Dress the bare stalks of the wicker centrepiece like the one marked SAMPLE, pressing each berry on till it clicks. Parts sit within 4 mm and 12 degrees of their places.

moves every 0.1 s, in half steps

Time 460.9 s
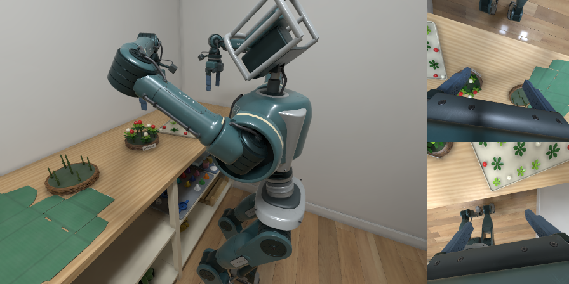C528 R502557507500600500538500592110e576511517 L445559435500600500462501408110e457518361

hold
B501499498
B502498491
B505495482
B508492473
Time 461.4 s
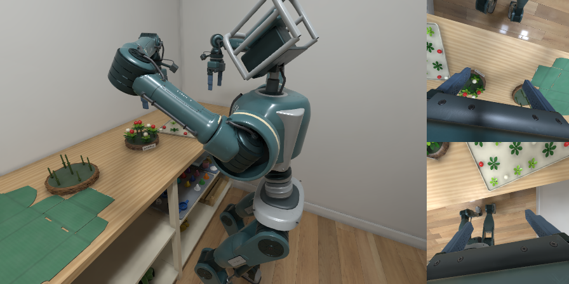C528 R506557511500600500541500591110e579511517 L446559440500600501458501409110e455518365

B510489465
B512487457
B513485450
B515483443
B517481437
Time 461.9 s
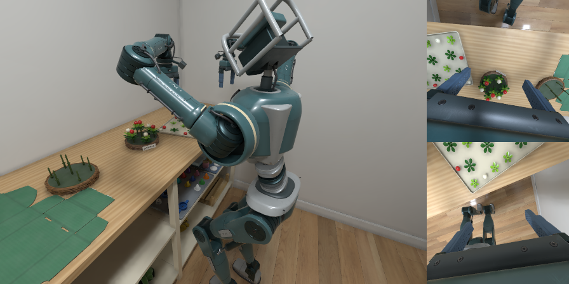C528 R524557528500600500557500582110e595511521 L452559470501600500442501418110e448518392

B519480431
B520478427
B520477423
B521476420
B521475419
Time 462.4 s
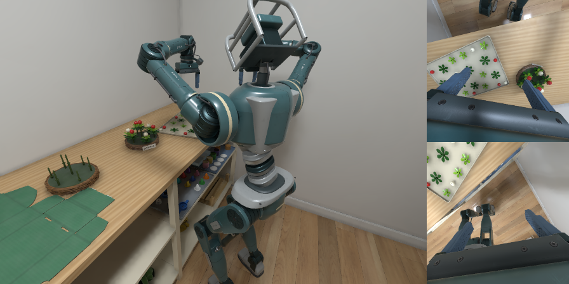C528 R557557548500600500578500562110e623511521 L472559512501600500422501438110e445518437

B521475418
B521475418
B522476418
B521476421
B520477424
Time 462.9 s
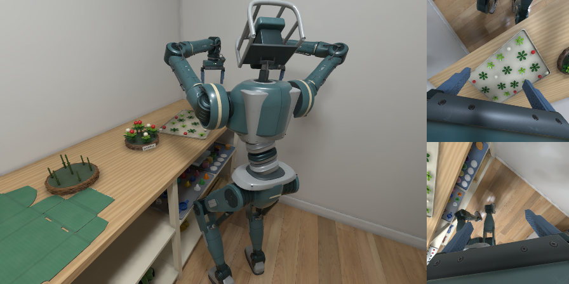C528 R597557558500600500593500536110e652511511 L505560549501600500407500464110e458518486

B519478428
B518480433
B516482438
B515484445
B513486452
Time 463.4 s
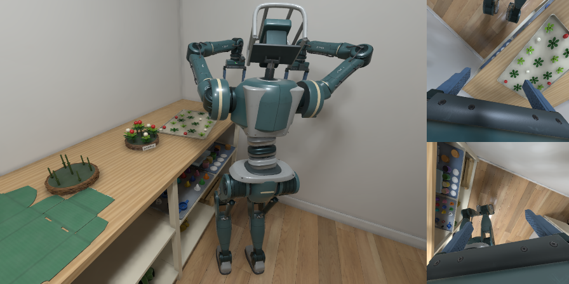C528 R629557556500600500599500513110e673511498 L538559569500600500401500487110e478518520

B511488459
B509490467
B507493476
B505496485
hold
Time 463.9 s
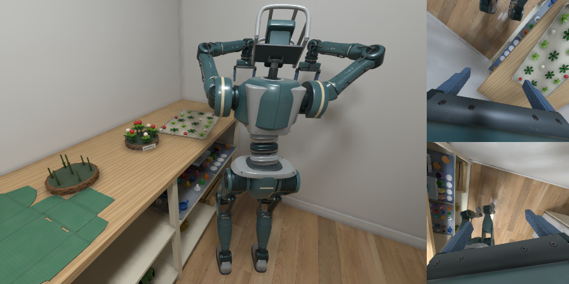C528 R642557554500600500600500504110e681511490 L552560576500600500400500497110e489518534

hold
hold
hold
hold
L492506501500492500460
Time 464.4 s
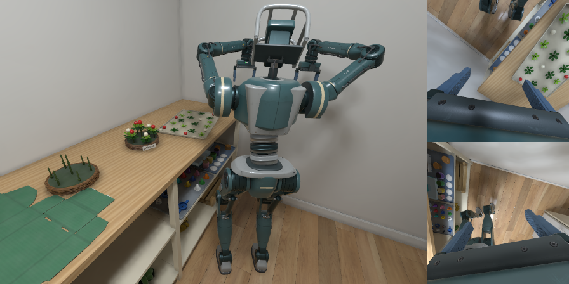C528 R642557554500600500600500504110e681511490 L552560575501600500400501496110e489518534

L479512501499482498460
L461522504501472497460
L445530507501466497463
L434536507499462498500
L428540507499462496500
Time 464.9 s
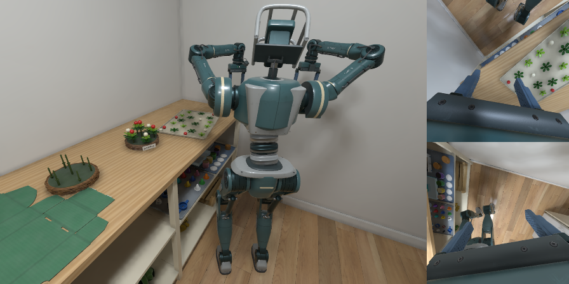C528 R642557554500600500600500504110e681511490 L538567577503600500406503467067e479521532

L426542508499462496500e441516477
L426542506499462498500
L426540506499462498500
L426542508499462496500
L426542508499462496500
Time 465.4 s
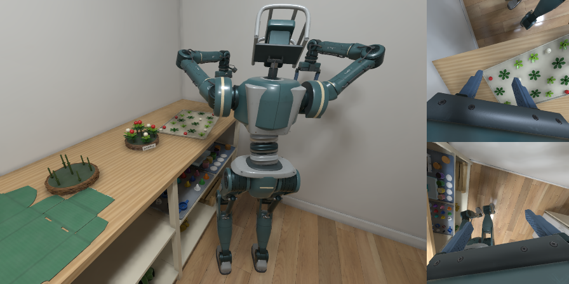C528 R642557554500600500600500504110e681511490 L518578580506600501423505436062e463526526

L426540508499462498500
L426540508499462498500
L426542508499462496500e463522473
L426542508499462496500e467518474
L427540510499462496500
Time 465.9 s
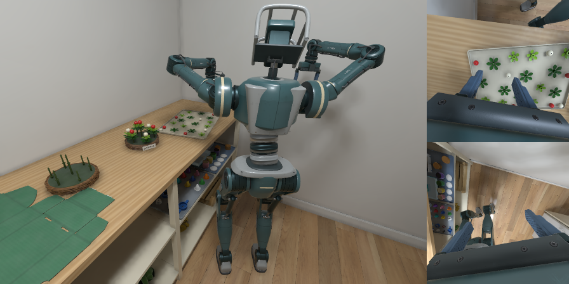C528 R642557554500600500600500504110e681511490 L498590582508600502451506413062e452533519

L426540508497462497500
L426542508497462497500
L426542508497462497500
L426540508497462499500
L426540508497462497500
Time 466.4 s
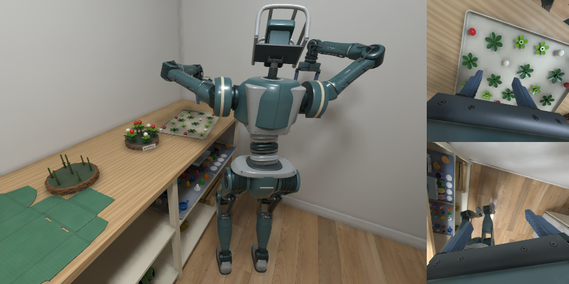C528 R642557554500600500600500504110e681510490 L478601584510599502485504401062e445540513

L429540509499462496500
L434538507497462497500e490514489
L444534505497464497500e494510496
L462530506497466497500e497510497
L475530503497470499500
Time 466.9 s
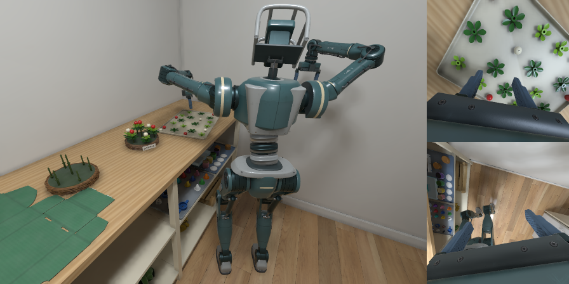C528 R642557554500600500600500504110e681511490 L463610586513599503519501402062e443544511

L485522501497480499500
L494514500499488498500
L498506501
hold
hold
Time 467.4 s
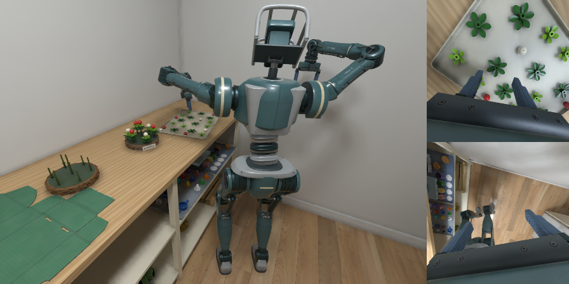C528 R642557554500600500600500504110e681511490 L462613586514599504527500404062e442546511

L503518501
L503534503500498500500
L503542503
L505540502502498499500
L506540504
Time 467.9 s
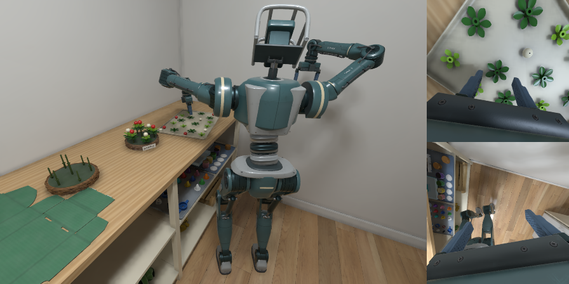C528 R642557554500600500600500504110e681511490 L463622587514599504528500404062e443549512

L503538503502498499500
L503532501
L502526499
L502522499
L500518500500500500460
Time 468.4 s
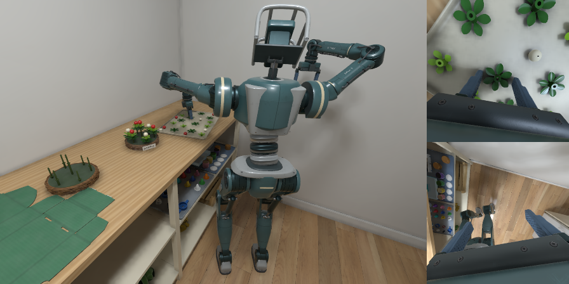C528 R642557554500600500600500504110e681511490 L463630587514599505529501404062e443552514

L500512500500500500460
L500506500500500500460
L500502500500500500460
L500502500500500500490
L500502500500500500490
L500502500500500500490
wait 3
L500490500
L499478498
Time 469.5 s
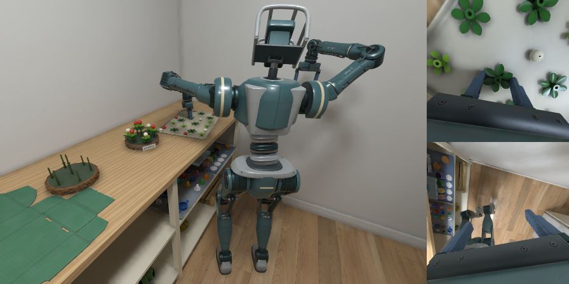C528 R642557554500600500600500504110e681511490 L463630587514599505529501404051e443552514

L495462493e495478487
L491454482500498500500e489476474
L483456459498492501500e473494448
L473464437496484501500e464508430
L466470425496474501500
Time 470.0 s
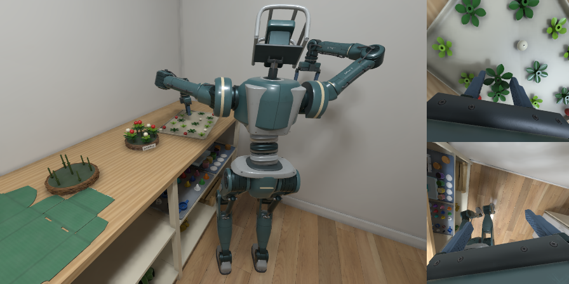C528 R642557554500600500600500504110e681511490 L459620579513599505535500406051e438550504

L465472421494466500500
L467472421494462500500
L467472422494462500500
L465472421492462503500
L465472421492462503500
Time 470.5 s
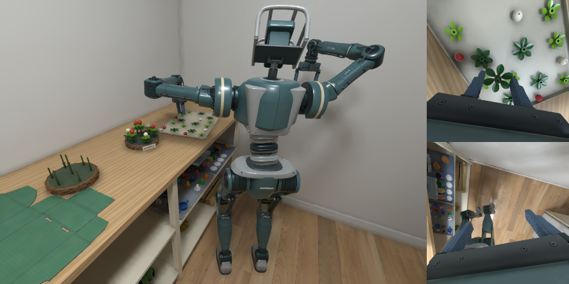C528 R642557554500600500600500504110e681511490 L450612558511599504564497423051e431556481

L465472421494462502500
L465472421494460502500
L465472421494460502500
L463472422494462502500
L463472422494462502500
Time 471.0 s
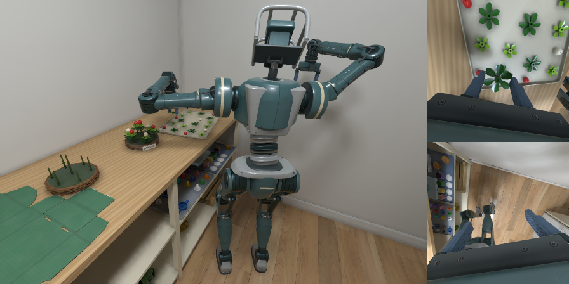C528 R642557554500600500600500504110e681511490 L440604536508600504587495451051e431568461

L464472419494462502500
L464474419494462502500e518514438
L464474419494462502500e519494436
L462476420494460502500e520482433
L462478418494460502500e524476432
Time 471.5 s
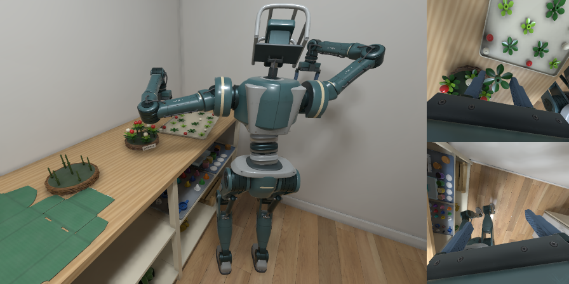C528 R642557554500600500600500504110e681511490 L430598515505600502599495485051e436570444

L464480418497462503500e530468430
L464482418497462503500e534460430
L464488418497462503500e539450432
Re503496501 L464494418497462503500e547440432
L464498418497464503500e551436437
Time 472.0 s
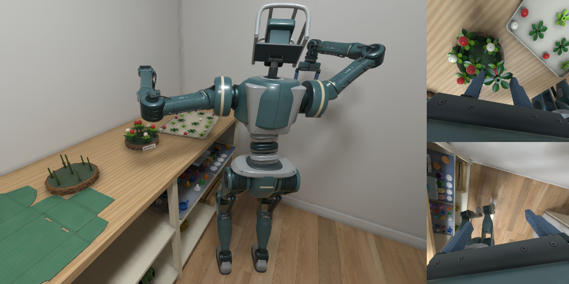C528 R642557554500600500600500504110e681510490 L420594492502600501598498522051e446559424

L460498421499462503500
L450498427499462504500
L439500433499462504500
L434502435497462503500
L434502437497462503500
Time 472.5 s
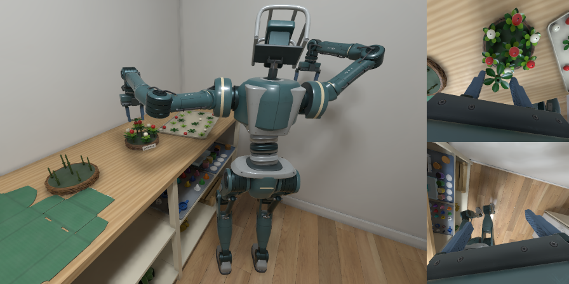C528 R642557554500600500600500504110e681511490 L406594473499600500584500554051e454553416

L437502433499462504500e506502493
L440504430499462504500
L445504426499462504500
L451504424499462504500
L457502422500462506500
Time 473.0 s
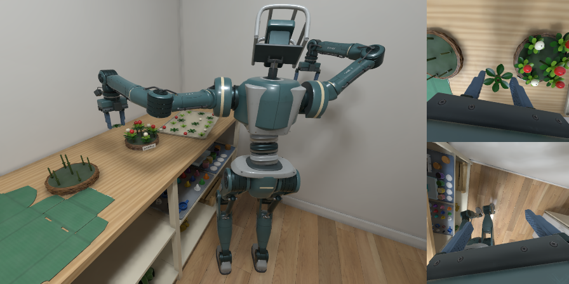C528 R642557554500600500600500504110e681511490 L390595454497600499559503581051e455552415

L462504418500462506500e506502493
L468504414499462504500e506504493
L473504414499462504500e506502493
L479502412499462504500e510500492
L485504412502462506500e511502490
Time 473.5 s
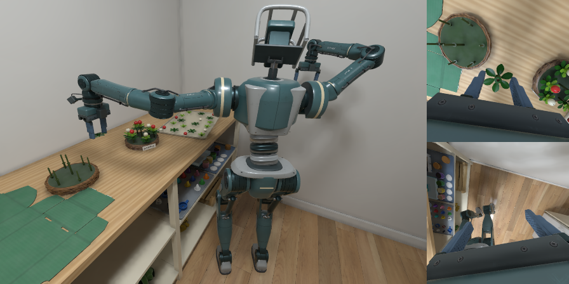C528 R642557554500600500600500504110e681511490 L382596431493600498527504596051e458552413

L491504410502462506500e515502488
L494502408502462506500e511510490
L497504410501462504500e506514493
L496506414501462504500e501510497
L489510423502462506500
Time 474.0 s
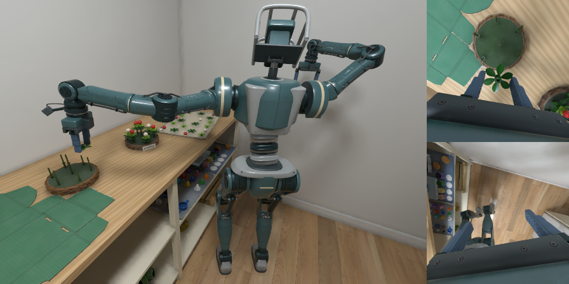C528 R642557554500600500600500504110e681511490 L380597407491600497491502600051e460555411

L483514436502464506500
L484524455501468504500
L487530475499470504500
L493526488499478504500
L496516495501488502500
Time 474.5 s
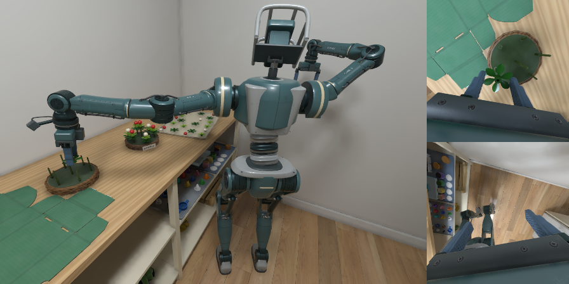C528 R642557554500600500600500504110e681511490 L377603396488599496463499593051e457557413

L499508498
hold
hold
hold
L504512499500498500500
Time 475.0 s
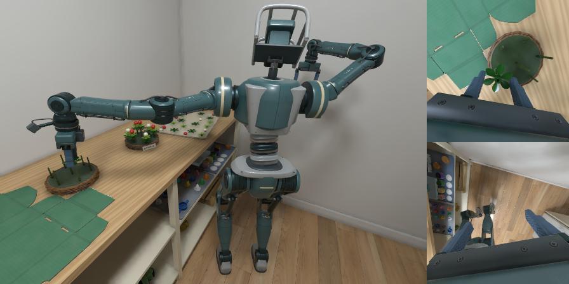C528 R642557554500600500600500504110e681511490 L377604396488599496461499592051e457558413

L506526500
L504532501
L502530499
L501518497
L500506500
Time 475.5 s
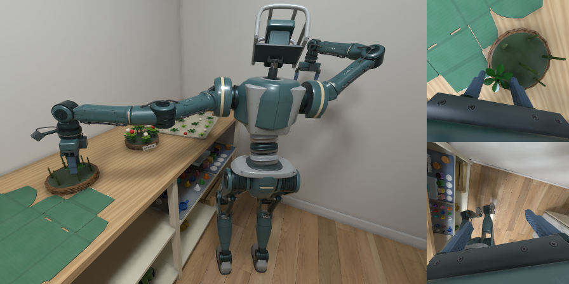C528 R642557554500600500600500504110e681511490 L377611395488599496460499592051e458561412

L500500500498500501500
hold
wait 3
L500502500
L500504500
L500506500
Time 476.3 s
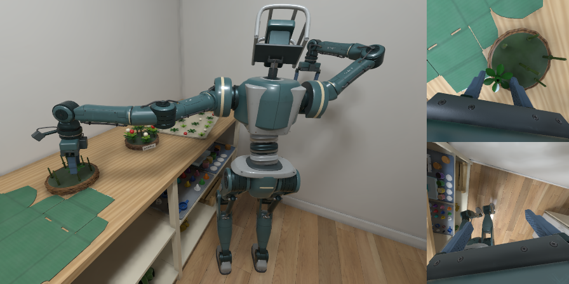C528 R642557554500600500600500504110e681511490 L377611395487599495460500592051e458561412

L500506500
L500508500
L500508500
L500508500
L500510500
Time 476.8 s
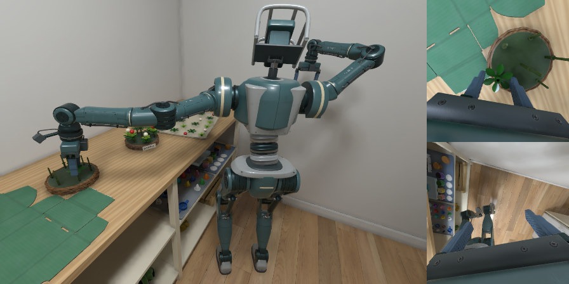C528 R642557554500600500600500504110e681511490 L377613395488599495460500592051e458562412

L500510500
L500510500
L500512500
L500512500
L500510500
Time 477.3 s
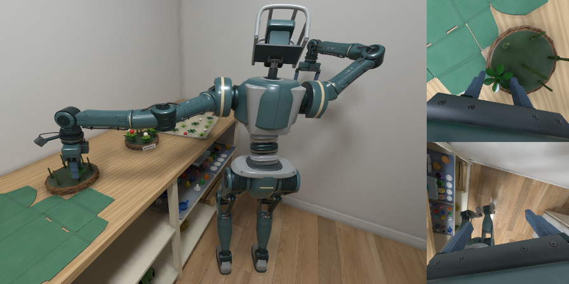C528 R642557554500600500600500504110e681511490 L377616395488599495460500592051e459564412

L500510500
L500510500
L500512500
L500512500
L500510500
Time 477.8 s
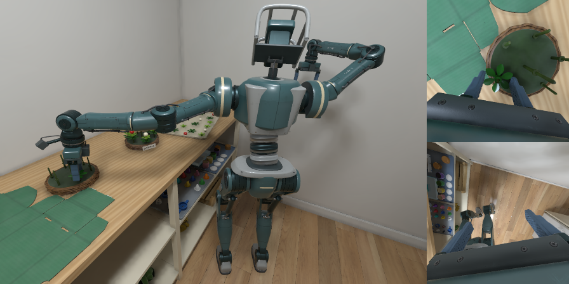C528 R642557554500600500600500504110e681511490 L377619395487599495460500592051e459565412

L500510500
L500510500
L500512500
L500512500
L500508500500500500510
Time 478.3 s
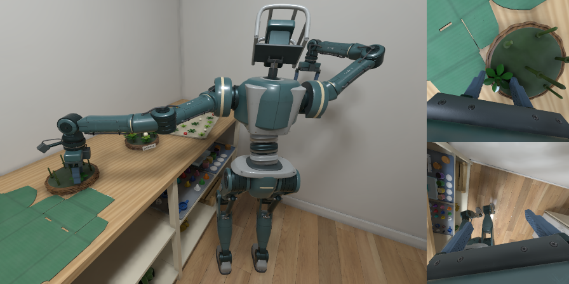C528 R642557554500600500600500504110e681511490 L377622395488599495460500592051e459567412

hold
hold
hold
hold
hold
L500484500
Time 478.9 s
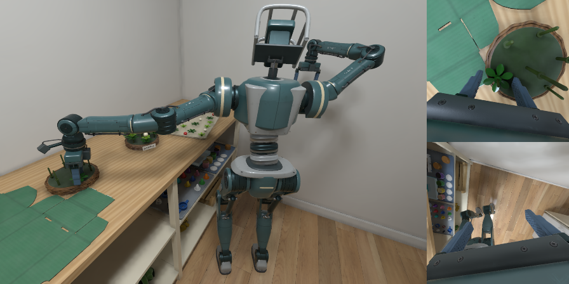C528 R642557554500600500600500504110e681511490 L377622395488599495460500592061e458567412

L500464500
L501436504e503476497
L505418513500500500490
L511428536
L516452562500502500500
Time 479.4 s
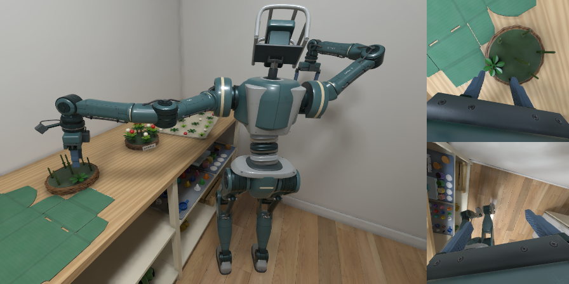C528 R642557554500600500600500504110e681511490 L379606401487599494460500592051e460560410

L513472587502504499500
L504482603501504497500
L502486610501504497500
L504488611502504499500e485502512
Re500498500 L514488610502504499500e485504512
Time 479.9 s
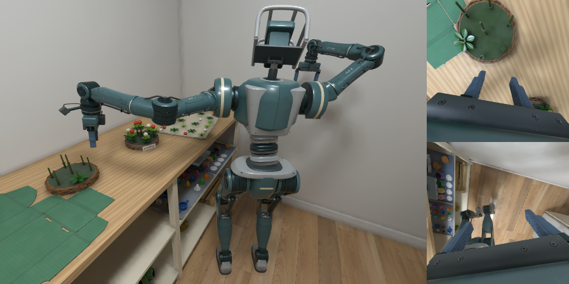C528 R642557554500600500600500504110e681511490 L381601429488599495464500593051e460557410

L522486607501504497500e485500512
L530486604501504497500e485496512
L538488603501504497500
L547486600502504499500
L554486595502504499500
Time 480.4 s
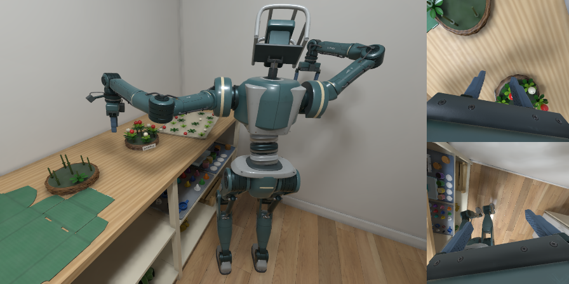C528 R642557554500600500600500504110e681511490 L391597456489599496467500594051e457556413

L563486590501504497500e492500507
L568488586501504497500e487506511
L564492587501504497500
L557496592503504497500
L548500597501504497500e466482536
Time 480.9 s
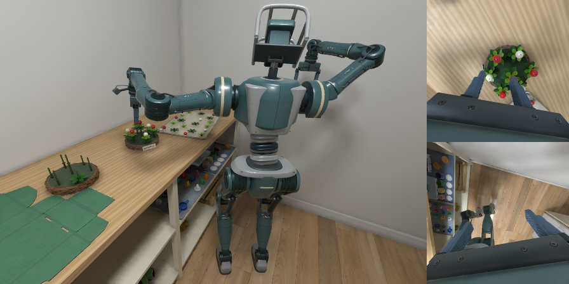C528 R642557554500600500600500504110e681510490 L408594481490599497470500596051e452556418

L541500602501504497500e458474549
L538500605501504497500
L537502606502504499500
L536510604502504499500
L535516602501504497500
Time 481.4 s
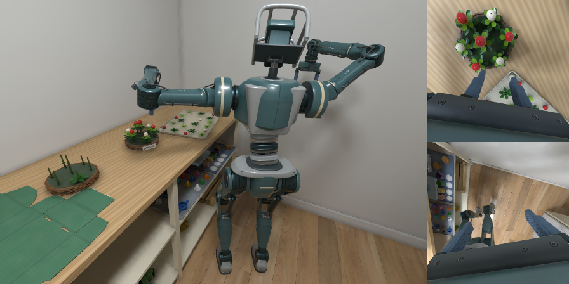C528 R642557554500600500600500504110e681510490 L419596509491600498474500597051e440552435

L534522600501504497500e461514580
L534528600502506499500e466516587
L533538597e472516587
L534548592502504499500e479516582
L533554590502504499500
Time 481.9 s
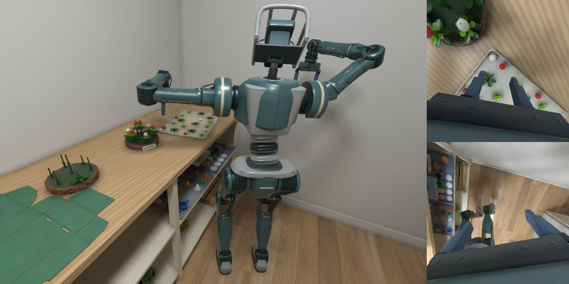C528 R642557554500600500600500504110e681511490 L428606535492600498478500598051e431556458

L531554591502504499500
L530554587501504497500
L528550581502504499500
L524546566502504499500
L518540549502504499500
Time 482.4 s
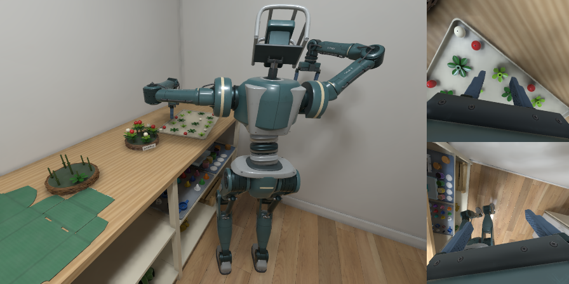C528 R642557554500600500600500504110e681511490 L436619556494600499481500598051e431562480

L510532526
L504522511
L501512504
hold
hold
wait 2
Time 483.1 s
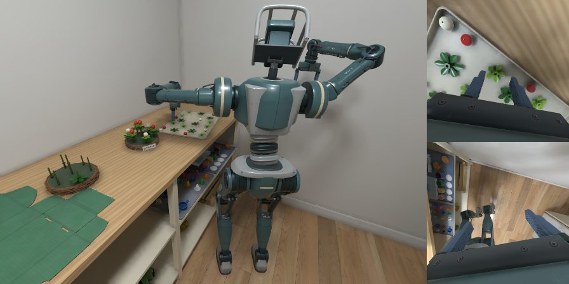C528 R642557554500600500600500504110e681511490 L437623558494600500482499598051e431564484

hold
hold
L497498499
hold
L500500500
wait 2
L501506497498498501500
L502514495497496499500
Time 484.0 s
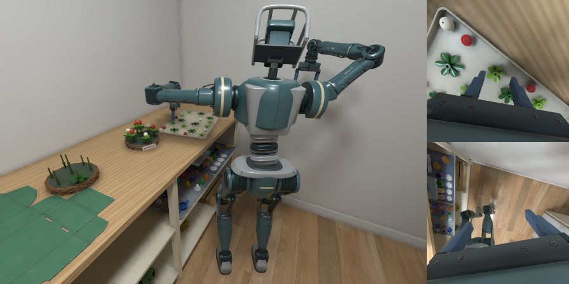C528 R642557554500600500600500504110e681511490 L437624558493600499481500598051e431564484

L502526495
L501530497
L500528500
L500520500500500500460
L500512500500500500460
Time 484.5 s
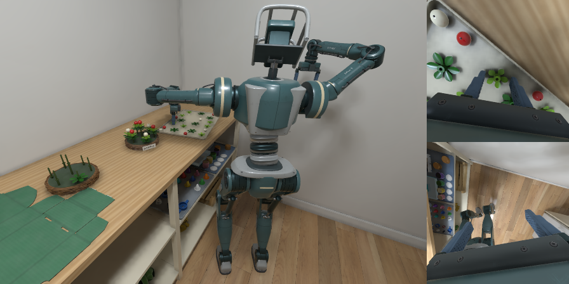C528 R642557554500600500600500504110e681511490 L437630557494600498480501598049e431565484

L500506500500500500460
L500502500500500500460
L500502500500500500490
L500502500500500500490
L500502500500500500490
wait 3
L500486500
L499466496
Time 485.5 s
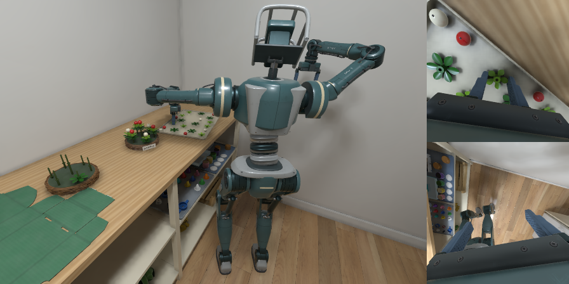C528 R642557554500600500600500504110e681511490 L437630557494600498480501598040e431565484

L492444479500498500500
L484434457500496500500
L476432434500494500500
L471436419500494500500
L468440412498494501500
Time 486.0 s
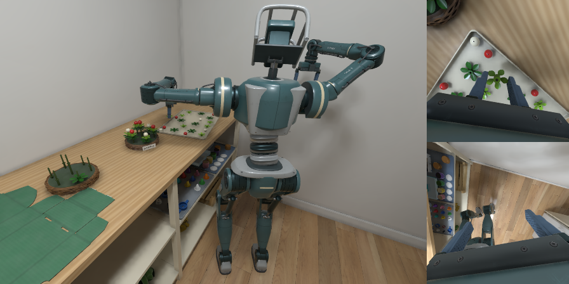C528 R642557554500600500600500504110e681511490 L432613544494600499476500597040e430558469

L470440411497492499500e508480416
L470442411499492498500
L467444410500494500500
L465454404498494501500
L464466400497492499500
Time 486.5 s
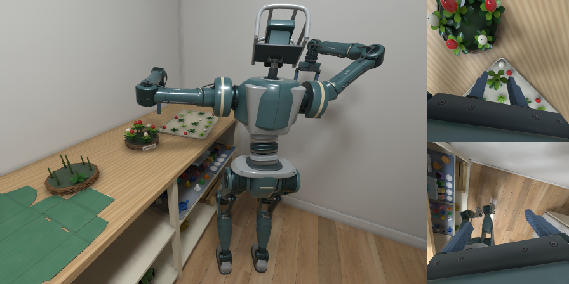C528 R642557554500600500600500504110e681511490 L423598520494600498470500595040e435553446

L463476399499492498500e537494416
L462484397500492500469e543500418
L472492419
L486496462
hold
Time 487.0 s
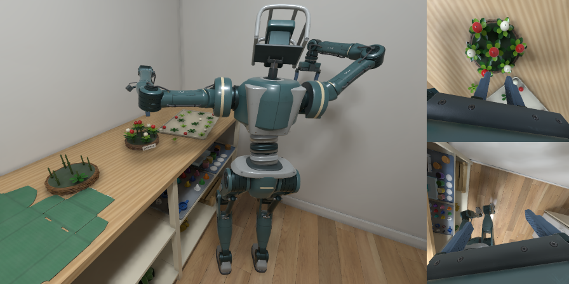C528 R642557553500600500600500504110e681511490 L415594498494600498465500594030e443552429

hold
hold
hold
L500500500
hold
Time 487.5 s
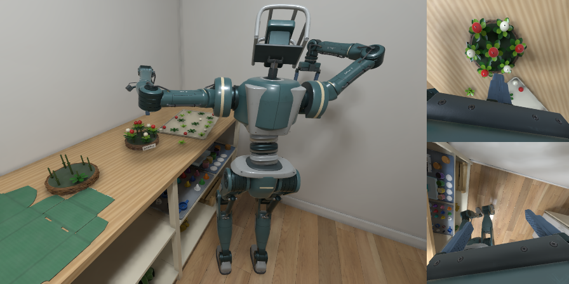C528 R642557554500600500600500504110e681511490 L415594498494600498465500594000e443552429

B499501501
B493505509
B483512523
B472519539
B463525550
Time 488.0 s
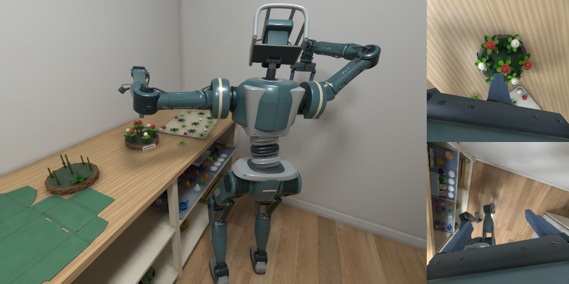C528 R632557552500600500599500510110e674511491 L409594482494600497460500591000e441552415

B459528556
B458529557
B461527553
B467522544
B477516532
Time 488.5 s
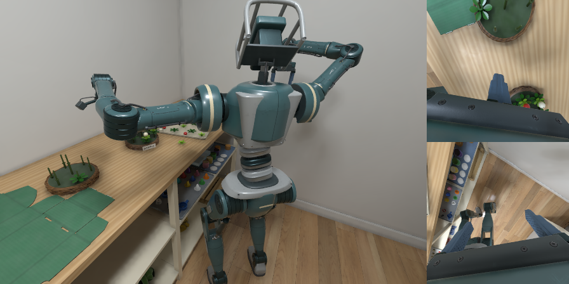C528 R599557540500600500596500530110e654511489 L395595428495600497442500582000e440552369

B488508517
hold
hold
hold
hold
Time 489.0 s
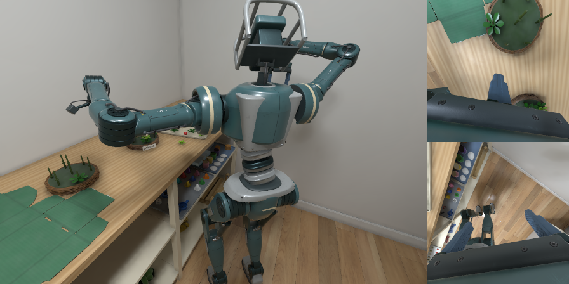C528 R596557539500600500595500532110e651511489 L394594420495600496440500580000e441552362

hold
hold
L503500503500502500540
L510502511500506500540
L524502525499512498540
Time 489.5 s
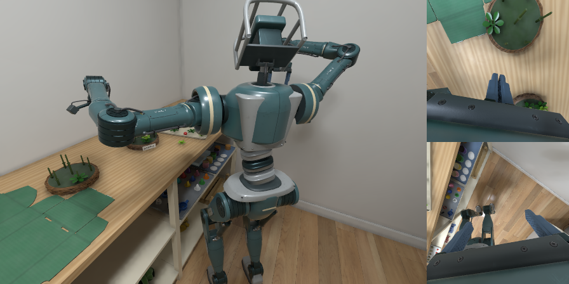C528 R596557538500600500595500532110e651511489 L395595421495600496442500581007e441552362

L543504548499520498540
L561506569499528498535
L571508578501530497500e470506528
L574508580501530497500e464510535
L574506580501530497500e457512546
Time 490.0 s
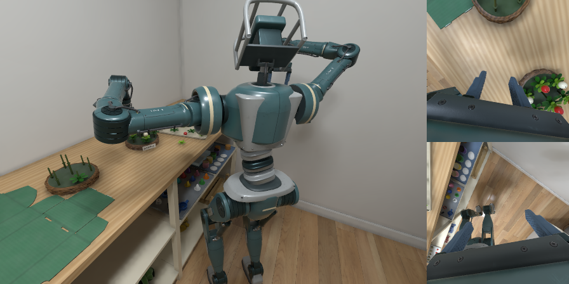C528 R596557538500600500595500532110e651511489 L411596438496600497463501593051e435553368

L574506581501530496500e450512556
L573508582501530496500
L568508586501530497500
L564508587501530497500
L564508587501530497500
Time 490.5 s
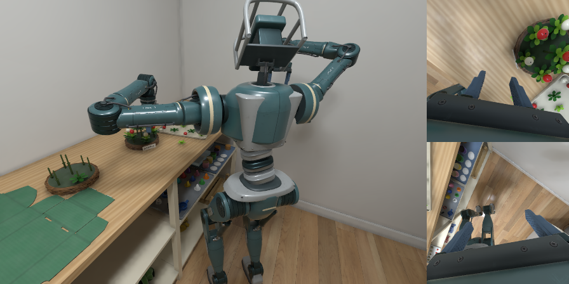C528 R596557538500600500595500532110e651511489 L431598461497600498490502599051e421556389

L567512584501530497500
L571518578501528497500
L574536569501528497500
L571554559501530497500
L565560555501530497500
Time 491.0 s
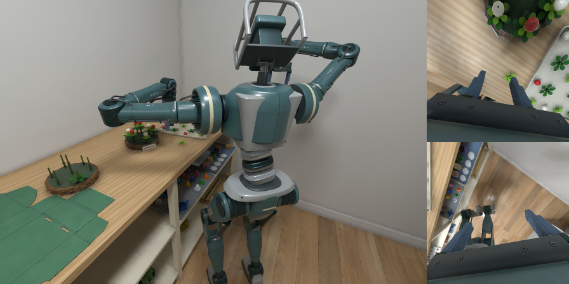C528 R596557538500600500595500532110e651511489 L450606481498600499518502598051e413563417

L559560551501530497500
L546554543503528497500e507522561
L533548533503524497500
L518534519502516499500
L507524508500510500500
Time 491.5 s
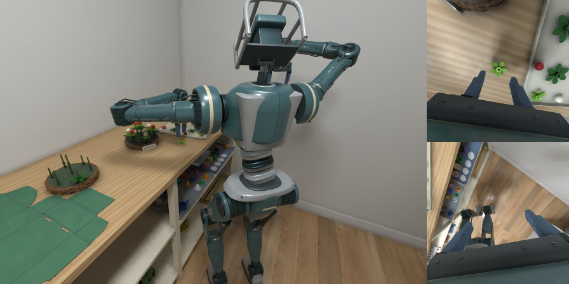C528 R596557538500600500595500532110e651510489 L461620491500600499540501592051e415570432

hold
L500504500
hold
hold
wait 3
L501500502
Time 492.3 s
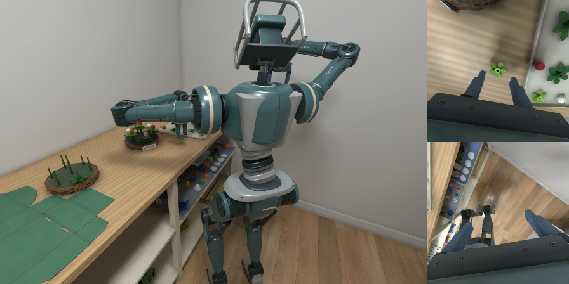C528 R596557538500600500595500532110e651510489 L461621491500600500541500591051e415570432

hold
hold
hold
L500520500500498500500
L500540500500496500500
L500544500
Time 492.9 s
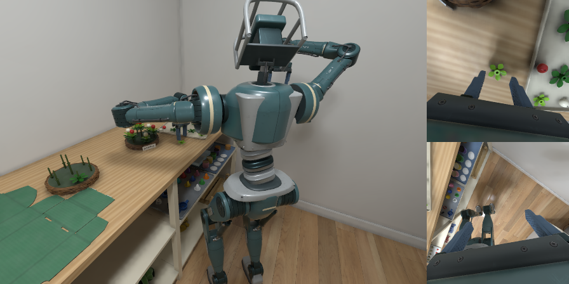C528 R596557538500600500595500532110e651510489 L461625492500600499540501592051e415572432

L498536501
L500528500502500499500
L500520500502500499494
L500510500
L500504500500500500494
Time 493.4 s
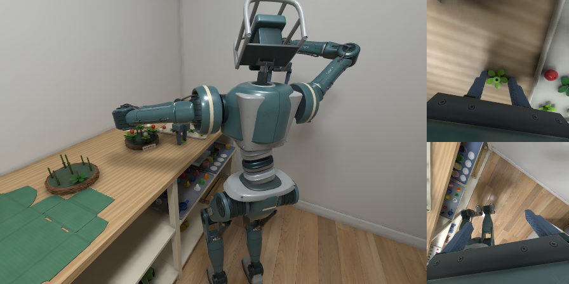C528 R596557538500600500595500532110e651510489 L461632492500600500540500592045e415574431

L500502500500500500494
L500502500500500500494
hold
hold
L500502500499500498494
hold
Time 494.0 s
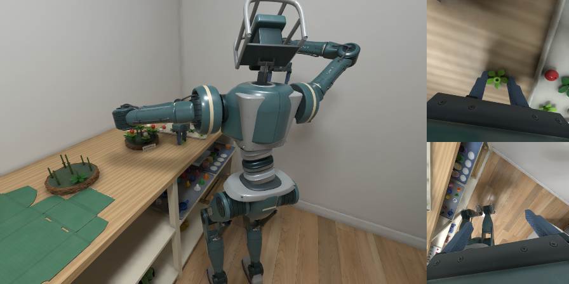C528 R596557538500600500595500532110e651510489 L461632492500600500540500592041e415574431

hold
L500486500
L499468498
L489446487
L478430474
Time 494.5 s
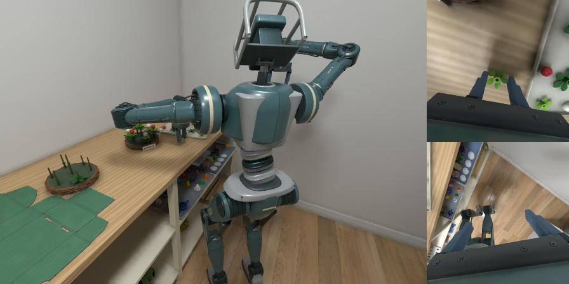C528 R596557539500600500595500532110e651510489 L460626491501600500540500592041e415572430

L462424461498500501500
L450426450499502503500
L443428448498504501500
L439430450500506500500
L438438448500506500500
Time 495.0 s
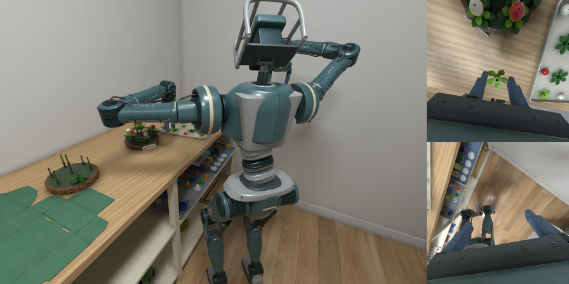C528 R596557538500600500595500532110e651510489 L447606478501600500542499591041e414561411

L439450444498504501500
L437472433498504501500e525480410
L435492421498506501500e538482399
L439502414500506500500e550482397
L444504412500506500500
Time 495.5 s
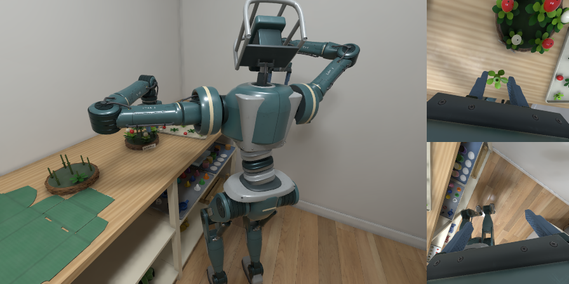C528 R596557538500600500595500532110e651511489 L430599459501600500547499588041e423555385

L442506412500506500500
L438508416498506501500
L434508418498506501500e553492440
L433508420498506501500e545500454
L431506421500506500500
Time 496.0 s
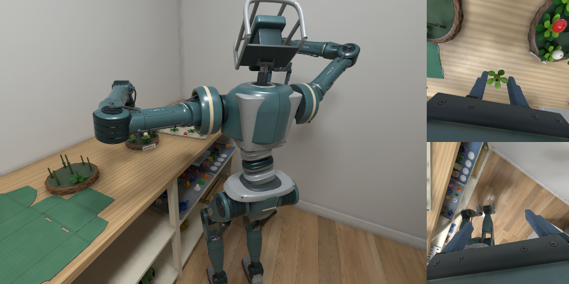C528 R596557538500600500595500532110e651511489 L412601436501600500551499586041e437552365

L431506421500506500500
L431508421498506501500
L431508421498506501500e520500484
L431508421e515504488
L431508421501504502500e510506492
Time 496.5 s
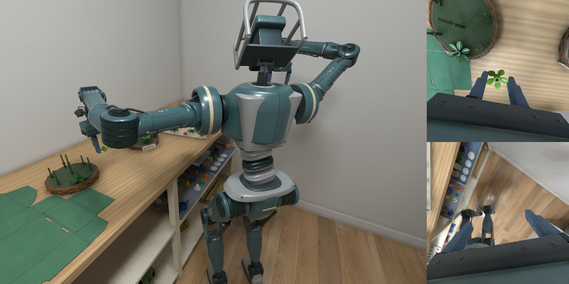C528 R596557538500600500595500532110e651511489 L393603415501600500555499583041e444552360

L434506424501506502500e505502496
L438506429498506501500e498504501
L449512442498506501500
L462518459
L477518477498504501500
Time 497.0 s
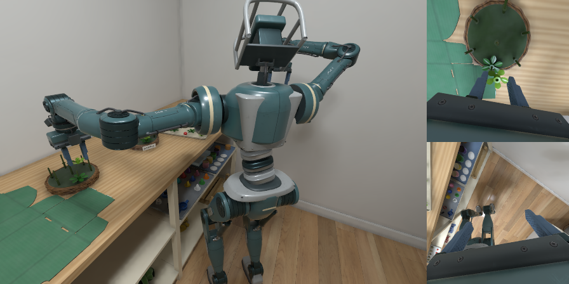C528 R596557538500600500595500532110e651511489 L379606398501600501559499581041e444553360

L490516489
L497510497
hold
hold
L502500499
L503504497503498501500
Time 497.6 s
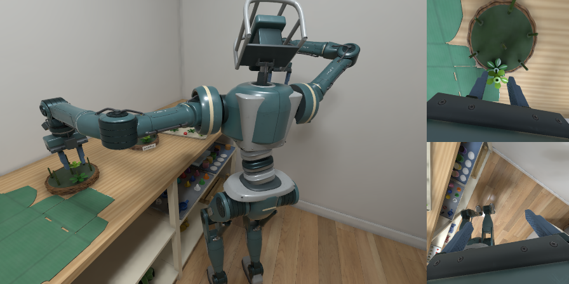C528 R596557538500600500595500532110e651511489 L377608396501600500560500580041e443553360

L502506495
L502506495
L502508499500498500500
L500508500
L500508500
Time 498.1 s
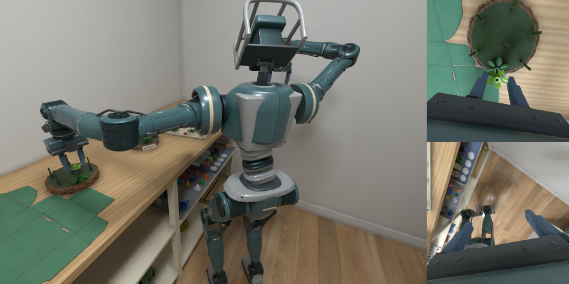C528 R596557538500600500595500532110e651511489 L378610396500600501559499581041e444553359

L500508500
L500508500
L500508500
L500508500
L501510502
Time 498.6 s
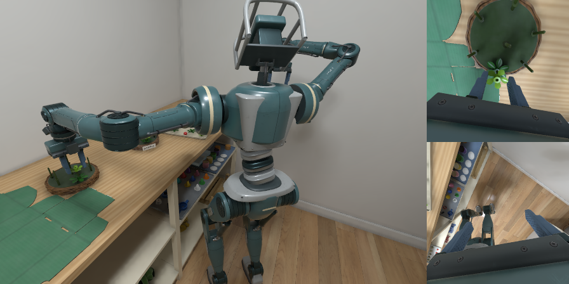C528 R596557538500600500595500532110e651511489 L378612395500600501559499581041e444554359

L501510502
L500510500
L500512500
L500512500
L500510500
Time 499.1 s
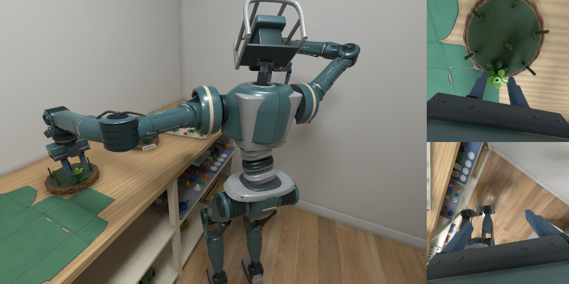C528 R596557538500600500595500532110e651511489 L378615396500600501559499581041e444554360

L500510500
L500512500
L500512500
L500510500500500500511
L500506500
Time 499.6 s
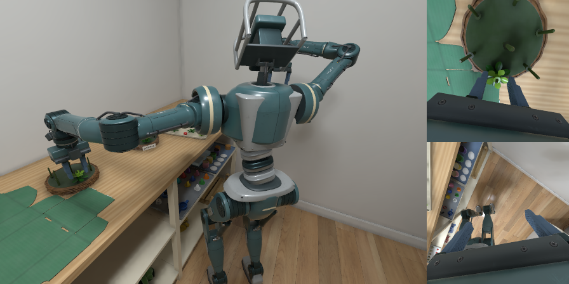C528 R596557538500600500595500532110e651511489 L378618396500600501559499581044e444555360

Le500506500
hold
hold
hold
hold
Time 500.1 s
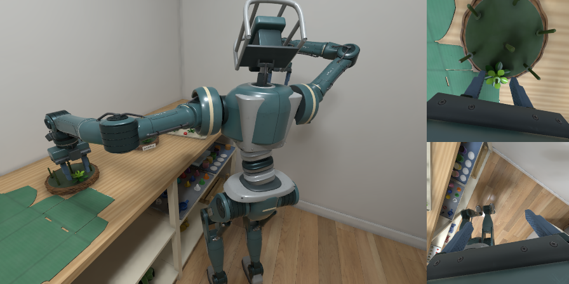C528 R596557538500600500595500532110e651511489 L378619396500600501559499581052e444555360

L500484500
L501464502
L506444511
L513434523500500500497e502490499
L526448552e495494504
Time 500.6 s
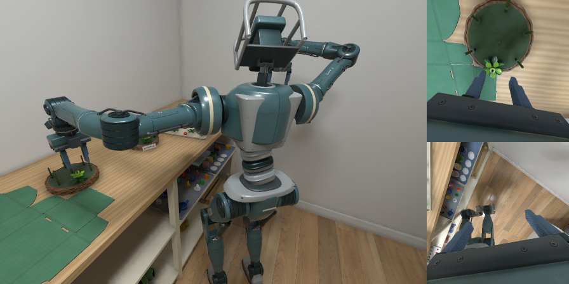C528 R596557538500600500595500532110e651511489 L379608398500600501559499581049e444553359

L540468579e490496508
L547482594e485496512
L550486597e480498516
L551488599e472500523
L552490600e466502529
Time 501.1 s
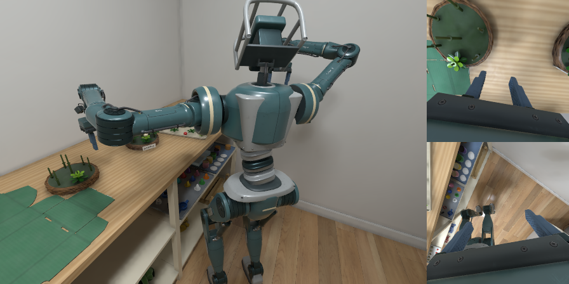C528 R596557538500600500595500532110e651511489 L393601425500600500559500581049e440552364

L552488600502502499500e462506535
L551488599e456510544
L550488597
L551488599500500500500
L551488599
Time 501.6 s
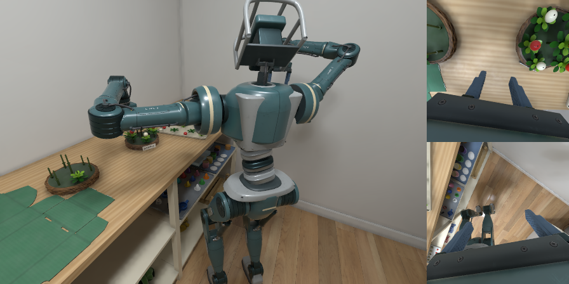C528 R596557538500600500595500532110e651510489 L407598451500600501559500580049e427554377

L551488599
L551488599
L551488599
L549488599
L548488597
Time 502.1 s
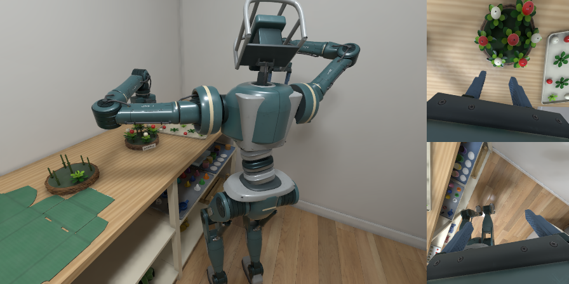C528 R596557538500600500595500532110e651511489 L421595478500600500560500580049e416558402

L548488595
L546488592
L541490577501502502500
L533494560
L521496541
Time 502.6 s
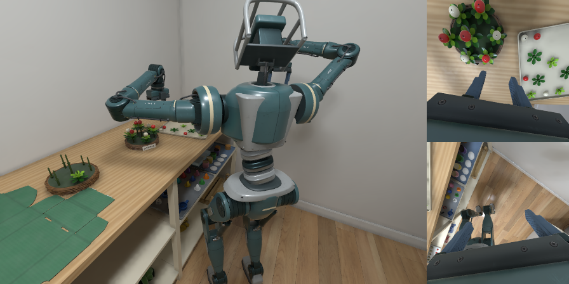C528 R596557538500600500595500532110e651511489 L432592499500600500560500580049e414562428

Re499500498 L511498526e503494525
L504498511
hold
hold
hold
B501499499
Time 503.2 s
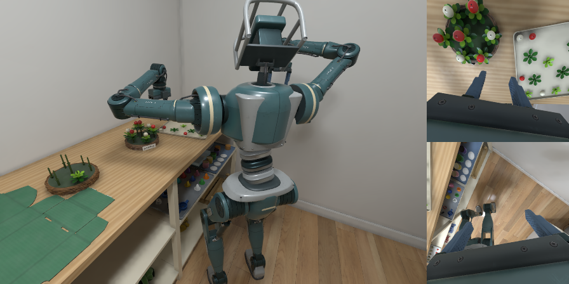C528 R596557538500600500595500532110e651510489 L433592501500600500560500580049e414561432

B505496495
B514489487
B523481478
B531474471
B536469465
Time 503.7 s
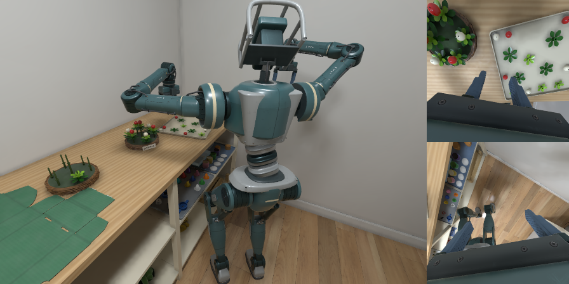C528 R609557548500600500597500525110e659510493 L444592522500600500566500575049e419561450

B538466463
B538467463
B535470465
B530474470
L499500498 B523480478
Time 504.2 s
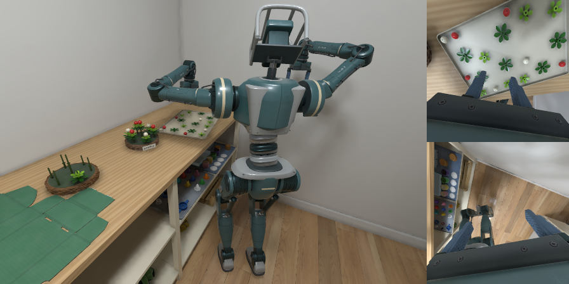C528 R634557562500600500599500513110e677511502 L467592558500600500575500566049e433561491

B514488487
hold
hold
hold
hold
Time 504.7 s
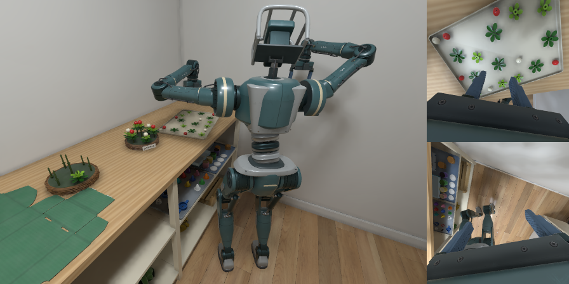C528 R636557563500600500599500512110e680510503 L470592561500600500576500565049e436561498

hold
hold
hold
L505512509503500501494
L513528519503502503500
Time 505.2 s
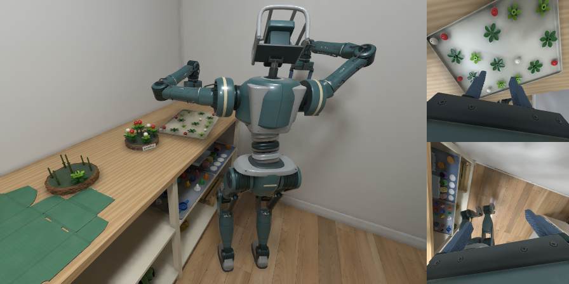C528 R637557563500600500599500511110e680510503 L471593562499600501576500565044e437562498

L525552533506504504500
L534570545508504505494
L540578551508504505500
L537576550508502505496
L530566540508502505500
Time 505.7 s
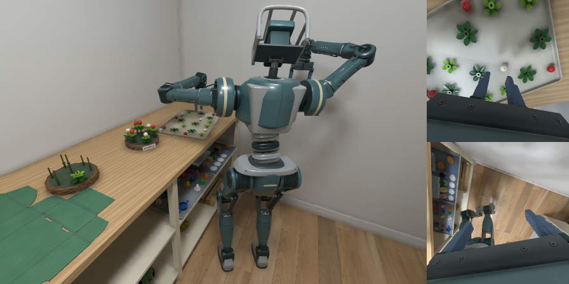C528 R637557563500600500599500511110e680510503 L480612574494600508578500563033e441568507

L521556529507504506500
L512540515506502504500
L505524507
L501510502
hold
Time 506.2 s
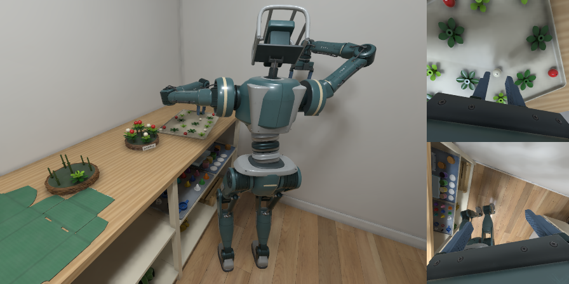C528 R637557563500600500599500511110e680510503 L482620577492599511578500562033e443572510

L500500500
hold
L500504500
L500522500
L500540500
L500544500501500502500
L500538500
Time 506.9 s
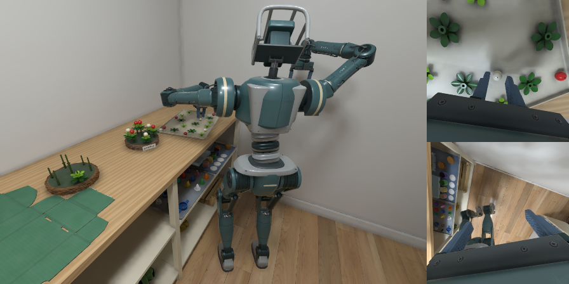C528 R637557563500600500599500511110e680510503 L482627578491599511578500562033e443574510

L500528500
L500520500500502500494
L500510500
L500504500
L500502500500498500494
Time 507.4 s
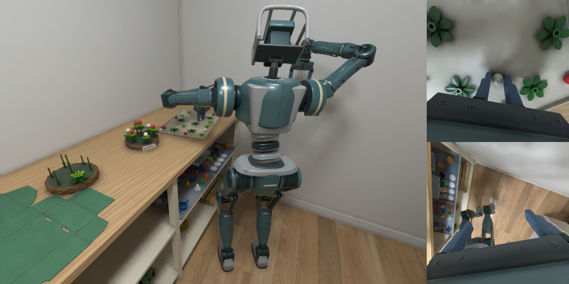C528 R637557563500600500599500511110e680510503 L482631578491599511579500561027e444576509

hold
L499500498500500500494
hold
L500500500500500500494
hold
hold
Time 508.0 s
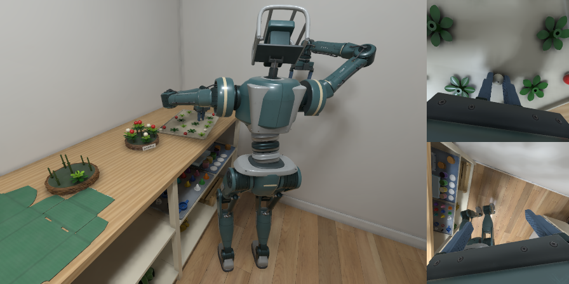C528 R637557563500600500599500511110e680510503 L482631577491599511579500562021e444576509

L500484500
L497466497
L488452479500498500500
L478450457499494498500
L463456433499488498500
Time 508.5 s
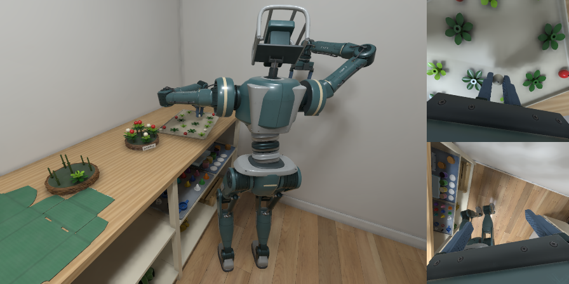C528 R637557563500600500599500511110e680510503 L479621571491599511577499564021e441572505

L452464415497486499500
L449468406497486499500
L448468404498484501500
L448470404498484501500
L448470404497486499500
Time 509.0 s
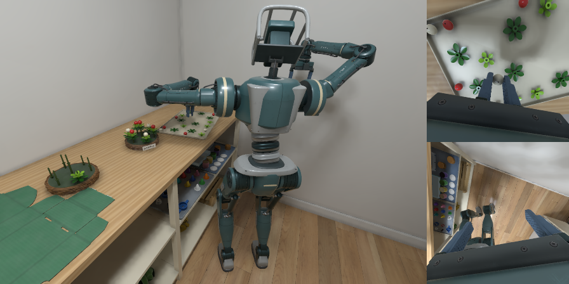C528 R637557563500600500599500511110e680511503 L464612546490599509567500574021e432564479

L449470406497486499500
L447468407497484499500
L446468405500484500500e523466381
L449468406500484500500e533474379
L449470406497486499500
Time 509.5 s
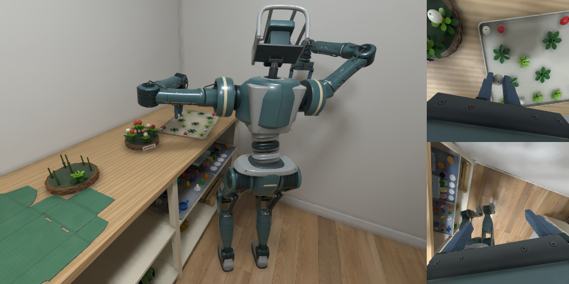C528 R637557563500600500599500511110e680510503 L450604521489599508556499583021e436554446

L449470406497486499500
L447470407498484501500
L446474405498484501500
L445480403498484501500e567496416
L445484403500486500500e569504426
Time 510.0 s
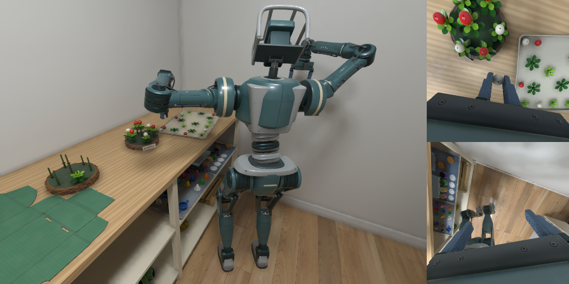C528 R637557563500600500599500511110e680510503 L435597495489599506543500590021e452549420

L442486406500486500500e563502441
L435488411498484501500e552502456
L424488421498484501500e532500476
L414490429498484501500e514498491
L411498430499486503500e507500495
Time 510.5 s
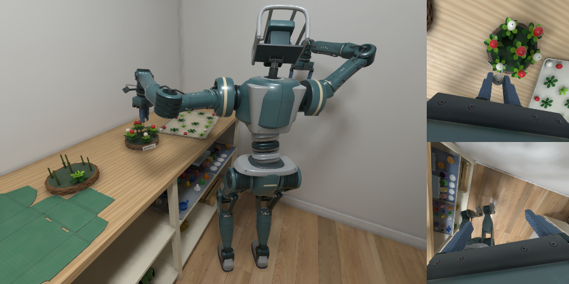C528 R637557563500600500599500511110e680510503 L415594473489599504530500595021e464550409

L414506427499486503500e505502496
L423510422499484503500e505504496
L429512415499484503500e505506496
L435512409499484503500e505504496
L442512404501486502500e503504497
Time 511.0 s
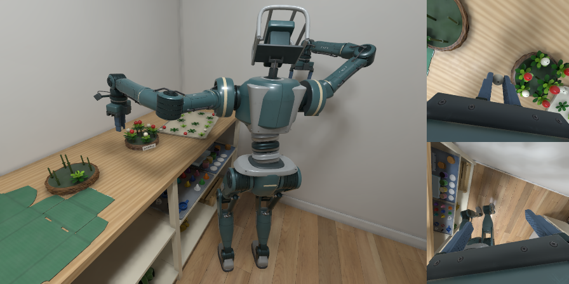C528 R637557563500600500599500511110e680511503 L396597450487599502517500599021e465551408

L451514401501486502500e508508493
L459514398499484503500e505506496
L466512395498484501500e507508495
L475512392498484501500
L485512388499486503500
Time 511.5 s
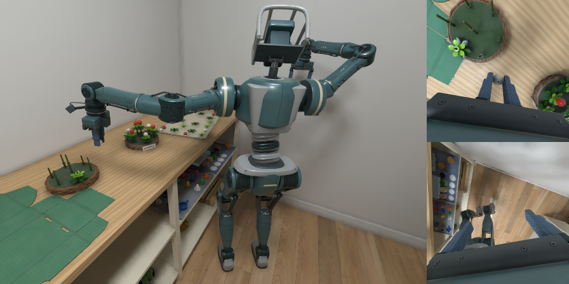C528 R636557563500600500599500511110e680510503 L386601421487599500502500600021e467553406

L487514390499486503500
L479512397499484503500
L469512405498484501500
L466516423498486501500
L469522445498490501500
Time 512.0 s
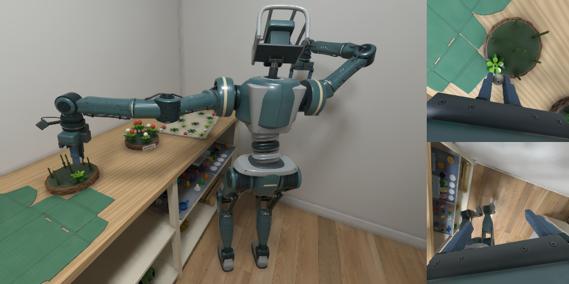C528 R637557563500600500599500511110e680510503 L380605397486599499489500599021e463555409

L481522471499492503500
L490520489
L497512497500498500500
hold
hold
hold
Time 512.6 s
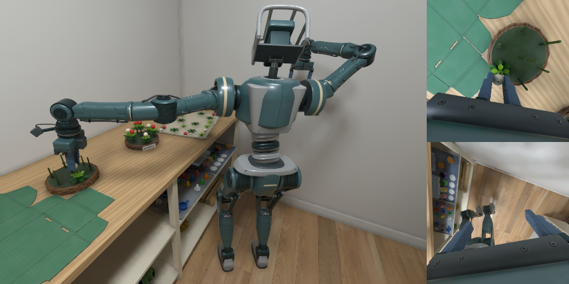C528 R637557563500600500599500511110e680510503 L378608394486599498486500599021e459557412

L496500508
L494502513502500499500
L495510508
L497516503
L500512500
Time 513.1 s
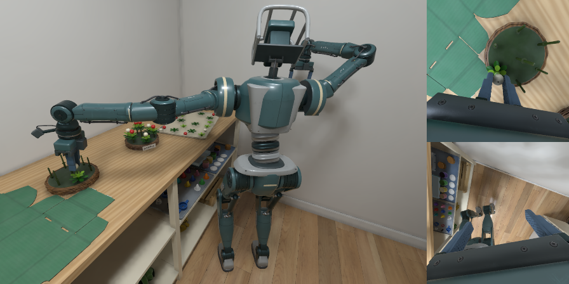C528 R637557563500600500599500511110e680510503 L377611396486599499486499599021e458558413

hold
hold
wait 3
L499500498
hold
hold
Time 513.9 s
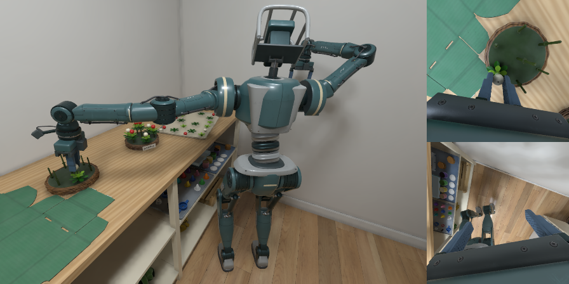C528 R637557563500600500599500511110e680510503 L377611395486599499486499599021e458558413

L500500500
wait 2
L500502500
L500504500
L502506499
L502506499
L500506500
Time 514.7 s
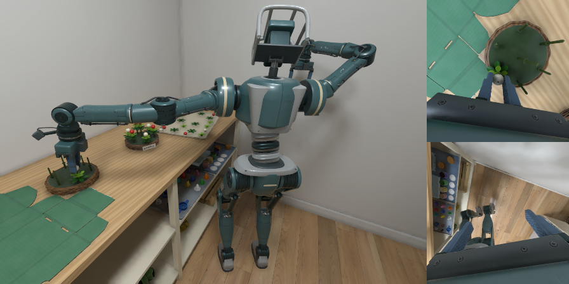C528 R637557563500600500599500511110e680510503 L377612395486599499486499599021e459558412

L498508501e500512500
L500510500
L500510500
L500510500
L500512500
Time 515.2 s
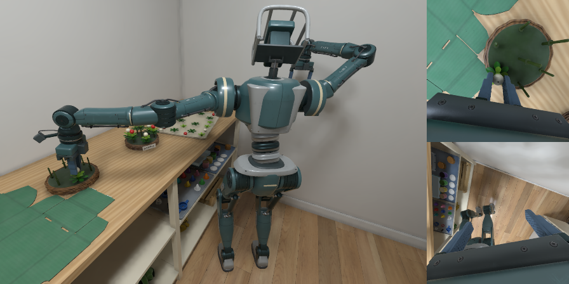C528 R637557563500600500599500511110e680511503 L377615395486599499486499599021e458561413

L500512500
L500510500
L500514500
L500518500
L500522500
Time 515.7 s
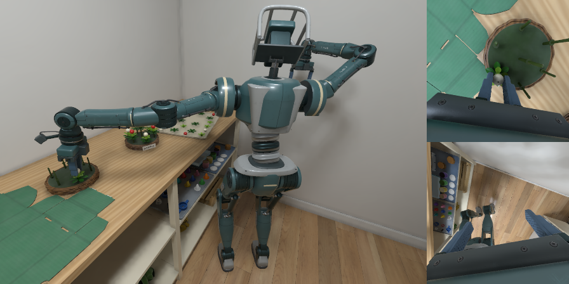C528 R637557564500600500599500511110e680511503 L377616395485599499486499599021e459561412

L497502499
hold
L497500499500500500500
hold
hold
hold
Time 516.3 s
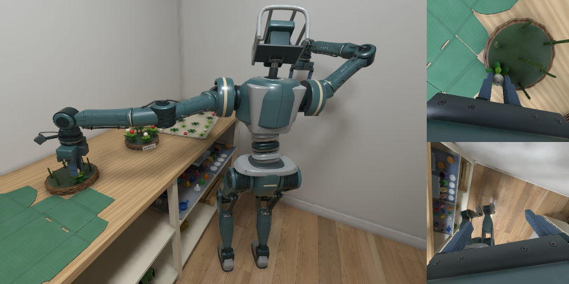C528 R637557563500600500599500511110e680511503 L377616395486599499486499599021e458561413

L500498500
hold
L500496500
hold
hold
L500500500
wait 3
L500500500500500500512
hold
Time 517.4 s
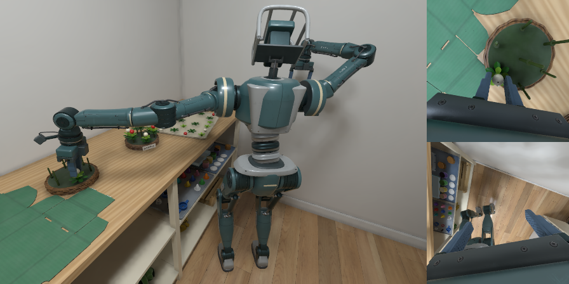C528 R637557563500600500599500511110e680511503 L377616395486599499486499599031e459561412

hold
hold
L501492502
L501476502
L503460503
L509448512
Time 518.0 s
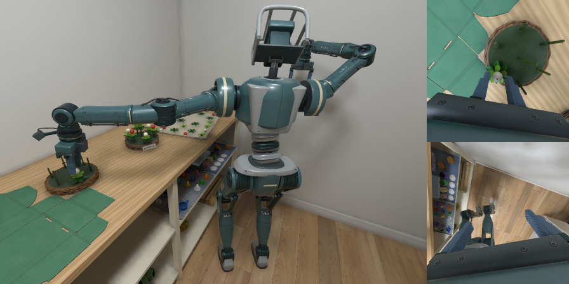C528 R637557563500600500599500511110e680511503 L377611395486599499486499599033e459559412

L518448532500500500529
L536464564500504500500
L543480589500508500500
L531486602502510499500e528494483
L518488608501512497500e504496499
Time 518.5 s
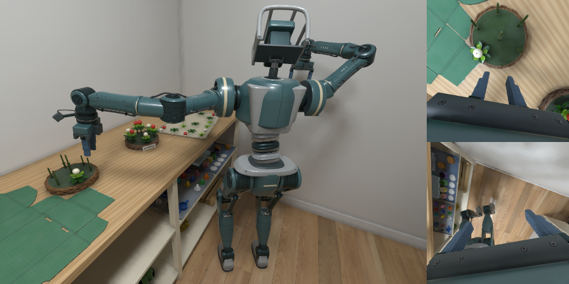C528 R637557563500600500599500511110e680511503 L385602413485599499491500600040e468553406

L514488610501514497500e491496505
L519488610501514497500e488490509
L526488607502514499500e488492509
L534488605500514500500e493496505
L543488601500514500500
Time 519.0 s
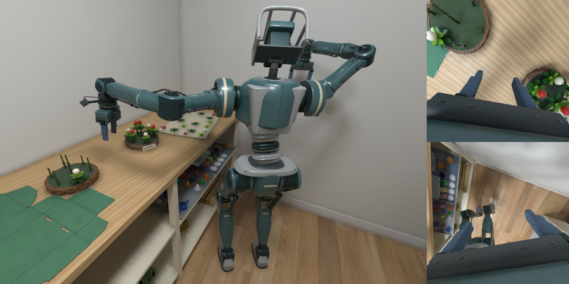C528 R637557563500600500599500511110e680511503 L392598442486599500504500600062e466551407

L550488597501514497500
L559488591501514497500
L566486589502514499500e497496503
L573486582502514499500e495500504
L579490576499514498500e493500505
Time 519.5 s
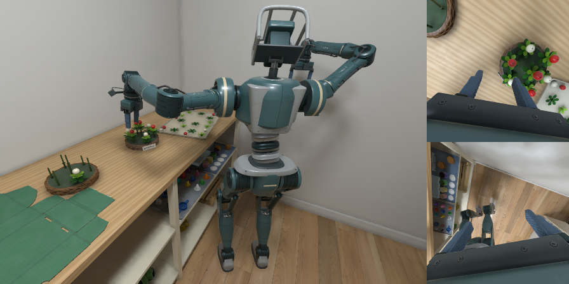C528 R637557563500600500599500511110e680511503 L408595466487599502517500599062e465549408

L584496572499514498500
L588504566502514499500
L590510561502514499500
L587512564501512497500e478500516
L573514578501514497500e454500538
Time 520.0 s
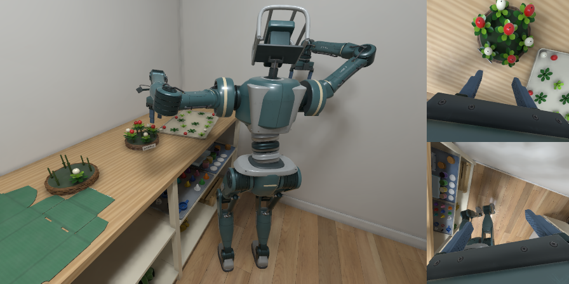C528 R637557563500600500599500511110e680511503 L432596484487599504529500596062e462548411

L561514591501514497500e434502558
L550516597500514500500e424502577
L548518597500514500500e424504589
L551520594502514499500e431512597
L557520592502514499500
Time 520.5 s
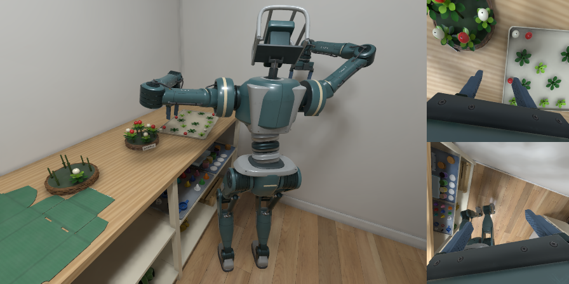C528 R637557563500600500599500511110e680511503 L447600509488599505541501591062e443550432

L562522588502514499500
L565524585502514499500
L561522586502514499500
L558522589500514500500
L557522592500514500500
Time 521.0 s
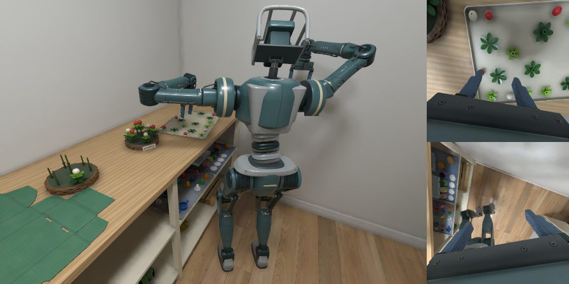C528 R637557563500600500599500511110e680511503 L464606533489599506553500585062e432558465

L558524594502514499500
L557524592502514499500
L557522592501512502500e522534613
L555522593501512502500e531524608
L555522593503514501500e538524599
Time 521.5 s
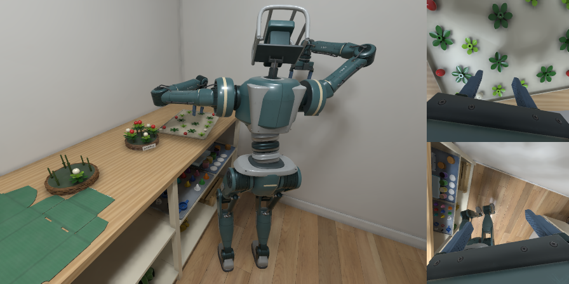C528 R637557563500600500599500511110e680511503 L480613558489599507562501578062e437569497

L557522592502514499500
L557522592502514499500
L554522589502514499500
L547522581503514501500
L537522565503512501500
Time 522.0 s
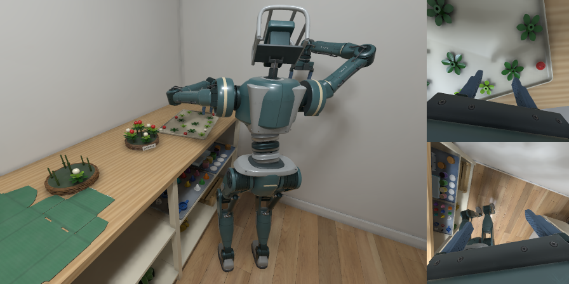C528 R637557563500600500599500511110e680511503 L495619582490599509572501569062e451575520

L526524548502510499500
L514522527502508499500
L506516511
L501508502
hold
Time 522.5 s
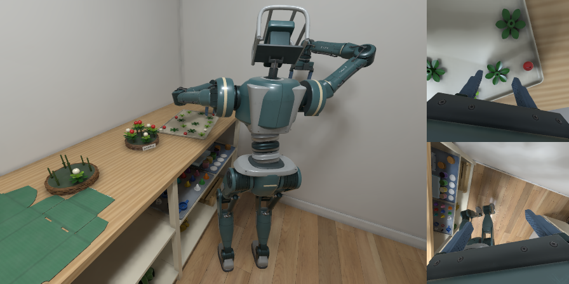C528 R637557563500600500599500511110e680511503 L499624588491599510576500565062e456577525

hold
hold
L500506500
L498514501498500501500
L498526501
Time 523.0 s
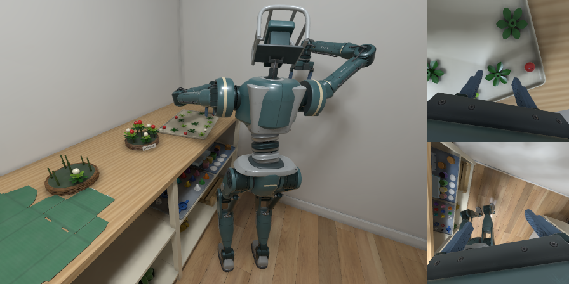C528 R637557563500600500599500511110e680511503 L499626588491599510576501565062e456577525

L500532500
L500528500
L500518500500502500494
L500512500
L500506500500500500494
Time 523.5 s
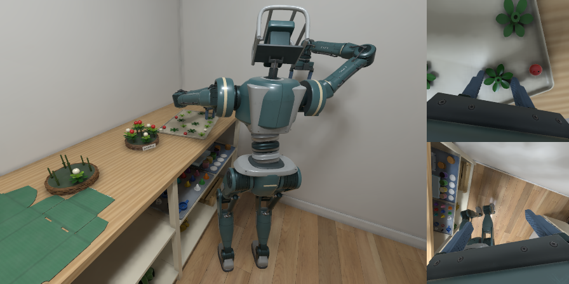C528 R637557563500600500599500511110e680511503 L499631588490599509576501565053e456580524

hold
L500500500502500499494
hold
L500500500500500500494
L500498500
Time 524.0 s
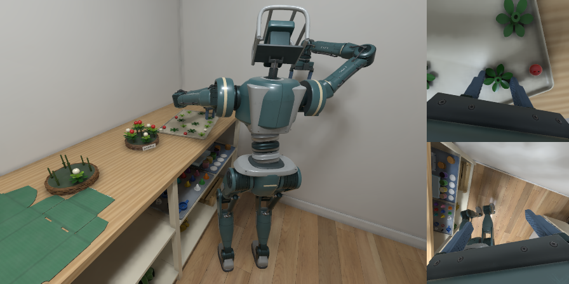C528 R637557563500600500599500511110e680511503 L499631588491599510576501565052e456580524

L500484500
L497468497
L486456484500496500500
L472452463500492500500
L455458440500486500500
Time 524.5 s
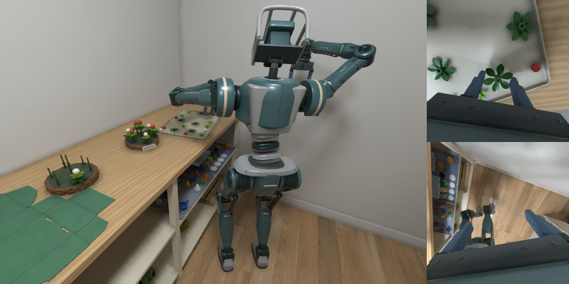C528 R637557563500600500599500511110e680511503 L494622583490599510573500568052e452576521

L440468422499482498500
L435474415497482499500
L434474413497482499500
L434474413497482499500
L432474414497482499500
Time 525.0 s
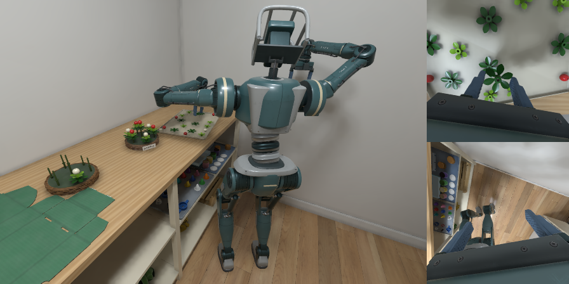C528 R637557563500600500599500511110e680511503 L477614560490599508561500579052e438571499

L432474414497482499500
L434474413497480499500
L434474413497480499500
L432474414500482500500
L433474416500482500500
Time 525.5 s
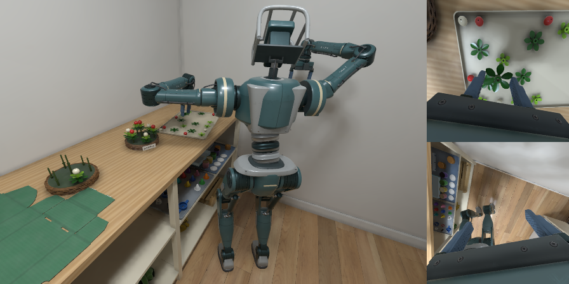C528 R637557563500600500599500511110e680511503 L458607537489599506546499589052e432560469

L435474415497482499500
L435474415497482499500e524464391
L433474416500482500500
L433474416500482500500
L434474413498482501500
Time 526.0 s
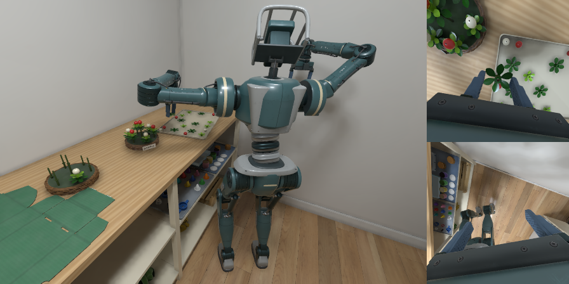C528 R637557563500600500599500511110e680510503 L440600515489599504530499595052e439550440

L433474416498480501500
L433476416498480501500e547490430
L432480414498482501500e546496439
L432484414498482501500e544496446
L432490414500482500500e541496455
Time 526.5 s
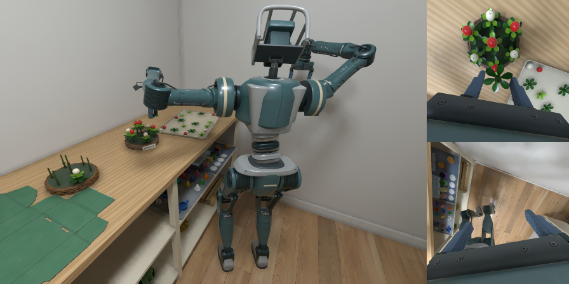C528 R637557563500600500599500511110e680511503 L422594491489599502513500599052e452547421

L432496412500482500500e539498460
L430498413499482503500e534500466
L430500413499482503500e524502478
L432506414498482501500
L432512414498480501500
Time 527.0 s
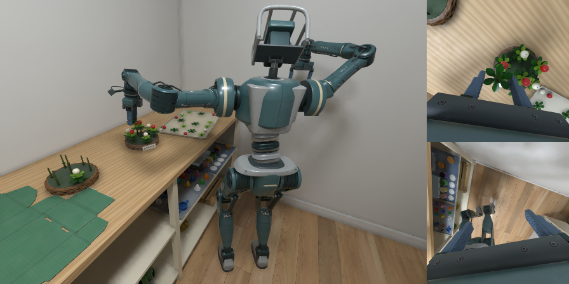C528 R637557563500600500599500511110e680511503 L403595468489599500496500600052e460547413

L432518414499480503500
L432520414499482503500
L432522414501482502500e494512502
L433524416501482502500e488516507
L433526416499482503500e484516510
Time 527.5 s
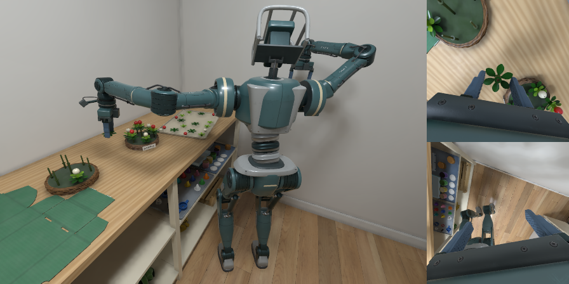C528 R637557563500600500599500511110e680511503 L385601444488599498479499598052e460550413

L433526416499482503500e475516518
L434526420499482503500e471514525
L436524423499482503500e466514534
L447522436499484503500e467514533
L459520453499486503500e470514530
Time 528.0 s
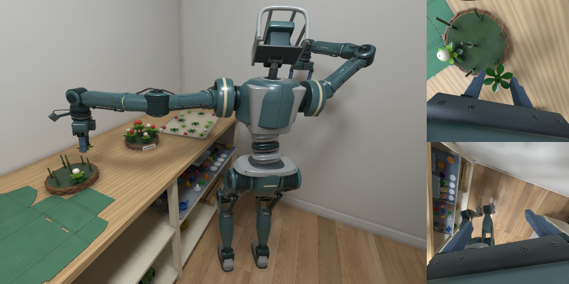C528 R636557563500600500599500511110e680511503 L369608424488599496463499593052e452554420

L473520472499490503500
L484518487498494501500
hold
L498502501
hold
hold
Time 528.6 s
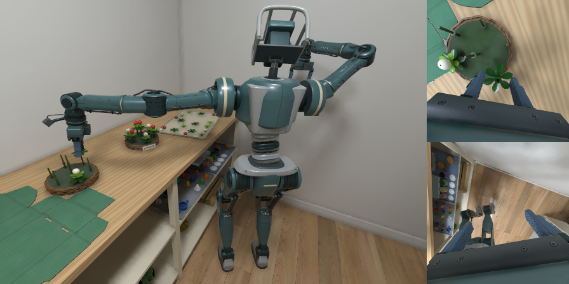C528 R637557563500600500599500511110e680511503 L366611421488599495460500592052e448556423

hold
hold
L499500503
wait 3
L502502499
L502504499501502502500
L501506497
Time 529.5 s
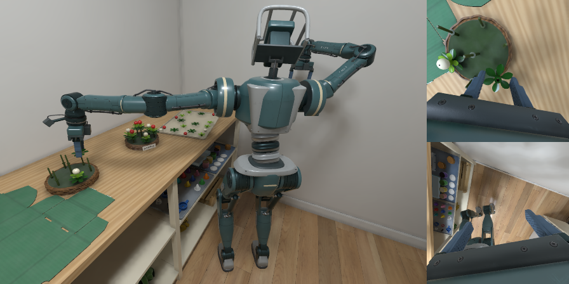C528 R637557563500600500599500511110e680511503 L366611422487599495460500592052e449556423

L499508498
L500508500
L501508502
L500508500
L500510500
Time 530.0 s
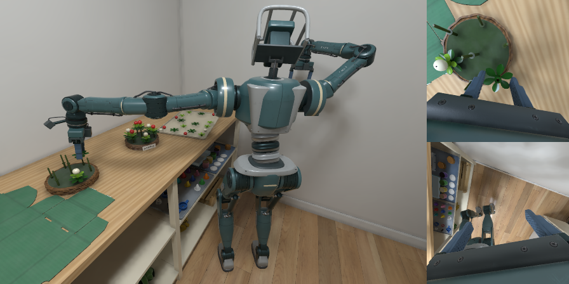C528 R637557563500600500599500511110e680511503 L366613421487599495461499592052e449557423

L500512500
L500512500
L500510500
L500510500
L500510500
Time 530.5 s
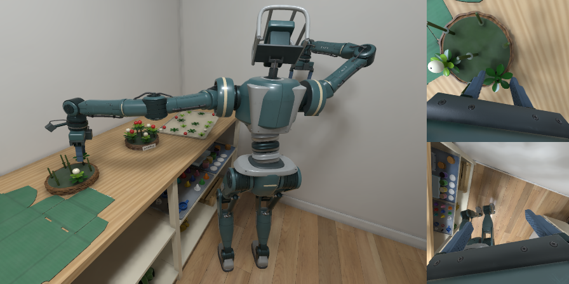C528 R637557563500600500599500511110e680511503 L366616421487599495461499592052e449558422

L500510500
L500512500
L500512500
L500510500
L500510500
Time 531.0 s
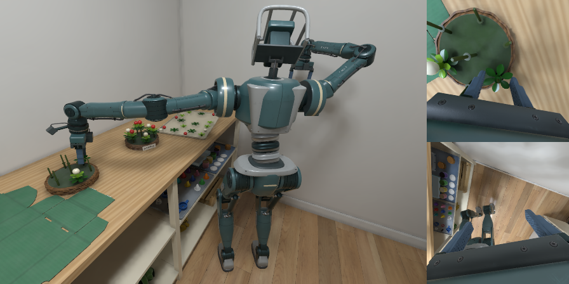C528 R637557563500600500599500511110e680511503 L366619421487599495461499592052e449559423

L500510500
L500512500
L500512500
L500510500
L500508500499500498510
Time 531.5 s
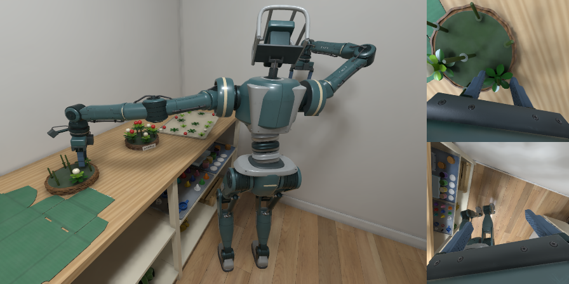C528 R637557563500600500599500511110e680511503 L366622421487599495461499592052e449561423

hold
L500500500500500500500
L500500500
hold
hold
hold
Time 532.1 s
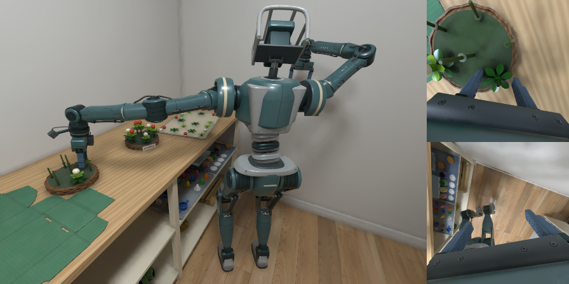C528 R637557563500600500599500511110e680511503 L366623421487599495461500592062e448561423

L500482500
L500464500
L504444505
L508432516500500500494e507474491
L520440544500502500500
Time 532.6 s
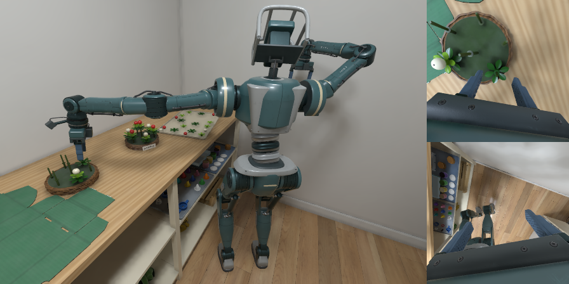C528 R637557563500600500599500511110e680510503 L367612423487599495461500592061e449556422

L532458571500502500494
L540470587500504500496
L543472595
L545474599502504499500
L545474599502506499500e499488503
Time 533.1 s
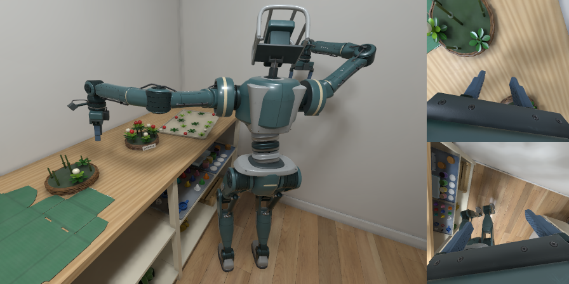C528 R637557563500600500599500511110e680510503 L377602445486599495463500593052e454549418

L545476599502506499500e496494506
L545476599500506500500e490494512
L544476597499506498500e483496519
L544478597501506497500
L545486599502506499500
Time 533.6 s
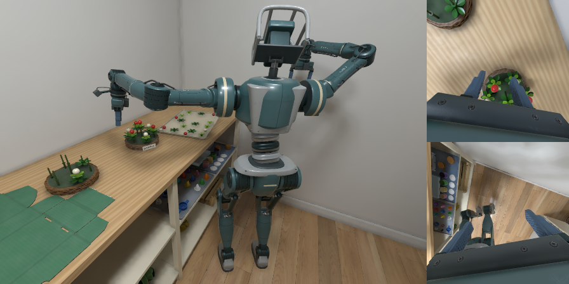C528 R637557563500600500599500511110e680511503 L389595472487599496469500595052e451548422

L545492599
L545496601500504500500
L545500601500506500500e466508547
L545502599502506499500e464512554
L545504599502506499500e466514557
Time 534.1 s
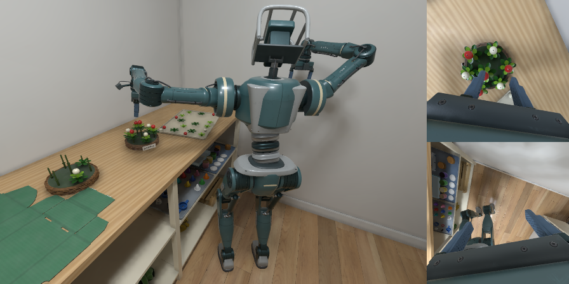C528 R637557563500600500599500511110e680510503 L402594498486599496473500596052e443548433

L545510599500506500500e465516566
L545514599500506500500e466522570
L542520598502506499500
L542522598
L544526597500504500500
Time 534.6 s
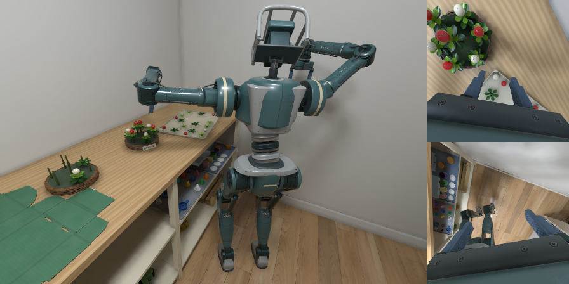C528 R637557563500600500599500511110e680511503 L413598522486599497478500597052e434554453

L544530597500506500500
L543532595500506500500
L541530596502506499500
L541530596502506499500
L543532595501506502500
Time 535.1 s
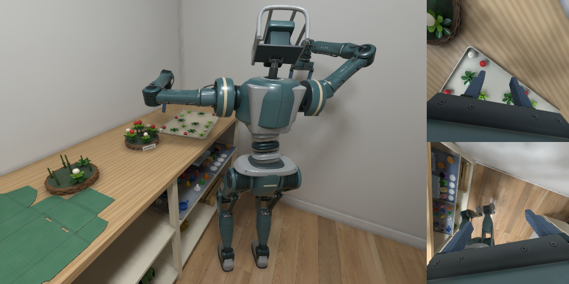C528 R637557563500600500599500511110e680511503 L425606548487599497482500598052e432563477

L543530595501506502500e516528590
L543530595e522522590
L541530596502504499500
L541530596500506500500
L542530593501506502500
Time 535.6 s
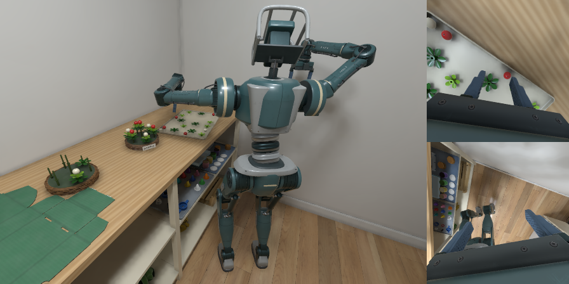C528 R637557563500600500599500511110e680511503 L438615576486599497488501599052e439570503

L540530586501506502500
L530530570502506499500
L522528554502504499500
L512524532
L505520515501502502500
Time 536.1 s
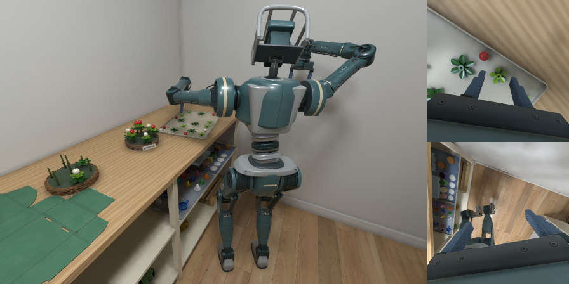C528 R637557563500600500599500511110e680511503 L446622593486599498491501600052e450574519

L501512502
hold
hold
hold
L503506501499498498500
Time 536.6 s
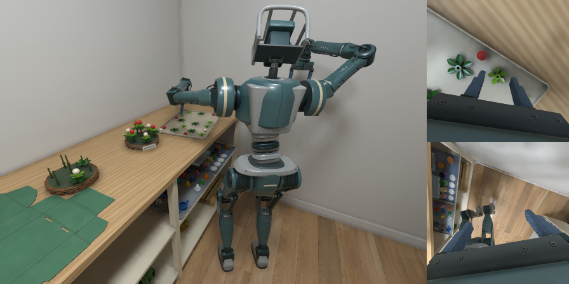C528 R637557563500600500599500511110e680511503 L446624594485599498492501600052e450574519

L504512501499496498500
L504522501
L502530499
L499528498
L498520501500500500494
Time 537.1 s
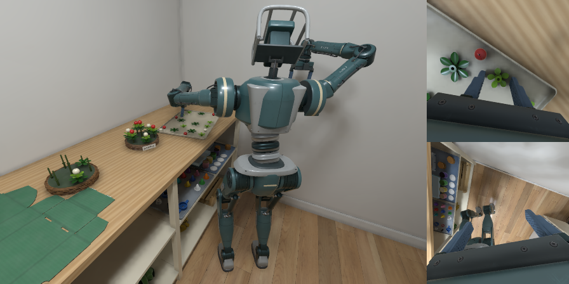C528 R637557563500600500599500511110e680511503 L447630594486599498490501600052e451576519

L500512500
hold
L500502500500500500494
hold
L500500500500500500494
hold
L500500500500500500494
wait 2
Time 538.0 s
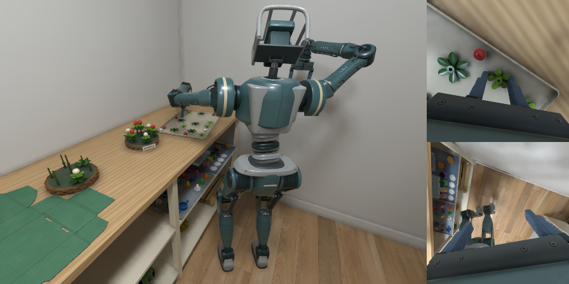C528 R637557563500600500599500511110e680511503 L447631594486599498490501600041e451577519

L500484500
L499464496
L490450478
L480448456
L468454429500502500500
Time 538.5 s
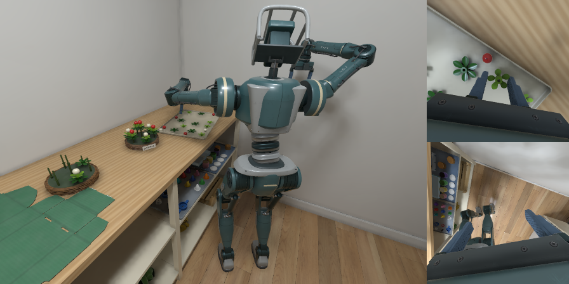C528 R637557563500600500599500511110e680511503 L445622589486599498490501600041e447574515

L459462411
L456466403
L457466401497502499500
L457466401
L455466401499502498500
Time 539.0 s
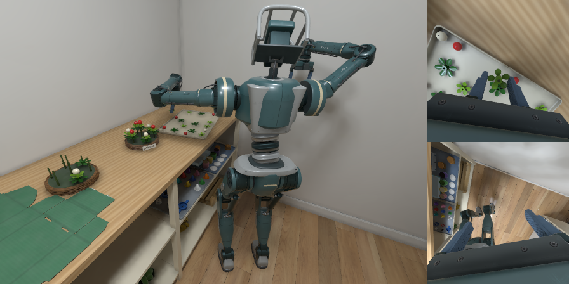C528 R637557563500600500599500511110e680511503 L433612564486599498492500600041e434568490

L455466401
L455466401499502498500
L456464403
L456466403498502501500
L456466403
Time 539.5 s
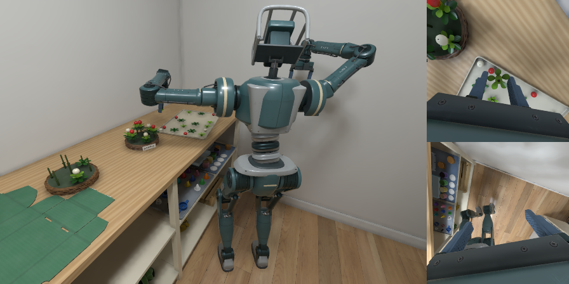C528 R637557563500600500599500511110e680511503 L420603538486599499494500600041e432557463

L455468401e518468410
L455472401499502498500
L455476401
L455480399500502500500
L455484399
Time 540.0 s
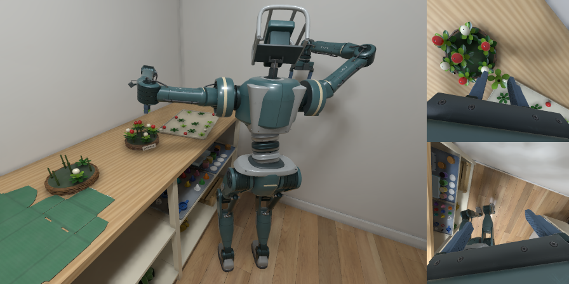C528 R637557563500600500599500511110e680511503 L408596511486599500496500600041e439549440

L455490399498502501500e536488436
L452496398
L452500398
L454502398500502500500
L454506398e532506459
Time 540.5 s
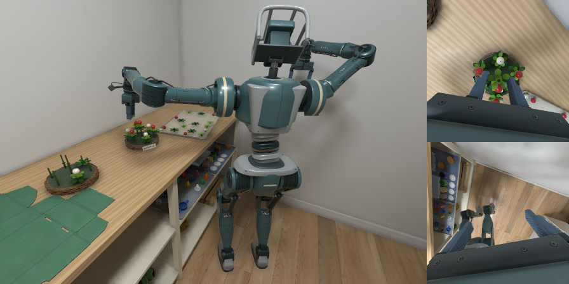C528 R637557563500600500599500511110e680510503 L395595483486599500497500600041e449546424

L453510400500502500500
L453516400
L455520399498502501500
L455524399
L455526401500502500500e509518488
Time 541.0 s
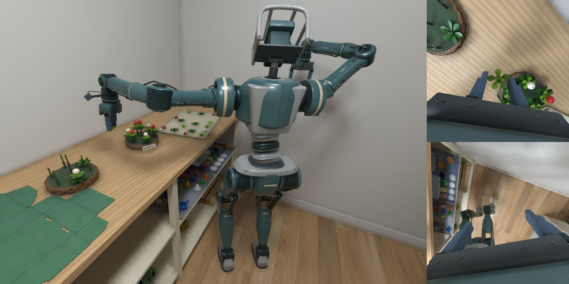C528 R637557563500600500599500511110e680511503 L382599456486599500499500600041e455548417

L454526402e502522495
L453524400e496522501
L456524403498502501500
L458524409
L464524424498502501500
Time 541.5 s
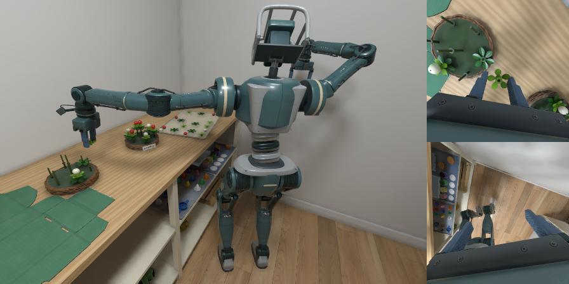C528 R637557563500600500599500511110e680510503 L370606430487599501501499600041e453553419

L472522442
L483520464
L489516483
hold
L497502499
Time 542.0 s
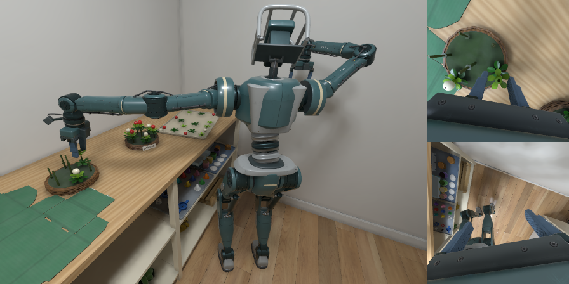C528 R637557563500600500599500511110e680510503 L366611421486599501501500600041e449556422

hold
hold
L501500502
L501502502
L500504500503500501500
L498506501
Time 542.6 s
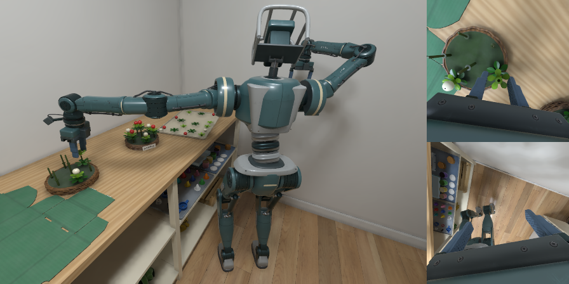C528 R637557563500600500599500511110e680510503 L366611421486599501501499600041e449556422

L500508500
L501508502
L500508500
L500508500
L500510500
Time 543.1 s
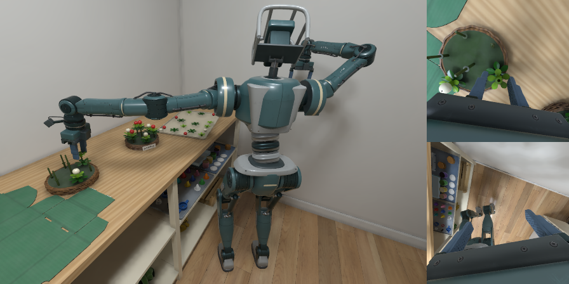C528 R637557563500600500599500511110e680510503 L366613421486599502501499600041e449557422

L500512500
L500512500
L500510500
L500510500
L500510500
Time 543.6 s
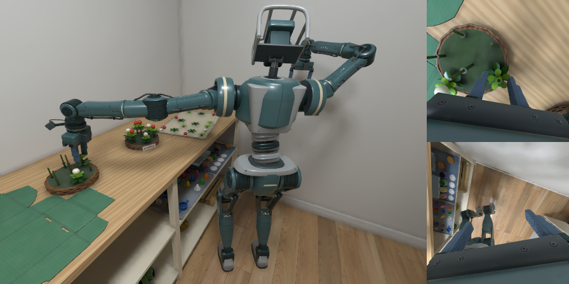C528 R637557563500600500599500511110e680510503 L366616421486599502501499600041e449559422

L500512500
L500512500
L501510502500500500511
hold
L500502500
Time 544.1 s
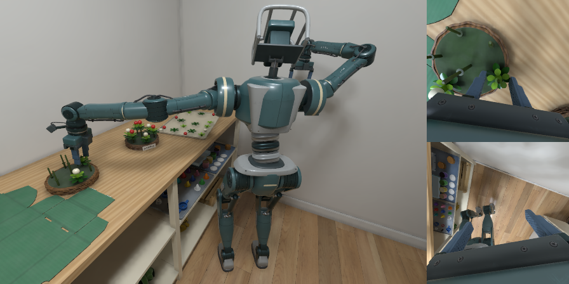C528 R637557563500600500599500511110e680510503 L366619421486599501501499600048e449560422

hold
hold
hold
L500484500
L500464500
L500434500
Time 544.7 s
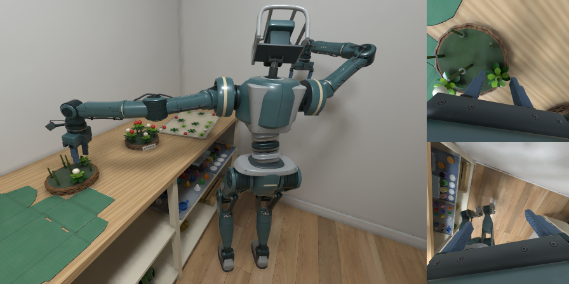C528 R636557563500600500599500511110e680510503 L366615421486599502501499600052e449558422

L501412502498502501494e503462501
L505414507498504501500e504462501
L511428519498508501500e508470493
L526454548496512501494
L540478575492514503500
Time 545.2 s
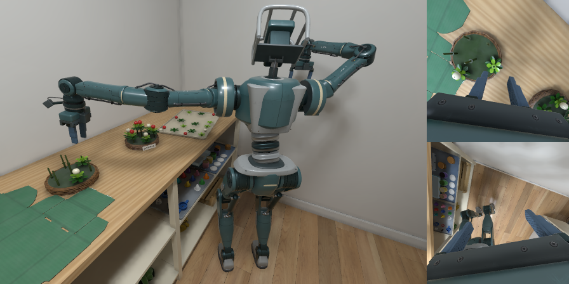C528 R636557563500600500599500511110e680510503 L369596426485599500507501600040e452549420

L548492591492516501494
L551494594494518500500
L551496594494518500494
L549494595494516500500e508492497
L549494595494516500500
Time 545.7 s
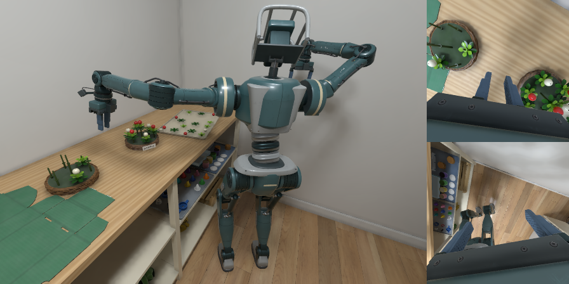C528 R637557563500600500599500511110e680510503 L382594451483598495522508597028e457545416

L550494597494518500500
L550496597494518500500
L549496595494516500500
L549498595494516500500e474496529
L551500592494518500500e468504535
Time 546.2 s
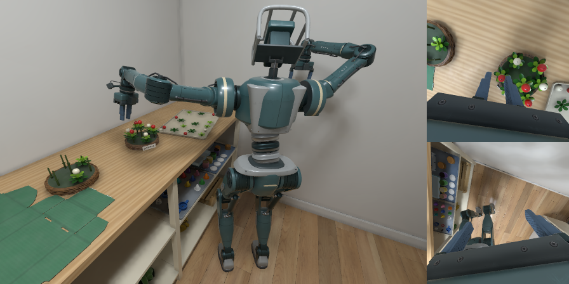C528 R637557563500600500599500511110e680511503 L396592476481598491537515592028e453542421

L549500593494518500500e465504543
L549500595494516500500e461504550
L549500595494516500500e457512558
L549502595491516499500
L549506593491516499500
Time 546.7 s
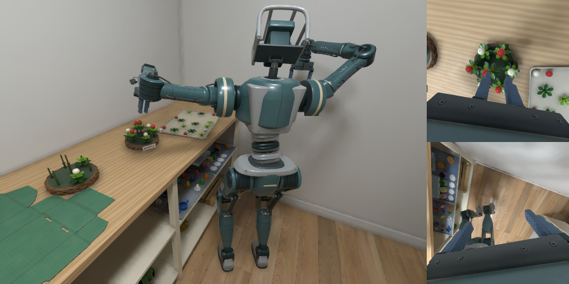C528 R637557563500600500599500511110e680511503 L410592502479597488551522583028e442544436

L549512593494518500500
L548520591494518500500
L543528584491516499500
L531548561491516499500
L519568536493516498500
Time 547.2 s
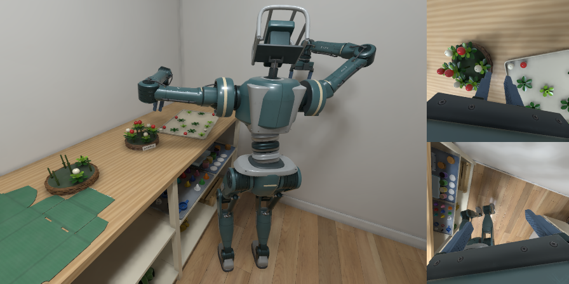C528 R637557564500600500599500511110e680511503 L422599524477596483563528572028e433553458

L511582517493516498500
L505590509494518500500
L501582502494516500500
L500564500493512498500
L500542500496508499500
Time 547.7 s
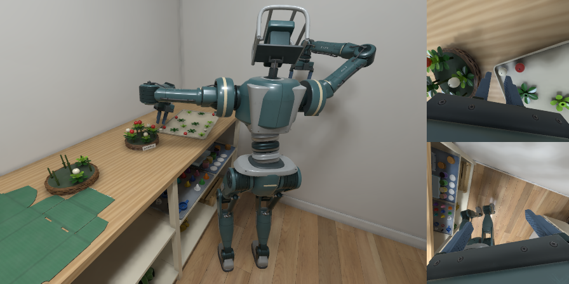C528 R637557563500600500599500511110e680511503 L423621526475595480573532561028e432557463

L500526500498506501500
hold
hold
L500500500
hold
hold
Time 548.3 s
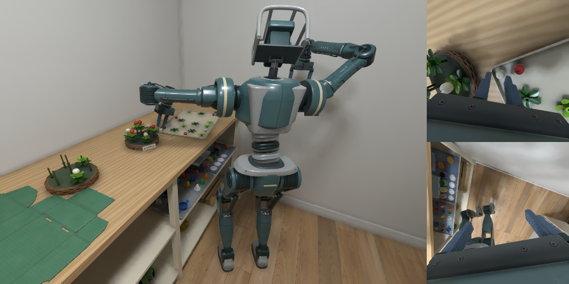C528 R637557563500600500599500511110e680511503 L423624526474594480574533558028e432558463

L499504498
L499508498499500498500
L499516498
L500522500
L500522500
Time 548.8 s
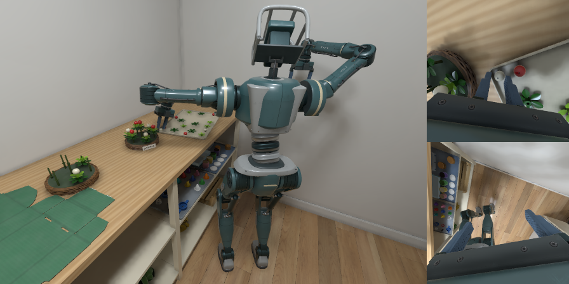C528 R637557563500600500599500511110e680511503 L423627526475595480574532558028e432558464

L500518500
L500512500
hold
hold
L500500500500500500494
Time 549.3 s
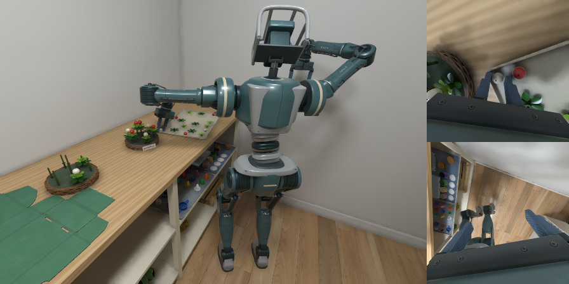C528 R637557563500600500599500511110e680511503 L423630526475595480574532558028e432559464

hold
L500500500500500500494
L500500500500500500494
hold
L500500500500500500494
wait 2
L500482500
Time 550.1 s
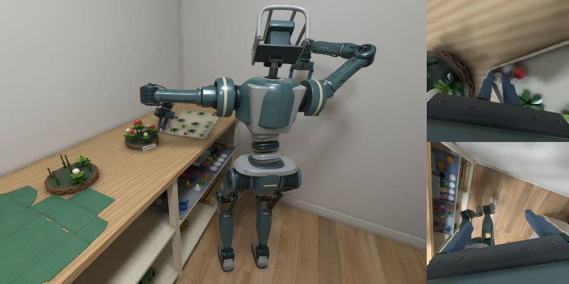C528 R637557563500600500599500511110e680511503 L423630526475595480574533558020e432559464

L500460500
L500430500
L500406500
L497392497
L494392489
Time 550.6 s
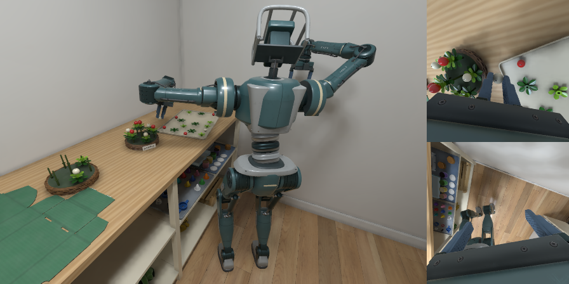C528 R637557563500600500599500511110e680511503 L423607526475595480575532558020e432556461

L486412473
L475434456e508482463
L462456431
L453470411
L449484401
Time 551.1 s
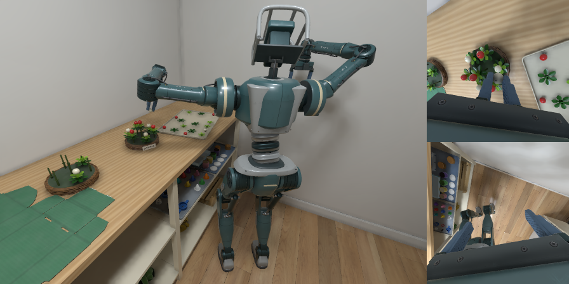C528 R637557563500600500599500511110e680511503 L413593509475595480575532558020e436548447

L449492401
L448496400e545474424
L447498400e542486434
L447500400
L447500400
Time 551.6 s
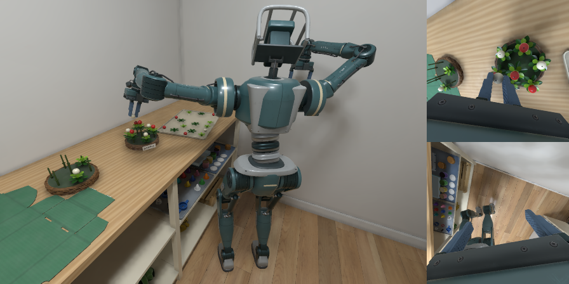C528 R637557563500600500599500511110e680510503 L399592482475595480575532558020e448541428

L448502400
L447506400
L447512402e525508470
L447518402e520514473
L447520402e516514479
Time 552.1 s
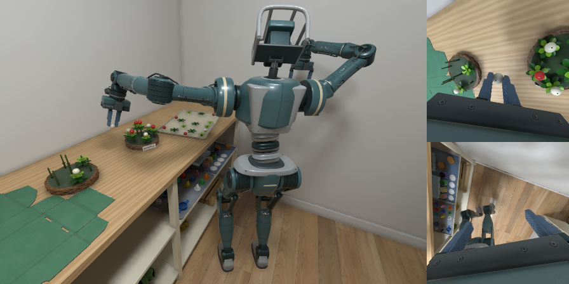C528 R637557563500600500599500511110e680510503 L384596455475595480575532558020e456541418

L449520401e510514486
L449520401e504514492
L448520404e497520497
L449520408
L453522413
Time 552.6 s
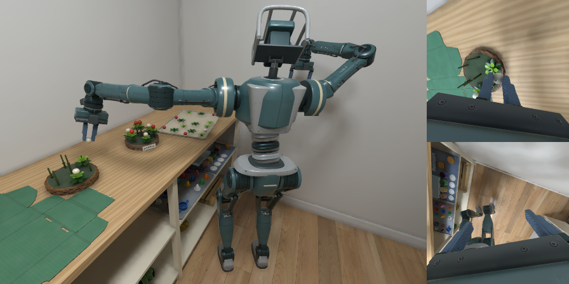C528 R637557563500600500599500511110e680511503 L370601429475595481575532559020e456546416

L466530436
L477538461
L488536485
L497526497
L500512500
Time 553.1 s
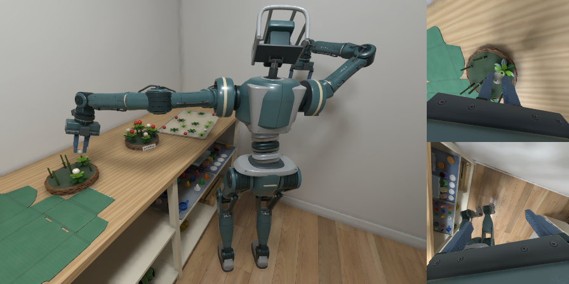C528 R637557563500600500599500511110e680511503 L366609421474595480574532558020e454550417

hold
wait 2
L501502502
L500504500
L497506499
L497506499
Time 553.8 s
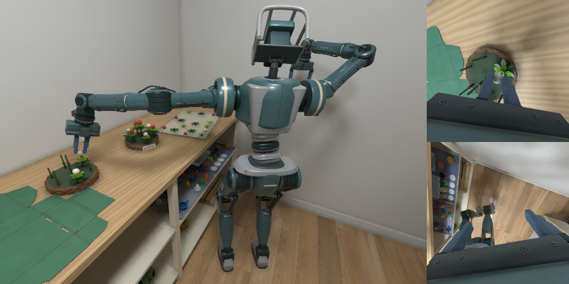C528 R637557563500600500599500511110e680511503 L366610421474595480574532558020e454551417

L500508500
L501508502
L500508500
L500510500
L500510500
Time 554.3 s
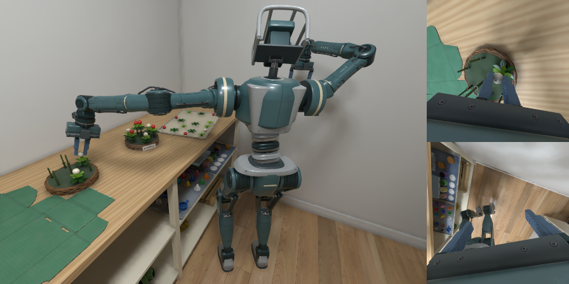C528 R637557563500600500599500511110e680511503 L366613421474595480574532558020e454552418

L500510500
L500512500
L500512500
L500516500
L500520500
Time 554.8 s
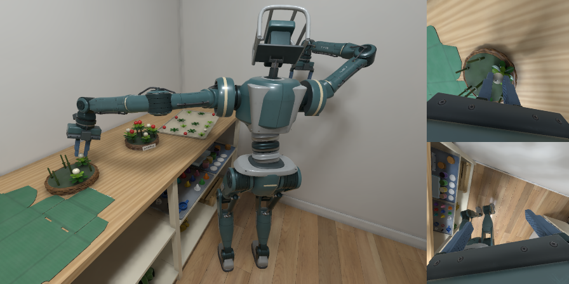C528 R637557564500600500599500511110e680511503 L366614421473594480574534558020e454552418

L497504499500500500500
L498502501501500497500
hold
hold
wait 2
L500500500
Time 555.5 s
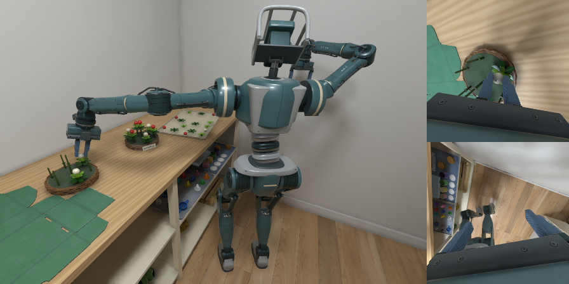C528 R637557563500600500599500511110e680511503 L366614421474595480574533558020e454552418

hold
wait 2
L500498500500500500510
L500498500500500500508
hold
hold
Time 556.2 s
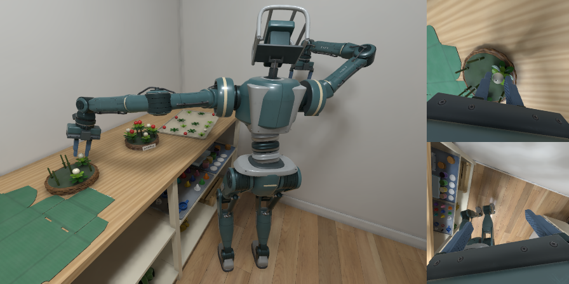C528 R637557563500600500599500511110e680511503 L366614421474595480574532558028e454552418

L500492500
L500476500
L504458505
L510446516
L523450539499502498529
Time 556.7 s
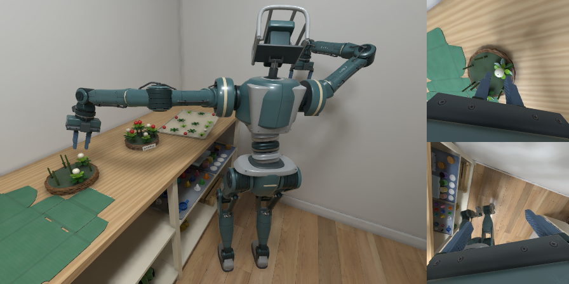C528 R637557563500600500599500511110e680511503 L367604424474595480574533558028e455548417

L539464567499506498500e517474489
L551478586499510496500e517480489
L557482592498514494500e512484493
L558484594499516492500
L557484592499516492500
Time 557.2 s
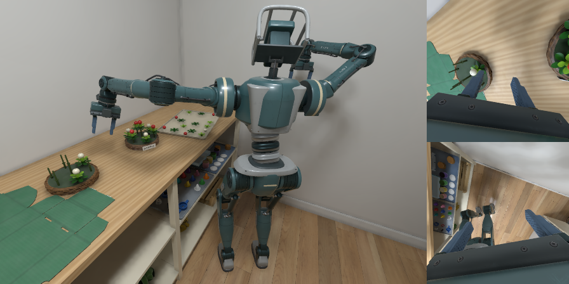C528 R637557563500600500599500511110e680511503 L382598447476595482582530549057e458542416

L556484595499518492500
L556482596499518492500
L556484595499518492500e482496520
L556488595499518492500e478502521
L556492595499518492500
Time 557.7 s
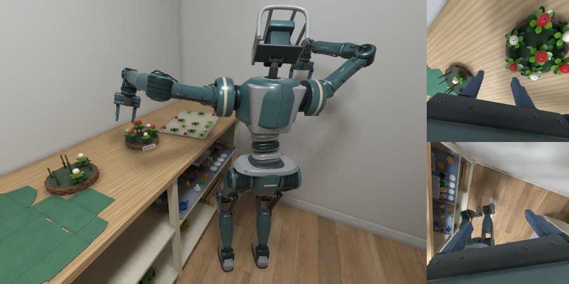C528 R637557563500600500599500511110e680510503 L397594472480597484591525533057e455539420

L558498594499518492500
L558500594502518493500
L556500595502518493500
L556502595500518494500e459518551
L556506596500518494500e455526559
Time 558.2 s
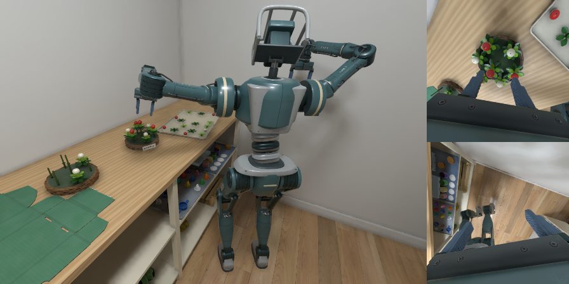C528 R637557563500600500599500511110e680511503 L413594498483598487597519517057e446541431

L556508595500518494500
L555514593500518494500
L555522593502518493500
L555524593502518493500
L555522593500518494500
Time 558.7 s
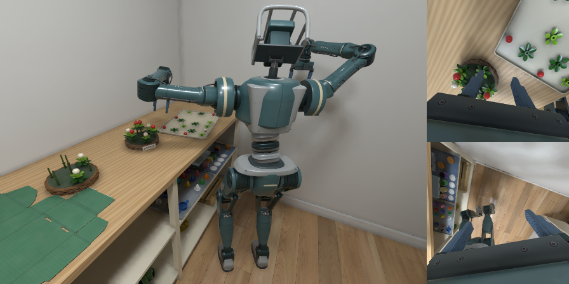C528 R637557563500600500599500511110e680510503 L428598523487599489599513500057e435549451

L556522595501518496500
L556524595502518495500
L555526593502518495500
L555524593502518495500
L555524593502520495500
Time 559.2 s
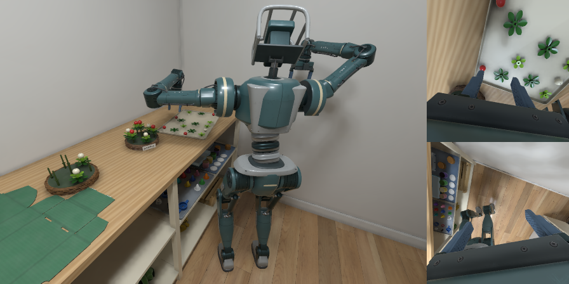C528 R637557563500600500599500511110e680510503 L444605548490599492598508484057e432565478

L555524593502520495500e519542593
L555524593502518495500e525530593
L555524593502518495500e528514590
L555524593502518495500e534510588
L555522593502518495500
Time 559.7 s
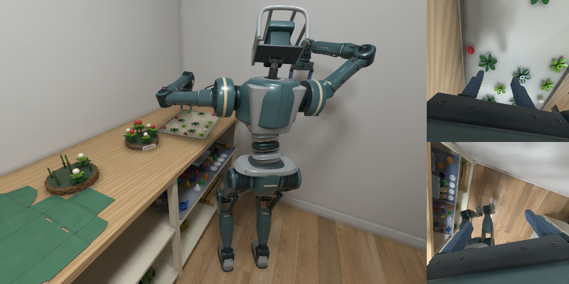C528 R637557563500600500599500511110e680511503 L459611573494600494594504467057e440573503

L555524593503520497500
L555524593503520497500
L555524593503518497500
L553522593505518496500
L552522590504520494500
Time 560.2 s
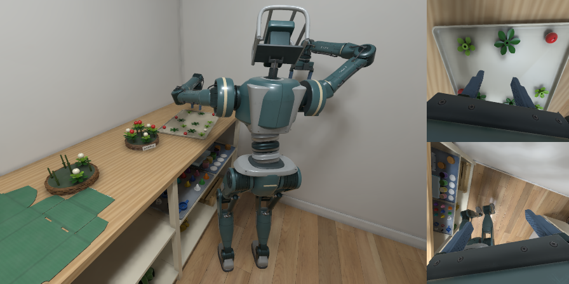C528 R637557563500600500599500511110e680511503 L474617598497600497587501451057e456575525

L545524577505518496500
L535526562503516497500
L522524543503512497500
L511524524504508499500
L503518509
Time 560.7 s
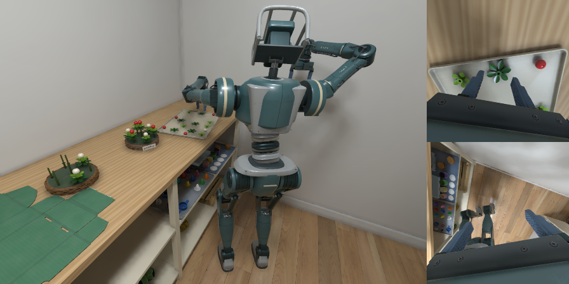C528 R637557563500600500599500511110e680511503 L482623610499600499581500441057e469575536

hold
hold
hold
L501508496499502498500
L500516494
L501524496
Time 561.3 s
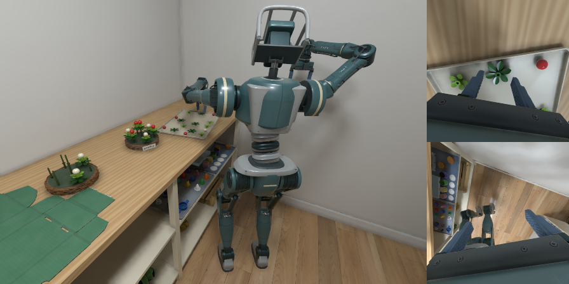C528 R637557563500600500599500511110e680511503 L482626609500600499580499440057e469576535

L502528499502500499500
L502528499
L500522500500500500494
L498512501
L500504500500500500494
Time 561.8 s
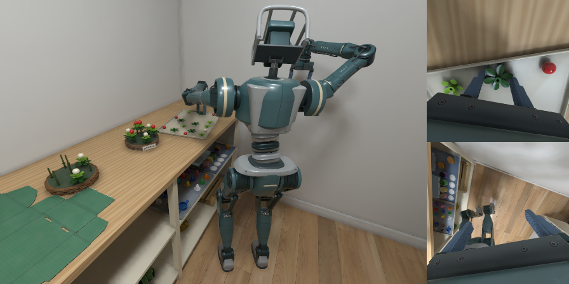C528 R637557563500600500599500511110e680511503 L482631609500600500580500440053e469579535

L500504500
L500504500500500500494
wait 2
L500488500
L499470496
L491454480
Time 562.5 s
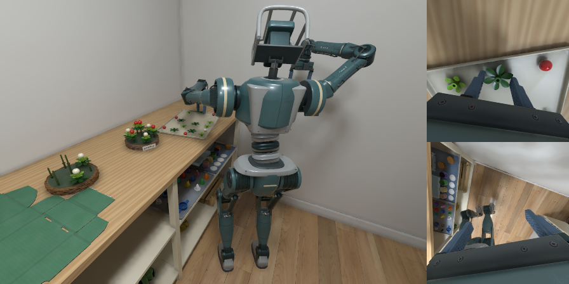C528 R637557564500600500599500511110e680511503 L482627608500600500580500440052e468578535

L481452460
L465462434500498500500
L456472414497496499500
L452476405497494499500
L452476403497494499500
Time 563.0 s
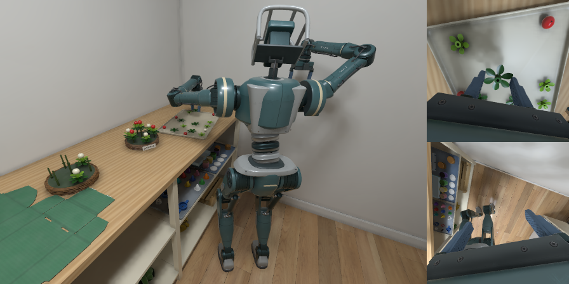C528 R637557563500600500599500511110e680511503 L471618588500600500582500443052e451576519

L452476403497492499500
L451476401497492499500
L452476403498492501500
L452476403498492501500
L452476403499492498500
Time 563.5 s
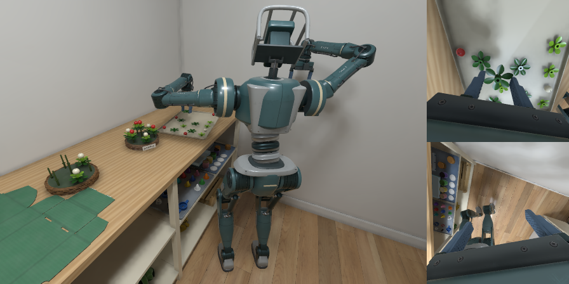C528 R637557563500600500599500511110e680511503 L458611562500600500586500449052e436571494

L450476403499492498500
L450476403497492499500
L452476405498492501500
L452474405498494501500
L452476405497494499500
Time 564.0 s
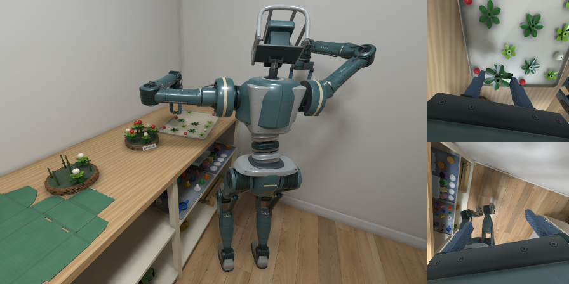C528 R637557563500600500599500511110e680511503 L444604537500600500589500454052e432558465

L452476405499492498500
L452476405500492500500
L451476405498492501500
L451476405497492499500
L451476405499492498500
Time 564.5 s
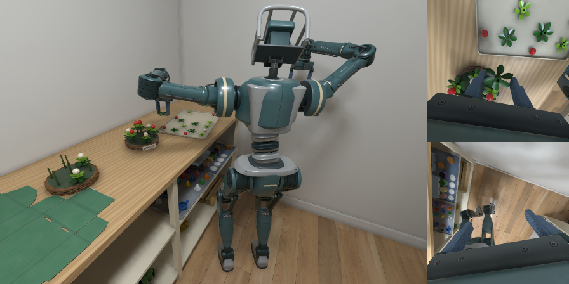C528 R637557563500600500599500511110e680511503 L431598511500600500592499461052e441543439

L452478403500492500500e549480425
L452482403498492501500
L450488403498494501500
L450492403498494501500
L450496403498492501500
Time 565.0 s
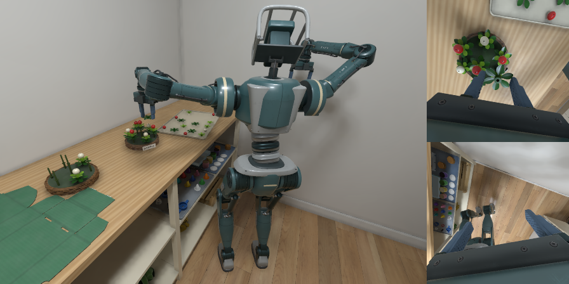C528 R637557563500600500599500511110e680511503 L417594485500600500595499467052e454539421

L450500403498492501500
L450502403498492501500e533508467
L446506405500492500500
L443512408500492500500
L441514409498492501500
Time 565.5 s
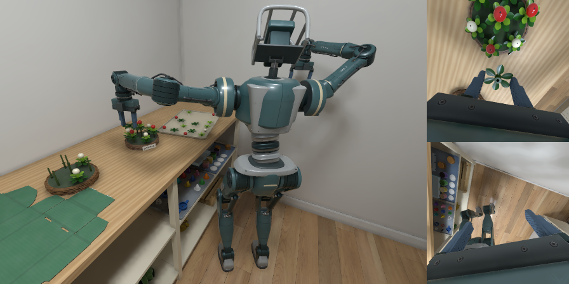C528 R637557563500600500599500511110e680511503 L402596459501600500597499475052e462540413

L441514409498492501500
L447514407499494503500
L452514403499494503500e499514496
L459512398498492501500e499518496
L463514399498492501500e494516500
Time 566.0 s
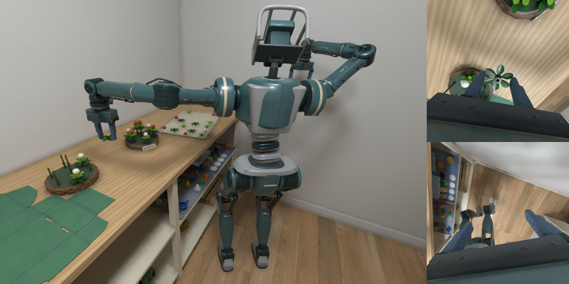C528 R637557563500600500599500511110e680511503 L389600432500600499598499481052e462544412

L461514404498492501500e486518507
L457512411498492501500
L461514429498494501500
L469516445498494501500
L481516464
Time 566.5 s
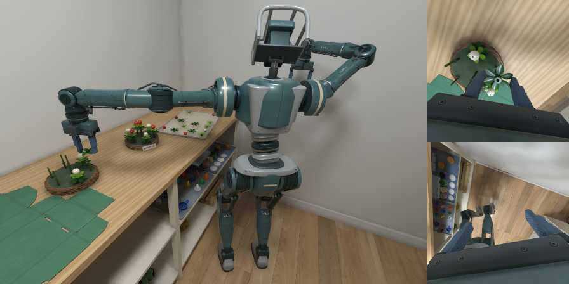C528 R637557563500600500599500511110e680511503 L380604412501600499599499488052e456548416

L489514483
L495508493
hold
L500500500500498500500
hold
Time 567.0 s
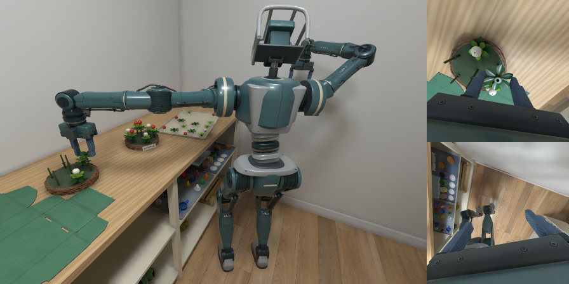C528 R637557563500600500599500511110e680511503 L379606411500600498599500489052e454550417

hold
hold
L499504503
L499506504
L501508502501500502500
L500508500
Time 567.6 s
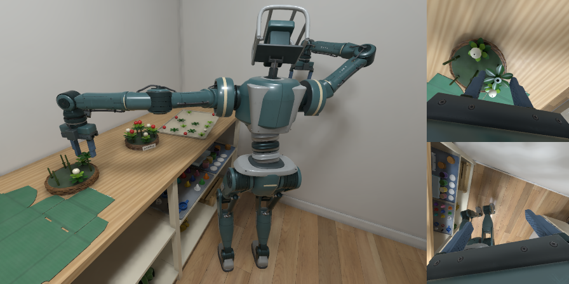C528 R637557563500600500599500511110e680511503 L379607411499600499599500489052e455550417

L500508500
L500508500
L500508500
L500510500
L500512500
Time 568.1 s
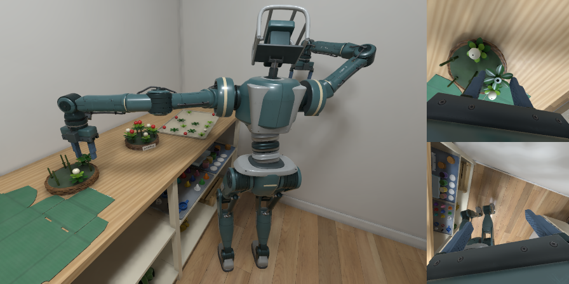C528 R637557563500600500599500511110e680510503 L379609411499600499599501489052e455551417

L500512500
L501510502
L501510502
L500510500
L498512501500500500500
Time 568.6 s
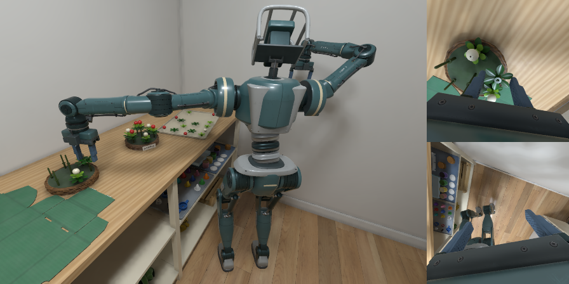C528 R637557563500600500599500511110e680511503 L379612411499600499599500489052e455553416

L498512501
L501510502
L501510502
L501512502
L500512500
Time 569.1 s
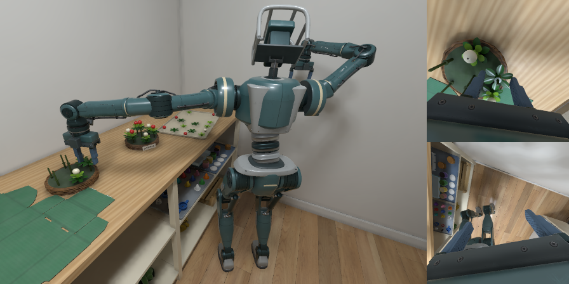C528 R637557563500600500599500511110e680511503 L379615411499600498599500489052e455554416

L498510501
L499510503
L501510502500500500510
L501508502
hold
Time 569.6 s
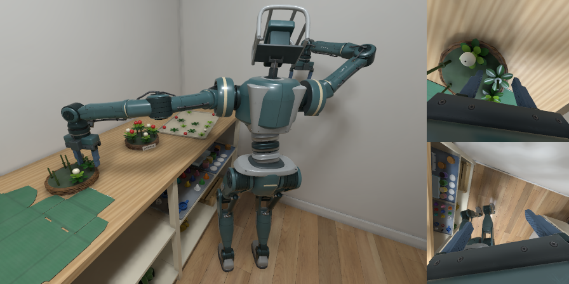C528 R637557563500600500599500511110e680511503 L379618412499600498599500489062e454555416

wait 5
L501500497
hold
hold
hold
L500482500
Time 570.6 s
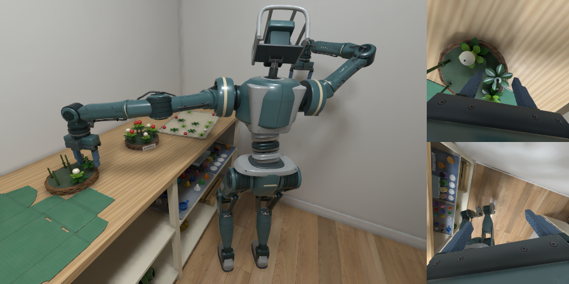C528 R637557563500600500599500511110e680511503 L379617411499600498599500489062e455555416

L500464500
L502444506
L507436519500500500494
L517448547e517476488
L528468577502498499496e524480483
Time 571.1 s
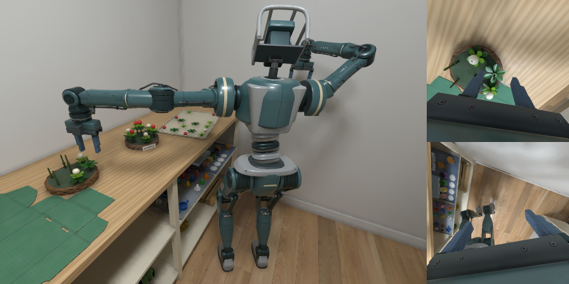C528 R637557563500600500599500511110e680511503 L382604418499600498599501489052e457548415

L534478594e524478485
L538482599502496499500e519482489
L540484603503496501500
L540484603504496501500
L538484603
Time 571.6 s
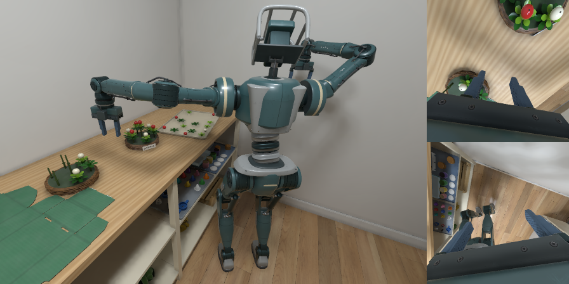C528 R637557563500600500599500511110e680510503 L392599445499600500600501492052e461543412

L538484603504496499500
L538484603
L538484603504496499500e481498518
L540488603504496501500
L540492603
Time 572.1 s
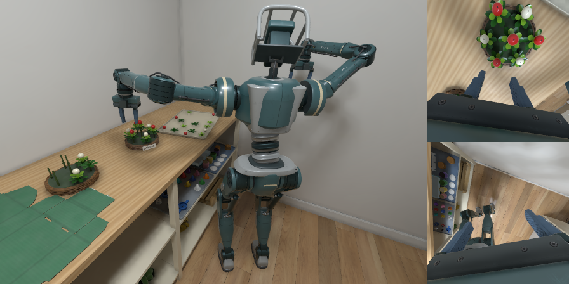C528 R637557563500600500599500511110e680511503 L403595473499600502600501495052e457540417

L537496601502498499500
L538500603504496499500
L538502603504496501500
L538500603503496501500e458512549
L539504601502496499500
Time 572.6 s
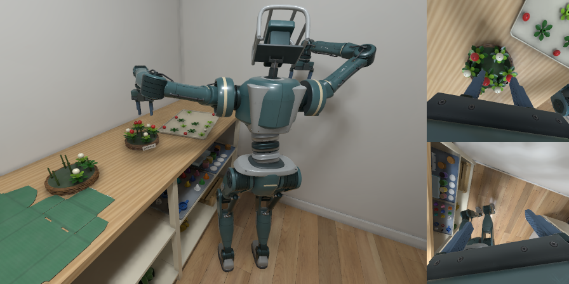C528 R637557563500600500599500511110e680511503 L414594501499600504600501499052e447540428

L539512601504496499500
L537518601
L537520601504498501500
L537522601504496501500
L536524600
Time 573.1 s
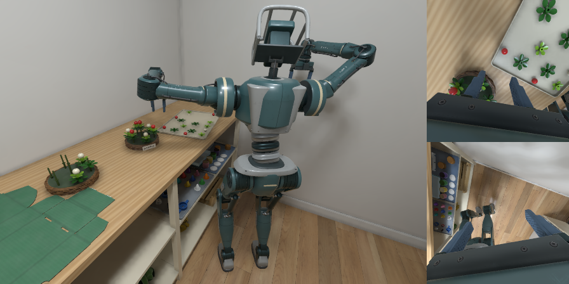C528 R637557563500600500599500511110e680511503 L424599528499600506600501502052e437547447

L536524600503496501500
L537524601504496501500
L537524601
L536524600503498501500
L539524601504496501500e505552600
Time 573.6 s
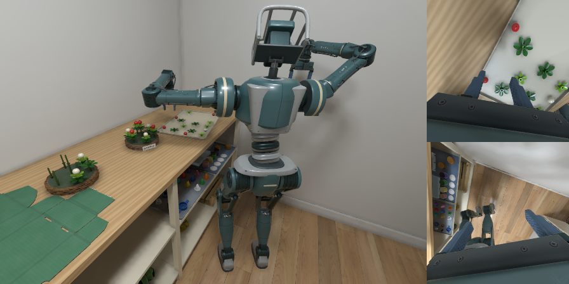C528 R637557563500600500599500511110e680511503 L435606555499600508600501505052e432563474

L539524601504496501500
L537524601504496501500
L536526600
L536524600503498501500
L536524600504496501500
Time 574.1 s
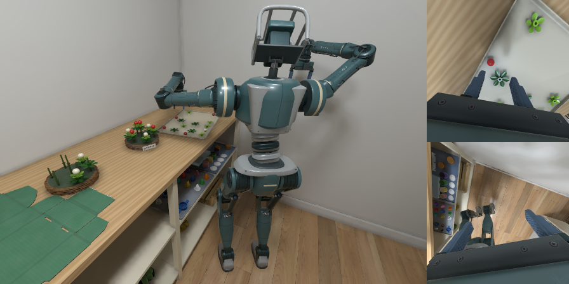C528 R637557563500600500599500511110e680511503 L445613582499600510600500508052e439574500

L536524600504496501500
L534524600504496501500
L534524598
L532524593504498501500
L526524576504498501500
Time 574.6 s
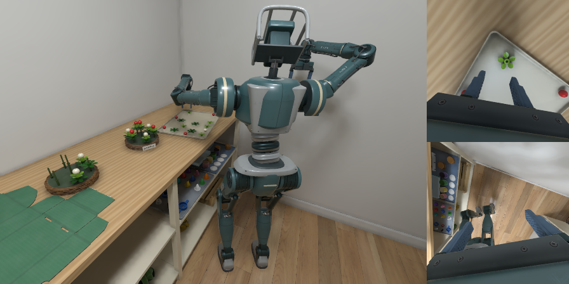C528 R637557563500600500599500511110e680511503 L455619607499599512599500512052e455576524

L518526555503496501500
L510524533503498501500
L502520516
L498512505503500501500
hold
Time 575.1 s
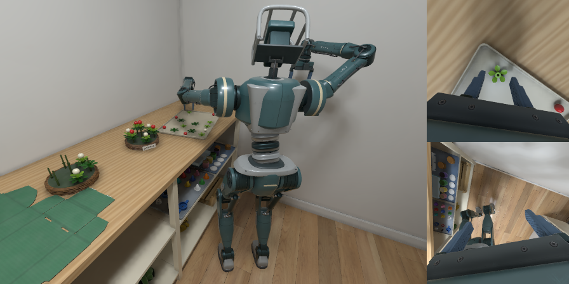C528 R637557563500600500599500511110e680511503 L457624614498599513599500513052e463575531

hold
hold
L500504500
L500512500
L500522500
L500530500
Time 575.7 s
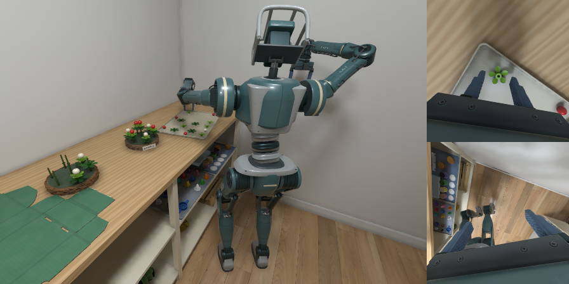C528 R637557563500600500599500511110e680511503 L457627614498599513599500513052e463577531

L500528500
L500520500500500500494
L500512500
L500506500500500500494
L500502500500500500494
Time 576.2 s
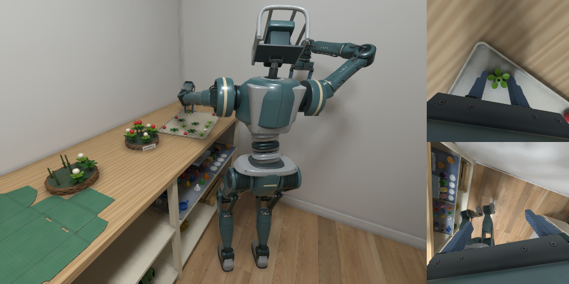C528 R637557563500600500599500511110e680511503 L457632614498599513599500513042e463579531

L500500500500500500494
hold
L500500500500500500494
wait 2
L500482500
L499464496
L492452477
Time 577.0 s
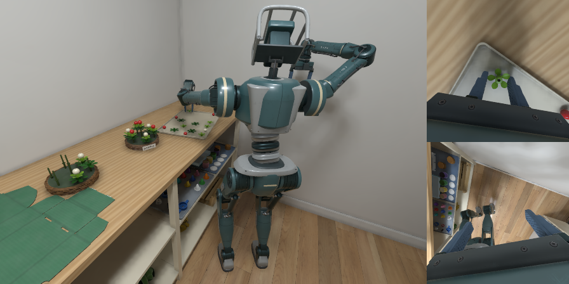C528 R637557563500600500599500511110e680511503 L457628613498599513599500513041e462577531

L483452453500498500500
L473460427
L466470406499498498500
L462472397499498498500
L462472395497498499500
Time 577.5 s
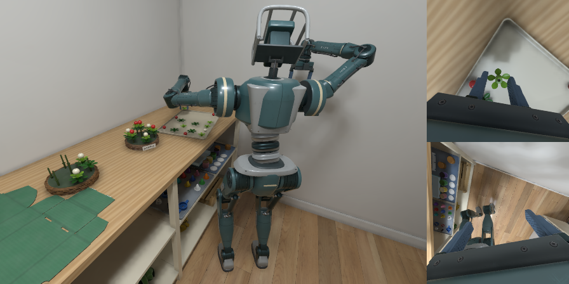C528 R637557563500600500599500511110e680511503 L449617594497599515599500515041e445577511

L462474397497498499500
L462474397
L462472397499498498500
L462472395497496499500
L460472395
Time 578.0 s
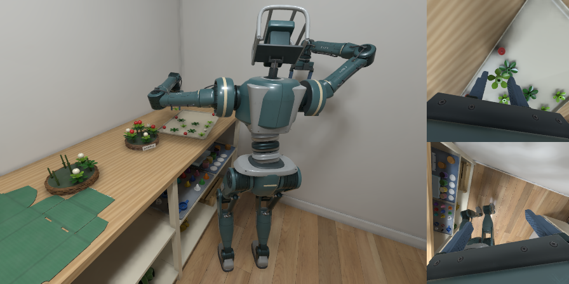C528 R637557563500600500599500511110e680511503 L439610566497599514599501517041e433569484

L460474397
L462472397499498498500
L462472397
L462472397500498500500
L461474399498498501500
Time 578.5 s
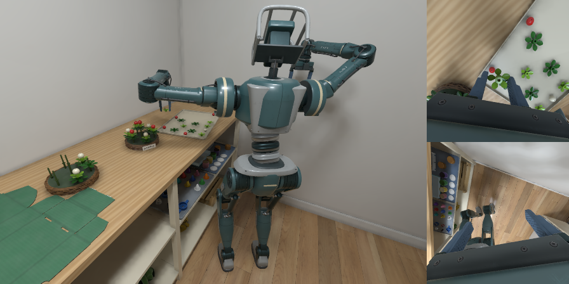C528 R637557563500600500599500511110e680511503 L428602538497599514598500519041e434551455

L461474399497496499500e535448410
L460472397e541458415
L462474397e546464417
L462476397500498500500e549472425
L460484397500496500500e549482431
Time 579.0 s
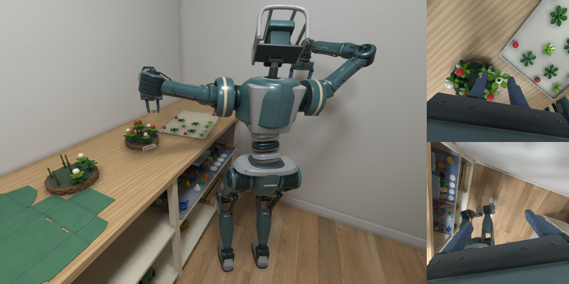C528 R637557563500600500599500511110e680510503 L417595511497599514598500521041e445539432

L460492395
L460498395497498499500
L460500395
L460500395500498500500
L460500395500496500500e537510461
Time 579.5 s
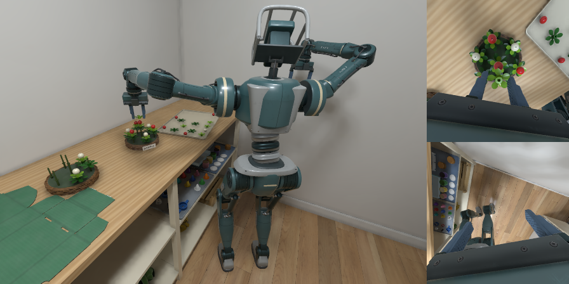C528 R637557563500600500599500511110e680511503 L406594482497599514597500523041e458537418

L460504395e531514467
L460510395498498501500e525514474
L460514395498498501500
L460516395
L460516397498498501500
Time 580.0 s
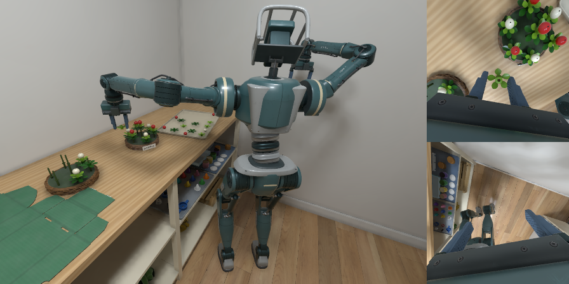C528 R637557563500600500599500511110e680510503 L395597454497599514597500525041e464541411

L462516395498496501500
L462516395
L460516397500498500500e486528503
L459516400500498500500
L463516405498496501500
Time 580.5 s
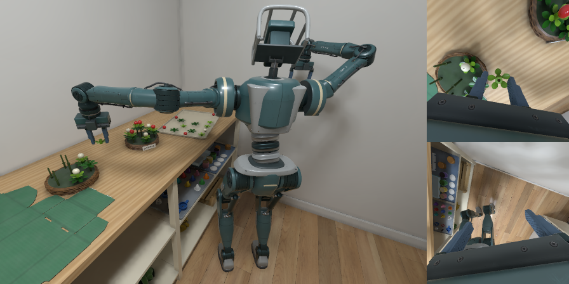C528 R637557563500600500599500511110e680511503 L384602426497599514596499527041e462547411

L469516420
L475516439
L482516462
L489516481
L495510493
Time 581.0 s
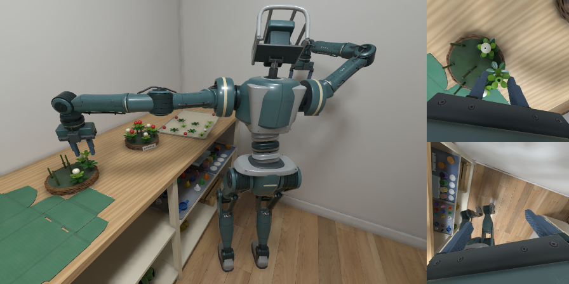C528 R637557563500600500599500511110e680511503 L379606411496599513596500528041e456551416

hold
L500500500500498500500
hold
hold
L499502503
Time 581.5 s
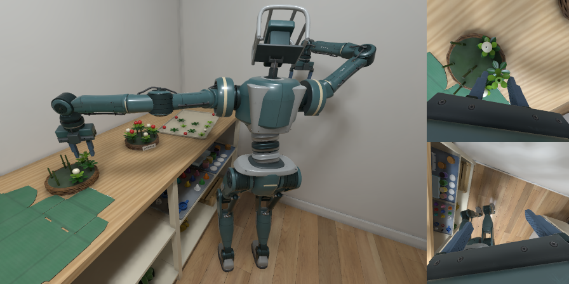C528 R637557563500600500599500511110e680510503 L379607411496599513596500529041e455551416

L499504503
L501506502503500501500
L500506500
L500506500500500500500
L500508500
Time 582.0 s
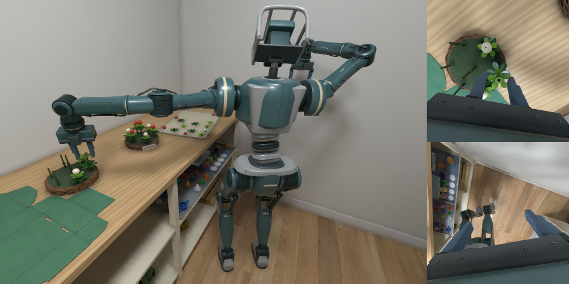C528 R637557563500600500599500511110e680510503 L378608411495599514596500529041e456552416

L500510500
L500510500
L500510500
L500510500
L500512500
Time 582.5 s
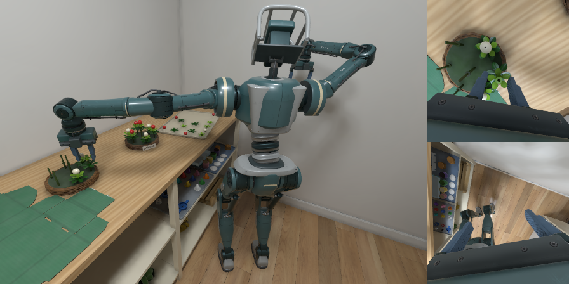C528 R637557563500600500599500511110e680510503 L379611411495599514596500529041e456554415

L500512500
L500510500
L500510500
L500512500
L500510500500500500511
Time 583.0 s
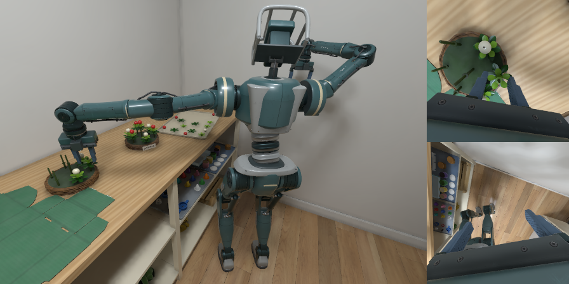C528 R637557563500600500599500511110e680510503 L378614411495599514596500529041e456555415

L500506500
hold
hold
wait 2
L500484500
L501464502
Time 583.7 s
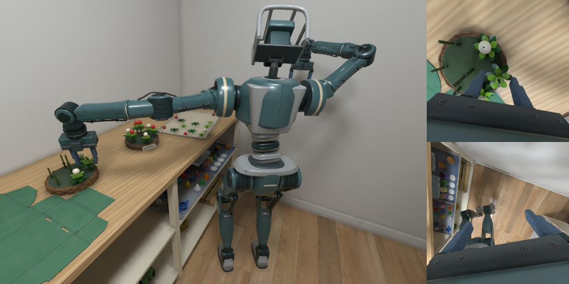C528 R636557563500600500599500511110e680510503 L378613411495599514596501529052e456555415

L508448510
L515444522500500500494
L531456550
L546472579500502500494e545478466
L544480597498504501500
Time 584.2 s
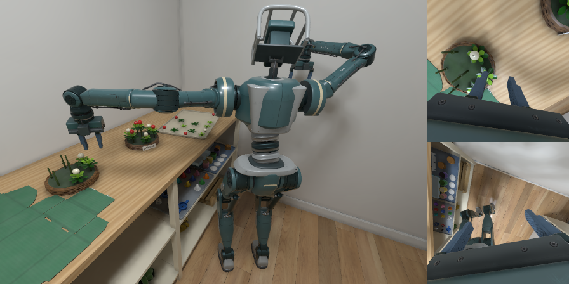C528 R637557563500600500599500511110e680510503 L385602422495599513596501528040e463547410

L536484604500506500494
L534486605500506500500
L536486604500506500500
L545484601497506499500
L553484598499506498500
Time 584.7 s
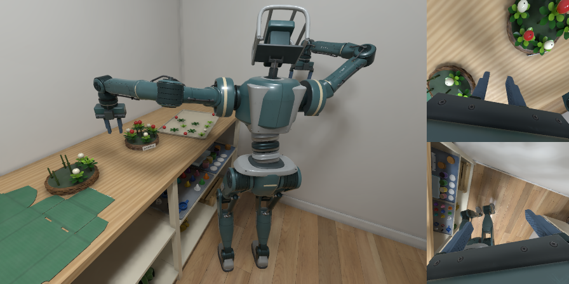C528 R637557563500600500599500511110e680510503 L395597449496599511597502523034e466540410

L560486593500506500500e503484503
L566486587500506500500e504488501
L574486580500504500500e505486502
L579488576499504498500e505484502
L582494574497506499500e493504505
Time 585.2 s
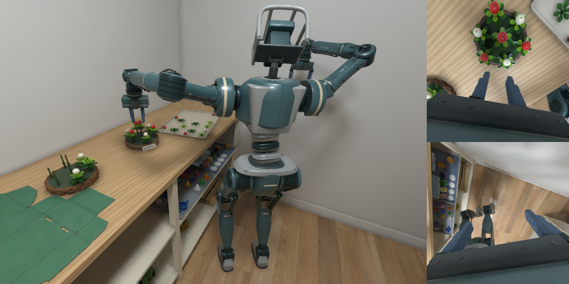C528 R637557563500600500599500511110e680511503 L414593472496599510598502519034e467536411

L579500577497506499500e477520508
L571508583500506500500e465514521
L564512587499506498500
L561514591499506498500
L560516593499506498500
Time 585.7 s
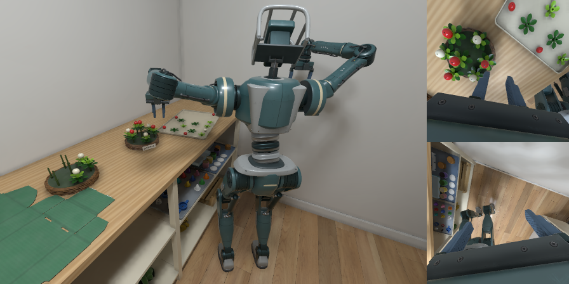C528 R637557563500600500599500511110e680510503 L433595494497600508599502513034e457537418

L557518592498506501500
L557518592498506501500
L559520591499506498500e432532589
L559520591499506498500
L559520591500506500500
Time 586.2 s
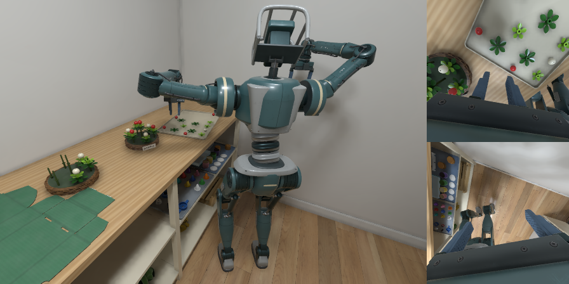C528 R637557563500600500599500511110e680510503 L450600519498600506600502508034e440543442

L556522590500506500500
L557522592500506500500
L559522591500506500500
L559522591500506500500
L559522591497504499500
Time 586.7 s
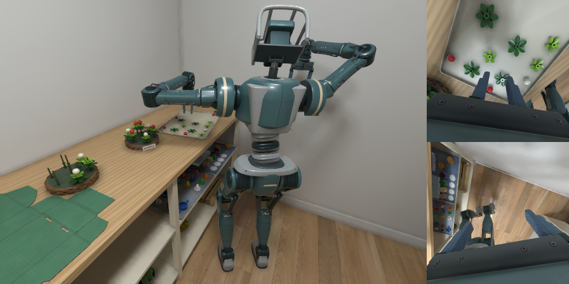C528 R636557563500600500599500511110e680510503 L466606544498600505600502502034e432565476

L560522593497506499500e526566625
L560522593500506500500
L559520591500506500500e540526605
L559522591500506500500e546514598
L559522591500506500500e548500591
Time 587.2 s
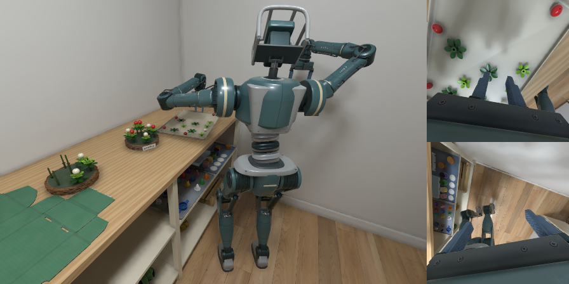C528 R637557563500600500599500511110e680510503 L482612568499600502600501497034e442577506

L559522591500506500500e556500588
L557522592499506498500e562504584
L557524592499506498500
L556522590500506500500
L554520585500506500500
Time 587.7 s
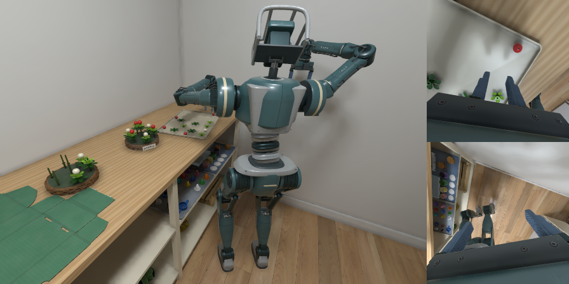C528 R637557563500600500599500511110e680511503 L498618593499600500600501492034e460577529

L543524572500506500500
L533524554
L518524532502504499500
L507520514
L499512504
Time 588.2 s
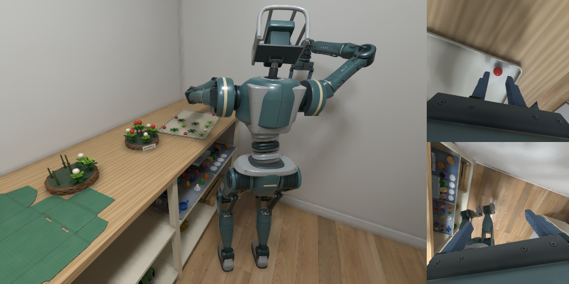C528 R637557563500600500599500511110e680511503 L506624605499600499599501488034e473577538

L499506503
hold
L500500500
L500500500
L498504501
L499512503
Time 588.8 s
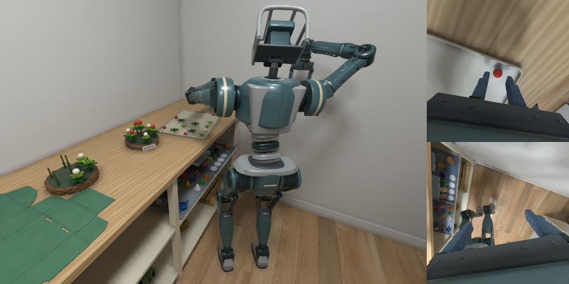C528 R637557563500600500599500511110e680511503 L506624605499600500599501488034e473578538

L499522503
L501528502
L498528501
L500520500499500498494
L500512500
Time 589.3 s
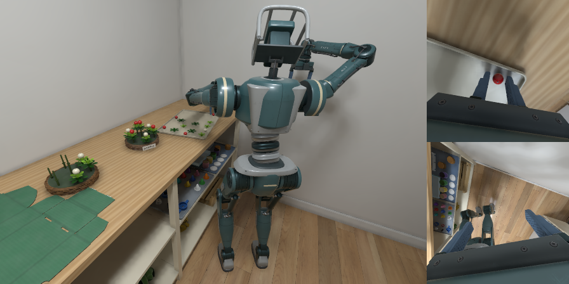C528 R637557563500600500599500511110e680511503 L506631605500600500599500488029e474580537

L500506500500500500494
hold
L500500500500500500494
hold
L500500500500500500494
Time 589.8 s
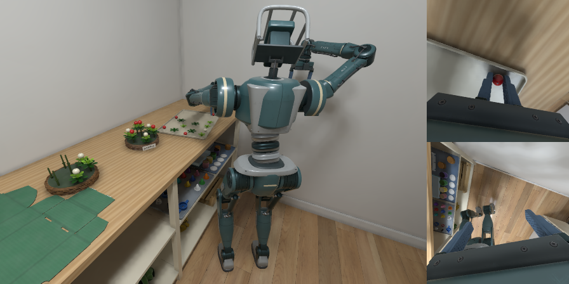C528 R637557563500600500599500511110e680511503 L506632605500600499599500488022e474580537

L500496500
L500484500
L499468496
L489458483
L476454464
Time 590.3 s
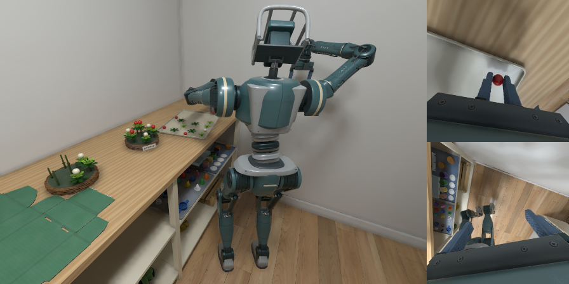C528 R637557563500600500599500511110e680511503 L504624603500600500599500488022e472578537

L461462440
L449472419
L443478408
L443480408
L443480408497498499500
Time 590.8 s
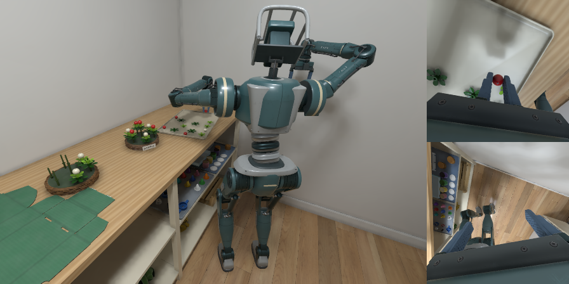C528 R637557563500600500599500511110e680511503 L490617581500600500599500488021e452577521

L441480409
L441480409
L443480408498498501500
L443478408
L443478408
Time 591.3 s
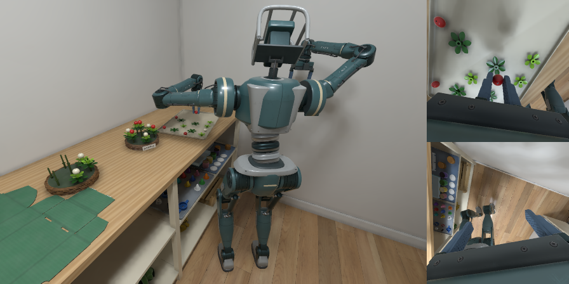C528 R637557563500600500599500511110e680511503 L474611557499600500599501490021e437572496

L443480408
L444480410
L442478411497498499500
L442478411
L444478410
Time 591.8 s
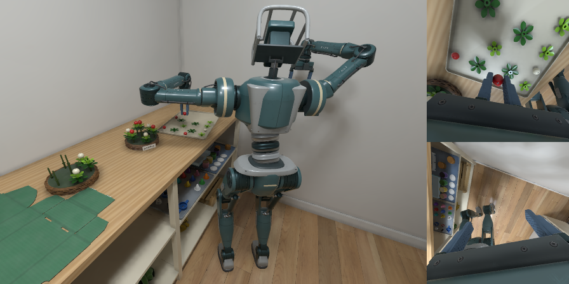C528 R637557563500600500599500511110e680511503 L458605533500600500600500491021e432558465

L444478410500498500500
L444480410
L444480410e546454394
L442480411e552466402
L442482411498498501500e555474412
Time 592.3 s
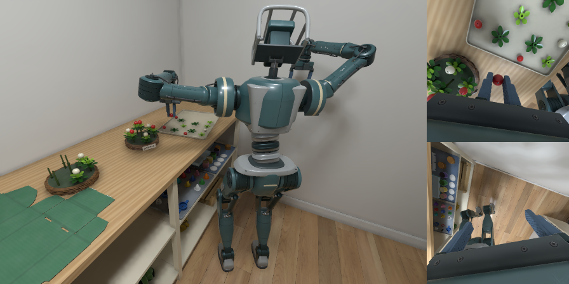C528 R637557563500600500599500511110e680510503 L442600508500600501600500492021e442544435

L441490409
L444496410
L442498411500498500500
L439500409
L437500410e543504459
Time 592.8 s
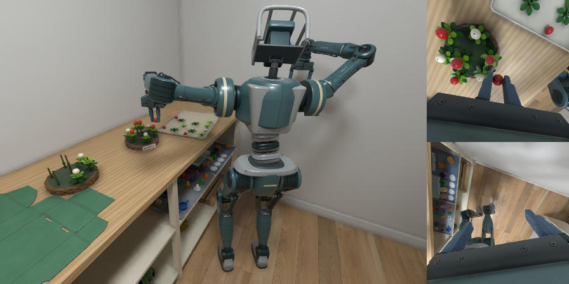C528 R637557563500600500599500511110e680511503 L426599484500600501600500493021e458540417

L435498415e533508469
L427500422498498501500e516506486
L420500427e504508494
L420500427
L424500421
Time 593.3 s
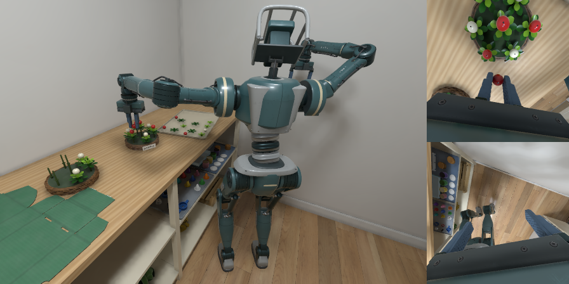C528 R636557563500600500599500511110e680510503 L406599463500600501600500494021e462542412

L433500416498498501500
L440502411
L447506407e501516496
L454510402
L461512399
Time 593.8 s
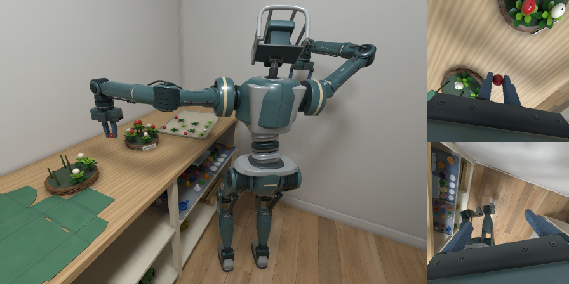C528 R637557563500600500599500511110e680511503 L391601438500600501600500495021e462545411

L467510399498498501500
L465510404
L460510413500498500500
L461512429
L466514447
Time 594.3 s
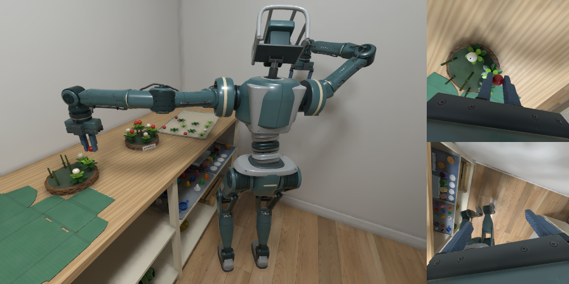C528 R636557563500600500599500511110e680511503 L382604415500600501600500497021e458548414

L478516468
L486514486
L494508496
L497502499
hold
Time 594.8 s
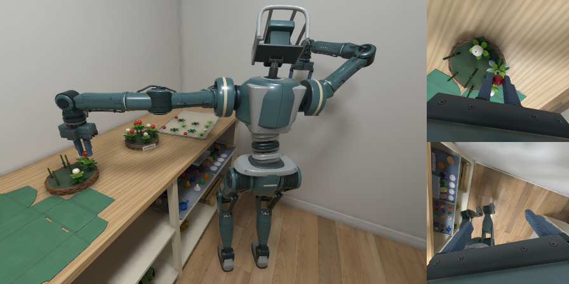C528 R637557563500600500599500511110e680510503 L379606411500600500600500496021e455551417

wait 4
L499500503
hold
hold
hold
L502502499
L502506499
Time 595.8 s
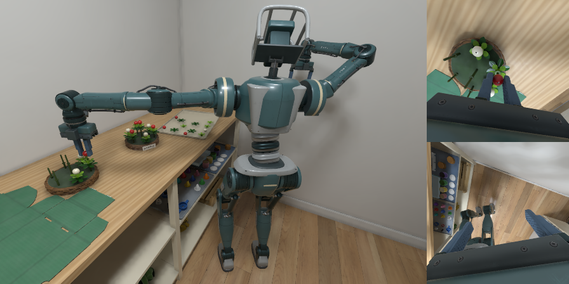C528 R637557563500600500599500511110e680510503 L379606412500600500600500496021e454551417

L500508500
L500508500501500502500
L500506500
L500506500
L498508501
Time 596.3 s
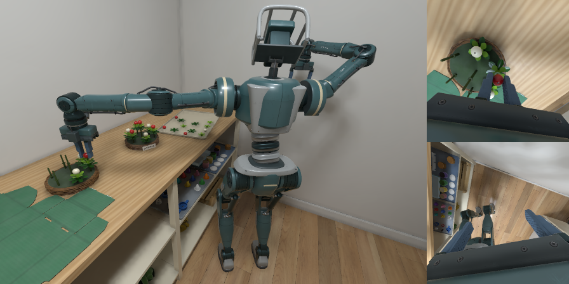C528 R637557563500600500599500511110e680510503 L379608412499600501600501496021e455551416

L500510500
L500512500
L500512500
L500512500
L500510500
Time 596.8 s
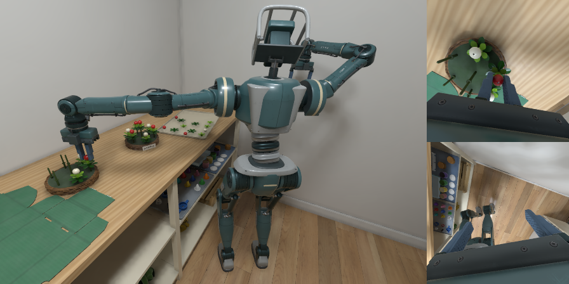C528 R637557563500600500599500511110e680510503 L379611411499600501600501497021e455553416

L500514500
L500518500
L497502499500500500500
L498500501
hold
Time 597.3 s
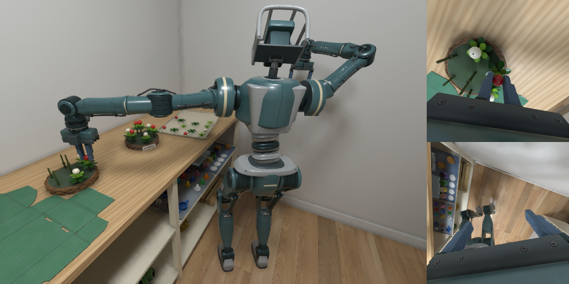C528 R637557563500600500599500511110e680511503 L379611411498600501600502497021e455553416

L500500500500500500500
hold
hold
L501498502499500498500
hold
hold
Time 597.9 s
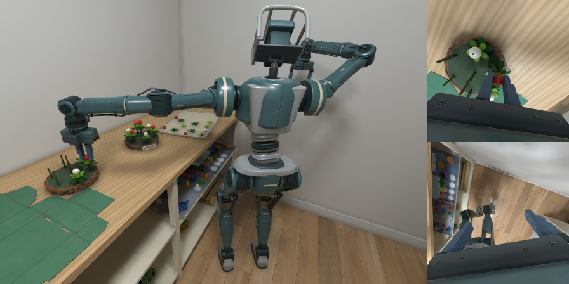C528 R636557563500600500599500511110e680510503 L379611411499600500600501497021e455553416

L501498502502500499511
hold
hold
hold
L499498498
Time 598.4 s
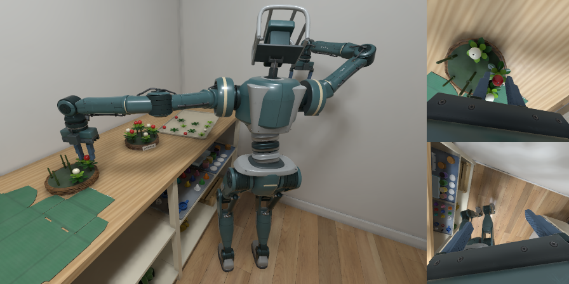C528 R637557563500600500599500511110e680510503 L379611412499600501600501497032e455553416

L500484500
L503466501
L508452510
L513448523498500501517
L527462552
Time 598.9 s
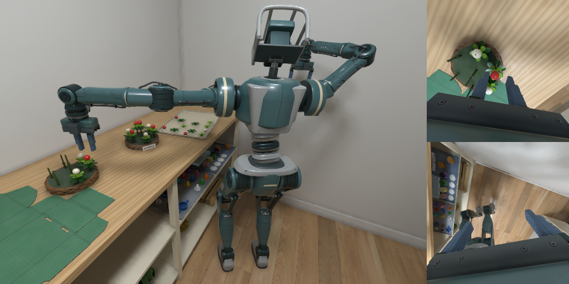C528 R637557563500600500599500511110e680510503 L381601415499600500600501497040e457547416

L543480578
L546490596
L538492603502502499500e514492491
L536494604
L538494603
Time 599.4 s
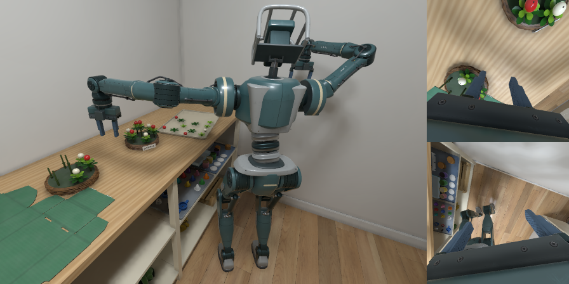C528 R636557563500600500599500511110e680510503 L392598441499600500600501496049e463542412

L546492598
L552492596502502499500
L559492591
L566494587500502500500e501494502
L571492583
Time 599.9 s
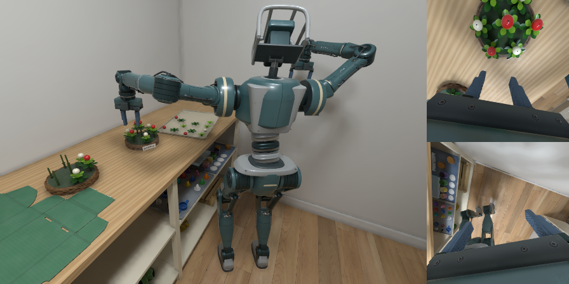C528 R637557563500600500599500511110e680510503 L408595466499600500600501494049e463538413

L571492583502502499500
L566494587
L557498592501502497500
L553498593499502498500
L554498595500502500500e453504547
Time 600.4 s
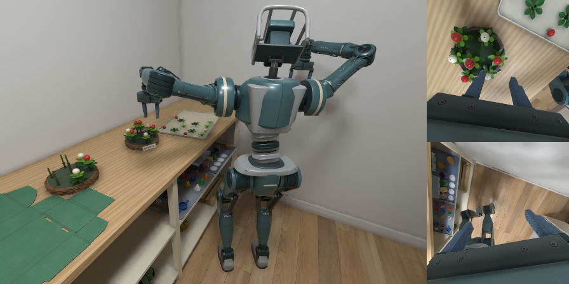C528 R636557563500600500599500511110e680510503 L425594490499600499600501493049e456536420

L554498595e449510553
L553498593502502499500e448512562
L553498593e446516573
L553500593500502500500e444526580
L554498595e444540591
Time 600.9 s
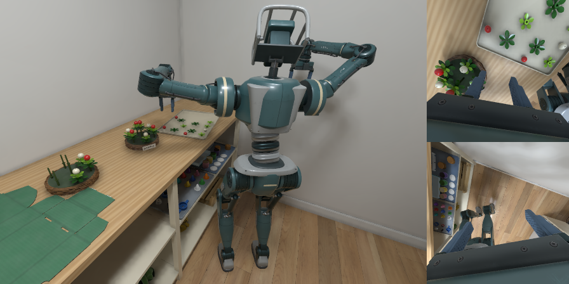C528 R637557563500600500599500511110e680510503 L440593515499600499600501491049e442540438

L554498595502502499500
L552498596502502499500
L552498596
L554498595
L554498595502502499500
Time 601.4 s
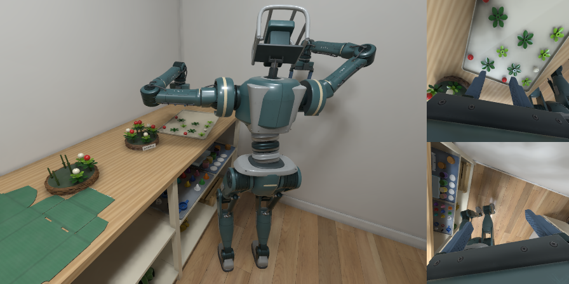C528 R636557563500600500599500511110e680510503 L455593541500600500600500490049e432560470

L553498592e512556627
L549498587500502500500e521522610
L541496572e520500584
L534502558500502500500e514486557
L523502539e511488536
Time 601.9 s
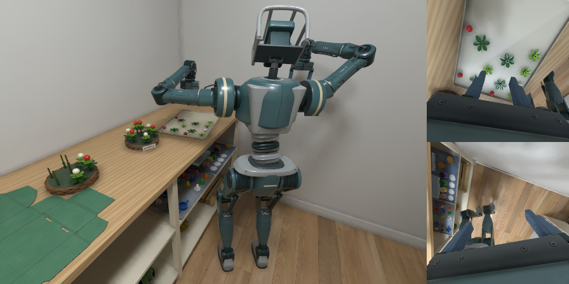C528 R637557563500600500599500511110e680511503 L466592560499600499599500489049e436567497

L513498523e508494521
L505500509e503496508
Le501500502
hold
L500500500
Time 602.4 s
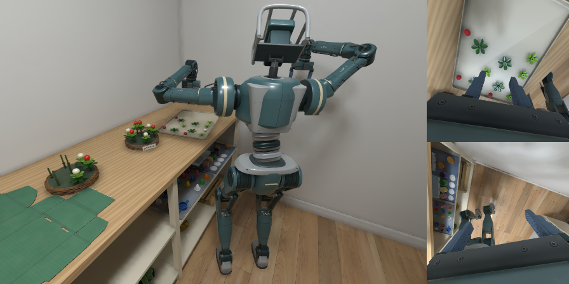C528 R637557563500600500599500511110e680510503 L467592562500600499599500489049e437566500

B499501500
B493504498
B481511495
B467519491
B457525488
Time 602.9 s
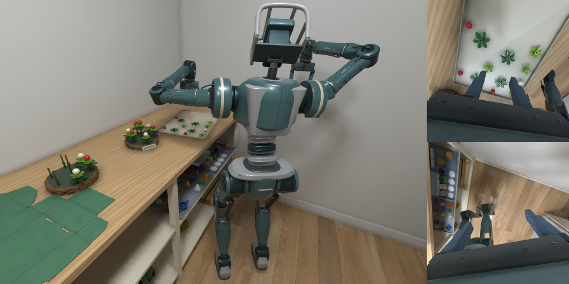C528 R634557552500600500600500510110e677510494 L465592554499600499599500487049e434566494

B452528487
B452528487
B457526489
B466520491
B479513494
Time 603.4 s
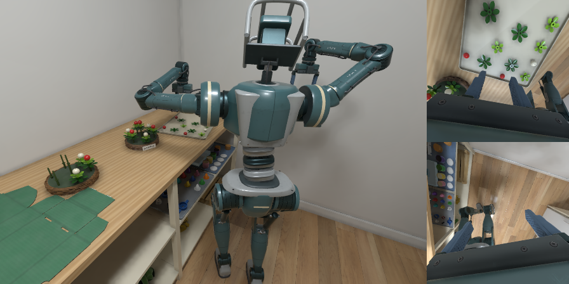C528 R626557524500600500600500505110e667510464 L457592534500600500598500483049e424566474

B492505497
hold
hold
hold
hold
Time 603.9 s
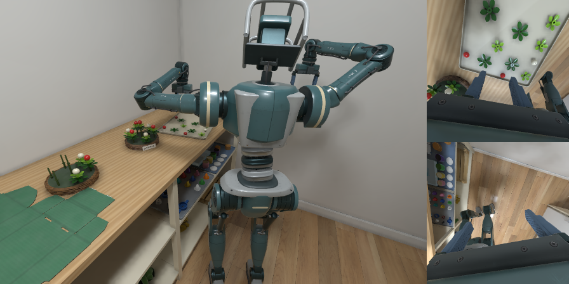C528 R626557524500600500600500505110e666510461 L457592534500600499598500482049e423566473

hold
hold
L505508509500494500512e501496504
L514520520502488499500e503492509
L526538537504482501500e510492522
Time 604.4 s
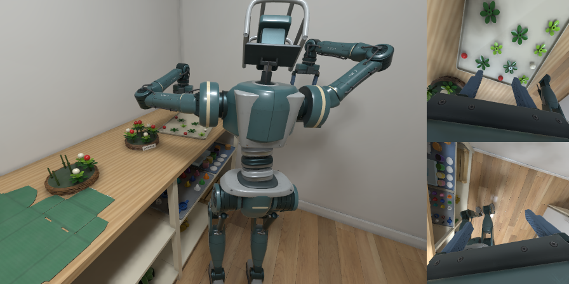C528 R626557524500600500600500505110e666510461 L459595537500600500599500488061e424565474

L536552553504478501500e520506537
L542560561504476501500e528516547
L542564563506474500500
L540560562506474500500
L538556557506474500500
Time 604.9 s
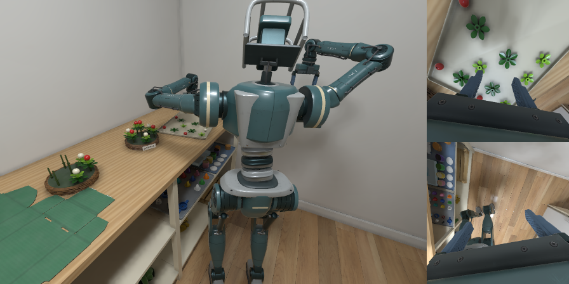C528 R626557524500600500600500505110e666510461 L470611553499600504599501512061e431569486

L531550544506478500500
L522546530504482499500
L511532517504486499500
L505522507502490499500
L501510502
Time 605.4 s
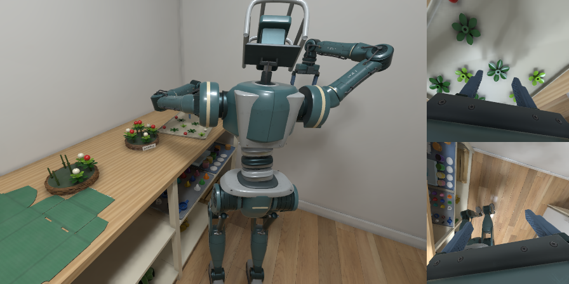C528 R626557524500600500600500505110e666510461 L474620559498600506597500526061e436574491

hold
hold
hold
L502520499
L504542499
L501546497
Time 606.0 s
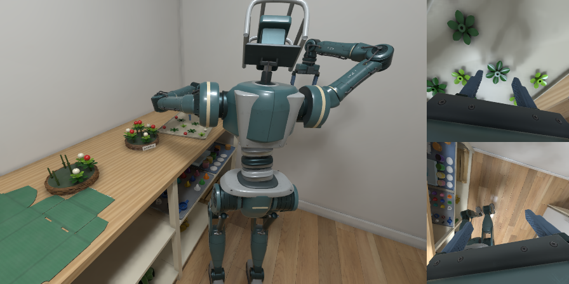C528 R626557524500600500600500505110e666510461 L475625559498600506597500525061e437576490

L500536500
L500528500
L500520500502500499494
L500512500
L500506500500500500494
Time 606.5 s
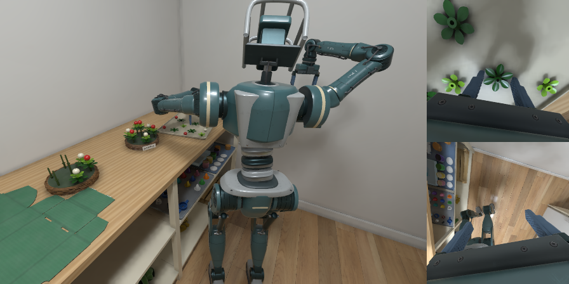C528 R626557524500600500600500505110e666510461 L474632559499600507597500526055e437578490

L500502500500500500494
L500500500500500500494
hold
L500500500500500500494
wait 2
L500484500
L499466496500498500500
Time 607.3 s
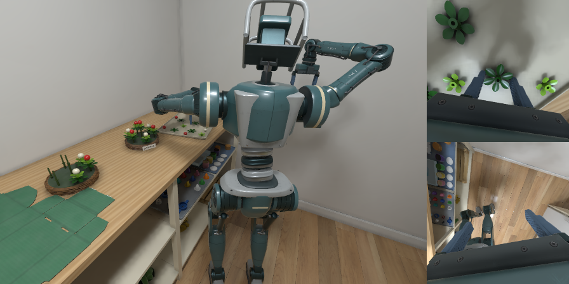C528 R626557524500600500600500505110e666510461 L475629559499600507597500526052e437578490

L487450481500494500500
L472446463500490500500
L453448442497484499500
L443456425497478499500
L438458418497476499500
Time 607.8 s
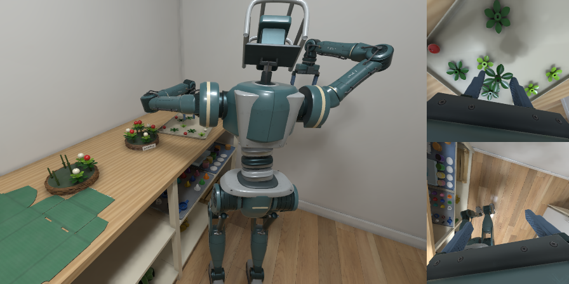C528 R626557524500600500600500505110e666510461 L464616545498600507592499539052e428572479

L438460416497476499500
L436460417497474499500
L436460417498474501500
L436458417498476501500
L436460417497476499500
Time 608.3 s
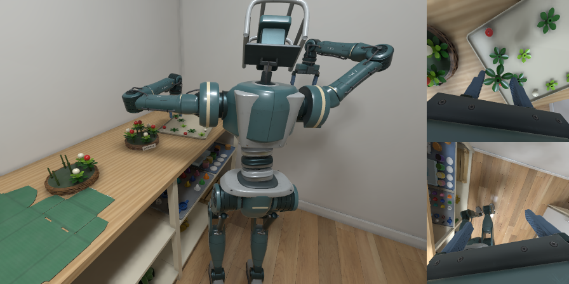C528 R626557524500600500600500505110e666510461 L446605523497600505581499559052e417563455

L436460417497476499500
L436462417497476499500
L436466417498476501500
L435474415498476501500
L434480413498476501500e520472403
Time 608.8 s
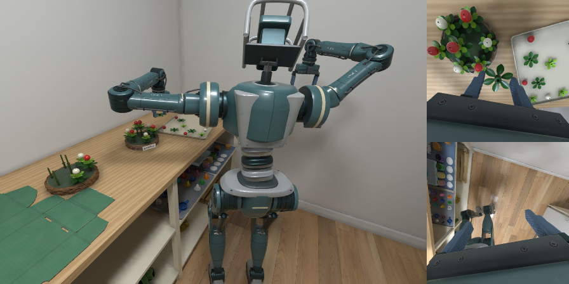C528 R626557524500600500600500505110e666510461 L428596500496600503565500576052e417553427

L432484414498476501500e526478408
L432490414500474500500e533480409
L432498412500476500500e537482416
L432500412498476501500
L432500412498476501500
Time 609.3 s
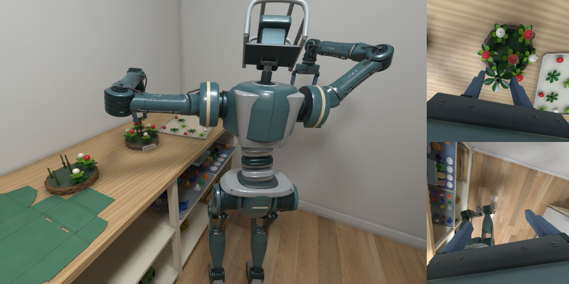C528 R626557524500600500600500505110e666510461 L410595477496600502546500589052e426548403

L432502412498476501500
L430502413500476500500e535494451
L430504413500476500500e532498459
L432504412498476501500e526502467
L432504414499476503500e521502475
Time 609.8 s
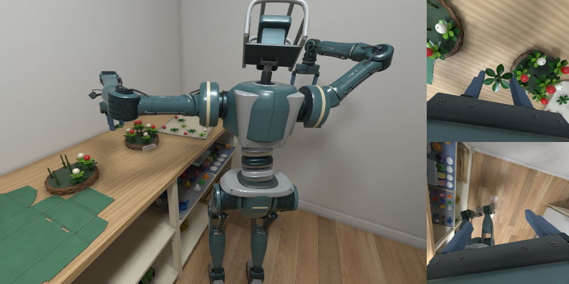C528 R626557524500600500600500505110e666510461 L391595453496600501525500597052e435546391

L432504414499476503500e517502481
L432504412499474503500
L432504412498474501500
L432504412498476501500
L430504413499476503500
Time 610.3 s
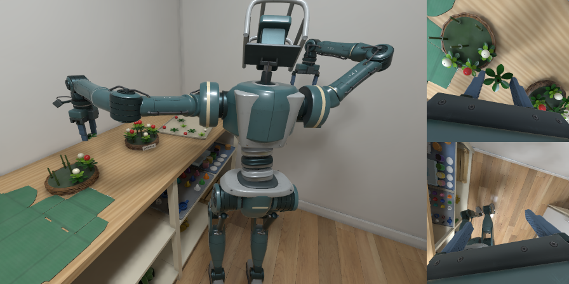C528 R626557524500600500600500505110e666510461 L372597429495600500502500600052e438546387

L430504413499476503500e489508510
L430504413499476503500
L431504415499476503500
L431504417499476503500
L439512426499476503500
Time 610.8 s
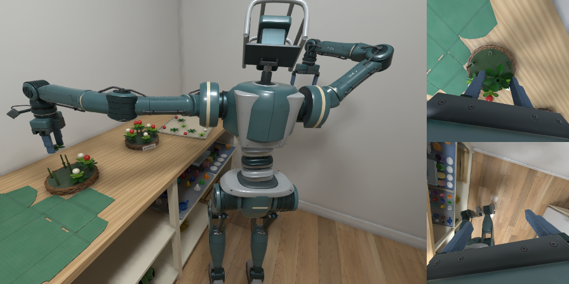C528 R626557524500600500600500505110e666510461 L354598406495600499479500598052e432548394

L448522440499476503500
L468538465499480503500
L486550486499482503500
L496542499499488503500
L499528503501492502500
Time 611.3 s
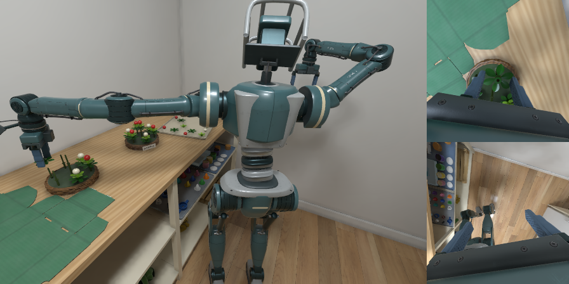C528 R626557524500600500600500505110e666510461 L348608399493600497464500593052e427553400

L501514502
hold
hold
L499500504500510500500
L499500509500518500500
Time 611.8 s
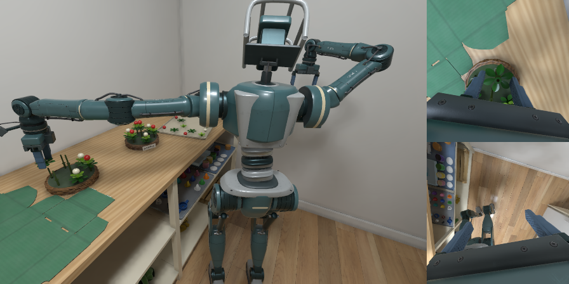C528 R626557524500600500600500505110e666510461 L348609400493600498467500594052e427554399

L500500513498522501500
L500502511498520501500
L500510506500512500500
L501516502
L500512500
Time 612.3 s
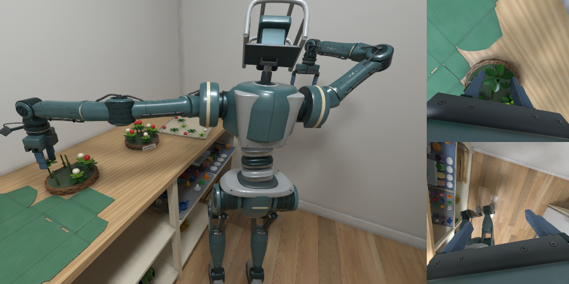C528 R626557524500600500600500505110e666510461 L348612401492600498478500598052e428554399

L500504500500500500500
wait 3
L500502500
L500506500
L500506500
L499506498
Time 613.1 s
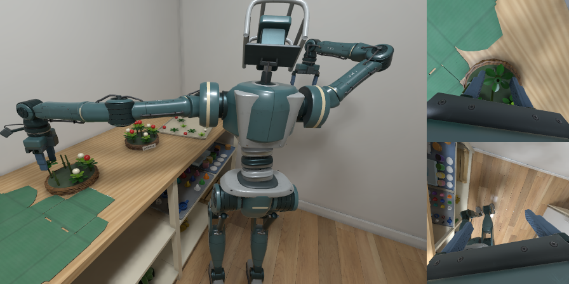C528 R626557524500600500600500505110e666510461 L348613401492600498478500598052e428555399

L500506500
L500508500e501514497
Re503496501 L500510500e501512497
L500512500
L500510500
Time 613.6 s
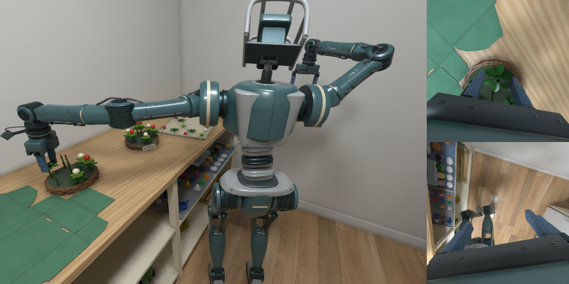C528 R626557524500600500600500505110e666510461 L348615401492600498478500598052e428557399

L500512500
L500502500
hold
hold
hold
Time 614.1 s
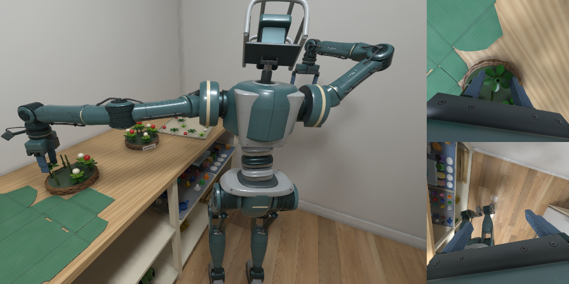C528 R626557524500600500600500505110e666510461 L348615402492600498478500598052e428557399

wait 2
L500488500
L500478500
L499480498
L499488498
hold
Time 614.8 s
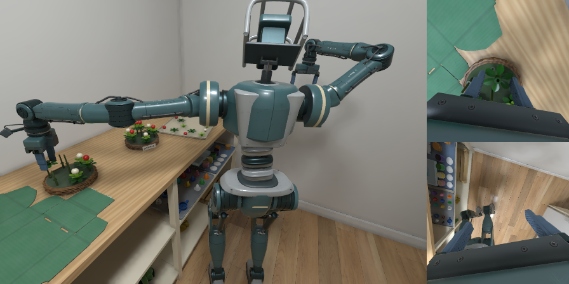C528 R626557524500600500600500505110e666510461 L348612401492600498478500598052e428556399

hold
hold
L497500499
L494502496
L494504496502498499500
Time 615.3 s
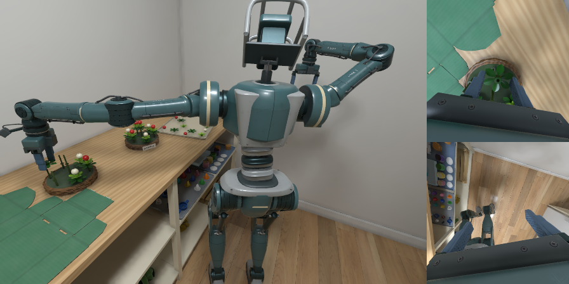C528 R626557524500600500600500505110e666510461 L348612401492600498478500597052e427556400

L495504498
L499504498
L500506500
L500508500
L500510500
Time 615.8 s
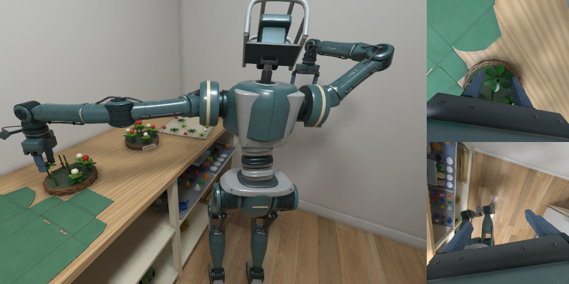C528 R626557524500600500600500505110e666510461 L347614401493600499477500597052e427557401

L500510500
L500510500
L499512498
L500502500
L499500498
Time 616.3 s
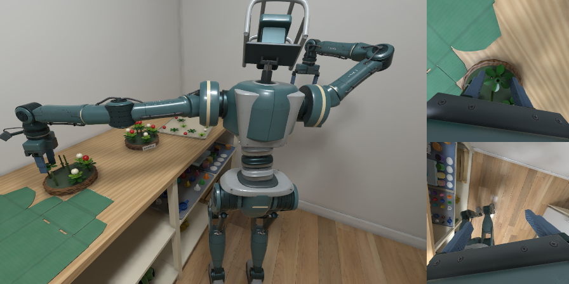C528 R626557524500600500600500505110e666510461 L347615401493600499477500597052e427557400

hold
hold
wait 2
L499488498
L499478498
L499478498
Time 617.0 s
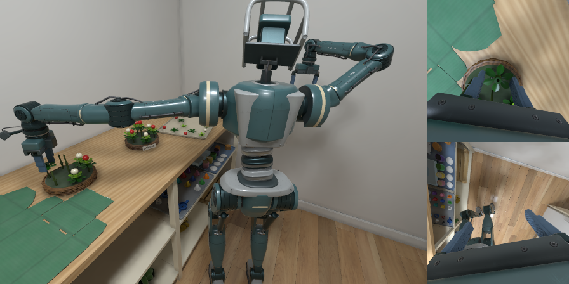C528 R626557524500600500600500505110e666510461 L347614401493600499477499597052e427556400

hold
hold
hold
hold
hold
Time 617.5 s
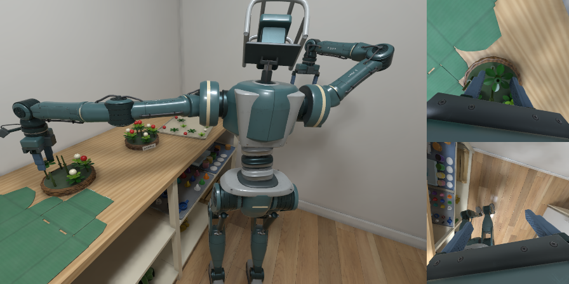C528 R626557524500600500600500505110e666510461 L347612400493600499477500597052e427556400

L497500499
L493502498
L490502497
L492504496
L497504497
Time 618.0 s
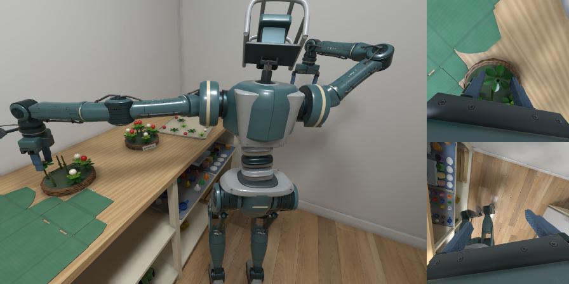C528 R626557524500600500600500505110e666510461 L346612400493600499477500597052e425556403

L499504498
L500506500
L500508500
L500510500
L500510500
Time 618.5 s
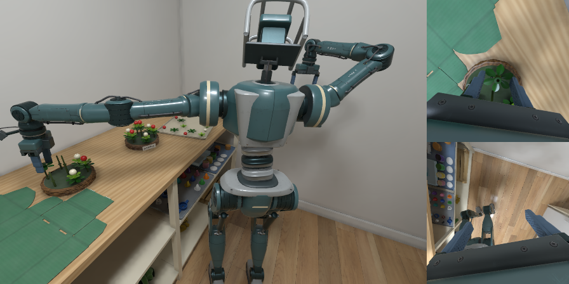C528 R626557524500600500600500505110e666510461 L346614400493600499477500597052e425557403

L500510500
L500500500
hold
hold
hold
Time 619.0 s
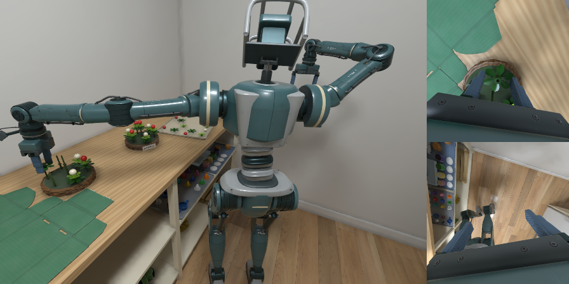C528 R626557524500600500600500505110e666510461 L346614400493600499477500597052e425557403

hold
hold
L498492501
L498486501
L500488500
hold
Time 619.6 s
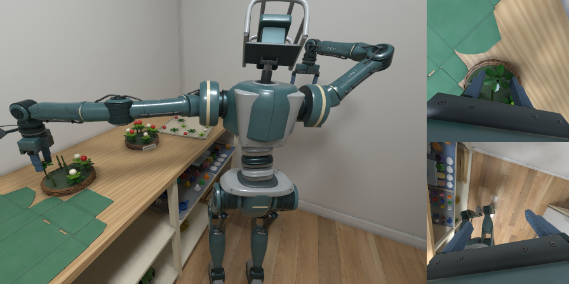C528 R626557524500600500600500505110e666510461 L345612400493600499477500597052e425556404

L500498500499498498500
hold
hold
hold
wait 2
L502502499
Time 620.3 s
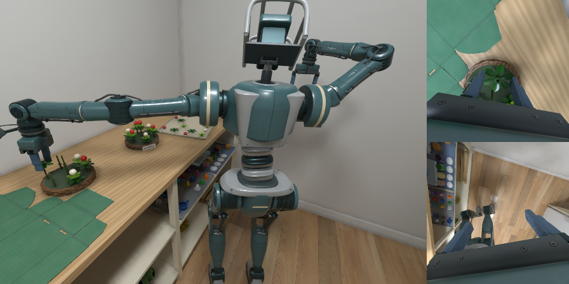C528 R626557524500600500600500505110e666510461 L345612400493600498476500597052e424556405

L504504501500502500500
L504504501502502499500
hold
L500504500
L499508503
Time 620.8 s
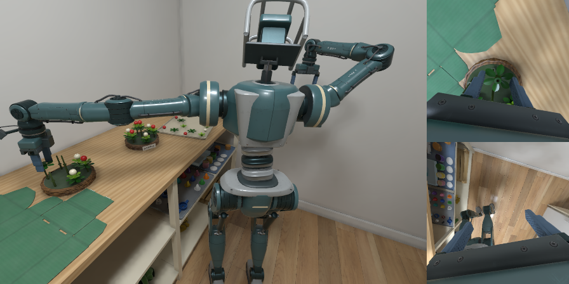C528 R626557524500600500600500505110e666510461 L346613400494600499477499597052e425556404

L501510502
L500510500
L499510498
L500510500
L500512500
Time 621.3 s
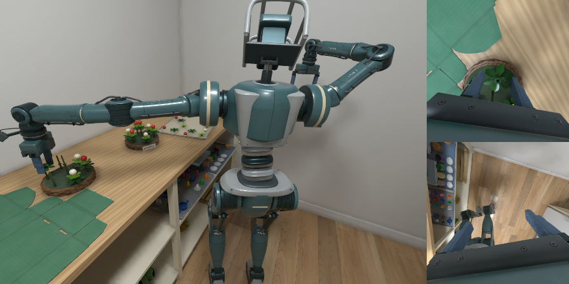C528 R626557524500600500600500505110e666510461 L346615400493600499477500597052e425557404

L500502500500500500500
hold
hold
hold
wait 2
L500496500
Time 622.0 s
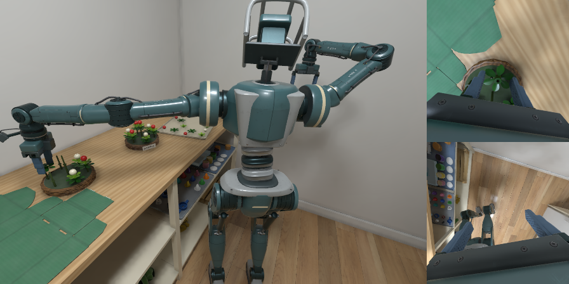C528 R626557524500600500600500505110e666510461 L346616400493600499477499597052e425558403

L500484500
L500474500
L500476500
hold
L500500500499500498500
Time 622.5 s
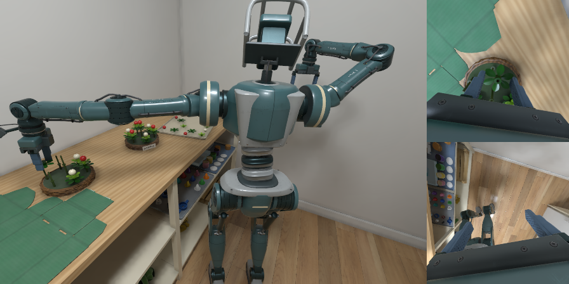C528 R626557524500600500600500505110e666510461 L346612400493600499477500597052e425556403

hold
hold
hold
hold
L496502499
L494504500501498497500
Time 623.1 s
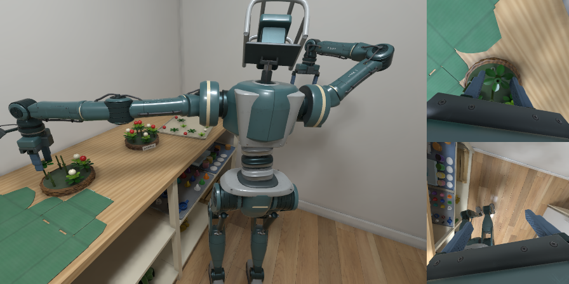C528 R626557524500600500600500505110e666510461 L346612400494600499477500597052e424556405

L494504500
L498504501
L500506500
L500508500
L498510501
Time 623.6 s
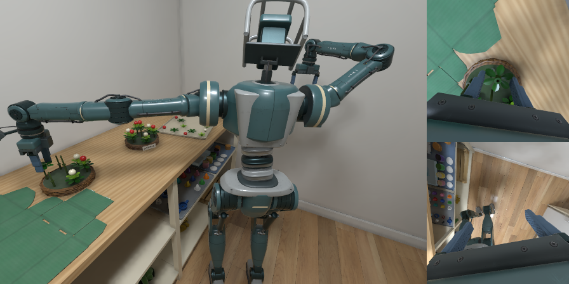C528 R626557524500600500600500505110e666510461 L345614400495600499476500597052e423557408

L500510500
L500510500
L500500500
hold
hold
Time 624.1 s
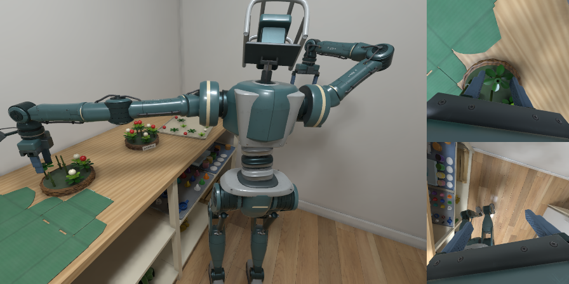C528 R626557524500600500600500505110e666510461 L345615400495600499476500597052e423557408

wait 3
L500498500
L500490500
L500484500
L500486500
hold
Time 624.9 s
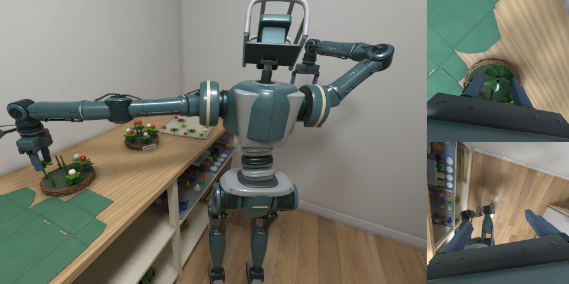C528 R626557524500600500600500505110e666510461 L345612400495600499476500597052e423556408

hold
hold
L501500497500502500500
L502502495501502497500
L502504495501502497500
L502506499
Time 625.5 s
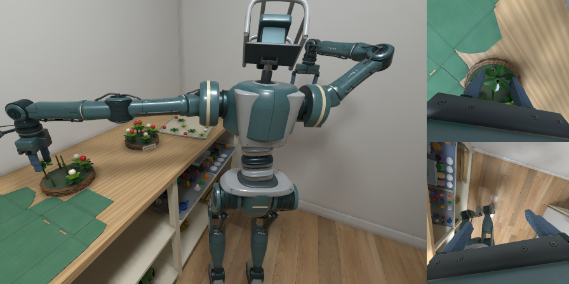C528 R626557524500600500600500505110e666510461 L345612399496600500478499597052e422557409

L499506498
L499506498
L500508500
L500510500
L500510500
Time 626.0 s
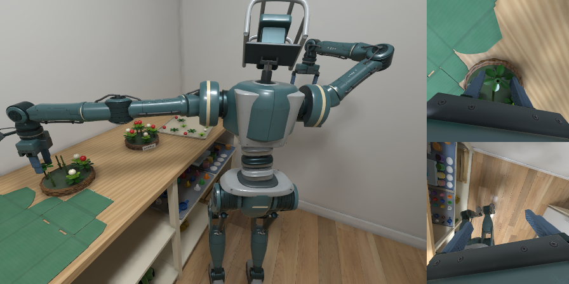C528 R626557524500600500600500505110e666510461 L345614399496600500478500597052e422558409

L500500500
hold
hold
hold
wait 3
L500496500
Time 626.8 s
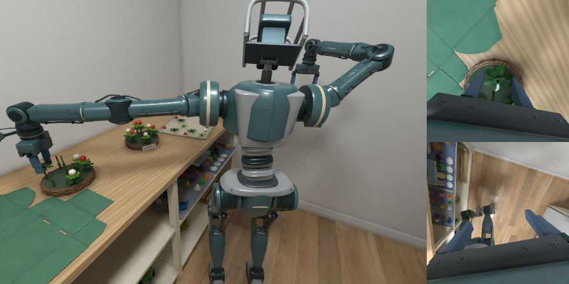C528 R626557524500600500600500505110e666510461 L345614399496600500478500597052e422558409

L500490500
L500484500
L500482500500498500500
L500488500500484500500
L501496497500470500500
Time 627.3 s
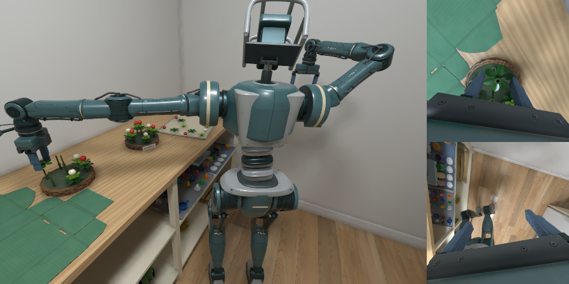C528 R626557524500600500600500505110e666510461 L345611399496600499473500596052e422556409

L501500497500464500500
L501500496500464500500
L501498497500464500500
L501498497501462502500
L501500497501462502500
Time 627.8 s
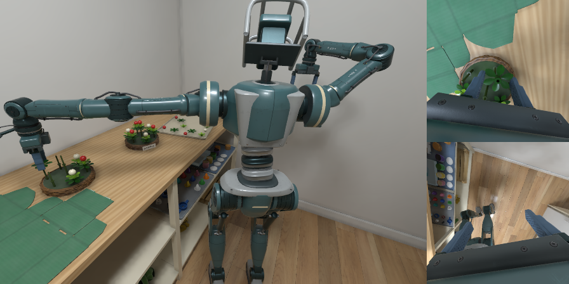C528 R626557524500600500600500505110e666510461 L346611398497600498442499582052e422555409

L501500496502464499500
L501500497502464499500
L502500499500462500500
L502500495500462500500
L501500496500464500500
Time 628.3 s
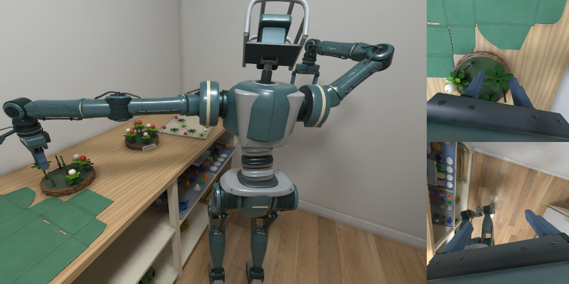C528 R626557524500600500600500505110e666510461 L346611397498600498417499556052e422555410

L501500497500464500500
L501500497500464500500
L503500497500462500500
L502500499500462500500
L501500497500464500500
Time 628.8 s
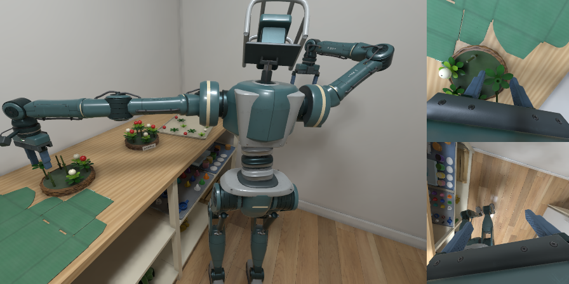C528 R626557524500600500600500505110e666510461 L346611397499600498403499524052e421555411

L501500497502466499500
L499500498500478500500
L500500500
hold
hold
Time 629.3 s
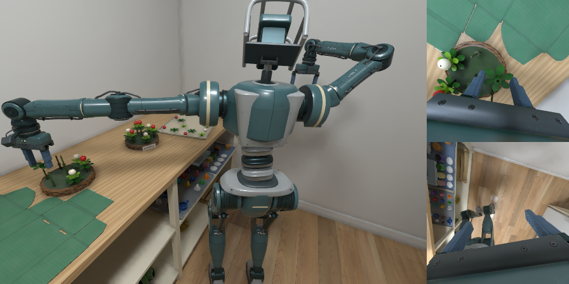C528 R626557524500600500600500505110e666510461 L347611396499600497400499508052e421556413

hold
L503500503 B498501499
L508500505 B495503498
L510500505503498501500 B493505497
L513500506 B491507496
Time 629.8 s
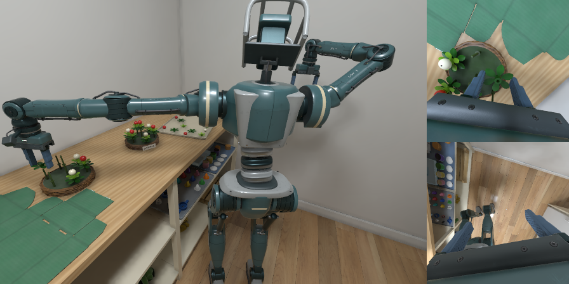C528 R626557522500600500600500505110e665510459 L347611396499600498400499508052e422554406

L514500510 B490507496
L514500508 B491506497
L510500505500498500500 B493504498
L506500504e505508490 B496503498
Le501506497
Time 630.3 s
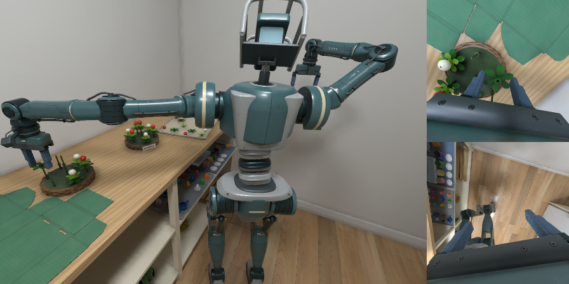C528 R624557517500600500600500503110e663510453 L347611396499600498400499508052e423553396

hold
hold
hold
hold
hold
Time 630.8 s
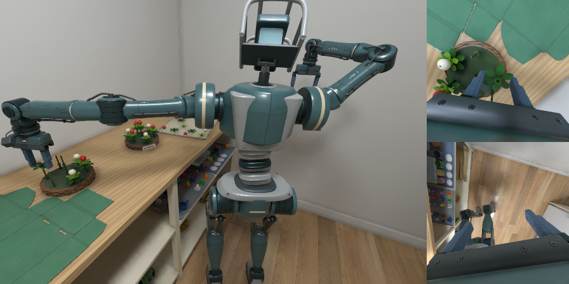C528 R624557517500600500600500503110e663510453 L346611396499600498400499508052e423553396

L500502500502500499500
L499504503508502497500
L497506503508502497500
L499508503
L500508500
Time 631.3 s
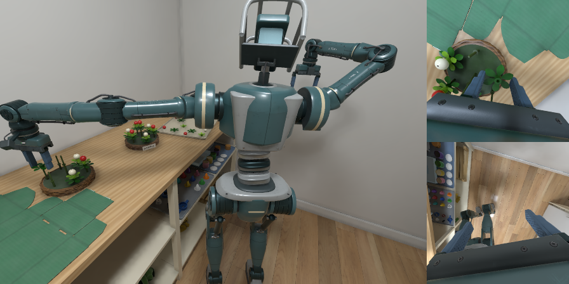C528 R624557517500600500600500503110e663510453 L346612397500600502400500509052e422555398

L499508498
L500508500
L500508500
L499508498
L500510500
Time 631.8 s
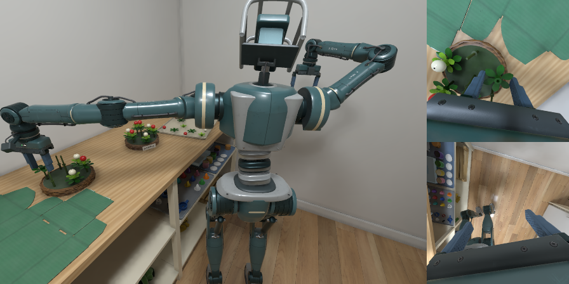C528 R624557517500600500600500503110e663510453 L346614397500600502400500509052e421556398

L500512500
L500512500
L500510500
L500510500
L500510500
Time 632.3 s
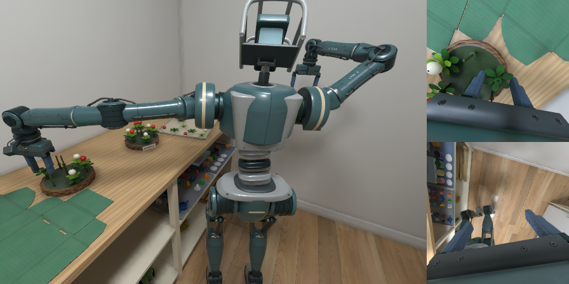C528 R624557517500600500600500503110e663510453 L346617397500600502400500509052e421557398

L500510500
L500510500
L500512500
L500512500
L500510500
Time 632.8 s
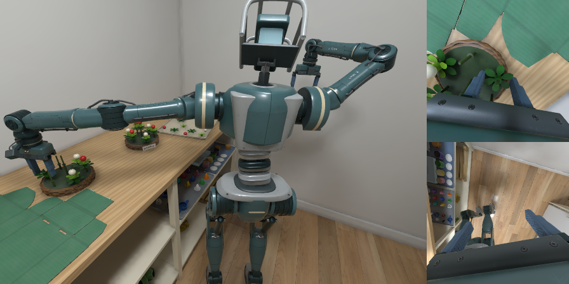C528 R624557517500600500600500503110e663510453 L346620397500600502400500509052e421559399

L500510500
L500510500
L500512500
L500512500
L500508500502500499510
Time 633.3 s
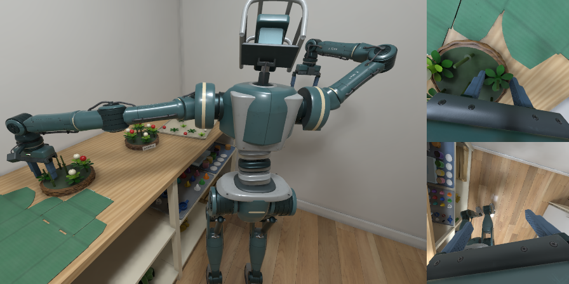C528 R624557517500600500600500503110e663510453 L346623397500600502400500509052e421560399

hold
hold
hold
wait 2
L500484500
L500462500
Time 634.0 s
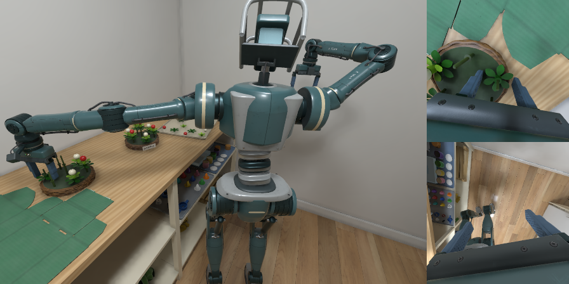C528 R624557517500600500600500503110e663510453 L346622397500600502400500509062e421560399

L501432504
L505412509500502500494
L515408518498506501500
L525418533501512502495e526458465
L541446555501520502500
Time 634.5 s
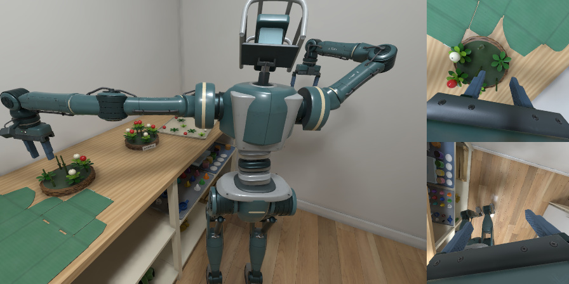C528 R624557517500600500600500503110e663510453 L349601401500600502401499514051e425548394

L555476574501528502500
L563492586500530500500
L565496589500530500500
L567496590500530500500e518496480
L567496590502530499500
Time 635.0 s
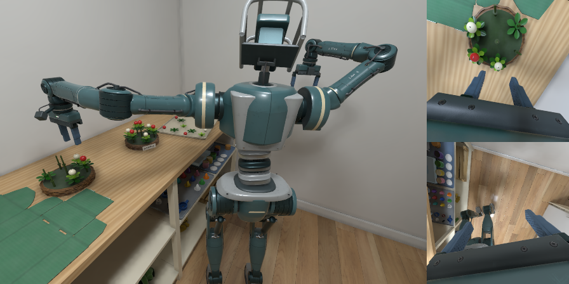C528 R624557517500600500600500503110e663510453 L365597422498600501408498540051e432544385

L565496591502532499500
L565498591500532500500
L567498590501530502500e493498509
L567498590503530501500e488504513
L565496589502530499500e480504522
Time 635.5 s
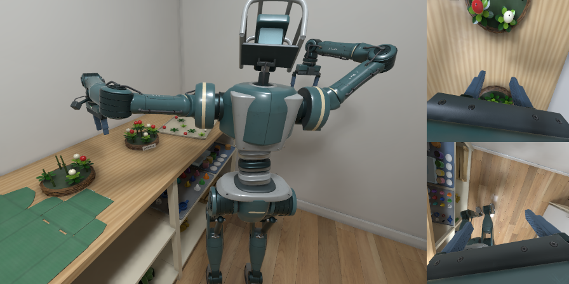C528 R624557517500600500600500503110e663510453 L383596446497600502423497564051e432543386

L565496589500530500500e475504530
L565496589498530501500e471506536
L565496589500530500500
L565498589500530500500
L565500589501530502500
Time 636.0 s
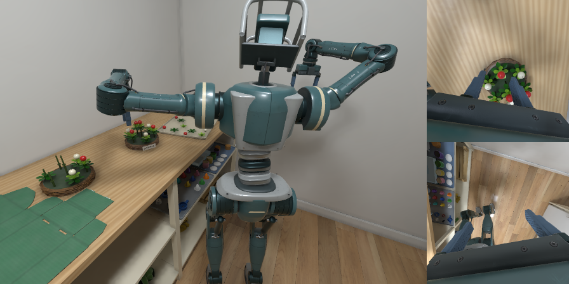C528 R624557517500600500600500503110e663510453 L401595471497600502444497583051e424544397

L565500589501530502500
L564500587500530500500
L564500587498530501500e464530588
L563502590499530503500e467540597
L563508590501530502500
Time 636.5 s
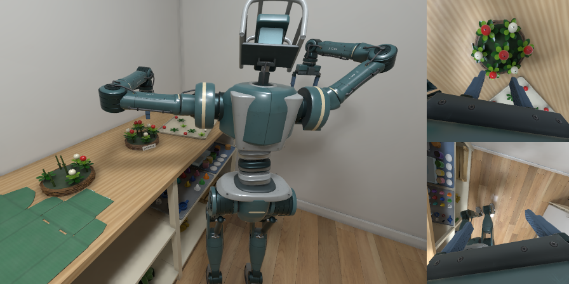C528 R624557517500600500600500503110e663510453 L419595495496600502470497595051e414551419

L564514587500530500500
L563520586498530501500
L561526586499530503500
L561534584501530502500
L558542583501530502500
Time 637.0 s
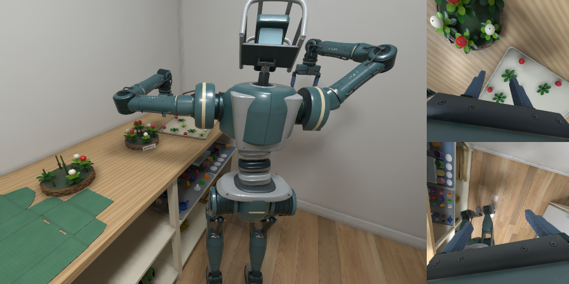C528 R624557517500600500600500503110e663510453 L436601518495600502498498600051e413563447

L557546581499530503500
L559548579498530501500e530532587
L556546578500530500500
L550544573501530502500
L541542560499528503500
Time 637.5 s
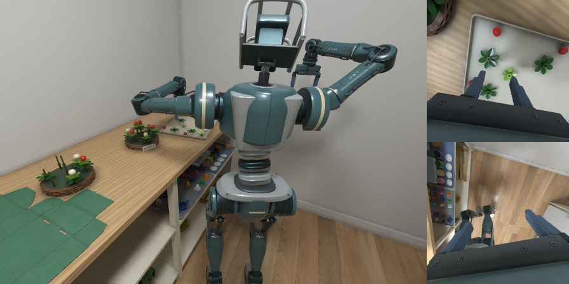C528 R624557517500600500600500503110e663510453 L451614539494600502526500597051e422572471

L531538544501524502500
L517530524500516500500
L508522510500510500500
L501512504
hold
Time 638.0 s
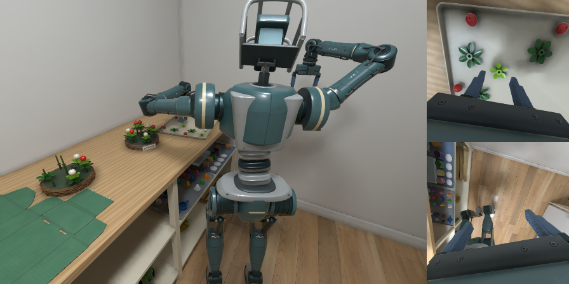C528 R624557517500600500600500503110e663510453 L456621545494600502539501592051e426575477

hold
hold
L500518500
L501536502
L501540502
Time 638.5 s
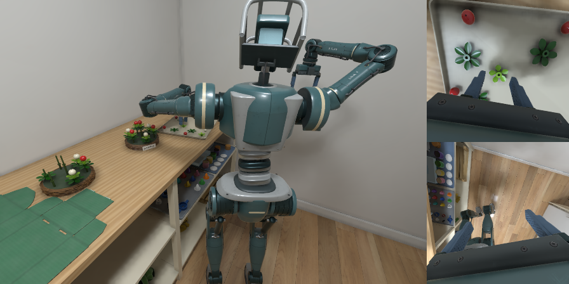C528 R624557517500600500600500503110e663510453 L456626545494600502539501592051e426577476

L501534502
L500528500
L500520500500500500494
L500512500
L500506500
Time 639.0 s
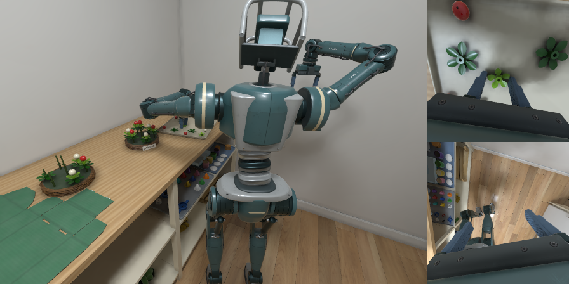C528 R624557517500600500600500503110e663510453 L456631545494600502539501592045e427579476

L500502500500500500494
hold
L500500500500500500494
hold
L500500500500500500494
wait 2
L500484500
L497466497
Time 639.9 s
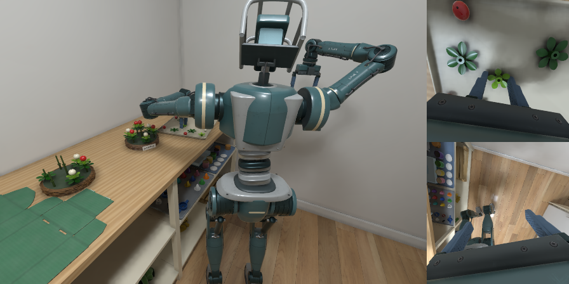C528 R624557517500600500600500503110e663510453 L456630545494600502539501592041e427579476

L488446483
L477436466500498500500
L463434445500494500500
L452438432500488500500
L447440426499480498500
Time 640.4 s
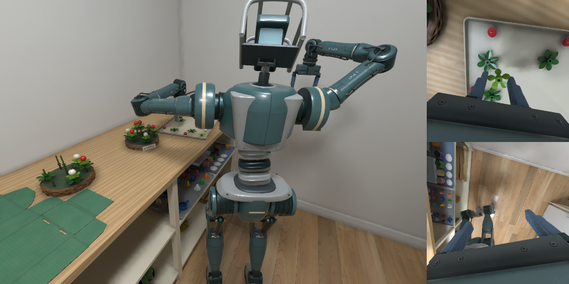C528 R624557517500600500600500503110e663510453 L448614535493600503534500594041e420571466

L447440424499476498500
L447442424499474498500
L447444424499472498500
L443454421499472498500
L442464417497474499500
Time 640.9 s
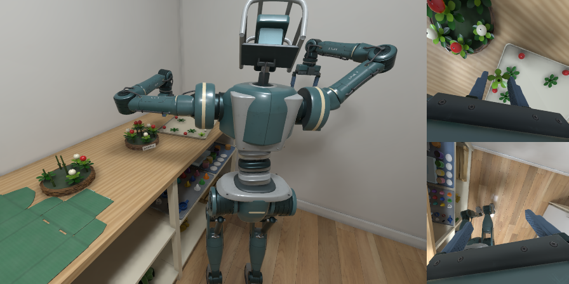C528 R624557517500600500600500503110e663510453 L433599514494600502511499599041e413561443

L441474413497474499500
L438478412499474498500
L438486412499472498500
L438494412500472500500e524464402
L438500412498474501500e528472409
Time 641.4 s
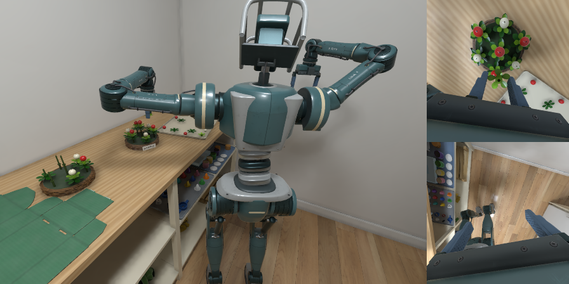C528 R624557517500600500600500503110e663510453 L416594490495600500485499599041e415549415

L437500410499474498500e534474417
R500500500 L437500410499474498500e536476425
L438500412500474500500e537480433
L438502412498474501500e536488440
L437504410498472501500e535490449
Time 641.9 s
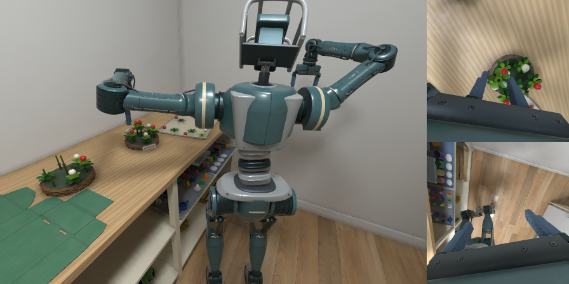C528 R624557517500600500600500503110e663510453 L399595466496600499462500592041e425543395

L437504410498472501500e531496457
L437504410498474501500
L438504412498474501500
L438504412500474500500
L436504413500474500500
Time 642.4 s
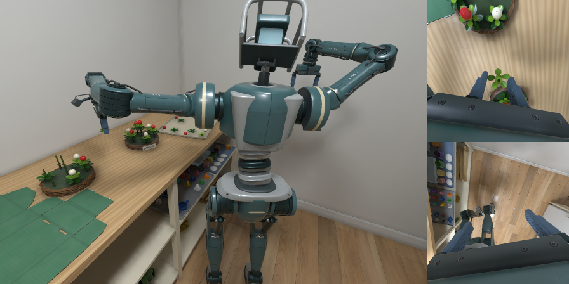C528 R624557517500600500600500503110e663510453 L382596442497600497440501580041e432542386

L435504411498472501500e510504488
L437504410498472501500e502506495
L438504412499474503500e499506498
L438504412499474503500e493506505
L436504413498474501500e488510513
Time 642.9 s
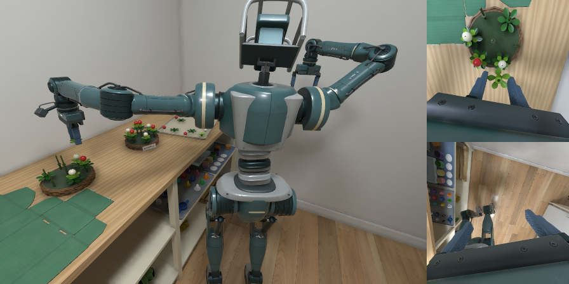C528 R624557517500600500600500503110e663510453 L365597418498600497422501562041e433544385

L436504413498474501500
L439506414496474501500
L448518427497474503500
L459534447499474503500
L474548469498476501500
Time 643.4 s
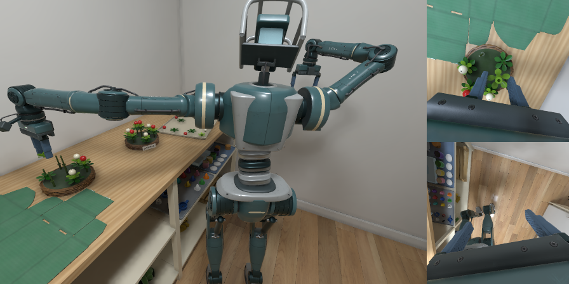C528 R624557517500600500600500503110e663510453 L351602397499600495409501541041e426548392

L486554486498480501500
L492544496499486503500
L497526499499490503500
L500512500500496500500
hold
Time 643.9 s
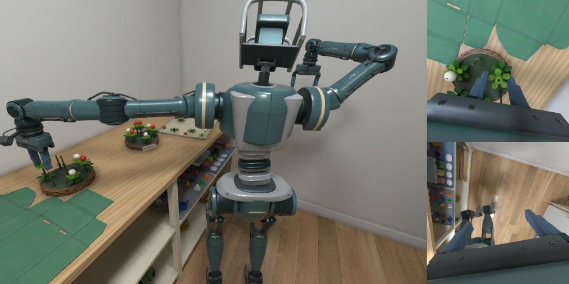C528 R624557517500600500600500503110e663510453 L349611395499600494404500529041e424552394

hold
hold
L491498505
L486496509498502501500
L489498506
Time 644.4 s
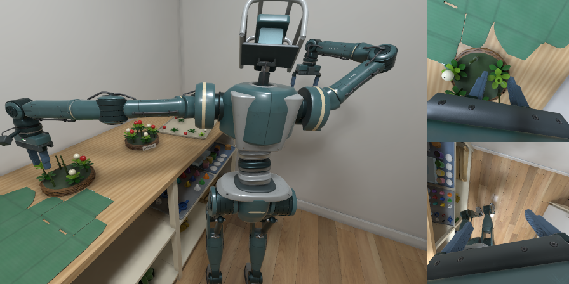C528 R624557517500600500600500503110e663510453 L347611396499600494405501530041e423552396

L496502501
hold
hold
hold
L500502500
L500504500
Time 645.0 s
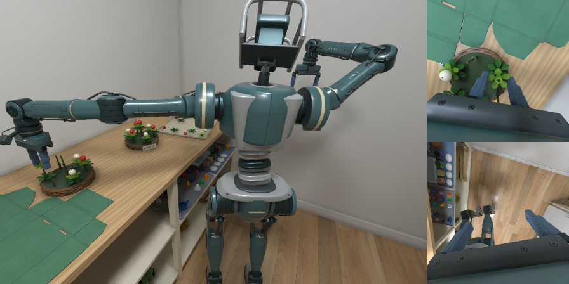C528 R624557517500600500600500503110e663510453 L347611396499600494405501530041e423552397

L500506500
L500506500
L500506500
L500508500
L500510500
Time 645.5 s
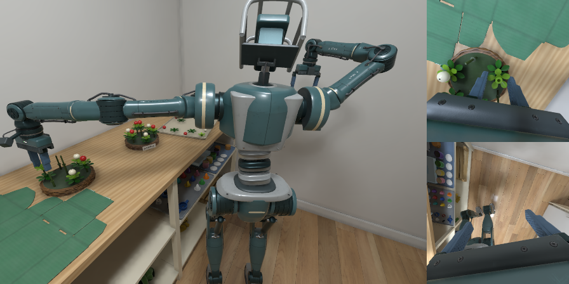C528 R624557517500600500600500503110e663510453 L347613396498600493405501530041e423553397

L500510500
L500510500
L500510500
L500510500
L500510500
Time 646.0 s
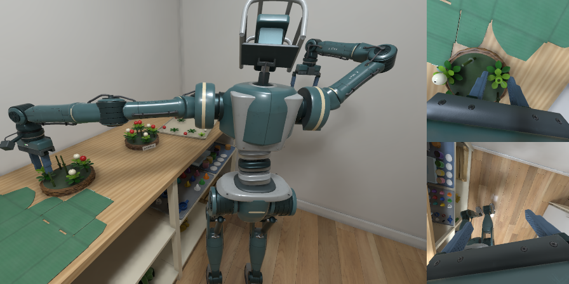C528 R624557517500600500600500503110e663510453 L347616396499600493405501530041e422554397

L500512500
L500512500
L500510500
L502510499
L502508499500500500511
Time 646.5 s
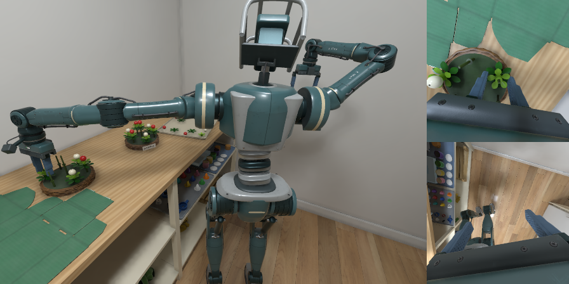C528 R624557517500600500600500503110e663510453 L347619396498600493405501530042e422556396

hold
hold
hold
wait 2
L500484500
L500462500
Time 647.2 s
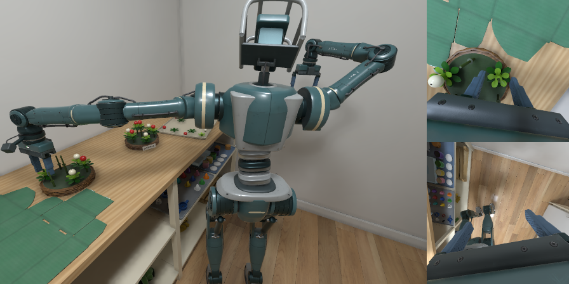C528 R624557517500600500600500503110e663510453 L347617396498600493405500530052e423555396

L503432501e505474496
L507412508500502500494
L518416519500506500500
L533436531500512500494
L553466551501520497494
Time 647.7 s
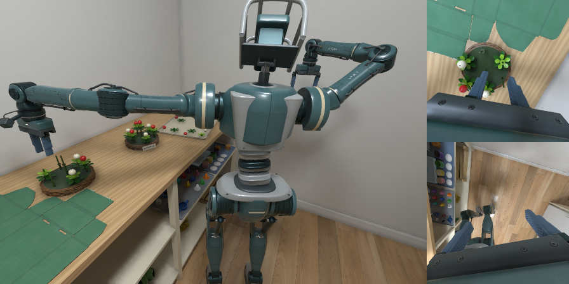C528 R624557517500600500600500503110e663510453 L352598401498600494407500536040e426546392

L572488568501526497494
L581500577502530499494e542494451
L584500578502530499497
L582502579503528497500
L580504579503528497500
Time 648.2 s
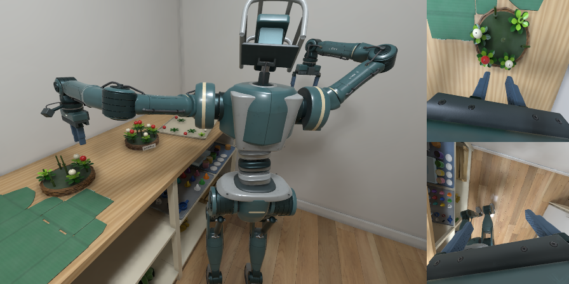C528 R624557517500600500600500503110e663510453 L373597421497600495420501560033e436542381

L577502583501530497500
L576502585501530497500e500502500
L579502582501530497500e496506501
L583502576503528497500e496506501
L586502573503528497500e495500504
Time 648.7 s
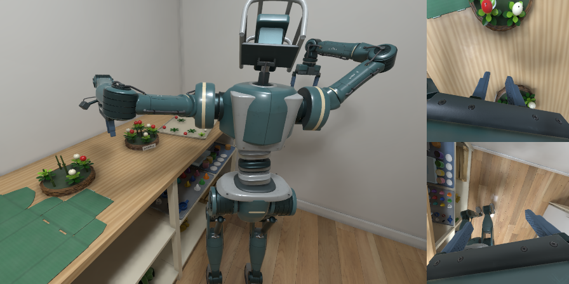C528 R624557517500600500600500503110e663510453 L395597442497600497439501579033e437542380

L586502573502530499500e488500513
L583502576502530499500e478504521
L581502577501530497500e467506533
L581502577501530497500e461506544
L582502579502528499500e456508550
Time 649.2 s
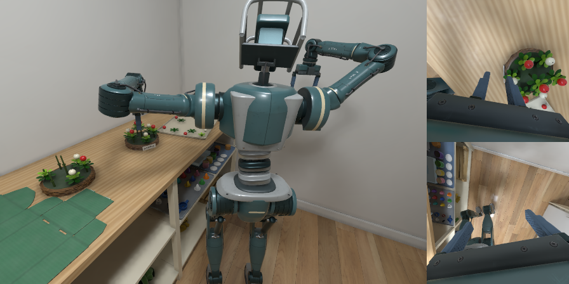C528 R624557517500600500600500503110e663510453 L415597460496600498461501592033e431542387

L578502580502528499500e451510565
L573502582502528499500e447516581
L569502585502530499500e446524596
L568502588502530499500e449532610
L573502584500528500500
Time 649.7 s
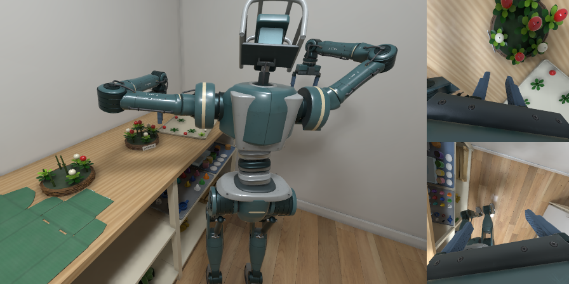C528 R624557517500600500600500503110e663510453 L437598485496600500489500599033e417548411

L579506577500528500500
L582518568502530499500
L585530563502530499500
L584536561502528499500
L581538564500528500500
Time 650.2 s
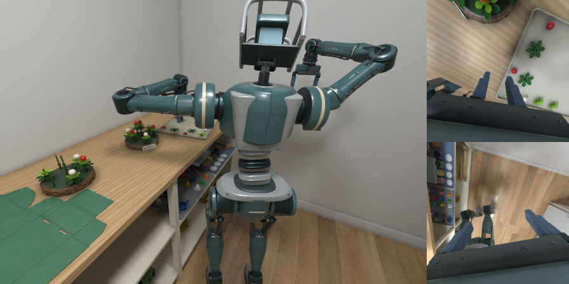C528 R624557517500600500600500503110e663510453 L460604503496600501516500599033e413561444

L579538569501528502500
L577538572503530501500
L575538573502530499500e545538601
L574536573500528500500e551534594
L573534571501528502500
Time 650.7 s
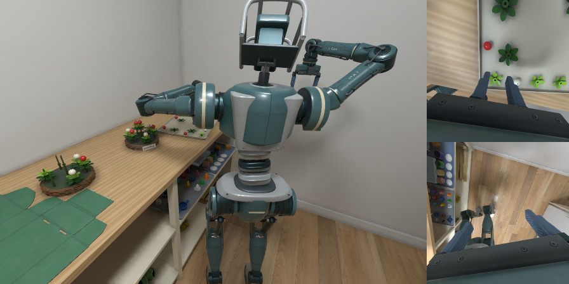C528 R624557517500600500600500503110e663510453 L481614522495600502542500591033e424574473

L568536565503528501500
L556534554503526501500
L540532541503522501500
L522528526502516499500
L510522511500510500500
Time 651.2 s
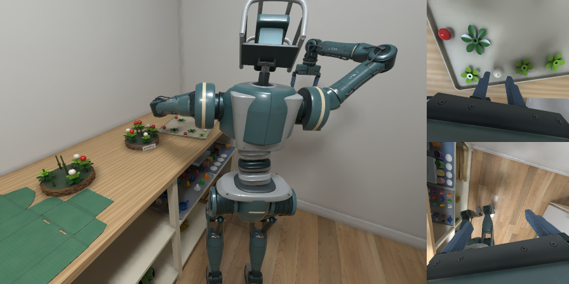C528 R624557517500600500600500503110e663510453 L493623533494600504559500581033e436580486

L503512503
hold
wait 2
L497506499
L497512499
L497522499
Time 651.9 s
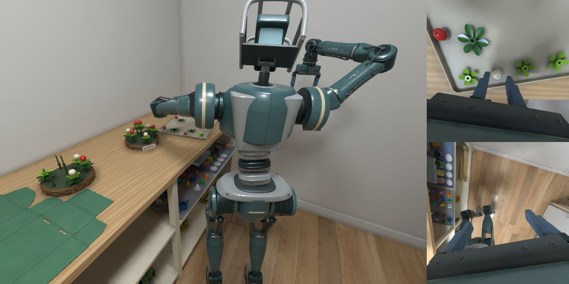C528 R624557517500600500600500503110e663510453 L493625533494600504560500580033e436581486

L499530498
L500528500
L500520500500502500494
L500512500
L500506500500500500494
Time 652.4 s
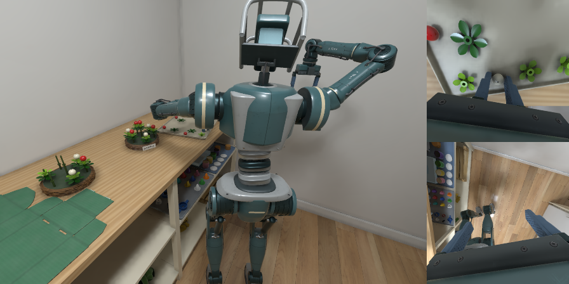C528 R624557517500600500600500503110e663510453 L493631533494600504560501580027e436584485

L500500500500500500494
hold
L500500500500500500494
L500500500
L500500500500500500494
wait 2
L500484500
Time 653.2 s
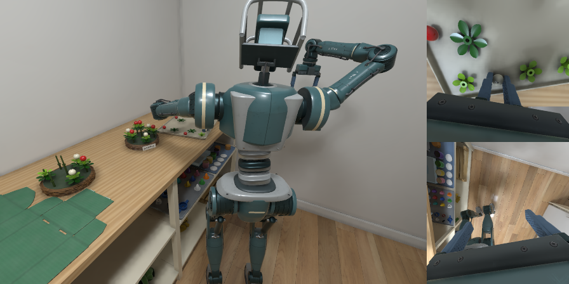C528 R624557517500600500600500503110e663510453 L493631533494600504560501580021e436584485

L497466497
L484452485
L467446469500498500500
L448450451500496500500
L434458437500494500500
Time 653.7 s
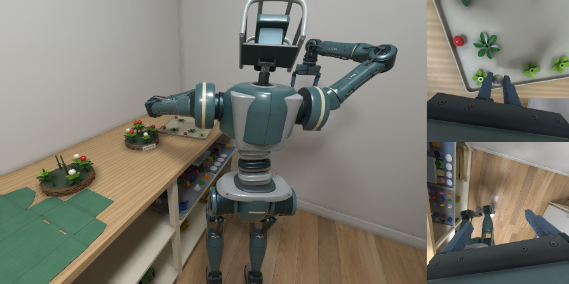C528 R624557517500600500600500503110e663510453 L486619527494600504559500580021e429578480

L427462429497490499500
L425462427497486499500
L425462427498486501500
L425460429498486501500
L424460432498484501500
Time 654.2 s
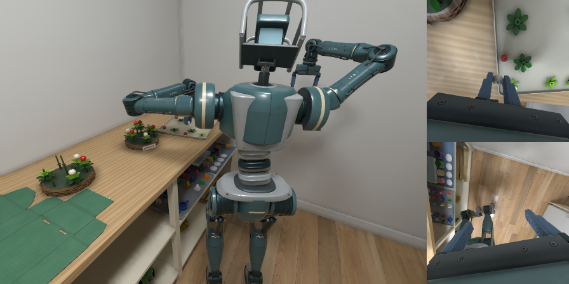C528 R624557517500600500600500503110e663510453 L466609508494600504550500587021e415567455

L422462433498484501500
L417464437498486501500
L414466440499486498500
L417476437499486498500e517446379
L419486430498486501500e527458382
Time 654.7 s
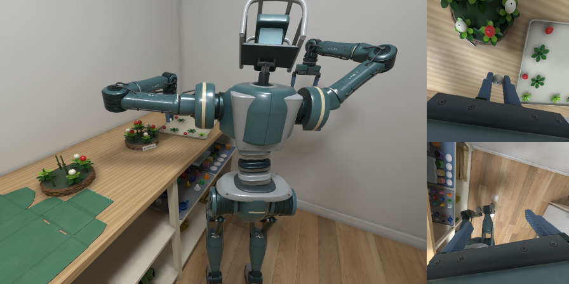C528 R624557517500600500600500503110e663510453 L446600493495600503539499592021e414551421

L425494423498484501500e538460384
L429498417500484500500e551462388
L431498415500486500500e557472398
L429498417500486500504e558482409
L426500420498486501500e554488425
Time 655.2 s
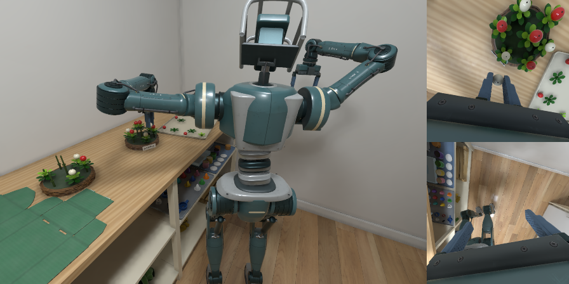C528 R624557517500600500600500503110e663510453 L423599469495600502524499597021e427543392

L423500424499486503500e548494440
L421498424499484503500e542498453
L419498425498484501500
L418500426500486500500
L416500428500486500500
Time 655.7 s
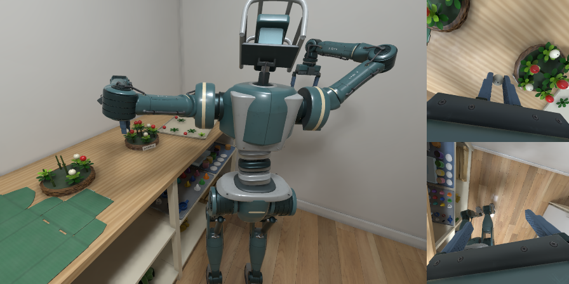C528 R624557517500600500600500503110e663510453 L402599448495600501511499599021e438542380

L415498431498486501500e509504490
L415498431499486503500e502510495
L420498427499484503500
L424500421498484501500
L426498419498486501500
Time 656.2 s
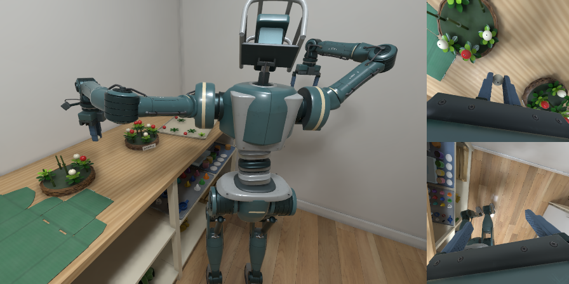C528 R624557517500600500600500503110e663510453 L380598429494600500497500600021e439543378

L424498421501486502500
L421500424501486502500
L419500425498486501500e471514525
L419498425498486501500
L421502429499484503500
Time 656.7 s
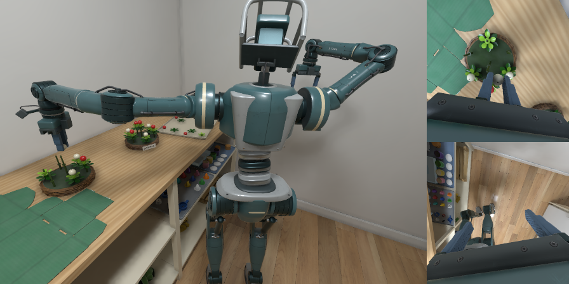C528 R624557517500600500600500503110e663510453 L359598407495600500484499599021e433546384

L433514439499484503500
L447530453499486503500
L464544473499488503500
L481552488498490501500
L492544496498492501500
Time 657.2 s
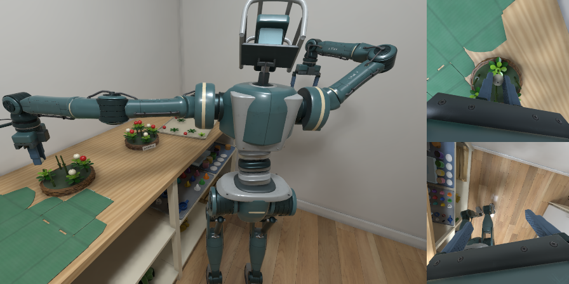C528 R624557517500600500600500503110e663510453 L347607396494600498471500596021e425551393

L496528499
L498512501500498500500
hold
L501500502
hold
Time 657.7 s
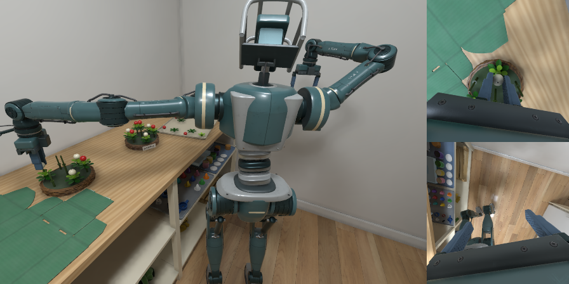C528 R624557517500600500600500503110e663510453 L346611396494600498469500595021e425553393

hold
L500502500
L500506500501500502500
L500508500
L500506500
L500506500
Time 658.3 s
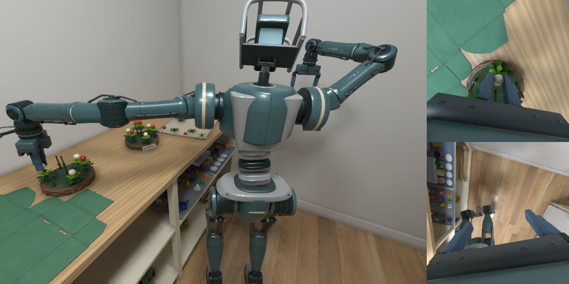C528 R624557517500600500600500503110e663510453 L346612396493600498469499595021e425553392

L500508500
L500510500
L500510500
L500512500
L500512500
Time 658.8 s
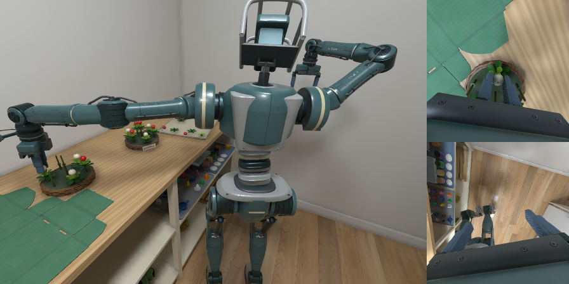C528 R624557517500600500600500503110e663510453 L346615396493600498469500595021e425555392

L500512500
L500512500
L500518500
L500522500
L499502498
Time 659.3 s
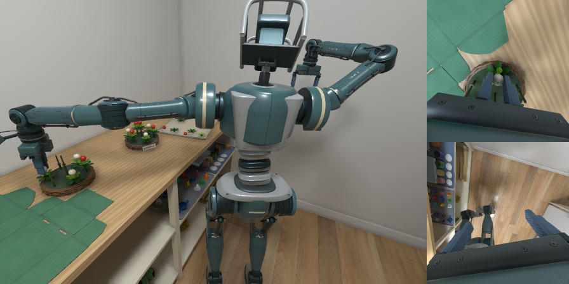C528 R624557517500600500600500503110e663510453 L346616396492600498469499595021e425555392

hold
L500498500
hold
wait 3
L502496499
hold
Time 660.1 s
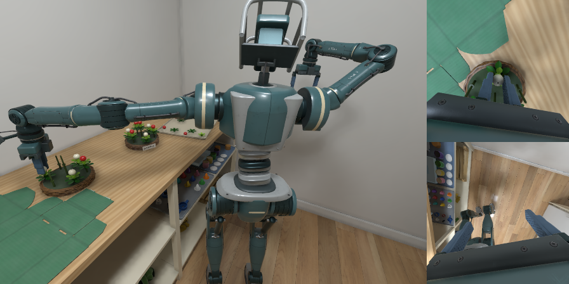C528 R624557517500600500600500503110e663510453 L346616396493600498469499595021e425555392

hold
hold
L500498500
hold
hold
hold
L500500500
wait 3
L500500500500500500512
hold
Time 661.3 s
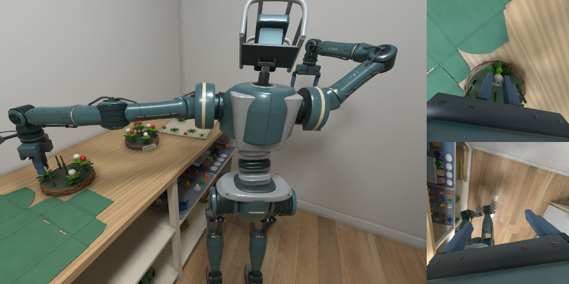C528 R624557517500600500600500503110e663510453 L346616396493600498469499595025e425555393

hold
hold
L500496500
L500478500
L503456501
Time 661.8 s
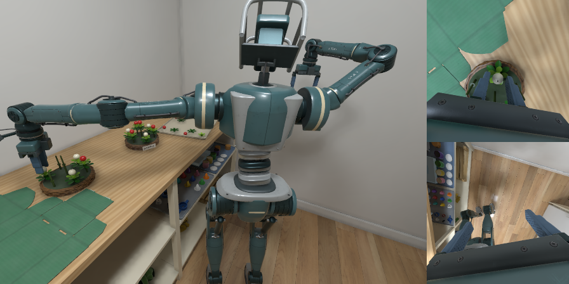C528 R624557517500600500600500503110e663510453 L346613396493600498469499595033e425554393

L508430510
L517418524500500500529
L532436546500502500500
L547464566499506498500
L558484583501508497500e528486471
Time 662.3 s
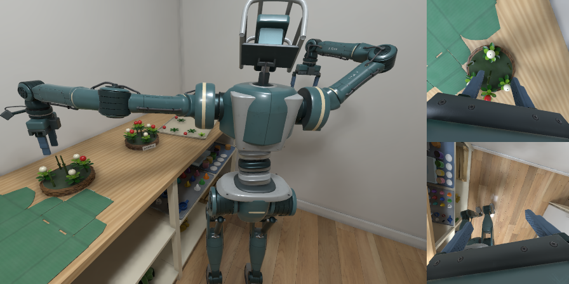C528 R624557517500600500600500503110e663510453 L354597407493600498472500596060e430544388

L565494591501510497500
L566496593501512497500
L566498593499512498500
L566498593501512497500
L566498593501512497500e498496505
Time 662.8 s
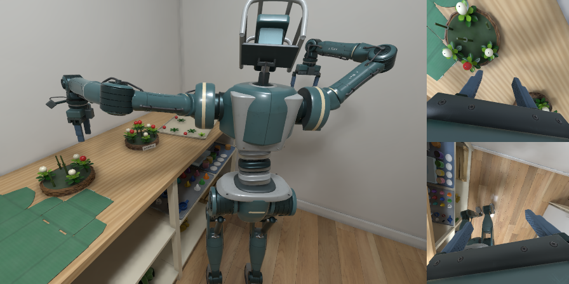C528 R624557517500600500600500503110e663510453 L372596432494600498482501598062e434540385

L567496595501512497500e491502510
L567496595501512497500
L566496593501512497500
L565496591501512497500
L566496593501512497500
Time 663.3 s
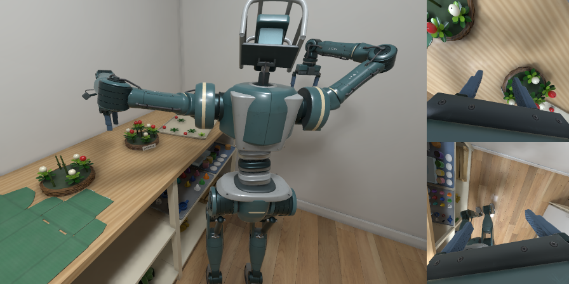C528 R624557517500600500600500503110e663510453 L390594457495600499494501600062e430539390

L566498593499512498500e466508547
L565498591499512498500e463514552
L563498592501512497500e462514561
L565498591501512497500e461520569
L565500591501512497500e462528576
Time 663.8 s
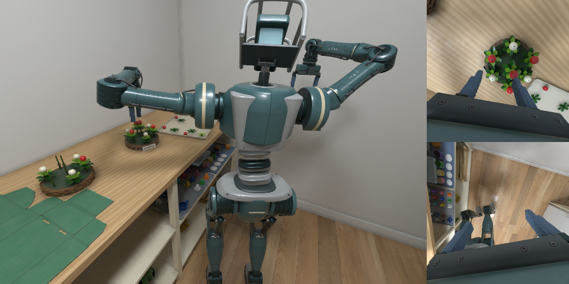C528 R624557517500600500600500503110e663510453 L408594482497600499505501600062e420542405

L563500592501512497500
L563502592501512497500
L565506591500512500500
L565512591500512500500
L563518592501512497500
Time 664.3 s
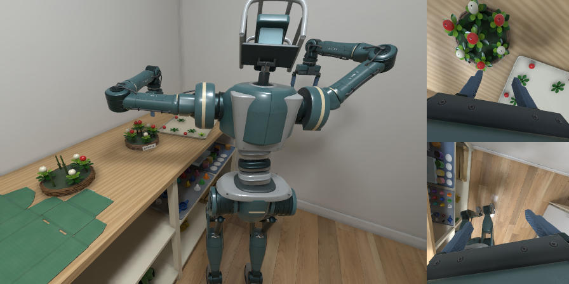C528 R624557517500600500600500503110e663510453 L424595504498600499515501599062e412555431

L560528589501512497500
L554546578502512499500
L548566568502512499500
L543578559502512499500
L536580553501512497500
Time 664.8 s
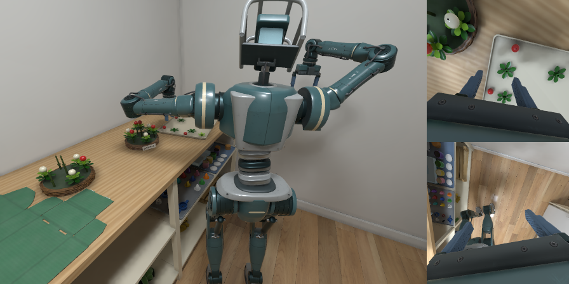C528 R624557517500600500600500503110e663510453 L440611525499600499527501596062e415569454

L528570541501510497500
L520558527500508500500
L511540513502506499500
L504524505502504499500
L501510502
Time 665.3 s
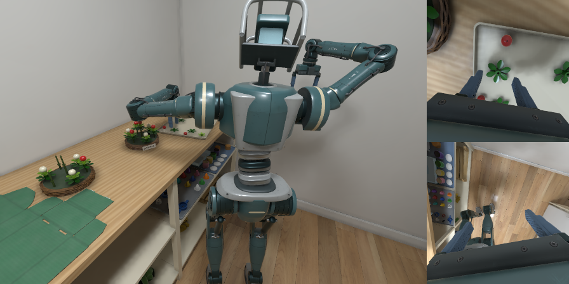C528 R624557517500600500600500503110e663510453 L443623531500600500533500595062e418575460

hold
L500500500
hold
L500502500
L500510500
L501520502
L500528500
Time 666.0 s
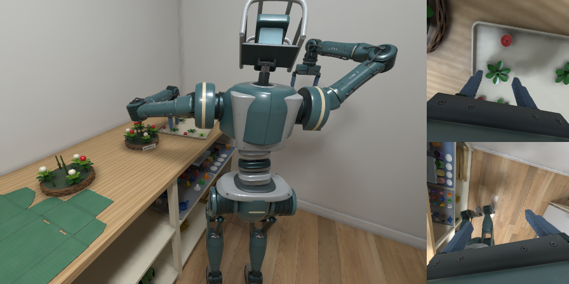C528 R624557517500600500600500503110e663510453 L443625531500600500532500595062e418576460

L502530499
L500526500
L500520500500500500494
L500512500
L500504500500500500494
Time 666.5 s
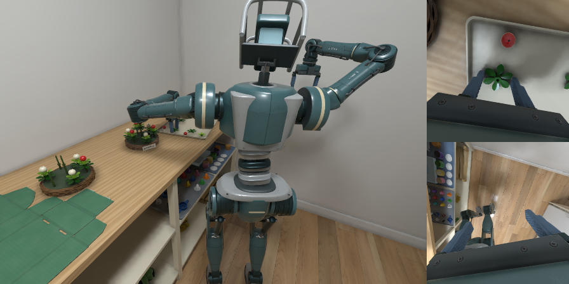C528 R624557517500600500600500503110e663510453 L444632531500600500532500595056e419578459

hold
L500500500500500500494
hold
L500500500500500500494
L500496500
L500482500
L497462497
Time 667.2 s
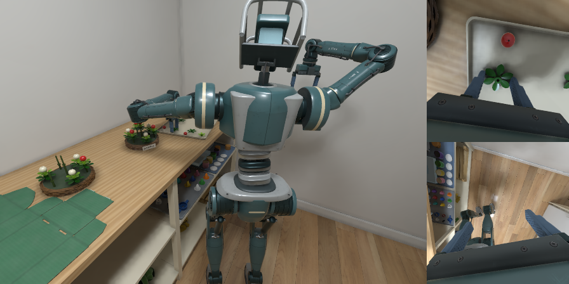C528 R624557517500600500600500503110e663510453 L444630531500600500533500595052e418577460

L490434484500496500500
L483414470500494500500
L475408456500490500500
L470410447500488500500
L467416440498488501500
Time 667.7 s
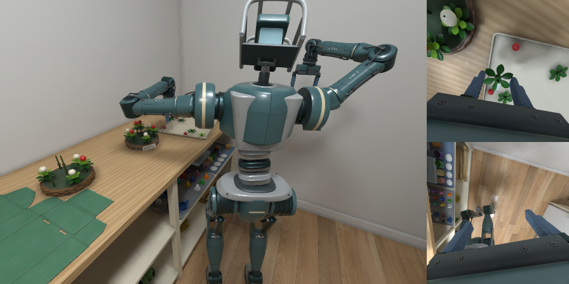C528 R624557517500600500600500503110e663510453 L439611523500600501527499596052e414568451

L463428435497488499500
L457450422499486498500
L448470410500486500500
L446480405498488501500e509432384
L448484404497488499500e521440388
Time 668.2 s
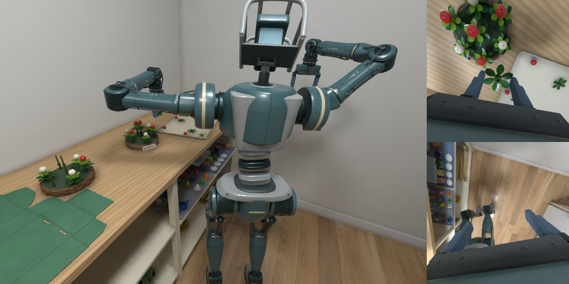C528 R624557517500600500600500503110e663510453 L426596500500600501514499599052e413551426

L446492405499486498500e531446393
L445498403500486500500
L445500403500488500500
L445500403498488501500
L445500403498488501500
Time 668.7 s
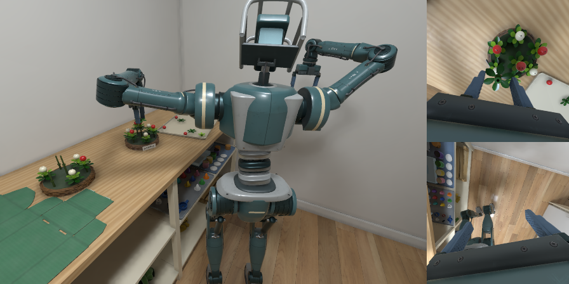C528 R624557517500600500600500503110e663510453 L411595474500600501502499600052e424539400

L445502403500488500500e547490432
L445504403500486500500e545498441
L444504404498486501500e540500451
L444504405498488501500e536500459
L442504406500488500500e532504465
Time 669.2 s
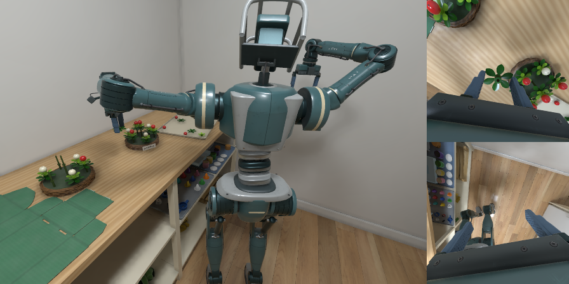C528 R624557517500600500600500503110e663510453 L396596448500600501490499600052e436537384

L435504411500486500500e522504477
L431504415498486501500e507506491
L429504415498488501500e502508495
L430504413498488501500e499508498
L437504408498486501500e499508498
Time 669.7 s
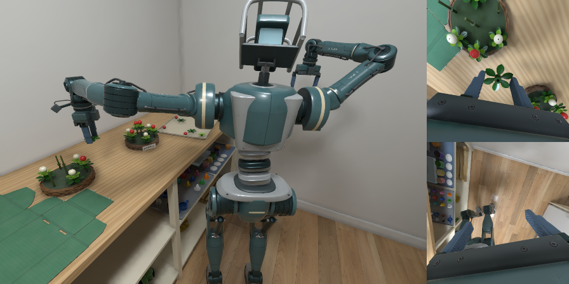C528 R624557517500600500600500503110e663510453 L377597424501600501478499598052e438540380

L444504405498486501500e499510498
L451504401499488503500e501510496
L459504398501488502500e499512496
L466506400500486500500e496514499
L469514409498486501500
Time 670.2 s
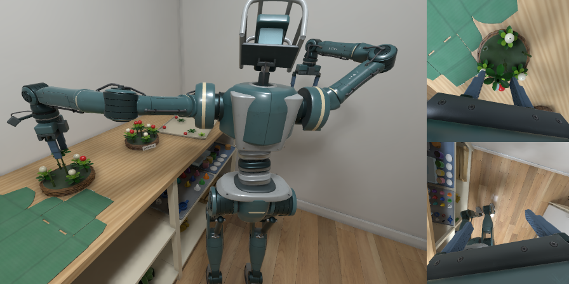C528 R624557517500600500600500503110e663510453 L365598397501600502466499594052e438543380

L473528433498488501500
L480540458498492501500
L486536480498494501500
L493522492
L497510499500498500500
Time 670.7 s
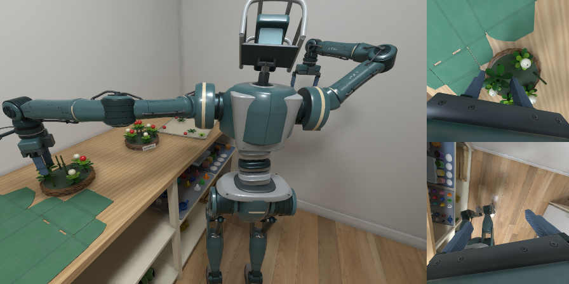C528 R624557517500600500600500503110e663510453 L360606387500600501459500591052e435548381

hold
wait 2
L500500500
L498504501
L498506501
L498506501
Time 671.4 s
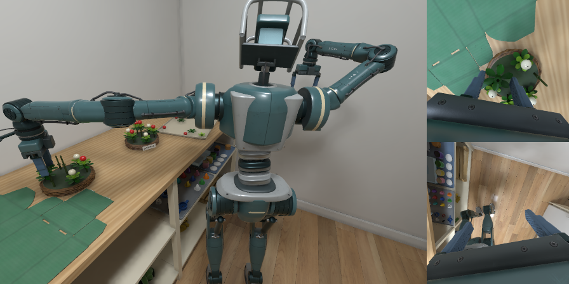C528 R624557517500600500600500503110e663510453 L360608387501600501459500591052e435548382

L500506500
L500506500
L500508500
L500510500
L500512500
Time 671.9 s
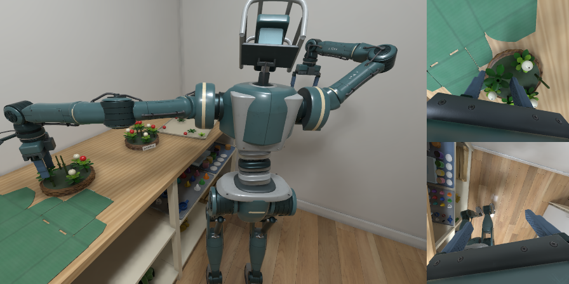C528 R624557517500600500600500503110e663510453 L360610387501600501459500591052e434549381

L500512500
L500510500
L500510500
L500510500
L500510500
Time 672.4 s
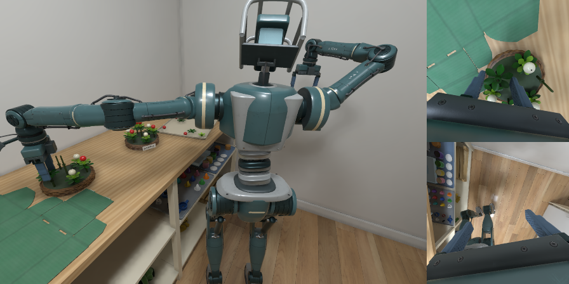C528 R624557517500600500600500503110e663510453 L360612387501600501459500591052e434550381

L500512500
L500512500
L500510500
L500510500
L500510500
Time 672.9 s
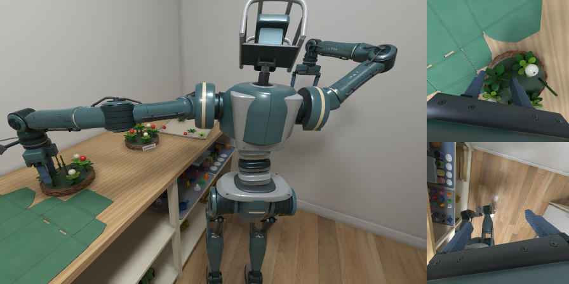C528 R624557517500600500600500503110e663510453 L360615387501600501459500591052e434552381

L500510500
L500512500
L500512500501500502510
L500508500
hold
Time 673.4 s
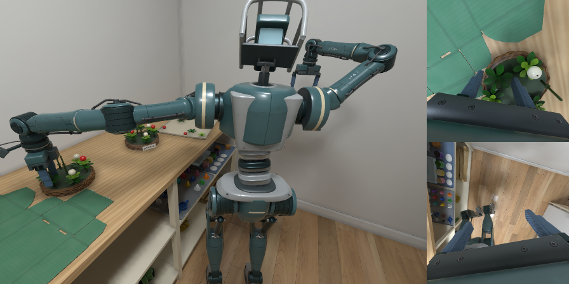C528 R624557517500600500600500503110e663510453 L360618387500600501459499591062e434553381

hold
hold
hold
L500490500
L500478500
L500460500
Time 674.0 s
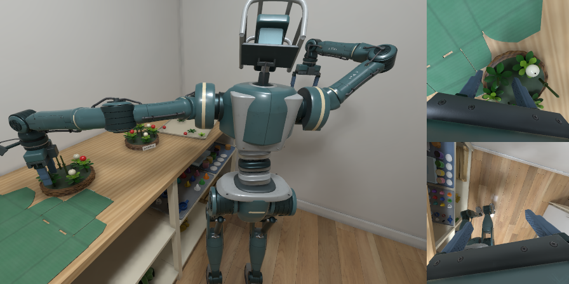C528 R624557517500600500600500503110e663510453 L360615387500600501459499591062e435552381

L503442501500502500494e504478499
L507432508500508500500e509472497
L515434518500516500494e511468494
L519448534499526498500e515472495
L522468547499534498500
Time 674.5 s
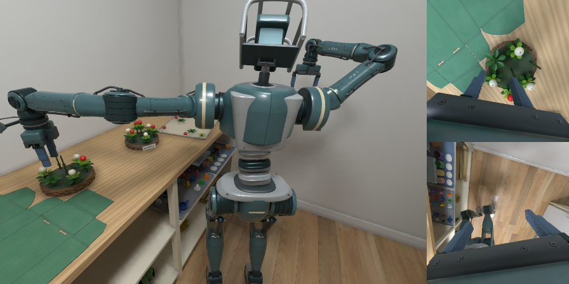C528 R624557517500600500600500503110e663510453 L363599392500600501473500596052e437544380

L521486563500538500500
L520496573500540500500
L522500579500540500500
L527502580500538500500
L532502576500538500500e498502501
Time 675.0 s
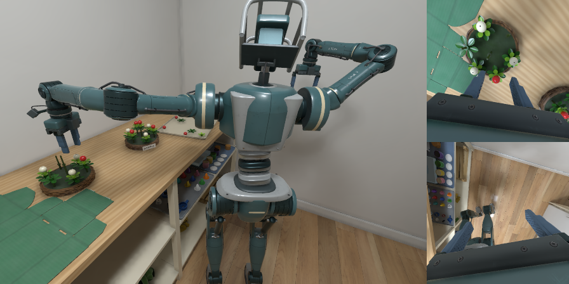C528 R624557517500600500600500503110e663510453 L370598412500600500509500600052e438541380

L536500574502538499500e496504501
L541500570501538497500e498502501
L544500569499538498500e500502500
L550502567500540500500
L553502564502538499500
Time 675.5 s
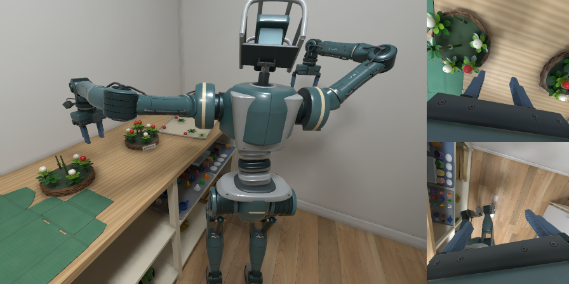C528 R624557517500600500600500503110e663510453 L382599431500600500545500589052e438542380

L555500559502538499500
L559500555499538498500
L562500552499538498500
L565502551502538499500
L570502545502538499500e499508498
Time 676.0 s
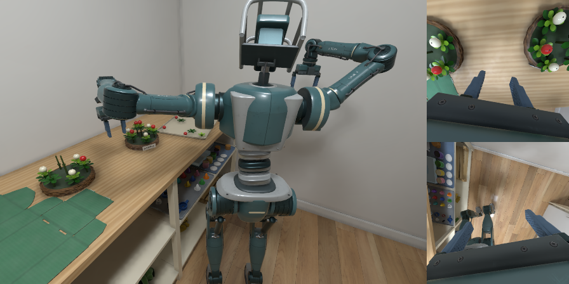C528 R624557517500600500600500503110e663510453 L399599445500600500573500568052e438541380

L572500540500538500500e497512499
L573500537499538498500
L574502535501538497500
L568502535501540497500
L558500543500540500500
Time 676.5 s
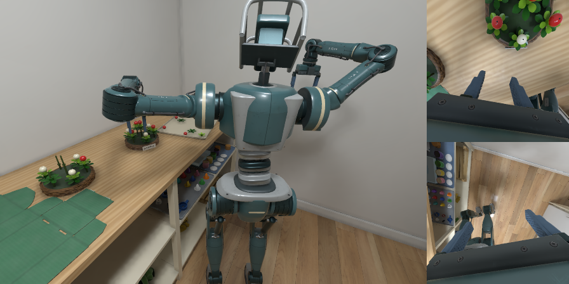C528 R624557517500600500600500503110e663510453 L418599455500600500593500537052e437543381

L547500558500538500500
L536502570499538498500
L535502572499538498500e445516565
L537502572500538500500e448520572
L541500570502538499500
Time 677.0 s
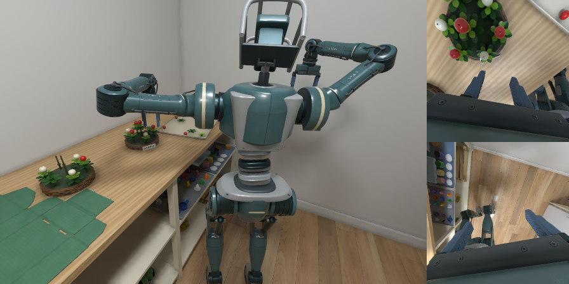C528 R624557517500600500600500503110e663510453 L429599473500600500600500502052e424545396

L544500569502538499500
L547500566500538500500
L552502562500538500500
L558506560500538500500
L560510555500538500500
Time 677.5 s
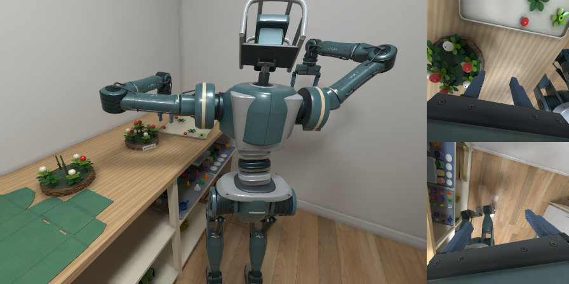C528 R624557517500600500600500503110e663510453 L443600490500600500594500466052e414551419

L561518550499538498500
L563526543501538497500
L564530541502540499500
L566532535500540500500
L569532532500538500500
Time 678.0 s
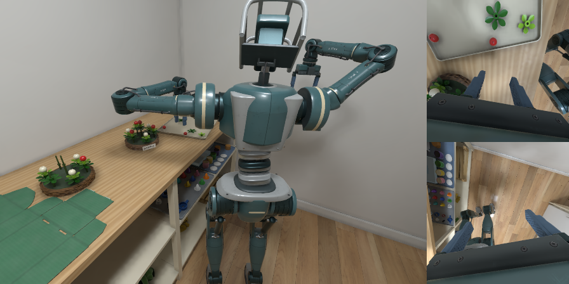C528 R624557517500600500600500503110e663510453 L461607501500600499576500435052e412561442

L570530528500538500500
L571530525500538500500e514530574
L569532526501538497500e522528571
L565530534501538497500
L559530540500538500500
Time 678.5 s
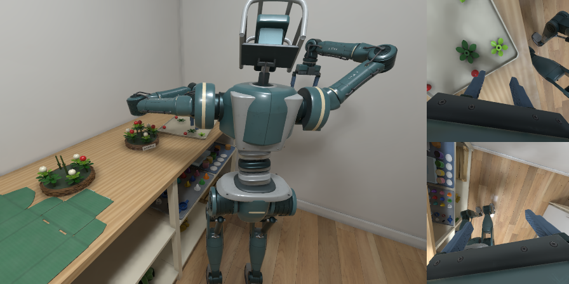C528 R624557517500600500600500503110e663510453 L479615509500600500548500412052e418570463

L549528542500538500500
L537526538500538500500
L525526529502534499500
L517526517502530499500
L510520509500522500500
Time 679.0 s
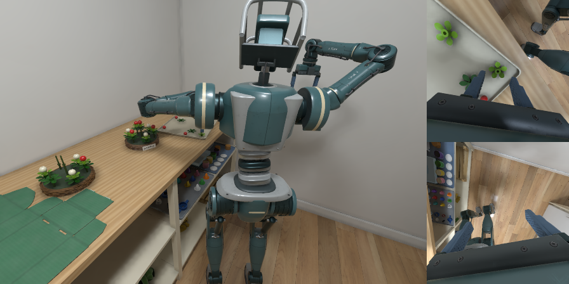C528 R624557517500600500600500503110e663510453 L487623517500600500518500402052e425576474

L504514505500512500500
hold
L500502500500502500500
hold
hold
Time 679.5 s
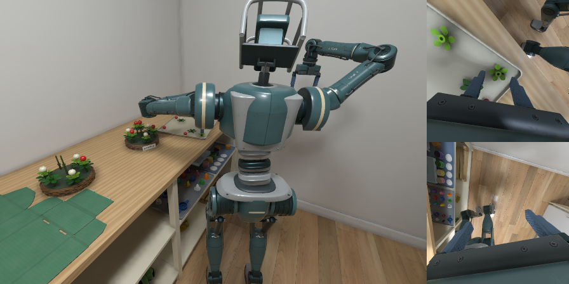C528 R624557517500600500600500503110e663510453 L488624517500600500514500401052e426577475

L500504500502500499500
L500510500
L500522500
L500528500
L500526500
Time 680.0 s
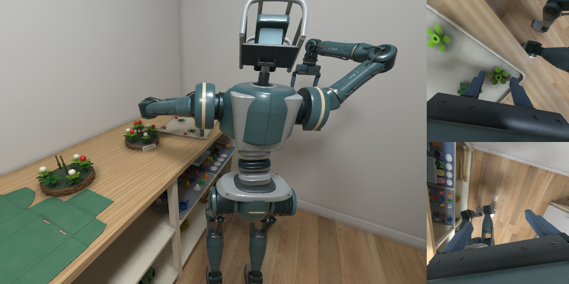C528 R624557517500600500600500503110e663510453 L488629517500600500514500401052e426578474

L500520500500500500494
L500512500
L500506500500500500494
L500502500500500500494
hold
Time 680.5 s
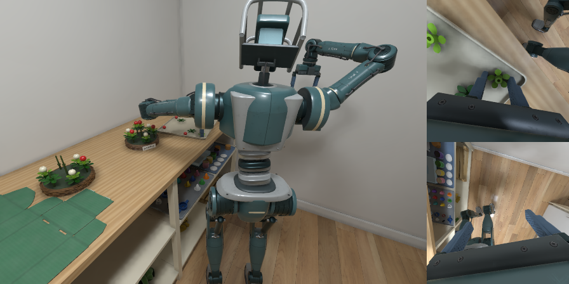C528 R624557517500600500600500503110e663510453 L488631517500600500514500401041e426579474

L500500500500500500494
hold
L500500500500500500494
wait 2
L500484500
L497466497
L484452487
L470444470500498500500
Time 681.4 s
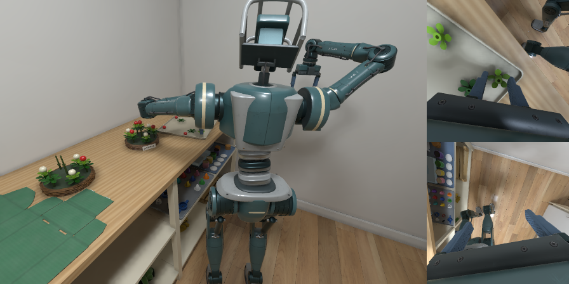C528 R624557517500600500600500503110e663510453 L486625516500600501514501401041e424577473

L451446452500494500500
L434452443500488500500
L420454450498480501500
L411456460498474501500
L408456463498472501500
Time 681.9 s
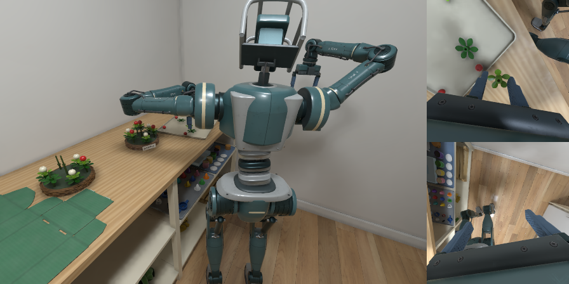C528 R624557517500600500600500503110e663510453 L468611504500600501528501404041e414565451

L409456461500472500500
L411454456500472500500
L416458450498472501500
L419468442498472501500e514460393
L422480433498472501500e523466389
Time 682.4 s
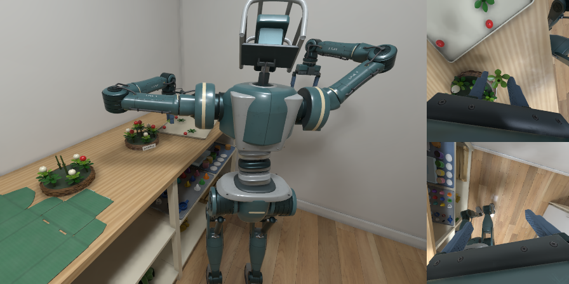C528 R624557517500600500600500503110e663510453 L444600491500600501552501415041e414552422

L427490422500472500500e536470389
L432496418500472500500
L438500412498472501500
L443500408498472501500
L451500405500472500500
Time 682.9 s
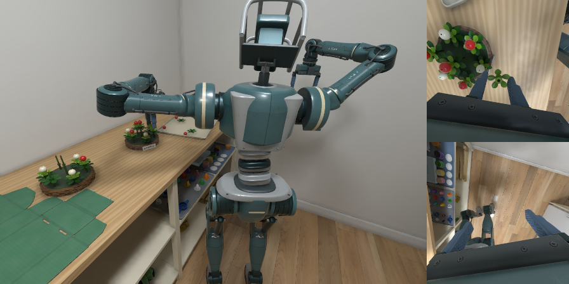C528 R624557517500600500600500503110e663510453 L426599468500600501573500431041e426545393

L454498408500472500500e567492420
L438498425498472501500e547500449
L421500441498472501500e525500476
L410500452498472501500e511498490
L406498451498472501500e503498497
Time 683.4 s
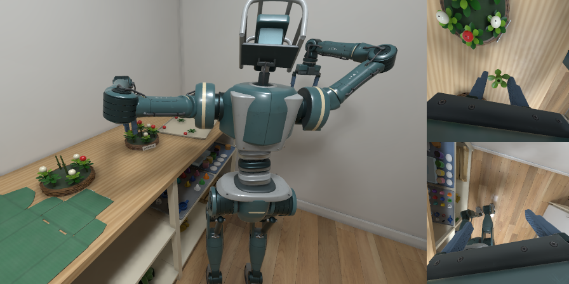C528 R624557517500600500600500503110e663510453 L407599449501600501588500453041e437544380

L406498447498472501500
L410500441500472500500
L414500433501472502500
L419498425499472503500
L426498420499474503500e501506497
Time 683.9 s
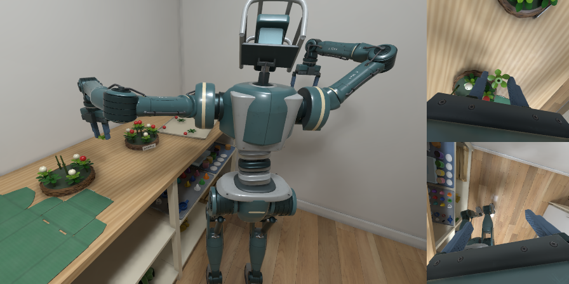C528 R624557517500600500600500503110e663510453 L384599432501600501597499477041e438543380

L433498416498472501500e501508497
L439500409498472501500e500502500
L447498407498472501500e500502500
L455498401498472501500e503506497
L462500401498472501500
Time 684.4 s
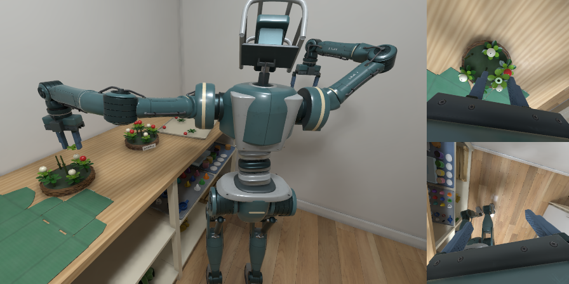C528 R624557517500600500600500503110e663510453 L369598411501600501600499501041e438545379

L467504403498472501500
L470508411499472503500
L472522436499476503500
L475536460500480500500
L482534481500486500500
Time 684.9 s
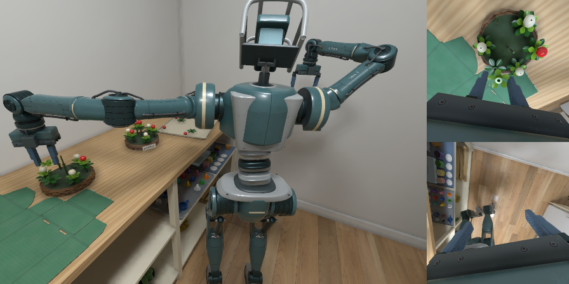C528 R624557517500600500600500503110e663510453 L360603388501600501596499527041e435548381

L491524493498490501500
hold
hold
L500500500
hold
hold
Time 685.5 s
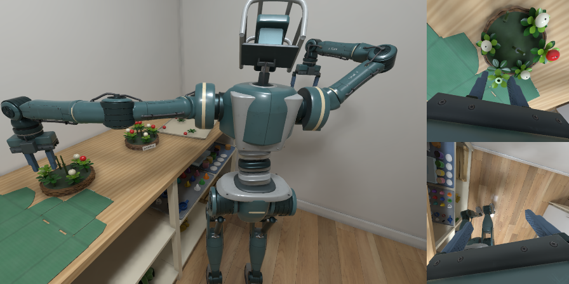C528 R624557517500600500600500503110e663510453 L359606387500600500595500531041e434549382

L500504500501500502500
L501506502
L502506499
L500506500
L500508500
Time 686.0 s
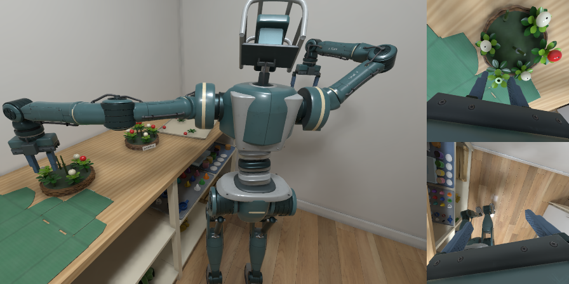C528 R624557517500600500600500503110e663510453 L359608387500600500595500531041e435550381

L500508500
L500508500
L500510500
L500512500
L500512500
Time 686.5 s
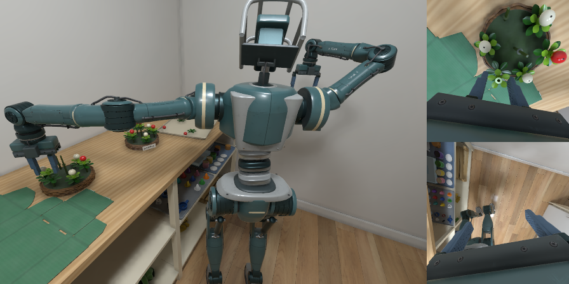C528 R624557517500600500600500503110e663510453 L359610387500600500595500531041e435551381

L500510500
L500510500
L500512500
L500512500
L500510500
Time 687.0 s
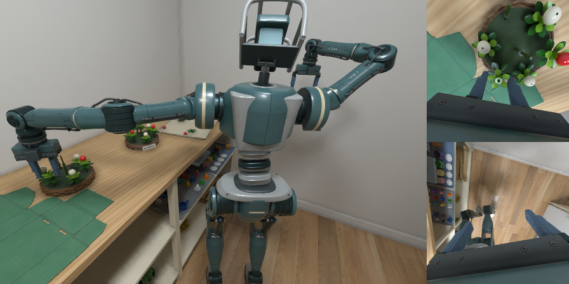C528 R624557517500600500600500503110e663510453 L359613386500600500595500531041e434552381

L500510500500500500511
hold
hold
hold
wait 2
L500484500
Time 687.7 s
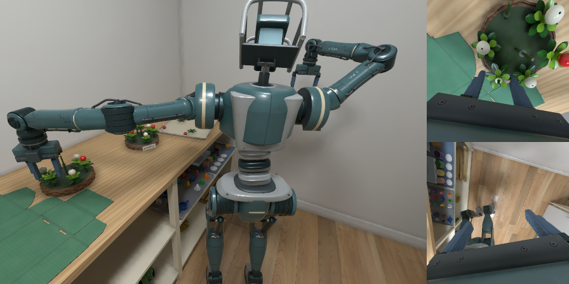C528 R624557517500600500600500503110e663510453 L359614387499600500595500531052e434553381

L501462502
L504438511e508474499
L511426526500500500494e511470496
L524440553500508500500
L533466578500516500500
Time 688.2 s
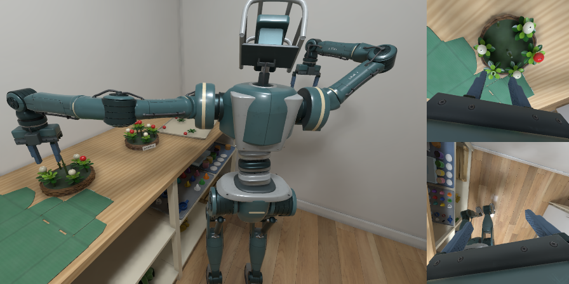C528 R624557517500600500600500503110e663510453 L362600393499600500596501529046e437546380

L537486595500526500494
L540494605500532500500
L545496605501536497494e502500499
L550496603501538497500
L550496603502538499500
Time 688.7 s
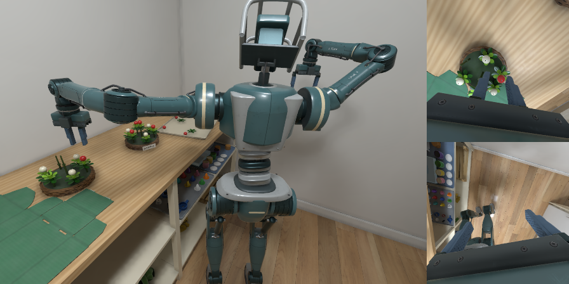C528 R624557517500600500600500503110e663510453 L373597419499600500600501500034e438543379

L550496601500536500500
L548496602499536498500
L547498604501536497500e469506531
L546498602502536499500e467508533
L544496603500538500500e464506541
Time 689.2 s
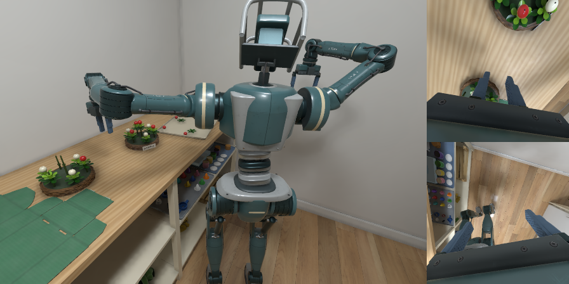C528 R624557517500600500600500503110e663510453 L387596447499600500594501466034e432543386

L546496602500538500500e459506551
L547496604501536497500e457510558
L544496603501536497500e458512564
L544498603500538500500e458518571
L546498602500536500500
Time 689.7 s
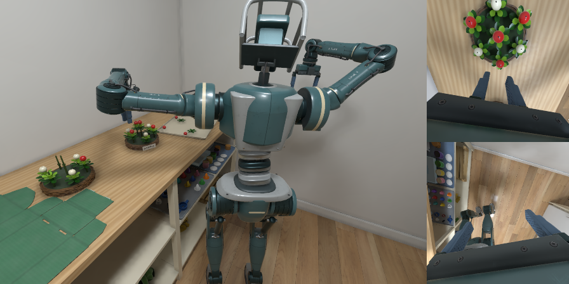C528 R624557517500600500600500503110e663510453 L399595475500600500577500436034e421546403

L546500602500536500500
L544500603500536500500
L544500603502536499500
L546504602502536499500
L546508602500538500500
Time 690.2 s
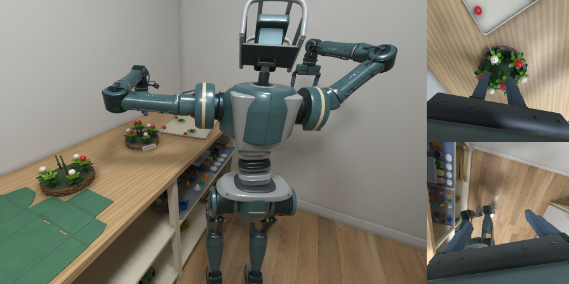C528 R624557517500600500600500503110e663510453 L411595500500600500554500416034e413554428

L544516603500538500500
L543524599500536500500
L539540588500536500500
L534558575503536501500
L526576561503536501500e513524548
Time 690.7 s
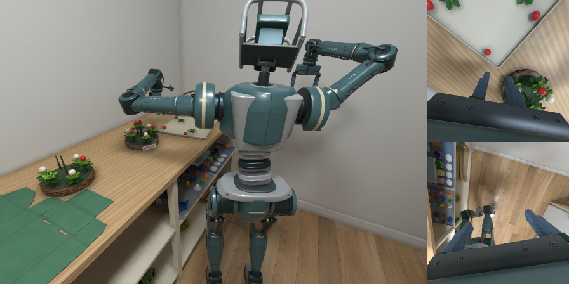C528 R624557517500600500600500503110e663510453 L423604527500600500518499402034e415566454

L522586549500536500500
L516578539500534500500
L511564526500528500500
L505544513502520499500
L502528506502512499500
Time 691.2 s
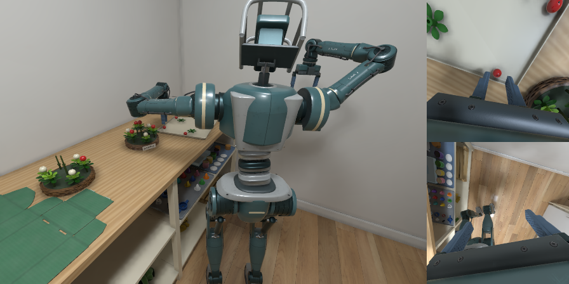C528 R624557517500600500600500503110e663510453 L428622537500600499490499400034e418572462

L501514502500506500500
hold
hold
hold
hold
L500504500
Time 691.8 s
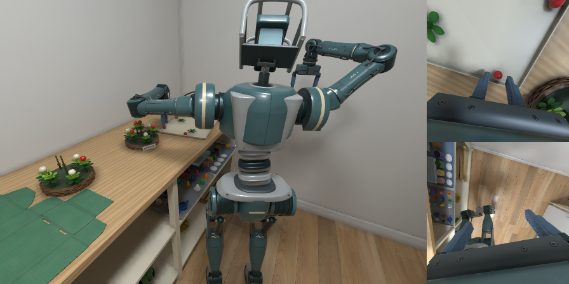C528 R624557517500600500600500503110e663510453 L428624537500600499488500401034e418572462

L499510498502500499500
L499522498
L500530500
L500528500
L500520500500500500494
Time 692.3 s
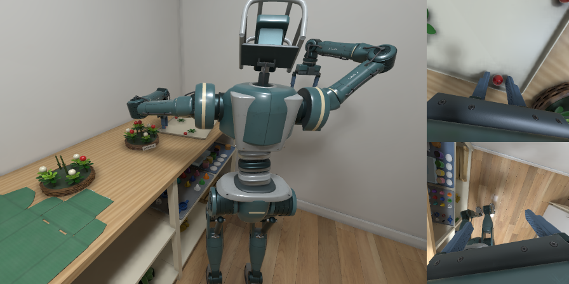C528 R624557517500600500600500503110e663510453 L427630537501600500488500401034e418573461

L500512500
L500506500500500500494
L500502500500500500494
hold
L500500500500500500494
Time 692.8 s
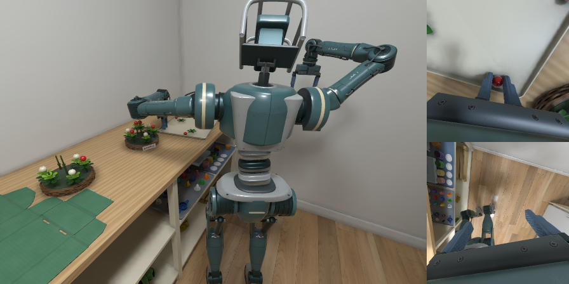C528 R624557517500600500600500503110e663510453 L428631537501600500488500401022e418574461

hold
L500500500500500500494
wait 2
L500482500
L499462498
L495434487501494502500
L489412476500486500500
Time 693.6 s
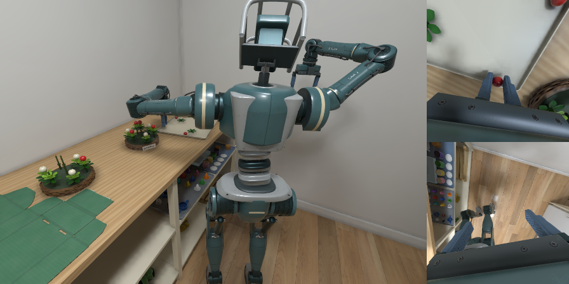C528 R624557517500600500600500503110e663510453 L427624536500600501489501401022e417572460

L483402466500480500500
L480404456500474500500
L476416445498472501500
L472430436497472499500
L465450421499472498500
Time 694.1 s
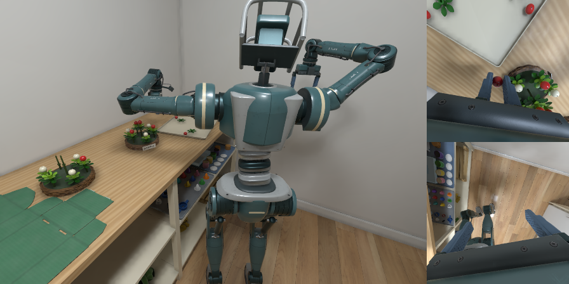C528 R624557517500600500600500503110e663510453 L422601525500600500510500400021e414563450

L460468408500472500500
L457482399500472500500
L457490399499472498500
L455494399499472498500
L455498399500472500500e523462400
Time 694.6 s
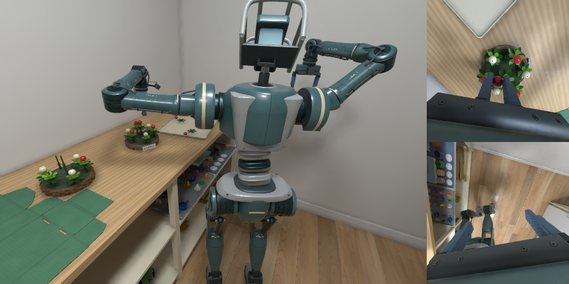C528 R624557517500600500600500503110e663510453 L409595497500600501538501408021e414551421

L457500399500472500500
L457500399500470500500
L454502398497470499500
L454502398497472499500
L455502399500472500500e541492432
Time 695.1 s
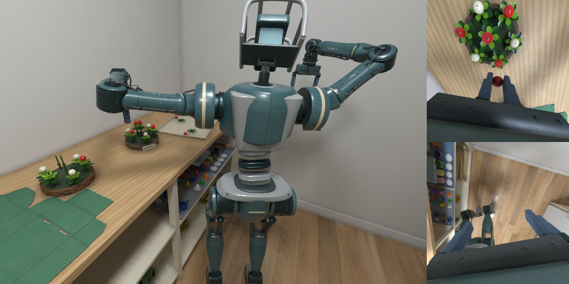C528 R624557517500600500600500503110e663510453 L397595469501600501561500421021e423543398

L455504399500472500500
L455504399500472500500
L455504399498472501500
L457504399498472501500
L454504398500472500500e530506466
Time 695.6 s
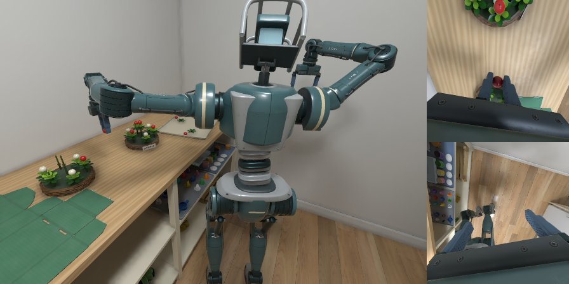C528 R624557517500600500600500503110e663510453 L384596442500600501580500440021e434542384

L452504398500472500500
L453504400500472500500
L451504401498472501500
L449504401498472501500
L453504400498472501500e502512495
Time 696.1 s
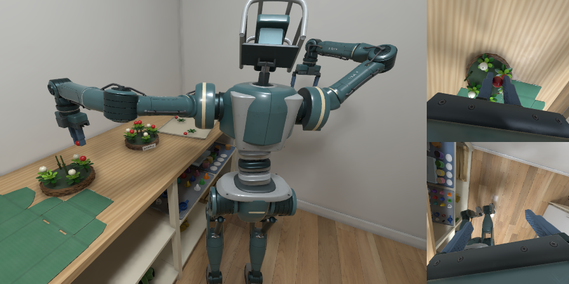C528 R624557517500600500600500503110e663510453 L371597415501600501593500463021e438543380

L459504398498472501500
L462506401498472501500
L463512411500472500500
L472526436500474500500
L482538462498478501500
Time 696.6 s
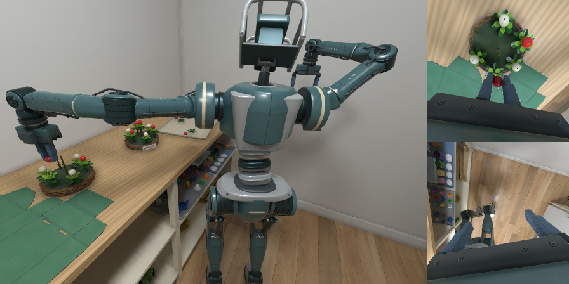C528 R624557517500600500600500503110e663510453 L361601390501600502599499489021e436547381

L489536483499486503500
L495526493499492503500
L499512498500496500500
hold
L499500503
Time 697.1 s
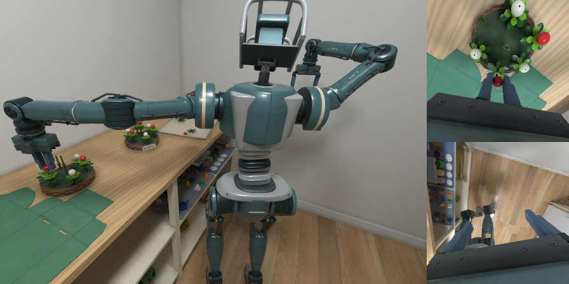C528 R624557517500600500600500503110e663510453 L360607388500600501600500496021e435549381

hold
hold
L500502500
L498506501501500502500
L498506501
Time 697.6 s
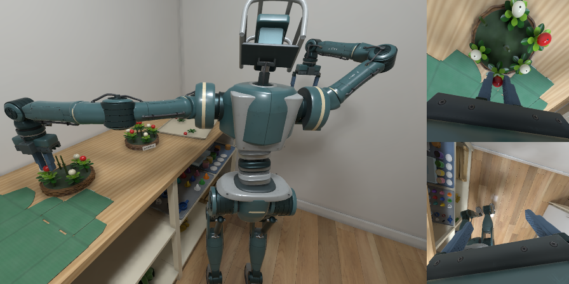C528 R624557517500600500600500503110e663510453 L359607388500600502600501496021e435549381

L499506498
L500506500
L500508500
L500510500
L500510500
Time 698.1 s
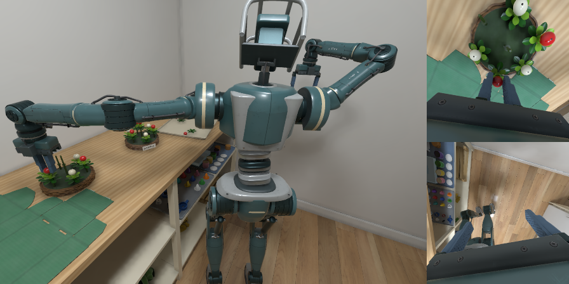C528 R624557517500600500600500503110e663510453 L359609388499600502600501496021e435550381

L500512500
L500512500
L500510500
L500514500
L500518500
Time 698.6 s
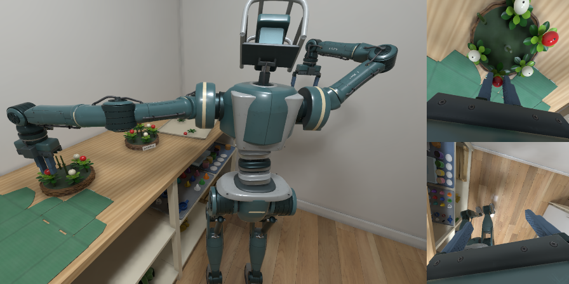C528 R624557517500600500600500503110e663510453 L359611388499600501600501496021e435551381

L497502499500500500500
L498500501
hold
L501500502
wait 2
L503498501
hold
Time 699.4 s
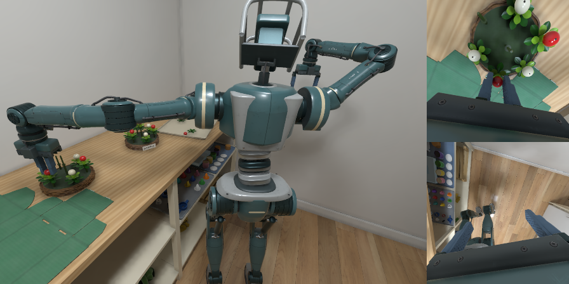C528 R624557517500600500600500503110e663510453 L359611388499600501600501496021e435551380

hold
L501498502499500498512
hold
hold
hold
L500496500
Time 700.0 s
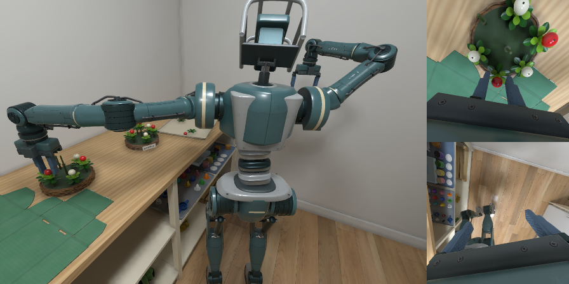C528 R624557517500600500600500503110e663510453 L359611388499600501600501496033e435551381

L500482500
L503466501
L507448508
L514440520500500500529
L522458549500502500500
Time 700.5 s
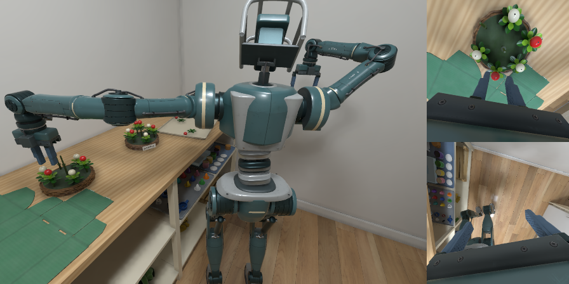C528 R624557517500600500600500503110e663510453 L361600390499600501600501496034e436545380

L531482580500504500500
L536496598500506500500e507490495
L537498601500508500500e504496499
L543500601502510499500
L552502600502510499500
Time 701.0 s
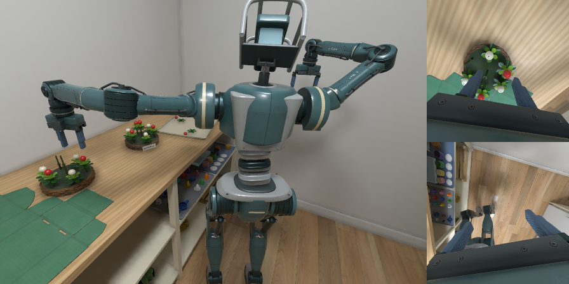C528 R624557517500600500600500503110e663510453 L371598415499600501599501490062e438542379

L558502596502510499500
L565502589500510500500
L573500582499510498500e499494503
L579500577501510497500e497498503
L586502571502512499500e500498500
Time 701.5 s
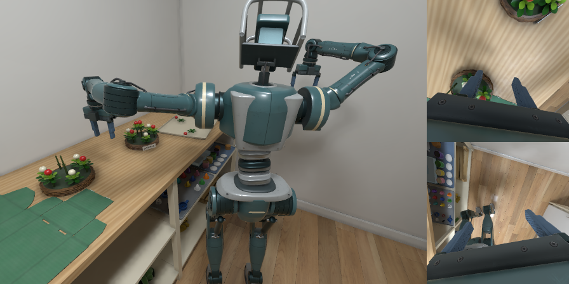C528 R624557517500600500600500503110e663510453 L389598438500600500598501481062e438539380

L590502565500512500500e499496503
L591500563502510499500
L589502563501510497500
L580502573499510498500
L573502582500510500500
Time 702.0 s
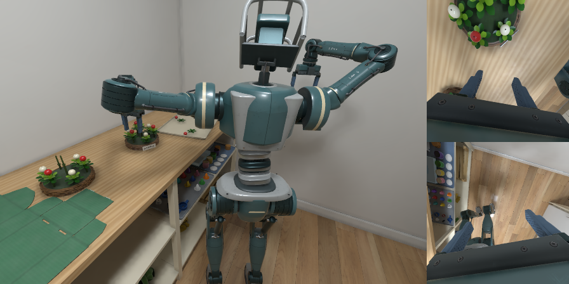C528 R624557517500600500600500503110e663510453 L413598456499600500596501471062e435537384

L568502588502510499500e447510560
L568500586501510497500e443518572
L566500587499510498500
L566502589500510500500
L568502588502510499500
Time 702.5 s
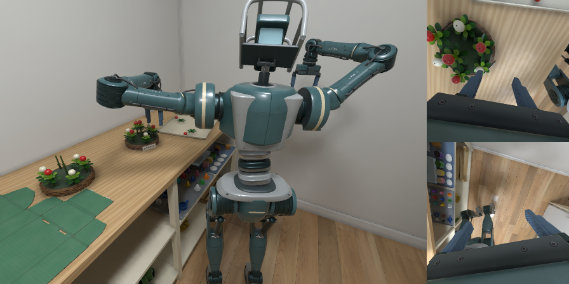C528 R624557517500600500600500503110e663510453 L432598480500600500593500462062e420542405

L568502588502510499500
L566510587502510499500
L563522586500510500500
L562536582500510500500
L562546582502510499500
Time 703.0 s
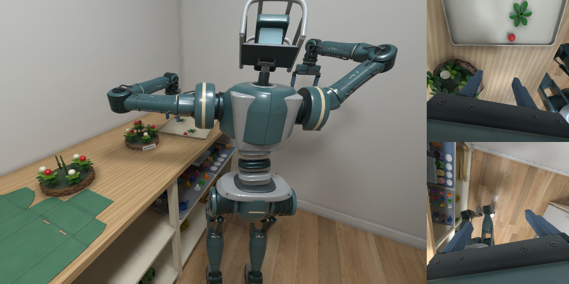C528 R624557517500600500600500503110e663510453 L450603503500600500589500454062e412559438

L561550580502510499500e518568608
L560550578500510500500e526558601
L560546576502512499500
L556546571502512499500
L545544558502510499500
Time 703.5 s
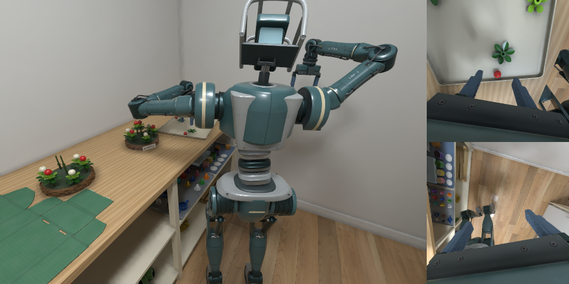C528 R624557517500600500600500503110e663510453 L466616523500600499584499445062e420575465

L533540543500508500500
L518530525
L506522511502504499500
L501512504
hold
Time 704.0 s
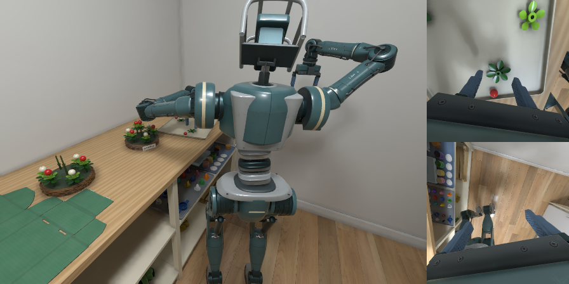C528 R624557517500600500600500503110e663510453 L471624529500600500581499441062e424580471

L500500500
hold
hold
hold
L501508497
L501516497
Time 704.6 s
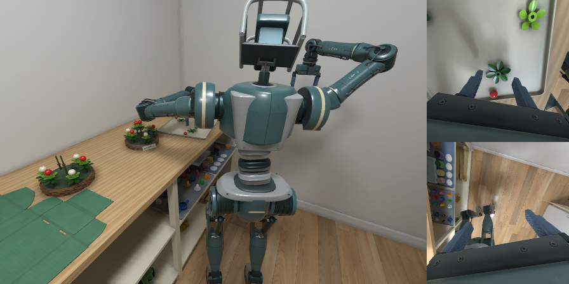C528 R624557517500600500600500503110e663510453 L471625529500600500581499441062e424580471

L499526498
L500530500
L500528500
L500520500500500500494
L500512500
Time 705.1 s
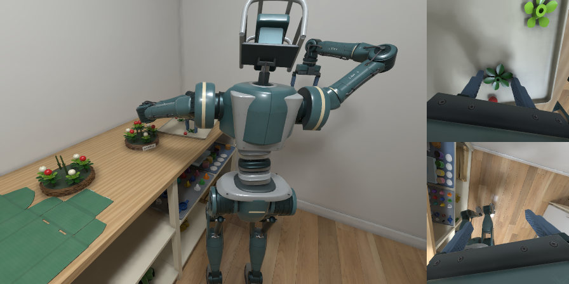C528 R624557517500600500600500503110e663510453 L471631529500600500581499441056e424582470

L500506500501500502494
L500502500501500502494
L500500500500500500494
hold
L500500500500500500494
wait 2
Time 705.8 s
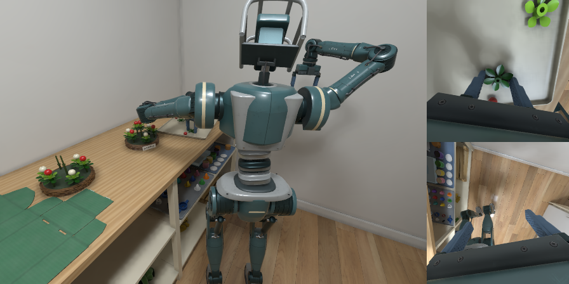C528 R624557517500600500600500503110e663510453 L471632529500600500581500441052e425582470

L500484500
L497466499
L484448487
L471436472
L454436455500498500500
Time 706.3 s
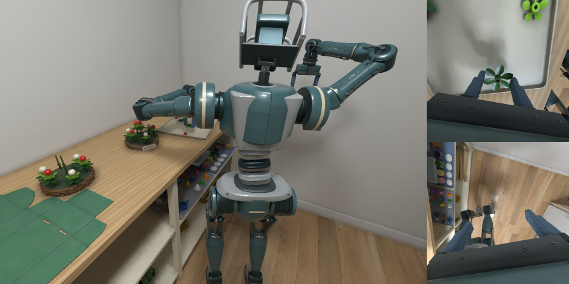C528 R624557517500600500600500503110e663510453 L467620525500600500581500441052e422578467

L440440441500496500500
L434442437499494498500
L434442437497492499500
L434444437498490501500
L434446435498490501500
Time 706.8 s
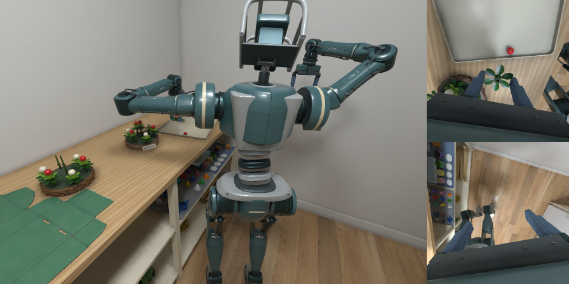C528 R624557517500600500600500503110e663510453 L449604508500600501585500448052e413563445

L430454432498490501500
L428464431498490501500
L425474429498490501500
L424480426500490500500e526446397
L422484426500490500500
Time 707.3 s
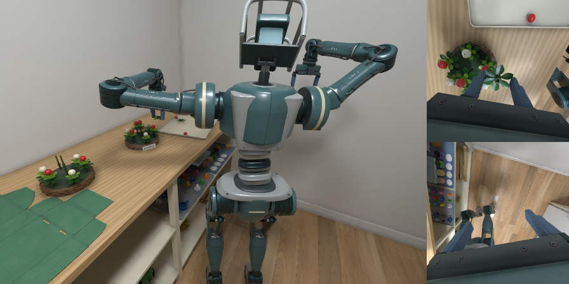C528 R624557517500600500600500503110e663510453 L429596489500600501590500456052e415546417

L422488426500490500500
L422494426498490501500
L422498426498490501500
L421504424498490501500
L421506424500490500500e532494452
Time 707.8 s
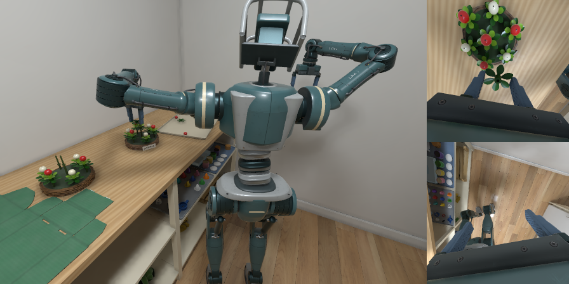C528 R624557517500600500600500503110e663510453 L407595469500600500593500464052e425538397

L422508426500492500500e527500458
L422510426498492501500e523500468
L422512426498490501500e518502474
L424512426498490501500
L422512426499490503500
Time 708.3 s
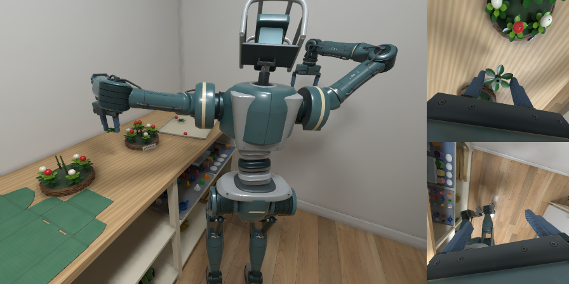C528 R624557517500600500600500503110e663510453 L386598449501600500596499472052e431539389

L422512426499490503500
L422510426500490500500
L422510426500490500500
L422512426499490503500e486518509
L422512426499490503500
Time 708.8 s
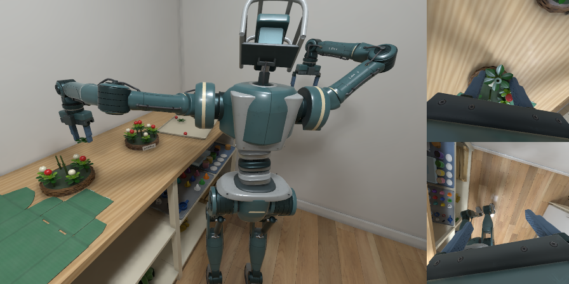C528 R624557517500600500600500503110e663510453 L365601429500600500598500482052e430541389

L425512429498490501500
L429510434498490501500
L440512445498492501500
L453514458499494503500
L470516475501496502500
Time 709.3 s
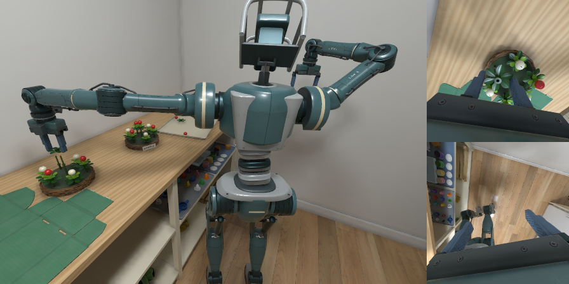C528 R624557517500600500600500503110e663510453 L349605414500600500599500489052e423546397

L485514488500496500500
L494508496
hold
hold
hold
L499502503
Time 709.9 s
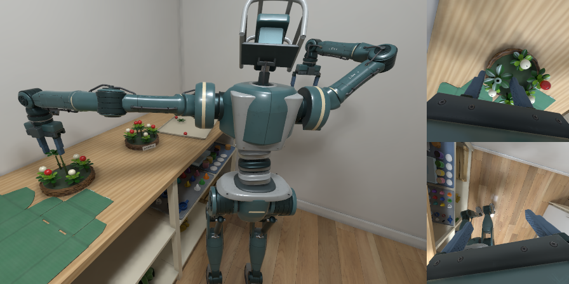C528 R624557517500600500600500503110e663510453 L348606413500600499600500490052e422548399

L499506503501502502500
L500508500
L501506497
L500506500
L500508500
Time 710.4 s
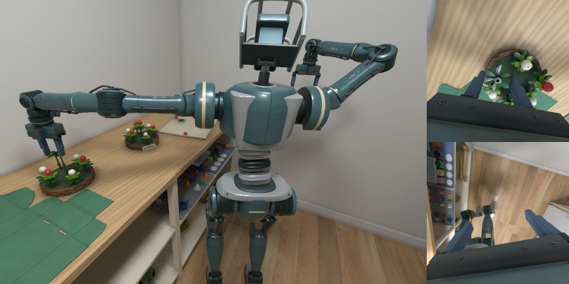C528 R624557517500600500600500503110e663510453 L348608413499600500599501490052e422548399

L500508500
L500510500
L500510500
L500510500
L500512500
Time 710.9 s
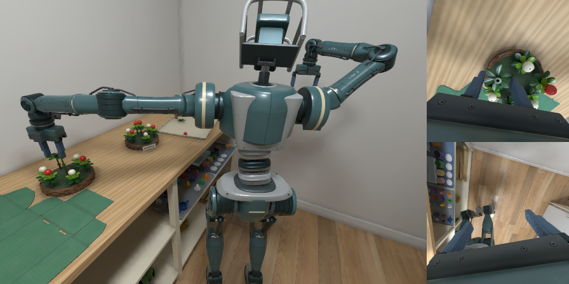C528 R624557517500600500600500503110e663510453 L348611413499600500599501490052e422549399

L500512500
L500510500
L501510502
L501512502
L500512500
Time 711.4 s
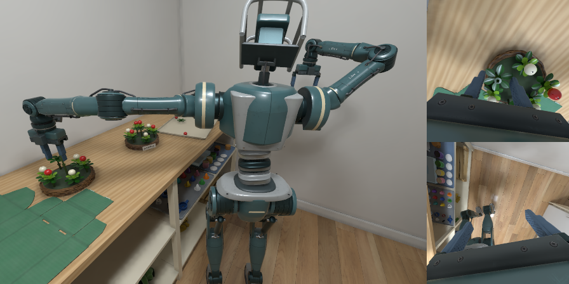C528 R624557517500600500600500503110e663510453 L348614413499600500599501490052e422550399

L500510500
L498510501
L500510500
L500512500
L500512500
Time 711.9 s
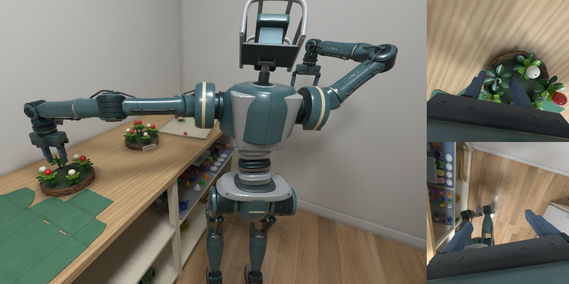C528 R624557517500600500600500503110e663510453 L348617413499600500599501490052e422552399

L500510500
L500508500500500500510
hold
hold
hold
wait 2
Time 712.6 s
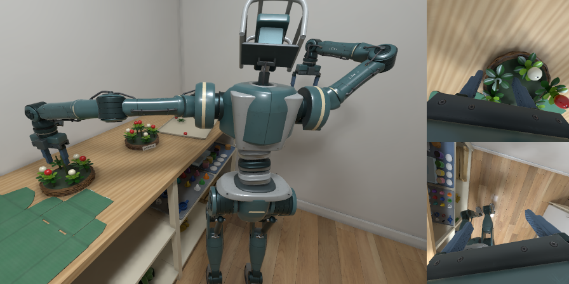C528 R624557517500600500600500503110e663510453 L348618413499600500599501489062e421552399

L500484500
L500464500
L506444504e505484492
L513436512500500500494
L535450532500506500500
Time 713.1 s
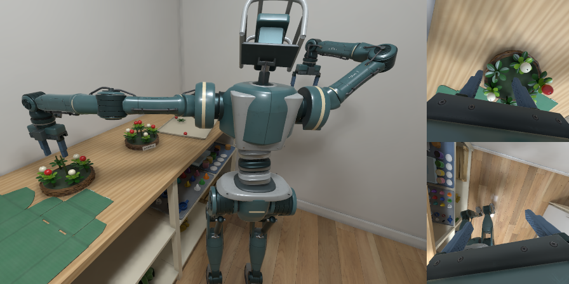C528 R624557517500600500600500503110e663510453 L349608414499600500599501490060e423548397

L558470553500512500500
L572482568500520500496
L577486572499524498500
L581488575499528498500
L581488577501528497500
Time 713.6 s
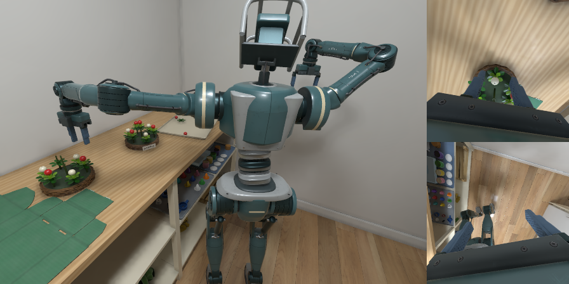C528 R624557517500600500600500503110e663510453 L367602431499600499596501471052e430541389

L581488575501528497500e511494490
L581488575501528497500e503500497
L579488576501528497500
L579490576501528497500
L581490575499528498500
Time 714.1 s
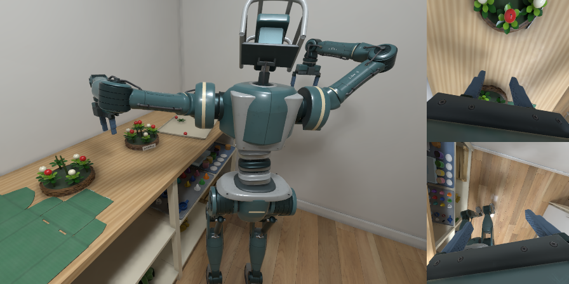C528 R624557517500600500600500503110e663510453 L389598451499600499585500448052e431539388

L581488575500528500500
L580488573502528499500e478510527
L578488574501528497500
L578492574501528497500
L578496574499528498500
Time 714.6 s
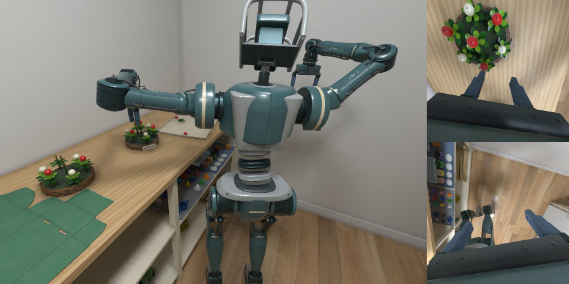C528 R624557517500600500600500503110e663510453 L410595470499600499569500427052e425540396

L578500574500528500500
L578504574502528499500
L578510574501528497500
L578514574499528498500
L578518574500528500500
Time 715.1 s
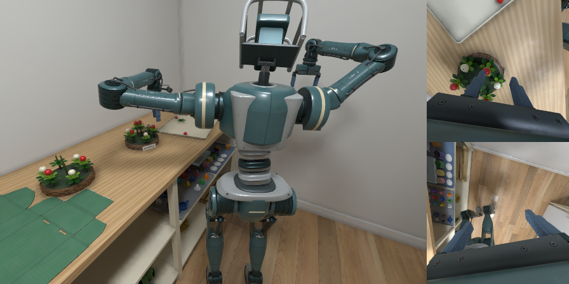C528 R624557517500600500600500503110e663510453 L432596490500600499547499412052e415547417

L578520574502528499500
L575522573502528499500
L575526573500526500500
L575530573500526500500
L575530573502528499500e523556609
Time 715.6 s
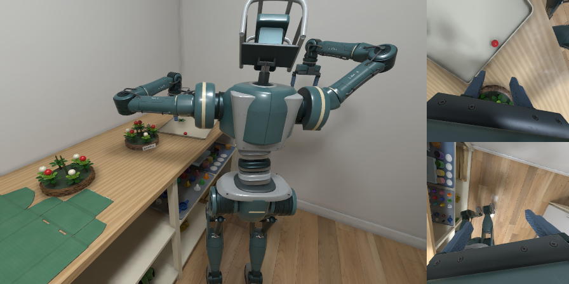C528 R624557517500600500600500503110e663510453 L453603510499600499523499403052e413564448

L575530571502528499500e531546602
L575532571500528500500e538542597
L575532571500528500500
L575532571502528499500
L577532570501528497500e553514581
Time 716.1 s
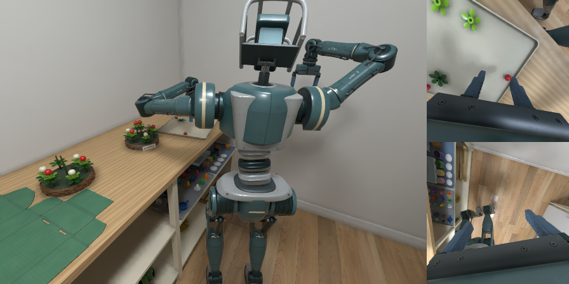C528 R624557517500600500600500503110e663510453 L474612529499600499497499400052e425576474

L575532571501528497500e555504576
L572530569502528499500
L568530565502528499500
L555530552502524499500
L540528539502520499500
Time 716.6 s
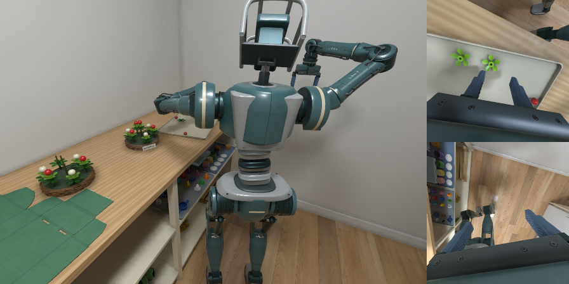C528 R624557517500600500600500503110e663510453 L492620546500600499472499404052e441578492

L522526524502514499500
L509520512500510500500
L503512503
hold
hold
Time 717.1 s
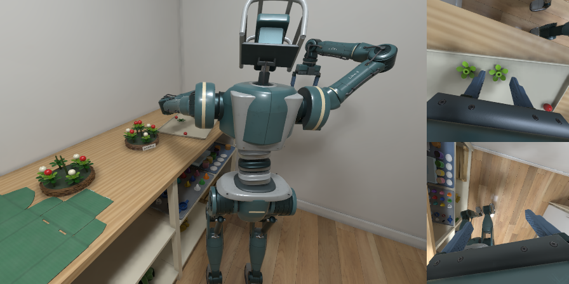C528 R624557517500600500600500503110e663510453 L496624549500600499464499407052e445580495

hold
hold
L498504501502500499500
L497510499
L499522498
L500530500
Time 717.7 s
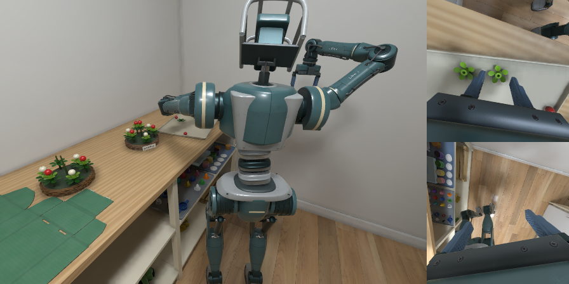C528 R624557517500600500600500503110e663510453 L495628549500600500464500407052e444581494

L500528500
L500520500500500500494
hold
L500504500500500500494
L500502500
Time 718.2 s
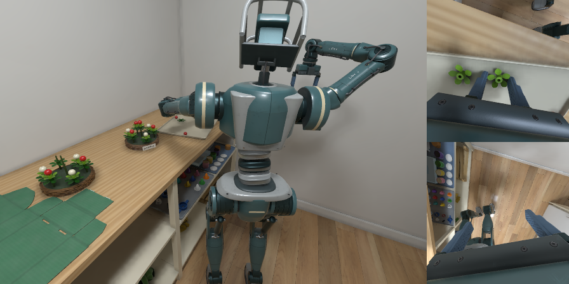C528 R624557517500600500600500503110e663510453 L495631549500600500464500407042e444582493

L500502500500500500494
hold
L500502500500500500494
L500500500
L500486500
L497468497
L484452485500496500500
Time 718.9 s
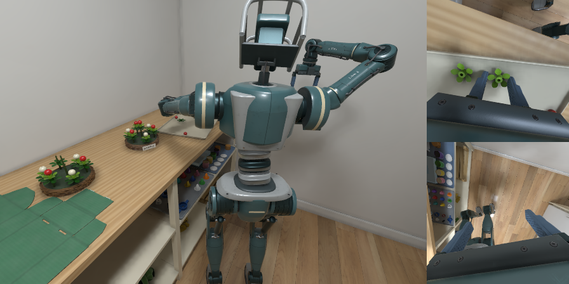C528 R624557517500600500600500503110e663510453 L495628549500600500464500407041e444581493

L467446469500492500500
L446452452500490500500
L430460436499488498500
L425466427497486499500
L422466426498484501500
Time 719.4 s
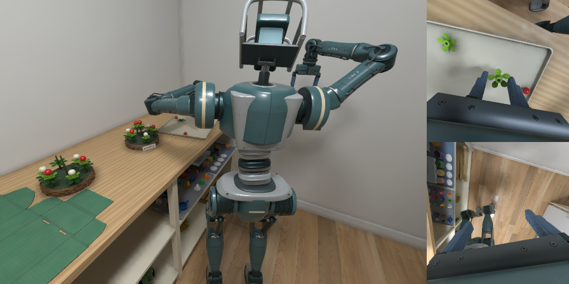C528 R624557517500600500600500503110e663510453 L480616535501600501474501404041e429575480

L422466426498484501500
L422466426498484501500
L425466427498484501500
L425464427498484501500
L423464428498486501500
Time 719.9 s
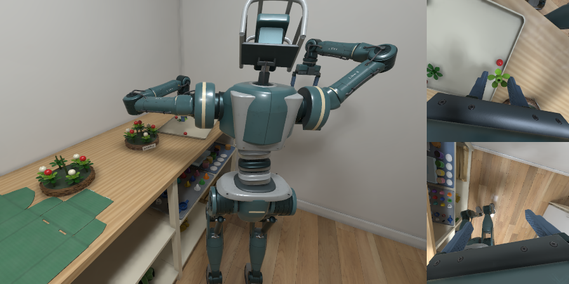C528 R624557517500600500600500503110e663510453 L459606516500600501488501401041e415566456

L423466428498486501500
L422468426498484501500
L422470426500484500500
L422474426500486500500
L420478427498486501500
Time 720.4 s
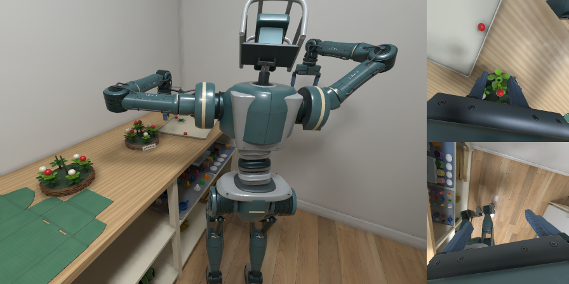C528 R624557517500600500600500503110e663510453 L438598496500600501502501400041e413552425

L420482427498484501500e526466401
L419484425500484500500
L419492425500486500500
L419498425498486501500
L419502425498484501500
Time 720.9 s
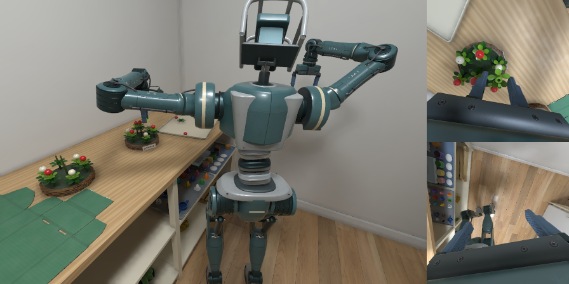C528 R624557517500600500600500503110e663510453 L416595476500600501516501401041e422544401

L419504425498484501500e533492445
L419508425500486500500e530498455
L419510425500486500500e527500463
L419510425498484501500e521500471
L419510425499484503500
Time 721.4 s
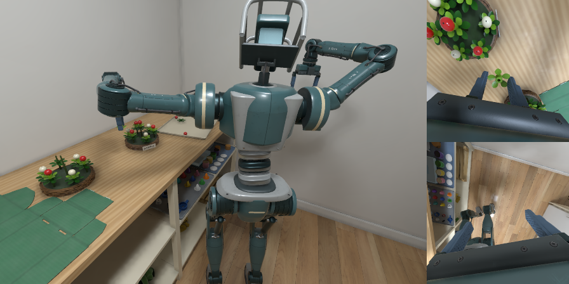C528 R624557517500600500600500503110e663510453 L394597456501600500530500405041e429543389

L419512425499484503500
L419512425500486500500
L419510425500486500500
L418510426499484503500
L418510426499484503500e487514511
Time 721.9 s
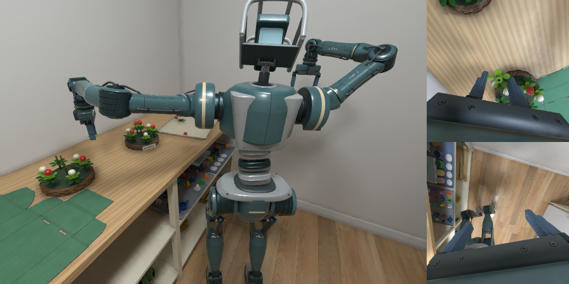C528 R624557517500600500600500503110e663510453 L372600435500600501543501410041e430543387

L419512425498486501500e483520517
L423512428498486501500
L425510434498486501500
L435512445499486503500
L450514456499488503500
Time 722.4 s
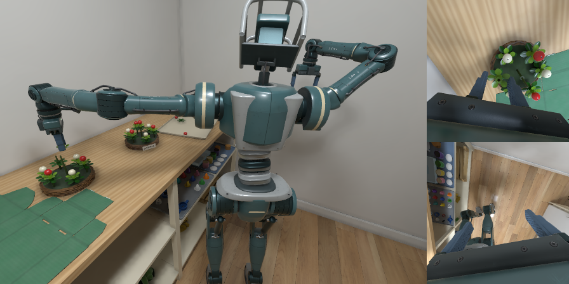C528 R624557517500600500600500503110e663510453 L352603417500600500555500417041e424548395

L469514473499492503500
L483514489500496500500
L493508498500498500500
L498504501
hold
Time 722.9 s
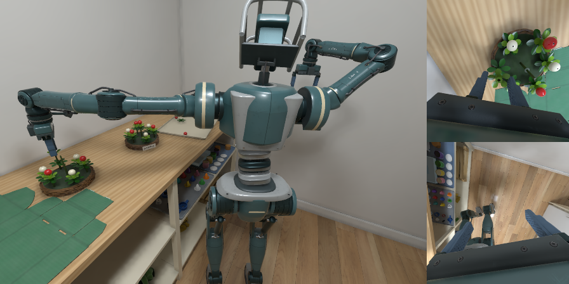C528 R624557517500600500600500503110e663510453 L347606413500600500559500419041e422550399

hold
hold
L500502500
L500506500502498499500
L498508501
L498506501
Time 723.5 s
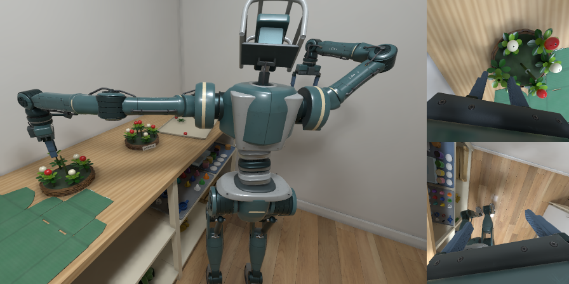C528 R624557517500600500600500503110e663510453 L347607413500600501559501420041e421550399

L500506500
L500508500
L500510500
L500510500
L500510500
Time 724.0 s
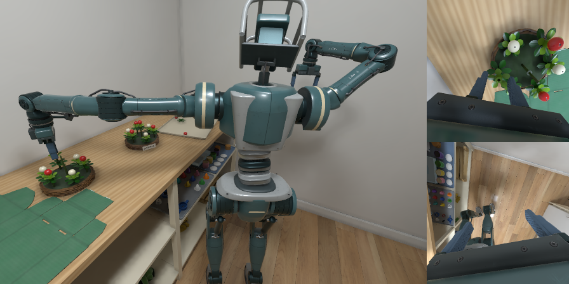C528 R624557517500600500600500503110e663510453 L347610413500600501559501420041e421551399

L500512500
L500512500
L500510500
L500510500
L500512500
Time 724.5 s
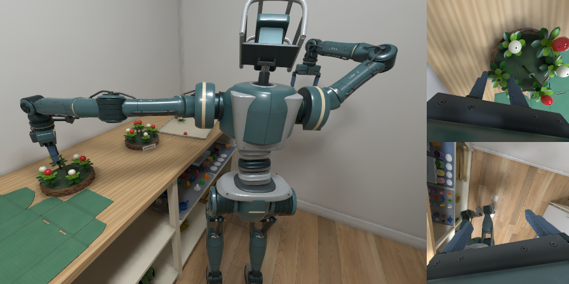C528 R624557517500600500600500503110e663510453 L347613413500600501559501420041e421552399

L500512500
L500510500500500500511
hold
L500502500
hold
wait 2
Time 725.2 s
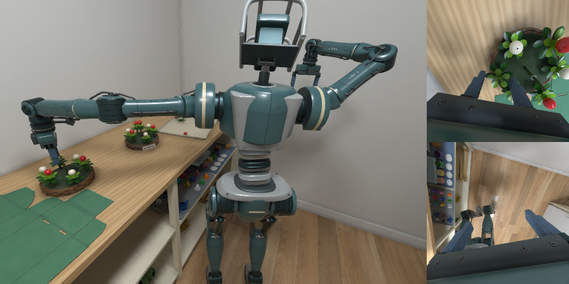C528 R624557517500600500600500503110e663510453 L347614413500600501559501420052e421553399

L500484500
L503464501
L512450509
L523448522500500500494
L546462543500498500500e524478466
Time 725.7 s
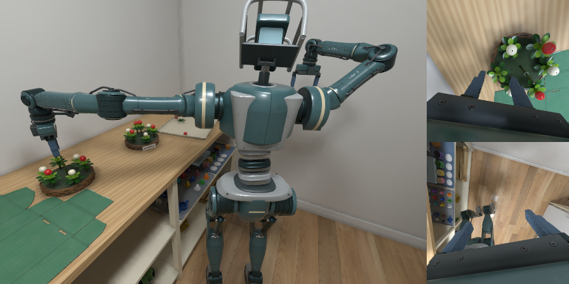C528 R624557517500600500600500503110e663510453 L350605415500600501559501419047e423548397

L568478563500494500494e534486453
L580488573500492500500
L583490576502490499494
L583490576502490499500
L583490576501488497500
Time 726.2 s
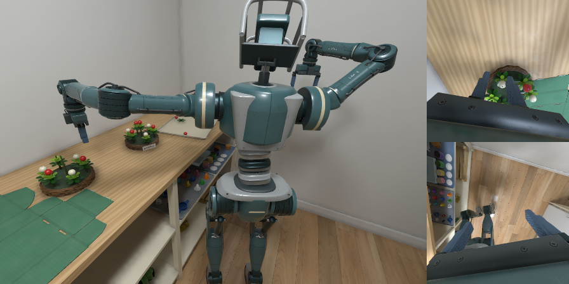C528 R624557517500600500600500503110e663510453 L370600433499600500565501424035e431544387

L583490576501488497500
L583490576502490499500e502494499
L581490575502490499500e498494505
L581490575501488497497e490496514
L581490577499488498500e483496523
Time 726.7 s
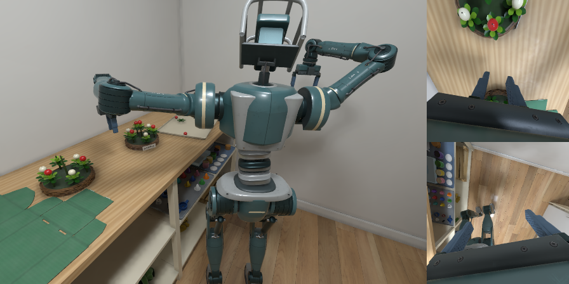C528 R624557517500600500600500503110e663510453 L392597453499600500573501431035e431541388

L583490576500490500500e480498527
L582490574502490499500
L581490575501488497500
L581494575499488498500
L581500575500490500500
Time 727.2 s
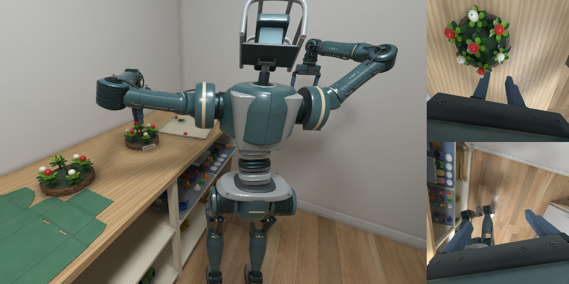C528 R624557517500600500600500503110e663510453 L414595474500600500579500439032e424540399

L581504575502490499500
L581508575502490499500
L580514573502488499500
L580520573502488499500
L577526572500488500500
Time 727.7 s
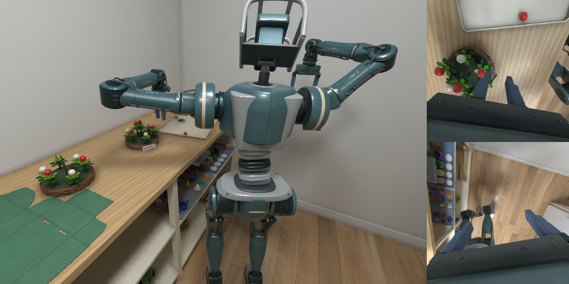C528 R624557517500600500600500503110e663510453 L436598493500600500585500447032e414548421

L575534571500490500500
L571550566502490499500
L564564560501490497500
L560568555501488497500
L557566552500488500500e516550573
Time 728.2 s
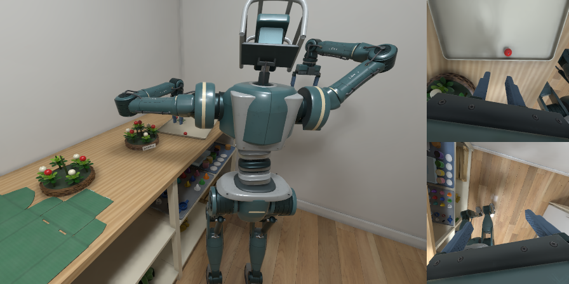C528 R624557517500600500600500503110e663510453 L455612510501600500590499456032e414566448

L545558541500490500500e517538558
L533548531502494499500
L519536517502496499500
L507524506
L501512502500498500500
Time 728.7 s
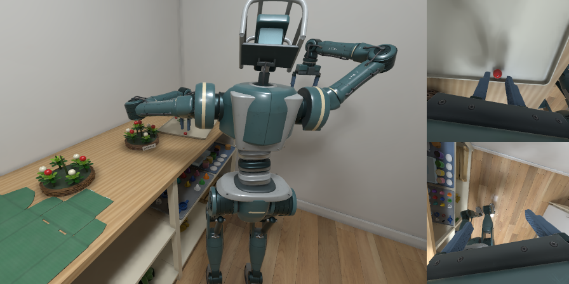C528 R624557517500600500600500503110e663510453 L463624517500600500592499462032e417574458

hold
hold
hold
L499504496
L498510494
L499522496
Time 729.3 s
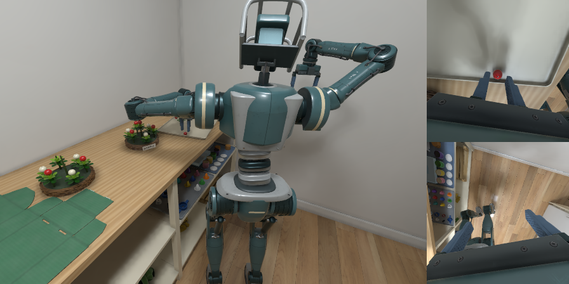C528 R624557517500600500600500503110e663510453 L463625517500600499593499462032e417574457

L499530498
L500528500
L500520500503500501494
L500510500
L500504500500500500494
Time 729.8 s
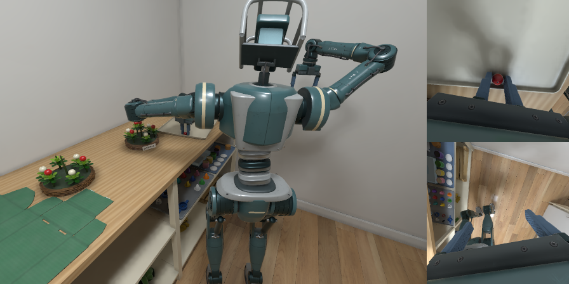C528 R624557517500600500600500503110e663510453 L463631517500600501593500462026e417575456

hold
L500502500500500500494
hold
L500502500500500500494
L500498500
L500486500
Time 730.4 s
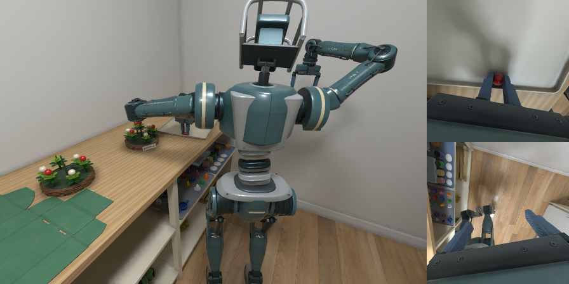C528 R624557517500600500600500503110e663510453 L463631517500600500593500462021e417575456

L497468499
L485444488
L471428474
L458422460
L448424451498500501500
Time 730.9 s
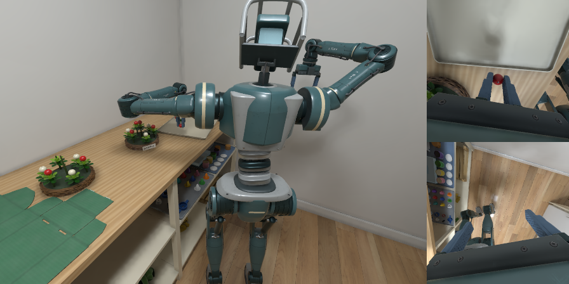C528 R624557517500600500600500503110e663510453 L456614510500600501593500462021e414567449

L445428448
L442430447
L436440440
L430454436
L426470431
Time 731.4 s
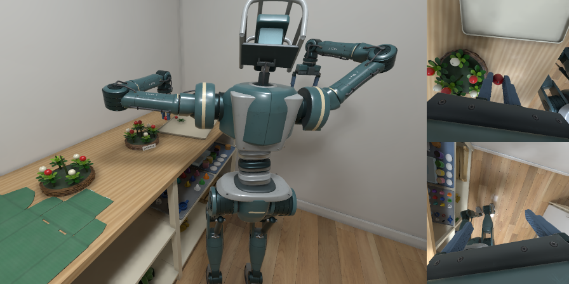C528 R624557517500600500600500503110e663510453 L438598495500600501593500462021e413551426

L423480430
L423484428
L423486428e537470416
L420492427e537482427
L420498427
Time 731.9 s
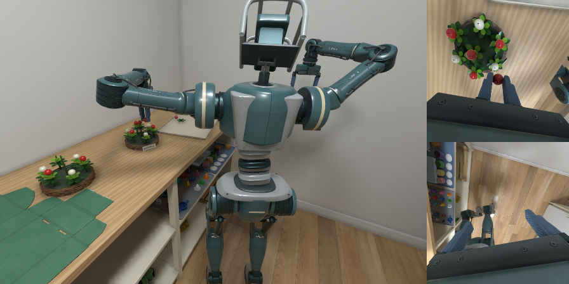C528 R624557517500600500600500503110e663510453 L417595475500600501593500462021e422540401

L420504427
L423508428
L421510429
L421510429
L420510427e515508477
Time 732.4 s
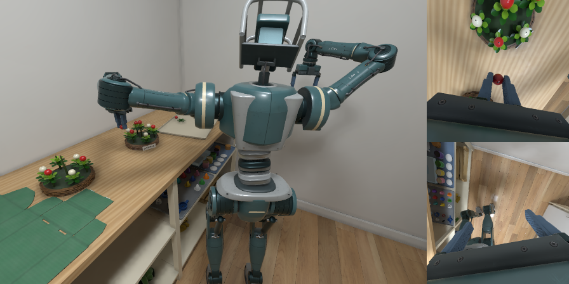C528 R624557517500600500600500503110e663510453 L395597456500600501593500462021e431538389

L420512427e510514481
L422512426
L423510428
L421510429
L421512429
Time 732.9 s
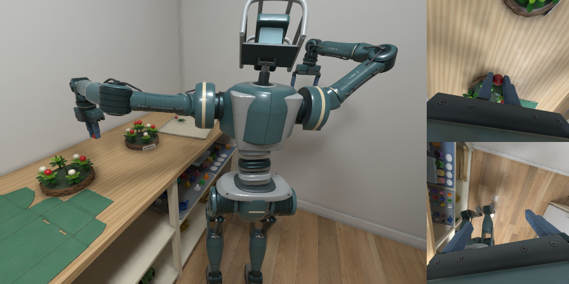C528 R624557517500600500600500503110e663510453 L374600436500600501593500462021e432541387

L421512429
L419510430
L421510431e474524527
L427510435
L440512445
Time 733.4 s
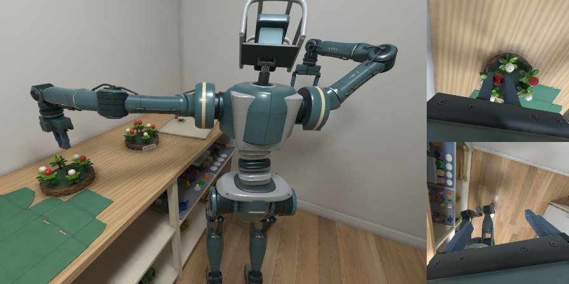C528 R624557517500600500600500503110e663510453 L353603417500600502593501462021e426546393

L453514460
L470514477
L483512489
L492508496
hold
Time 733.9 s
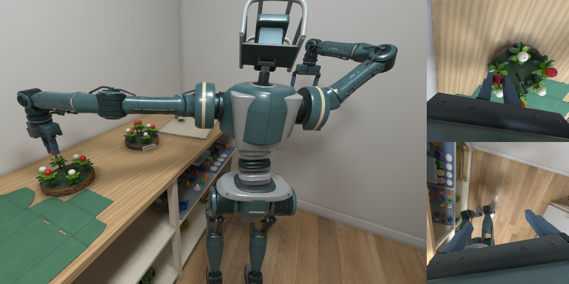C528 R624557517500600500600500503110e663510453 L347606413499600501593501462021e422549398

hold
hold
L500502500
L500504500
L501506502502500499500
L501506502
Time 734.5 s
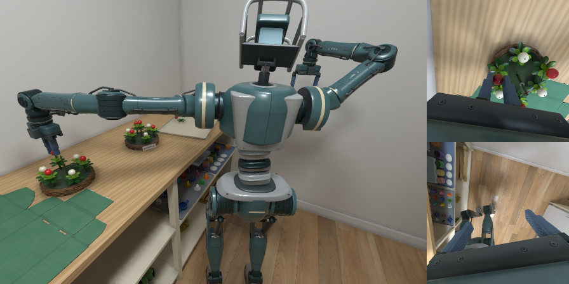C528 R624557517500600500600500503110e663510453 L348607413500600502593501462021e422549398

L500508500
L500508500
L500508500
L500510500
L500512500
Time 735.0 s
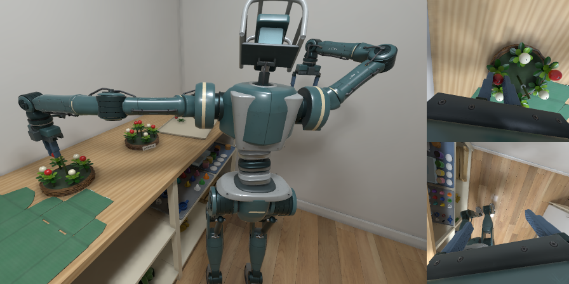C528 R624557517500600500600500503110e663510453 L347610413500600502593501462021e422550398

L500512500
L500510500
L500512500
L500516500
L500520500
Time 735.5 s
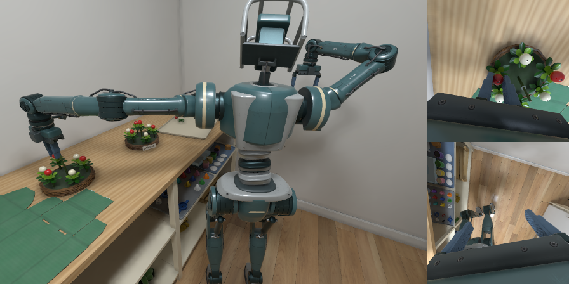C528 R624557517500600500600500503110e663510453 L348611413499600502593502462021e422551398

L498502501
hold
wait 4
L500498500
hold
L500496500
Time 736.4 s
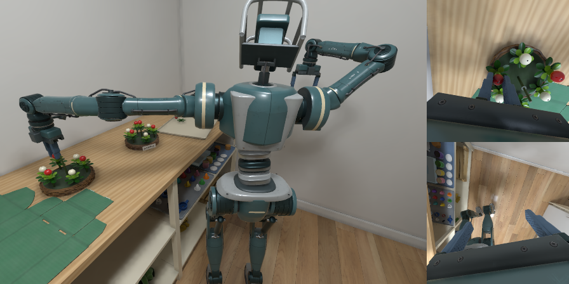C528 R624557517500600500600500503110e663510453 L347611413500600502593501462021e422551398

hold
hold
L500500500
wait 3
L500500500500500500512
hold
hold
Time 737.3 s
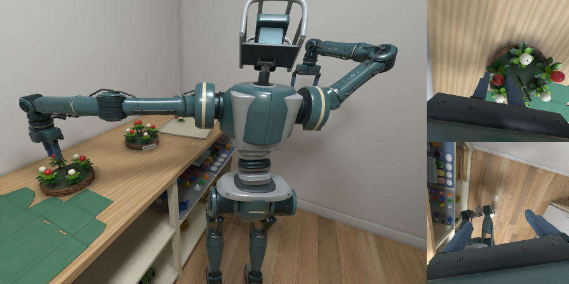C528 R624557517500600500600500503110e663510453 L347611413499600502593502462033e422551398

hold
L500492500
L501476502
L504458505
L510448516
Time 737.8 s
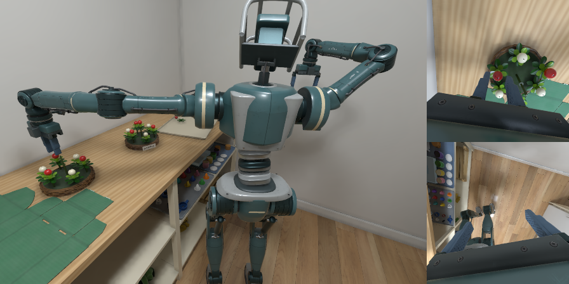C528 R624557517500600500600500503110e663510453 L348604414499600502593501462033e422549398

L523452534500500500529
L540468562
L552484585
L558492596500498500500e510488488
L561494597e503492497
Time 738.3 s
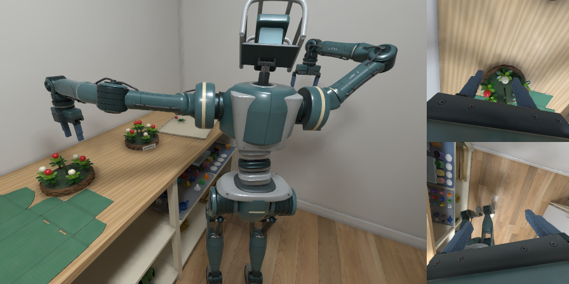C528 R624557517500600500600500503110e663510453 L360598433499600501593501463062e426542394

L561494597e499492504
L560494595e493496511
L558494596
L559494598
L561494597
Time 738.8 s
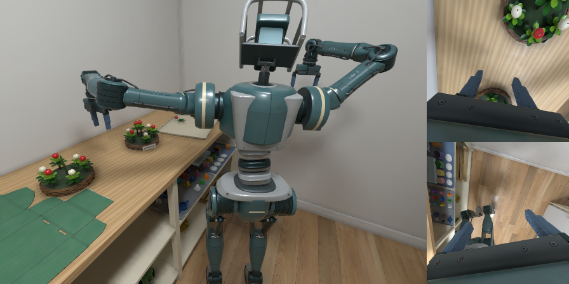C528 R624557517500600500600500503110e663510453 L377596459499600501593501463062e424541398

L560492595
L558492594
L558494596499498498500
L558496596e471526560
L558498596
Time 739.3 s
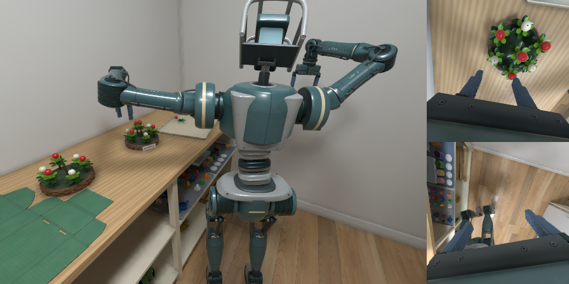C528 R624557517500600500600500503110e663510453 L393594485500600501593500464062e418543411

L558498596
L560502595
L558502596501500502500
L558506596
L558512596
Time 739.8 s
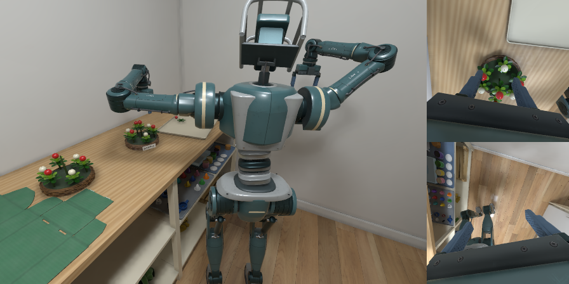C528 R624557517500600500600500503110e663510453 L410595510500600500593500464062e412556434

L558520596502498499500
L558526594
L557530592
L554534591e529532592
L554540591
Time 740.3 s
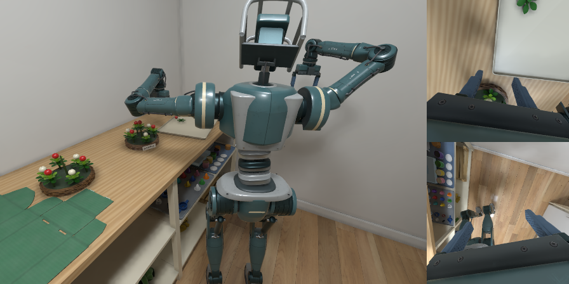C528 R624557517500600500600500503110e663510453 L425603535500600500594500465062e417569461

L554540591
L556542588
L556542588
L554542589
L551540588502500499500
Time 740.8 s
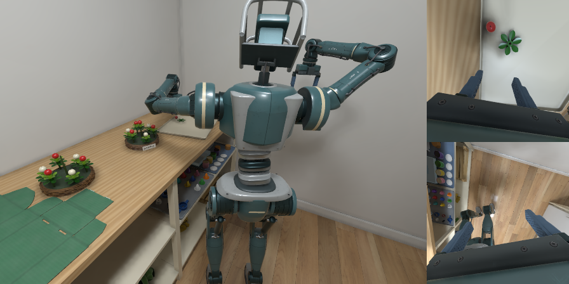C528 R624557517500600500600500503110e663510453 L441614559500600500594500465062e432575484

L548540578
L538538563
L525534544
L511528526500498500500
L504520511
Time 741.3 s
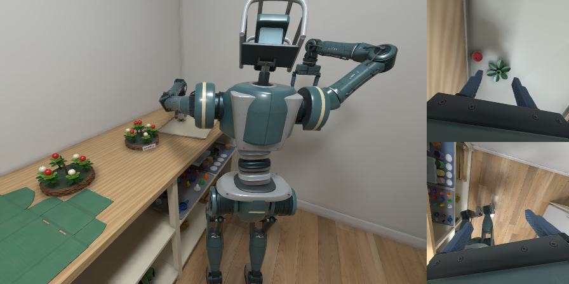C528 R624557517500600500600500503110e663510453 L449623572500600499594499466062e446575497

L501510504
hold
hold
hold
hold
L501508497500502500500
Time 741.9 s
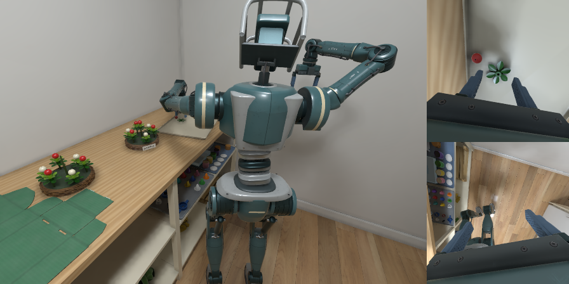C528 R624557517500600500600500503110e663510453 L449624572500600500594500466062e446576497

L501518496
L501528496
L501530497
L500526500
L500520500502500499494
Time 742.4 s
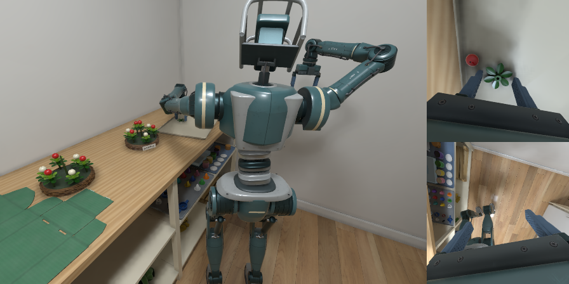C528 R624557517500600500600500503110e663510453 L449631571500600499594500465061e446579496

L501512502
L500506500500500500494
hold
L500502500500500500494
hold
L500502500500500500494
L500498500
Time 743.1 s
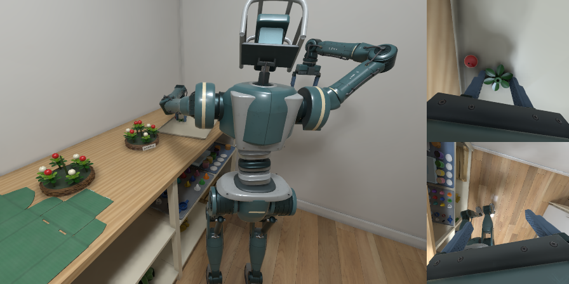C528 R624557517500600500600500503110e663510453 L449632571501600500594500465052e446579496

L500484500
L499466496
L491450480
L479442459500498500500
L465446434500496500500
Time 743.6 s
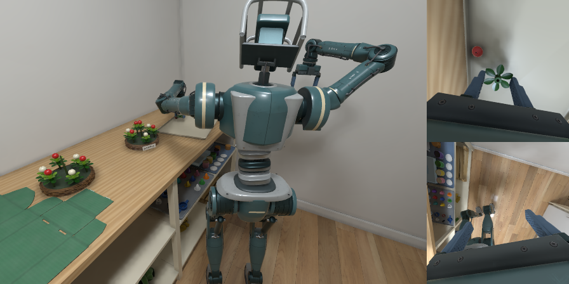C528 R624557517500600500600500503110e663510453 L447622567500600501594500465052e440577492

L458454415
L454456408497496499500
L453456406497496499500
L453456406497496499500
L454454408497496499500
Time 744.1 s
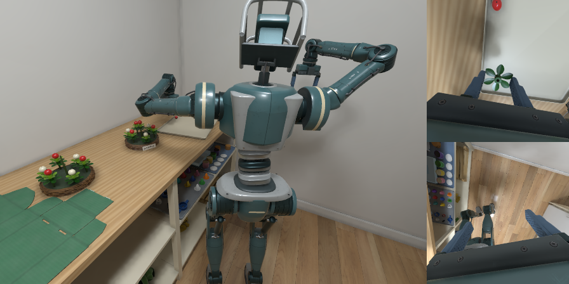C528 R624557517500600500600500503110e663510453 L435611546500600501595500468052e422573471

L454456408499496498500
L453456406500496500500
L452460405498496501500
L452466405497496499500
L452470405499496498500
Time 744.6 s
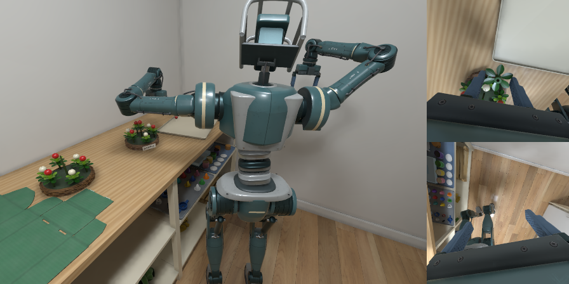C528 R624557517500600500600500503110e663510453 L423599521500600501596501472052e413563446

L452476403499496498500
L449486401497496499500
L448494400497494499500
L448498400
L451498401500496500500
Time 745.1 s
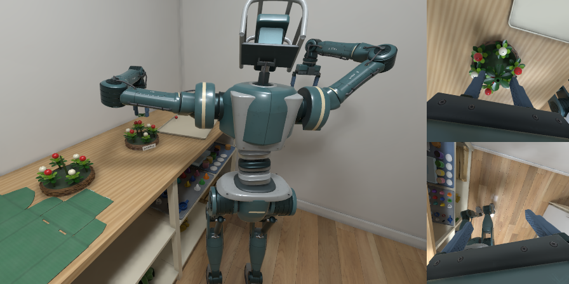C528 R624557517500600500600500503110e663510453 L407595492500600500597500476052e416544417

L451500401500496500500
L449500401500496500500
L449502401500496500500e537484433
L449502401500496500500e537492438
L448502400500496500500e536494446
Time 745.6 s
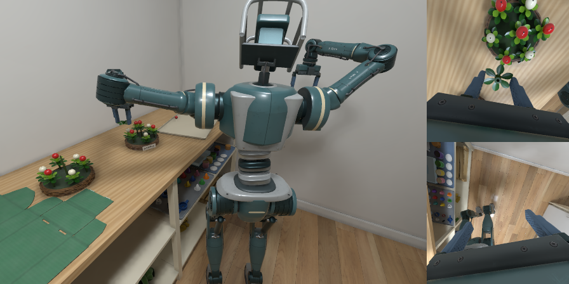C528 R624557517500600500600500503110e663510453 L393595465500600501598500480052e426537397

L448502400498494501500e534494453
L449504401e530500459
L449504401500496500500
L449504401499496498500
L449504401498496501500
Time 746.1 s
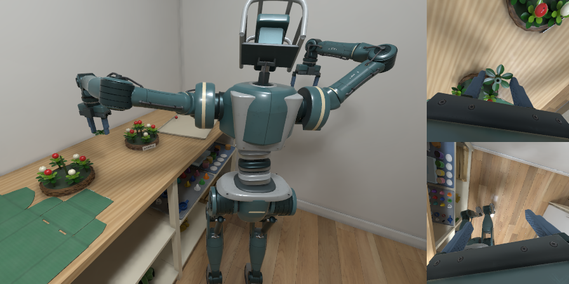C528 R624557517500600500600500503110e663510453 L379596438501600501599499484052e434537386

L449504401498496501500
L449502401500494500500
L451502405e502514493
L454504408498496501500e497518497
L461506423498496501500e496518499
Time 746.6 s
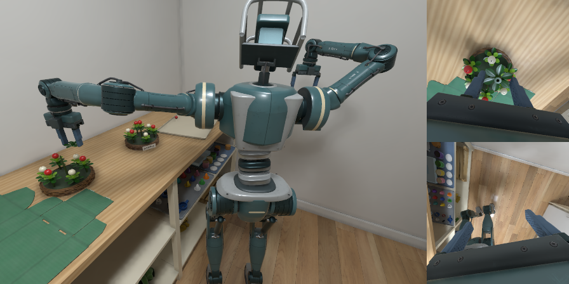C528 R624557517500600500600500503110e663510453 L366597412501600501599499488052e435540383

L470508441
L480512463498498501500
L489514481
L495508493
hold
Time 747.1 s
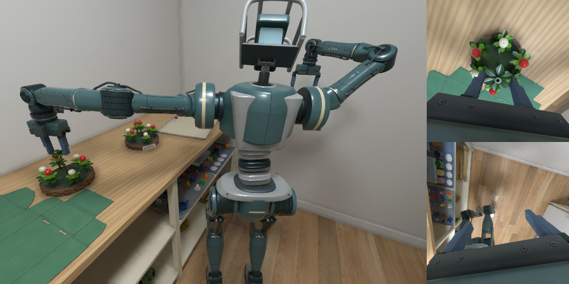C528 R624557517500600500600500503110e663510453 L361600403501600501599500489052e434542384

L500500500
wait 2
L500502500
L498506501501498502500
L498508501
L500506500
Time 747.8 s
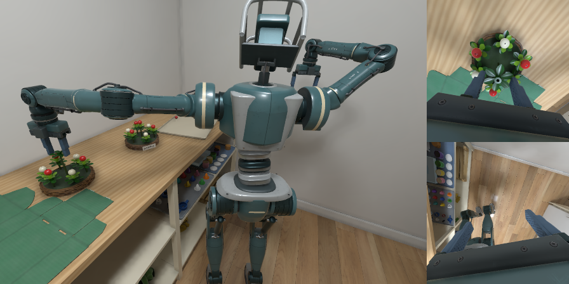C528 R624557517500600500600500503110e663510453 L361601403500600501600501490052e434543384

L502506499
L500508500
L500508500
L500510500
L500510500
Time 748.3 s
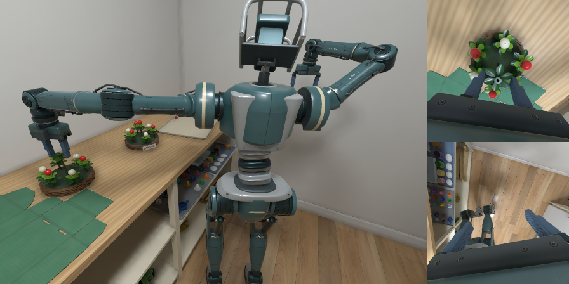C528 R624557517500600500600500503110e663510453 L361603403500600501600501490052e434544383

L500512500
L501512502
L501510502
L500510500
L500510500
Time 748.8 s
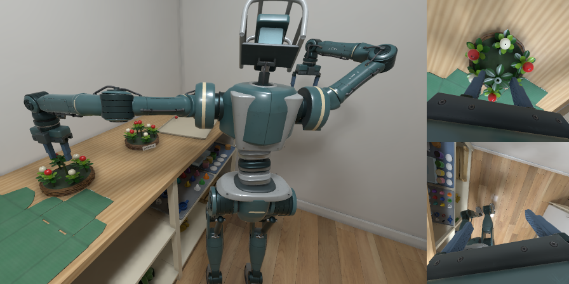C528 R624557517500600500600500503110e663510453 L361606403500600501600501490052e434545383

L500512500
L500512500
L500510500
L501510502
L501510502
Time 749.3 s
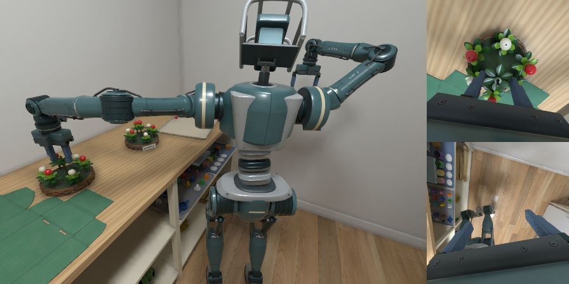C528 R624557517500600500600500503110e663510453 L361609403500600501600501490052e434546383

L500512500
L500512500
L498510501502500499510
hold
L500502500
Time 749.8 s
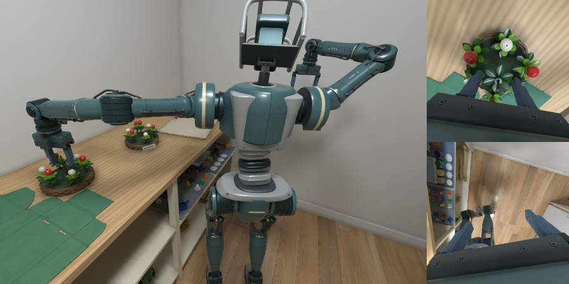C528 R624557517500600500600500503110e663510453 L360612403500600501600500490062e433547383

hold
hold
hold
L500484500
L501466502
L504444505
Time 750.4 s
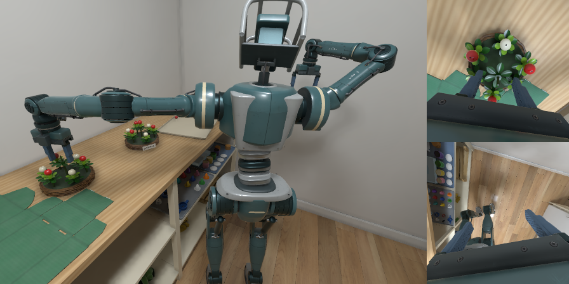C528 R624557517500600500600500503110e663510453 L361607403500600502600500490062e434545383

L511436513500500500494
L530454536498504501500e517478489
L549480559500508500500
L559494579500512500496
L561500586500516500500
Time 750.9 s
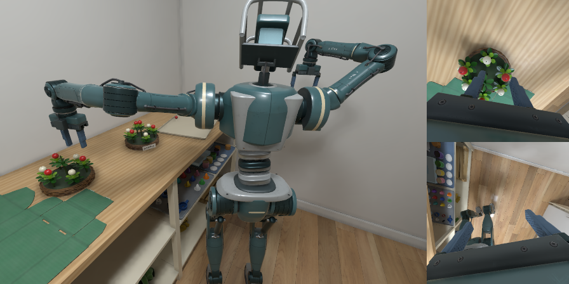C528 R624557517500600500600500503110e663510453 L372598417499600501599501483052e438539381

L563502590499518498500
L564502587501518497500
L571502583502518499500e502496499
L576502579502518499500e500498500
L577500576500518500500e494498507
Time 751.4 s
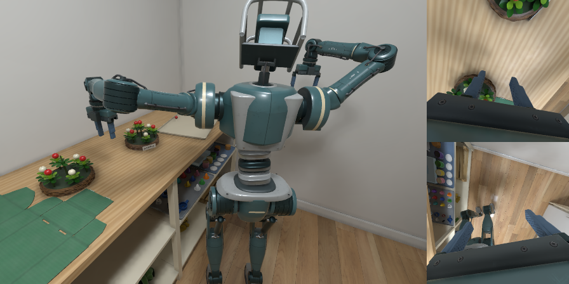C528 R624557517500600500600500503110e663510453 L391599440500600501594501467052e439537381

L575500577500518500500
L574502580501518497500
L571502583501518497500
L571502583500518500500
L569502583500518500500
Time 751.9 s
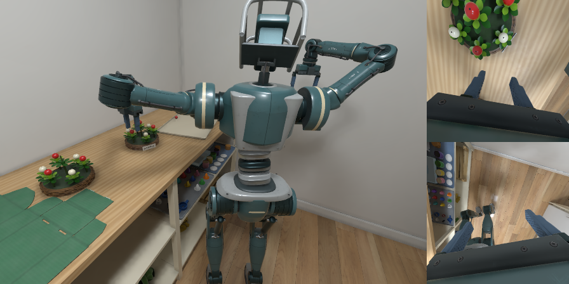C528 R624557517500600500600500503110e663510453 L411599461499600500587501451052e433536388

L569502583502518499500e455514553
L568502582501518497500e452520562
L568500582500518500500e450524574
L571500583500518500500
L569502583502518499500
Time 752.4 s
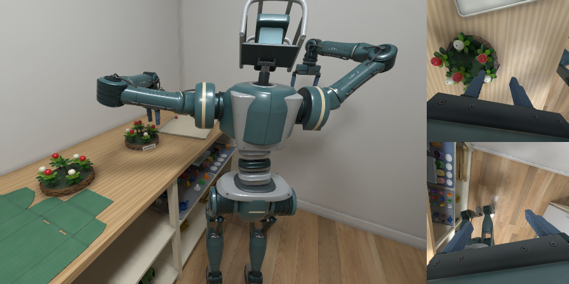C528 R624557517500600500600500503110e663510453 L430599484500600500578500437052e420541407

L569502583502518499500
L569502583500518500500
L569504583500518500500
L569512583502518499500
L568520582502518499500
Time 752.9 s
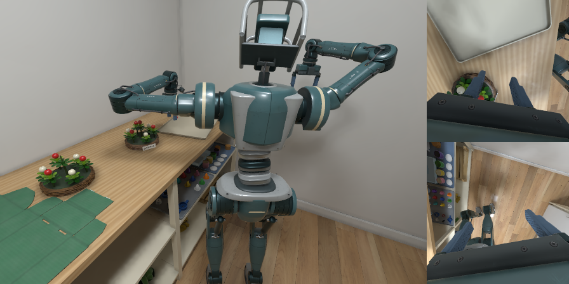C528 R624557517500600500600500503110e663510453 L449601506500600500566500425052e412558438

L567526580500518500500
L568526582500518500500e532562616
L568526582500518500500e540544609
L568526582502518499500e541524596
L568528582502518499500e545516588
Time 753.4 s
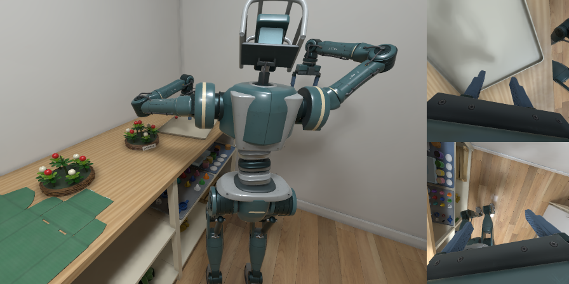C528 R624557517500600500600500503110e663510453 L467608528500600500553500415052e421573468

L566526580502518499500e550506584
L566526580500518500500e555504580
L566526582502518499500
L568528582502520499500
L567528580502520499500
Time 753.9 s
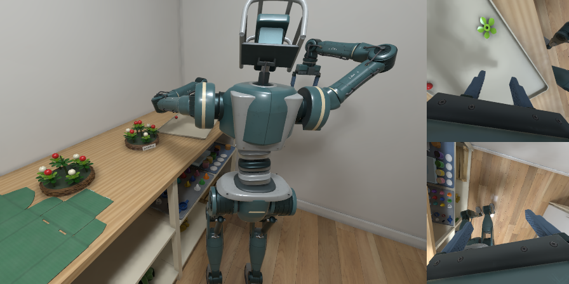C528 R624557517500600500600500503110e663510453 L486615549500600499537499407052e437575490

L565526579502518499500
L559526574502518499500
L548526561502516499500
L534526547502514499500
L519526529502510499500
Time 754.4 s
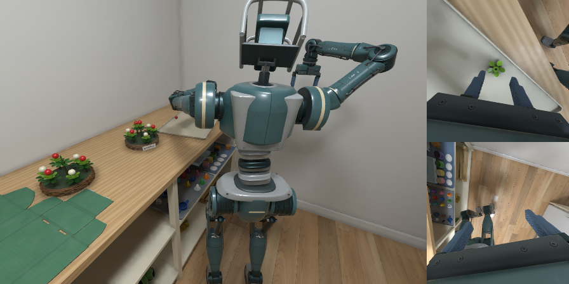C528 R624557517500600500600500503110e663510453 L499622565500600499523499403052e456576503

L509520512
L501512504500502500500
hold
hold
hold
L499504498502500499500
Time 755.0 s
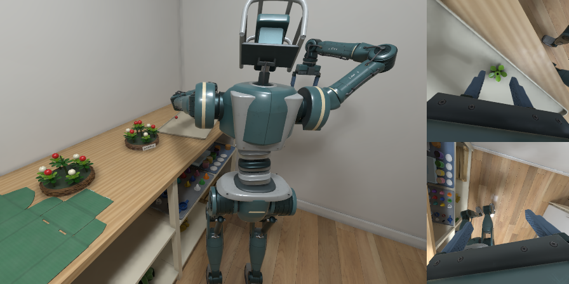C528 R624557517500600500600500503110e663510453 L500624566500600499522499402052e458577504

L501510497
L499522498
L500530500
L500528500
L500520500500502500494
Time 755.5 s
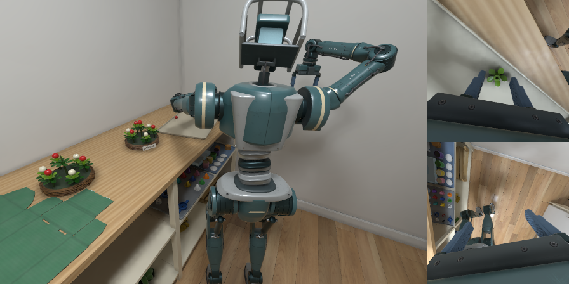C528 R624557517500600500600500503110e663510453 L500630566500600500522500402052e458579503

L500512500
hold
L500502500500500500494
L500500500
L500500500500500500494
hold
L500500500500500500494
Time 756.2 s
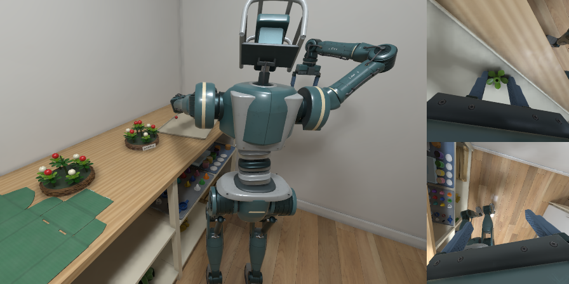C528 R624557517500600500600500503110e663510453 L500631566500600500521500402041e458580503

hold
hold
L500484500
L497466497
L485454482500496500500
L470452464500492500500
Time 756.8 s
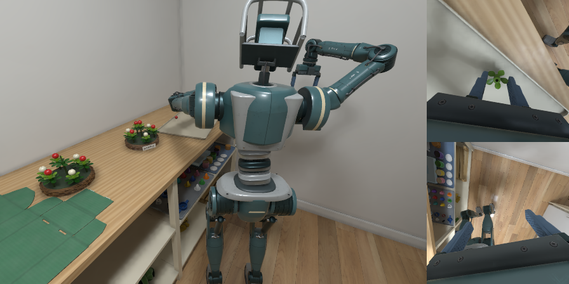C528 R624557517500600500600500503110e663510453 L498624563500600500523500403041e455578502

L452456443500490500500
L439466426497486499500
L432472418497484499500
L431472417498484501500
L431472415498486501500
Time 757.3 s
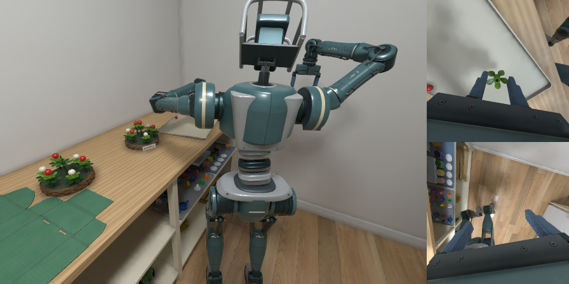C528 R624557517500600500600500503110e663510453 L481615543500600501535501406041e435575488

L431472417498486501500
L431474417498484501500
L431474417497484499500
L431472417497484499500
L431472417498484501500
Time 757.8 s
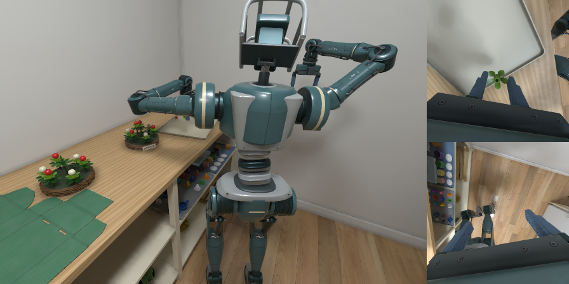C528 R624557517500600500600500503110e663510453 L462607521500600501548501412041e419569465

L431472417498486501500
L431472417498486501500
L431472417500484500500
L431474417499484498500
L431482417497486499500
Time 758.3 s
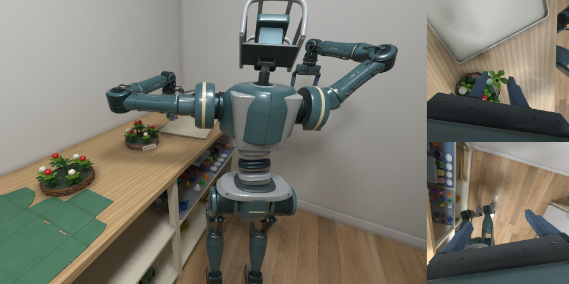C528 R624557517500600500600500503110e663510453 L443600499500600501560500420041e412556433

L431490417498486501500
L431494415500484500500e531452382
L429496415500484500500e539464390
L429498415498484501500
L429498417498486501500
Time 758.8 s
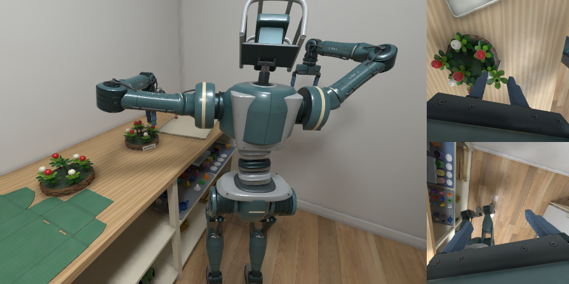C528 R624557517500600500600500503110e663510453 L424599476500600500571500429041e421544403

L429498415500486500500
L429498415500484500500
L431498415498484501500e545496441
L429498417498486501500
L429498417500486500500
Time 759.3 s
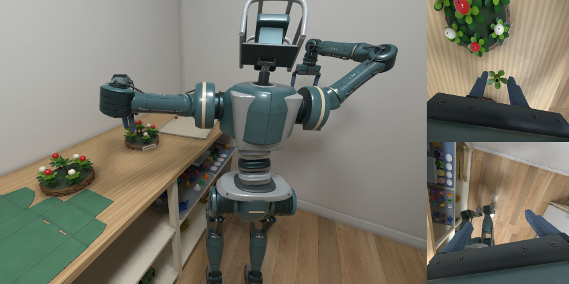C528 R624557517500600500600500503110e663510453 L404598453500600501580500440041e433541385

L427498418500484500500
L424498419498484501500
L421498423498486501500e510508488
L421498424499486503500
L423498422499484503500
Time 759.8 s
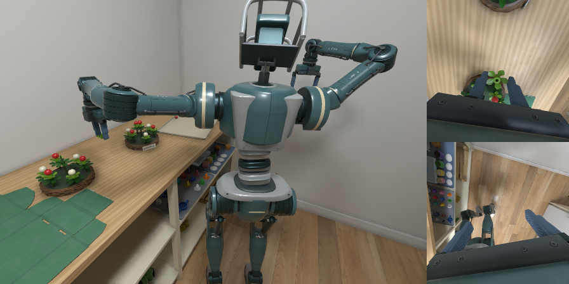C528 R624557517500600500600500503110e663510453 L383598432500600501587500452041e438542380

L429496415498484501500
L435498411498484501500
L440498411498486501500
L444498416501486502500
L449502431501486502500e486514509
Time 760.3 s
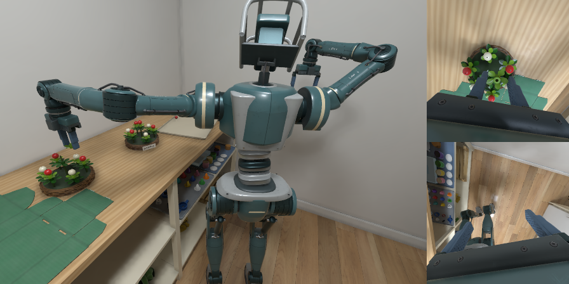C528 R624557517500600500600500503110e663510453 L367597409500600501593500465041e437543380

L458506449498488501500
L472510470498492501500
L486512484
L493508494500498500500
hold
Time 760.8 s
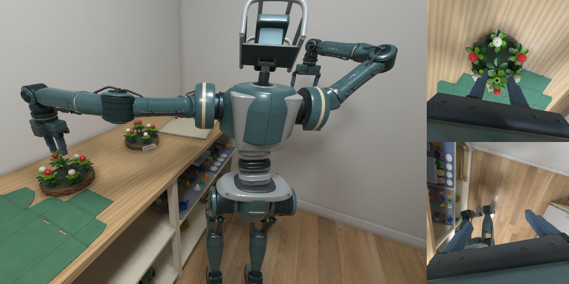C528 R624557517500600500600500503110e663510453 L361600403500600501595500470041e434545383

hold
hold
hold
L500502500
L500506500501500502500
L500508500
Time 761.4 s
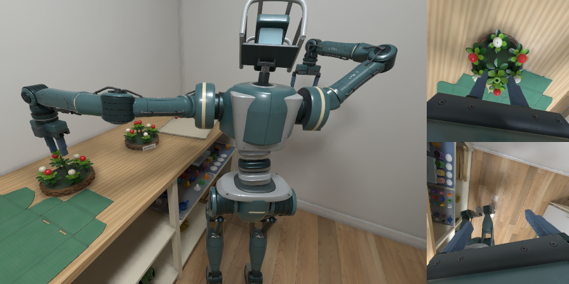C528 R624557517500600500600500503110e663510453 L361600403499600501595501470041e434546382

L500506500
L501506502
L501508502
L500510500
L500510500
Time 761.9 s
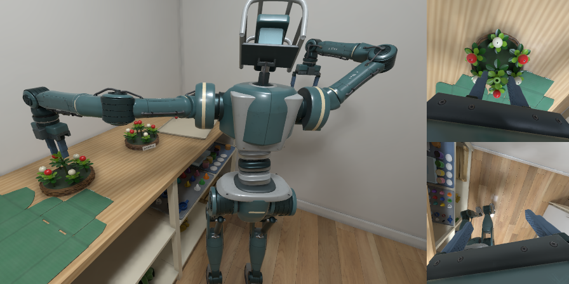C528 R624557517500600500600500503110e663510453 L361602403499600501595501470041e435546382

L500512500
L500512500
L500512500
L501510502
L501510502
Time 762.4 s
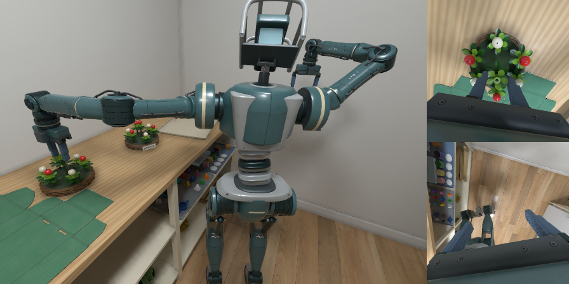C528 R624557517500600500600500503110e663510453 L361605403499600501595501470041e434547382

L500512500
L500512500
L500510500500500500511
hold
L500502500
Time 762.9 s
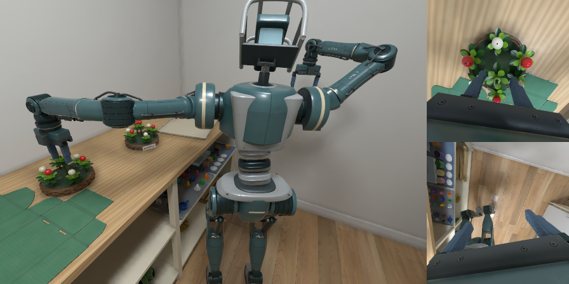C528 R624557517500600500600500503110e663510453 L361608403499600501595501470052e434548382

hold
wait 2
L500484500
L501464502
L503448509
L511446524500500500494
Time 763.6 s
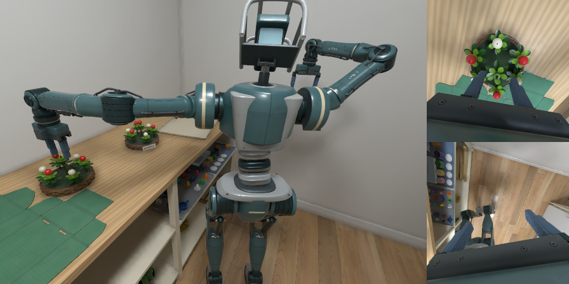C528 R624557517500600500600500503110e663510453 L362601404499600501595501470052e435545382

L524462555500506500500e506486498
L535482583501512502494e505494496
L540492598501518502494e504496499
L543496601501524504494
L544496603501526504494
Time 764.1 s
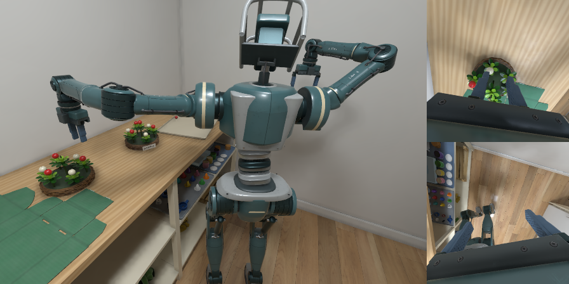C528 R624557517500600500600500503110e663510453 L371595425497600501590503458036e435542382

L544496603501526504497
L543496601501526504500
L543494601501526504500e474504529
L543494601501528504500e470508534
L543496601501528504500e468508540
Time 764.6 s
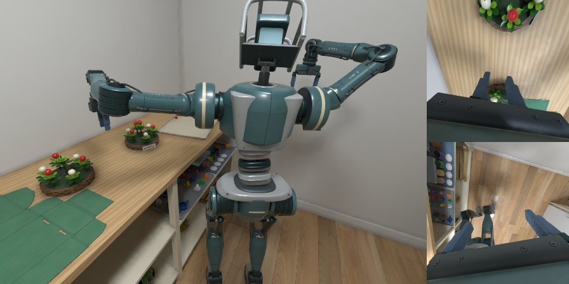C528 R624557517500600500600500503110e663510453 L383594453493600503577507437033e430542389

L543496601499526504500
L543496601499526504500
L543496601499526504500
L541498602499526504500
L543500601499526504500
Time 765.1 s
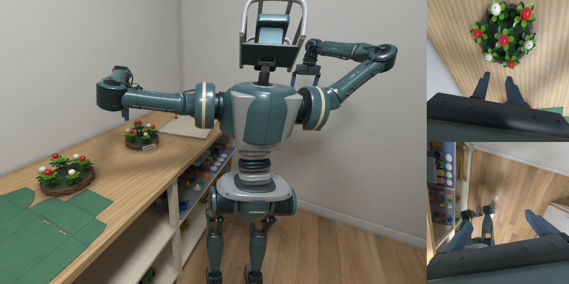C528 R624557517500600500600500503110e663510453 L395593480490599504559509420033e420544405

L543500601500526506500e464534583
L542500604500526506500
L542500604499526504500
L543504601498526505500
L541508600498526507500
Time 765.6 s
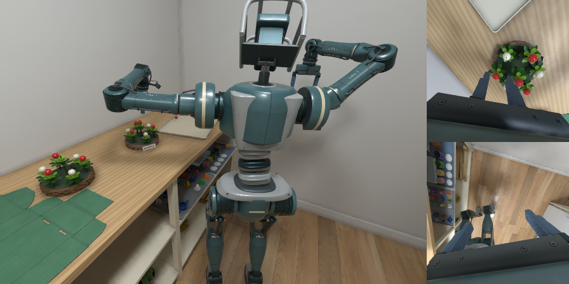C528 R624557517500600500600500503110e663510453 L407593507486599506537510408033e412554431

L541516600498526507500
L543520599498526505500
L543526599498526505500
L540532598498526507500
L539538596498526507500
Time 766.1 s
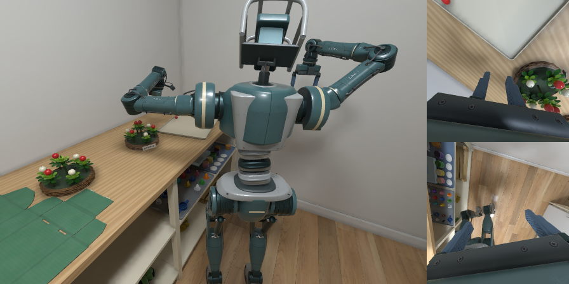C528 R624557517500600500600500503110e663510453 L419599534483598507513509401033e416567459

L539540594498526507500
L541542594498528507500
L539542594498528507500
L539542594496526508500
L539544594496526508500
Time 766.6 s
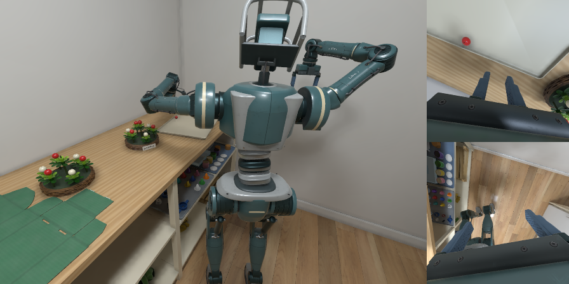C528 R624557517500600500600500503110e663510453 L430610559479597508488505401033e430573482

L538542593498526505500
L534540588498526505500
L526538571496524508500
L519534553498520507500
L509528531499514504500
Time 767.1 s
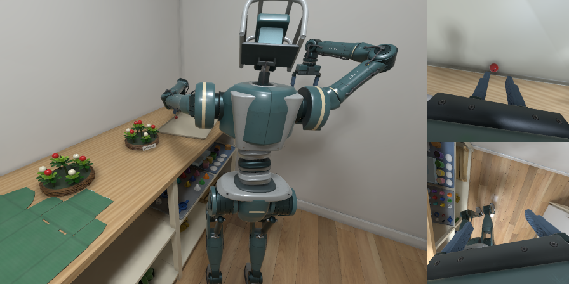C528 R624557517500600500600500503110e663510453 L439620579476597509467500405033e449573499

L501522515501508502500
L498512505
L498504501
L500500500500500500500
L500500500
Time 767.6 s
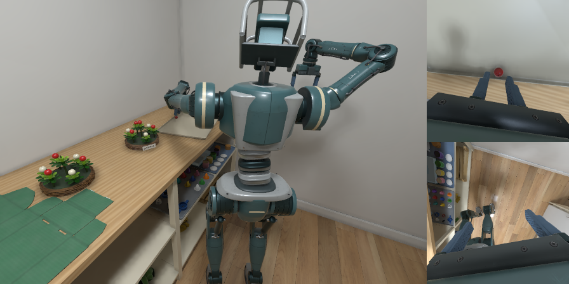C528 R624557517500600500600500503110e663510453 L439624582475596510463500407033e451573501

hold
hold
L497506499
L497512499
L499522498
L500528500
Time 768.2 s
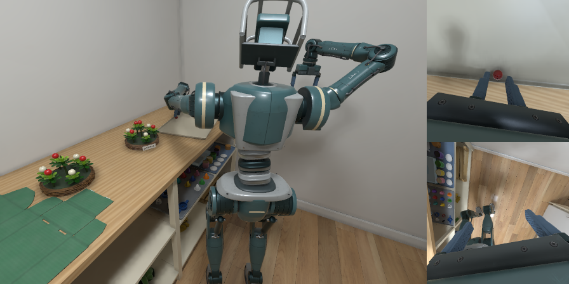C528 R624557517500600500600500503110e663510453 L439627581475596510463500407033e451574500

L500528500
L500520500500500500494
L500512500
hold
L500502500500500500494
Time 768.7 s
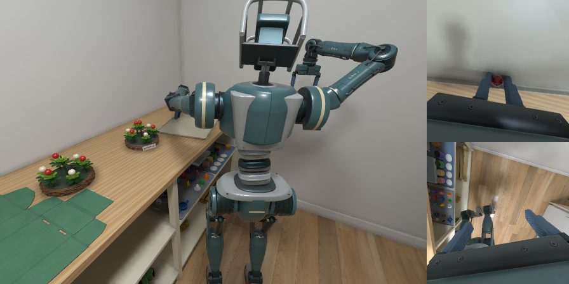C528 R624557517500600500600500503110e663510453 L439631581475596510463500407023e452576500

hold
L500500500500500500494
hold
L500500500500500500494
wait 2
L500484500
L499464496
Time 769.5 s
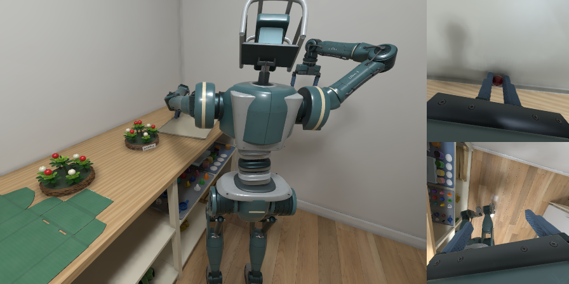C528 R624557517500600500600500503110e663510453 L439629581475596510463500407021e451576500

L492448477500496500500
L481444454500492500500
L468448429499488498500
L461454412499486496500
L460456402499484496500
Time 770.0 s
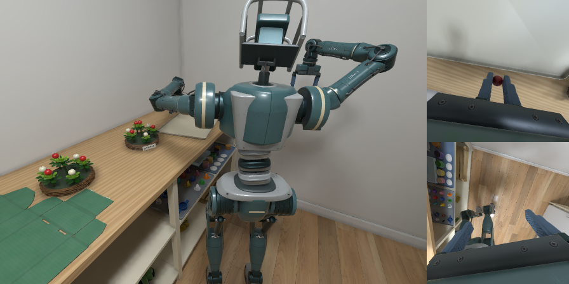C528 R624557517500600500600500503110e663510453 L432615565475596509471501404021e436573489

L459456400499482498500
L459458400499482498500
L458458402499482496500
L458458402497482497500
L458458402497482499500
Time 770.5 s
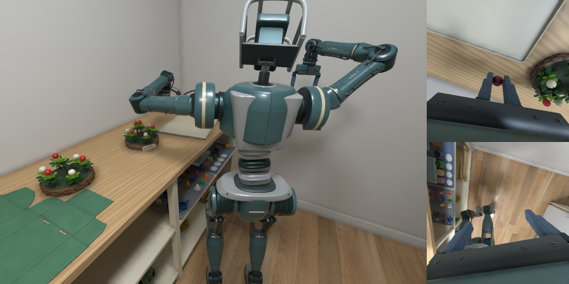C528 R624557517500600500600500503110e663510453 L420603539475597504487501401021e420569467

L459460400499482498500
L459464398499482498500
L456470397499484498500
L456476397497484499500
L456482397497482499500
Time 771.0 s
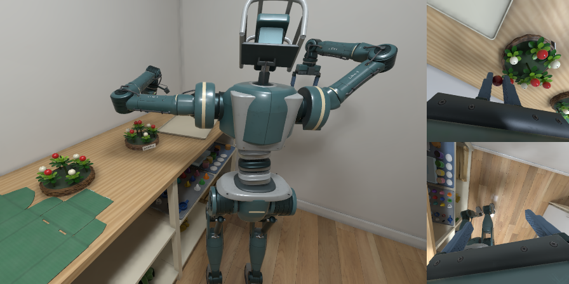C528 R624557517500600500600500503110e663510453 L409595512475597500503501400021e412559441

L456488397499482498500
L455494395499482498500
L457498394499484498500e521458399
L457500394499484498500
L455500395499482498500
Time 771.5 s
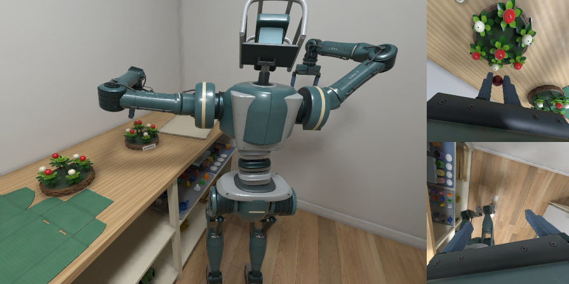C528 R624557517500600500600500503110e663510453 L396594483477597497519501402021e416547413

L455500395498482501500
L456502397498484501500
L456504397498484501500e541484432
L455504395500482500500e542492436
L455504395500482500500e541498443
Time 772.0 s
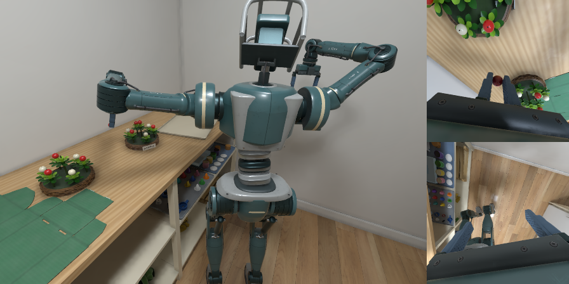C528 R624557517500600500600500503110e663510453 L384595455478597493534501406021e427541393

L456504397498484501500
L456504397498484501500
L456504397499482503500
L455504395499482503500e531504467
L455504395499484503500e523510475
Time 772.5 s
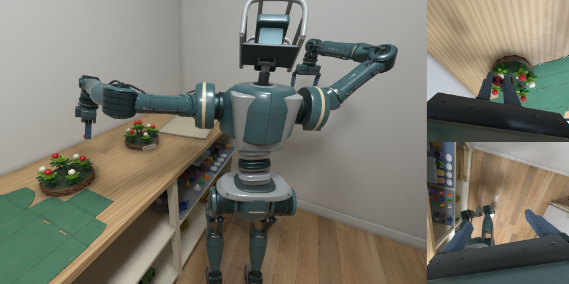C528 R624557517500600500600500503110e663510453 L372596427478597488549501413021e437541381

L457504399498484501500e518508480
L459504404499484503500e512504487
L464506419499484503500e509506490
L472508436499486503500
L483512459499492503500
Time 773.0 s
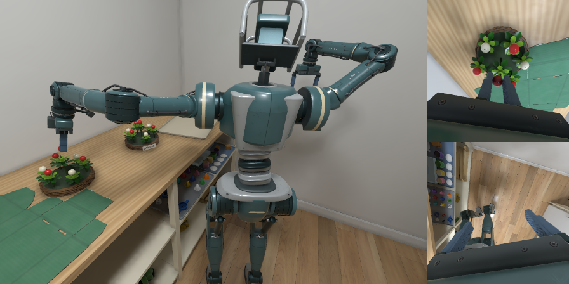C528 R624557517500600500600500503110e663510453 L362598405479597485560501420021e440543378

L492514477498494501500
hold
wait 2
L500500500
hold
L499504498
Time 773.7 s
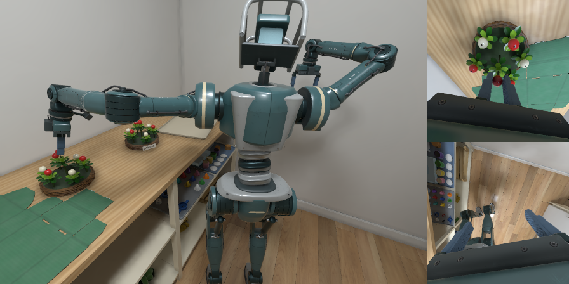C528 R624557517500600500600500503110e663510453 L361599404479596484562500421021e440543377

L499506498
L500506500
L500506500
L500506500
L500508500
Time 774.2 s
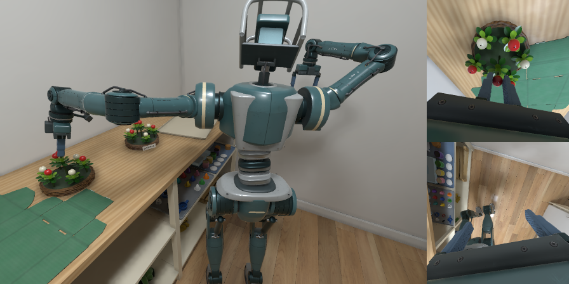C528 R624557517500600500600500503110e663510453 L361601403479596484562500421021e440544377

L500510500
L500510500
L500510500
L500512500
L500512500
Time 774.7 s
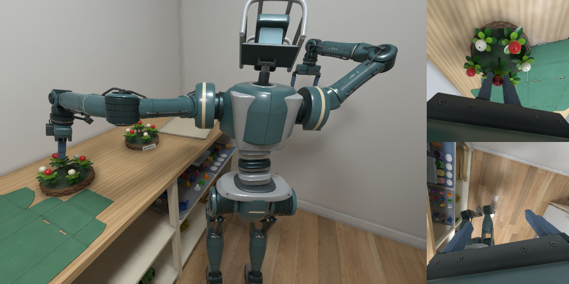C528 R624557517500600500600500503110e663510453 L361603403479596484562500421021e440545377

L500514500502500499500
L500520500
L500524500
L497500499499500498500
hold
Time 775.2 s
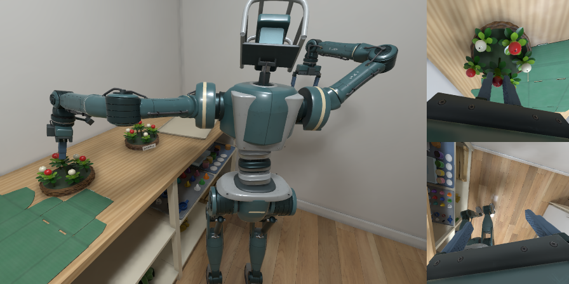C528 R624557517500600500600500503110e663510453 L361604403478596484562501421021e440545377

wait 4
L500496500500500500500
hold
hold
hold
L500500500
hold
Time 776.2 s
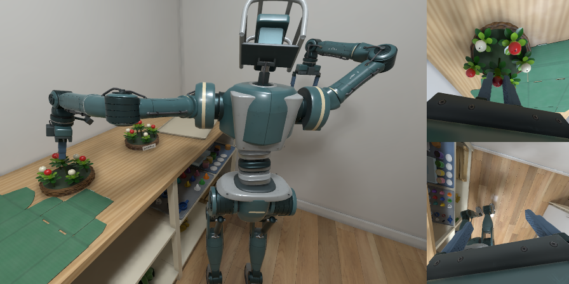C528 R624557517500600500600500503110e663510453 L361604403479596484562501421021e440545377

hold
hold
L500500500500500500511
hold
hold
hold
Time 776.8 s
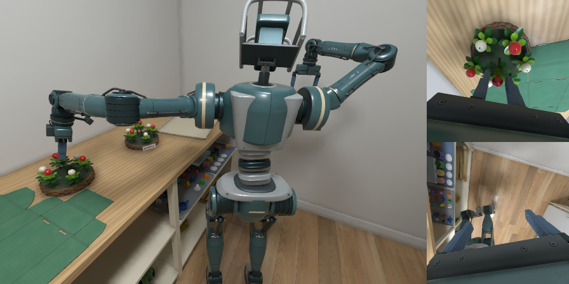C528 R624557517500600500600500503110e663510453 L361604403478596485562501421032e440545377

L500494500
L500478500
L503458503
L508444510
L522442526499500498537
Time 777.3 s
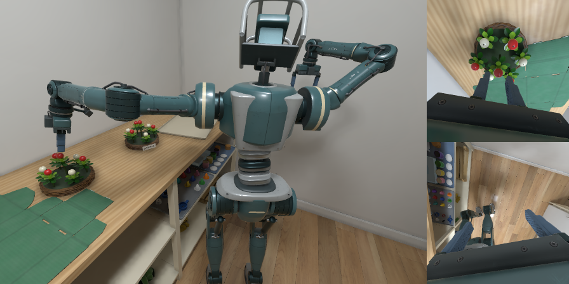C528 R624557517500600500600500503110e663510453 L363594405479596485562501421032e441541377

L544452550502500495500
L561464569507500491500e509488497
L570470575510500488500e504494499
L570472576512500485500e499496503
L569474577513500483500
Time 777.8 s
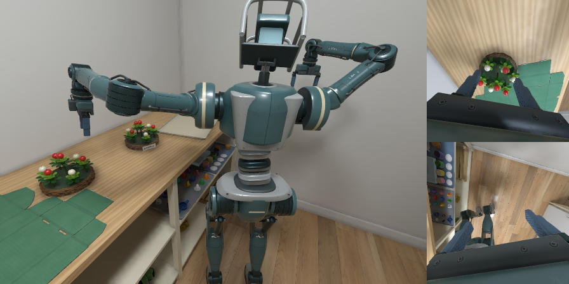C528 R624557517500600500600500503110e663510453 L380585423488599492562501421069e443537377

L562476571513500483500
L551480558513500484500
L540484545510500488500
L527490528507500491500
L514496516504500494500
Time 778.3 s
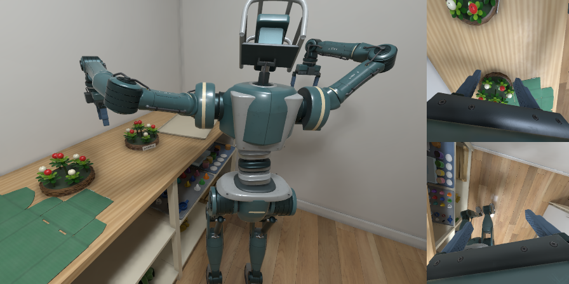C528 R624557517500600500600500503110e663510453 L391580435499600501562501421069e441536379

L505498509
hold
L500500500
hold
hold
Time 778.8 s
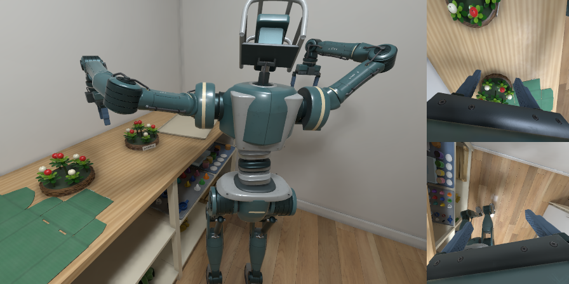C528 R624557517500600500600500503110e663510453 L391580436500600501562501421069e441536379

hold
hold
hold
hold
hold
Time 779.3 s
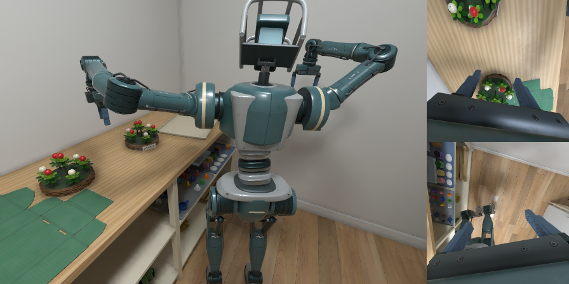C528 R624557517500600500600500503110e663510453 L391580436500600501562501421069e441536379

done
